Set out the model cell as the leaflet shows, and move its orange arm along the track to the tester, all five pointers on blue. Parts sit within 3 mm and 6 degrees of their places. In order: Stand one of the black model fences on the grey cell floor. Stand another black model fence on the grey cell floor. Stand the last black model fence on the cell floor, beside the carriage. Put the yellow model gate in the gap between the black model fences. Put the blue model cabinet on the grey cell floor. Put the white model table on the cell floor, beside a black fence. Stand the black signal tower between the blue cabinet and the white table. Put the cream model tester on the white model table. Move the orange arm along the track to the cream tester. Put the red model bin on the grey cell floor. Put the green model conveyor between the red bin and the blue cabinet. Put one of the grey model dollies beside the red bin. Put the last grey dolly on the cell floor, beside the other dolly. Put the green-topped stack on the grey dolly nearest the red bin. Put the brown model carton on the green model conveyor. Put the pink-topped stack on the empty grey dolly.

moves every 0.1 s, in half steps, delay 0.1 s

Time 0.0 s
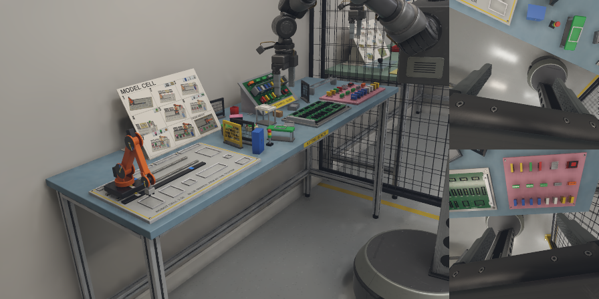C522 R655583796500600500552500585110e716505799 L544599622500600500552500585110e578504576

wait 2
L500498497502498499500
L502498493
L505496486503494498500
L509494481506492495500
L511494477508490494500e517502463
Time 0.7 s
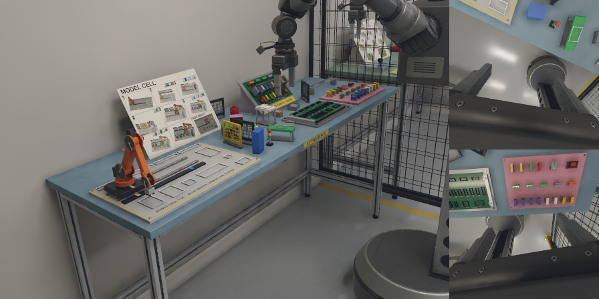C522 R655583796500600500553500585110e716505799 L544599621501600501551499586110e579504574

L513494473511488495500e522502459
L517494473512486493500e525506452
L522494472515484489500e526514444
L526494471518484487500e527522438
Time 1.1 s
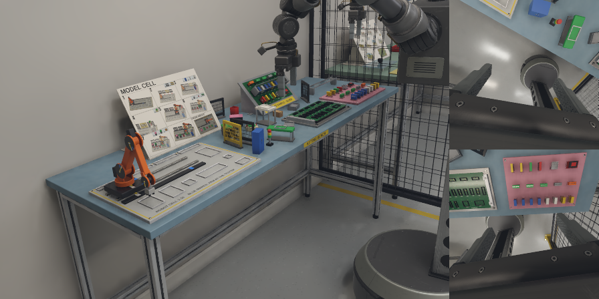C522 R655583796500600500552500585110e716505799 L546598617504600508544491589110e583505566

L527496473521484485500e530528433
L532500476525484484500e532534429
L537502483526484481500e532542429
L542504489527484480500e531550430
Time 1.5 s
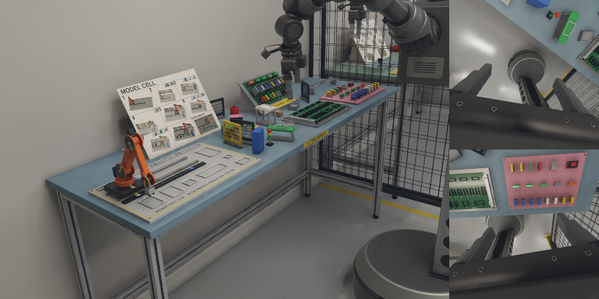C522 R655583796500600500553500585110e716505799 L552597611511597522533476591110e588510554

L542506496532486479500e532562432
L540508503533488478500e529570434
L534510510535490480500e524580441
L529512516535490480500e518588447
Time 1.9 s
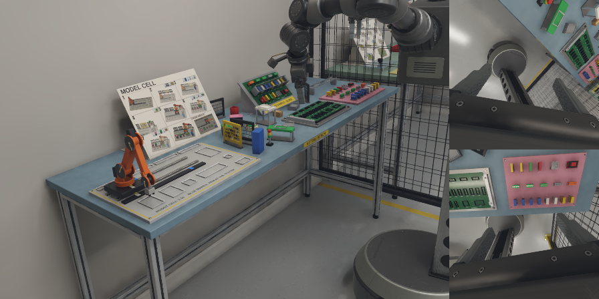C522 R655583796500600500553500585110e716506799 L559598610521588542520454587110e594521541

L522514523534492482500
L514518529534494482500
L506520538532496486500e496602481
L497524547531496488500e487608492
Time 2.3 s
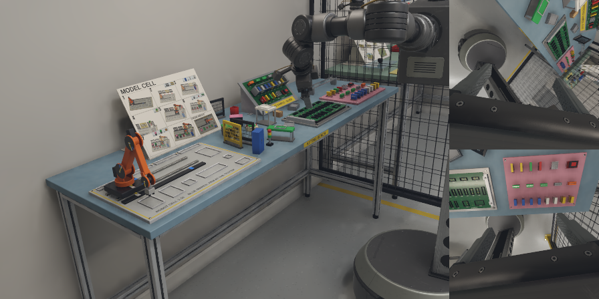C522 R655583796500600500552500585110e716505799 L564600614528574562509434575110e597538533

L493526558529498489500e477606502
L491524566527502490500e473600520
L493522579526506491500e459594532
L494514594522510493500e447586549
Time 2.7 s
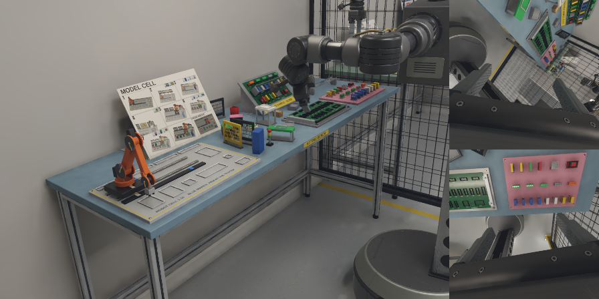C522 R655583796500600500553500585110e716505799 L563605624532558575502421561110e593557533

L498510603518514494500e440574564
L501502610516518495500e434560576
L508496616514520499500e430544584
L513488619511524502500e430528594
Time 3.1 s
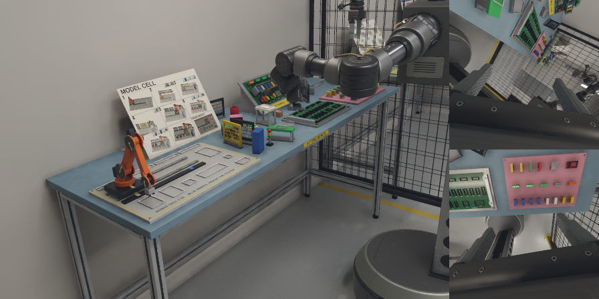C522 R655583796500600500552500585110e716505799 L562607642541546579504413550110e582572544

L517482621508526504500e427510603
L522476618503528508500e427492610
L524472614499528513500e432476614
L526468607496528515500e439456614
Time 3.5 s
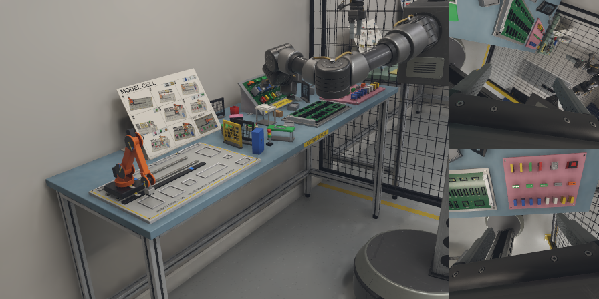C522 R655583796500600500553500585110e716505799 L565605665553543573513411543110e569575563

L528466603493528518500e447444618
L527466594491528521500e456426616
L525464586487526527500e465414615
L522466573485524531500e476402607
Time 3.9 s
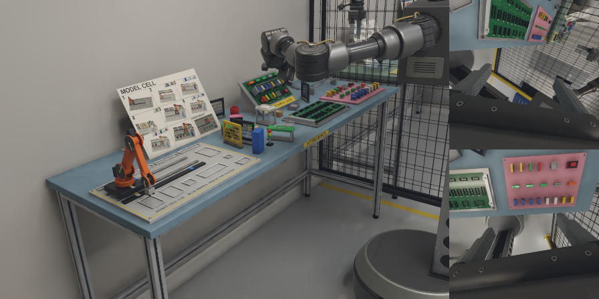C522 R655583796500600500553500585110e716505799 L570599684560552561531415542110e558566585

L516466563484520532500e490394599
L512466553482518533500e500390592
L504464546482514536500e511388586
L498464538482512536500e520392582
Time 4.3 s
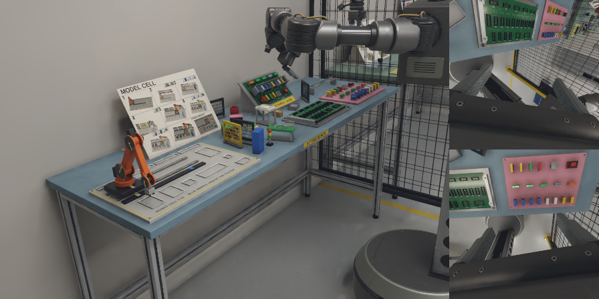C522 R655583796500600500553500585110e716505799 L573592697556569546553428544110e555546604

L491464531483510537500e529392570
L485460523483508537500e537394564
L480458517483504537500e544398557
L477456512484502536500e548404552
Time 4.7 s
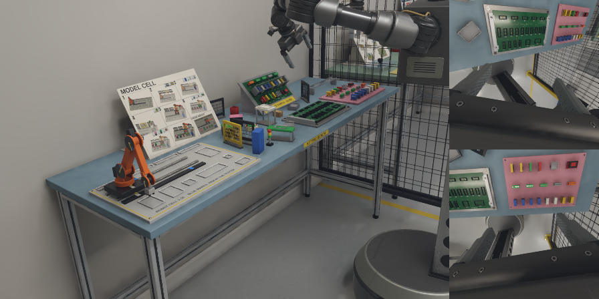C522 R655583796500600500553500585110e716505799 L572586704541585533571448547110e560526618

L475454511484502536500e551410547
L473454507486500535500e553418538
L472454503488498534500e552426534
L473456500490498530500e552434527
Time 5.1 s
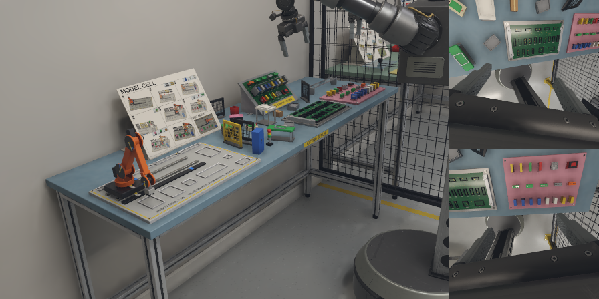C522 R655583796500600500553500585110e716505799 L568577706520595524581470551110e570509627

L476456498490498527500e549442523
L478460497492496523500e547450520
L480462497494496522500
L485468496494496519500
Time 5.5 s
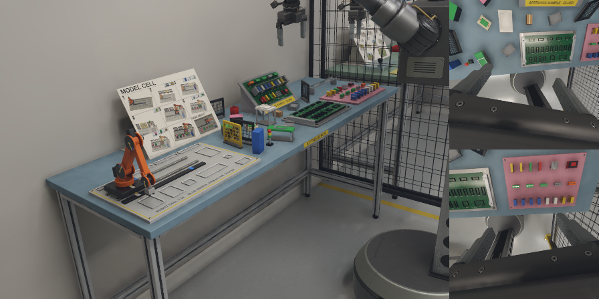C522 R655583796500600500553500585110e716505799 L563569705502598518584488553110e579498631

L488472497496498515500
L490480497497498510500
L493486498498498507500
hold
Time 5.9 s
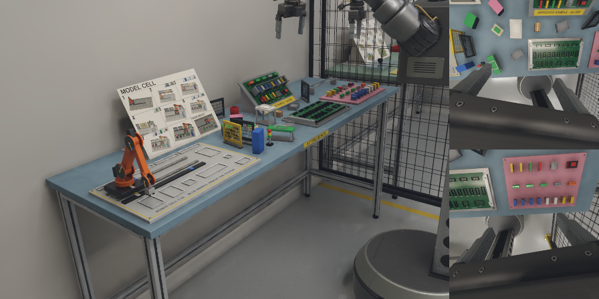C522 R655583796500600500553500585110e716505799 L560564705492599515583498555110e584493633

Le508492501
hold
hold
hold
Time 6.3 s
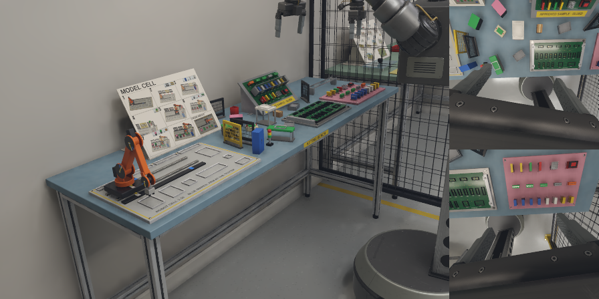C522 R655583796500600500553500585110e716505799 L560563705490599514583500556110e585492634

R486510501500484500460 L483518487499498498460
R471522504500466500460 L464540474499496498460
R450536507500446500460 L441568456496492498460
R436544507500434500460 L427586447495490496460
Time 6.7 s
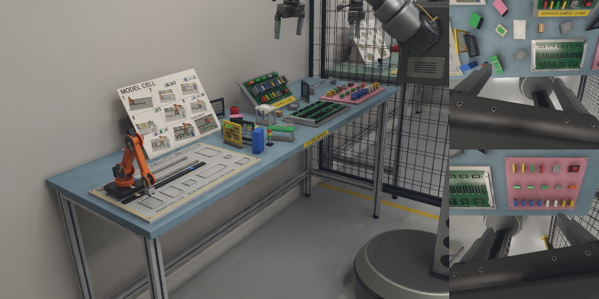C522 R653585796500600500544500590104e713506800 L558566703491599514582500557102e583493633

R427548509500426500460e428510496 L419596440494488495460
R430550509500424500460e425510493 L418596439494486495463
R431550511501424502500e428522496 L420596437495486496500e447568479
R434550511501424502500e430534502 L422594438495486496500e451572481
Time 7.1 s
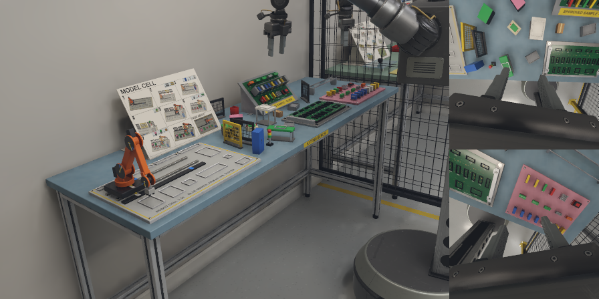C522 R640594798501600500501500600053e700508799 L543583693493599509578500562045e574503629

R431550511501424502500e430538499 L422596438495488496500
R430550509500424500500e429542498 L419596440495488496500e459578491
R430550509500422500500e428542493 L418598439494488495500e462582496
R430550509501424502500e432548492 L420596437494488495500e467582502
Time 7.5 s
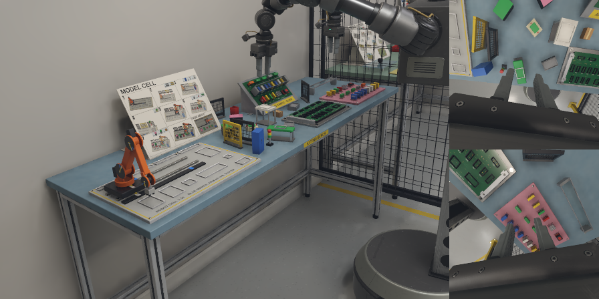C522 R628603800500600500453500588036e687515799 L528600681495600506573500569036e565517626

R431550511500424503500e433544487 L420594437495486496500e471584508
R433550510500424503500e432550485 L425594441495486496500e479588518
R433550510501424502500e430546479 L436588450495490496500e484586526
R430550509501422502500e429552475 L450582462496492498500e490582530
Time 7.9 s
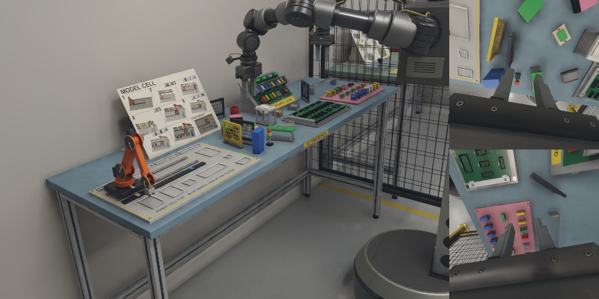C522 R615613802500600499417501555036e673523796 L513619669499600502566499575036e560533628

R431550511501422502500e428550469 L469564478
R433550510500424500500e428556463 L487546492
R442552508501434502500e434556464 L497520500
R453554507501446502500e445558469 L503508500500500500500
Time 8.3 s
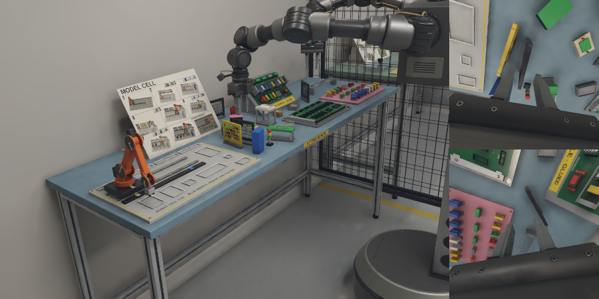C522 R602622804500600499400500509036e660533791 L506632664500600500564500577036e558545632

R472548506501466502500e467548482
R488540504
R498524501 L500498500
R500510500
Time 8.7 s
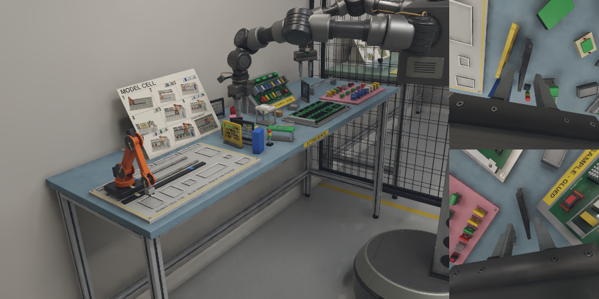C522 R595631805500600500401500483036e652542786 L507633664500600500564500577036e558546632

hold
hold
hold
L502526499
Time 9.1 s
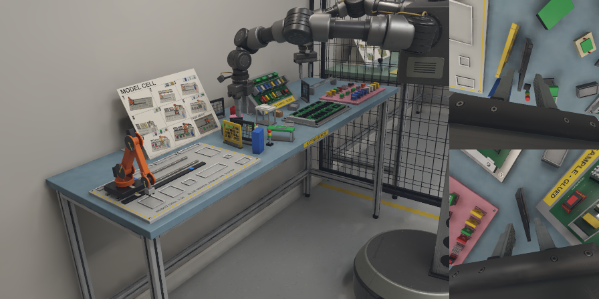C522 R595633805500600500401500483036e652543786 L507632664500600500564500577036e558546632

L506548498
L505562496
L502552499e497546502
L500534500e499534506
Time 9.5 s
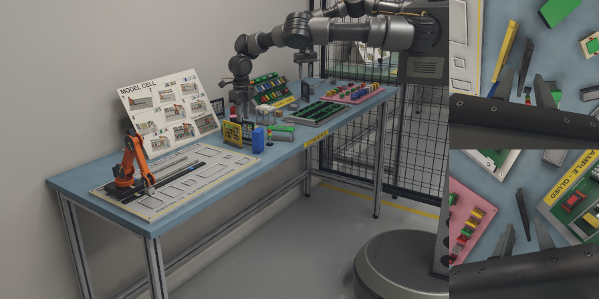C522 R595633805500600500401500483036e652543786 L507639664500600500564500577036e558551632

hold
L500502500
hold
hold
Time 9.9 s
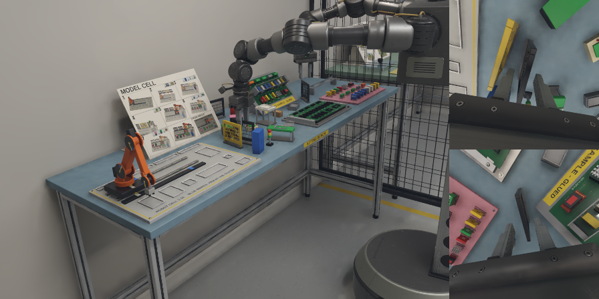C522 R595633805500600500401500483036e652543786 L507644664500600500564500577036e558555632

L500500500500500500472
hold
hold
hold
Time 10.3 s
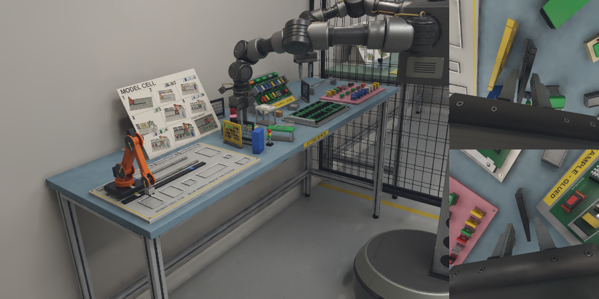C522 R595633805500600500401500483036e652543786 L507644664500600500564500577017e558555632

hold
R501524502
R501548504500502500500e495546504
R502562506e493554500
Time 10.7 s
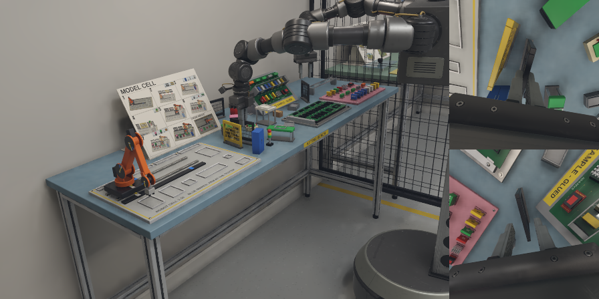C522 R595633805500600500401500483036e652544786 L507644664500600500564500577007e558555632

R501554504
R501534502
R502514499
hold
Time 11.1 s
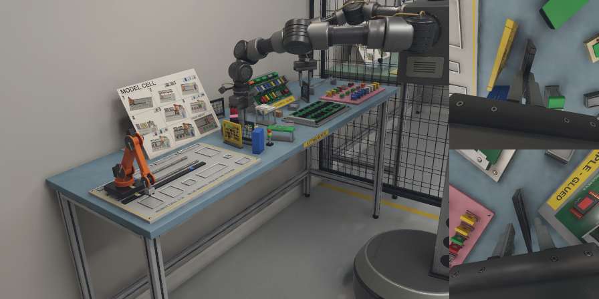C522 R595644805500600500401500484036e651552786 L507644664500600500564500577007e558555632

R500500500
hold
hold
R500500500500500500472
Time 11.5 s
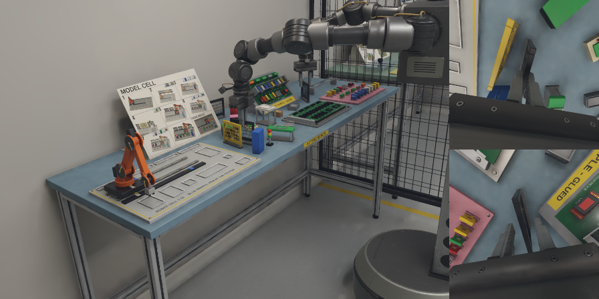C522 R595644805500600500401500484036e651552786 L507644664500600500564500577007e558555633

hold
hold
hold
hold
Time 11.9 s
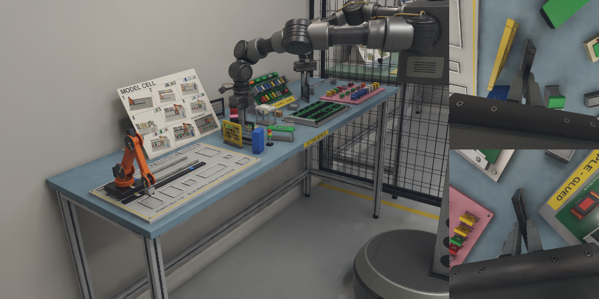C522 R595644805500600500401500484008e651552786 L507644664500600500564500577007e558555633

R499468496 L502474499
R495436486500502500500 L502444499
R481410454500520500500 L502408496500512500500
R468406419500542500500 L506390491500528500500
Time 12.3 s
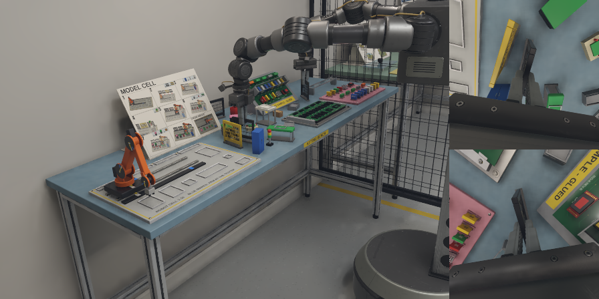C522 R595639805500600500401500485007e651549787 L507640664500600500564500577007e558552631

R458404395500562500500e476440461 L513380473500544500500
R454406390500568500500e471428447 L521386455500554500500
R455410391499570498500e467426435 L534404428500558500500
R458412395499566498500e468432429 L543424409500560500500
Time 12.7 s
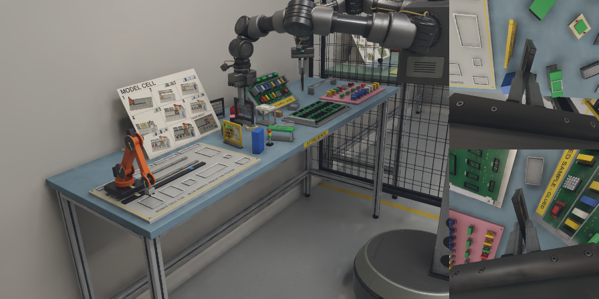C522 R588622788500600500402499518007e648538781 L509619660500600500580500560007e558536624

R466426413500554500500e471448437 L550448396499556498500
R474444434500538500500e481464450 L549468397499552498500e520458379
R485470466500522500500 L542482415499540498500e521472400
R493488488 L532488439499530498500
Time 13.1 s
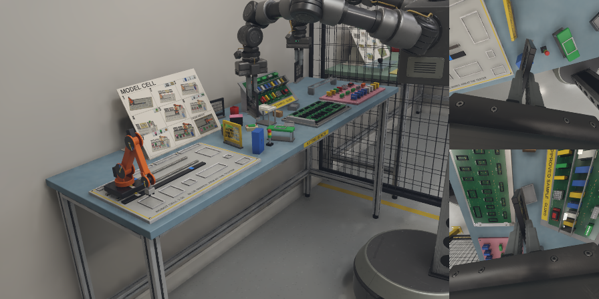C522 R581608771500600501414500551007e643527769 L517608642499600500596501527007e561525601

L519494469
hold
L502500499500500500500
hold
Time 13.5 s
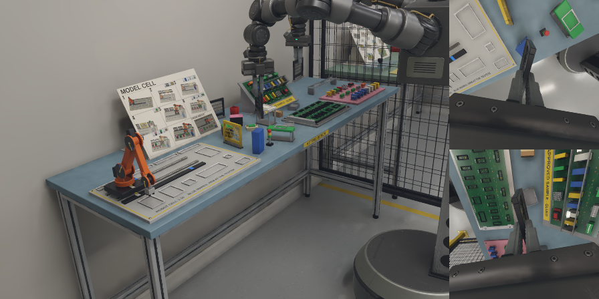C522 R580606770500600500416500555007e642526767 L522606634500600500599500514007e563523591

hold
hold
hold
hold
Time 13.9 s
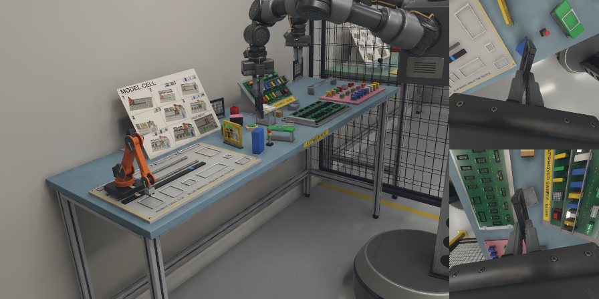C522 R580606770500600500416500555007e642526767 L522606634500600500599500514007e563523591

B500500504
B500500512
B500500522
L499500496 B500500531
R499498496 L500500493 B500500539
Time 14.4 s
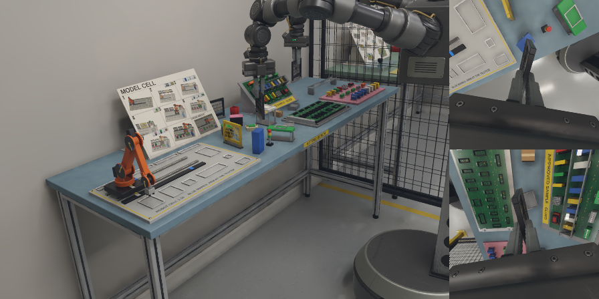C522 R577606766500600500415500552007e638526766 L522606629500600500599500517007e565523587

B500500547
R499500498 B500500555
B500500562
R500500497 B500500568
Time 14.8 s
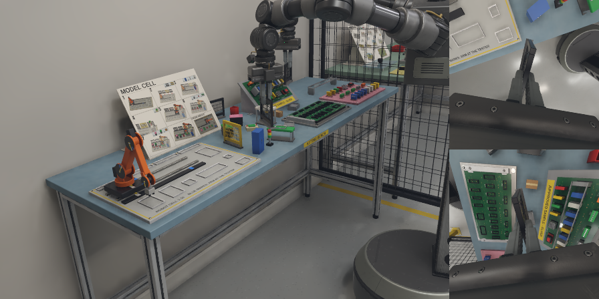C522 R563606749500600500409500541007e625526757 L527606606500600500596500530007e575523570

R499498496 L502500496 B500500573
R500498497500498500500 B500500579
B500500581
R502498499 L502498499 B500500584
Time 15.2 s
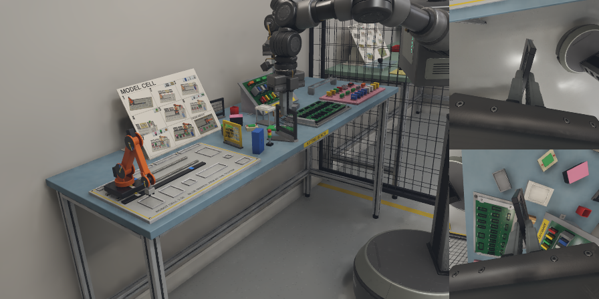C522 R546606719500600500402500521007e605526739 L541606572500600500587500549007e595523546

B500500586
B500500587
B500500586
B500500587
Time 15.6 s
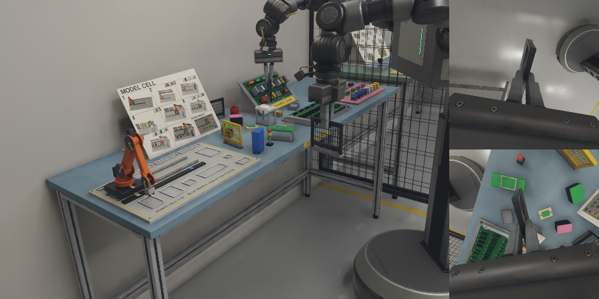C522 R536606680500600500400500496007e588526713 L566606536500600500573500568007e625523524

B500500584
B500500581
B500500576
B500500572
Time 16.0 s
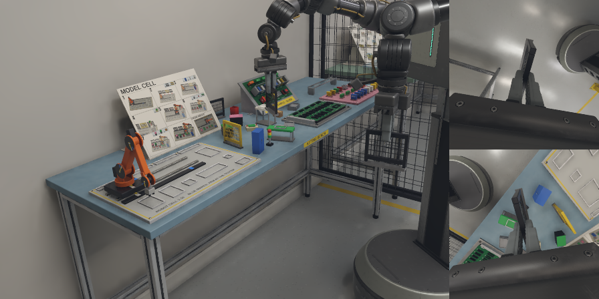C522 R534606640500600500404500472007e577526685 L598606507500600500555500584007e658523510

B500500566
B500500559
B500500552
R500500503 B500500545
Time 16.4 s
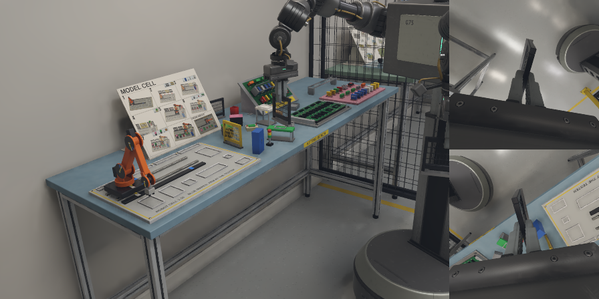C522 R540606609500600500411500454007e574526661 L628606491500600500538500593007e687523505

L497498502 B500500536
R499500506 B500500527
B500500518
L497500502 B500500509
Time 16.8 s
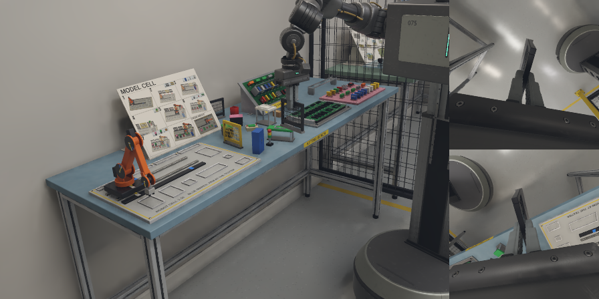C522 R546606592500600500417500445007e573526648 L647606484500600500527500596007e703523505

R498500504500502500500 L497500502 B502500503
B506500500
B513500499
L497500500 B520500499
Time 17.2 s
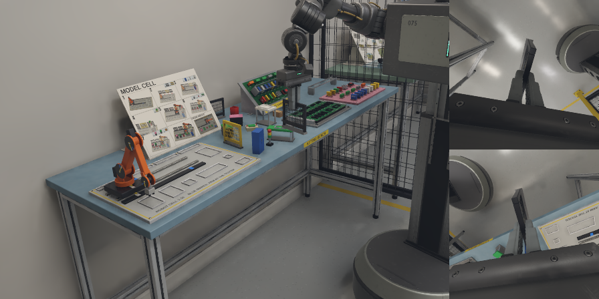C522 R547606590500600500417500444007e573526646 L649606483500600500525500597007e705523505

B526500499
B532500500
B538500500
B544500500
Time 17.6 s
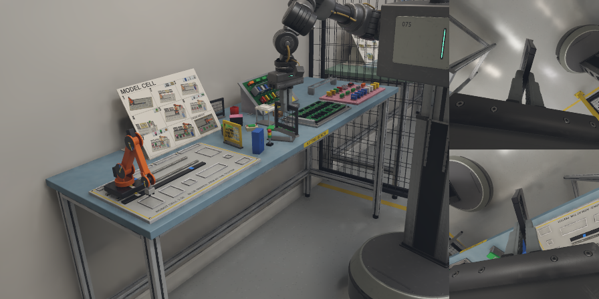C522 R538606584500600500417500444007e564526640 L640606477500600500526500597007e696523499

B549500499
B554500499
R496502498 B557500500
B561500500
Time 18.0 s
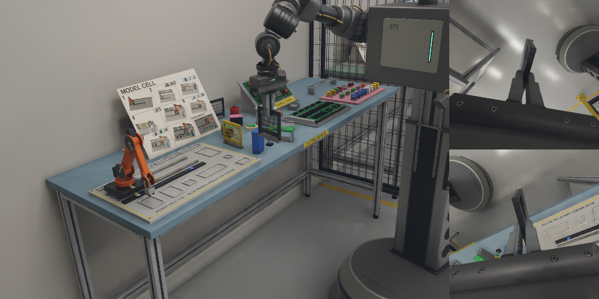C522 R522606573500600500417500444007e548526629 L624606466500600500526500597007e680523487

L500500500 B565500500
B569500499
B570500500
B572500500
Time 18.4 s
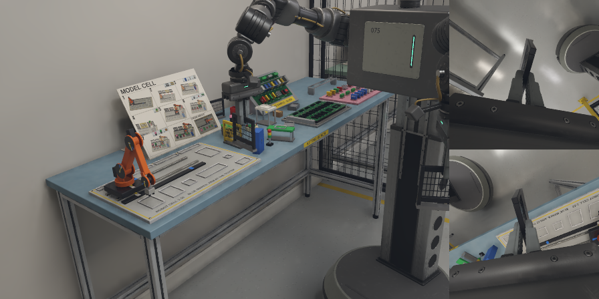C522 R501606558500600500417500444007e527526613 L603606451500600500526500597007e659523472

B573500500
B573500499
B574500499
B572500500
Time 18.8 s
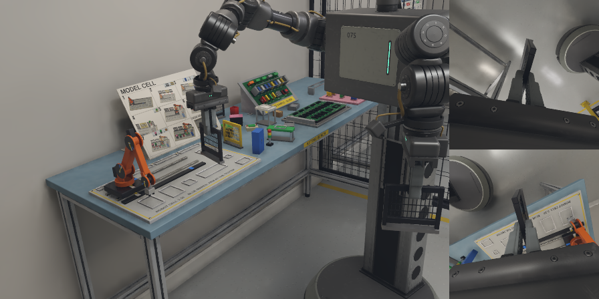C522 R476606541500600500417500444007e502526596 L578606434500600500526500597007e634523455

B571500500
B570500500
B568500500
B566500500
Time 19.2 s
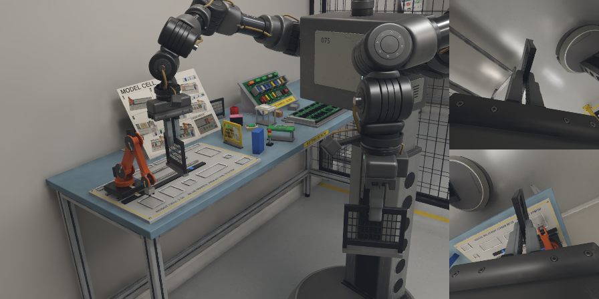C522 R452606524500600500417500445007e479526579 L554606417500600500526500597007e610523438

B561500499
B557500499
B552500500
B549500500
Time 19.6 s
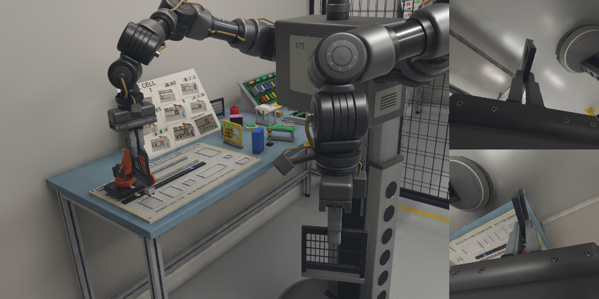C522 R431607509500600500417500445007e458526565 L532607402500600500526500597007e589523423

B543500500
B537500500
B531500500
B525500500
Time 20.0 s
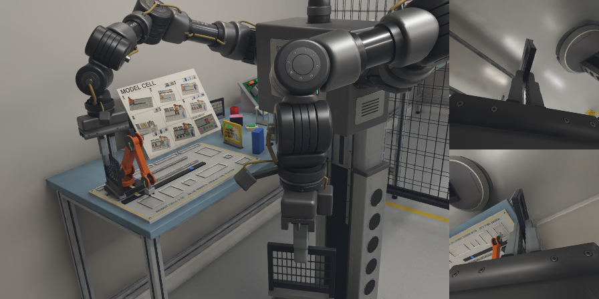C522 R416607498500600500417500445007e443526554 L517607391500600500526500597007e574523413

B519500500
B512500500
hold
B501500496
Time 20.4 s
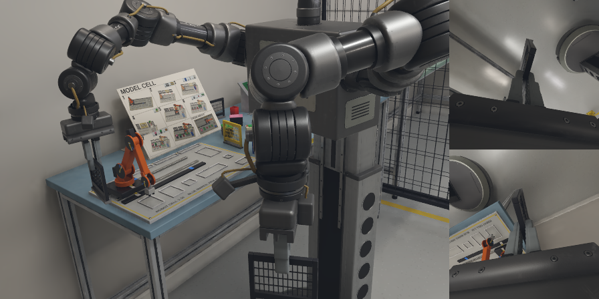C522 R409607494500600500417500445007e436526550 L511607387500600500526500597007e567523408

B500500487
B500500474
R495500504 L494498502 B500500463
R494502505 B500500452
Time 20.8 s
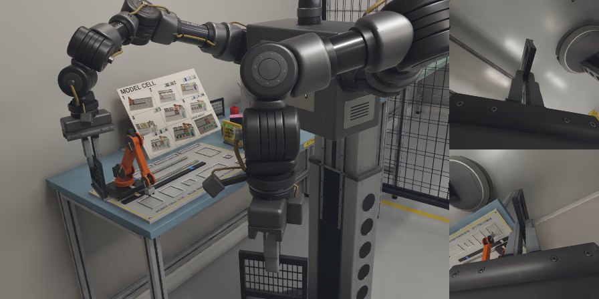C522 R408606499500600500415500448007e435526553 L505606388499600500529500596007e562523408

L494498505 B500500443
B500500434
R502498503 B500500428
R501498504 B500500423
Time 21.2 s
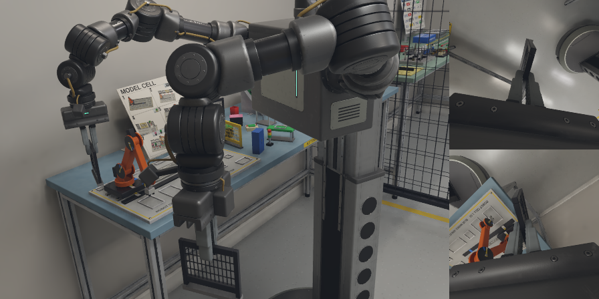C522 R399606524500600500408500462007e436526574 L478606399500600500544500590007e538523409

L498500501 B500500420
L498500501500502500500 B500500417
L500498503 B500500417
B500500418
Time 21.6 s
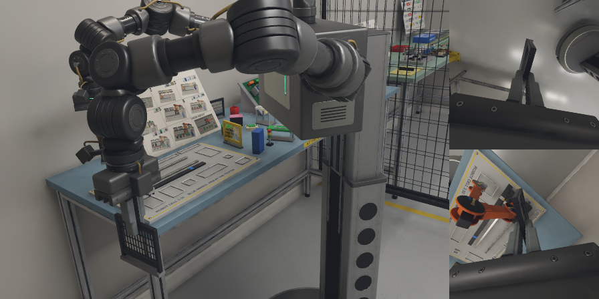C522 R396606562500600500401500483007e443526602 L444606422500600500563500577007e505523419

B500500423
B500500428
B500500434
L502500499 B500500443
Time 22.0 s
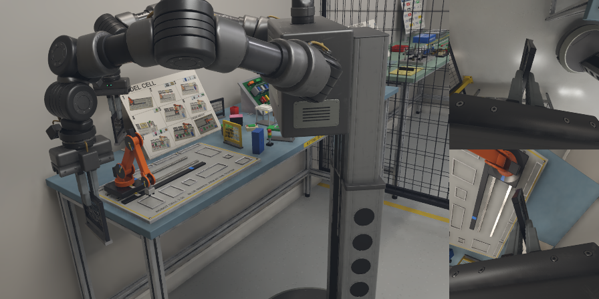C522 R401606599500600500400500506007e456526627 L417606452500600500580500561007e475523435

R500498497 B500500452
R502498496 L502500496 B500500462
B500500474
R501500494 L501500494 B500500485
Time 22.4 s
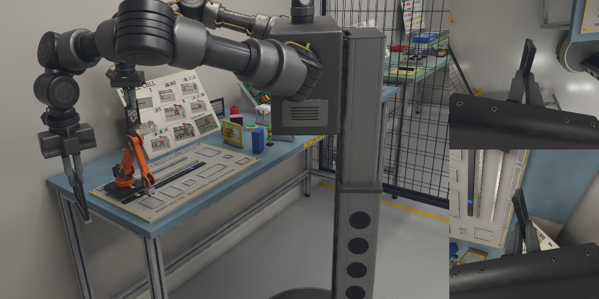C522 R409606621500600500402500520007e467526641 L404606474500600500587500549007e458523448

L502500493500498500500
R499500496
hold
hold
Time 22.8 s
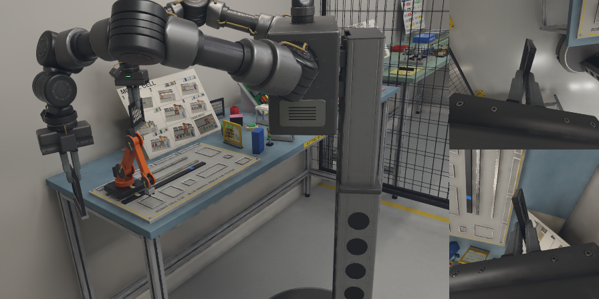C522 R410606625500600500403500523007e469526643 L402606477500600500588500547007e456523451

hold
hold
R501518484500512500500e497506492
R502540462500526500500e491518484
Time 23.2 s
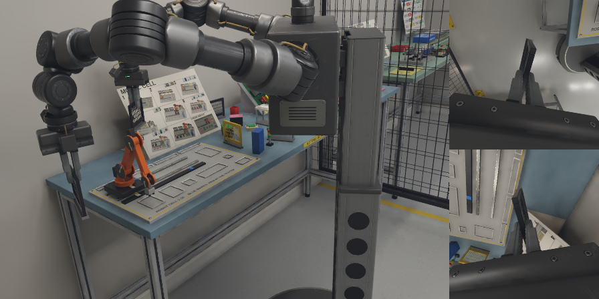C522 R410606625500600500403500523007e469526643 L402606477500600500588500547007e456523451

R502568439500540500500
R501580427500550500500
R502592422500556500500
R503590426500554500500
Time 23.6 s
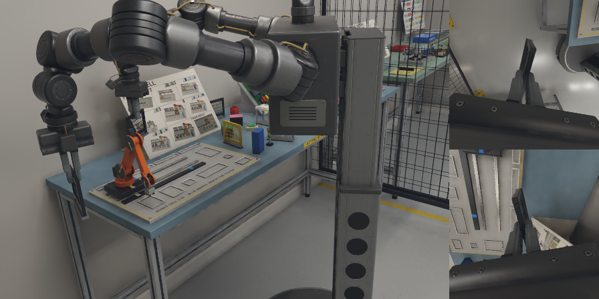C522 R411617615500600500410500544007e466533639 L402606477500600500588500547007e456523451

R504580448500538500500
R503566470498520501500
R502548489498508501500
R499530498
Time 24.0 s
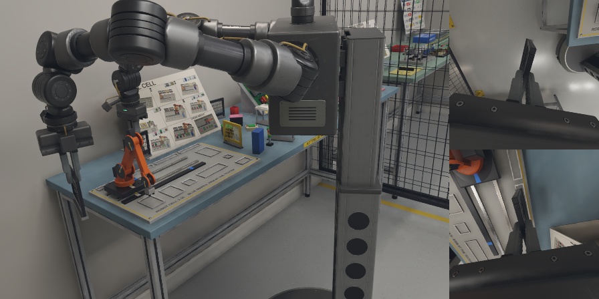C522 R411632604500600500425500566007e463545632 L402606477500600500588500547007e456523451

R498514501
hold
hold
hold
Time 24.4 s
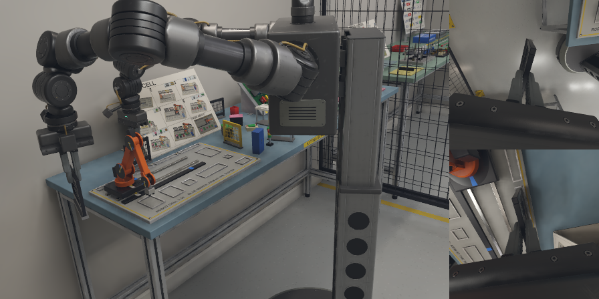C522 R411636604500600500426500567007e463548632 L402606477500600500588500547007e456523451

hold
hold
hold
R501498502
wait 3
R501508502
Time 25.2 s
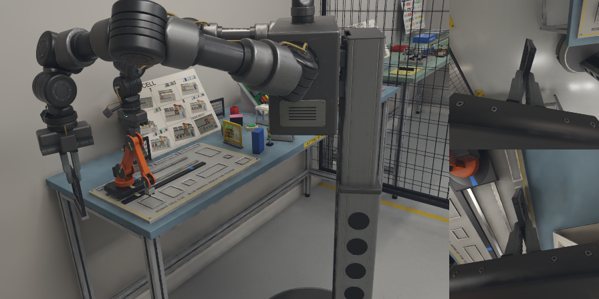C522 R411636604500600500425500567007e463548632 L402606477500600500588500547007e456523451

R500516503
R500520503
R498516501
R500514500
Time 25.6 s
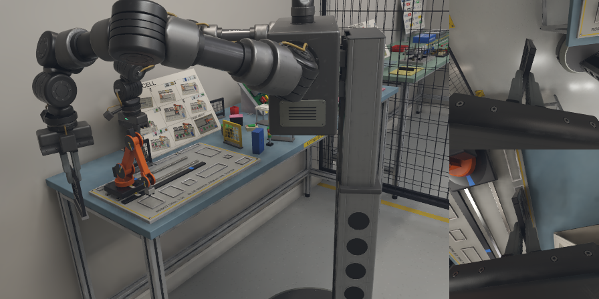C522 R411639605500600500425500567007e462550632 L402606477500600500588500547007e456523451

R500512500
R500508500
hold
hold
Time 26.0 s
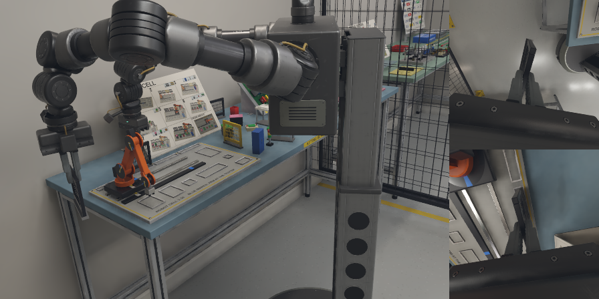C522 R411641604500600500425500567007e462552632 L402606477500600500588500547007e456523451

R501500502
hold
R501500502500500500529
hold
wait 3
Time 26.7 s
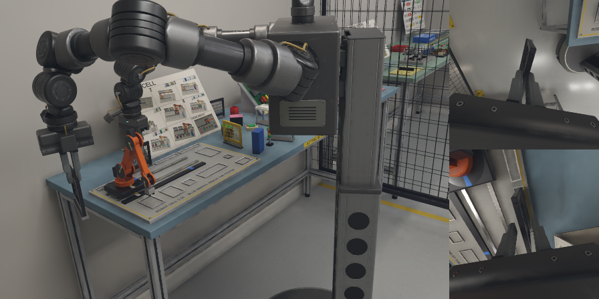C522 R411641605500600500425500567034e462552632 L402606477500600500588500547007e456523451

hold
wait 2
R504484502
R508456507
R527436530501502502500e512440553
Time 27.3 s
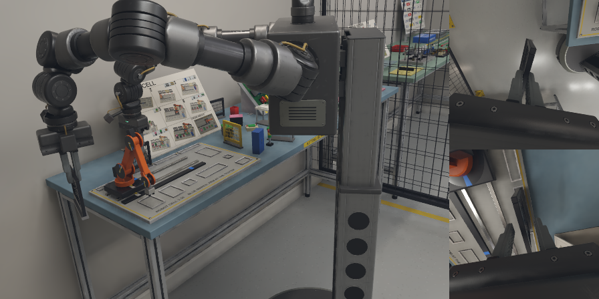C522 R411640605500600500425500567036e462551632 L402606477500600500588500547007e456523451

R558436562
R586444593500504500500e542428638
R599450608499504498500e555438646
R603452613499506498500e566446640
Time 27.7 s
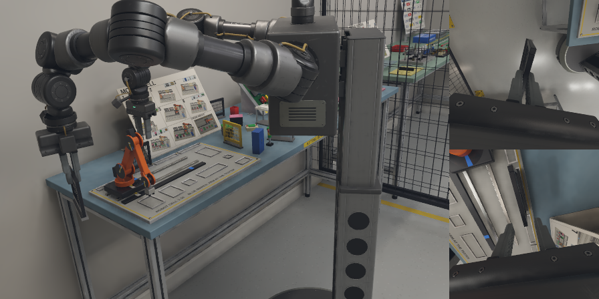C522 R419629614499600501426499568036e467540649 L402607476500600500588500547007e456523451

R602454609e575460636
R600454606499504498500e583450617
R601452607500504497500e594444608
R602452609500506497500e602450602
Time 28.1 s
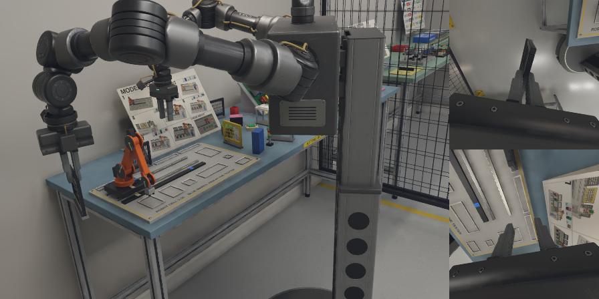C522 R438621634499600500428499570036e480531674 L402606477500600500588500547007e456523451

R600454610e608468600
R595458616500504497500e614482598
R587464622500504497500e618490590
R576470631500506497500e617490575
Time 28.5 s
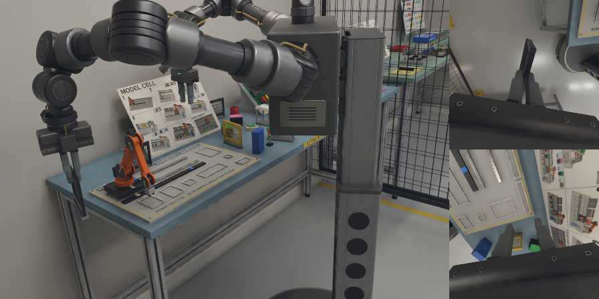C522 R456612655499600500430499572036e500523693 L402606477500600500588500547007e456523451

R562478638500506500500e615490562
R548484643500506500500
R535492650
R528498653500504497500
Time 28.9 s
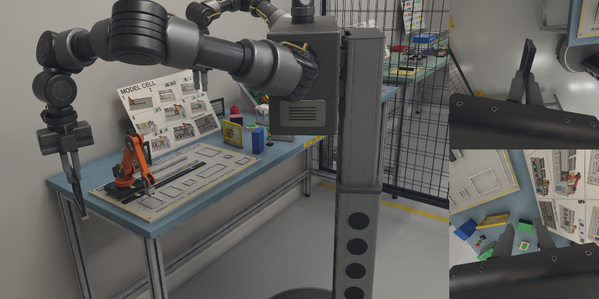C522 R468607679499600500433500574036e521522706 L402606477500600500588500547007e456523451

R522502655502504499500e551522525
R522500655502506499500e537516517
R522500655e525510511
R523504654502506499500
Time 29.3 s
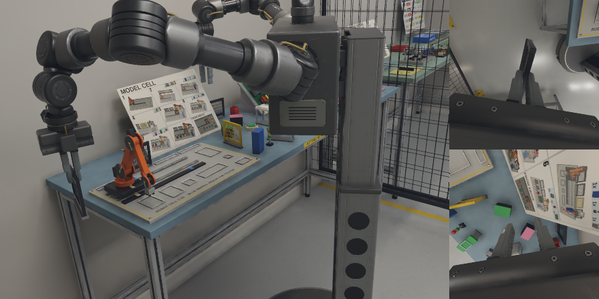C522 R472607707500600499435500576036e532527712 L402606477500600500588500547007e456523451

R521514653503506500500
R520538642
R515572625503504500500
R513602592504504499500e463568507
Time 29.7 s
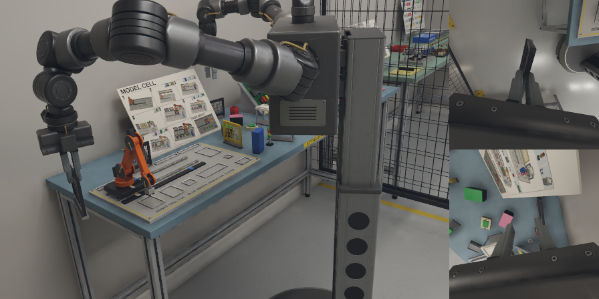C522 R476609735500600499437501578036e532530713 L402606477500600500588500547007e456523451

R507614557503504500500e474576509
R506604528503504500500e487572509
R503576510e495550506
R502544503
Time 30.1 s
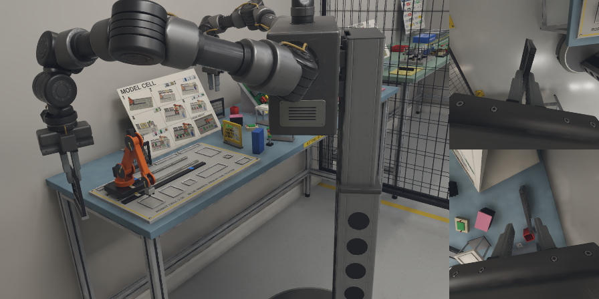C522 R478629748500600499439501579036e527543714 L402606477500600500588500547007e456523451

R500518500
hold
hold
R500500500
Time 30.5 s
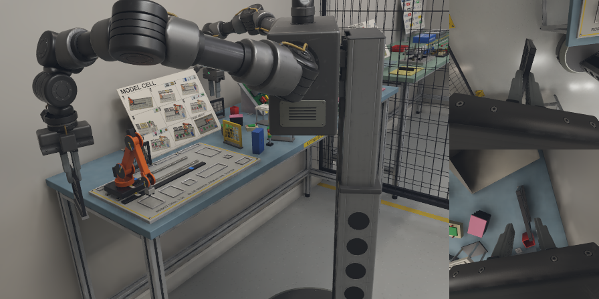C522 R478634748500600500440500580036e526546714 L402606477500600500588500547007e456523451

R500504500
R497522502500498500500
R494540502e482532496
R494550502
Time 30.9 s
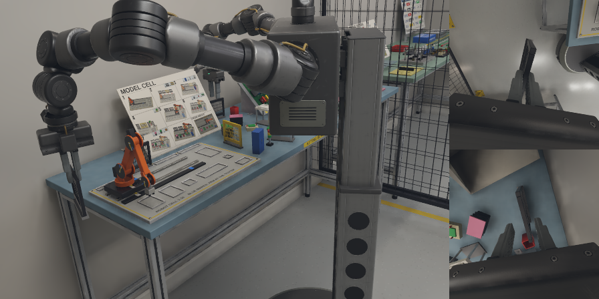C522 R478636748500600500439500579036e526547714 L402606477500600500588500547007e456523451

R497546502
R500530503
hold
hold
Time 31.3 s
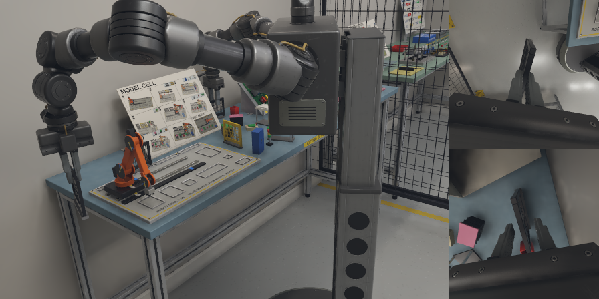C522 R477644749500600500439500579036e524553714 L402606477500600500588500547007e456523451

hold
hold
R500500500500500500472
hold
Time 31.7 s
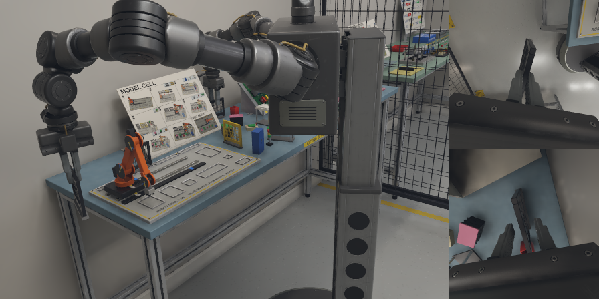C522 R477644748500600500439500579036e524553714 L402606477500600500588500547007e456523451

hold
hold
hold
R502470499500500500497
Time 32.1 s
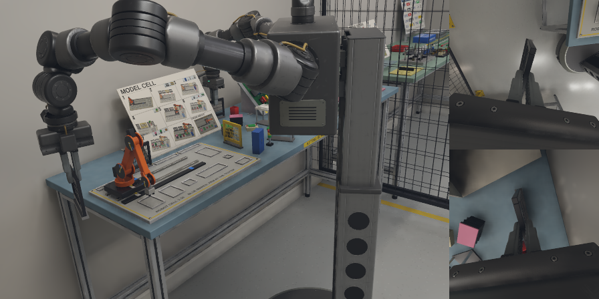C522 R477644748500600500439500579008e524553714 L402606477500600500588500547007e456523451

R506440495
R521408477
R540400456499500498500
R553412437
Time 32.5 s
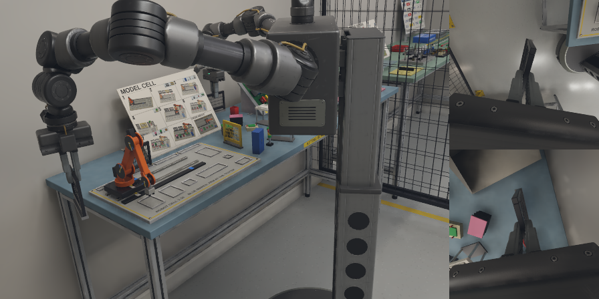C522 R479633746500600500439500579007e528548715 L402606477500600500588500547007e456523451

R560430426e595470515
R555450413e586470509
R539460390e564466503
R511476373e525468497
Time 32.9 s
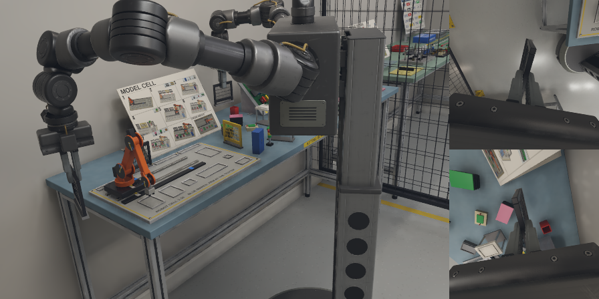C522 R489620732500600500439499579007e545542718 L402606477500600500588500547007e456523451

R478492365e481466491
R450508368e439464485
R434516372e415464478
R429522373497496500500e400468472
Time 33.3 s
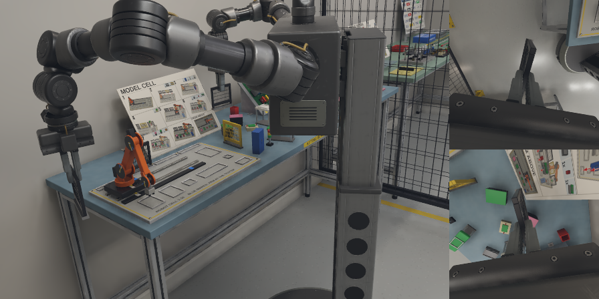C522 R485618708500600501439499579007e545536717 L402606477500600500588500547007e456523451

R429522373497490500500e392474465
R432522374498486501500e389478457
R431522372498486501500e387498454
R429522373498486501500e385506448
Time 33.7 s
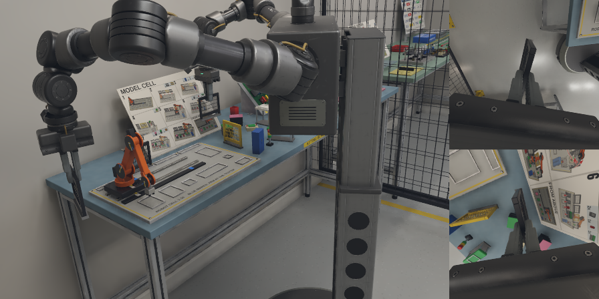C522 R472623686500600501434499575007e525530710 L402606477500600500588500547007e456523451

R429522373497484500500
R429522376497484500500
R433526378497488500500
R446536399500492500500
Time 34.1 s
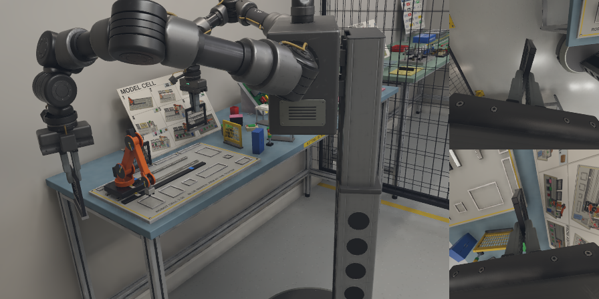C522 R459627662500600500427500569007e504531699 L402606477500600500588500547007e456523451

R465552432
R482556466e463530473
R496546491
R500526500
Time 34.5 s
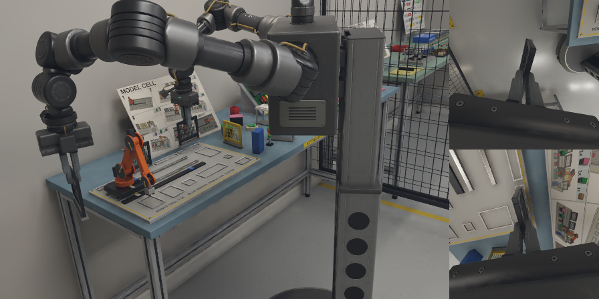C522 R452636650501600501426500567007e490536689 L402607477500600500588500547007e456523451

R501510502
hold
hold
hold
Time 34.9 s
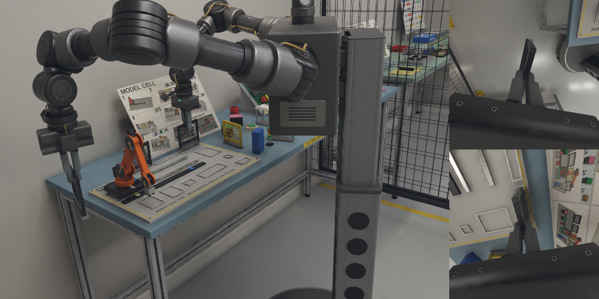C522 R452638650500600500426500567007e489538688 L402606477500600500588500547007e456523451

R500504500
R500510503
R498516501
R500518500
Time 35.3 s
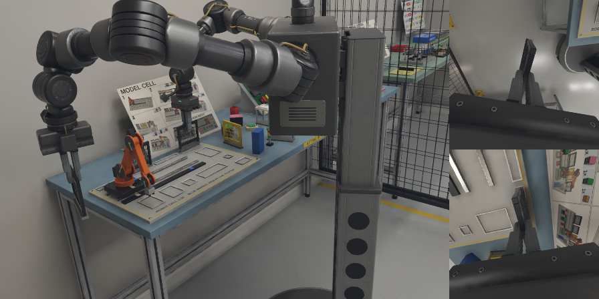C522 R452639651500600500426500567007e489538688 L402606477500600500588500547007e456523451

R500514500
hold
hold
R502502499500500500540
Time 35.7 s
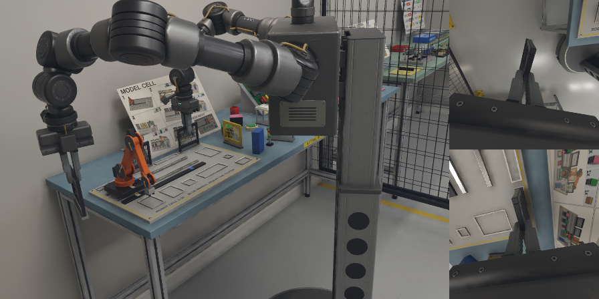C522 R452641650500600500426500567007e488540688 L402606477500600500588500547007e456523451

R500502500500500500540
R500502500500500500540
R500500500499500498540
R500500500499500498540
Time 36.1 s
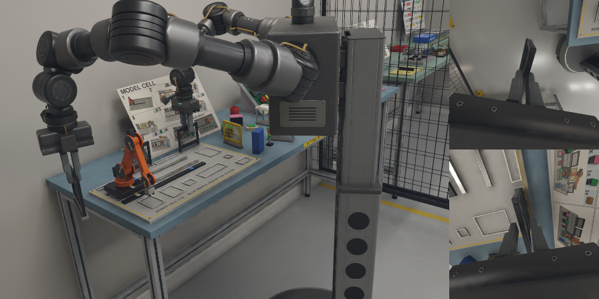C522 R452641650500600500426500567030e488540688 L402606477500600500588500547007e456523451

R500498500500500500540
R503500500500500500540
R503500500500500500536
R500500500
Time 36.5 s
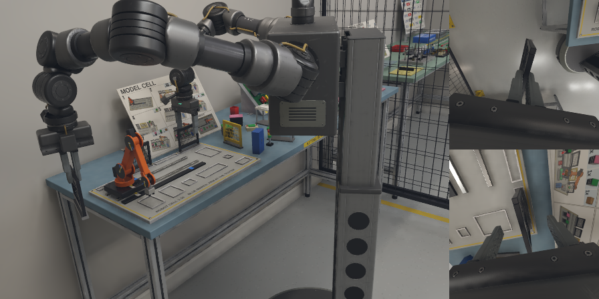C522 R452641650500600500425500567085e488540688 L402606477500600500588500547007e456523451

hold
hold
hold
R501494502
R500470503
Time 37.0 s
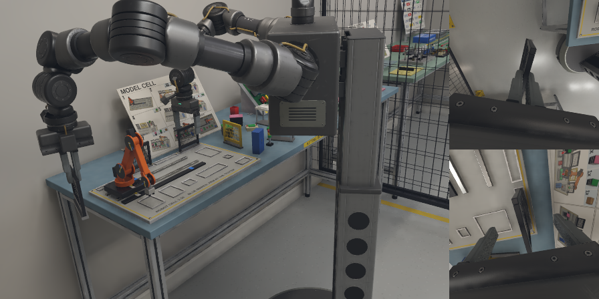C522 R452641650500600500426500567100e488540688 L402606477500600500588500547007e456523451

R495442506500496500500
R483430515500478500500
R474438522500458500500e511452495
R472454526500454500500
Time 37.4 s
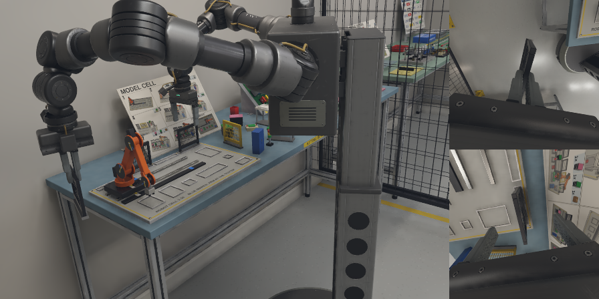C522 R450632652500600500420500561100e490535689 L402606477500600500588500547007e456523451

R474468522500462500500
R485482513500478500500
hold
hold
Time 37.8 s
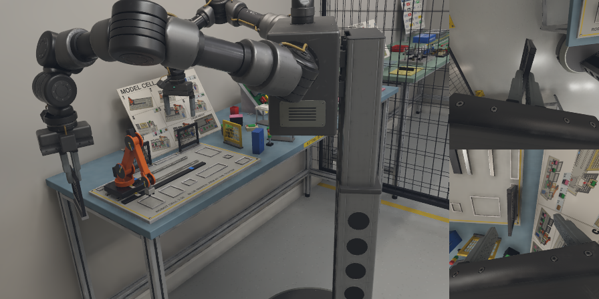C522 R446626656500600500409501542100e491530688 L402606477500600500588500547007e456523451

hold
R500500500
hold
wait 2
R500500500
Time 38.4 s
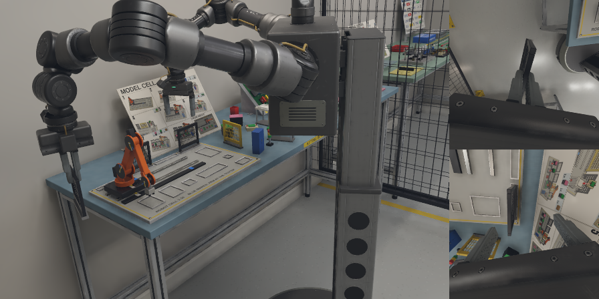C522 R446626656500600500409500542100e491530688 L402606477500600500588500547007e456523451

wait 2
B500500497
B500500488
B500500476
R502500503 L501498504 B499500463
B499500451
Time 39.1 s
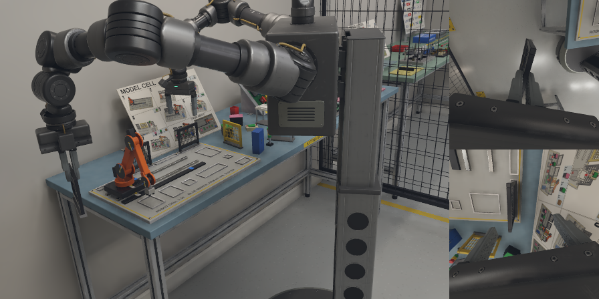C522 R449626659500600500410500544100e495530690 L399606481500600500590500545007e453523454

R504502505 L500498507 B499500440
B499500432
R502500503 B498500426
B498500421
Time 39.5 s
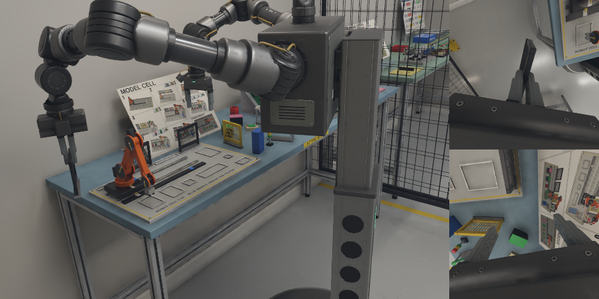C522 R467626676500600500419500558100e518530699 L390606509500600500596500530007e438523473

L501498502 B499500419
B499500419
B499500421
B498500425
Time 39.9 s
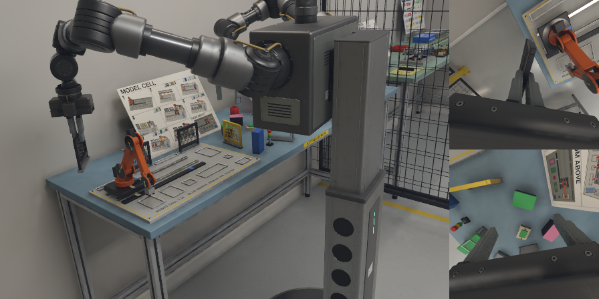C522 R498626694500600500434500575100e552530705 L384606550500600500600500507007e422523504

B499500432
B499500439
L500498497 B499500450
R498500497 L499500496 B499500460
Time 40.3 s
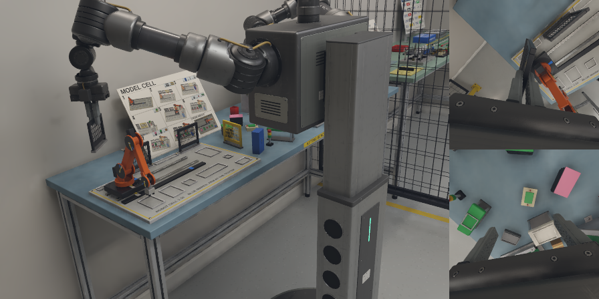C522 R527626704500600499450500587100e582530703 L386606585500600500599500487007e414523532

R498500497 B500500474
L498500494 B500500487
R494498499 L496500495
hold
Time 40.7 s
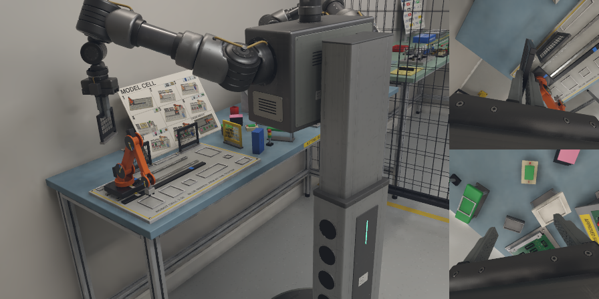C522 R539626706500600499458500591100e594530701 L389606599500600500598500479007e413523544

hold
hold
hold
L503506473500512500500
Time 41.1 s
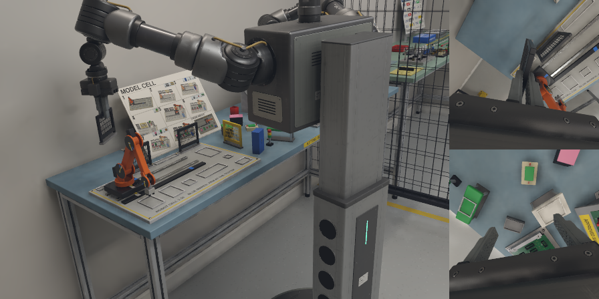C522 R538626706500600500458500591100e594530701 L389606599500600500598500479007e413523544

L503518443500526500500
L505544415500540500500
L507572411500550500500
L505600432500556500500
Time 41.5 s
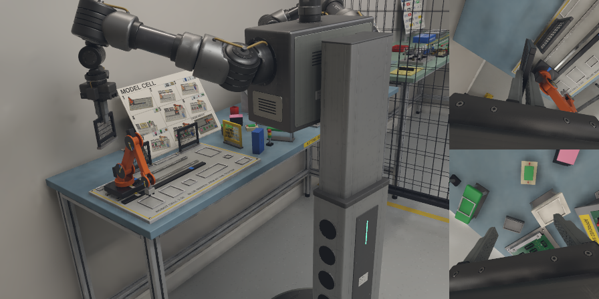C522 R539626706500600499458501591100e594530701 L389610591500600500594500466007e411525535

L503616463499554498500e479576471
L502608489499540498500e481576494
L502588499500524500500e486564498
L500558500e492540503
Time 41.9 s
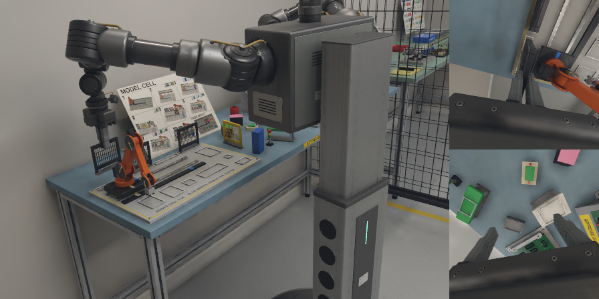C522 R539626706500600500458500591100e594530701 L390629581500600499578499437007e408537528

L500534497e496526501
L502514499
hold
hold
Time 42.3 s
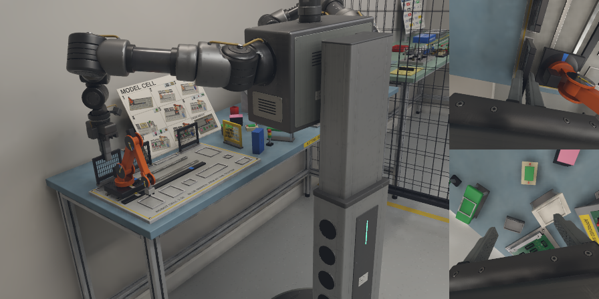C522 R539626706500600500458500591100e594530701 L390638581500600500575500433007e407543528

hold
hold
L499504498
L499508498
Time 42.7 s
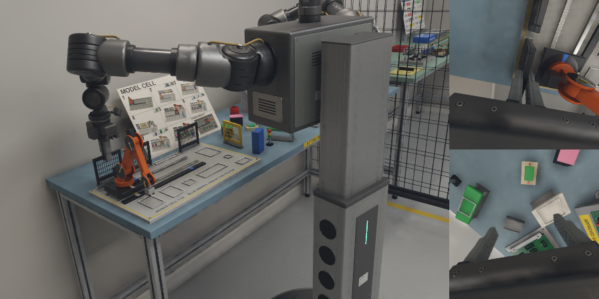C522 R538626706500600500458500591100e594530701 L390638581500600500575500434007e407543528

L499514498500502500500
L500516500
L500512500
L500506500
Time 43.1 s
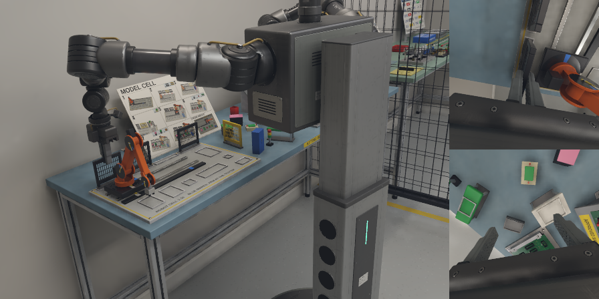C522 R538626706500600500458500591100e594530701 L390641581500600500574500433007e406544528

hold
hold
L500500500500500500529
hold
hold
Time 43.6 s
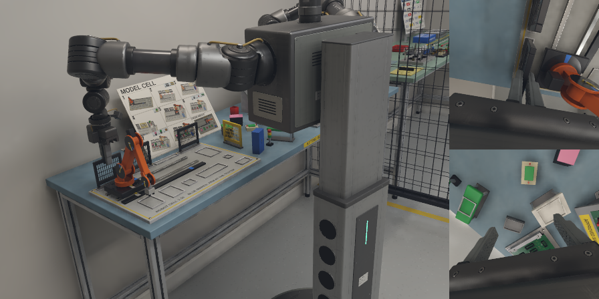C522 R539626706500600500458500591100e594530701 L390641581500600500574500433007e406545529

hold
hold
hold
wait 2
L501484502
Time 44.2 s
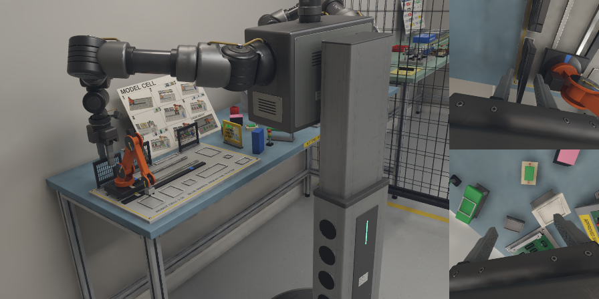C522 R539626706500600500458500591100e594530701 L390641581500600500574500433036e406545529

L504454502
L522434516500508500500
L557436540500524500500
L590454565499540498500
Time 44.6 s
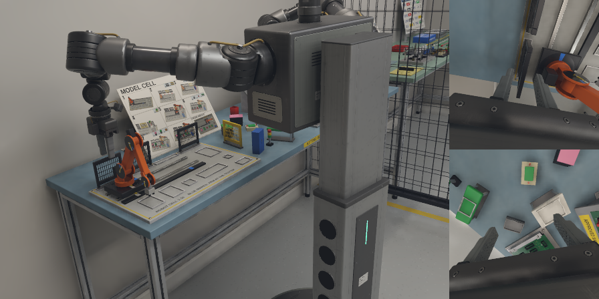C522 R538626706500600500458500591100e594530701 L392633583500600500572500431036e407542528

L609476581499550498500e509468573
L615494587499554498500
L618500590500556500500
L619500589500556500500
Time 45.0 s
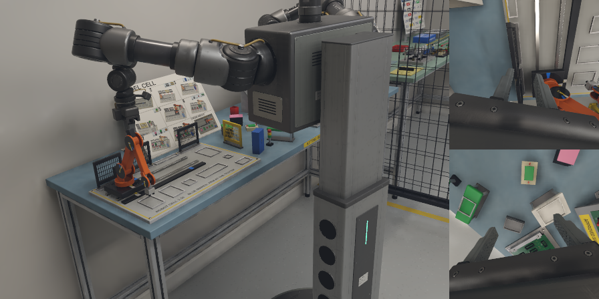C522 R539626706500600500458500591100e594530701 L412628598500600500547500412036e408536539

L621500587500556500500
L620500586502556499500e538490616
L619500589500556497500e546488617
L618500590500556497500e553490617
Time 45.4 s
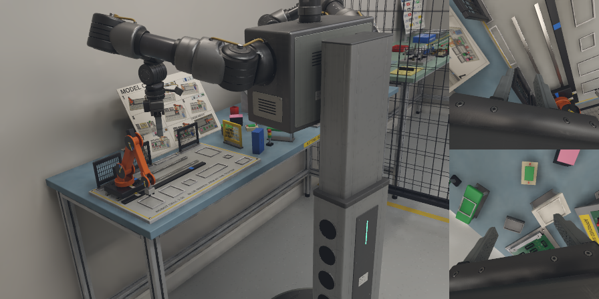C522 R538626706500600500458500591100e594530701 L434629614499600500512500401036e413534560

L619500589500556500500e563492617
L619500589500556500500e572494616
L619500589500556500500e583494613
L619500589502554499500
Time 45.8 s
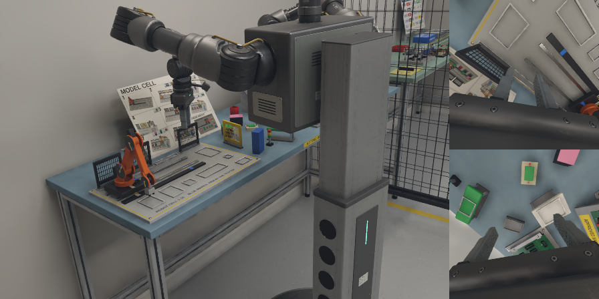C522 R539626706500600500458500591100e594530701 L456629631500600499476499403036e425532582

L618500587502554499500
L618500587502556499500
L618500587500556500500
L613504583500552500500e614502578
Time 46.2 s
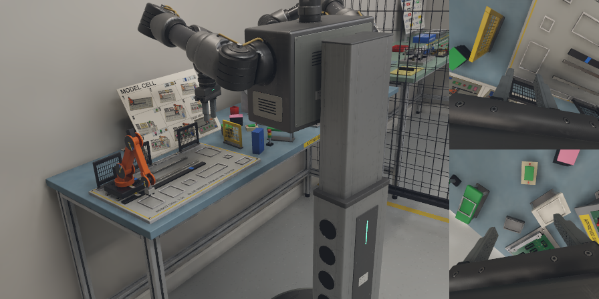C522 R539626706500600500458500591100e594530701 L478629647500600499443500418036e442532601

L600512573502544499500e604510565
L571522552502530499500e577516545
L537530527502516499500
L509528509
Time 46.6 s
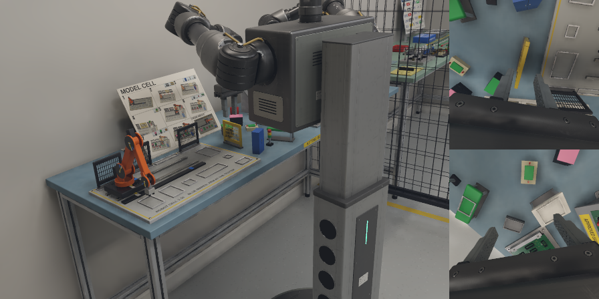C522 R539626706500600500458500591100e594530701 L495631660500600499424499435036e461534614

L497516500
hold
hold
hold
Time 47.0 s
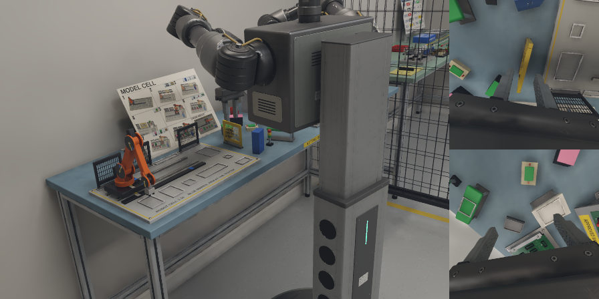C522 R538626706500600500458500591100e594530701 L496634660500600500423500436036e463537615

L500500500
hold
L498512501
L500532500501500502500
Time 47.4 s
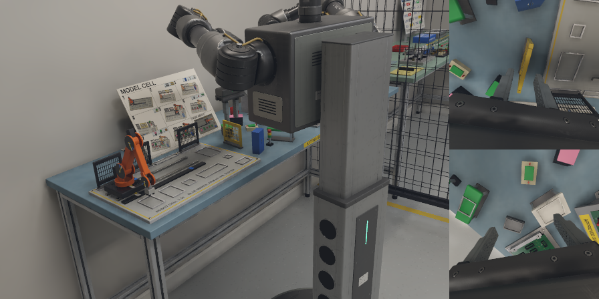C522 R539626706500600500458500591100e594530701 L496634660500600500423500436036e463537615

L500548500
L500550500
L500538500
hold
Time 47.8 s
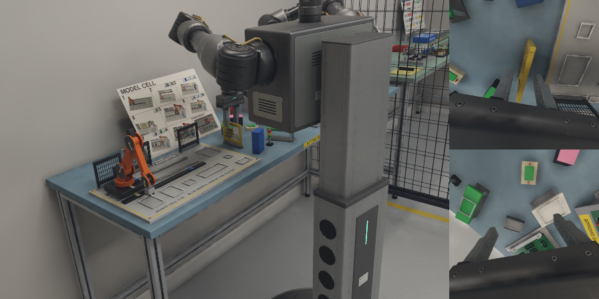C522 R539626706500600500458500591100e594530701 L496643660500600500423500436036e463542617

hold
hold
hold
hold
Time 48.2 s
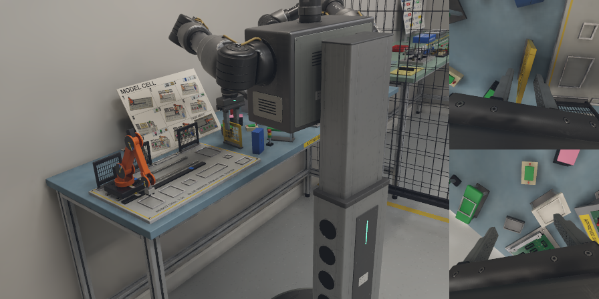C522 R539626706500600500458500591100e594530701 L496644660500600500423500436036e464544617

L498500501500500500471
hold
hold
hold
hold
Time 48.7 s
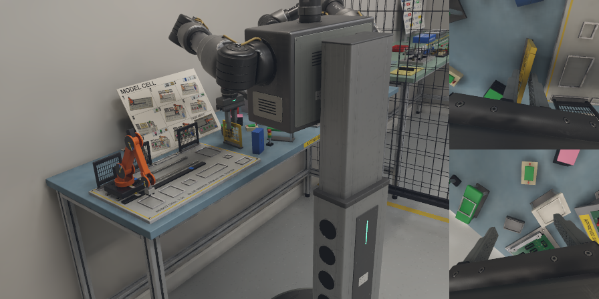C522 R539626706500600500458500591100e594530701 L495644660500600500423500436011e464544617

hold
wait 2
R500500500500500500460 L500470497
R499500496500498500460 L496440491499496498500
R492502471500492500460 L482418466499478498500
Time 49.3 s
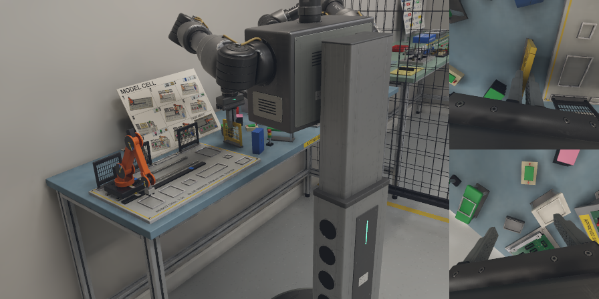C522 R539626706500600499458500591100e594530701 L496641660500600500423500436007e463543617

R482502439501482502460 L466420433499458498500
R472506404500472500467 L448434405500440500500e411452436
R466508379502462499500 L436450388500430500500e403462425
R464510366502458499500 L429462386500426500500
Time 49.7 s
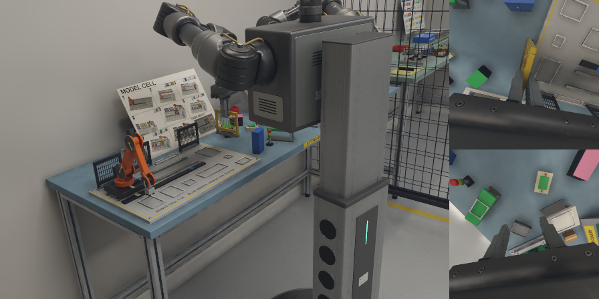C522 R535627694500600500447500585050e591530701 L489627648500600500444500417007e452533609

R463510361500458500500 L421466389497424500500
R463510361498458501500e406496472 L408470409497424500500
R462510364497458500500e397496464 L392476428497424500500
R462510364499458498500e386498452 L377482454499424498500
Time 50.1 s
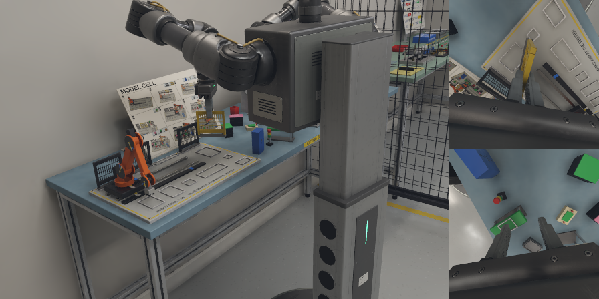C522 R528629668500600500426499567050e576529697 L474621629500600500490500401007e434529592

R464512366499458498500e384504443 L366490476500424500500
R467520378500464500500 L362498497500424500500
R474528400498472501500 L364510510498424501500e469512454
R485534442498484501500 L380536516498426501500e477522472
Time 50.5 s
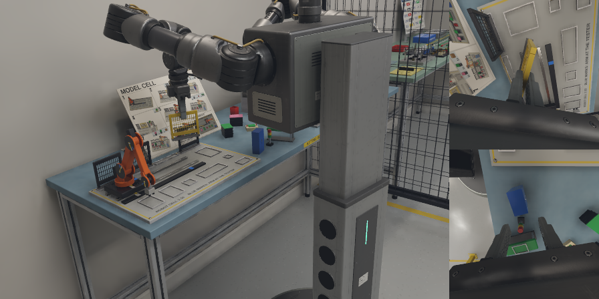C522 R521632644500600501411500546050e554529687 L449620625501600501538500407007e422529576

R495532476 L401564518498430501500e482544493
R500522497 L438580510498448501500e486558505
L468578506501466502500e489554505
R500502500 L491562501
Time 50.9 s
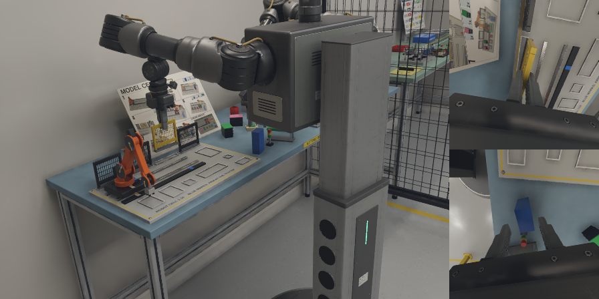C522 R520637639500600500409500541050e546534683 L432631627501600499571499430007e418536573

L499540498
hold
L501506502500500500500
hold
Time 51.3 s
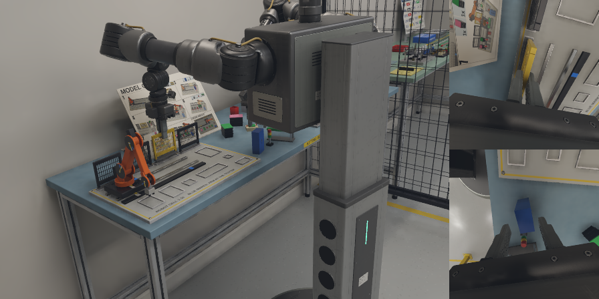C522 R520637639500600500409500541050e546535683 L431638627500600500574500433007e417542573

L501500502
hold
hold
hold
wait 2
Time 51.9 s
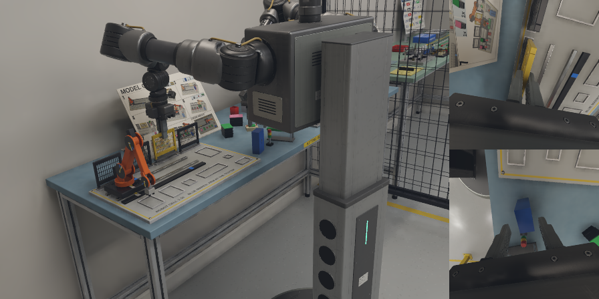C522 R520637639500600500409500542050e546535683 L431638627500600500574500433007e417542574

L500504500
L500508500
L502516499
L500518500
hold
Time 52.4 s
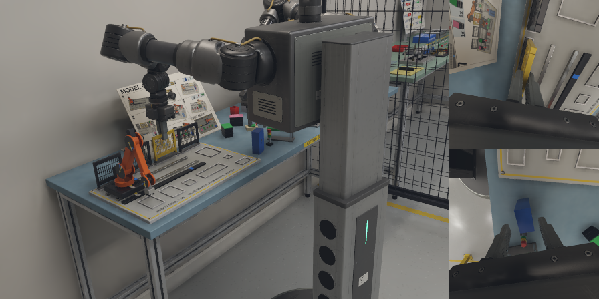C522 R520637639500600500409500542050e546535683 L431640627500600500574500433007e417543574

hold
hold
hold
R502498499 L502500499
R500502500
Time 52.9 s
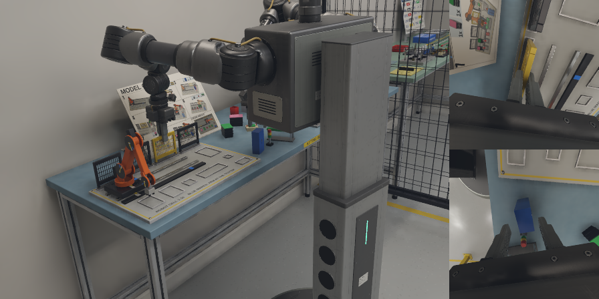C522 R520637639500600500409500542050e546535683 L431641627500600500574500433007e417544574

R500520500500504500500
R500540503500508500500
R500548503500508500500
R498544501
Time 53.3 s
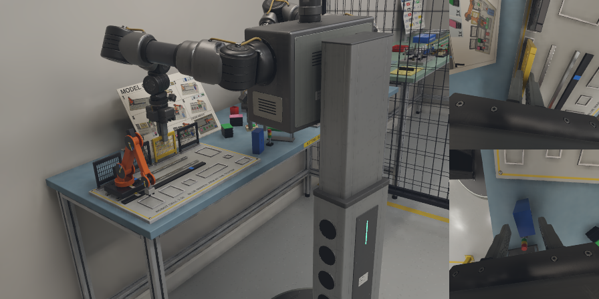C522 R520642639500600500410500544050e546538684 L431641627500600500574500433007e417544574

R500528500
hold
hold
hold
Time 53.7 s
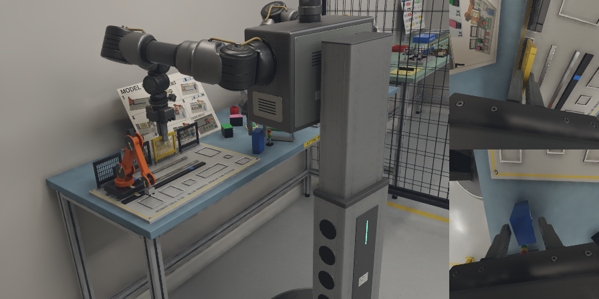C522 R520646639500600500411500545050e545543684 L431641627500600500574500433007e417544574

R500500500500500500478
hold
hold
hold
hold
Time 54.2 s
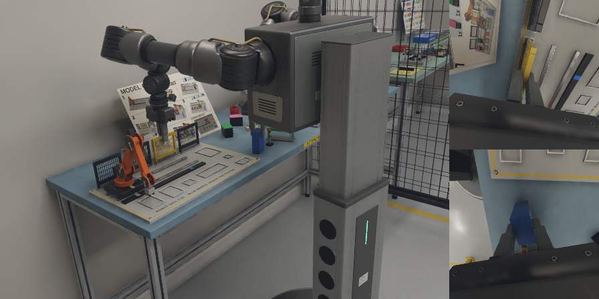C522 R520646640500600500411500545030e545543684 L431641627500600500574500433007e417544574

R500468497 L500500500500500500539
R495438489500502500500
R474426454500512500500e473432456
R454442417502524499500 L502496499
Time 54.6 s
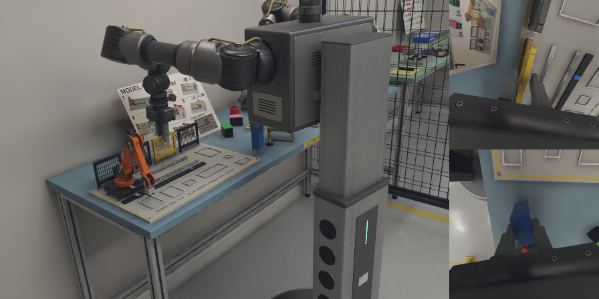C522 R519639639500600500411500546030e545539684 L431641627500600500574500433030e417544574

R436466386502532499500 L498476497
R430486380500534500500 L490454493
R441512399500526500500 L466444473500496500500
R462532431500518500500 L440446452500494500500
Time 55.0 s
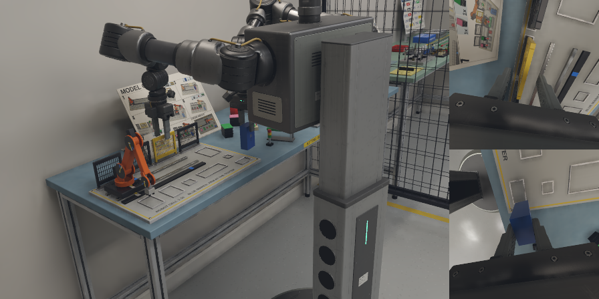C522 R508634618500600501422500563030e532533668 L430636626500600500574500433046e417542573

R483538463 L423456435500492500500e474468420
R492532486 L420464435500494500500
R498518497 L431472444500494500500
L450480459
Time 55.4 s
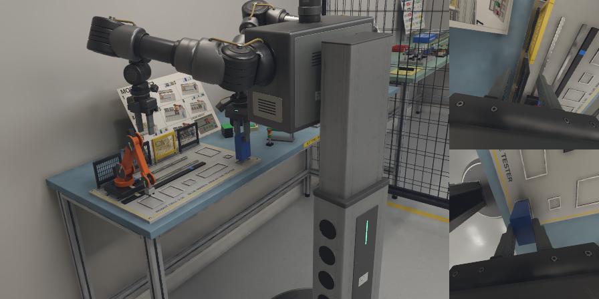C522 R504640611501600501426500567030e524539660 L416628615500600501577500436046e413536560

L473488477
hold
hold
hold
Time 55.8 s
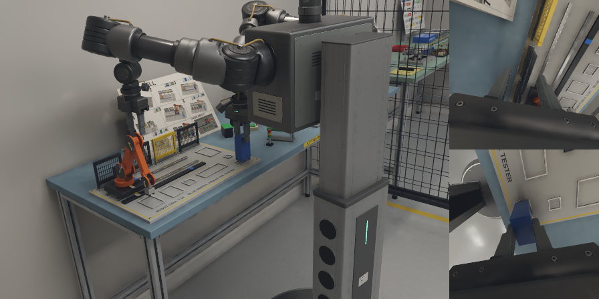C522 R504640612500600501426500567030e524540660 L411626611500600501578500437046e411535553

hold
hold
R501504502
R501510502
R501516502
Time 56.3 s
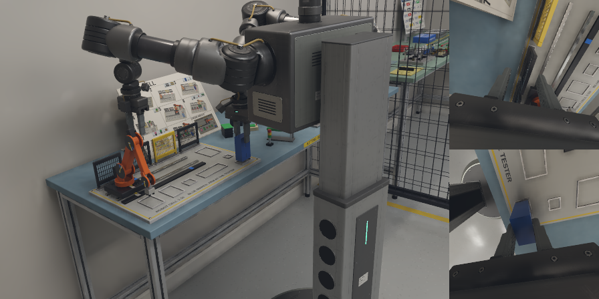C522 R504641612500600501425500567030e524540660 L411626611500600500578500437046e411535553

R500516500 L500500500
R500512500
hold
hold
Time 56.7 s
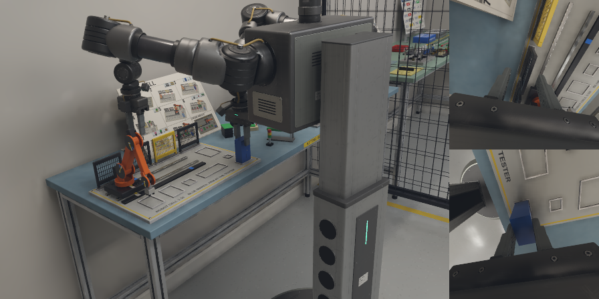C522 R504643612500600501425500567030e523542660 L411626611500600500578500437046e411535553

R500500500
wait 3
R500500500500500500540 L500478500500498500500
R500502500500500500540 L500458500
R503502500498502501540 L501446502500498500500
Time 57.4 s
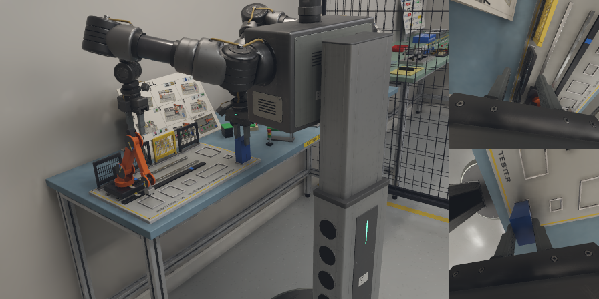C522 R504643612500600500425500567030e523542660 L411625611500600500578500438046e411535553

R503498500498502501540 L501452502500498500500
R504472509500500500540 L501468502
R508448524500500500536
R520450567
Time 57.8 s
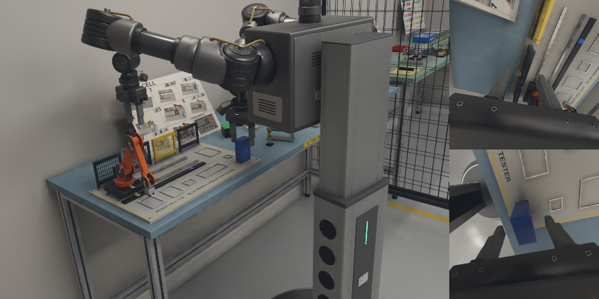C522 R504642612500600500426500567078e524542661 L411616611500600501579500439046e412530552

R531472611
R541490644
R544496651500502500500e606488601
R545496650e611482587
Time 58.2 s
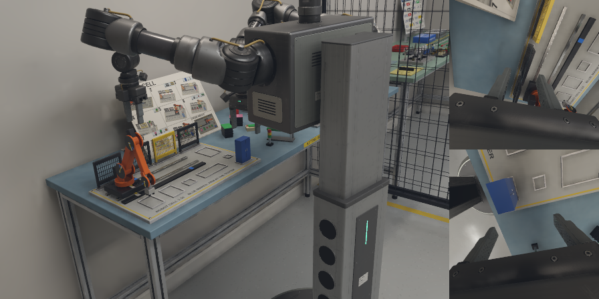C522 R509635629500600500426500567100e537536675 L411616611500600501579500439046e412530552

R544496649e610488576
R542494645502502499500e611492567 L499498496
R543494647e610496558
R545496650e604498548 L500500500
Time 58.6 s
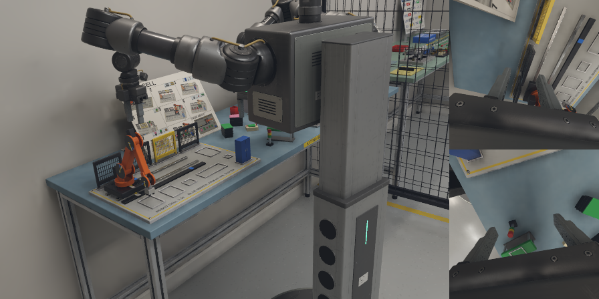C522 R517635657500600500427500568100e558533691 L411616611500600500579500439046e412530552

R544496651500502500500e597496538
R543494650
R544494649
R543494647503502500500
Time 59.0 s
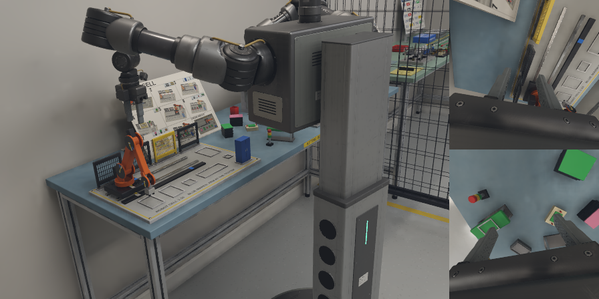C522 R525634686500600499428501569100e576533698 L411616611500600500579500439046e412530552

R542496645e555522517
R538504633e538528514
R535512616500502500500e521534512
R522526573e509534509
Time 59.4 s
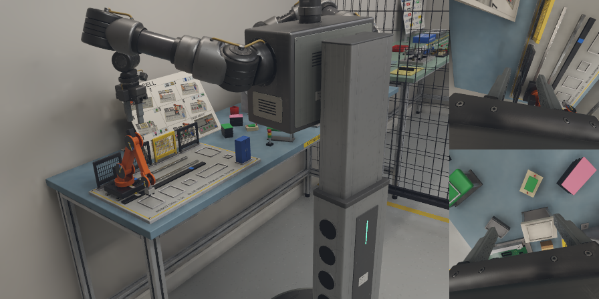C522 R533633712500600500428500570100e587536702 L411616611500600500579500439046e412530552

R509532536e500536507
R499526506
hold
hold
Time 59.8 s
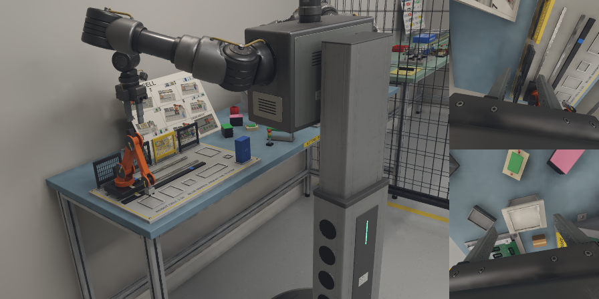C522 R536638722500600499429501570100e588542703 L411616611500600500579500439046e412530552

hold
hold
hold
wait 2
R499500498
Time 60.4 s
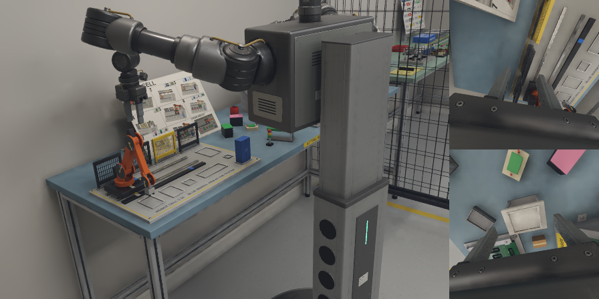C522 R536638722500600500429500570100e588542703 L411616611500600500579500439046e412530552

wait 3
R498518501
R497538502
R500550503
R500544503
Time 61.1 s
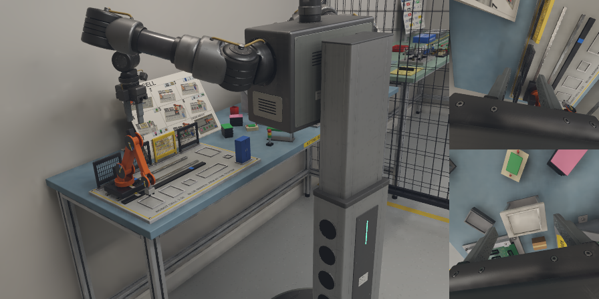C522 R535641722500600500429500570100e587544703 L411616611500600500579500439046e412530552

R501528502
hold
hold
hold
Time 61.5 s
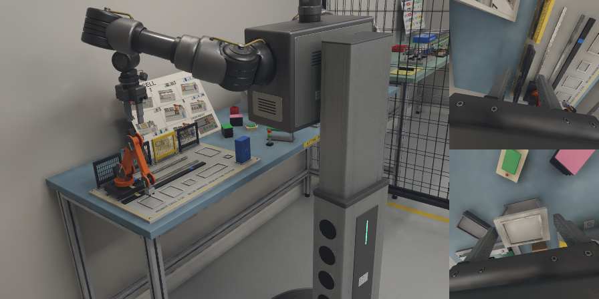C522 R535648722500600500429500570100e586548704 L411616611500600500579500439046e412530552

hold
R500500500500500500478
hold
hold
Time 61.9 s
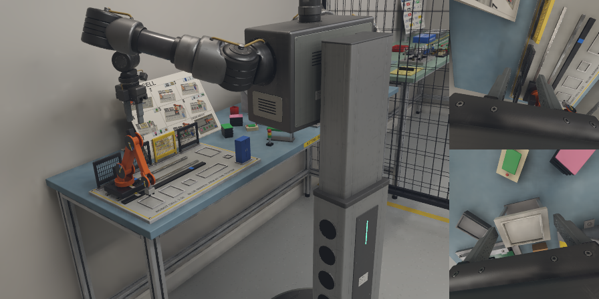C522 R535648722500600500429500570096e586548704 L411616611500600500579500439046e412530552

hold
hold
R499470498
R495438494
R479406475
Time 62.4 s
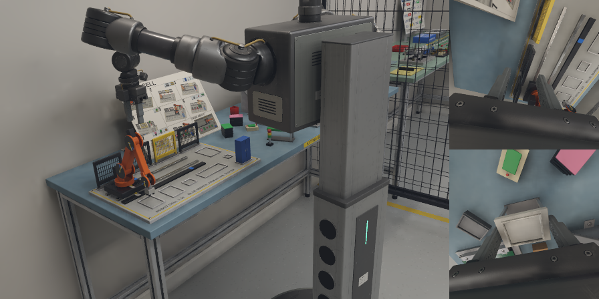C522 R535647722500600500429500570080e586548704 L411616611500600500579500439046e412530552

R461402450
R437428417e460450482
R420462397
R411488385500498500500
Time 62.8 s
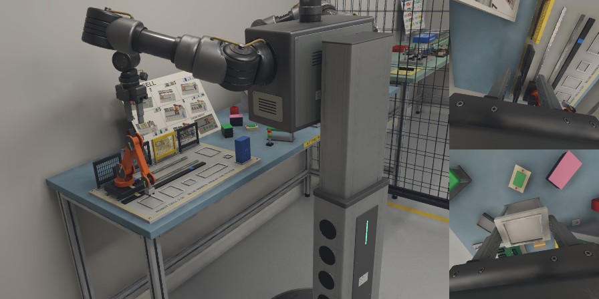C522 R529630714500600500429500570080e585538702 L412616611500600500579500439046e412530552

R409498383
R411500385500498500500
R412500383e403500459
R412498383500498500500e400498452
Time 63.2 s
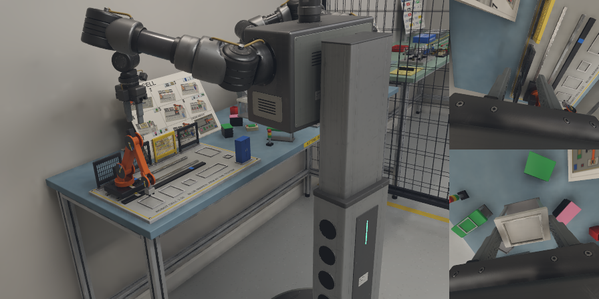C522 R512629693500600501428499569080e569537697 L411616611500600500579500439046e412530552

R411500382e400500444
R409498383498498501500
R409500383498496501500
R411500385
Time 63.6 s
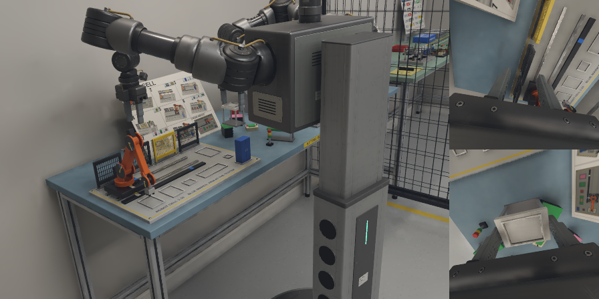C522 R496629671500600501427500569080e550537687 L411616611500600500579500439046e412530552

R412502383
R413510385500498500500
R420522395e415522404
R442544424e438530426
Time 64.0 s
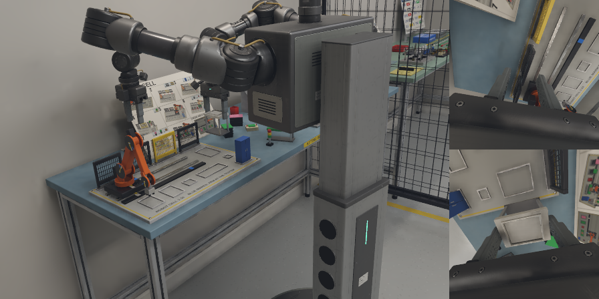C522 R479629649500600500426500568080e532540671 L411616611500600500579500439046e412530552

R466560458
R489558485
R499540498
R501518502
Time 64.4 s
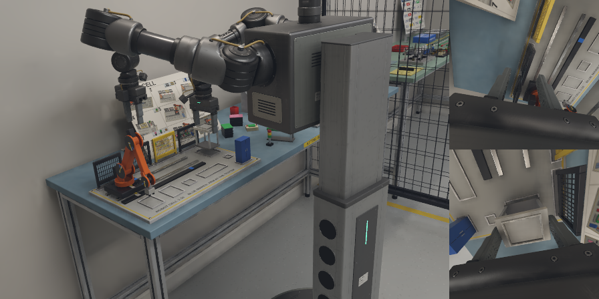C522 R471639638500600500426500567080e523547661 L411616611500600500579500439046e412530552

hold
hold
hold
hold
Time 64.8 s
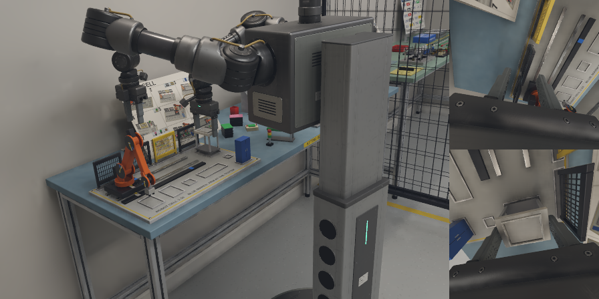C522 R471641639500600500426500567080e523548661 L411616611500600500579500439046e412530552

hold
hold
R503500500
hold
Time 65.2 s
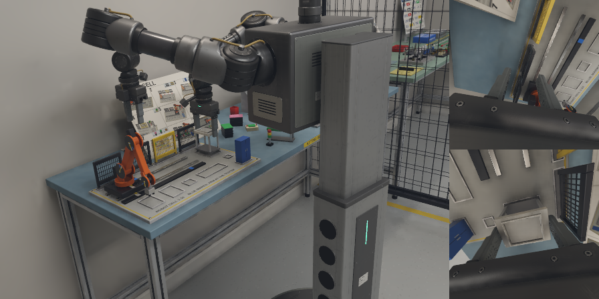C522 R471641639500600500426500567080e523548661 L411616611500600500579500439046e412530552

hold
R501498502
hold
hold
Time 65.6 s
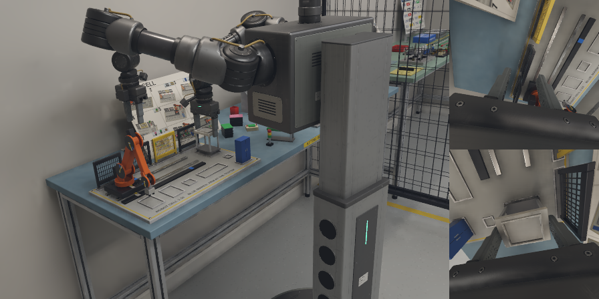C522 R471641639500600500426500567080e523549661 L411616611500600500579500439046e412530552

R500504500
R500510500
R500516500
R502518499
hold
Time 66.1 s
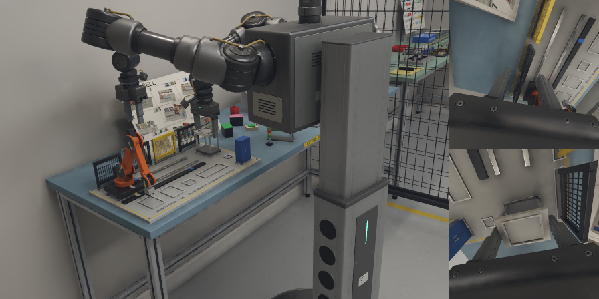C522 R471643639500600500426500567080e523550661 L411616611500600500579500439046e412530552

R501506502
R501500502
hold
R501500502500500500500
R501500502500500500517
hold
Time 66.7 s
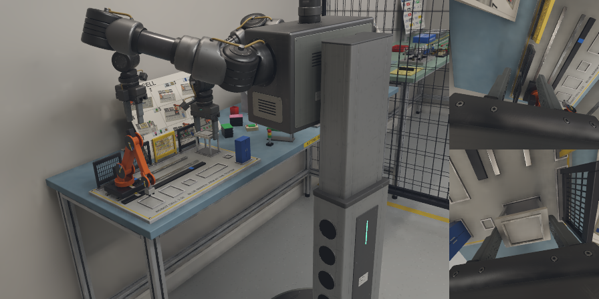C522 R471645639500600500426500567080e523551661 L411616611500600500579500439046e412530552

hold
hold
hold
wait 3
R503484500
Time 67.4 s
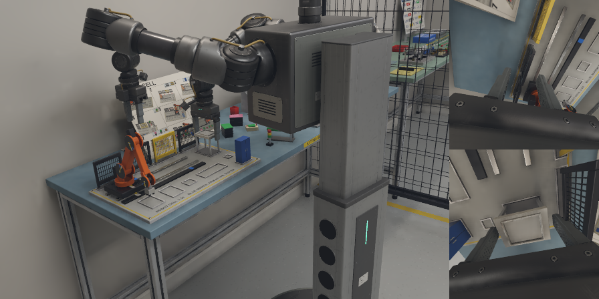C522 R471645639500600500426500567097e523551661 L411616611500600500579500439046e412530552

R503454500
R528436507
R569440516
R613464529e571450580
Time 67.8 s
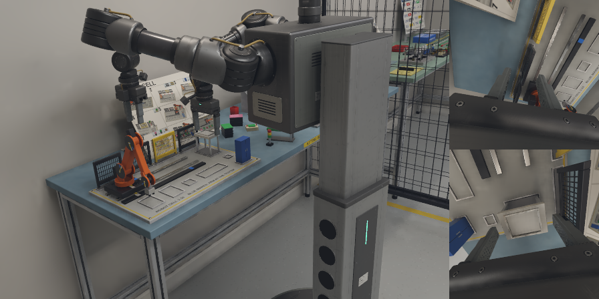C522 R472638639500600500426500567097e524546663 L411616611500600500579500439046e412530552

R635488535e585454586
R644504538e587472582
R648510536499498498500e596490584
R645512535e597500578
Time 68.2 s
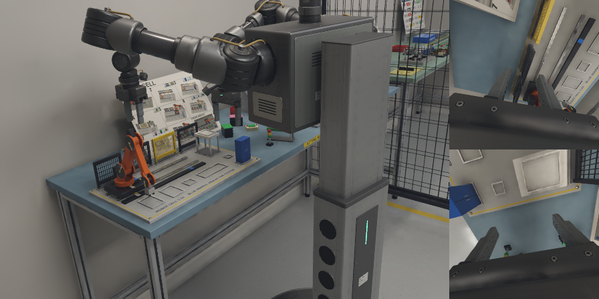C522 R495634645499600501426499567097e539538678 L411616611500600500579500439046e412530552

R645514535e599504571
R636516534e599506564
R623524529
R590530521
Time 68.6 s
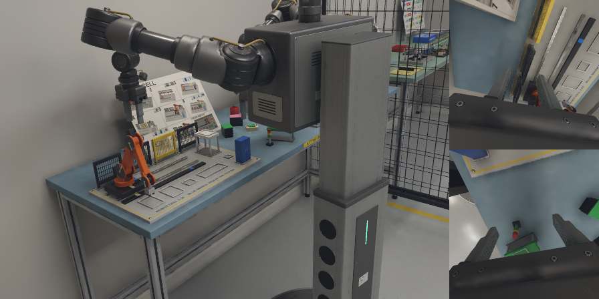C522 R521636652499600500425499566097e557539692 L411616611500600500579500439046e412530552

R547534510
R514530502
R502518499
hold
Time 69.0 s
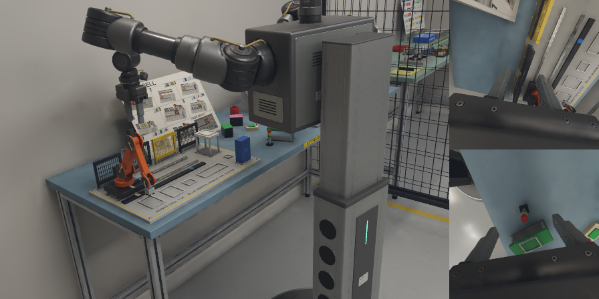C522 R533642655500600500425500566097e565544697 L411616611500600500579500439046e412530552

hold
hold
R498522501500496500460
R498544501500494500460
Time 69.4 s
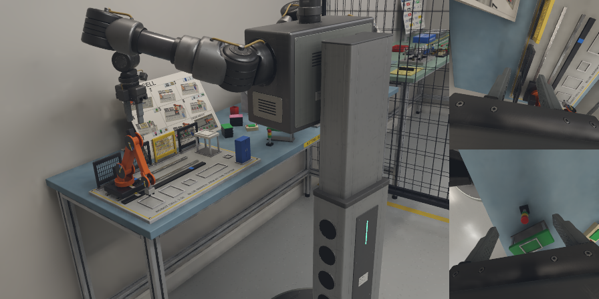C522 R533643655500600500425500566097e565544697 L411616611500600500579500439046e412530552

R498558501500496500460
R498550501500498500466
R500530500
R502512499
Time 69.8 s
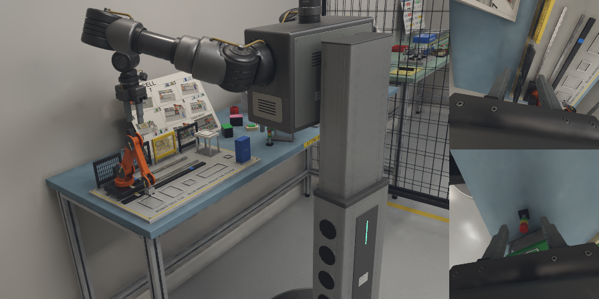C522 R533651655500600500424500564057e564552697 L411616611500600500579500439046e412530552

hold
hold
hold
hold
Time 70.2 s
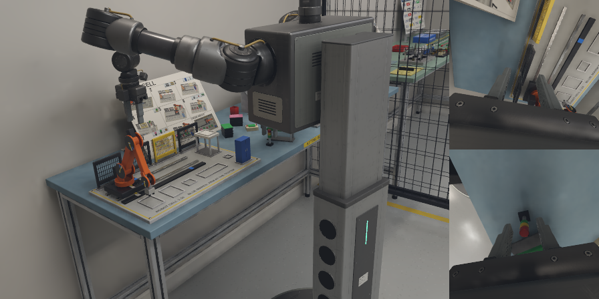C522 R533653655500600500423500564043e564554697 L411616611500600500579500439046e412530552

hold
R500500500500500500470
hold
hold
hold
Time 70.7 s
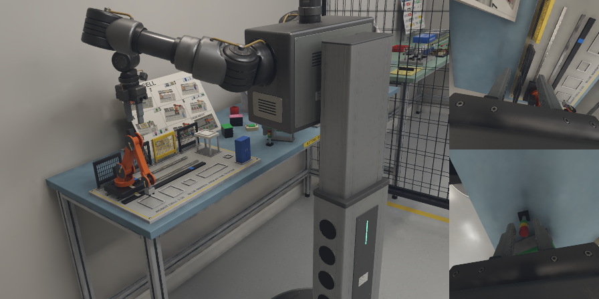C522 R533653655500600500423500564024e564554697 L411616611500600500579500439046e412530552

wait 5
R499500498
hold
hold
hold
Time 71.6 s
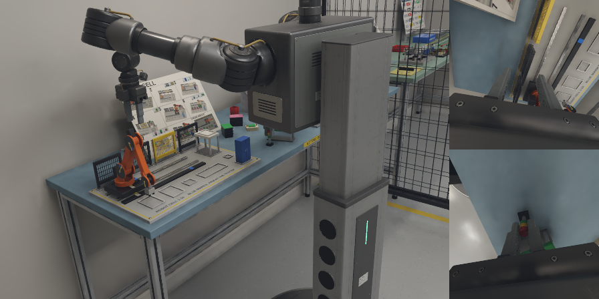C522 R532653655500600500423500564014e564554697 L411616611500600500579500439046e412530552

R499470498
R491440491e498444497
R467414472e468422476
R439414448500502500500e439424458
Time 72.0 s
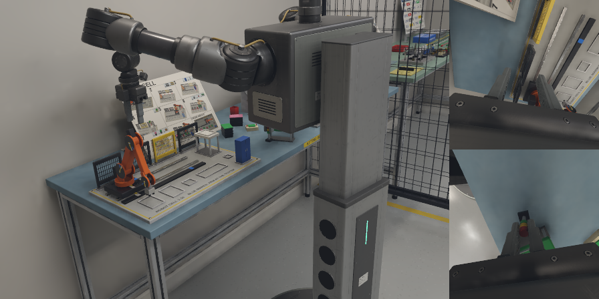C522 R532646654500600500423500564014e564550697 L411616611500600500579500439046e412530552

R411432429e411446439
R391458422500502500500e400464427
R381480419500502500500
R381496419
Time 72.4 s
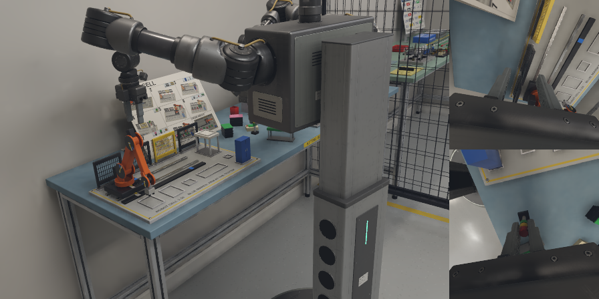C522 R515635641500600500424500565014e549538687 L411616611500600500579500439046e412530552

R385508421498502501500
R392524428498502501500
R423546449
R456562470501502502500e458544456
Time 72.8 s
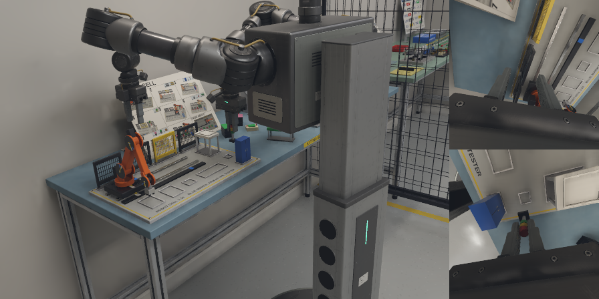C522 R494637627500600500425501566014e531541671 L411616611500600500579500439046e412530552

R484558492
R497540500
R501520502
hold
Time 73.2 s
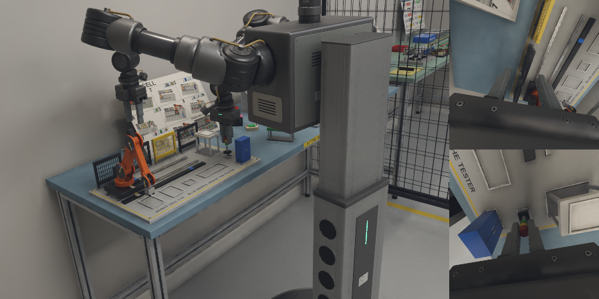C522 R490646624500600500426500567014e526548665 L411616611500600500579500439046e412530552

hold
hold
hold
R501504502
R502510503
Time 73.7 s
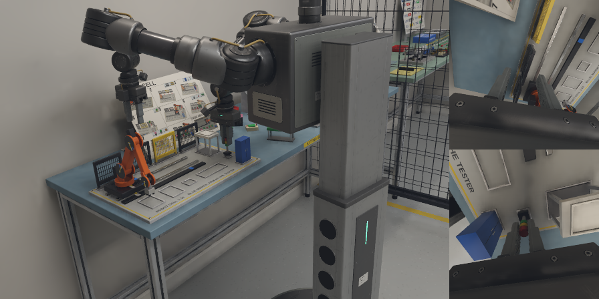C522 R490647624500600500426500567014e525549665 L411616611500600500579500439046e412530552

R501516502
R500516500
R500512500
hold
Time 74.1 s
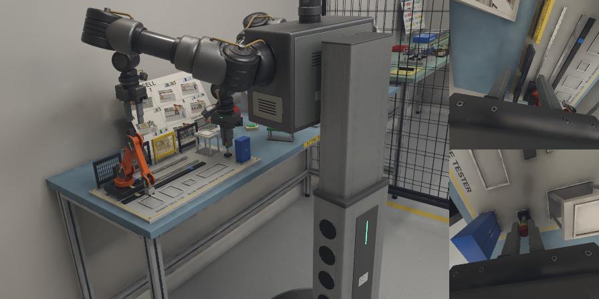C522 R490649625500600500426500567014e525551665 L411616611500600500579500439046e412530552

hold
R502500499500500500540
R502500499500500500540
R500500500500500500540
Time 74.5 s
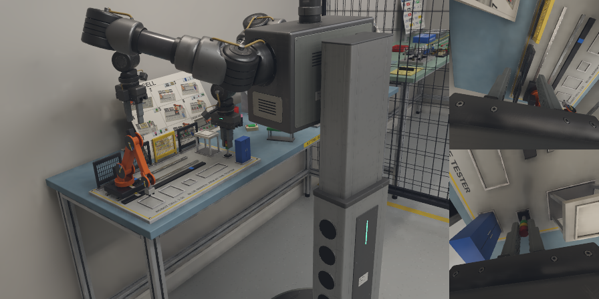C522 R490650625500600500426500567021e525551665 L411616611500600500579500439046e412530552

R500500500500500500531
hold
hold
hold
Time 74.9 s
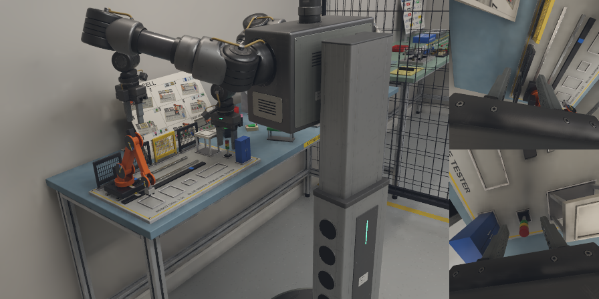C522 R490650625500600500426500567060e525551665 L411616611500600500579500439046e412530552

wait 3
R500496500
R501470502
R503440508
R512416533500510500500
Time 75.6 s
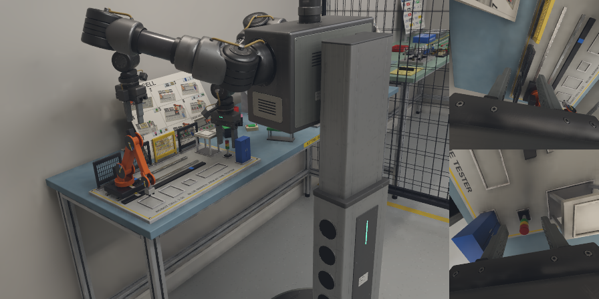C522 R490647625500600500426500567060e526550665 L411616611500600500579500439046e412530552

R524418567500520500500
R534448601500528500500
R542488625500532500500e579488581
R548518636499534498500e585506582
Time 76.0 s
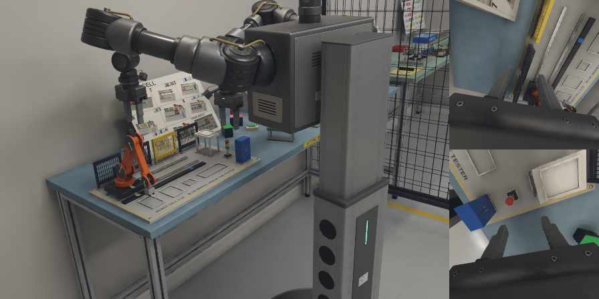C522 R495634638499600500435499576060e534540673 L411616611500600501579500439046e412530552

R549526638499534498500e588510577
R548528636500532500500
R546526635500532500500
R548528636500534500500
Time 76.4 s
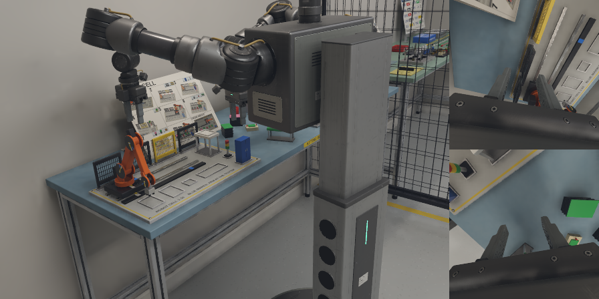C522 R503639663500600500452500588060e550542688 L411616611500600500579500439046e412530552

R549528638500534500500
R548528636503534500500
R545528633503532500500e557518527
R541532616502528499500e544516520
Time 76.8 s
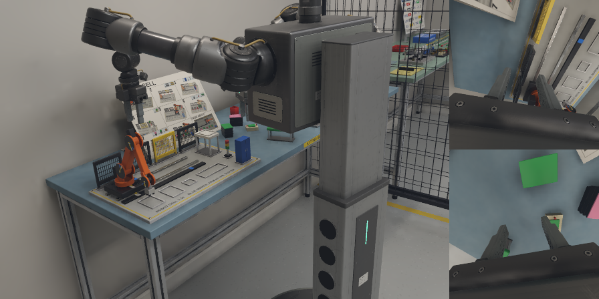C522 R512644689500600500473500596060e565547697 L411616611500600500579500439046e412530552

R532536595500522500500
R520538557500514500500
R507534527
R502522506
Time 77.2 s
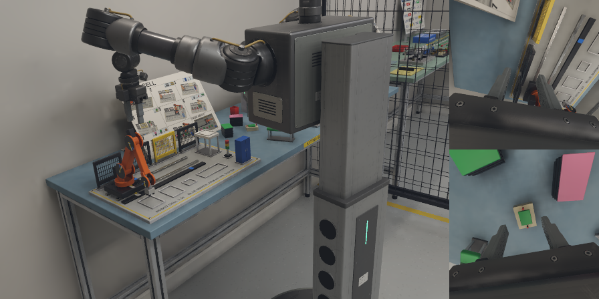C522 R518651705500600499485501599060e571551700 L411616611500600500579500439046e412530552

R500510500
hold
hold
hold
R500518500
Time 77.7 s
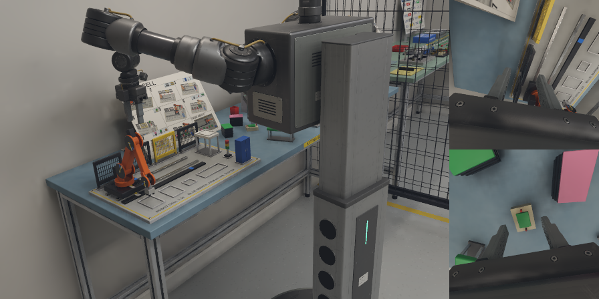C522 R518653705500600500486500599060e571553700 L411616611500600500579500439046e412530552

R502536499
R502546499
R500540500
R500524500
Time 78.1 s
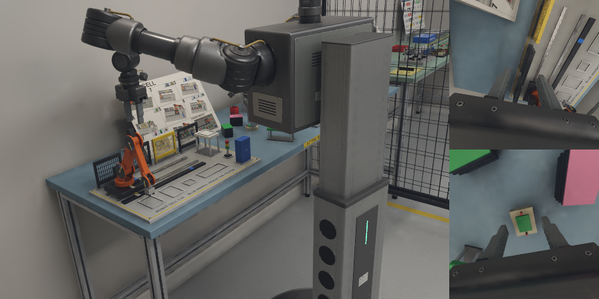C522 R518658705500600500486500599060e570557700 L411616611500600500579500439046e412530552

hold
R499500498
hold
hold
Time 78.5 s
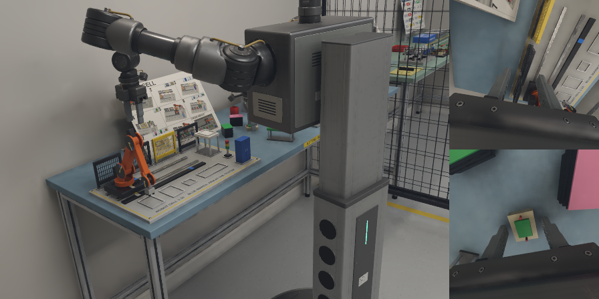C522 R518662705500600500486500599060e570559699 L411616611500600500579500439046e412530552

hold
R500500500500500500478
hold
hold
hold
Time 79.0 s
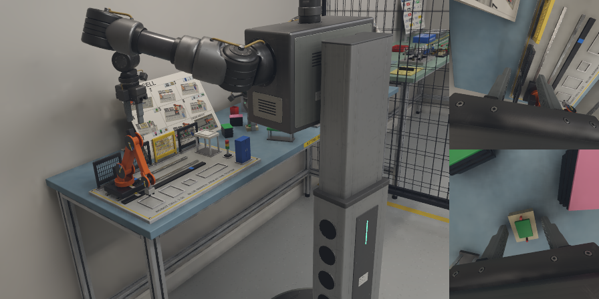C522 R518662705500600500486500599056e570559699 L411616611500600500579500439046e412530552

hold
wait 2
R500470500
R496440495502496499500
R483420477503476500500e495438496
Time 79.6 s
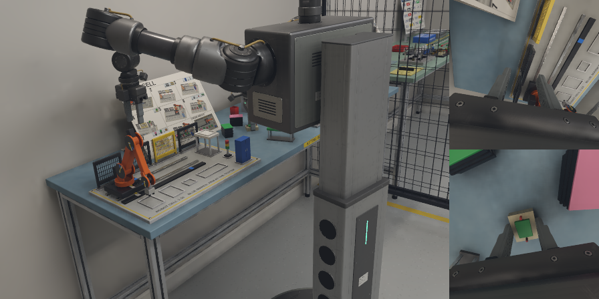C522 R518661705500600500486500599039e570559700 L411616611500600500579500439046e412530552

R470428455500454500500e475436486
R456446436500436500500e460448480
R450464428500428500500
R444472424500424500500
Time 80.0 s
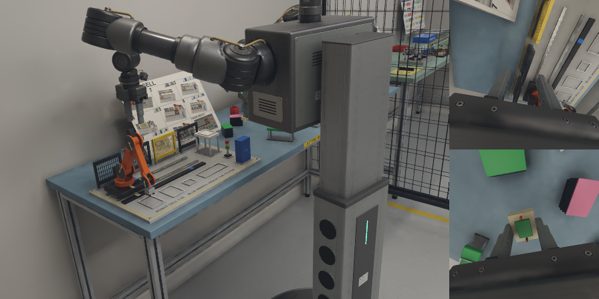C522 R513647698500600501462499593039e567548698 L411616611500600500579500439046e412530552

R446476423500422500500
R447476425500424500500
R448476422500424500500e440470459
R446476423500424500500e439468453
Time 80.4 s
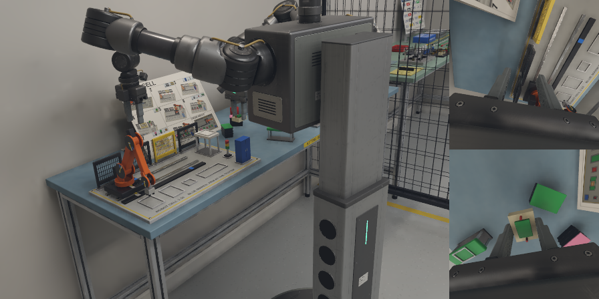C522 R503643684499600501422499563039e556543692 L411616611500600500579500439046e412530552

R446476423500424500500e438468449
R447478425500424500500
R446476423498424501500
R446476423500424500500
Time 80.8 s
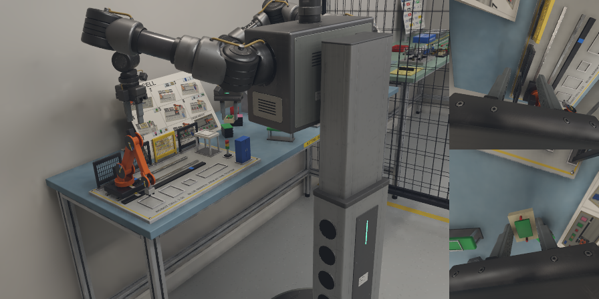C522 R493638670499600500402499518039e545537683 L411616611500600500579500439046e412530552

R444474424500426500500
R446476423500424500500
R446476423500424500500e447474427
R447476425500424500500
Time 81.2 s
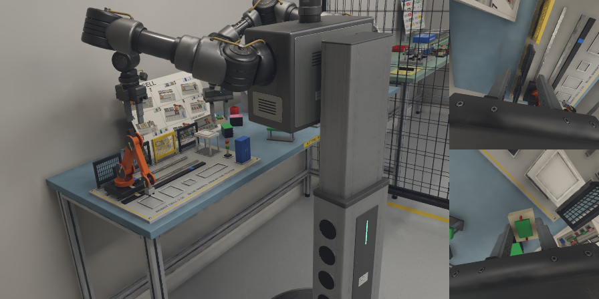C522 R483634655500600500405500470039e534533671 L411616611500600500579500439046e412530552

R450480428498428501500e456492436
R459498441498446501500e464514454
R470520455498464501500e470532470
R483530477500482500500e479538485
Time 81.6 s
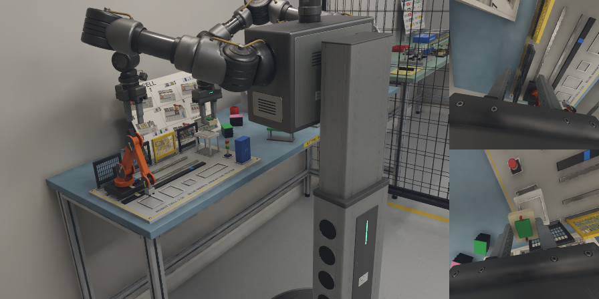C522 R473630642500600500428499431039e526531660 L411616611500600500579500439046e412530552

R494528492e489534498
R500518500
hold
hold
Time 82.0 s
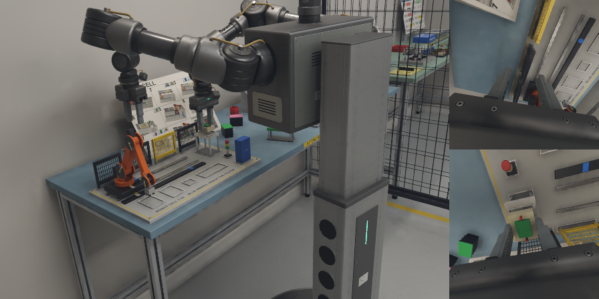C522 R471636639500600499434500425039e523536658 L411616611500600500579500439046e412530552

hold
hold
R500504500
R500510500
R502516499
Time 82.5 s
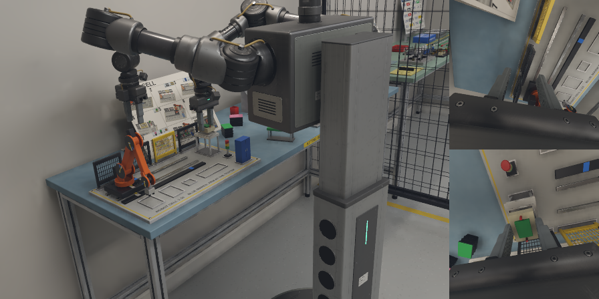C522 R471636639500600500433499425039e523537658 L411616611500600500579500439046e412530552

R500516500
R500512500
hold
hold
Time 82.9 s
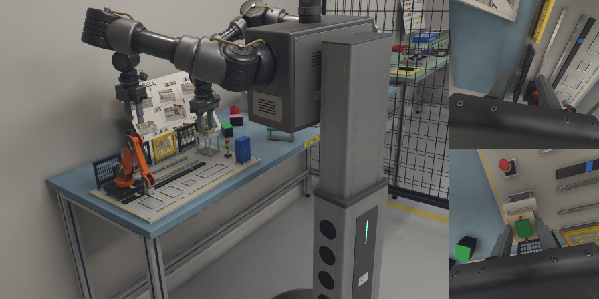C522 R471639639500600499433499425039e523539658 L411616611500600500579500439046e412530552

R502504499500500500526
hold
hold
R501500502
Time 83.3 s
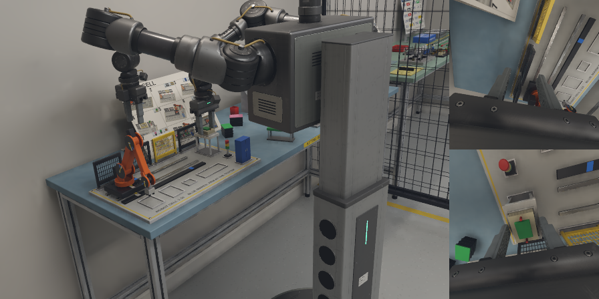C522 R471639639500600500433500425059e523539658 L411616611500600500579500439046e412530552

hold
hold
hold
hold
R501486502
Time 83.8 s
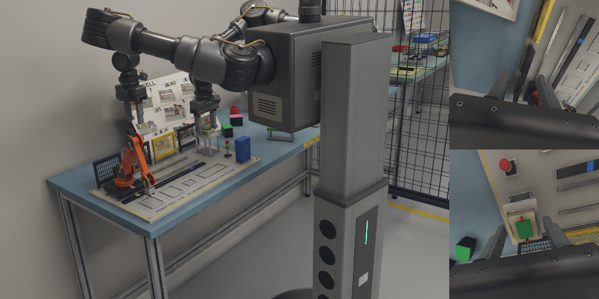C522 R471639639500600500433500425065e523539658 L411616611500600500579500439046e412530552

R504460505
R518448529500508500500
R541458566500518500500
R564478602500530500500
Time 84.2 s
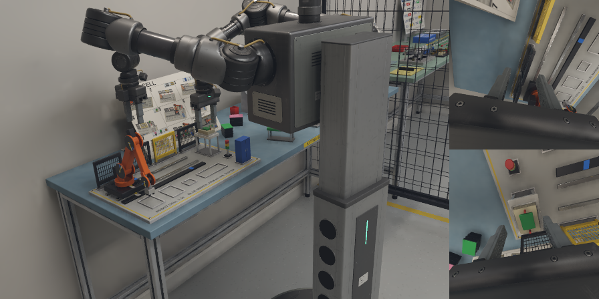C522 R473632642500600500431500427065e525535659 L411616611500600500579500439046e412530552

R572490618500538500500
R574494622500544500500
R575494619499544498500e581494577
R575492619500544500500e584494570
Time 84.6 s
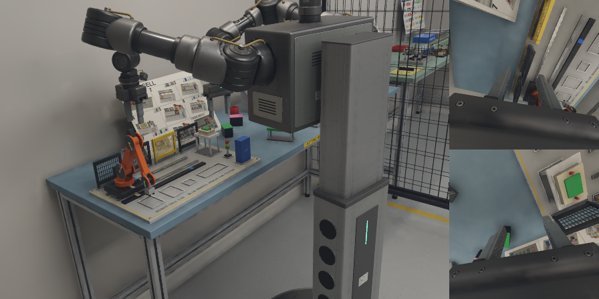C522 R486630663499600500416499446065e538533675 L411616611500600500579500439046e412530552

R573490617500544500500e581492560
R575492619502544499500
R576492621500544500500
R575494619500544500500
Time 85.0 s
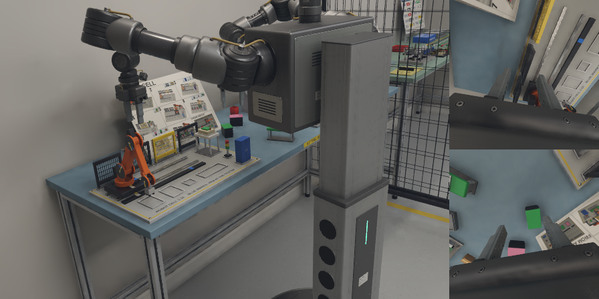C522 R500629685500600500404500472065e554531688 L411616611500600500579500439046e412530552

R573494617500544500500
R575494619500544497500
R573494617502544499500
R572492618500542500500e551502519
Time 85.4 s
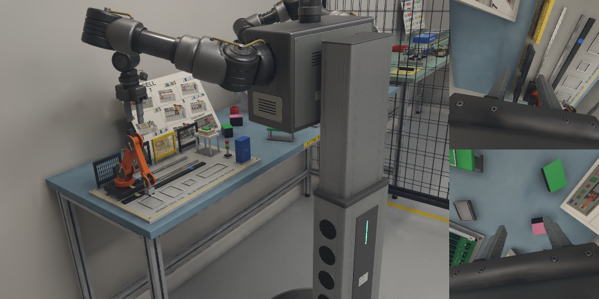C522 R514627708500600500400500501065e568533695 L411616611500600500579500439046e412530552

R571492614500542500500e546512519
R560492600500536500500e533520515
R548496576502526499500
R532498551502516499500
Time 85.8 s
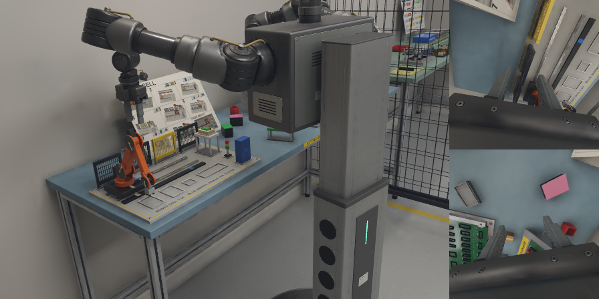C522 R526626728499600499403500526065e577535699 L411616611500600500579500439046e412530552

R516498525
hold
hold
hold
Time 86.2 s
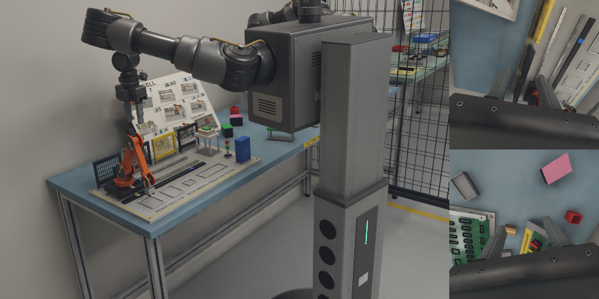C522 R529626733500600500405500531065e578537700 L411616611500600500579500439046e412530552

hold
B495500499
B485500496
B474500493
B464500490
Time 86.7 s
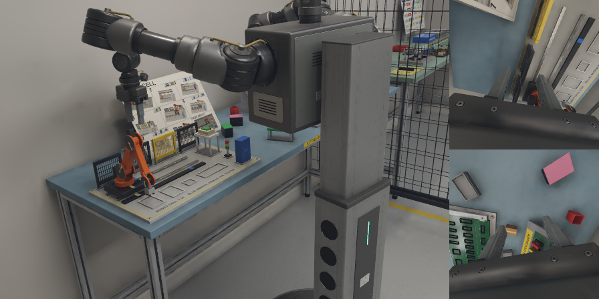C522 R531627732500600500405500531065e580537698 L412617611500600500579500438046e414530551

B454501487
B445501485
B438501484
B435501484
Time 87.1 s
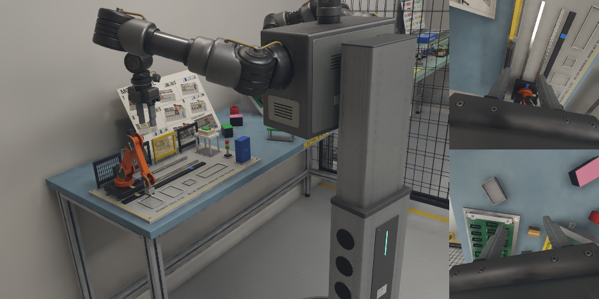C522 R548626718500600500406500534065e596537683 L426616601500600500576500436046e424530542

B430501481
B428501481
B428501481
B431501481
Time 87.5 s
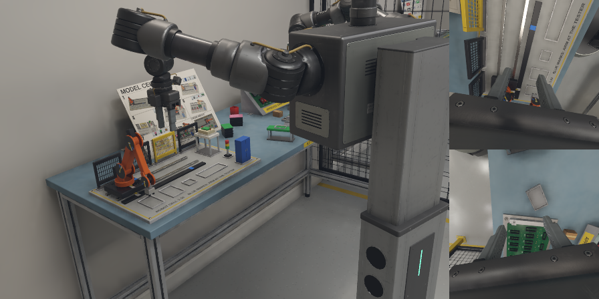C522 R573626696500600500408500539065e619537658 L445616585500600500573500432046e441530526

B435501482
R497502502 B440501484
B448501486
B455501489
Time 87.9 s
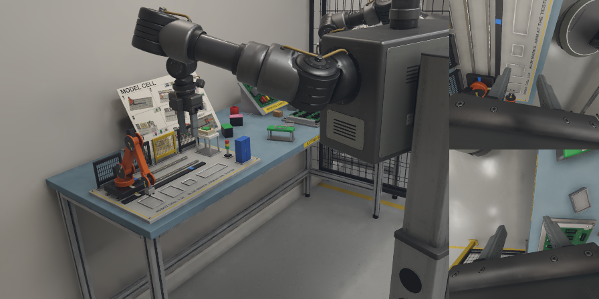C522 R597626673500600500410500544065e640537634 L463616569500600501570500428046e455530511

B464500491
B475500495
B487500497
hold
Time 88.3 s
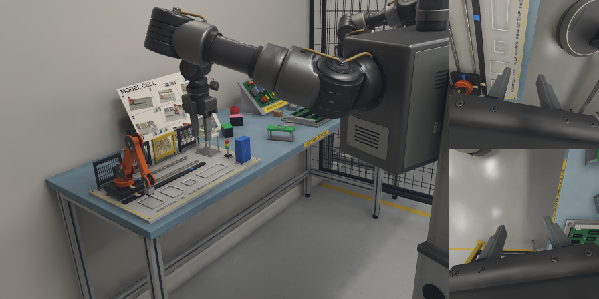C522 R609625659500600500411499546065e652537619 L473615559500600501568501426046e463530501

hold
hold
hold
hold
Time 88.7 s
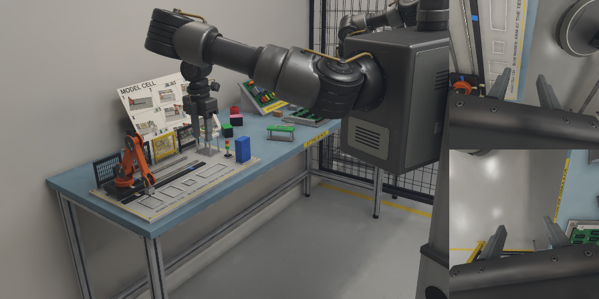C522 R609626659500600500411500546065e652537618 L473616559500600500568500426046e464530501

hold
hold
hold
hold
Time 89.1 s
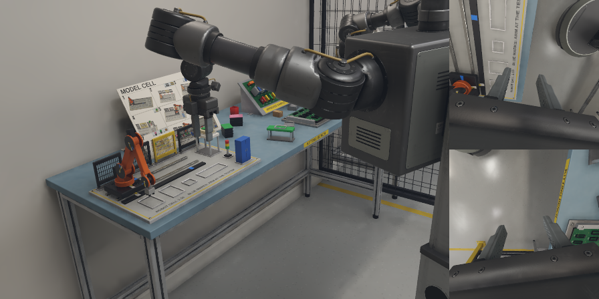C522 R610626659500600500411500546065e652537618 L473616559500600500568500426046e464530501

hold
hold
L490500473507498492500
L477500445512498486500
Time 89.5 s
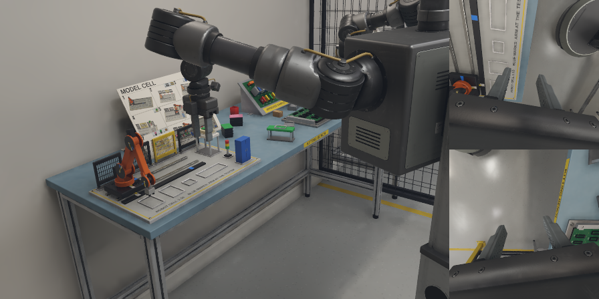C522 R610626659500600500411500546065e652537618 L473616559500600500568500426046e464530501

L466500416519496479500
L460498405522496476500
L454502403524496475500
L448508409524496475500
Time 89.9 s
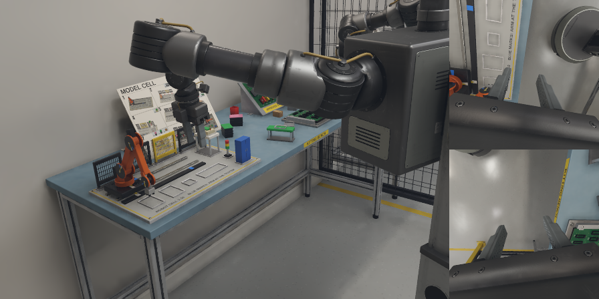C522 R609626659500600500411500546065e652537618 L468616546511599511569500428046e456535479

L437518424524496475500
L426528440524496475500
L414540461523496478500
L409550480523496478500e500532483
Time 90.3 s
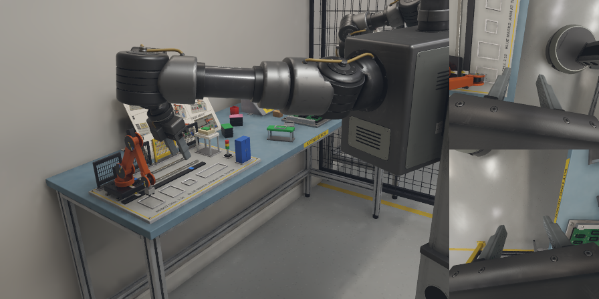C522 R610626659500600500411500546065e652537618 L456619531526593526571500429046e454545454

L407556501523494478500e496524518
L409558517525494477500
L410558526525494477500
L413558527525496479500
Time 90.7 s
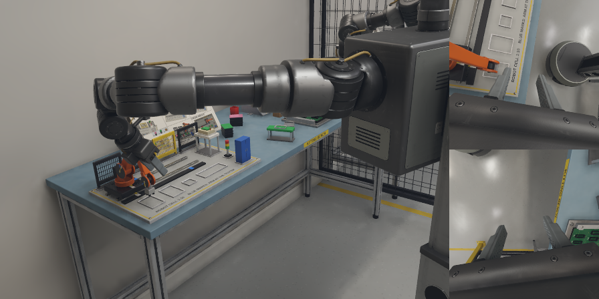C522 R609626659500600500411500546065e652536618 L439628530539582541573500432046e453551455

L424562531518496484500
L444566536513498491500
L476558535506498495500
L501542529
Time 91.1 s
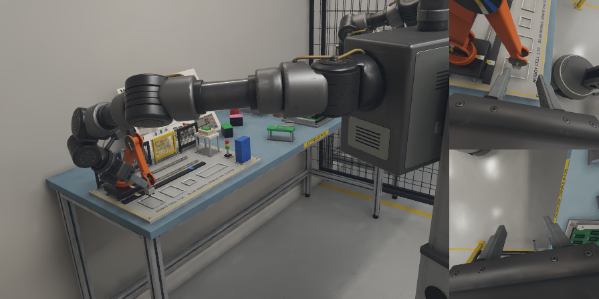C522 R609626659500600500411500546065e652536618 L425640535547572552574500433046e453562473

L510522517
hold
hold
hold
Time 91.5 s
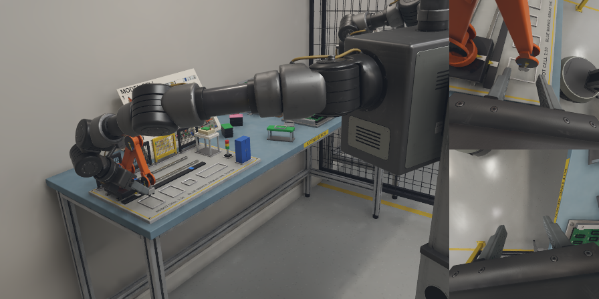C522 R610626659500600500411500546065e652537618 L425645538547571553575500433046e454567478

hold
hold
L510510510
L517522520
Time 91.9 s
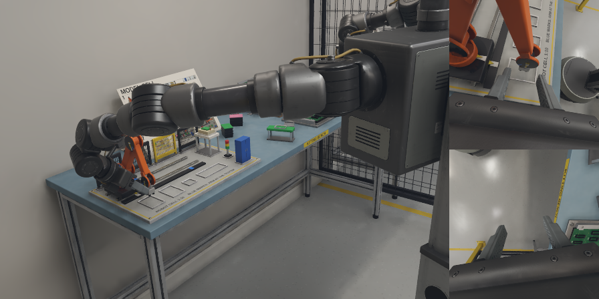C522 R609626659500600500411500546065e652537618 L425645539547571553575500433046e454567477

L523532525
L523534525
L522532523
L520528520
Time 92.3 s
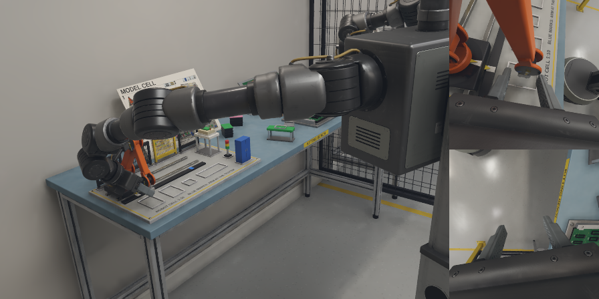C522 R609626659500600500411500546065e652537618 L428650543547571553575500433046e454570479

L512516513
hold
hold
hold
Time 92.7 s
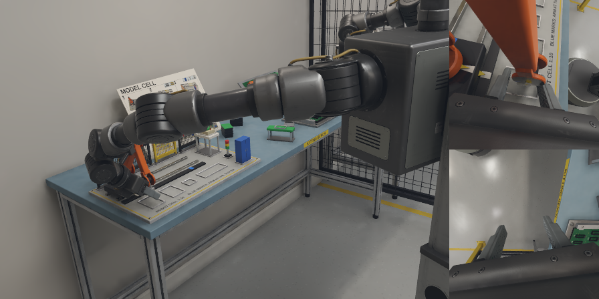C522 R609626659500600500411500546065e652537618 L431654546547571553575500433046e455573480

hold
L500500500
L499502498
hold
hold
hold
L500498500500500500467
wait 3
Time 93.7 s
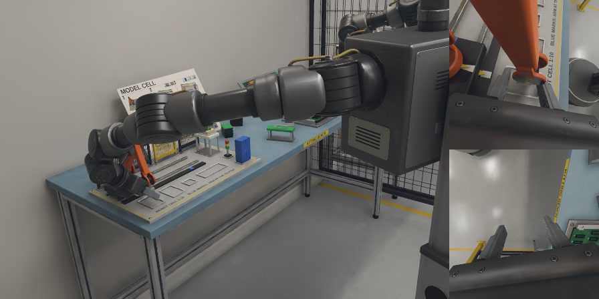C522 R610626659500600500411500546065e652537618 L431654545547571553575500433046e455573480

hold
hold
hold
hold
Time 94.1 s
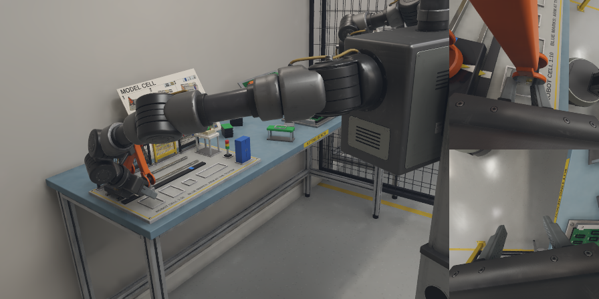C522 R609626659500600500411500546065e652537618 L431654545547571553575500433022e455573480

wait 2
L508490494500500500490
L516478491
L524460492
L533444498502502499500
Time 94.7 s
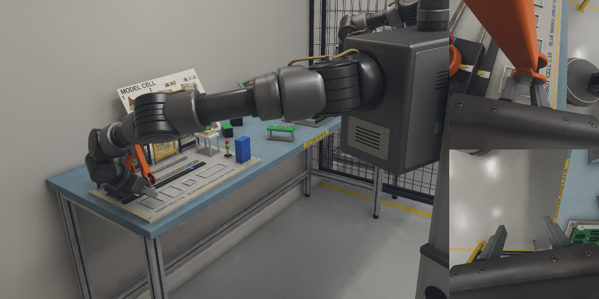C522 R609626659500600500411500546065e652537618 L432653545547571553575500434021e454571477

L545436511
L556436529
L561440547
L560446555
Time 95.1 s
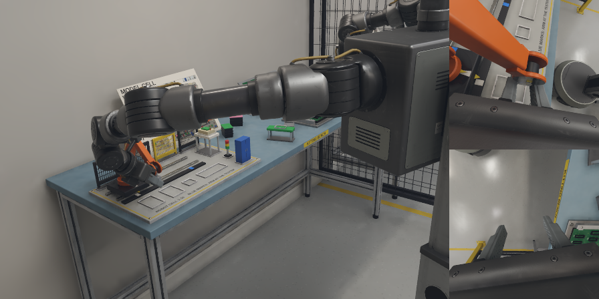C522 R609626659500600500411500546065e652537618 L438643546546572553576500435021e453565468

L560452562
L562458564e499484523
L561462567
L562468568
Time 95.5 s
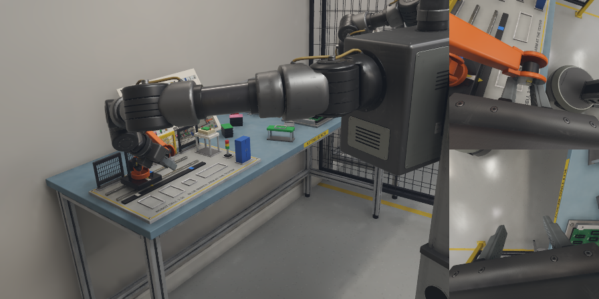C522 R609626659500600500411500546065e652537618 L448635556546572553576500435021e452562468

L563476573
L565486572
L566494570
L566498570503504498500
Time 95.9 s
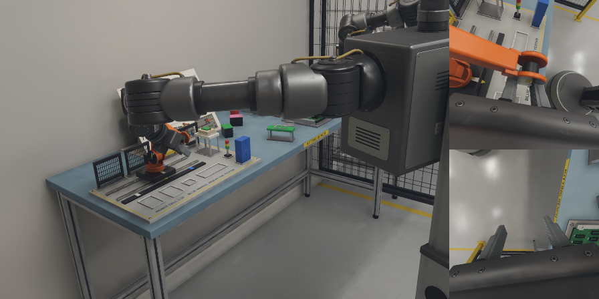C522 R609626659500600500411500546065e652537618 L459630568546571553576500435021e453561474

L566498573503498498500
L566500573502490499500
L562500571502482499500e507512540
L558500569502478499500e509512536
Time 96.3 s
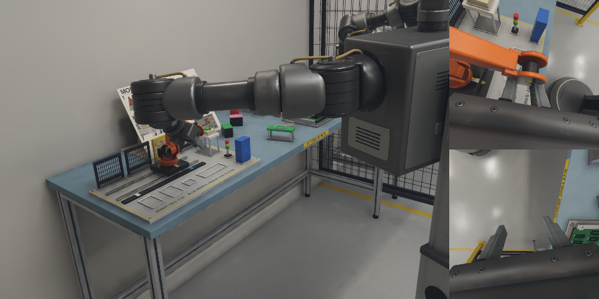C522 R609626659500600500411500546065e652537618 L470630581543571555579500438021e454563482

L552500564503474498500e508512531
L545500561503474498500
L539500556503472498500
L532500554503474500500
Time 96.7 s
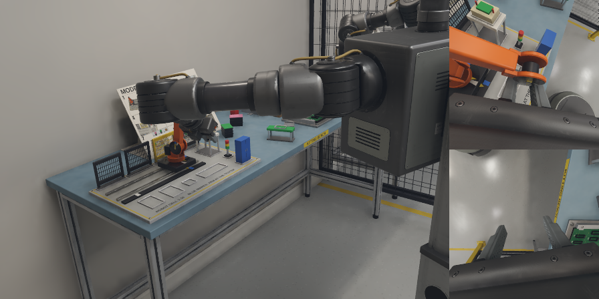C522 R609626659500600500411500546065e652537618 L479630593533571562589500454021e456565488

L527500550503472500500
L523500548503472500500
L519502546502472499500
L515502544502474499500
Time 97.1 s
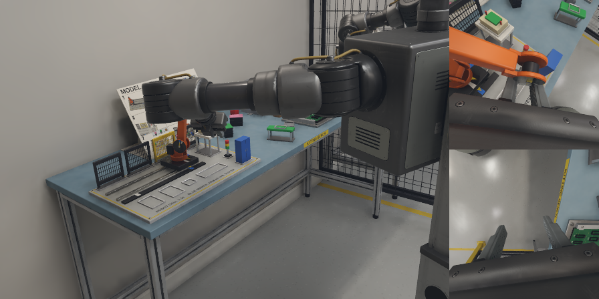C522 R609626659500600500411500546065e652537618 L483629602519571567596500472021e458567495

L511502542503474500500
L508500541503472500500
L505500544503470500500
L502500543502470499500
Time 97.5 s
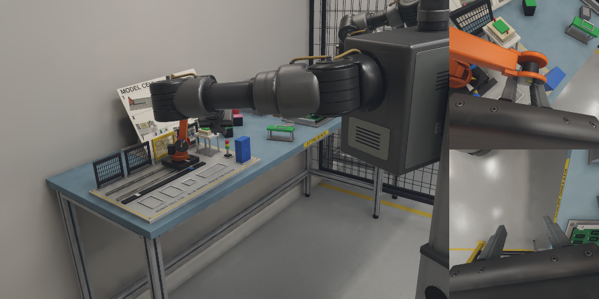C522 R609626659500600500411500546065e652537618 L485629610506571570600500491021e461568503

L498502541503470500500
L497502540503472500500e527500547
L494502539503470500500
L492500540503470500500
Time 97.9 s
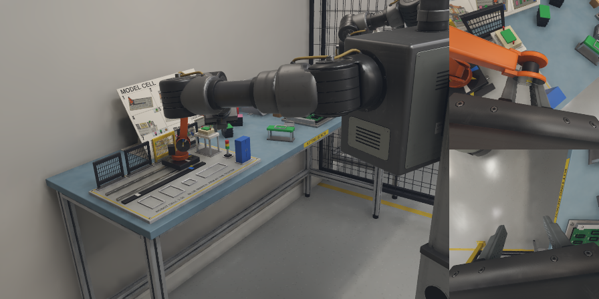C522 R610626659500600500411500546065e652537618 L485629618492571570599500511021e466569512

L488500538501470502500
L486502538501470502500
L483502537501470502500
L482502536501470502500
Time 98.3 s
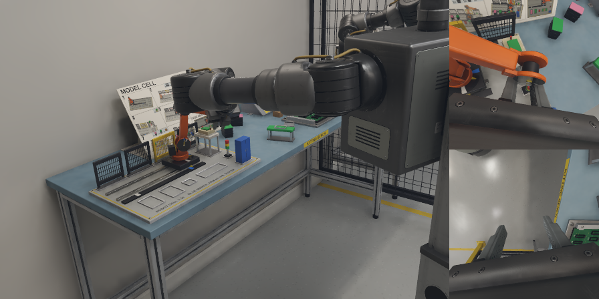C522 R609626659500600500411500546065e652537618 L483629625479571567595500530021e472569521

L478500534501470502500
L476500532501470502500
L474500532503468500500
L472500530503470500500
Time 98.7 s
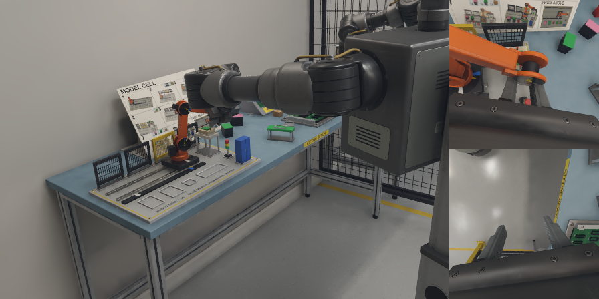C522 R610626659500600500411500546065e652536618 L479630631465571561587500549021e480570531

L470500527501470502500e550496545
L469500525501472502500e552492544
L472500523501474502500
L477500519501478502500
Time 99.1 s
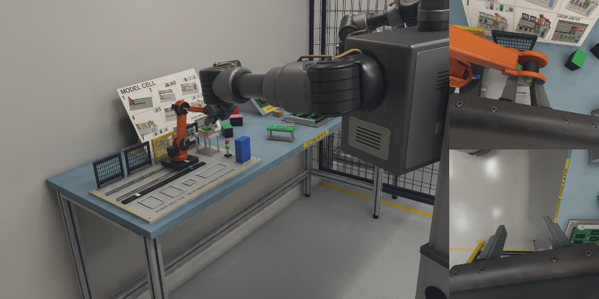C522 R610626659500600500411500546065e652537618 L474630637454571553576500565021e490569539

L483498515501484502500
L488500511501490502500
L494498505501494502500
hold
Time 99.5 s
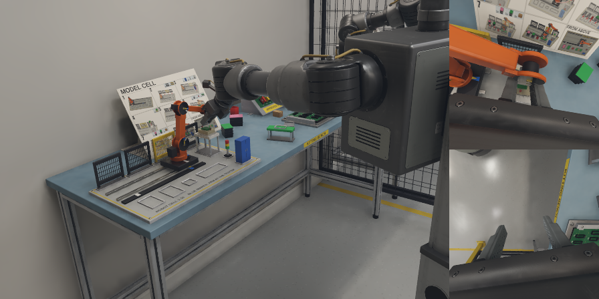C522 R610626659500600500411500546065e652537618 L470630639448571547567500574021e498569545

hold
hold
hold
L500498500501500502525
hold
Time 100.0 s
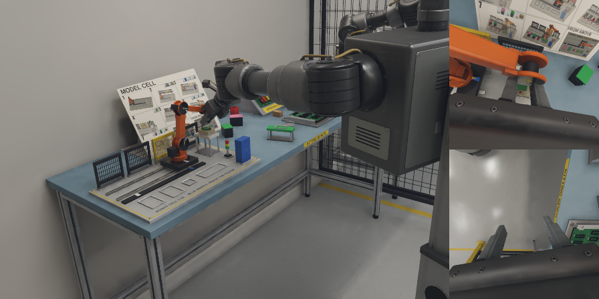C522 R610626659500600500411500546065e652537618 L470630640448571547567500575021e498569545

hold
L502498499
L515482487
L529462472
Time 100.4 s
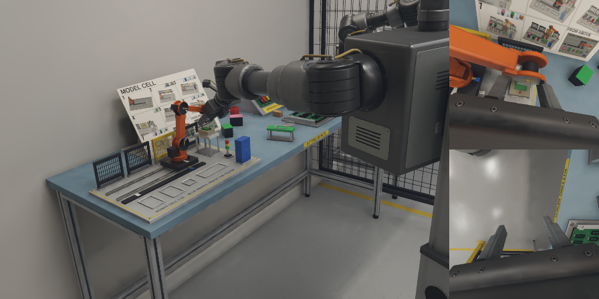C522 R610626659500600500411500546065e652537618 L470629640447571547567500575046e498569545

L536448451498502497500
L536452437494506492500
L525466429487510485500
L516480431479516478500e459474468
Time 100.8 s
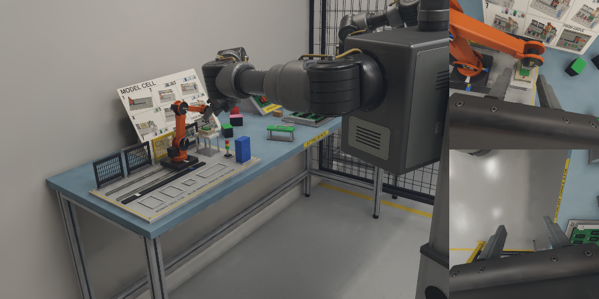C522 R610626659500600500411500546065e652537618 L477621631450573547569500573046e491566540

L510490433472518476500e464466474
L509494431472518476500e466460473
L510496429471518477500e471460477
Re500502500 L510494429471518477500e474458474
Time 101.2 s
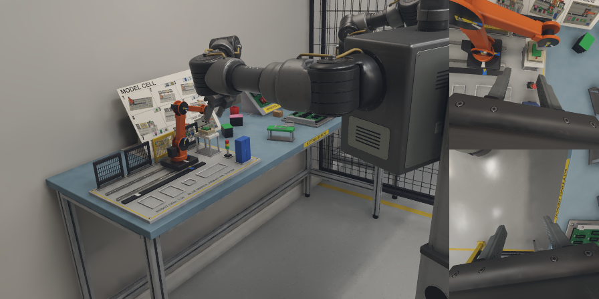C522 R610626659500600500411500546065e652537618 L479619618467586540576500565046e483561535

L508494427471518477500e479456481
L508494427469518478500e482448479
L507494428469518478500e488444484
L508494427467518479500e494440485
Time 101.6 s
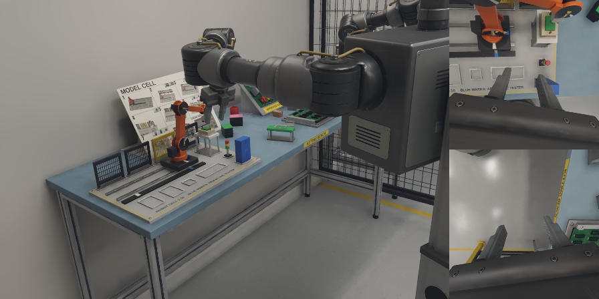C522 R609626659500600500411500546065e652536618 L480618605483595526583500555046e479553530

L507492428469518481500e498442487
L506492426468518484500e503444490
L503492433472514486500e502460493
L504492445479510488500e501470494
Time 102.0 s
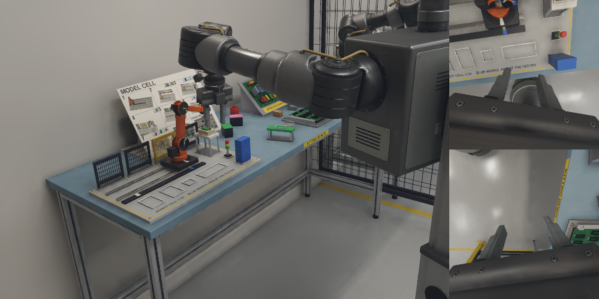C522 R610626659500600500411500546065e652537618 L482617592496600508589500545046e478543527

L502494466487506492500e500484497
Le500490497
L501500494
hold
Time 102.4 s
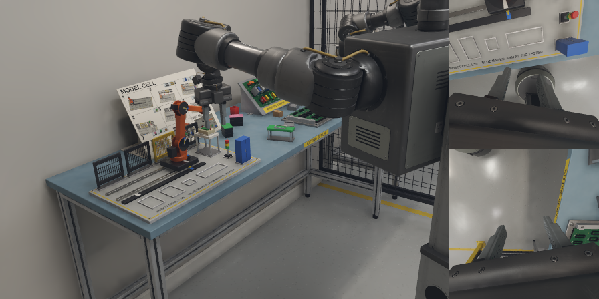C522 R609626659500600500411500546065e652537618 L482616586500600501591499542046e477539526

hold
hold
B501500498
B506500491
B512500481
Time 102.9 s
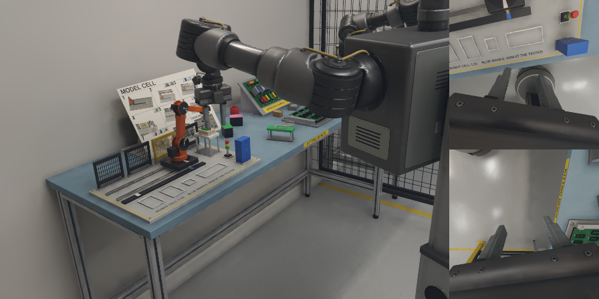C522 R610626659500600500411500546065e653537618 L482616586500600500591500542046e477538526

R502502503 L502500506 B519499469
B525499460
B531499451
R504502502 L502500503 B536498444
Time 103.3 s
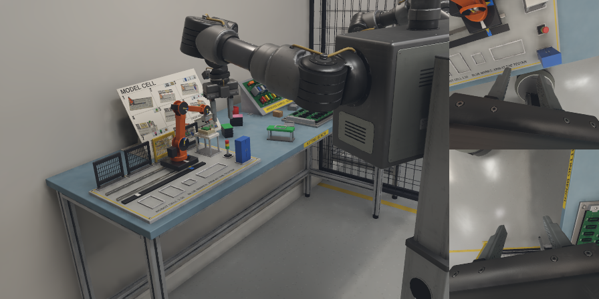C522 R623626666500600500416500555065e661537621 L489616606500600501594499533046e479538544

B541498434
L502500503 B545497428
B548497424
R504502502 B551496419
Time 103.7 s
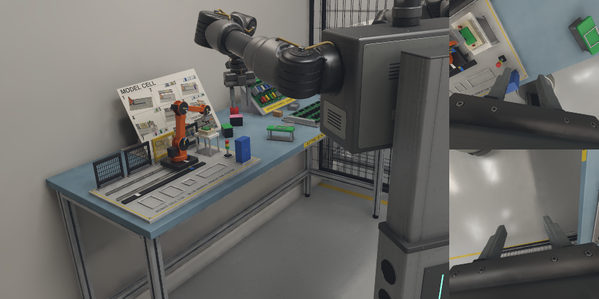C522 R652626676500600500428500570065e679537625 L509616643501600500599499514046e486538582

B552496418
B553496416
L503498498501502502500 B553496417
B553496416
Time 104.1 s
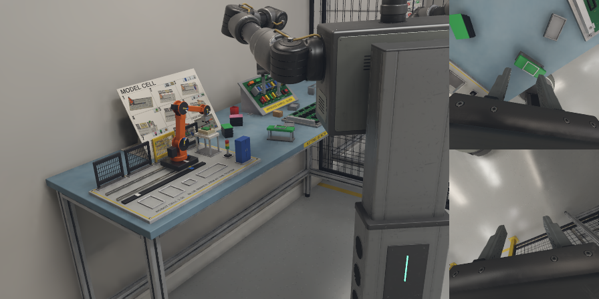C522 R690626682500600500447500585065e703537625 L543616684501600500600499490046e506538628

R502500499 B550496419
B548496424
B545496429
B541497436
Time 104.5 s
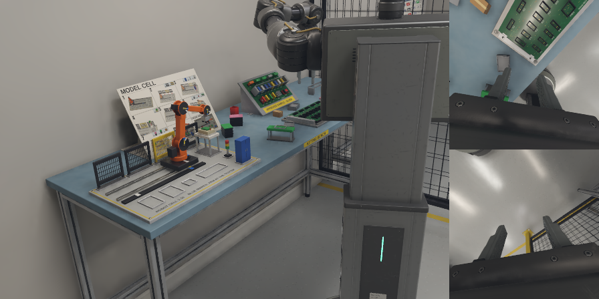C522 R727626678500600500468500595065e727537619 L584616713500600500594500467046e536538669

B535497445
R496498498 L495498496 B530498454
R496496498 B525498462
B519499472
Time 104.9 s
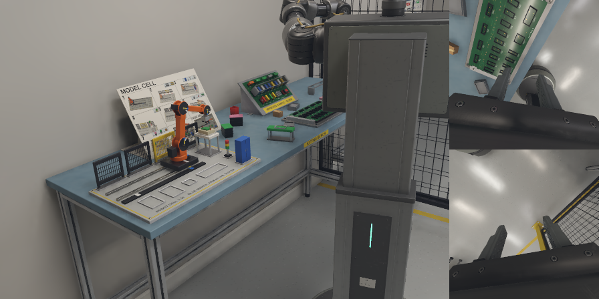C522 R750626671500600500483500598065e743537612 L615616728500600500588500453046e563538693

R496498501 L494498499 B512499481
L494498499 B506499491
R494496499 L493498498499498498500 B506499501
B513499511
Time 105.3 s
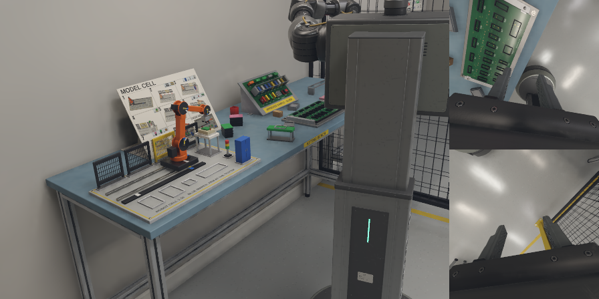C522 R757626669500600500487500599065e748537610 L624616732500600500586500449046e572538701

L498500501 B525500523
R501506509 L501506509 B536500535
B546501546
R498506511 L497508510 B553502554
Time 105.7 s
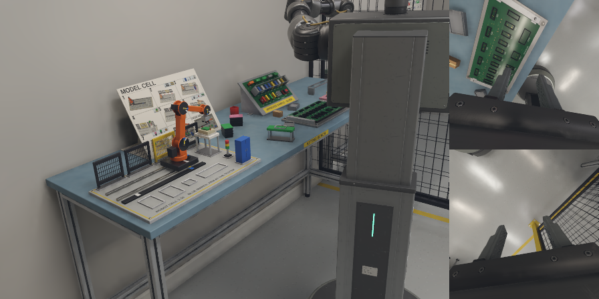C522 R755626687500600501481499598065e750537625 L618615741501600500589500455046e569538707

L494502502500500500500 B559503561
R496496501 B563504564
B565504564
B563504562
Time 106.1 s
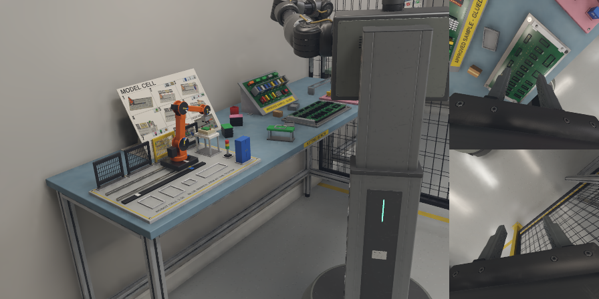C522 R742626731500600500465500594065e748537667 L599616763500600500595500470046e557538720

B561504559
L499498498 B556504554
R496496495 B548503545
B539502536
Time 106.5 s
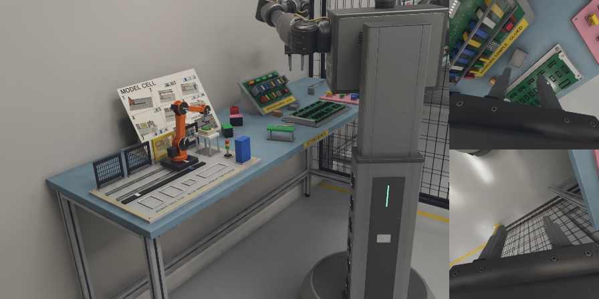C522 R724626773500600500451500587065e738537710 L577616781500600500599500485046e542538732

L502496496 B528502526
R505496494 B517502516
R507496492 L506496495
hold
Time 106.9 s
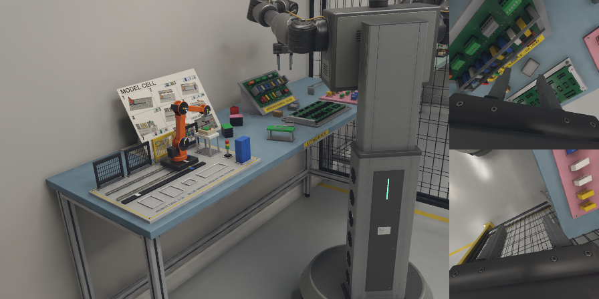C522 R713626789500600500445500584065e731537732 L566617788501600500600499492046e534538737

hold
hold
hold
hold
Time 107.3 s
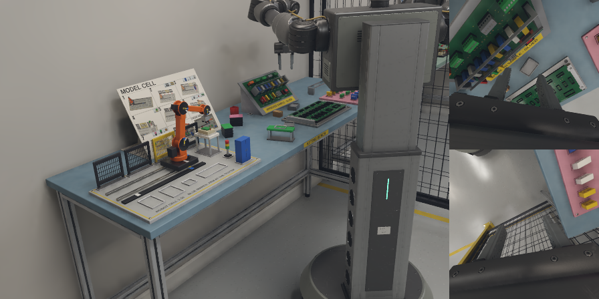C522 R715626788500600500446500584065e732537731 L568616787500600500600500492046e534538738

hold
hold
L472496486503506500506e471486487 B500500500
L439496475503512500500e439468468
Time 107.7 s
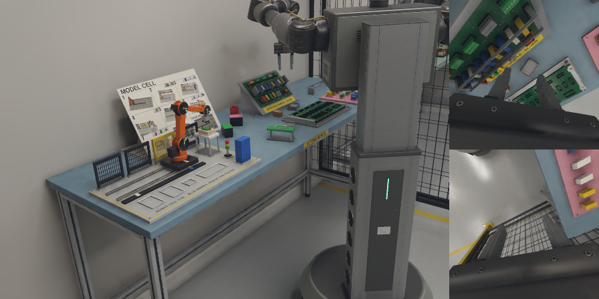C522 R715626788500600500446500584065e732537731 L568616787500600500600500491046e534539738

L400496462506520501500e405452445
L380496451506524498500e390458432
L367494444508528497500e379474420
L366494442508528497500e379492413
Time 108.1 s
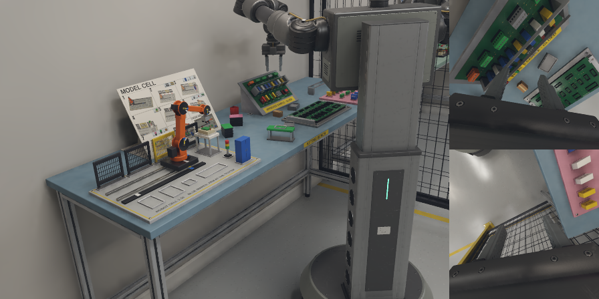C522 R715626788500600500446500584065e732537731 L549615780501600504598500479052e520532729

L366494442508530497500
L367494444506530498500
L364496443506528498500
L367500444506528498500
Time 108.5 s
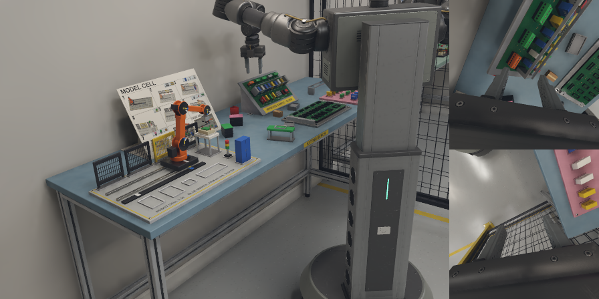C522 R715626788500600500446500584065e732537731 L524614769504600509592500460052e498531712

L374524446506528495500
L391554453506528495500
L428596469505528496500
L465622486506528498500
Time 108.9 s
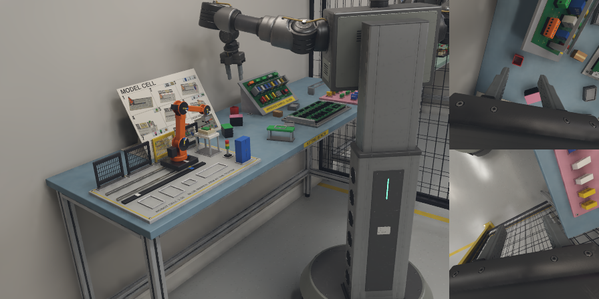C522 R715626788500600500446500584065e732537731 L502620760509599512583499444052e483538695

L492630499504522499500
L504616505504514499500
L508586507
L506554505
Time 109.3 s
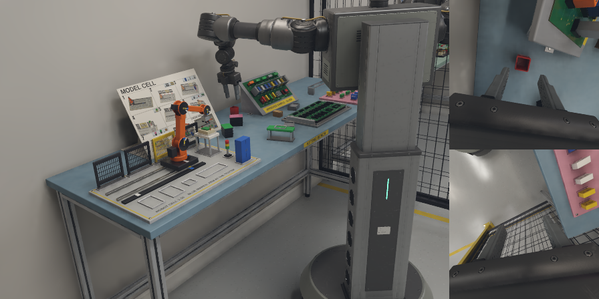C522 R715626788500600500446500584065e732537731 L499643759511599512575500434052e481549694

L505526504
hold
hold
hold
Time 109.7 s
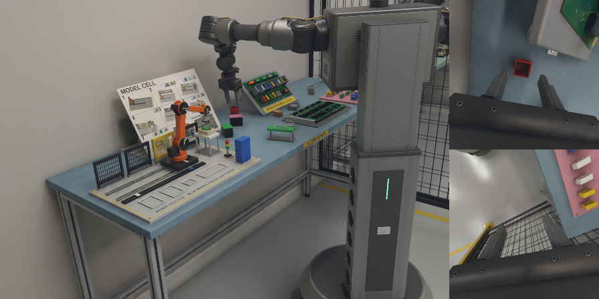C522 R715626788500600500446500584065e732537731 L500648760511598513575500434052e482552696

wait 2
L499520506500498500500
L500540510500496500500
L501552512500496500500
L503546508
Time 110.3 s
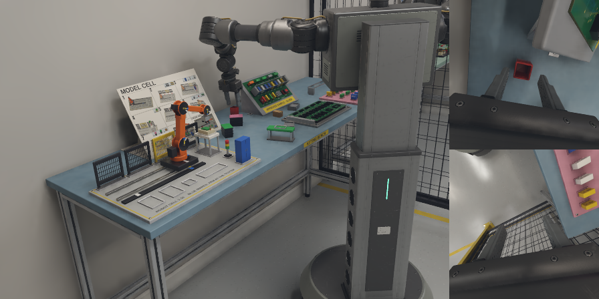C522 R715626788500600500446500584065e732537731 L500652761511598513576500435052e483554698

L502528503
hold
hold
L500500500
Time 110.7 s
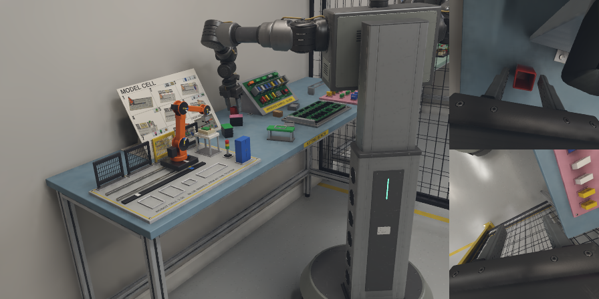C522 R715626788500600500446500584065e732537731 L500658762511598513576500435052e484557700

hold
hold
L500500500500500500478
hold
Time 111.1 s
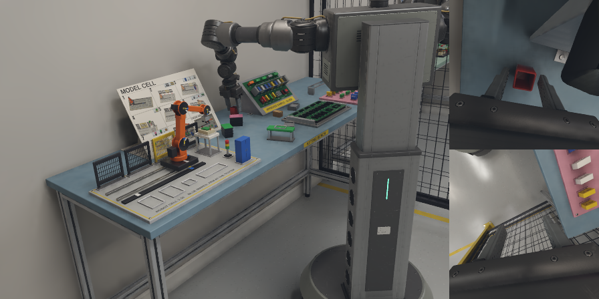C522 R715626788500600500446500584065e732537731 L500658762511598514576500435052e484557700

hold
hold
hold
L500474497499498498500
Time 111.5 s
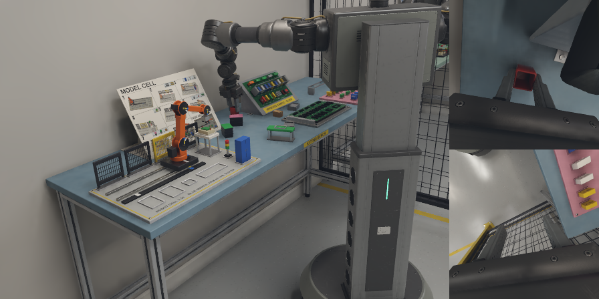C522 R715626788500600500446500584065e732537731 L500658762511598514576500435032e484557700

L504448492499500498500
L521426467497508502500
L538420440495518506500
L551420418493528508500
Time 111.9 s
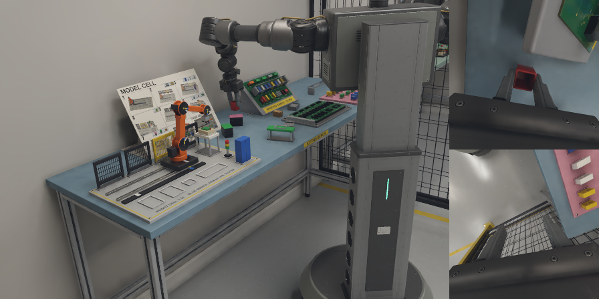C522 R714626788500600500446500584065e732537731 L502648758511599512575500433032e482554697

L555422410491532509500
L558424406490536510500e490462470
L557424409488536511500
L554428411490534510500
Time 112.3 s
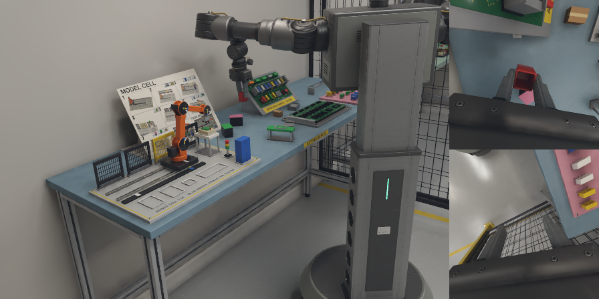C522 R715626788500600500446500584065e732537731 L513634742507600506559501420032e479547689

L552432415491532511500
L541444430494526509500e504466495
L531458448495518506500e507462500
L517476473
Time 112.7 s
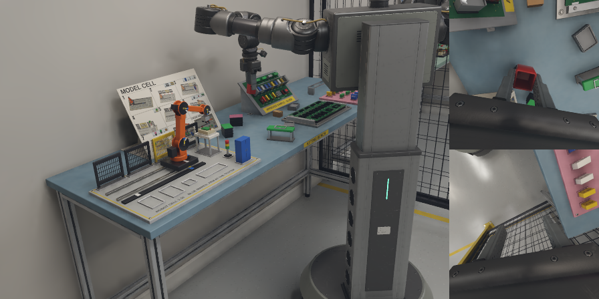C522 R715626788500600500446500584065e732537731 L521622728500600501543501410032e478541687

L508490487497504500500
hold
L500500500
hold
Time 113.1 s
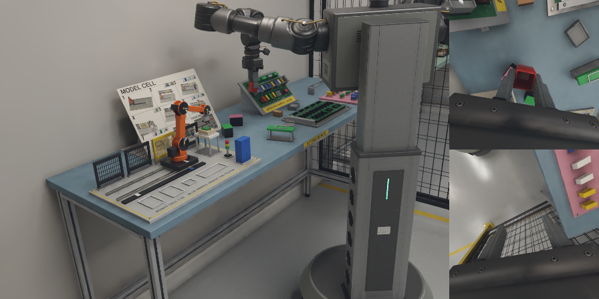C522 R715626788500600500446500584065e732537731 L523620725500600500541500409032e479538686

hold
hold
L503500500
L503500500
hold
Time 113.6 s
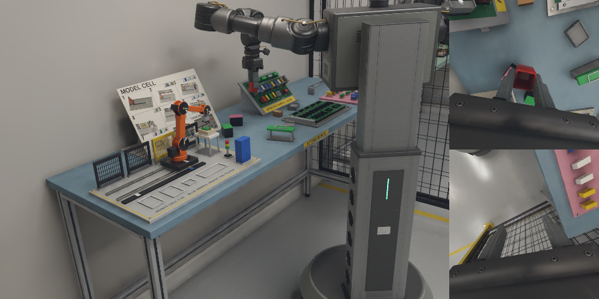C522 R715626788500600500446500584065e732537731 L523620725500600500541500409032e479538686

hold
hold
B499500505
B497500515
B494500528
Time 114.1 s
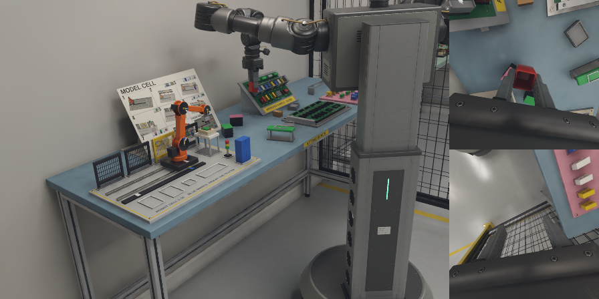C522 R714626789500600500445500583065e732537732 L523620724500600500541500409032e479538686

R494498499 B491500539
L496500495 B488500549
L496500495 B487499559
R499498498 B485499567
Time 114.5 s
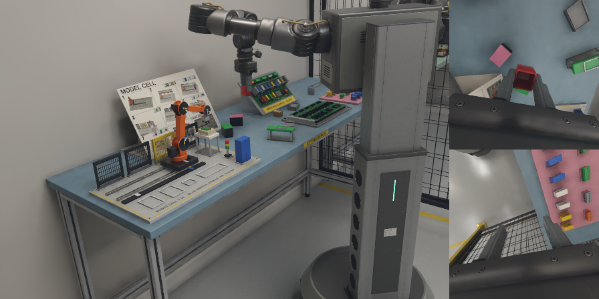C522 R694626793500600500436500577065e721537738 L512620707500600500552500414032e474538667

B484499573
B482499577
R499498498 L500498497 B481499583
B480498585
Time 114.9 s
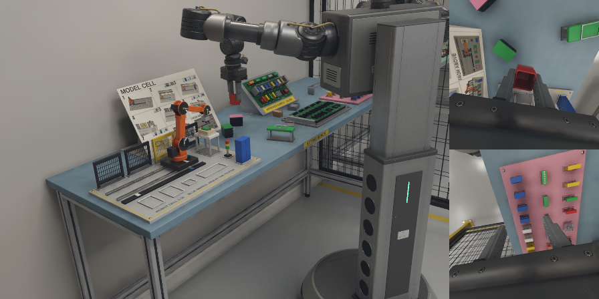C522 R659626797500600500421500561065e698537748 L499620675500600500568500427032e470538629

R499498498 B480498586
B481498584
B482498580
B483499576
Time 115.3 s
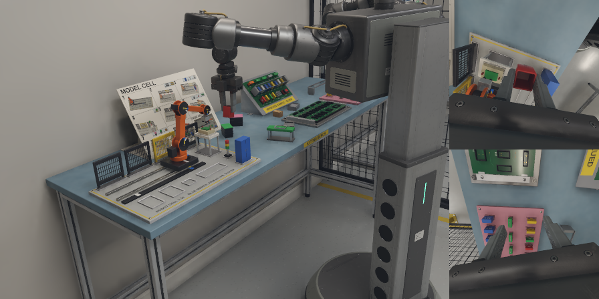C522 R619626791500600500409500541065e668537753 L493620634500600500584500445032e476538583

B484499569
R503500500 B486499562
R503500500 B487499554
B489499545
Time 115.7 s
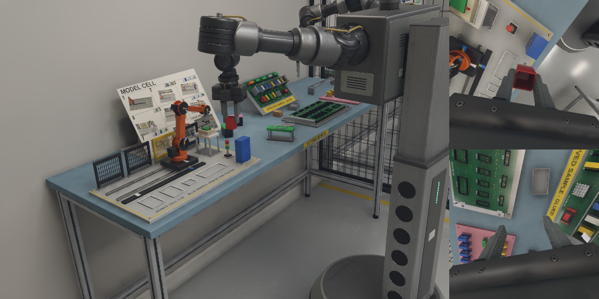C522 R589626780500600500403500523065e643537752 L496620602500600500593500463032e489538547

B492499533
R502502503 L501500504 B496500521
R504502505 B498500510
L499500508
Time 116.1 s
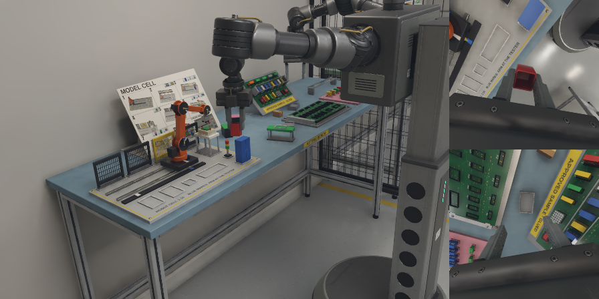C522 R577625773500600500401500514065e631537749 L499620587500600501596500471032e499538529

hold
R503500500
hold
hold
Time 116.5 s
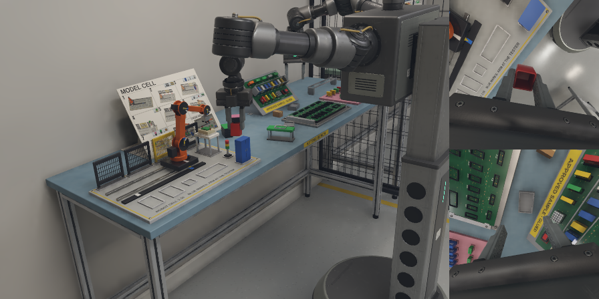C522 R577626773500600500401500514065e631537749 L499620588500600500596500471032e499538529

hold
hold
L475514493503508500500
L449530485506516498500
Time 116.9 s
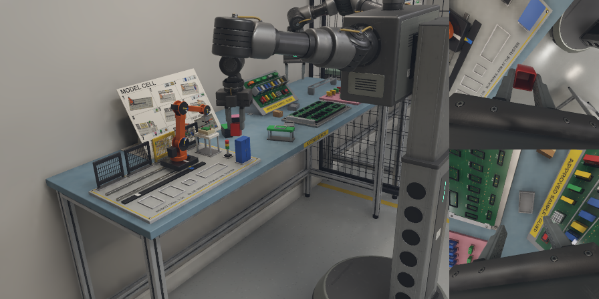C522 R577626773500600500401500514065e631537749 L499620588500600500596500471032e499538529

L417550474509524496500
L399562467511530495500
L387570464512534496500
L384572463512536496500
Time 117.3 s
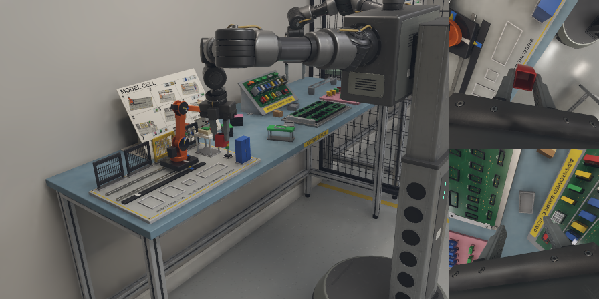C522 R577626773500600500401500514065e631537749 L483629583504600506590499456032e500544525

L382570465512534493500
L388568465511534495500e476532542
L414568474509526496500e476536545
L445566483506516498500e482542536
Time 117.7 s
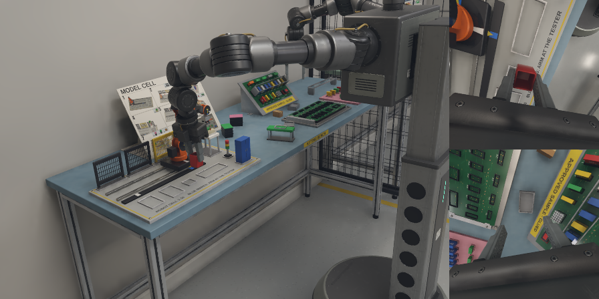C522 R577626773500600500401500514065e631537749 L462642577511599512578499437032e497549529

L475552493503508500500
L493536498
L500516500
hold
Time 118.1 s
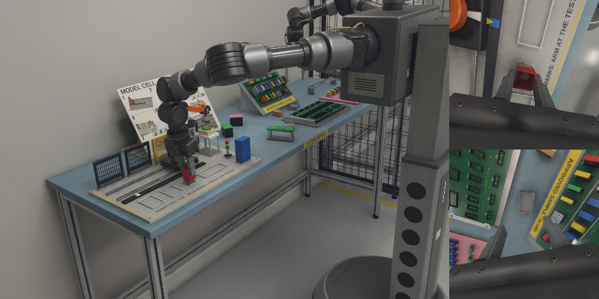C522 R577626773500600500401500514065e631537749 L457652575512598513574500433032e495556534

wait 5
L500500500
hold
hold
L500504497
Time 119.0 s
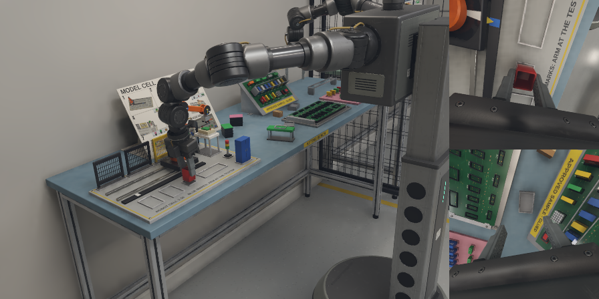C522 R577626773500600500401500514065e631537749 L457652575511599513574500433032e495556534

L500510497
L500516497
L500518500
hold
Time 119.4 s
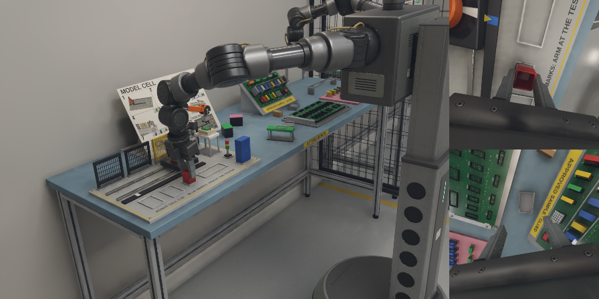C522 R577626773500600500401500514065e631537749 L457654575511599513574500433032e495557535

L500506500
hold
hold
L500502500498500501528
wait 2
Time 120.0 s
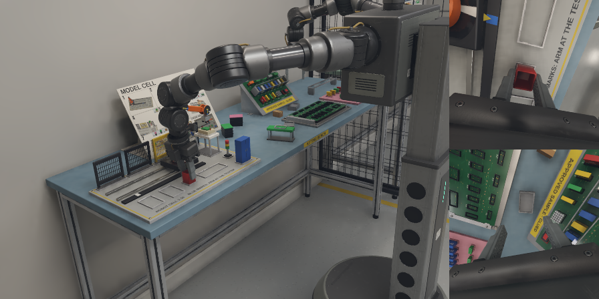C522 R577626773500600500401500514065e631537749 L457655575511599513574500433032e494557535

hold
hold
hold
hold
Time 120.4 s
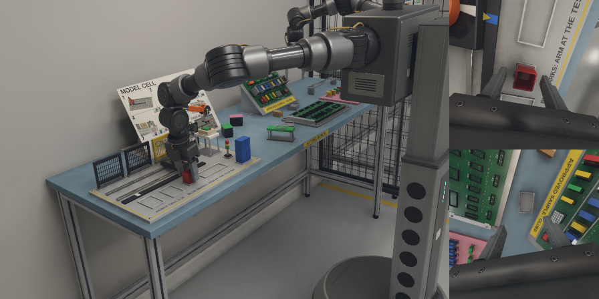C522 R577626773500600500401500514065e631537749 L457655575511599512574500433060e494557535

hold
L500484500
L500456500
L509422509500506500500
L521394522498516501500
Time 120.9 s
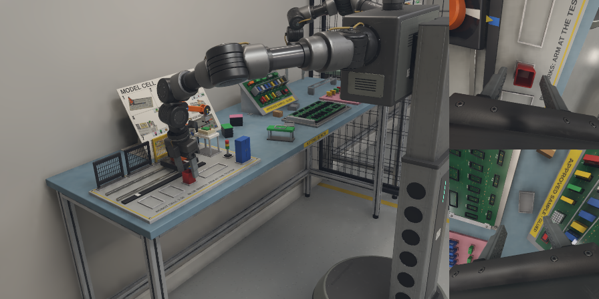C522 R577626773500600500401500514065e631537749 L457650575511599512574500433060e495556534

L542394544498526501500
L564412567497534502500
L585444586497536502500
L595474599495538504500
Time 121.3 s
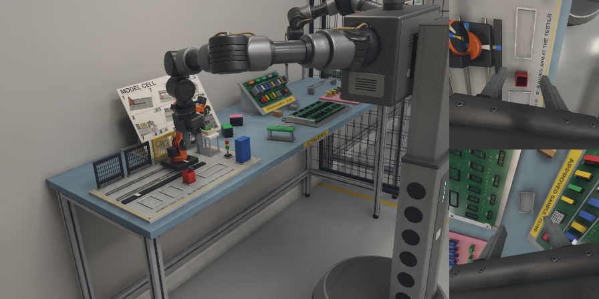C522 R577626773500600500401500514065e631537749 L466633584511599509562501422060e496549532

L600492606497538502500e481480559
L601502607497538502500e478470575
L601502604498538504500e480466591
L601504604498538504500e480470599
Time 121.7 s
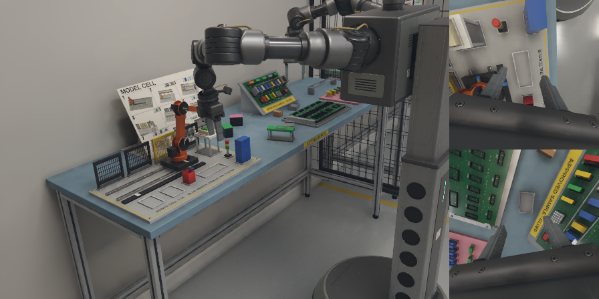C522 R577626773500600500401500514065e631537749 L484631603510599504542500409060e493545542

L601502604500538503500
L602504606500538503500
L601502604500538503500
L600504606501538504500
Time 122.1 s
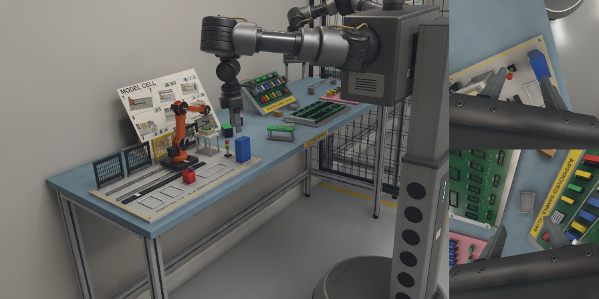C522 R577626773500600500401500514065e631537749 L502631622508600501518500402060e490541562

L598502604501536504500e515490643
L598502604501536504500e525486643
L598500604501536504500e536490644
L598502604501538504500e547496642
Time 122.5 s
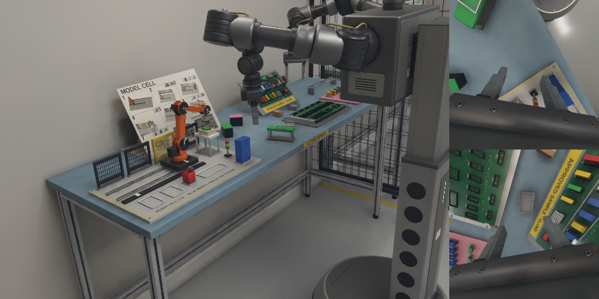C522 R577626773500600500401500514065e631537749 L520632642504600499494500400060e492539589

L600504606501538504500e560496642
L598510604502538503500
L587526592502534503500
L564552567502528503500
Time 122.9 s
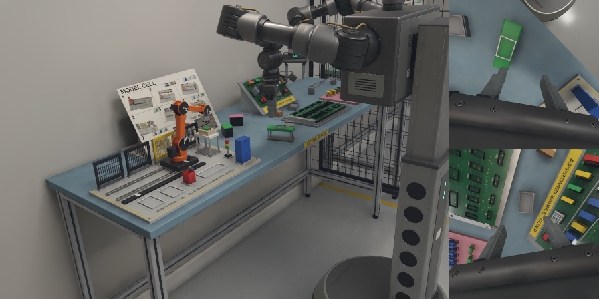C522 R577626773500600500401500514065e631537749 L539633661501600499470500405060e502538615

L537566540502520503500
L515558517
L502538503
hold
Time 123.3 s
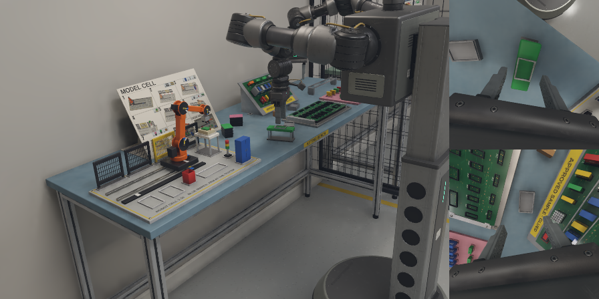C522 R577626773500600500401500514065e631537749 L546644669500600500459500409060e510546628

L499504498
hold
hold
hold
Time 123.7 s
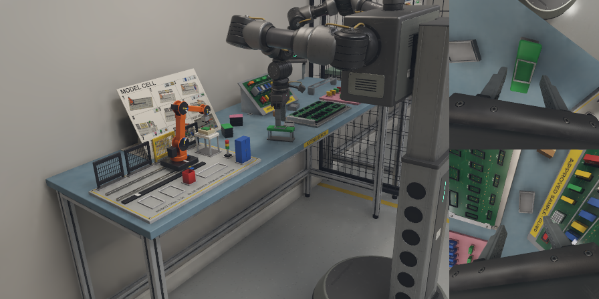C522 R577626773500600500401500514065e631537749 L546645668500600500459500409060e510548628

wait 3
L500500500
hold
hold
L499522498
L499544498
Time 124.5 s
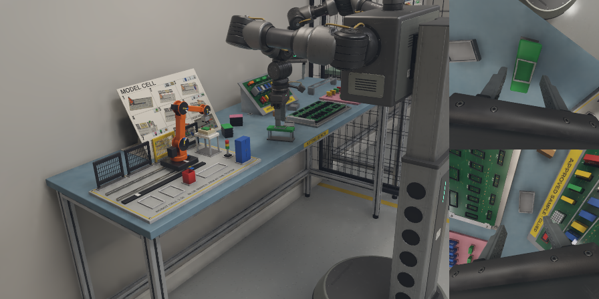C522 R577626773500600500401500514065e631537749 L545645668500600500459500409060e509548628

L499556498
L498546501
L500528500
hold
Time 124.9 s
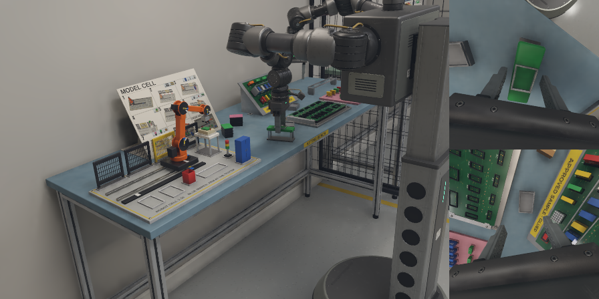C522 R577626773500600500401500514065e631537749 L545654668500600500459500409060e510554629

hold
hold
hold
L500500500499502498479
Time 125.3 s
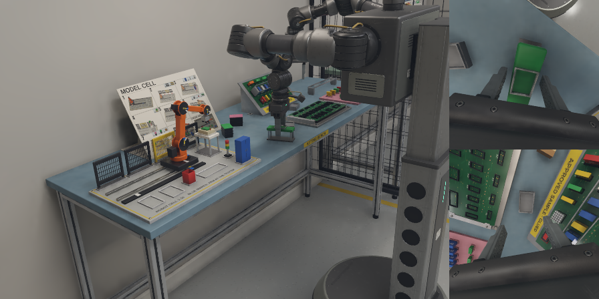C522 R577626773500600500401500514065e631537749 L545655668500600500459500409060e510556629

hold
hold
hold
hold
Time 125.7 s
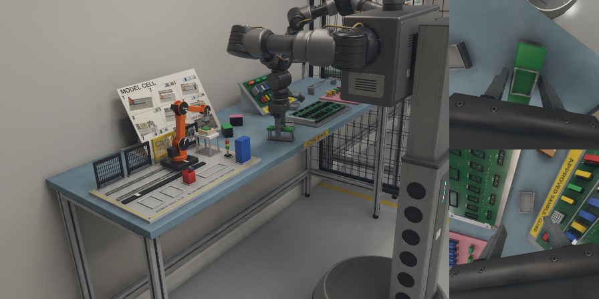C522 R577626773500600500401500514065e631537749 L545655668500600500459500409045e510556629

L499500498500500500497
hold
hold
L500500500500500500496
L500500500500500500508
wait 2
L499470498e496470495
L492440493503496500500e491444484
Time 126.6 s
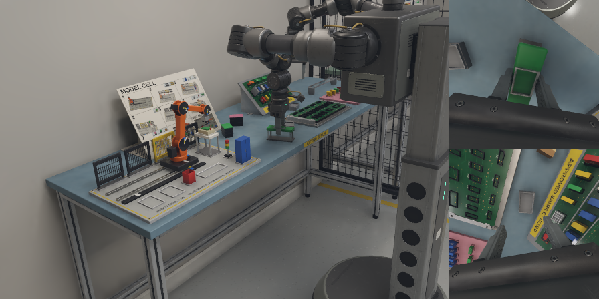C522 R577626773500600500401500514065e631537749 L545655668500600499459500409040e510556629

L472416471503486500500e471430454
L447418442500474500500
L421428416499464498500
L406444402499460498500
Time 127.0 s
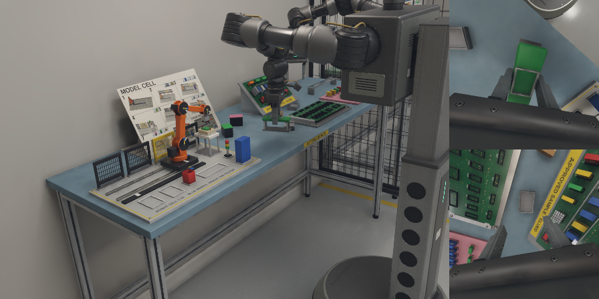C522 R577626774500600500401500514065e631537749 L539641662500600501469501405040e505545622

L400454397500458500500
L403458398498458501500e455468364
L403456398498458501500e467470363
L404456396497458500500e476472359
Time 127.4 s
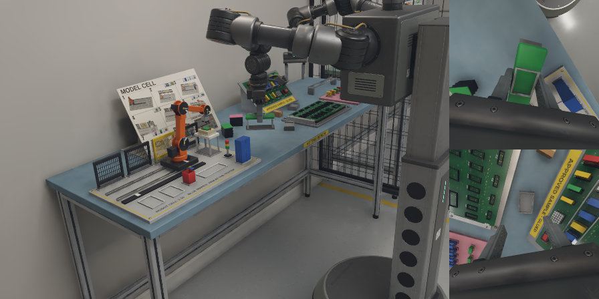C522 R577626773500600500401500514065e631537749 L521632643500600501495501400040e494539597

L406456398500456500500e486480359
L403456398500456500500e499472367
L403456398498458501500e508468375
L404456399498458501500e514476383
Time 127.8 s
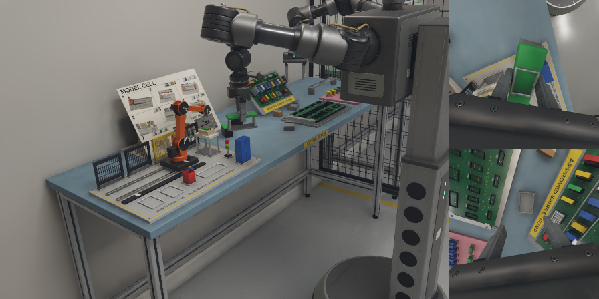C522 R577626773500600500401500514065e631537749 L502624624500600501523501403040e491534570

L404464399498458501500e516494389
L404478399500458500500e517508401
L410516407500458500500e511528420
L422560421498458501500
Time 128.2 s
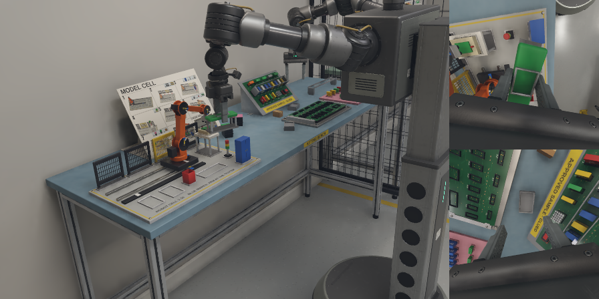C522 R577626773500600500401500514065e631537749 L485618605500600501549501413040e494532549

L448604446498458501500
L473624473498460501500
L490618493498468501500
L497598500500480503500
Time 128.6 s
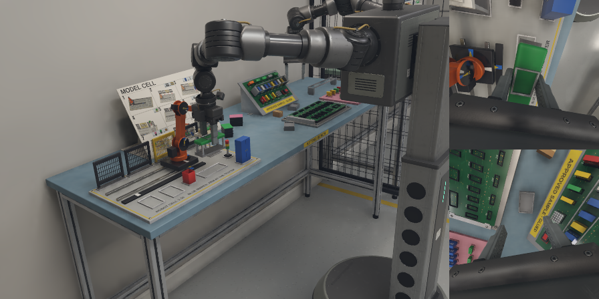C522 R577626773500600500401500514065e631537749 L475636595501600500570500429040e493542542

L502568503
L504544502501498502500
L501520502e498520504
hold
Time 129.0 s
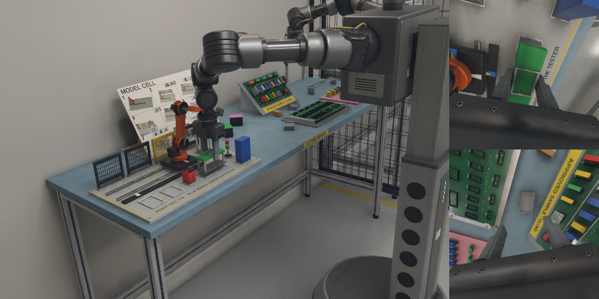C522 R577626773500600500401500514065e631537749 L475649595500600500574500433040e492549544

hold
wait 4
L501498502
hold
hold
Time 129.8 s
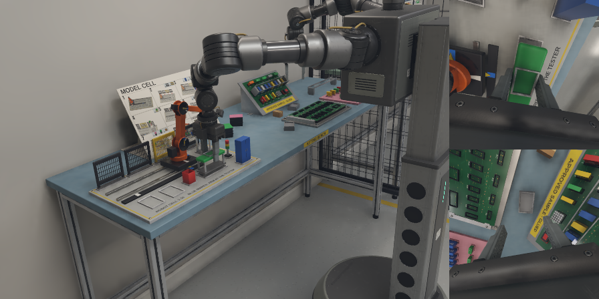C522 R577626773500600500401500514065e631537749 L475649595500600500574500433040e492551544

hold
L502504499
L502510499
L502516499
L500518500
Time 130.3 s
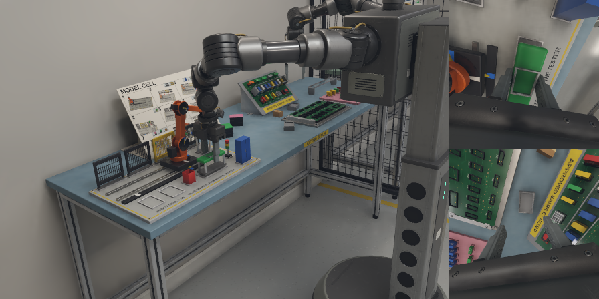C522 R577626773500600500401500514065e631537749 L476650595500600500574500433040e492551544

L500514500
hold
hold
L500500500
hold
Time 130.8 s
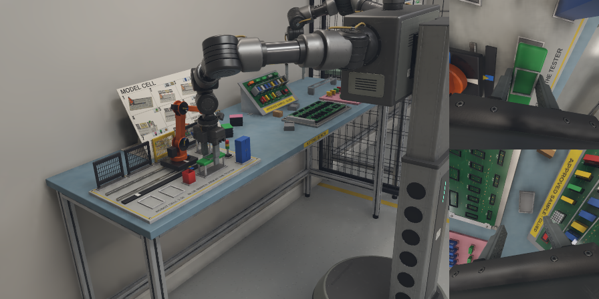C522 R577626773500600500401500514065e631537749 L475652595500600500574500433040e491552545

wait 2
R500506500500516500520 L500500500500500500526
R499514498500536500500 L502502499
R497524500500556500500 Le500508497
R497530500500568500500 L502496499
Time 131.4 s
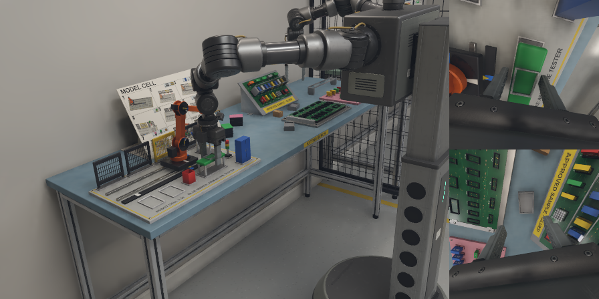C522 R577628773500600500404500528074e631538750 L476652595500600500574500433062e491552545

R499534498500574500500 L500468500
R499534498500578500500 L504438505500498500500
R497534500500578500500 L515404521500494500500
R499534498500578500500 L531390539500490500500
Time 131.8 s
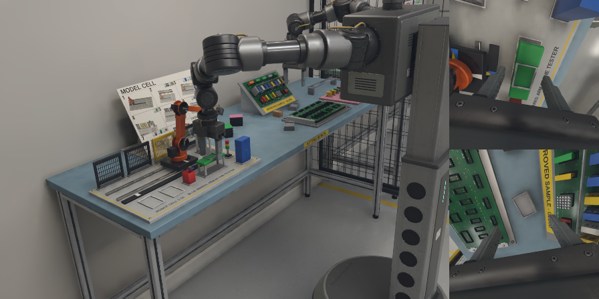C522 R576634773500600500428500569085e631545751 L476645596500600500575500434066e492551543

R496534498500578500500 L555408569500486500500e496446542
R497534500500580500500e496530501 L573440593500484500500e491450579
R497534500500578500500e493520498 L588480609499482498500e486466607
R497534500500580500500e494520499 L591500617499482498500
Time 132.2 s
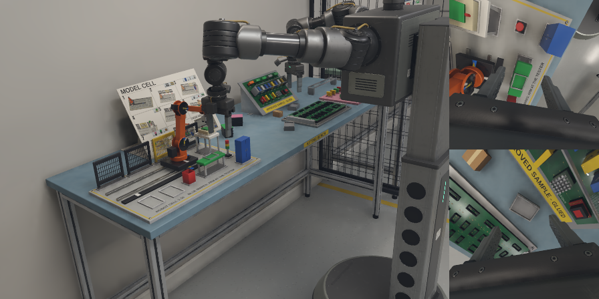C522 R576640773500600500471500596085e630552751 L486630609499600501580501441066e491542549

R499536498500580500500e496526501 L593514618499482498500
R496534498500578500500 L593516618500484500500
R497538500500570500500 L594516615502484499500
R497538500500558500500 L595516616502484499500
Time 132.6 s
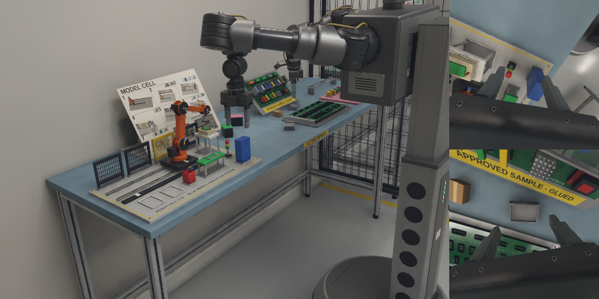C522 R575646773500600500521500598085e628556751 L503632631499600500587501450066e490540573

R500540500500536500500e492522496 L592516616502482499500
R500536500e494510495 L592516616500482500500
R502524499e499508498 L592516616502482499500e552502638
Re501506502 L592514616500484500500e563492637
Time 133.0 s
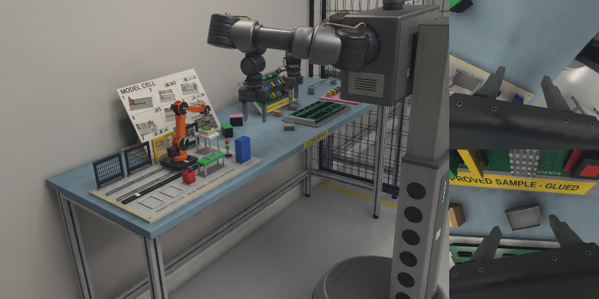C522 R575654773500600500541500591085e627561750 L521635652499600500592500461066e494543599

L591514614500484500500e572496628
L592514616500484500500e576510621
R500500500 L591516614502482499500e581520611
L588516614503482500500
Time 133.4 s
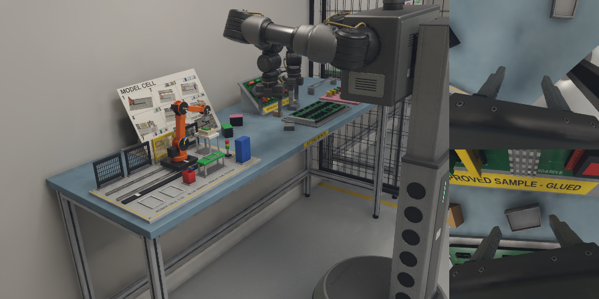C522 R575654772500600500541500591085e627562750 L538638674500600499596500471066e507543625

L588518614503482500500
L588526609501484502500
L572548588500486500500
L549568561500488500500
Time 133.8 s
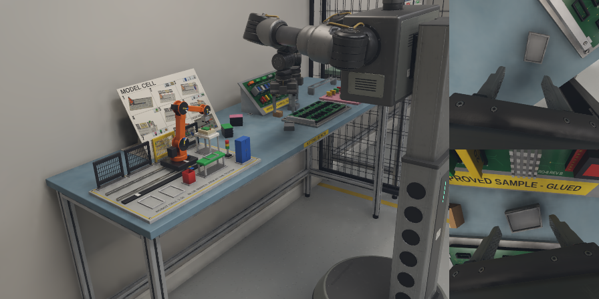C522 R575654772500600500541500591085e627562750 L554642695500600500598500482066e525548644

L522568531
L503552510
L497528500
hold
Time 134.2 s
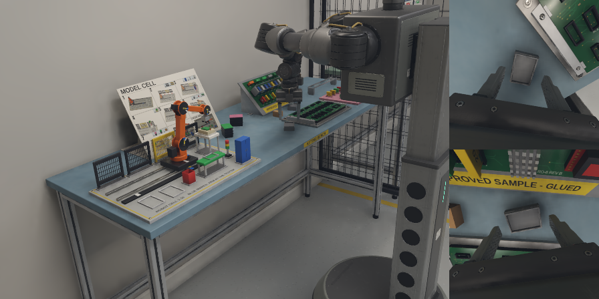C522 R575654773500600500541500591085e627562750 L559654701500600499599500486066e535558651

hold
hold
hold
hold
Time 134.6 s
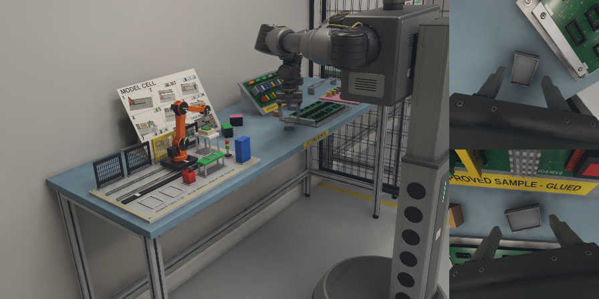C522 R575654773500600500541500591085e627562750 L559654701500600500599500486066e535559651

hold
L497500500e501492502
hold
hold
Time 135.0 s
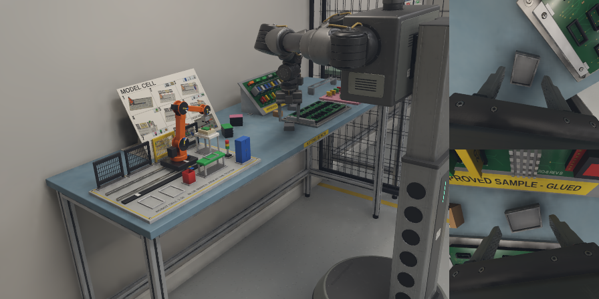C522 R575654772500600500541500591085e627562750 L559654701500600500599500486066e535559651

hold
hold
L500516497
L500530497
L500540497
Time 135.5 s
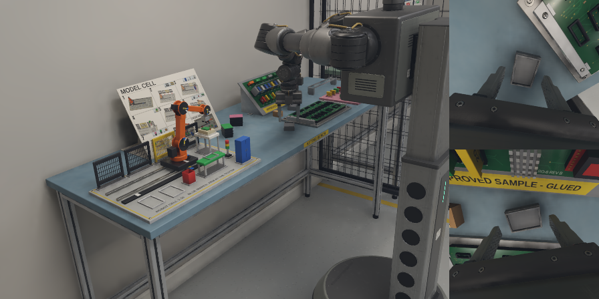C522 R575654772500600500541500591085e627562750 L559656701500600500599500486066e535558651

L500534500
L500522500
hold
hold
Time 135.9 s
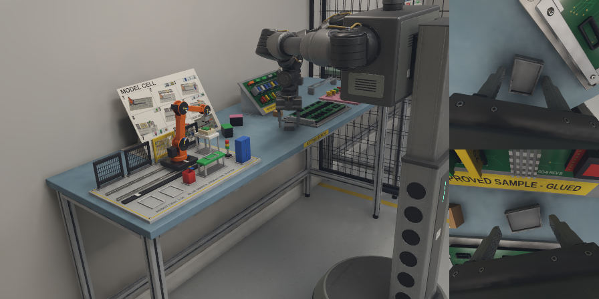C522 R575654773500600500541500591085e627562750 L559661701500600500599500486066e536563652

L502500499
hold
hold
hold
L502500499
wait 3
L501500502500500500479
hold
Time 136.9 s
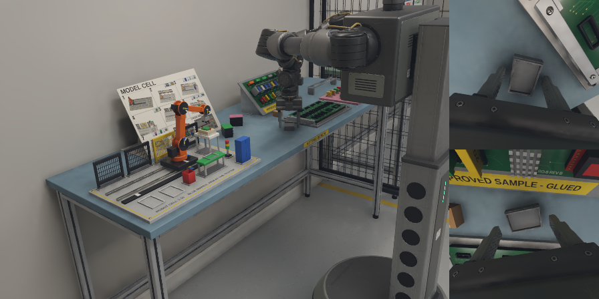C522 R575654772500600500541500591085e627562750 L559662701500600500599500486066e536563652

hold
hold
L499500498502502499497
hold
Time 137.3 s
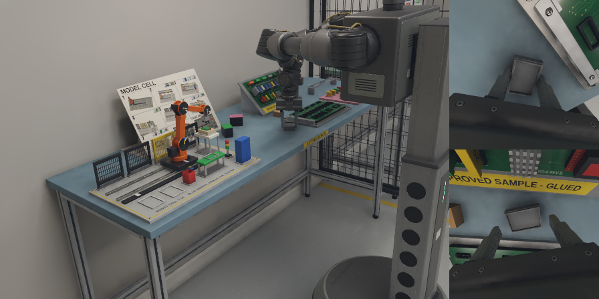C522 R575654772500600500541500591085e627562750 L559662701500600500599500486046e537564652

hold
L500500500500500500496
L500500500500498500509
hold
L502500499500500500500
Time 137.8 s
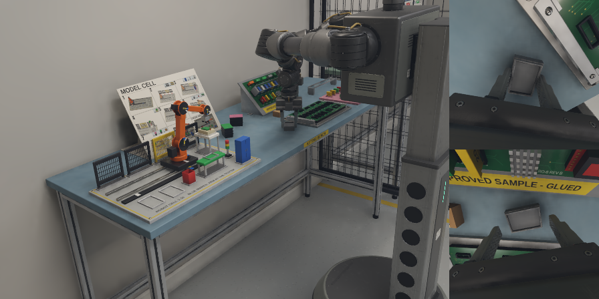C522 R575654772500600500541500591085e627562750 L559662701500600500599500485045e536563651

R500508500500502500500
R498522501
R498534501500502500500 L500500500
R498538501
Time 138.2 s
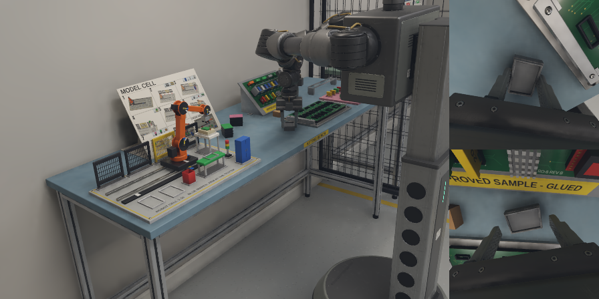C522 R575656773500600500542500591085e626563749 L559662701500600500599500485046e536564651

R500528500
hold
R502504499
R500500500
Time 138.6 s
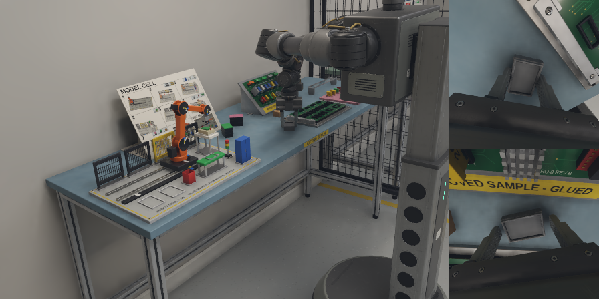C522 R575661773500600500542500591085e625567748 L559662701500600500599500485046e536563652

hold
R500500500500500500479
hold
hold
hold
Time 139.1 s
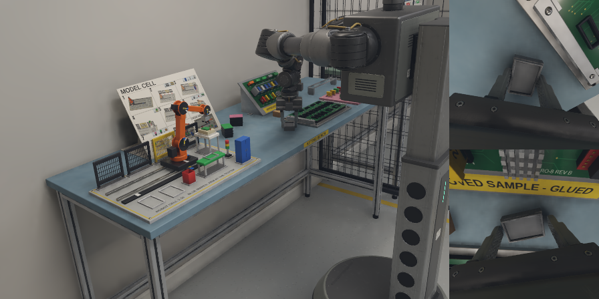C522 R575662773500600500542500591073e625567748 L559662701500600500599500485046e536564651

hold
hold
R499474498 L499468498
R505448494 L495436489500498500500
R528424477501502502500e556444533 L480416455501492502500
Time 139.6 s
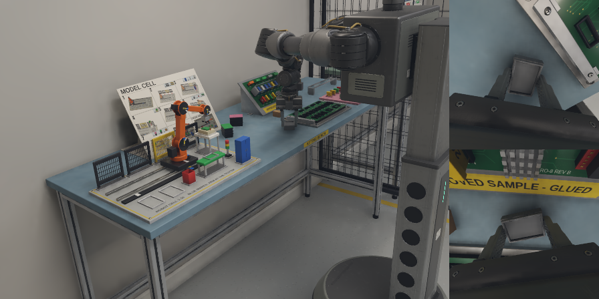C522 R575659773500600500542500591066e625566749 L559659701500600500599500485046e536563651

R554420458e584430540 L463422416498486501500
R573418441500504500500e597428538 L449438383500482500500
R578422433500506500500e596424529 L444454370499480498500
R584424431499506498500e591428520 L438466362499478498500e400470397
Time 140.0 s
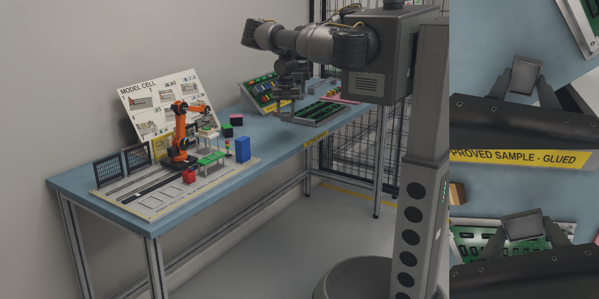C522 R585645765499600501544499590066e638555755 L552645685499600501600501494046e522552642

R584426431497506500500e585426512 L437468363497478500500e411464392
R582426435497506500500e578430505 L438466362497478500500e424446389
R577432439497506500500e570442501 L440466360498478501500e430448380
R564444448499504498500e556458499 L439466359500478500500e437456370
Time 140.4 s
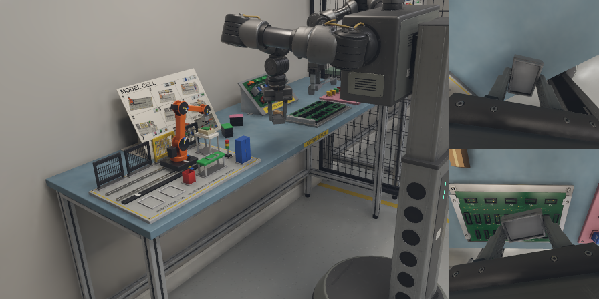C522 R600631753499600501547500588066e655541758 L541639660500600501600500508046e505545622

R546460461e539466496 L439468359499478498500e442470359
R523476478499502498500e519476496 L436468361499478498500e452474349
L432470364497478500500e460478341
L425474367497478500500e471484328
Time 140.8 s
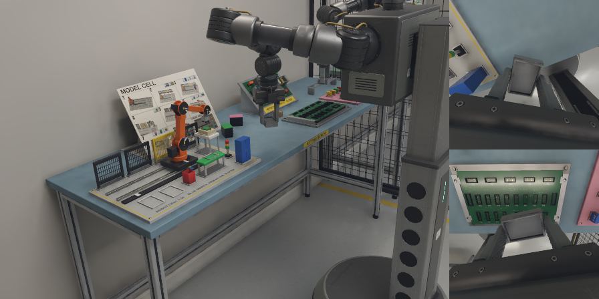C522 R607624747499600501549500587066e664534757 L529633634500600501598500522046e494538597

L417476373497478500500
L407482380498478501500
R502500499 L396488388498478501500
L387494397500478500500
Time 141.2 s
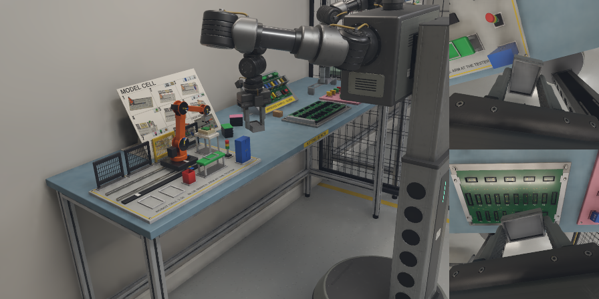C522 R607624747500600500549500587066e664534757 L514628611500600501594500535046e490537564

L379498405500478500500e527520371
L375500408498478501500
L375500411498480501500
L375500411498480501500
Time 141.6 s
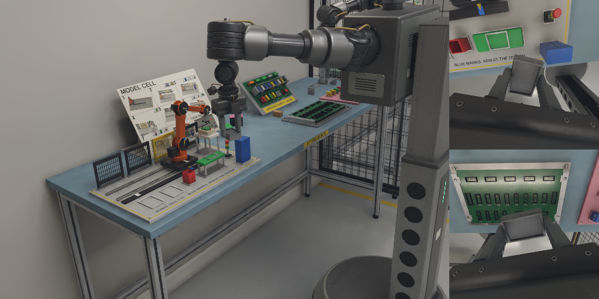C522 R608624746500600500549500587066e664534757 L491628594500600500588499548046e495541538

L373500412498478501500
L373500412500478503500
L372502410500478503500e507504485
L373516412500478503500e496502508
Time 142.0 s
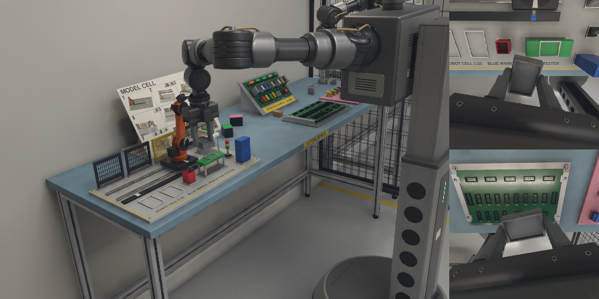C522 R608624746500600500549500587066e664534757 L468628577501600501581499559046e498545528

L380536417497478502500e486508528
L402572433497478502500e480530534
L425602448497480502500
L455612469500484503500
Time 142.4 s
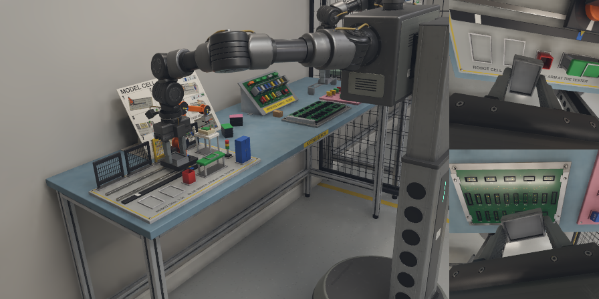C522 R608624747500600500549500587066e664534757 L448637563501600500571499570046e497547531

L477600485500490503500
L492572496500494503500
L498544501
L500522503
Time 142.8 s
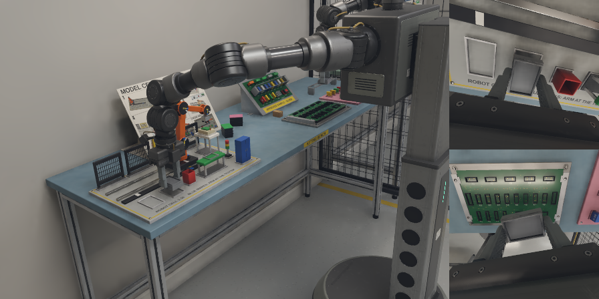C522 R607624746500600500549500587066e664534757 L444654560500600500567500575046e494556536

hold
hold
hold
L502504499
L502508499
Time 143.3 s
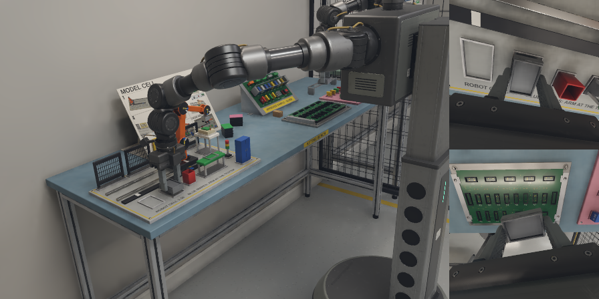C522 R607624746500600500549500587066e664534757 L444656560500600500567500575046e494558537

L502514499
L502516499
L502514499
hold
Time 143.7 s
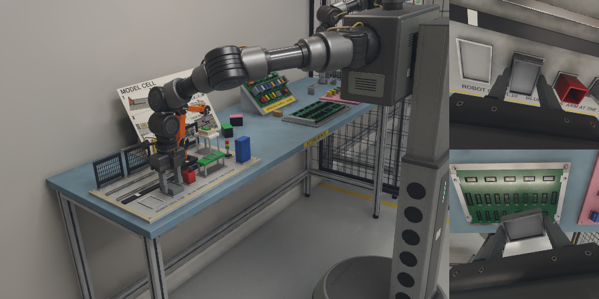C522 R608624747500600500549500587066e664534757 L444658560500600500567500575046e494559537

hold
hold
L500504497
hold
L499504498
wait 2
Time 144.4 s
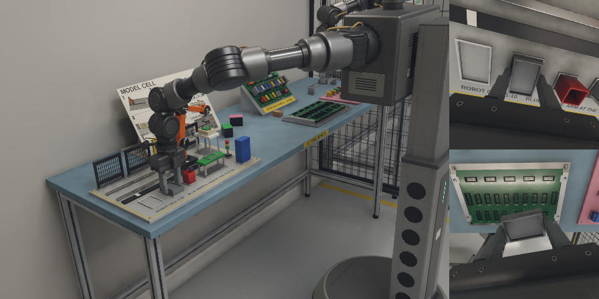C522 R608624747500600500549500587066e664534757 L444658560500600500567500575046e493559538

L500502497500500500516
hold
hold
hold
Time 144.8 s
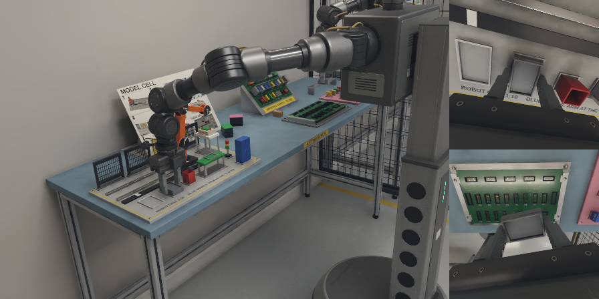C522 R608624747500600500549500587066e664534757 L444659560500600500567500575054e494559537

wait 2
L501496502
L504470505
L509442513
L534422542500504500500
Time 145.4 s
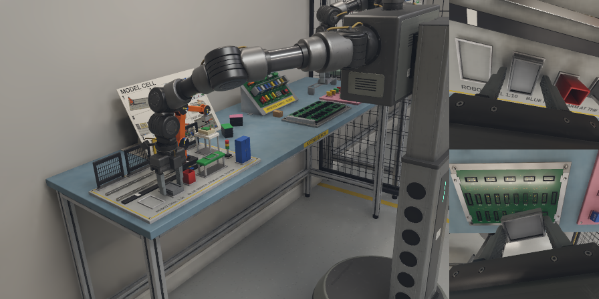C522 R607624747500600500549500587066e664534757 L444657560500600500567500575062e494559537

L562422574500510500500
L580424595500514500500
L585426599499514498500e501464502
L584428602499514498500e496460518
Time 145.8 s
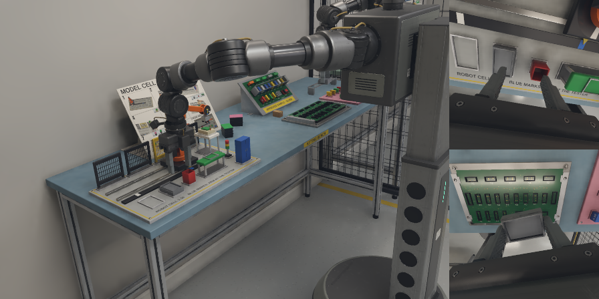C522 R608624746500600500549500587066e664534757 L453643571499600500570501571062e495552533

L584428602500514497500e492450536
L586428603500516497500e491438549
L587426602500516497500e492428560
L586428603499514498500e493430572
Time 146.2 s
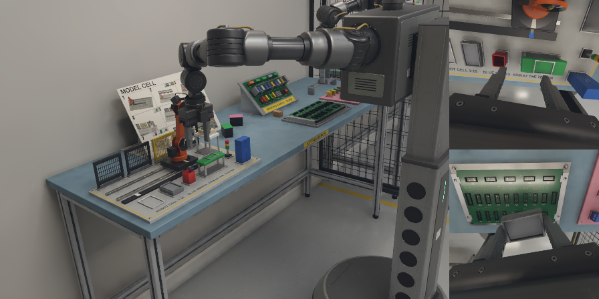C522 R607624746500600500549500587066e664534757 L469629590499600500576500564062e494544538

L582430609499514498500e496426582
L573440617499514498500e496434597
L563448627500514497500e499442614
L548462636500514497500e502458628
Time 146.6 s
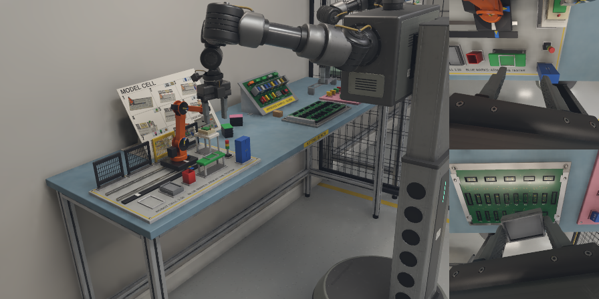C522 R608624747500600500549500587066e664534757 L483616610499600500582501557062e494530553

L532472645502516499500e507468638
L519486647500516500500
L509494652500516500500
L504498651502514499500
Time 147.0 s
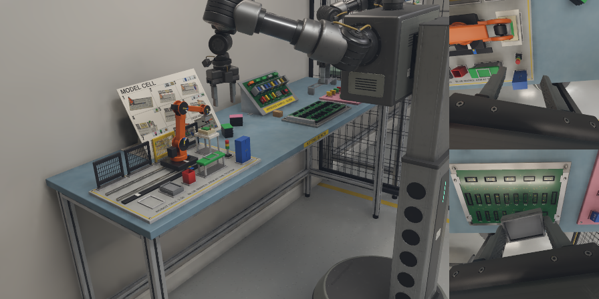C522 R608624747500600500549500587066e664534757 L490611636499600500587501549062e495524577

L501500650502514499500
L501504650503514500500e553508647
L499514647501514502500
L499540637501514502500
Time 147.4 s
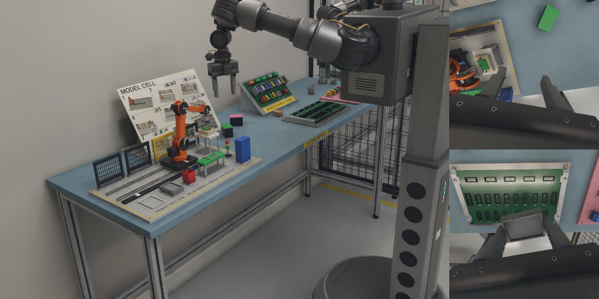C522 R607624747500600500549500587066e664534757 L491611664501600500591499541062e502525606

L500570622501514502500
L498606586501516502500
L496628552501514502500
L494634519501512502500
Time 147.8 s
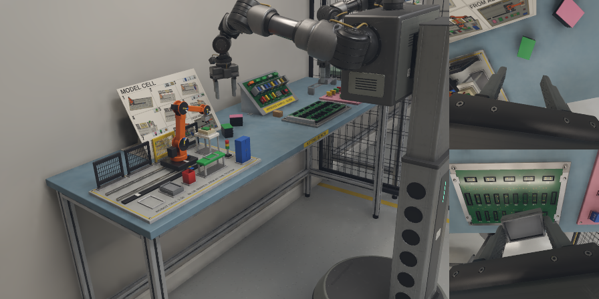C522 R608624747500600500549500587066e664534757 L491622687500600500595500532062e514536631

L495622504501510502500
L496590498e499572508
L498560497e498552504
L499530498
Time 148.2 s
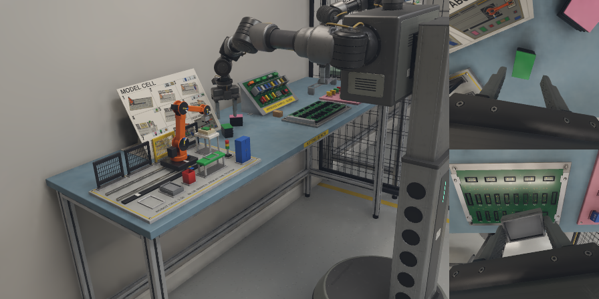C522 R607624746500600500549500587066e664534757 L491644690500600500597500525062e516553636

hold
hold
hold
hold
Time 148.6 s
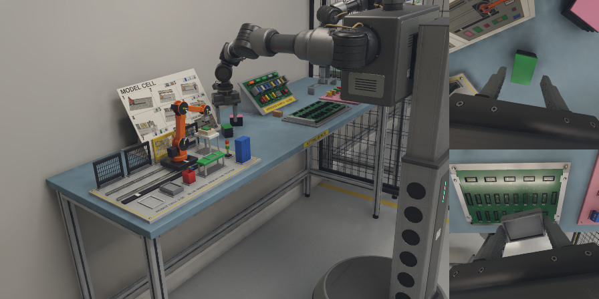C522 R608624747500600500549500587066e664534757 L491648690500600500597500525062e516557636

hold
L498522501
L497542502
L498556501
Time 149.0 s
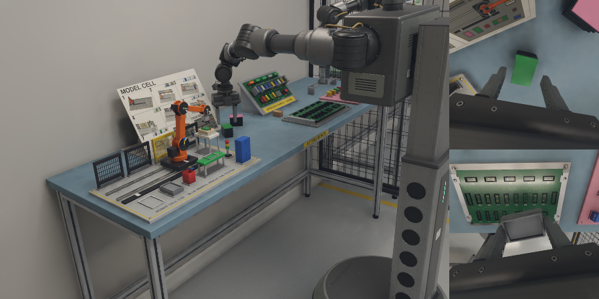C522 R608624747500600500549500587066e664534757 L491650690500600500597500525062e516557636

L498548501
L500530500
hold
L500502500
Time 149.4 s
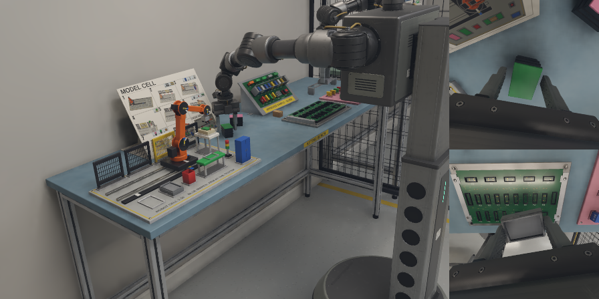C522 R608624747500600500549500587066e664534757 L490658690500600500597500525062e519565639

hold
hold
L500500500500500500476
hold
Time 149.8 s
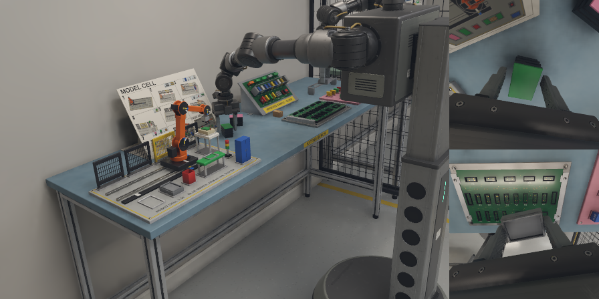C522 R608624747500600500549500587066e664534757 L490658690500600500597500525062e519565639

hold
hold
hold
L500466497
L502432489500498500500
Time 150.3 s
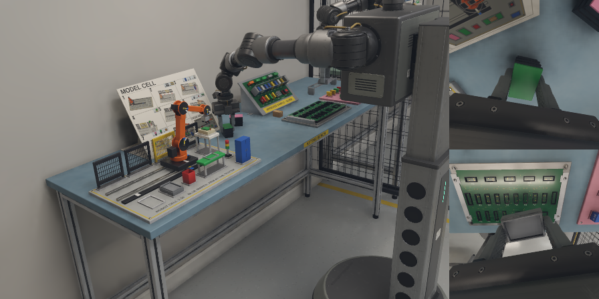C522 R608624747500600500549500587066e664534757 L490658690500600500597500525040e519565639

L505394466500492500500
L512380439500488500500e429394413
L515372422502484499500e430388398
L515376419502484499500e445400401
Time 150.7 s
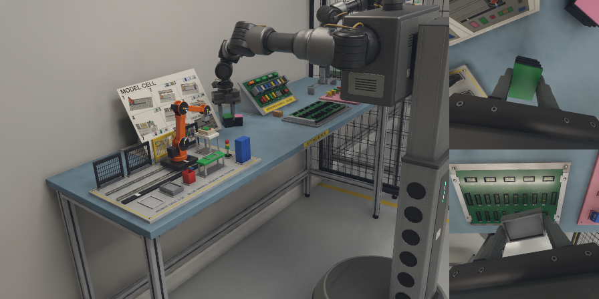C522 R608624747500600500549500587066e664534757 L491642685499600500596501529040e510551630

L515398432499486498500e466424423
L512422449499490498500e484432445
L506458471
hold
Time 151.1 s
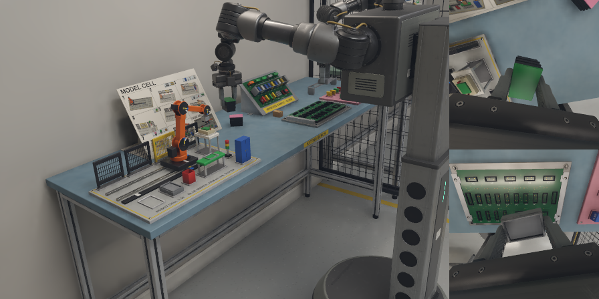C522 R608624746500600500549500587066e664534757 L494623672499600501593500537040e502535614

hold
L500500500
hold
B497500503
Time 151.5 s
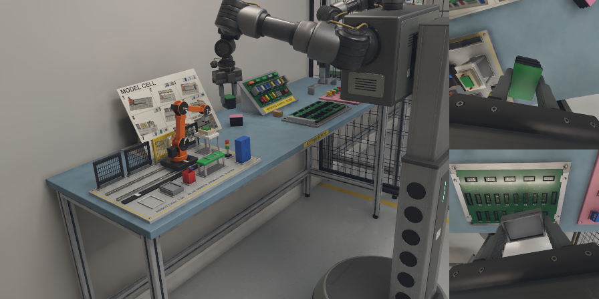C522 R608624747500600500549500587066e664534757 L494620671500600501592500538040e502532612

B490500513
B479499529
R501496494 L501496492 B467499545
R500494490 B456498557
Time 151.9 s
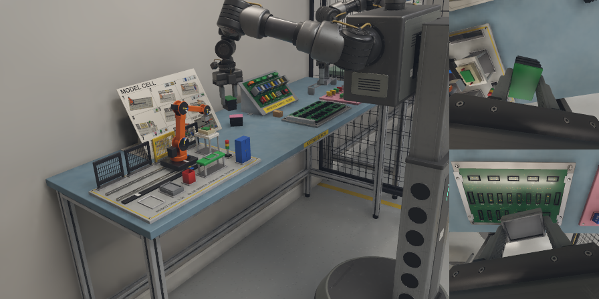C522 R605625744500600500546500589066e661534755 L495621664500600500591500541040e505532605

R502492489 L502494486 B449497565
R501496494 B444496574
L503498498 B442496576
B441496575
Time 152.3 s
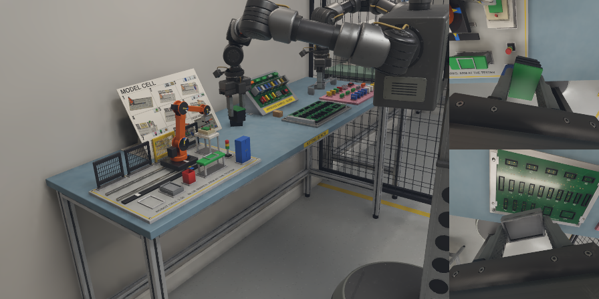C522 R596624721500600500529500596066e649534745 L502620622500600501582500558040e523532567

B443496572
B449497566
B457498555
B465498544
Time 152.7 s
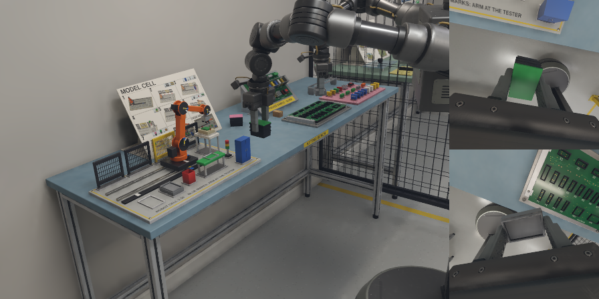C522 R592624696499600500508500600066e638534730 L521620580500600501568500573040e552532530

R498504507 L496502508 B477499530
B489499514
R499502506 L496502508 B500500506
B510500512
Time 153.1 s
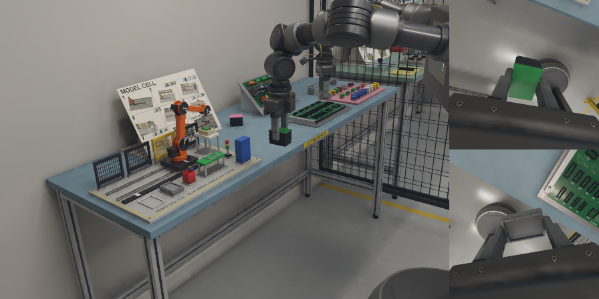C522 R592624685499600500499500600066e635534723 L532620562499600501561500579040e568532516

B519500525
L495502496 B528500537
R492500493 L494504492 B535501548
B542502558
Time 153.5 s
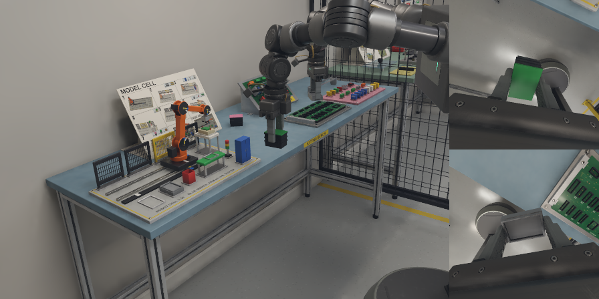C522 R580624682499600500494500600066e621534721 L527620556499600500557500582040e565532511

L496502495 B548503567
B554503571
R499500498 L500500497 B559504577
B562504581
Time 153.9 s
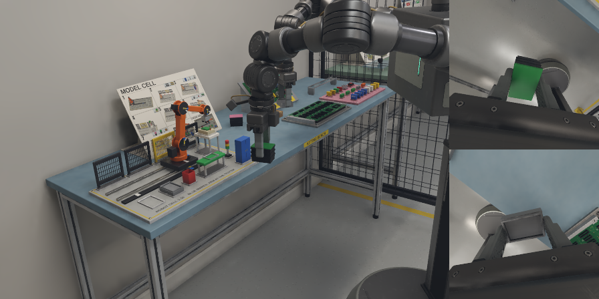C522 R544624662499600500476500597066e578534709 L514620529499600500541500591040e560532492

B564505585
B565505586
R501498494 L502500496 B564505585
B562505580
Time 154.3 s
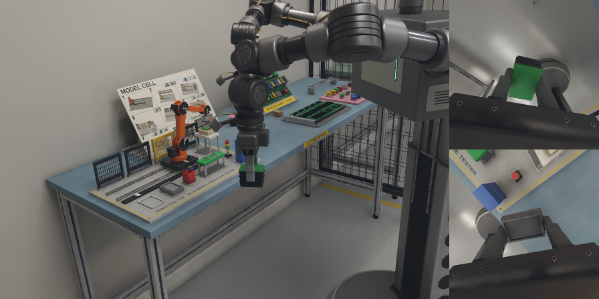C522 R503624628500600500454500589066e525534681 L505620492500600500518500598040e559532466

B560505578
R503498500 B555504571
B550504565
B544503556
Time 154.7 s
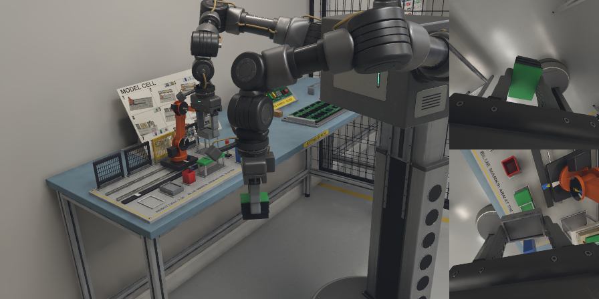C522 R472624587500600500435500576066e482534644 L505621455500600500496500600040e563532442

L502496503 B537502547
R504496505 B529502536
B521501527
R503498508 L502496506 B513501515
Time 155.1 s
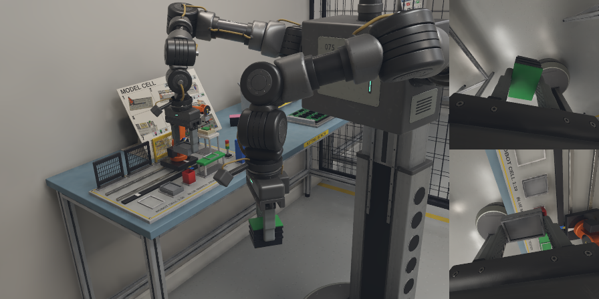C522 R458624558500600500425500566066e459534616 L509621432500600501482499598040e568532428

R503498508 L500496507
hold
hold
hold
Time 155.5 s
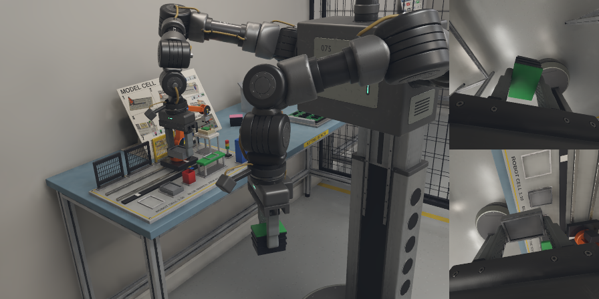C522 R455624553500600500423500564066e455534611 L509621428500600500479500598040e568532425

hold
hold
hold
hold
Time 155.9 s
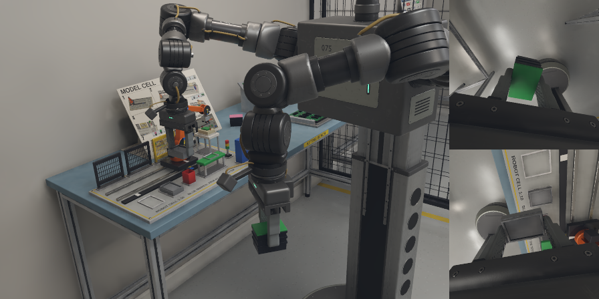C522 R455624553500600500423500564066e455534611 L510621428499600500479500598040e569532425

R481518494 B500500500
R457540485500502500500
R429568475
R413582469500504500500
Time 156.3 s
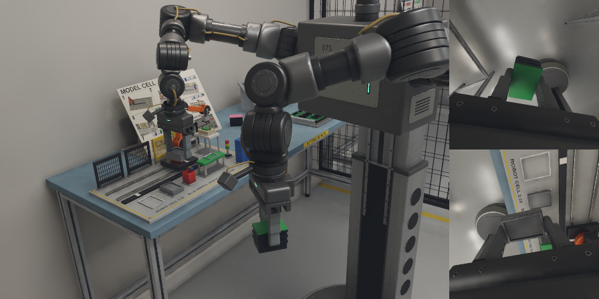C522 R452627552500600500423500564066e454536609 L510620428499600500479500598040e569532425

R405592468500504500500
R406592470e493554436
R428586476498504501500
R455574483500502503500
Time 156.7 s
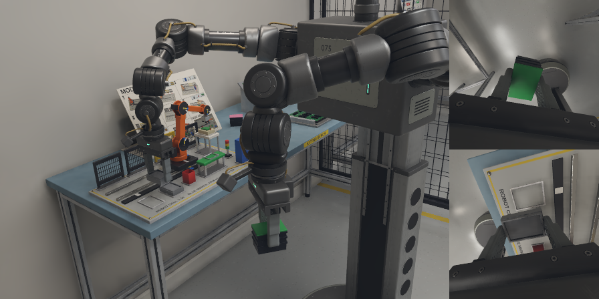C522 R436643546501600500425501566066e452546598 L510620428499600500479500598040e569532425

R480554493
R493536498
R500516500
hold
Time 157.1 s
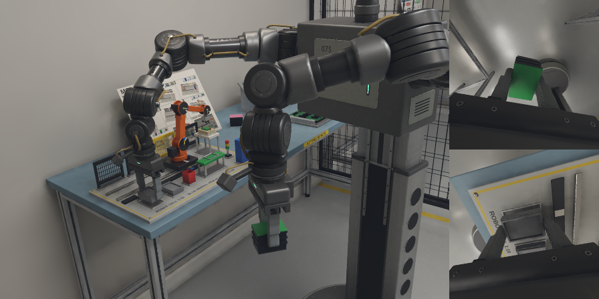C522 R430655544500600500425500567066e452554592 L510620428499600500479500598040e569533425

hold
R500500500
hold
R500502500
R500508500
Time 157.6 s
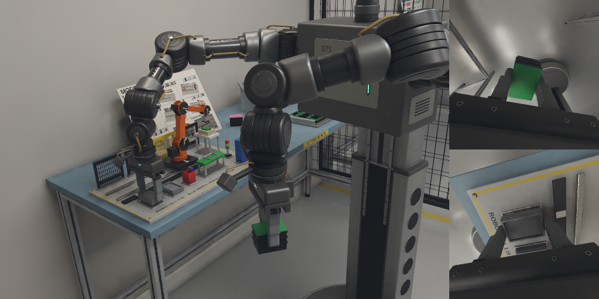C522 R430655544500600500425500567066e452554592 L510620428499600500479500598040e569533425

R500514500
R500518500
R500514500
R502508499
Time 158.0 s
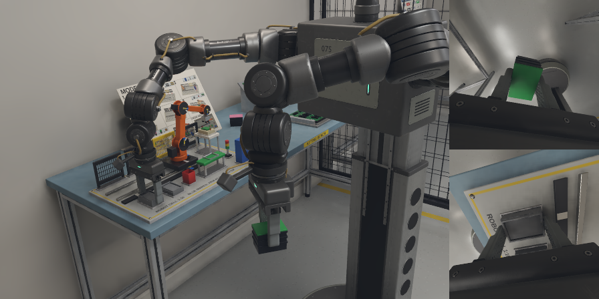C522 R430658544500600500425500567066e452556592 L510620428499600500479500598040e569533425

hold
hold
R500502500500500500517
hold
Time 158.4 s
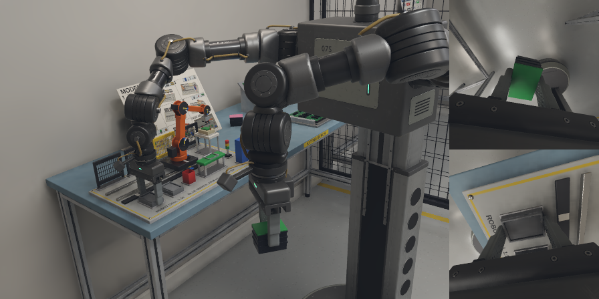C522 R430659544500600500425500567066e452557592 L510620428499600500479500598040e569533425

hold
hold
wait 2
R501484502
R498458504
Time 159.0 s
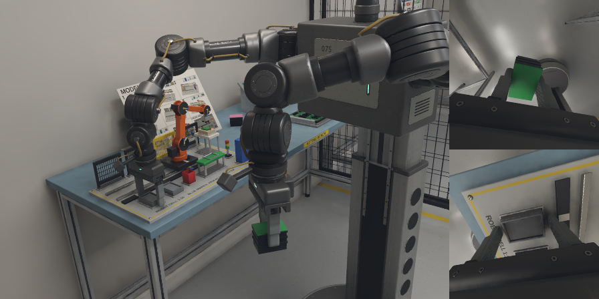C522 R430659544500600500425500567083e452557592 L510620428499600500479500598040e569533425

R490432520500504500500
R475416551500510500500e501444552
R462412580500518500500
R454412593500522500500
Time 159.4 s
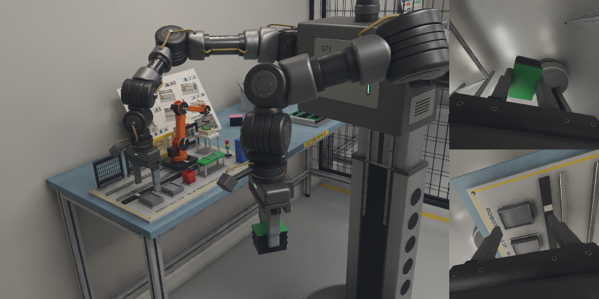C522 R427646550500600500428500569083e452550597 L510620428499600500479500598040e569533425

R452414597500524500500
R452412594500524500500
R454414593502526499500
R455416590502524499500e516458545
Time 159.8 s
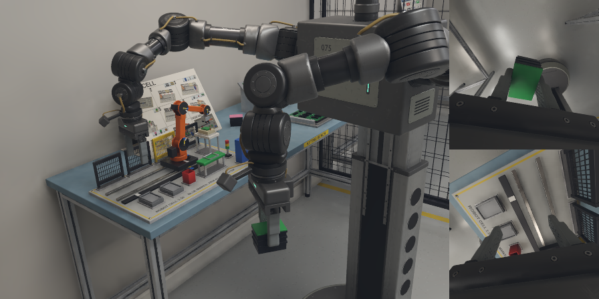C522 R418630567499600499439500580083e454542612 L510620428500600500479500598040e569532425

R459428580502520499500
R469442562500514500500
R481464541500510500500
R490482520
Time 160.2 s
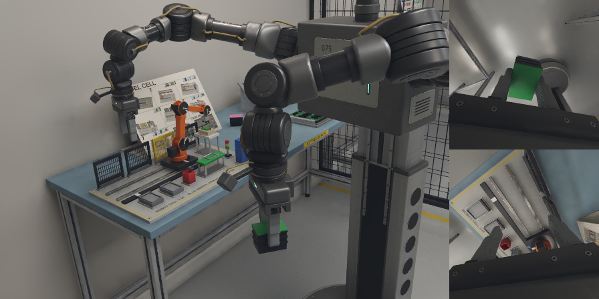C522 R411617581500600499450501586083e456535620 L510620428499600500479500598040e569532425

hold
hold
hold
hold
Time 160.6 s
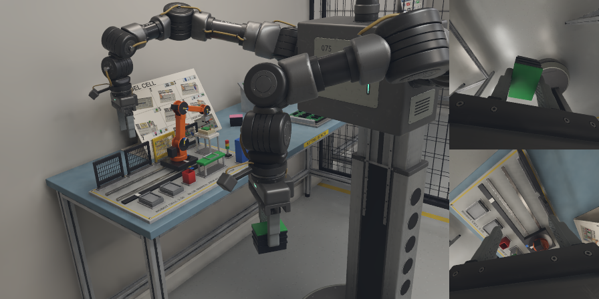C522 R410616583500600499451501587083e457534621 L510620428499600500479500598040e569532425

B500500495
B500500487
B500500476
R501500504 L498498504 B501500466
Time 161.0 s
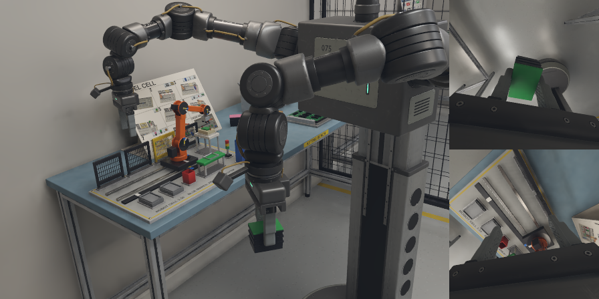C522 R411616587500600500453500588083e458534622 L507621430499600500481500598040e567532426

B501500456
R499500506 B501500448
B501500441
R502500503 B501500433
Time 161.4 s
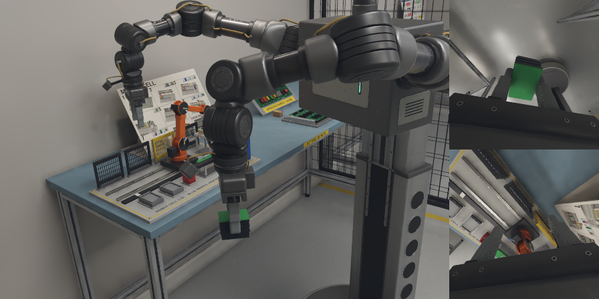C522 R415616611500600500465500594083e466534639 L490620443500600500494500600040e551532431

L498500501 B501500427
R502500503 B502500423
B502500418
B502500415
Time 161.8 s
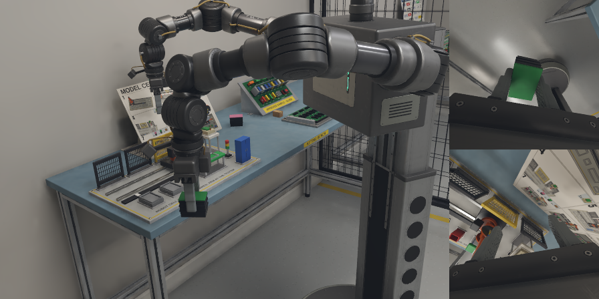C522 R430616649500600500485500599083e484534664 L468621469500600500515500599040e526533443

L501498502 B501500415
R503498500 B501500414
B501500414
B502500417
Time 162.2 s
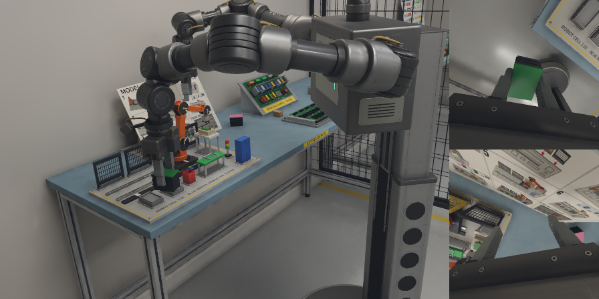C522 R457616687500600499510501600083e513534689 L449621504500600500539500592040e499533464

B502500421
B502500424
L500500497 B501500430
R500498497 B501500437
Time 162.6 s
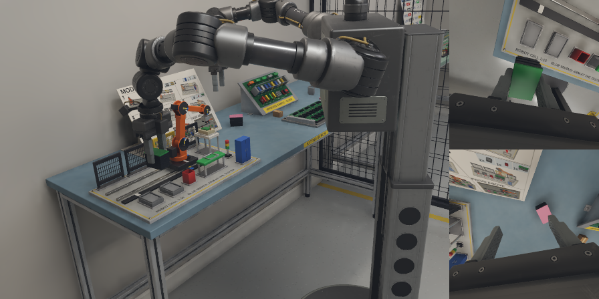C522 R488616716500600499531501595083e544534705 L440621538500600500558500581040e480533490

B501500445
B501500453
R498498497 L499500496 B501500463
B501500472
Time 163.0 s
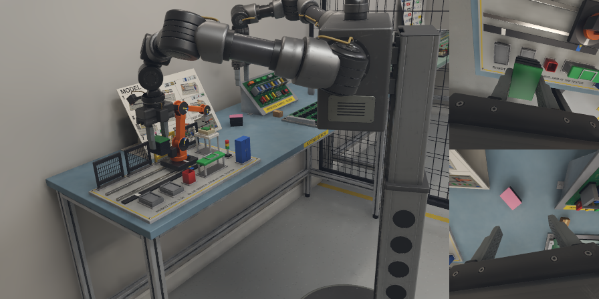C522 R513616731499600500545501589083e568534712 L439620562500600500570500572040e470533510

R498498497 B501500481
R498500497
R496500498 L499500496
L499500496
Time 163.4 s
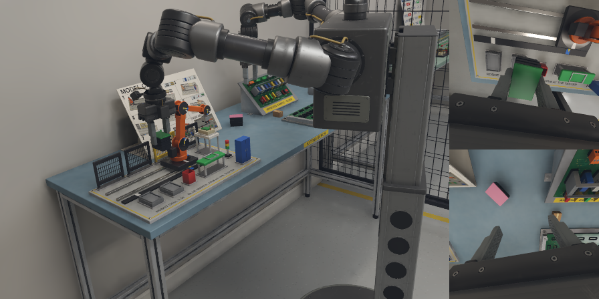C522 R520616734499600500549501587083e577534714 L439620570500600500573500568040e466533517

hold
hold
hold
R524522509500506500465 L509526489500496500500
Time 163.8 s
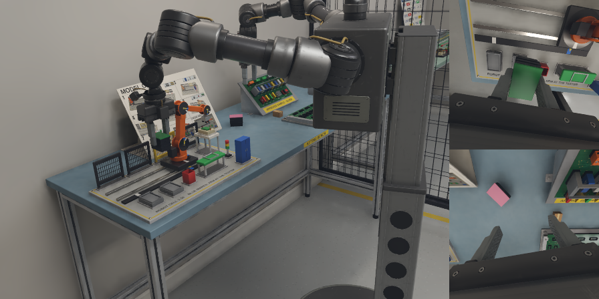C522 R520616734499600500549500587083e576534713 L438621569500600501573500568040e466533517

R547546517502512499500 L515554477500494500500
R577574528502518499500 L525590459500490500500
R592586534500522500500 L528602457500488500500
R606598539500524500500 L524602462499490498500
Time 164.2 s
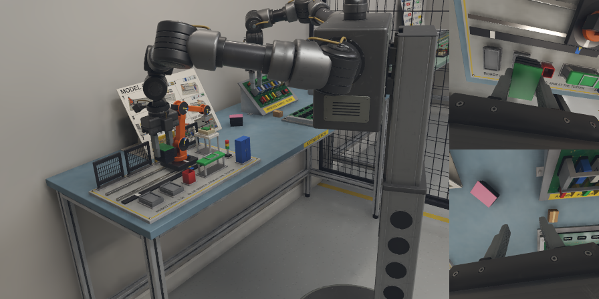C522 R529625738500600501556499583048e582539716 L441632564500600501570500572040e465538513

R606602539500524500500 L516584478500494500500e493550490
R593600536500522500500 L507558490
R577592531500518500500 L503536498500498500500
R547572517500512500500 L500518500
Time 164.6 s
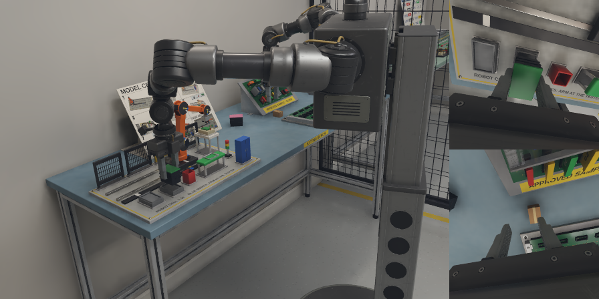C522 R547644745500600500568500573048e597549720 L444646560500600500567500574040e463548509

R523550508e514532505
R503526500
hold
hold
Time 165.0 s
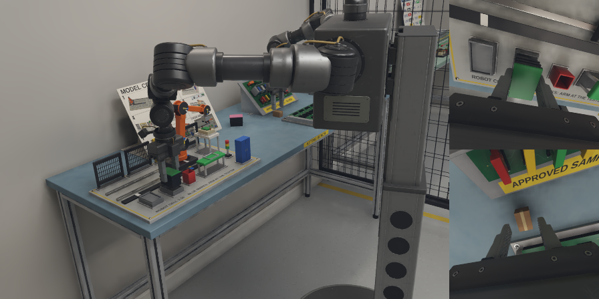C522 R552653746501600500571500571048e600556721 L444648560500600500567500575040e463550509

hold
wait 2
L499504498
L499508498
L502514499
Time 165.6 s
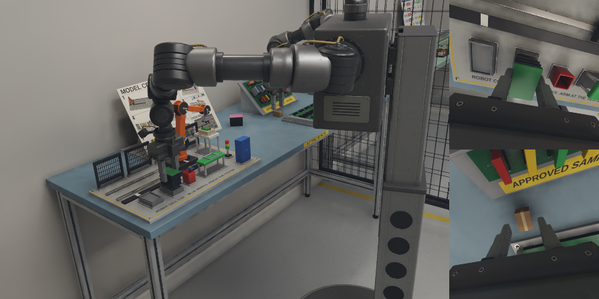C522 R552653746500600500571500571048e600556721 L444648560500600500567500575040e463550509

L502516499
L500512500
L500506500
hold
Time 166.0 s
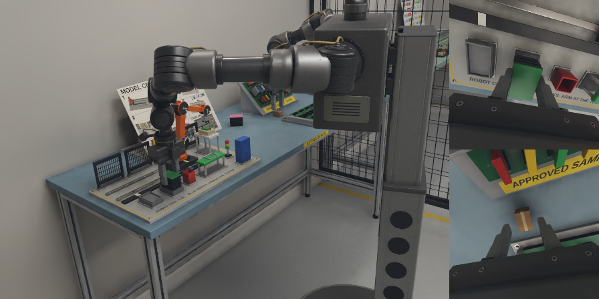C522 R552653746500600500571500571048e600556721 L444651560500600500567500575040e463552509

hold
hold
R502516499
R503534500501498502500
R503544500
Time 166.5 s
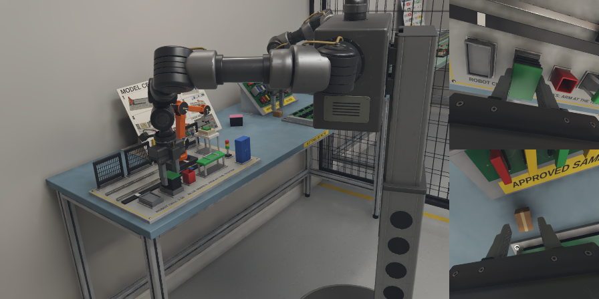C522 R552655746500600500571500571048e600556721 L444651560500600500567500575040e463552510

R501538502
R500524500
hold
hold
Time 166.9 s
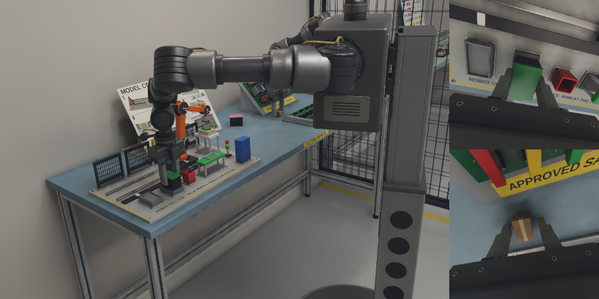C522 R552661746500600500570500571048e598559721 L444651560500600500567500575040e463552510

hold
hold
R500498500498500501478
hold
hold
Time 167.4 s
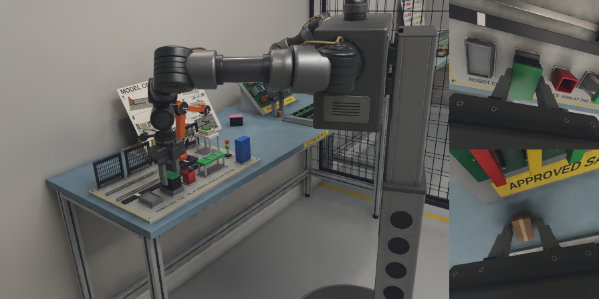C522 R552661746499600500570500571036e598560721 L444651560500600500567500575040e463552510

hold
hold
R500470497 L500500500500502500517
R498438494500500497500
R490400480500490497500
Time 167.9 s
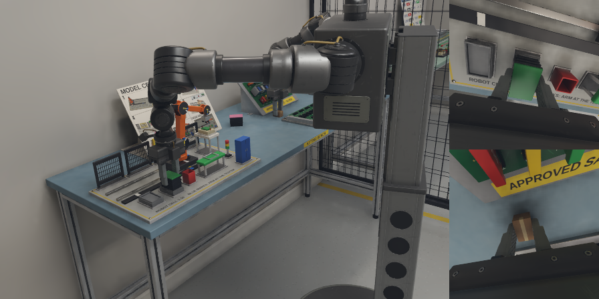C522 R552660746499600500570501571027e599559721 L444651560500600500567500574040e463552510

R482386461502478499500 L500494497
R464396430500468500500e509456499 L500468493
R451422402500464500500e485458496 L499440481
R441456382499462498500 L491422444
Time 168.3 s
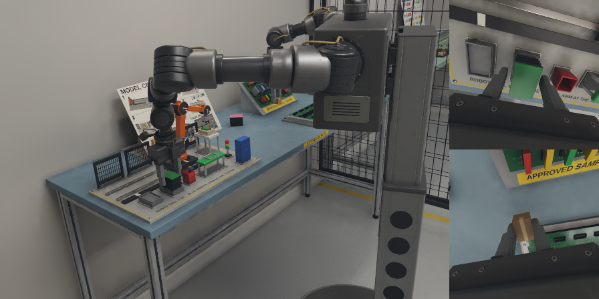C522 R549641740500600500562500579028e603552721 L444650560500600500567500574057e463551509

R438478372499462498500 L486422406
R434488365499462498500 L483424379500498500500e518446385
R432492364499462498500 L483430379e524450391
R434494365499460498500 L486442396e525460412
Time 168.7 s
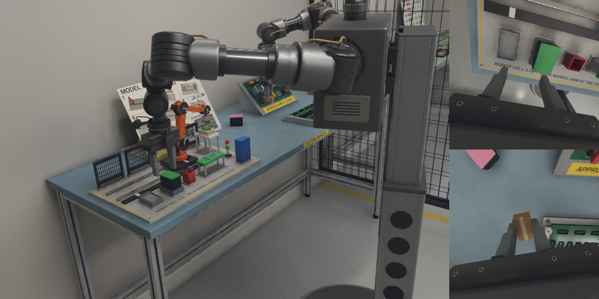C522 R537635717500600501541499591027e594547720 L442635545500600500567500574057e465541494

R433496368498460501500 L489456424e521472437
R434496370498462501500 L495476459
R434496370497462500500e392482460 L498490484
R433496368499462498500e385482451
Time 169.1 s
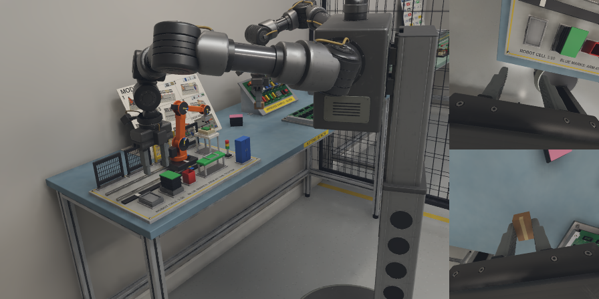C522 R525634693500600501517499599027e576544716 L440626530500600500567500575057e469535480

R432494366500462500500e382470437
R433494368500462500500e384464426
R434492370498462501500e390470417
R434492370498462501500e395486414
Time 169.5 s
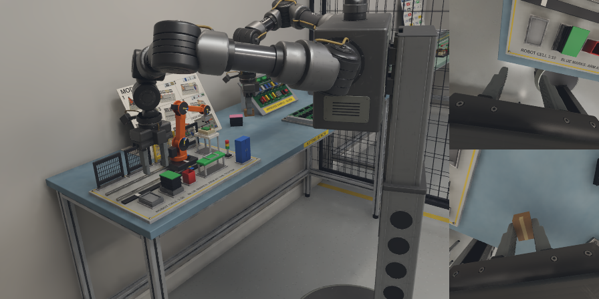C522 R512633668500600501492499600027e554539704 L440626529500600500567500575057e469535480

R437494370498462501500e402492406
R434494370500462500500
R434494370500462500500
R433492368500462500500
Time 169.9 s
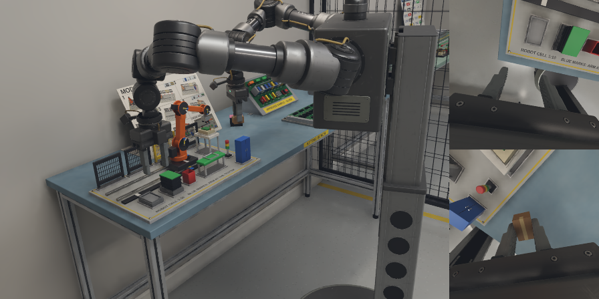C522 R500632644500600501468499595027e535537686 L440626529500600500567500575057e469535480

R434494370498462501500e430496380
R434494370498462501500
R436496371498462501500
R437502373500462500500
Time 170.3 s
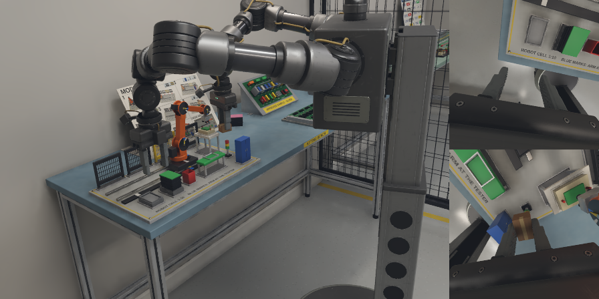C522 R488630619500600500446500584027e521536664 L440626529500600500567500575057e469535480

R441516382500464500500
R457540415500474500500
R476560453498482501500
R492558486500492503500
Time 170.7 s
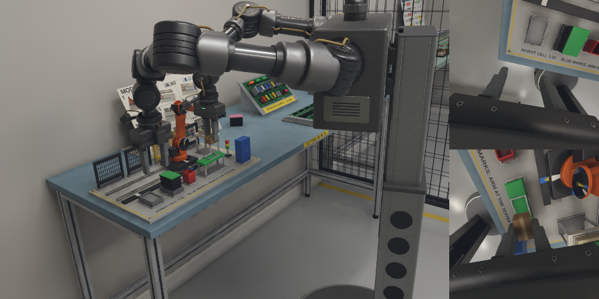C522 R477633597501600500428500569027e513540640 L440626529500600500567500575057e469535480

R497542500
R501520502
hold
hold
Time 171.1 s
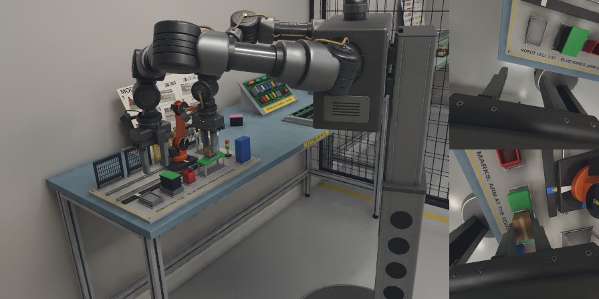C522 R475642595500600500426500567027e512546637 L440626530500600500567500575057e469535480

hold
hold
hold
hold
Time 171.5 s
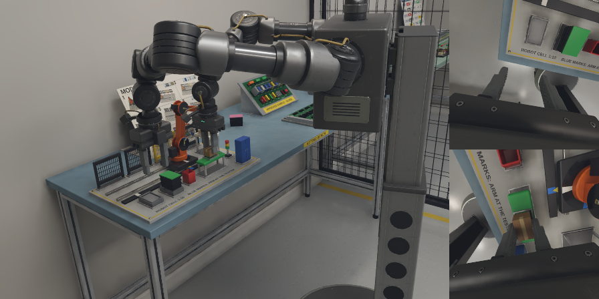C522 R476642595500600500426500567027e512546638 L440626529500600500567500575057e469535480

R500498503 L500498500
hold
L500498503
hold
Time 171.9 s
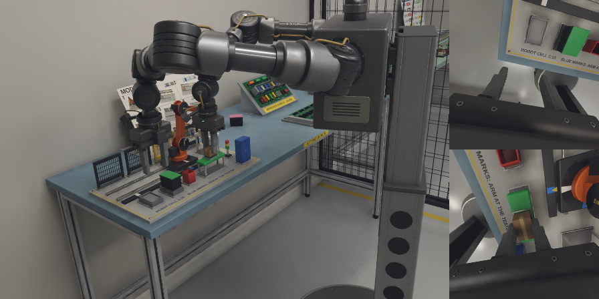C522 R476642595500600500426500567027e512546638 L440626529500600500567500575057e469535480

hold
hold
R502506499
R502510499
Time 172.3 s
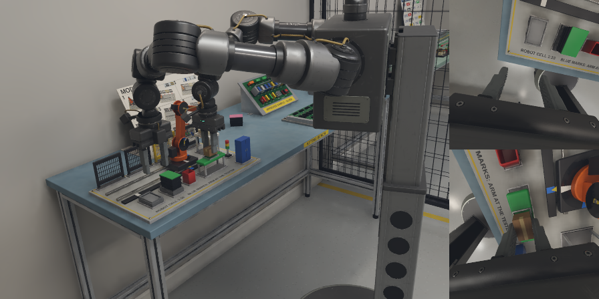C522 R476642595500600500426500567027e512546638 L440626530500600500567500575057e469535480

R500516500
R500518500 L500500500
hold
R500506500
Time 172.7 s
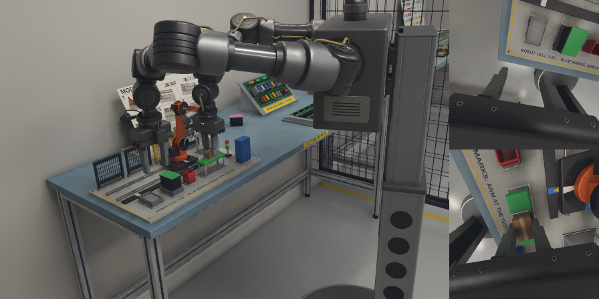C522 R476644595500600500426500567028e511548638 L440626530500600500567500575057e469535480

hold
hold
R500498500
R500490500
R500486500
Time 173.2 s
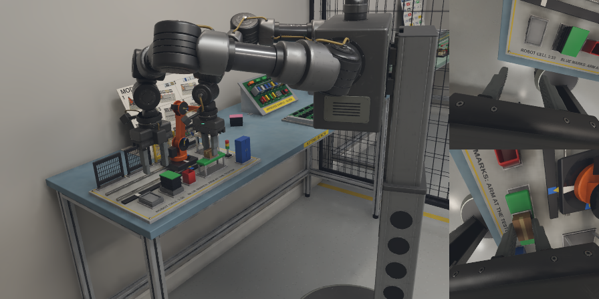C522 R476644595500600500426500567027e511548638 L440626530500600500567500575057e469535480

R500484500
R500488500
hold
R500498500
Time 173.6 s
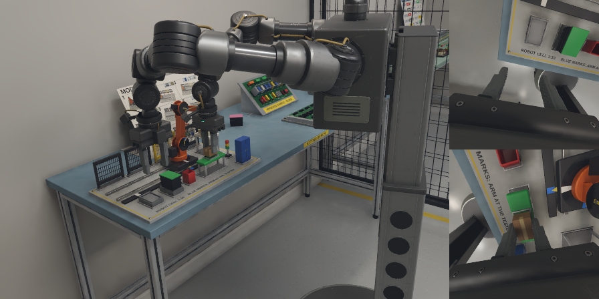C522 R475642595500600500426500567027e512546638 L440626530500600500567500575057e469535480

hold
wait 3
R503504500
R500510500499498498500
R500518500
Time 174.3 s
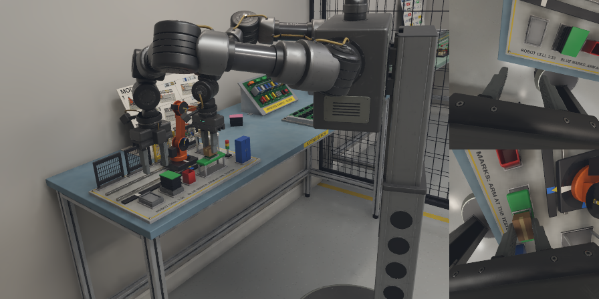C522 R476642595500600500426500567027e512546638 L440626530500600500567500575057e469535480

R500518500
R501514502
hold
hold
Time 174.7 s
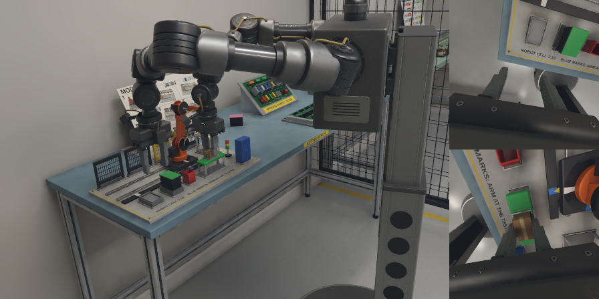C522 R476644595500600500425500566027e511548638 L440626530500600500567500575057e469535480

hold
R500498500
R500490500
R500484500
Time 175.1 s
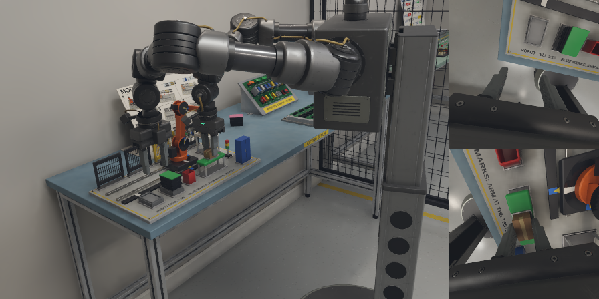C522 R476644595501600500425500566027e511548638 L440626530500600500567500575057e469535480

R501484502
R503488500
hold
R500496500
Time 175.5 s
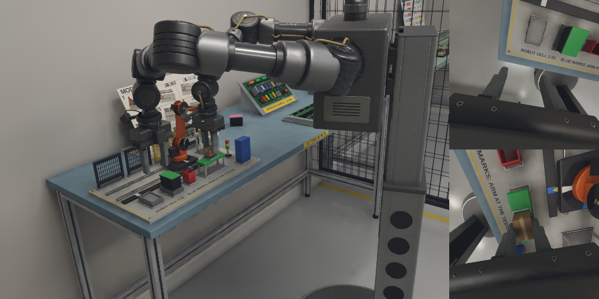C522 R476642595500600500425500566027e512547638 L440626530500600500567500575057e469535480

hold
hold
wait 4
R500502497
hold
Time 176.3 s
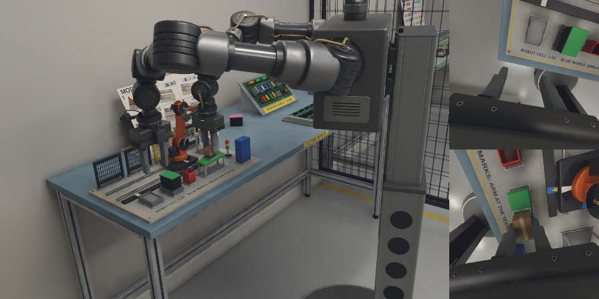C522 R476641595500600500425500566027e512546638 L440626530500600500567500575057e469535480

hold
hold
R500504503
R500510503501502502500
R500514503
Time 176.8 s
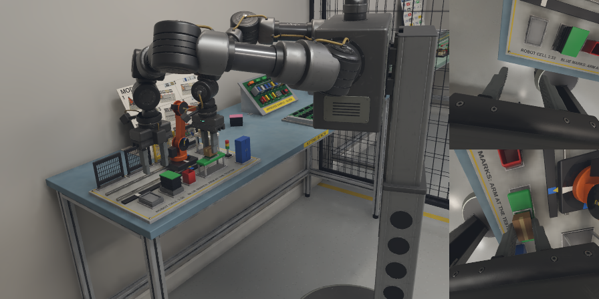C522 R476642595500600500425500566027e512547638 L440626530500600500567500575057e469535480

R500514500
R500510500
hold
hold
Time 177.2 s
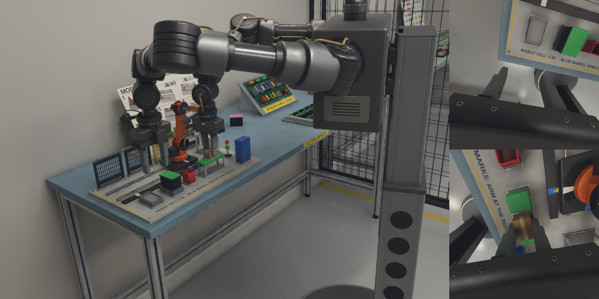C522 R475644595500600500426500567027e511549638 L440626530500600500567500575057e469535480

hold
hold
R500502500500500500532
hold
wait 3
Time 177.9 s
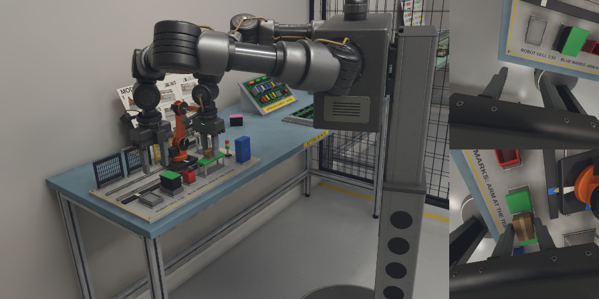C522 R475644595500600500426500567043e511549637 L440626530500600500567500575057e469535480

hold
hold
hold
R501482502
R504450505
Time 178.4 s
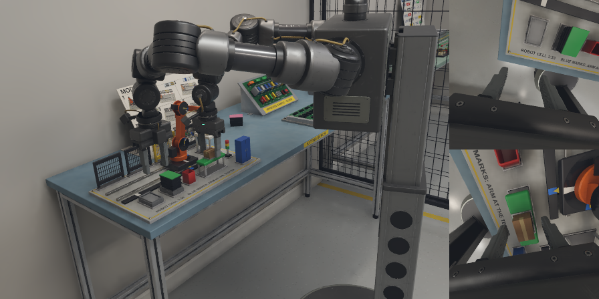C522 R475644595500600500426500567059e511549637 L440626530500600500567500575057e469535480

R517432527500504500500e513444538
R540434565500512500500e523444579
R564456602500520500500e536460620
R578478624499526498500e546478637
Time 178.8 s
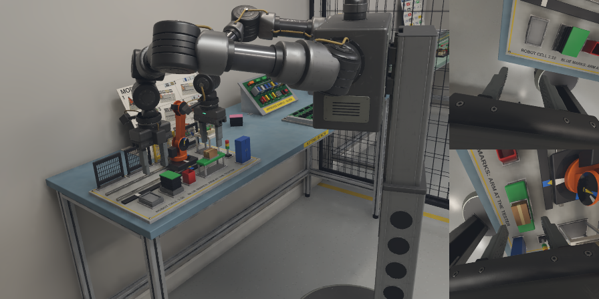C522 R478635600500600501428499569059e513541644 L439626529500600500567500575057e469535480

R584494632499528498500
R584500632499528498500
R583502630500528500500
R581502631502528499500e584498625
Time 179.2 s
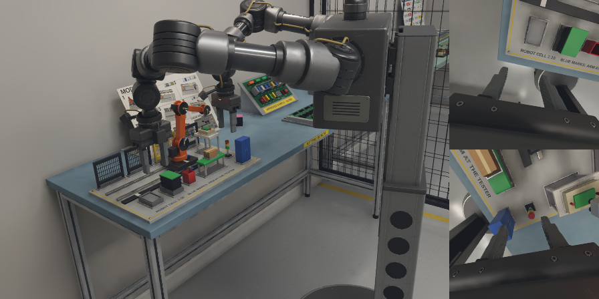C522 R493632623499600500440500580059e523538670 L440626530500600500567500575057e469535480

R573502637502528499500e592498616
R561506641500528497500e597500605
R544510644499528498500e601508597
R524514648499528498500e593514580
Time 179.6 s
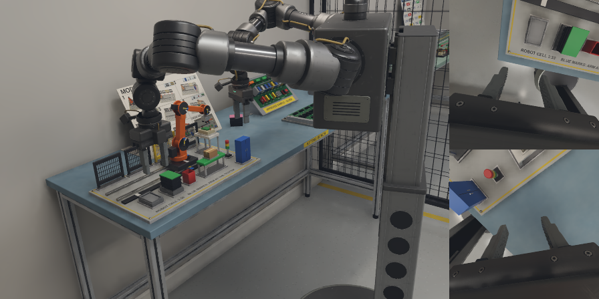C522 R507632649500600500456500590059e540538693 L440626530500600500567500575057e469535480

R505516650500528500500e580516563
R491520650502528499500
R482522652502528499500
R475522649503528500500
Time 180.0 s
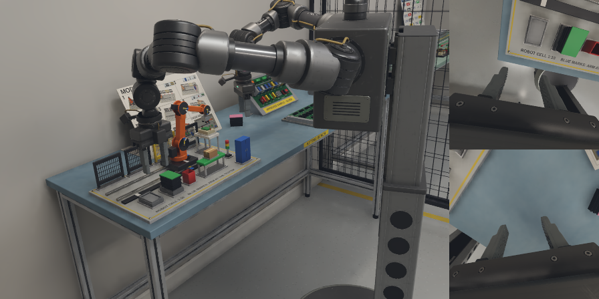C522 R509635676500600499473501596059e556541706 L440626530500600500567500575057e469535480

R474522651501526502500
R474522651501526502500e500520503
R475524642501526502500e486518495
R476532627503524500500
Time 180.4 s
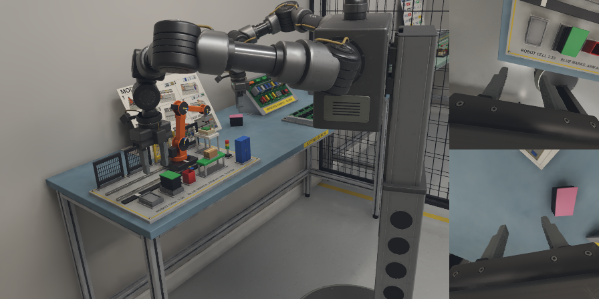C522 R505639704500600499490501599059e560545709 L440626530500600500567500575057e469535480

R480536591503516500500
R488538548503508500500
R495532516
hold
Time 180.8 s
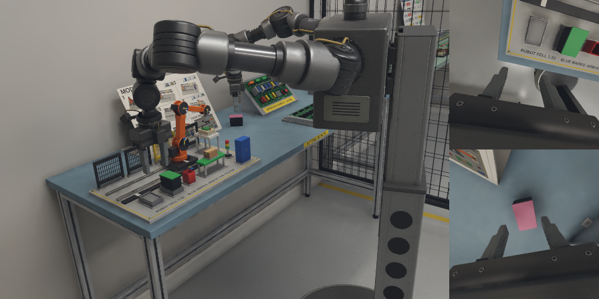C522 R502646723500600500502500600059e556551707 L440626530500600500567500575057e469535480

hold
R499500498
hold
R497504500
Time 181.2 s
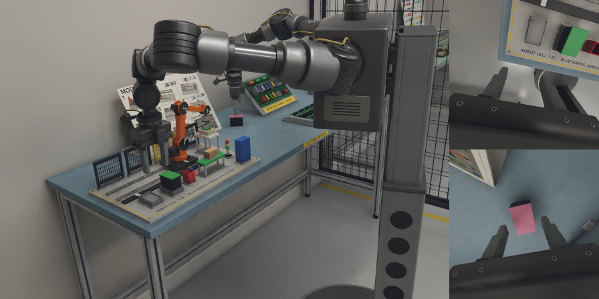C522 R502648723500600500502500600059e555552707 L440626530500600500567500575057e469535480

R497522500
R499544498
R500554500
R500548500
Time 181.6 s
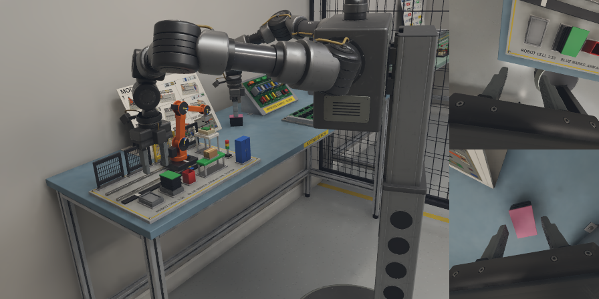C522 R501652723500600500502500600059e554555706 L440626530500600500567500575057e469535480

R498530501
hold
hold
hold
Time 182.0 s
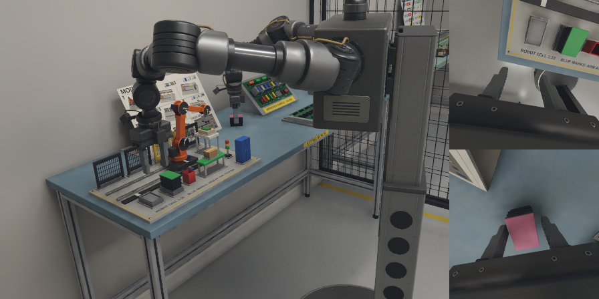C522 R501658724500600500502500600059e553559705 L440626530500600500567500575057e469535480

hold
R500500500498500501479
hold
hold
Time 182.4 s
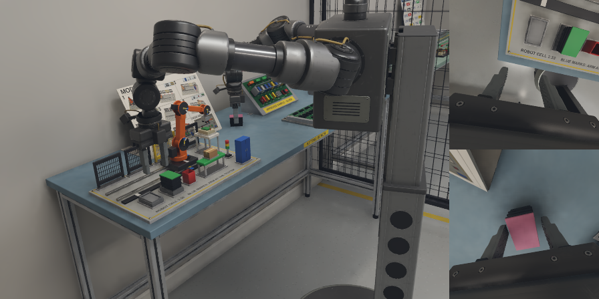C522 R501658724500600500502500600059e553559706 L440626530500600500567500575057e469535480

hold
hold
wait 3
R499470496
R497440490500496500500
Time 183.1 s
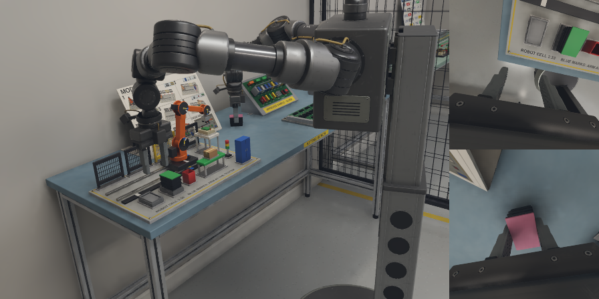C522 R501658723500600500502500600040e553559706 L440626530500600500567500575057e469535480

R486414468500480500500
R480406443502458499500
R473404423502440499500
R470404418499430498500
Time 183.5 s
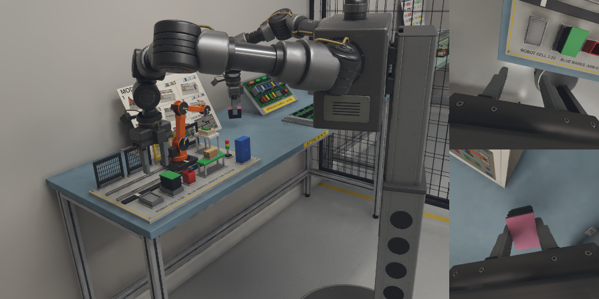C522 R499645718499600500490500600040e555550706 L440626530500600500567500575057e469535480

R470408418499428498500
R473414426499434498500
R478428437500448500500
R485444452500462500500
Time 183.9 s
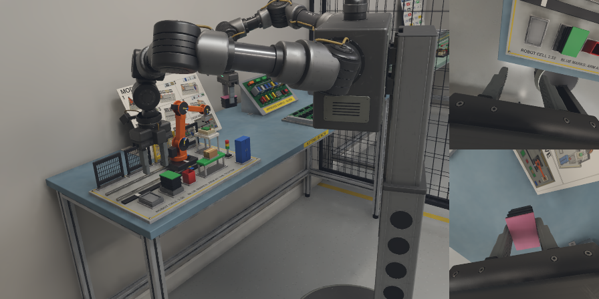C522 R494628703500600500448500586040e552538702 L440626530500600500567500575057e469535480

R492468471500480500500
R496488488499492498500e492484489
hold
hold
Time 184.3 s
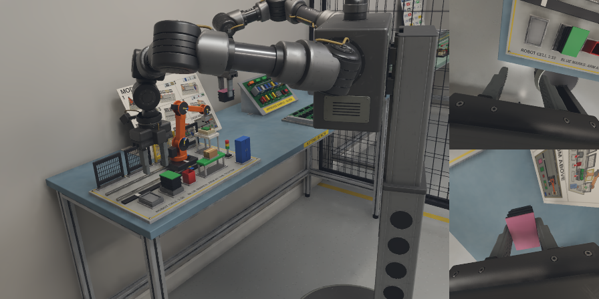C522 R492621697500600500434500575040e550532699 L440626529500600500567500575057e469535480

hold
R500498500 B501500503
B502500511
B504500524
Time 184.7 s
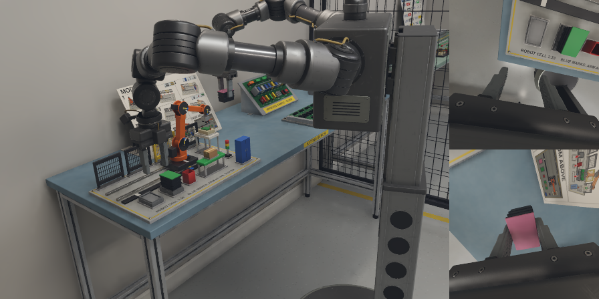C522 R491621697500600500434500575040e549532699 L440626529500600500567500575057e469535480

R498500497 L499502496 B507500538
R496498495 B509500551
R495498494 B511501560
B512501569
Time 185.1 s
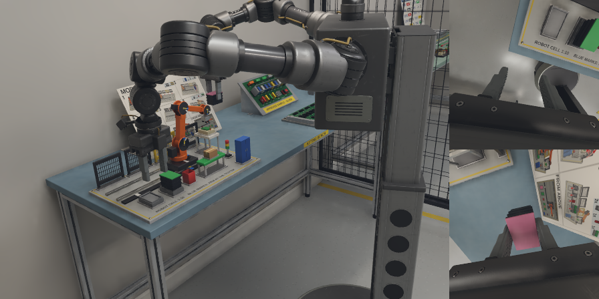C522 R476621687500600500427500569040e534532694 L441626515500600500559500581057e475535469

B514501575
R499500498 L500500497 B514501578
B514501580
B514501580
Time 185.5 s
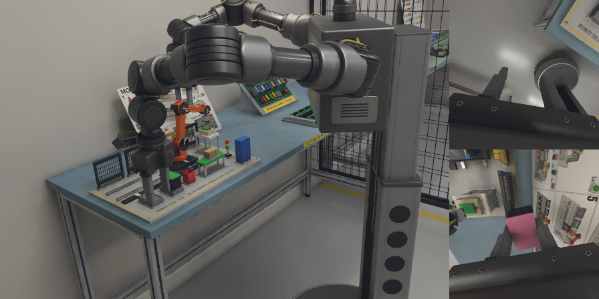C522 R447621660500600500414500552040e502532679 L448626485500600500541500591057e491535446

B514501578
L503498500 B513501573
B512501565
B510501555
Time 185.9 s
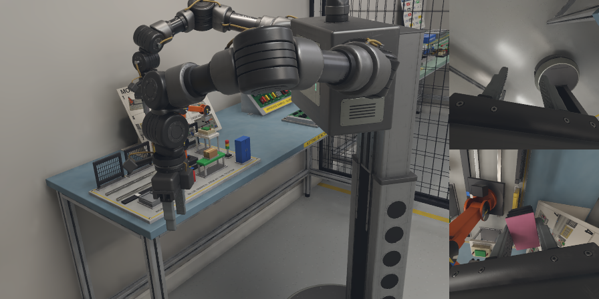C522 R422621625501600500405500531040e472532656 L463626455500600500520500598057e513535427

R504498505 B508501545
L500498503 B506500532
B504500519
R501500504 L498498504
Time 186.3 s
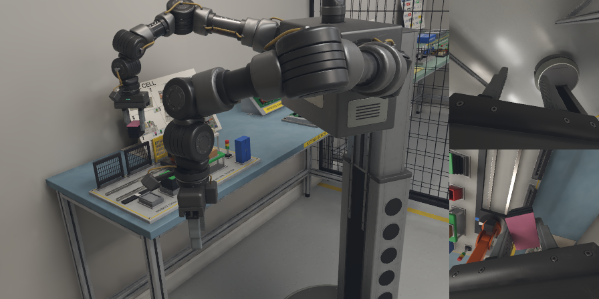C522 R412621602501600501402500519040e457532640 L475626439500600500506500600057e528535418

R500500507 L499500506
hold
hold
hold
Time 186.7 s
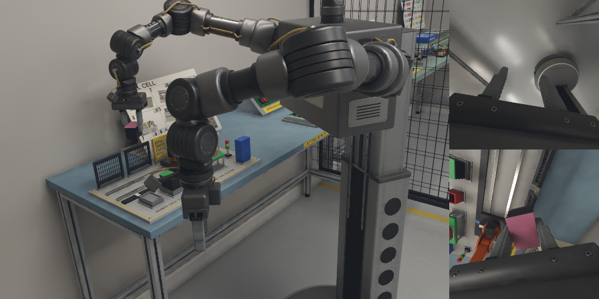C522 R411621601500600500402500517040e455532639 L476626438500600500505500600057e530535417

L499500498
hold
R500500500
hold
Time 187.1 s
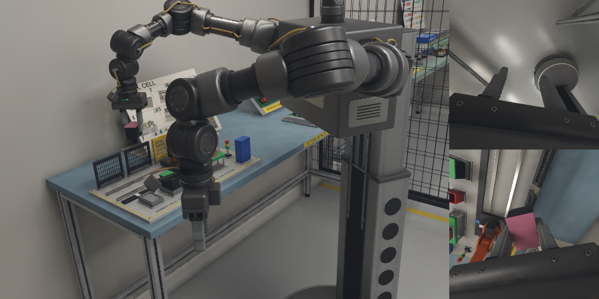C522 R411621601500600500402500517040e455532639 L476626438500600500505500600057e529535418

hold
hold
R508508474500486500500
R519518444500472500500
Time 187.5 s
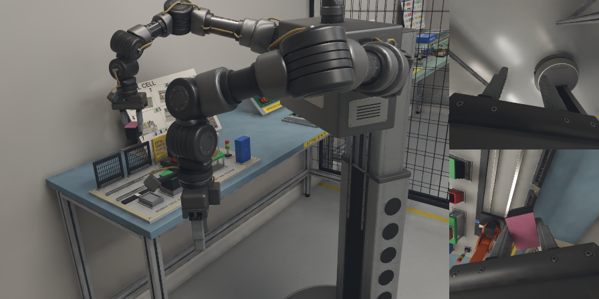C522 R411621601500600500401500517040e455532639 L476626438500600500505500600057e529535418

R531532410500454500500
R536538390500444500500
R541544376500436500500
R543544372498434501500e488516402
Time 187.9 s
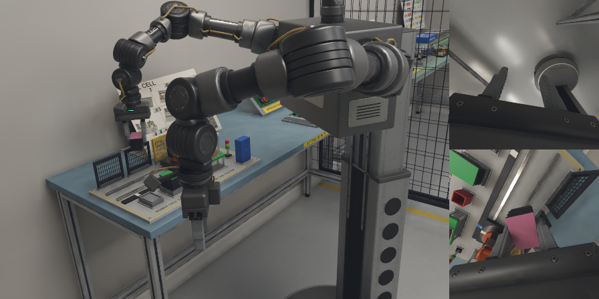C522 R416627584500600500401500487040e453534630 L476626438500600500505500600057e529535418

R543546372498434501500e493516396
R542544375498434501500e498520392
R541544376500436500500e505522388
R540544382500440500500
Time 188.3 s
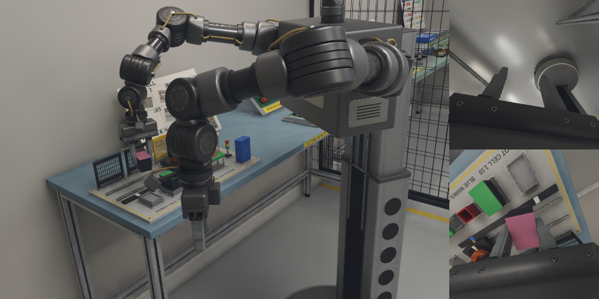C522 R424635560500600500415500447040e452537611 L476626438500600500505500600057e529535418

R529550412500454500500
R520554443498472501500
R509548476498488501500
R502532493
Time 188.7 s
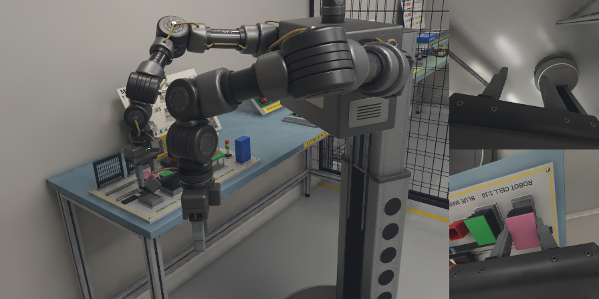C522 R430645544500600501433500426040e453543594 L476626437500600500505500600057e529535418

R498516501
hold
R500500500500500500500
hold
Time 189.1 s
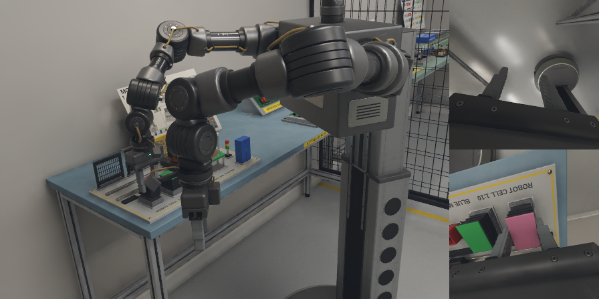C522 R430648544500600500433500426040e453547592 L476626438500600500505500600057e529535418

hold
R501504502
R501510504
R502516503
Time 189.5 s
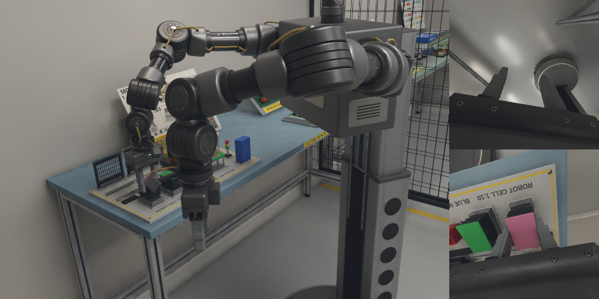C522 R430648544500600500433500425040e453547592 L476626438500600500505500600057e529535418

R500518503
R500512500
hold
hold
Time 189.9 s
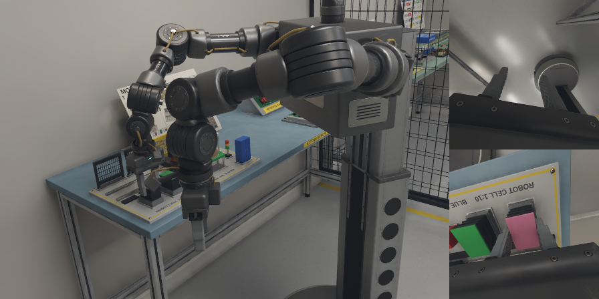C522 R430651544500600500433500425040e453549592 L476626438500600500505500600057e529535418

R500500500500500500517
hold
hold
hold
hold
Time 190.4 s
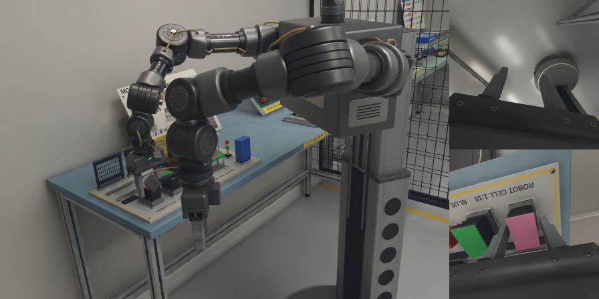C522 R430651544500600500433500425057e453549592 L476626438500600500505500600057e529535418

hold
R500496500
R501472502
R503442508
R511412532
R520398557e502414570
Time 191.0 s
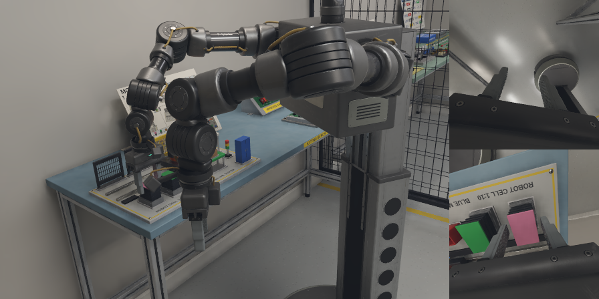C522 R430647545500600500433500425057e453546594 L476626438500600500505500600057e529535418

R526390576e506408590
R527388582e514408594
R530388582e521414596
R530390582e529418593
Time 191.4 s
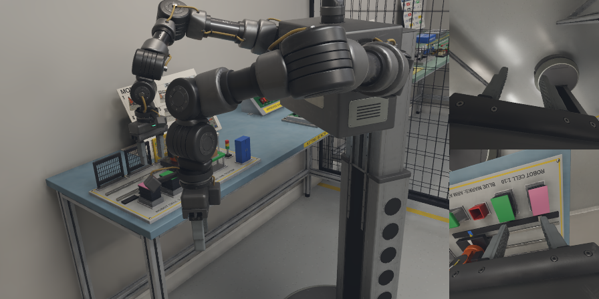C522 R434627557499600500433499425057e454529609 L476626438500600500505500600057e529535418

R530390582
R529388583
R529392583
R527398577
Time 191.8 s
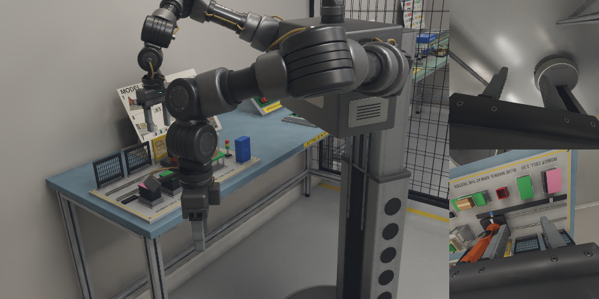C522 R439607572499600500433499425057e460515627 L476626438500600500505500600057e529535418

R523416565
R517436547
R509464526e524476522
R504486509
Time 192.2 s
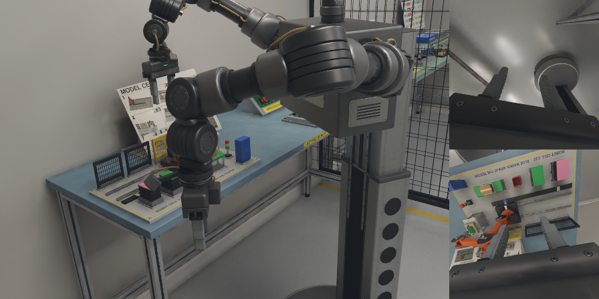C522 R443590584499600499433499426057e468506640 L476626438500600500505500600057e529535418

hold
R500500500
hold
hold
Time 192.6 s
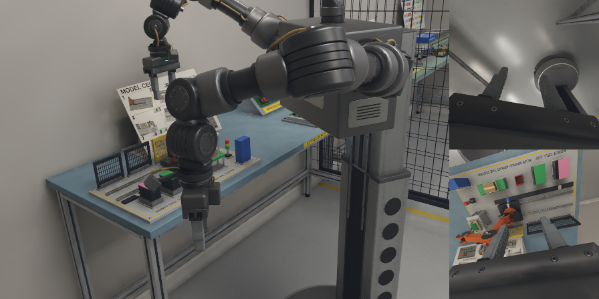C522 R444588585500600500433500425057e469505641 L476626438500600500505500600057e529535418

hold
hold
hold
hold
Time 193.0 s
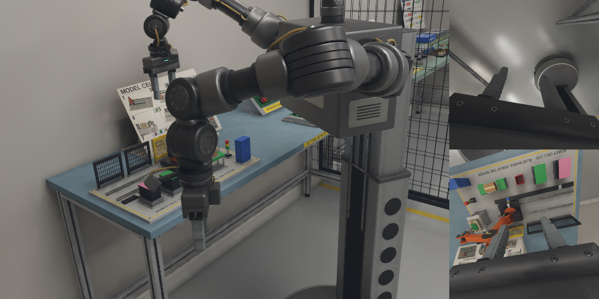C522 R444588585500600500433500426057e469505641 L476626438500600500505500600057e529535418

hold
hold
hold
hold
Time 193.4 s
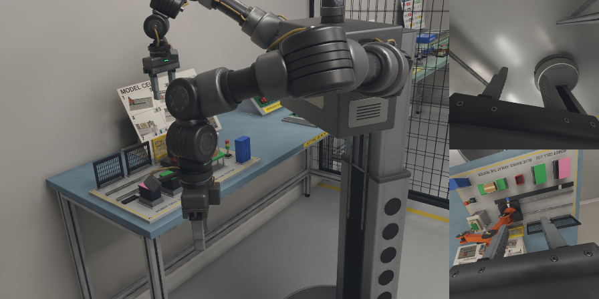C522 R444588585500600500433500425057e469505641 L476626438500600500505500600057e529535418

hold
hold
hold
hold
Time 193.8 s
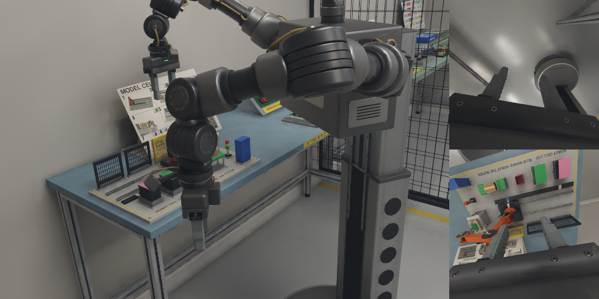C522 R444588585500600500433500425057e469505641 L476626438500600500505500600057e529535418

done
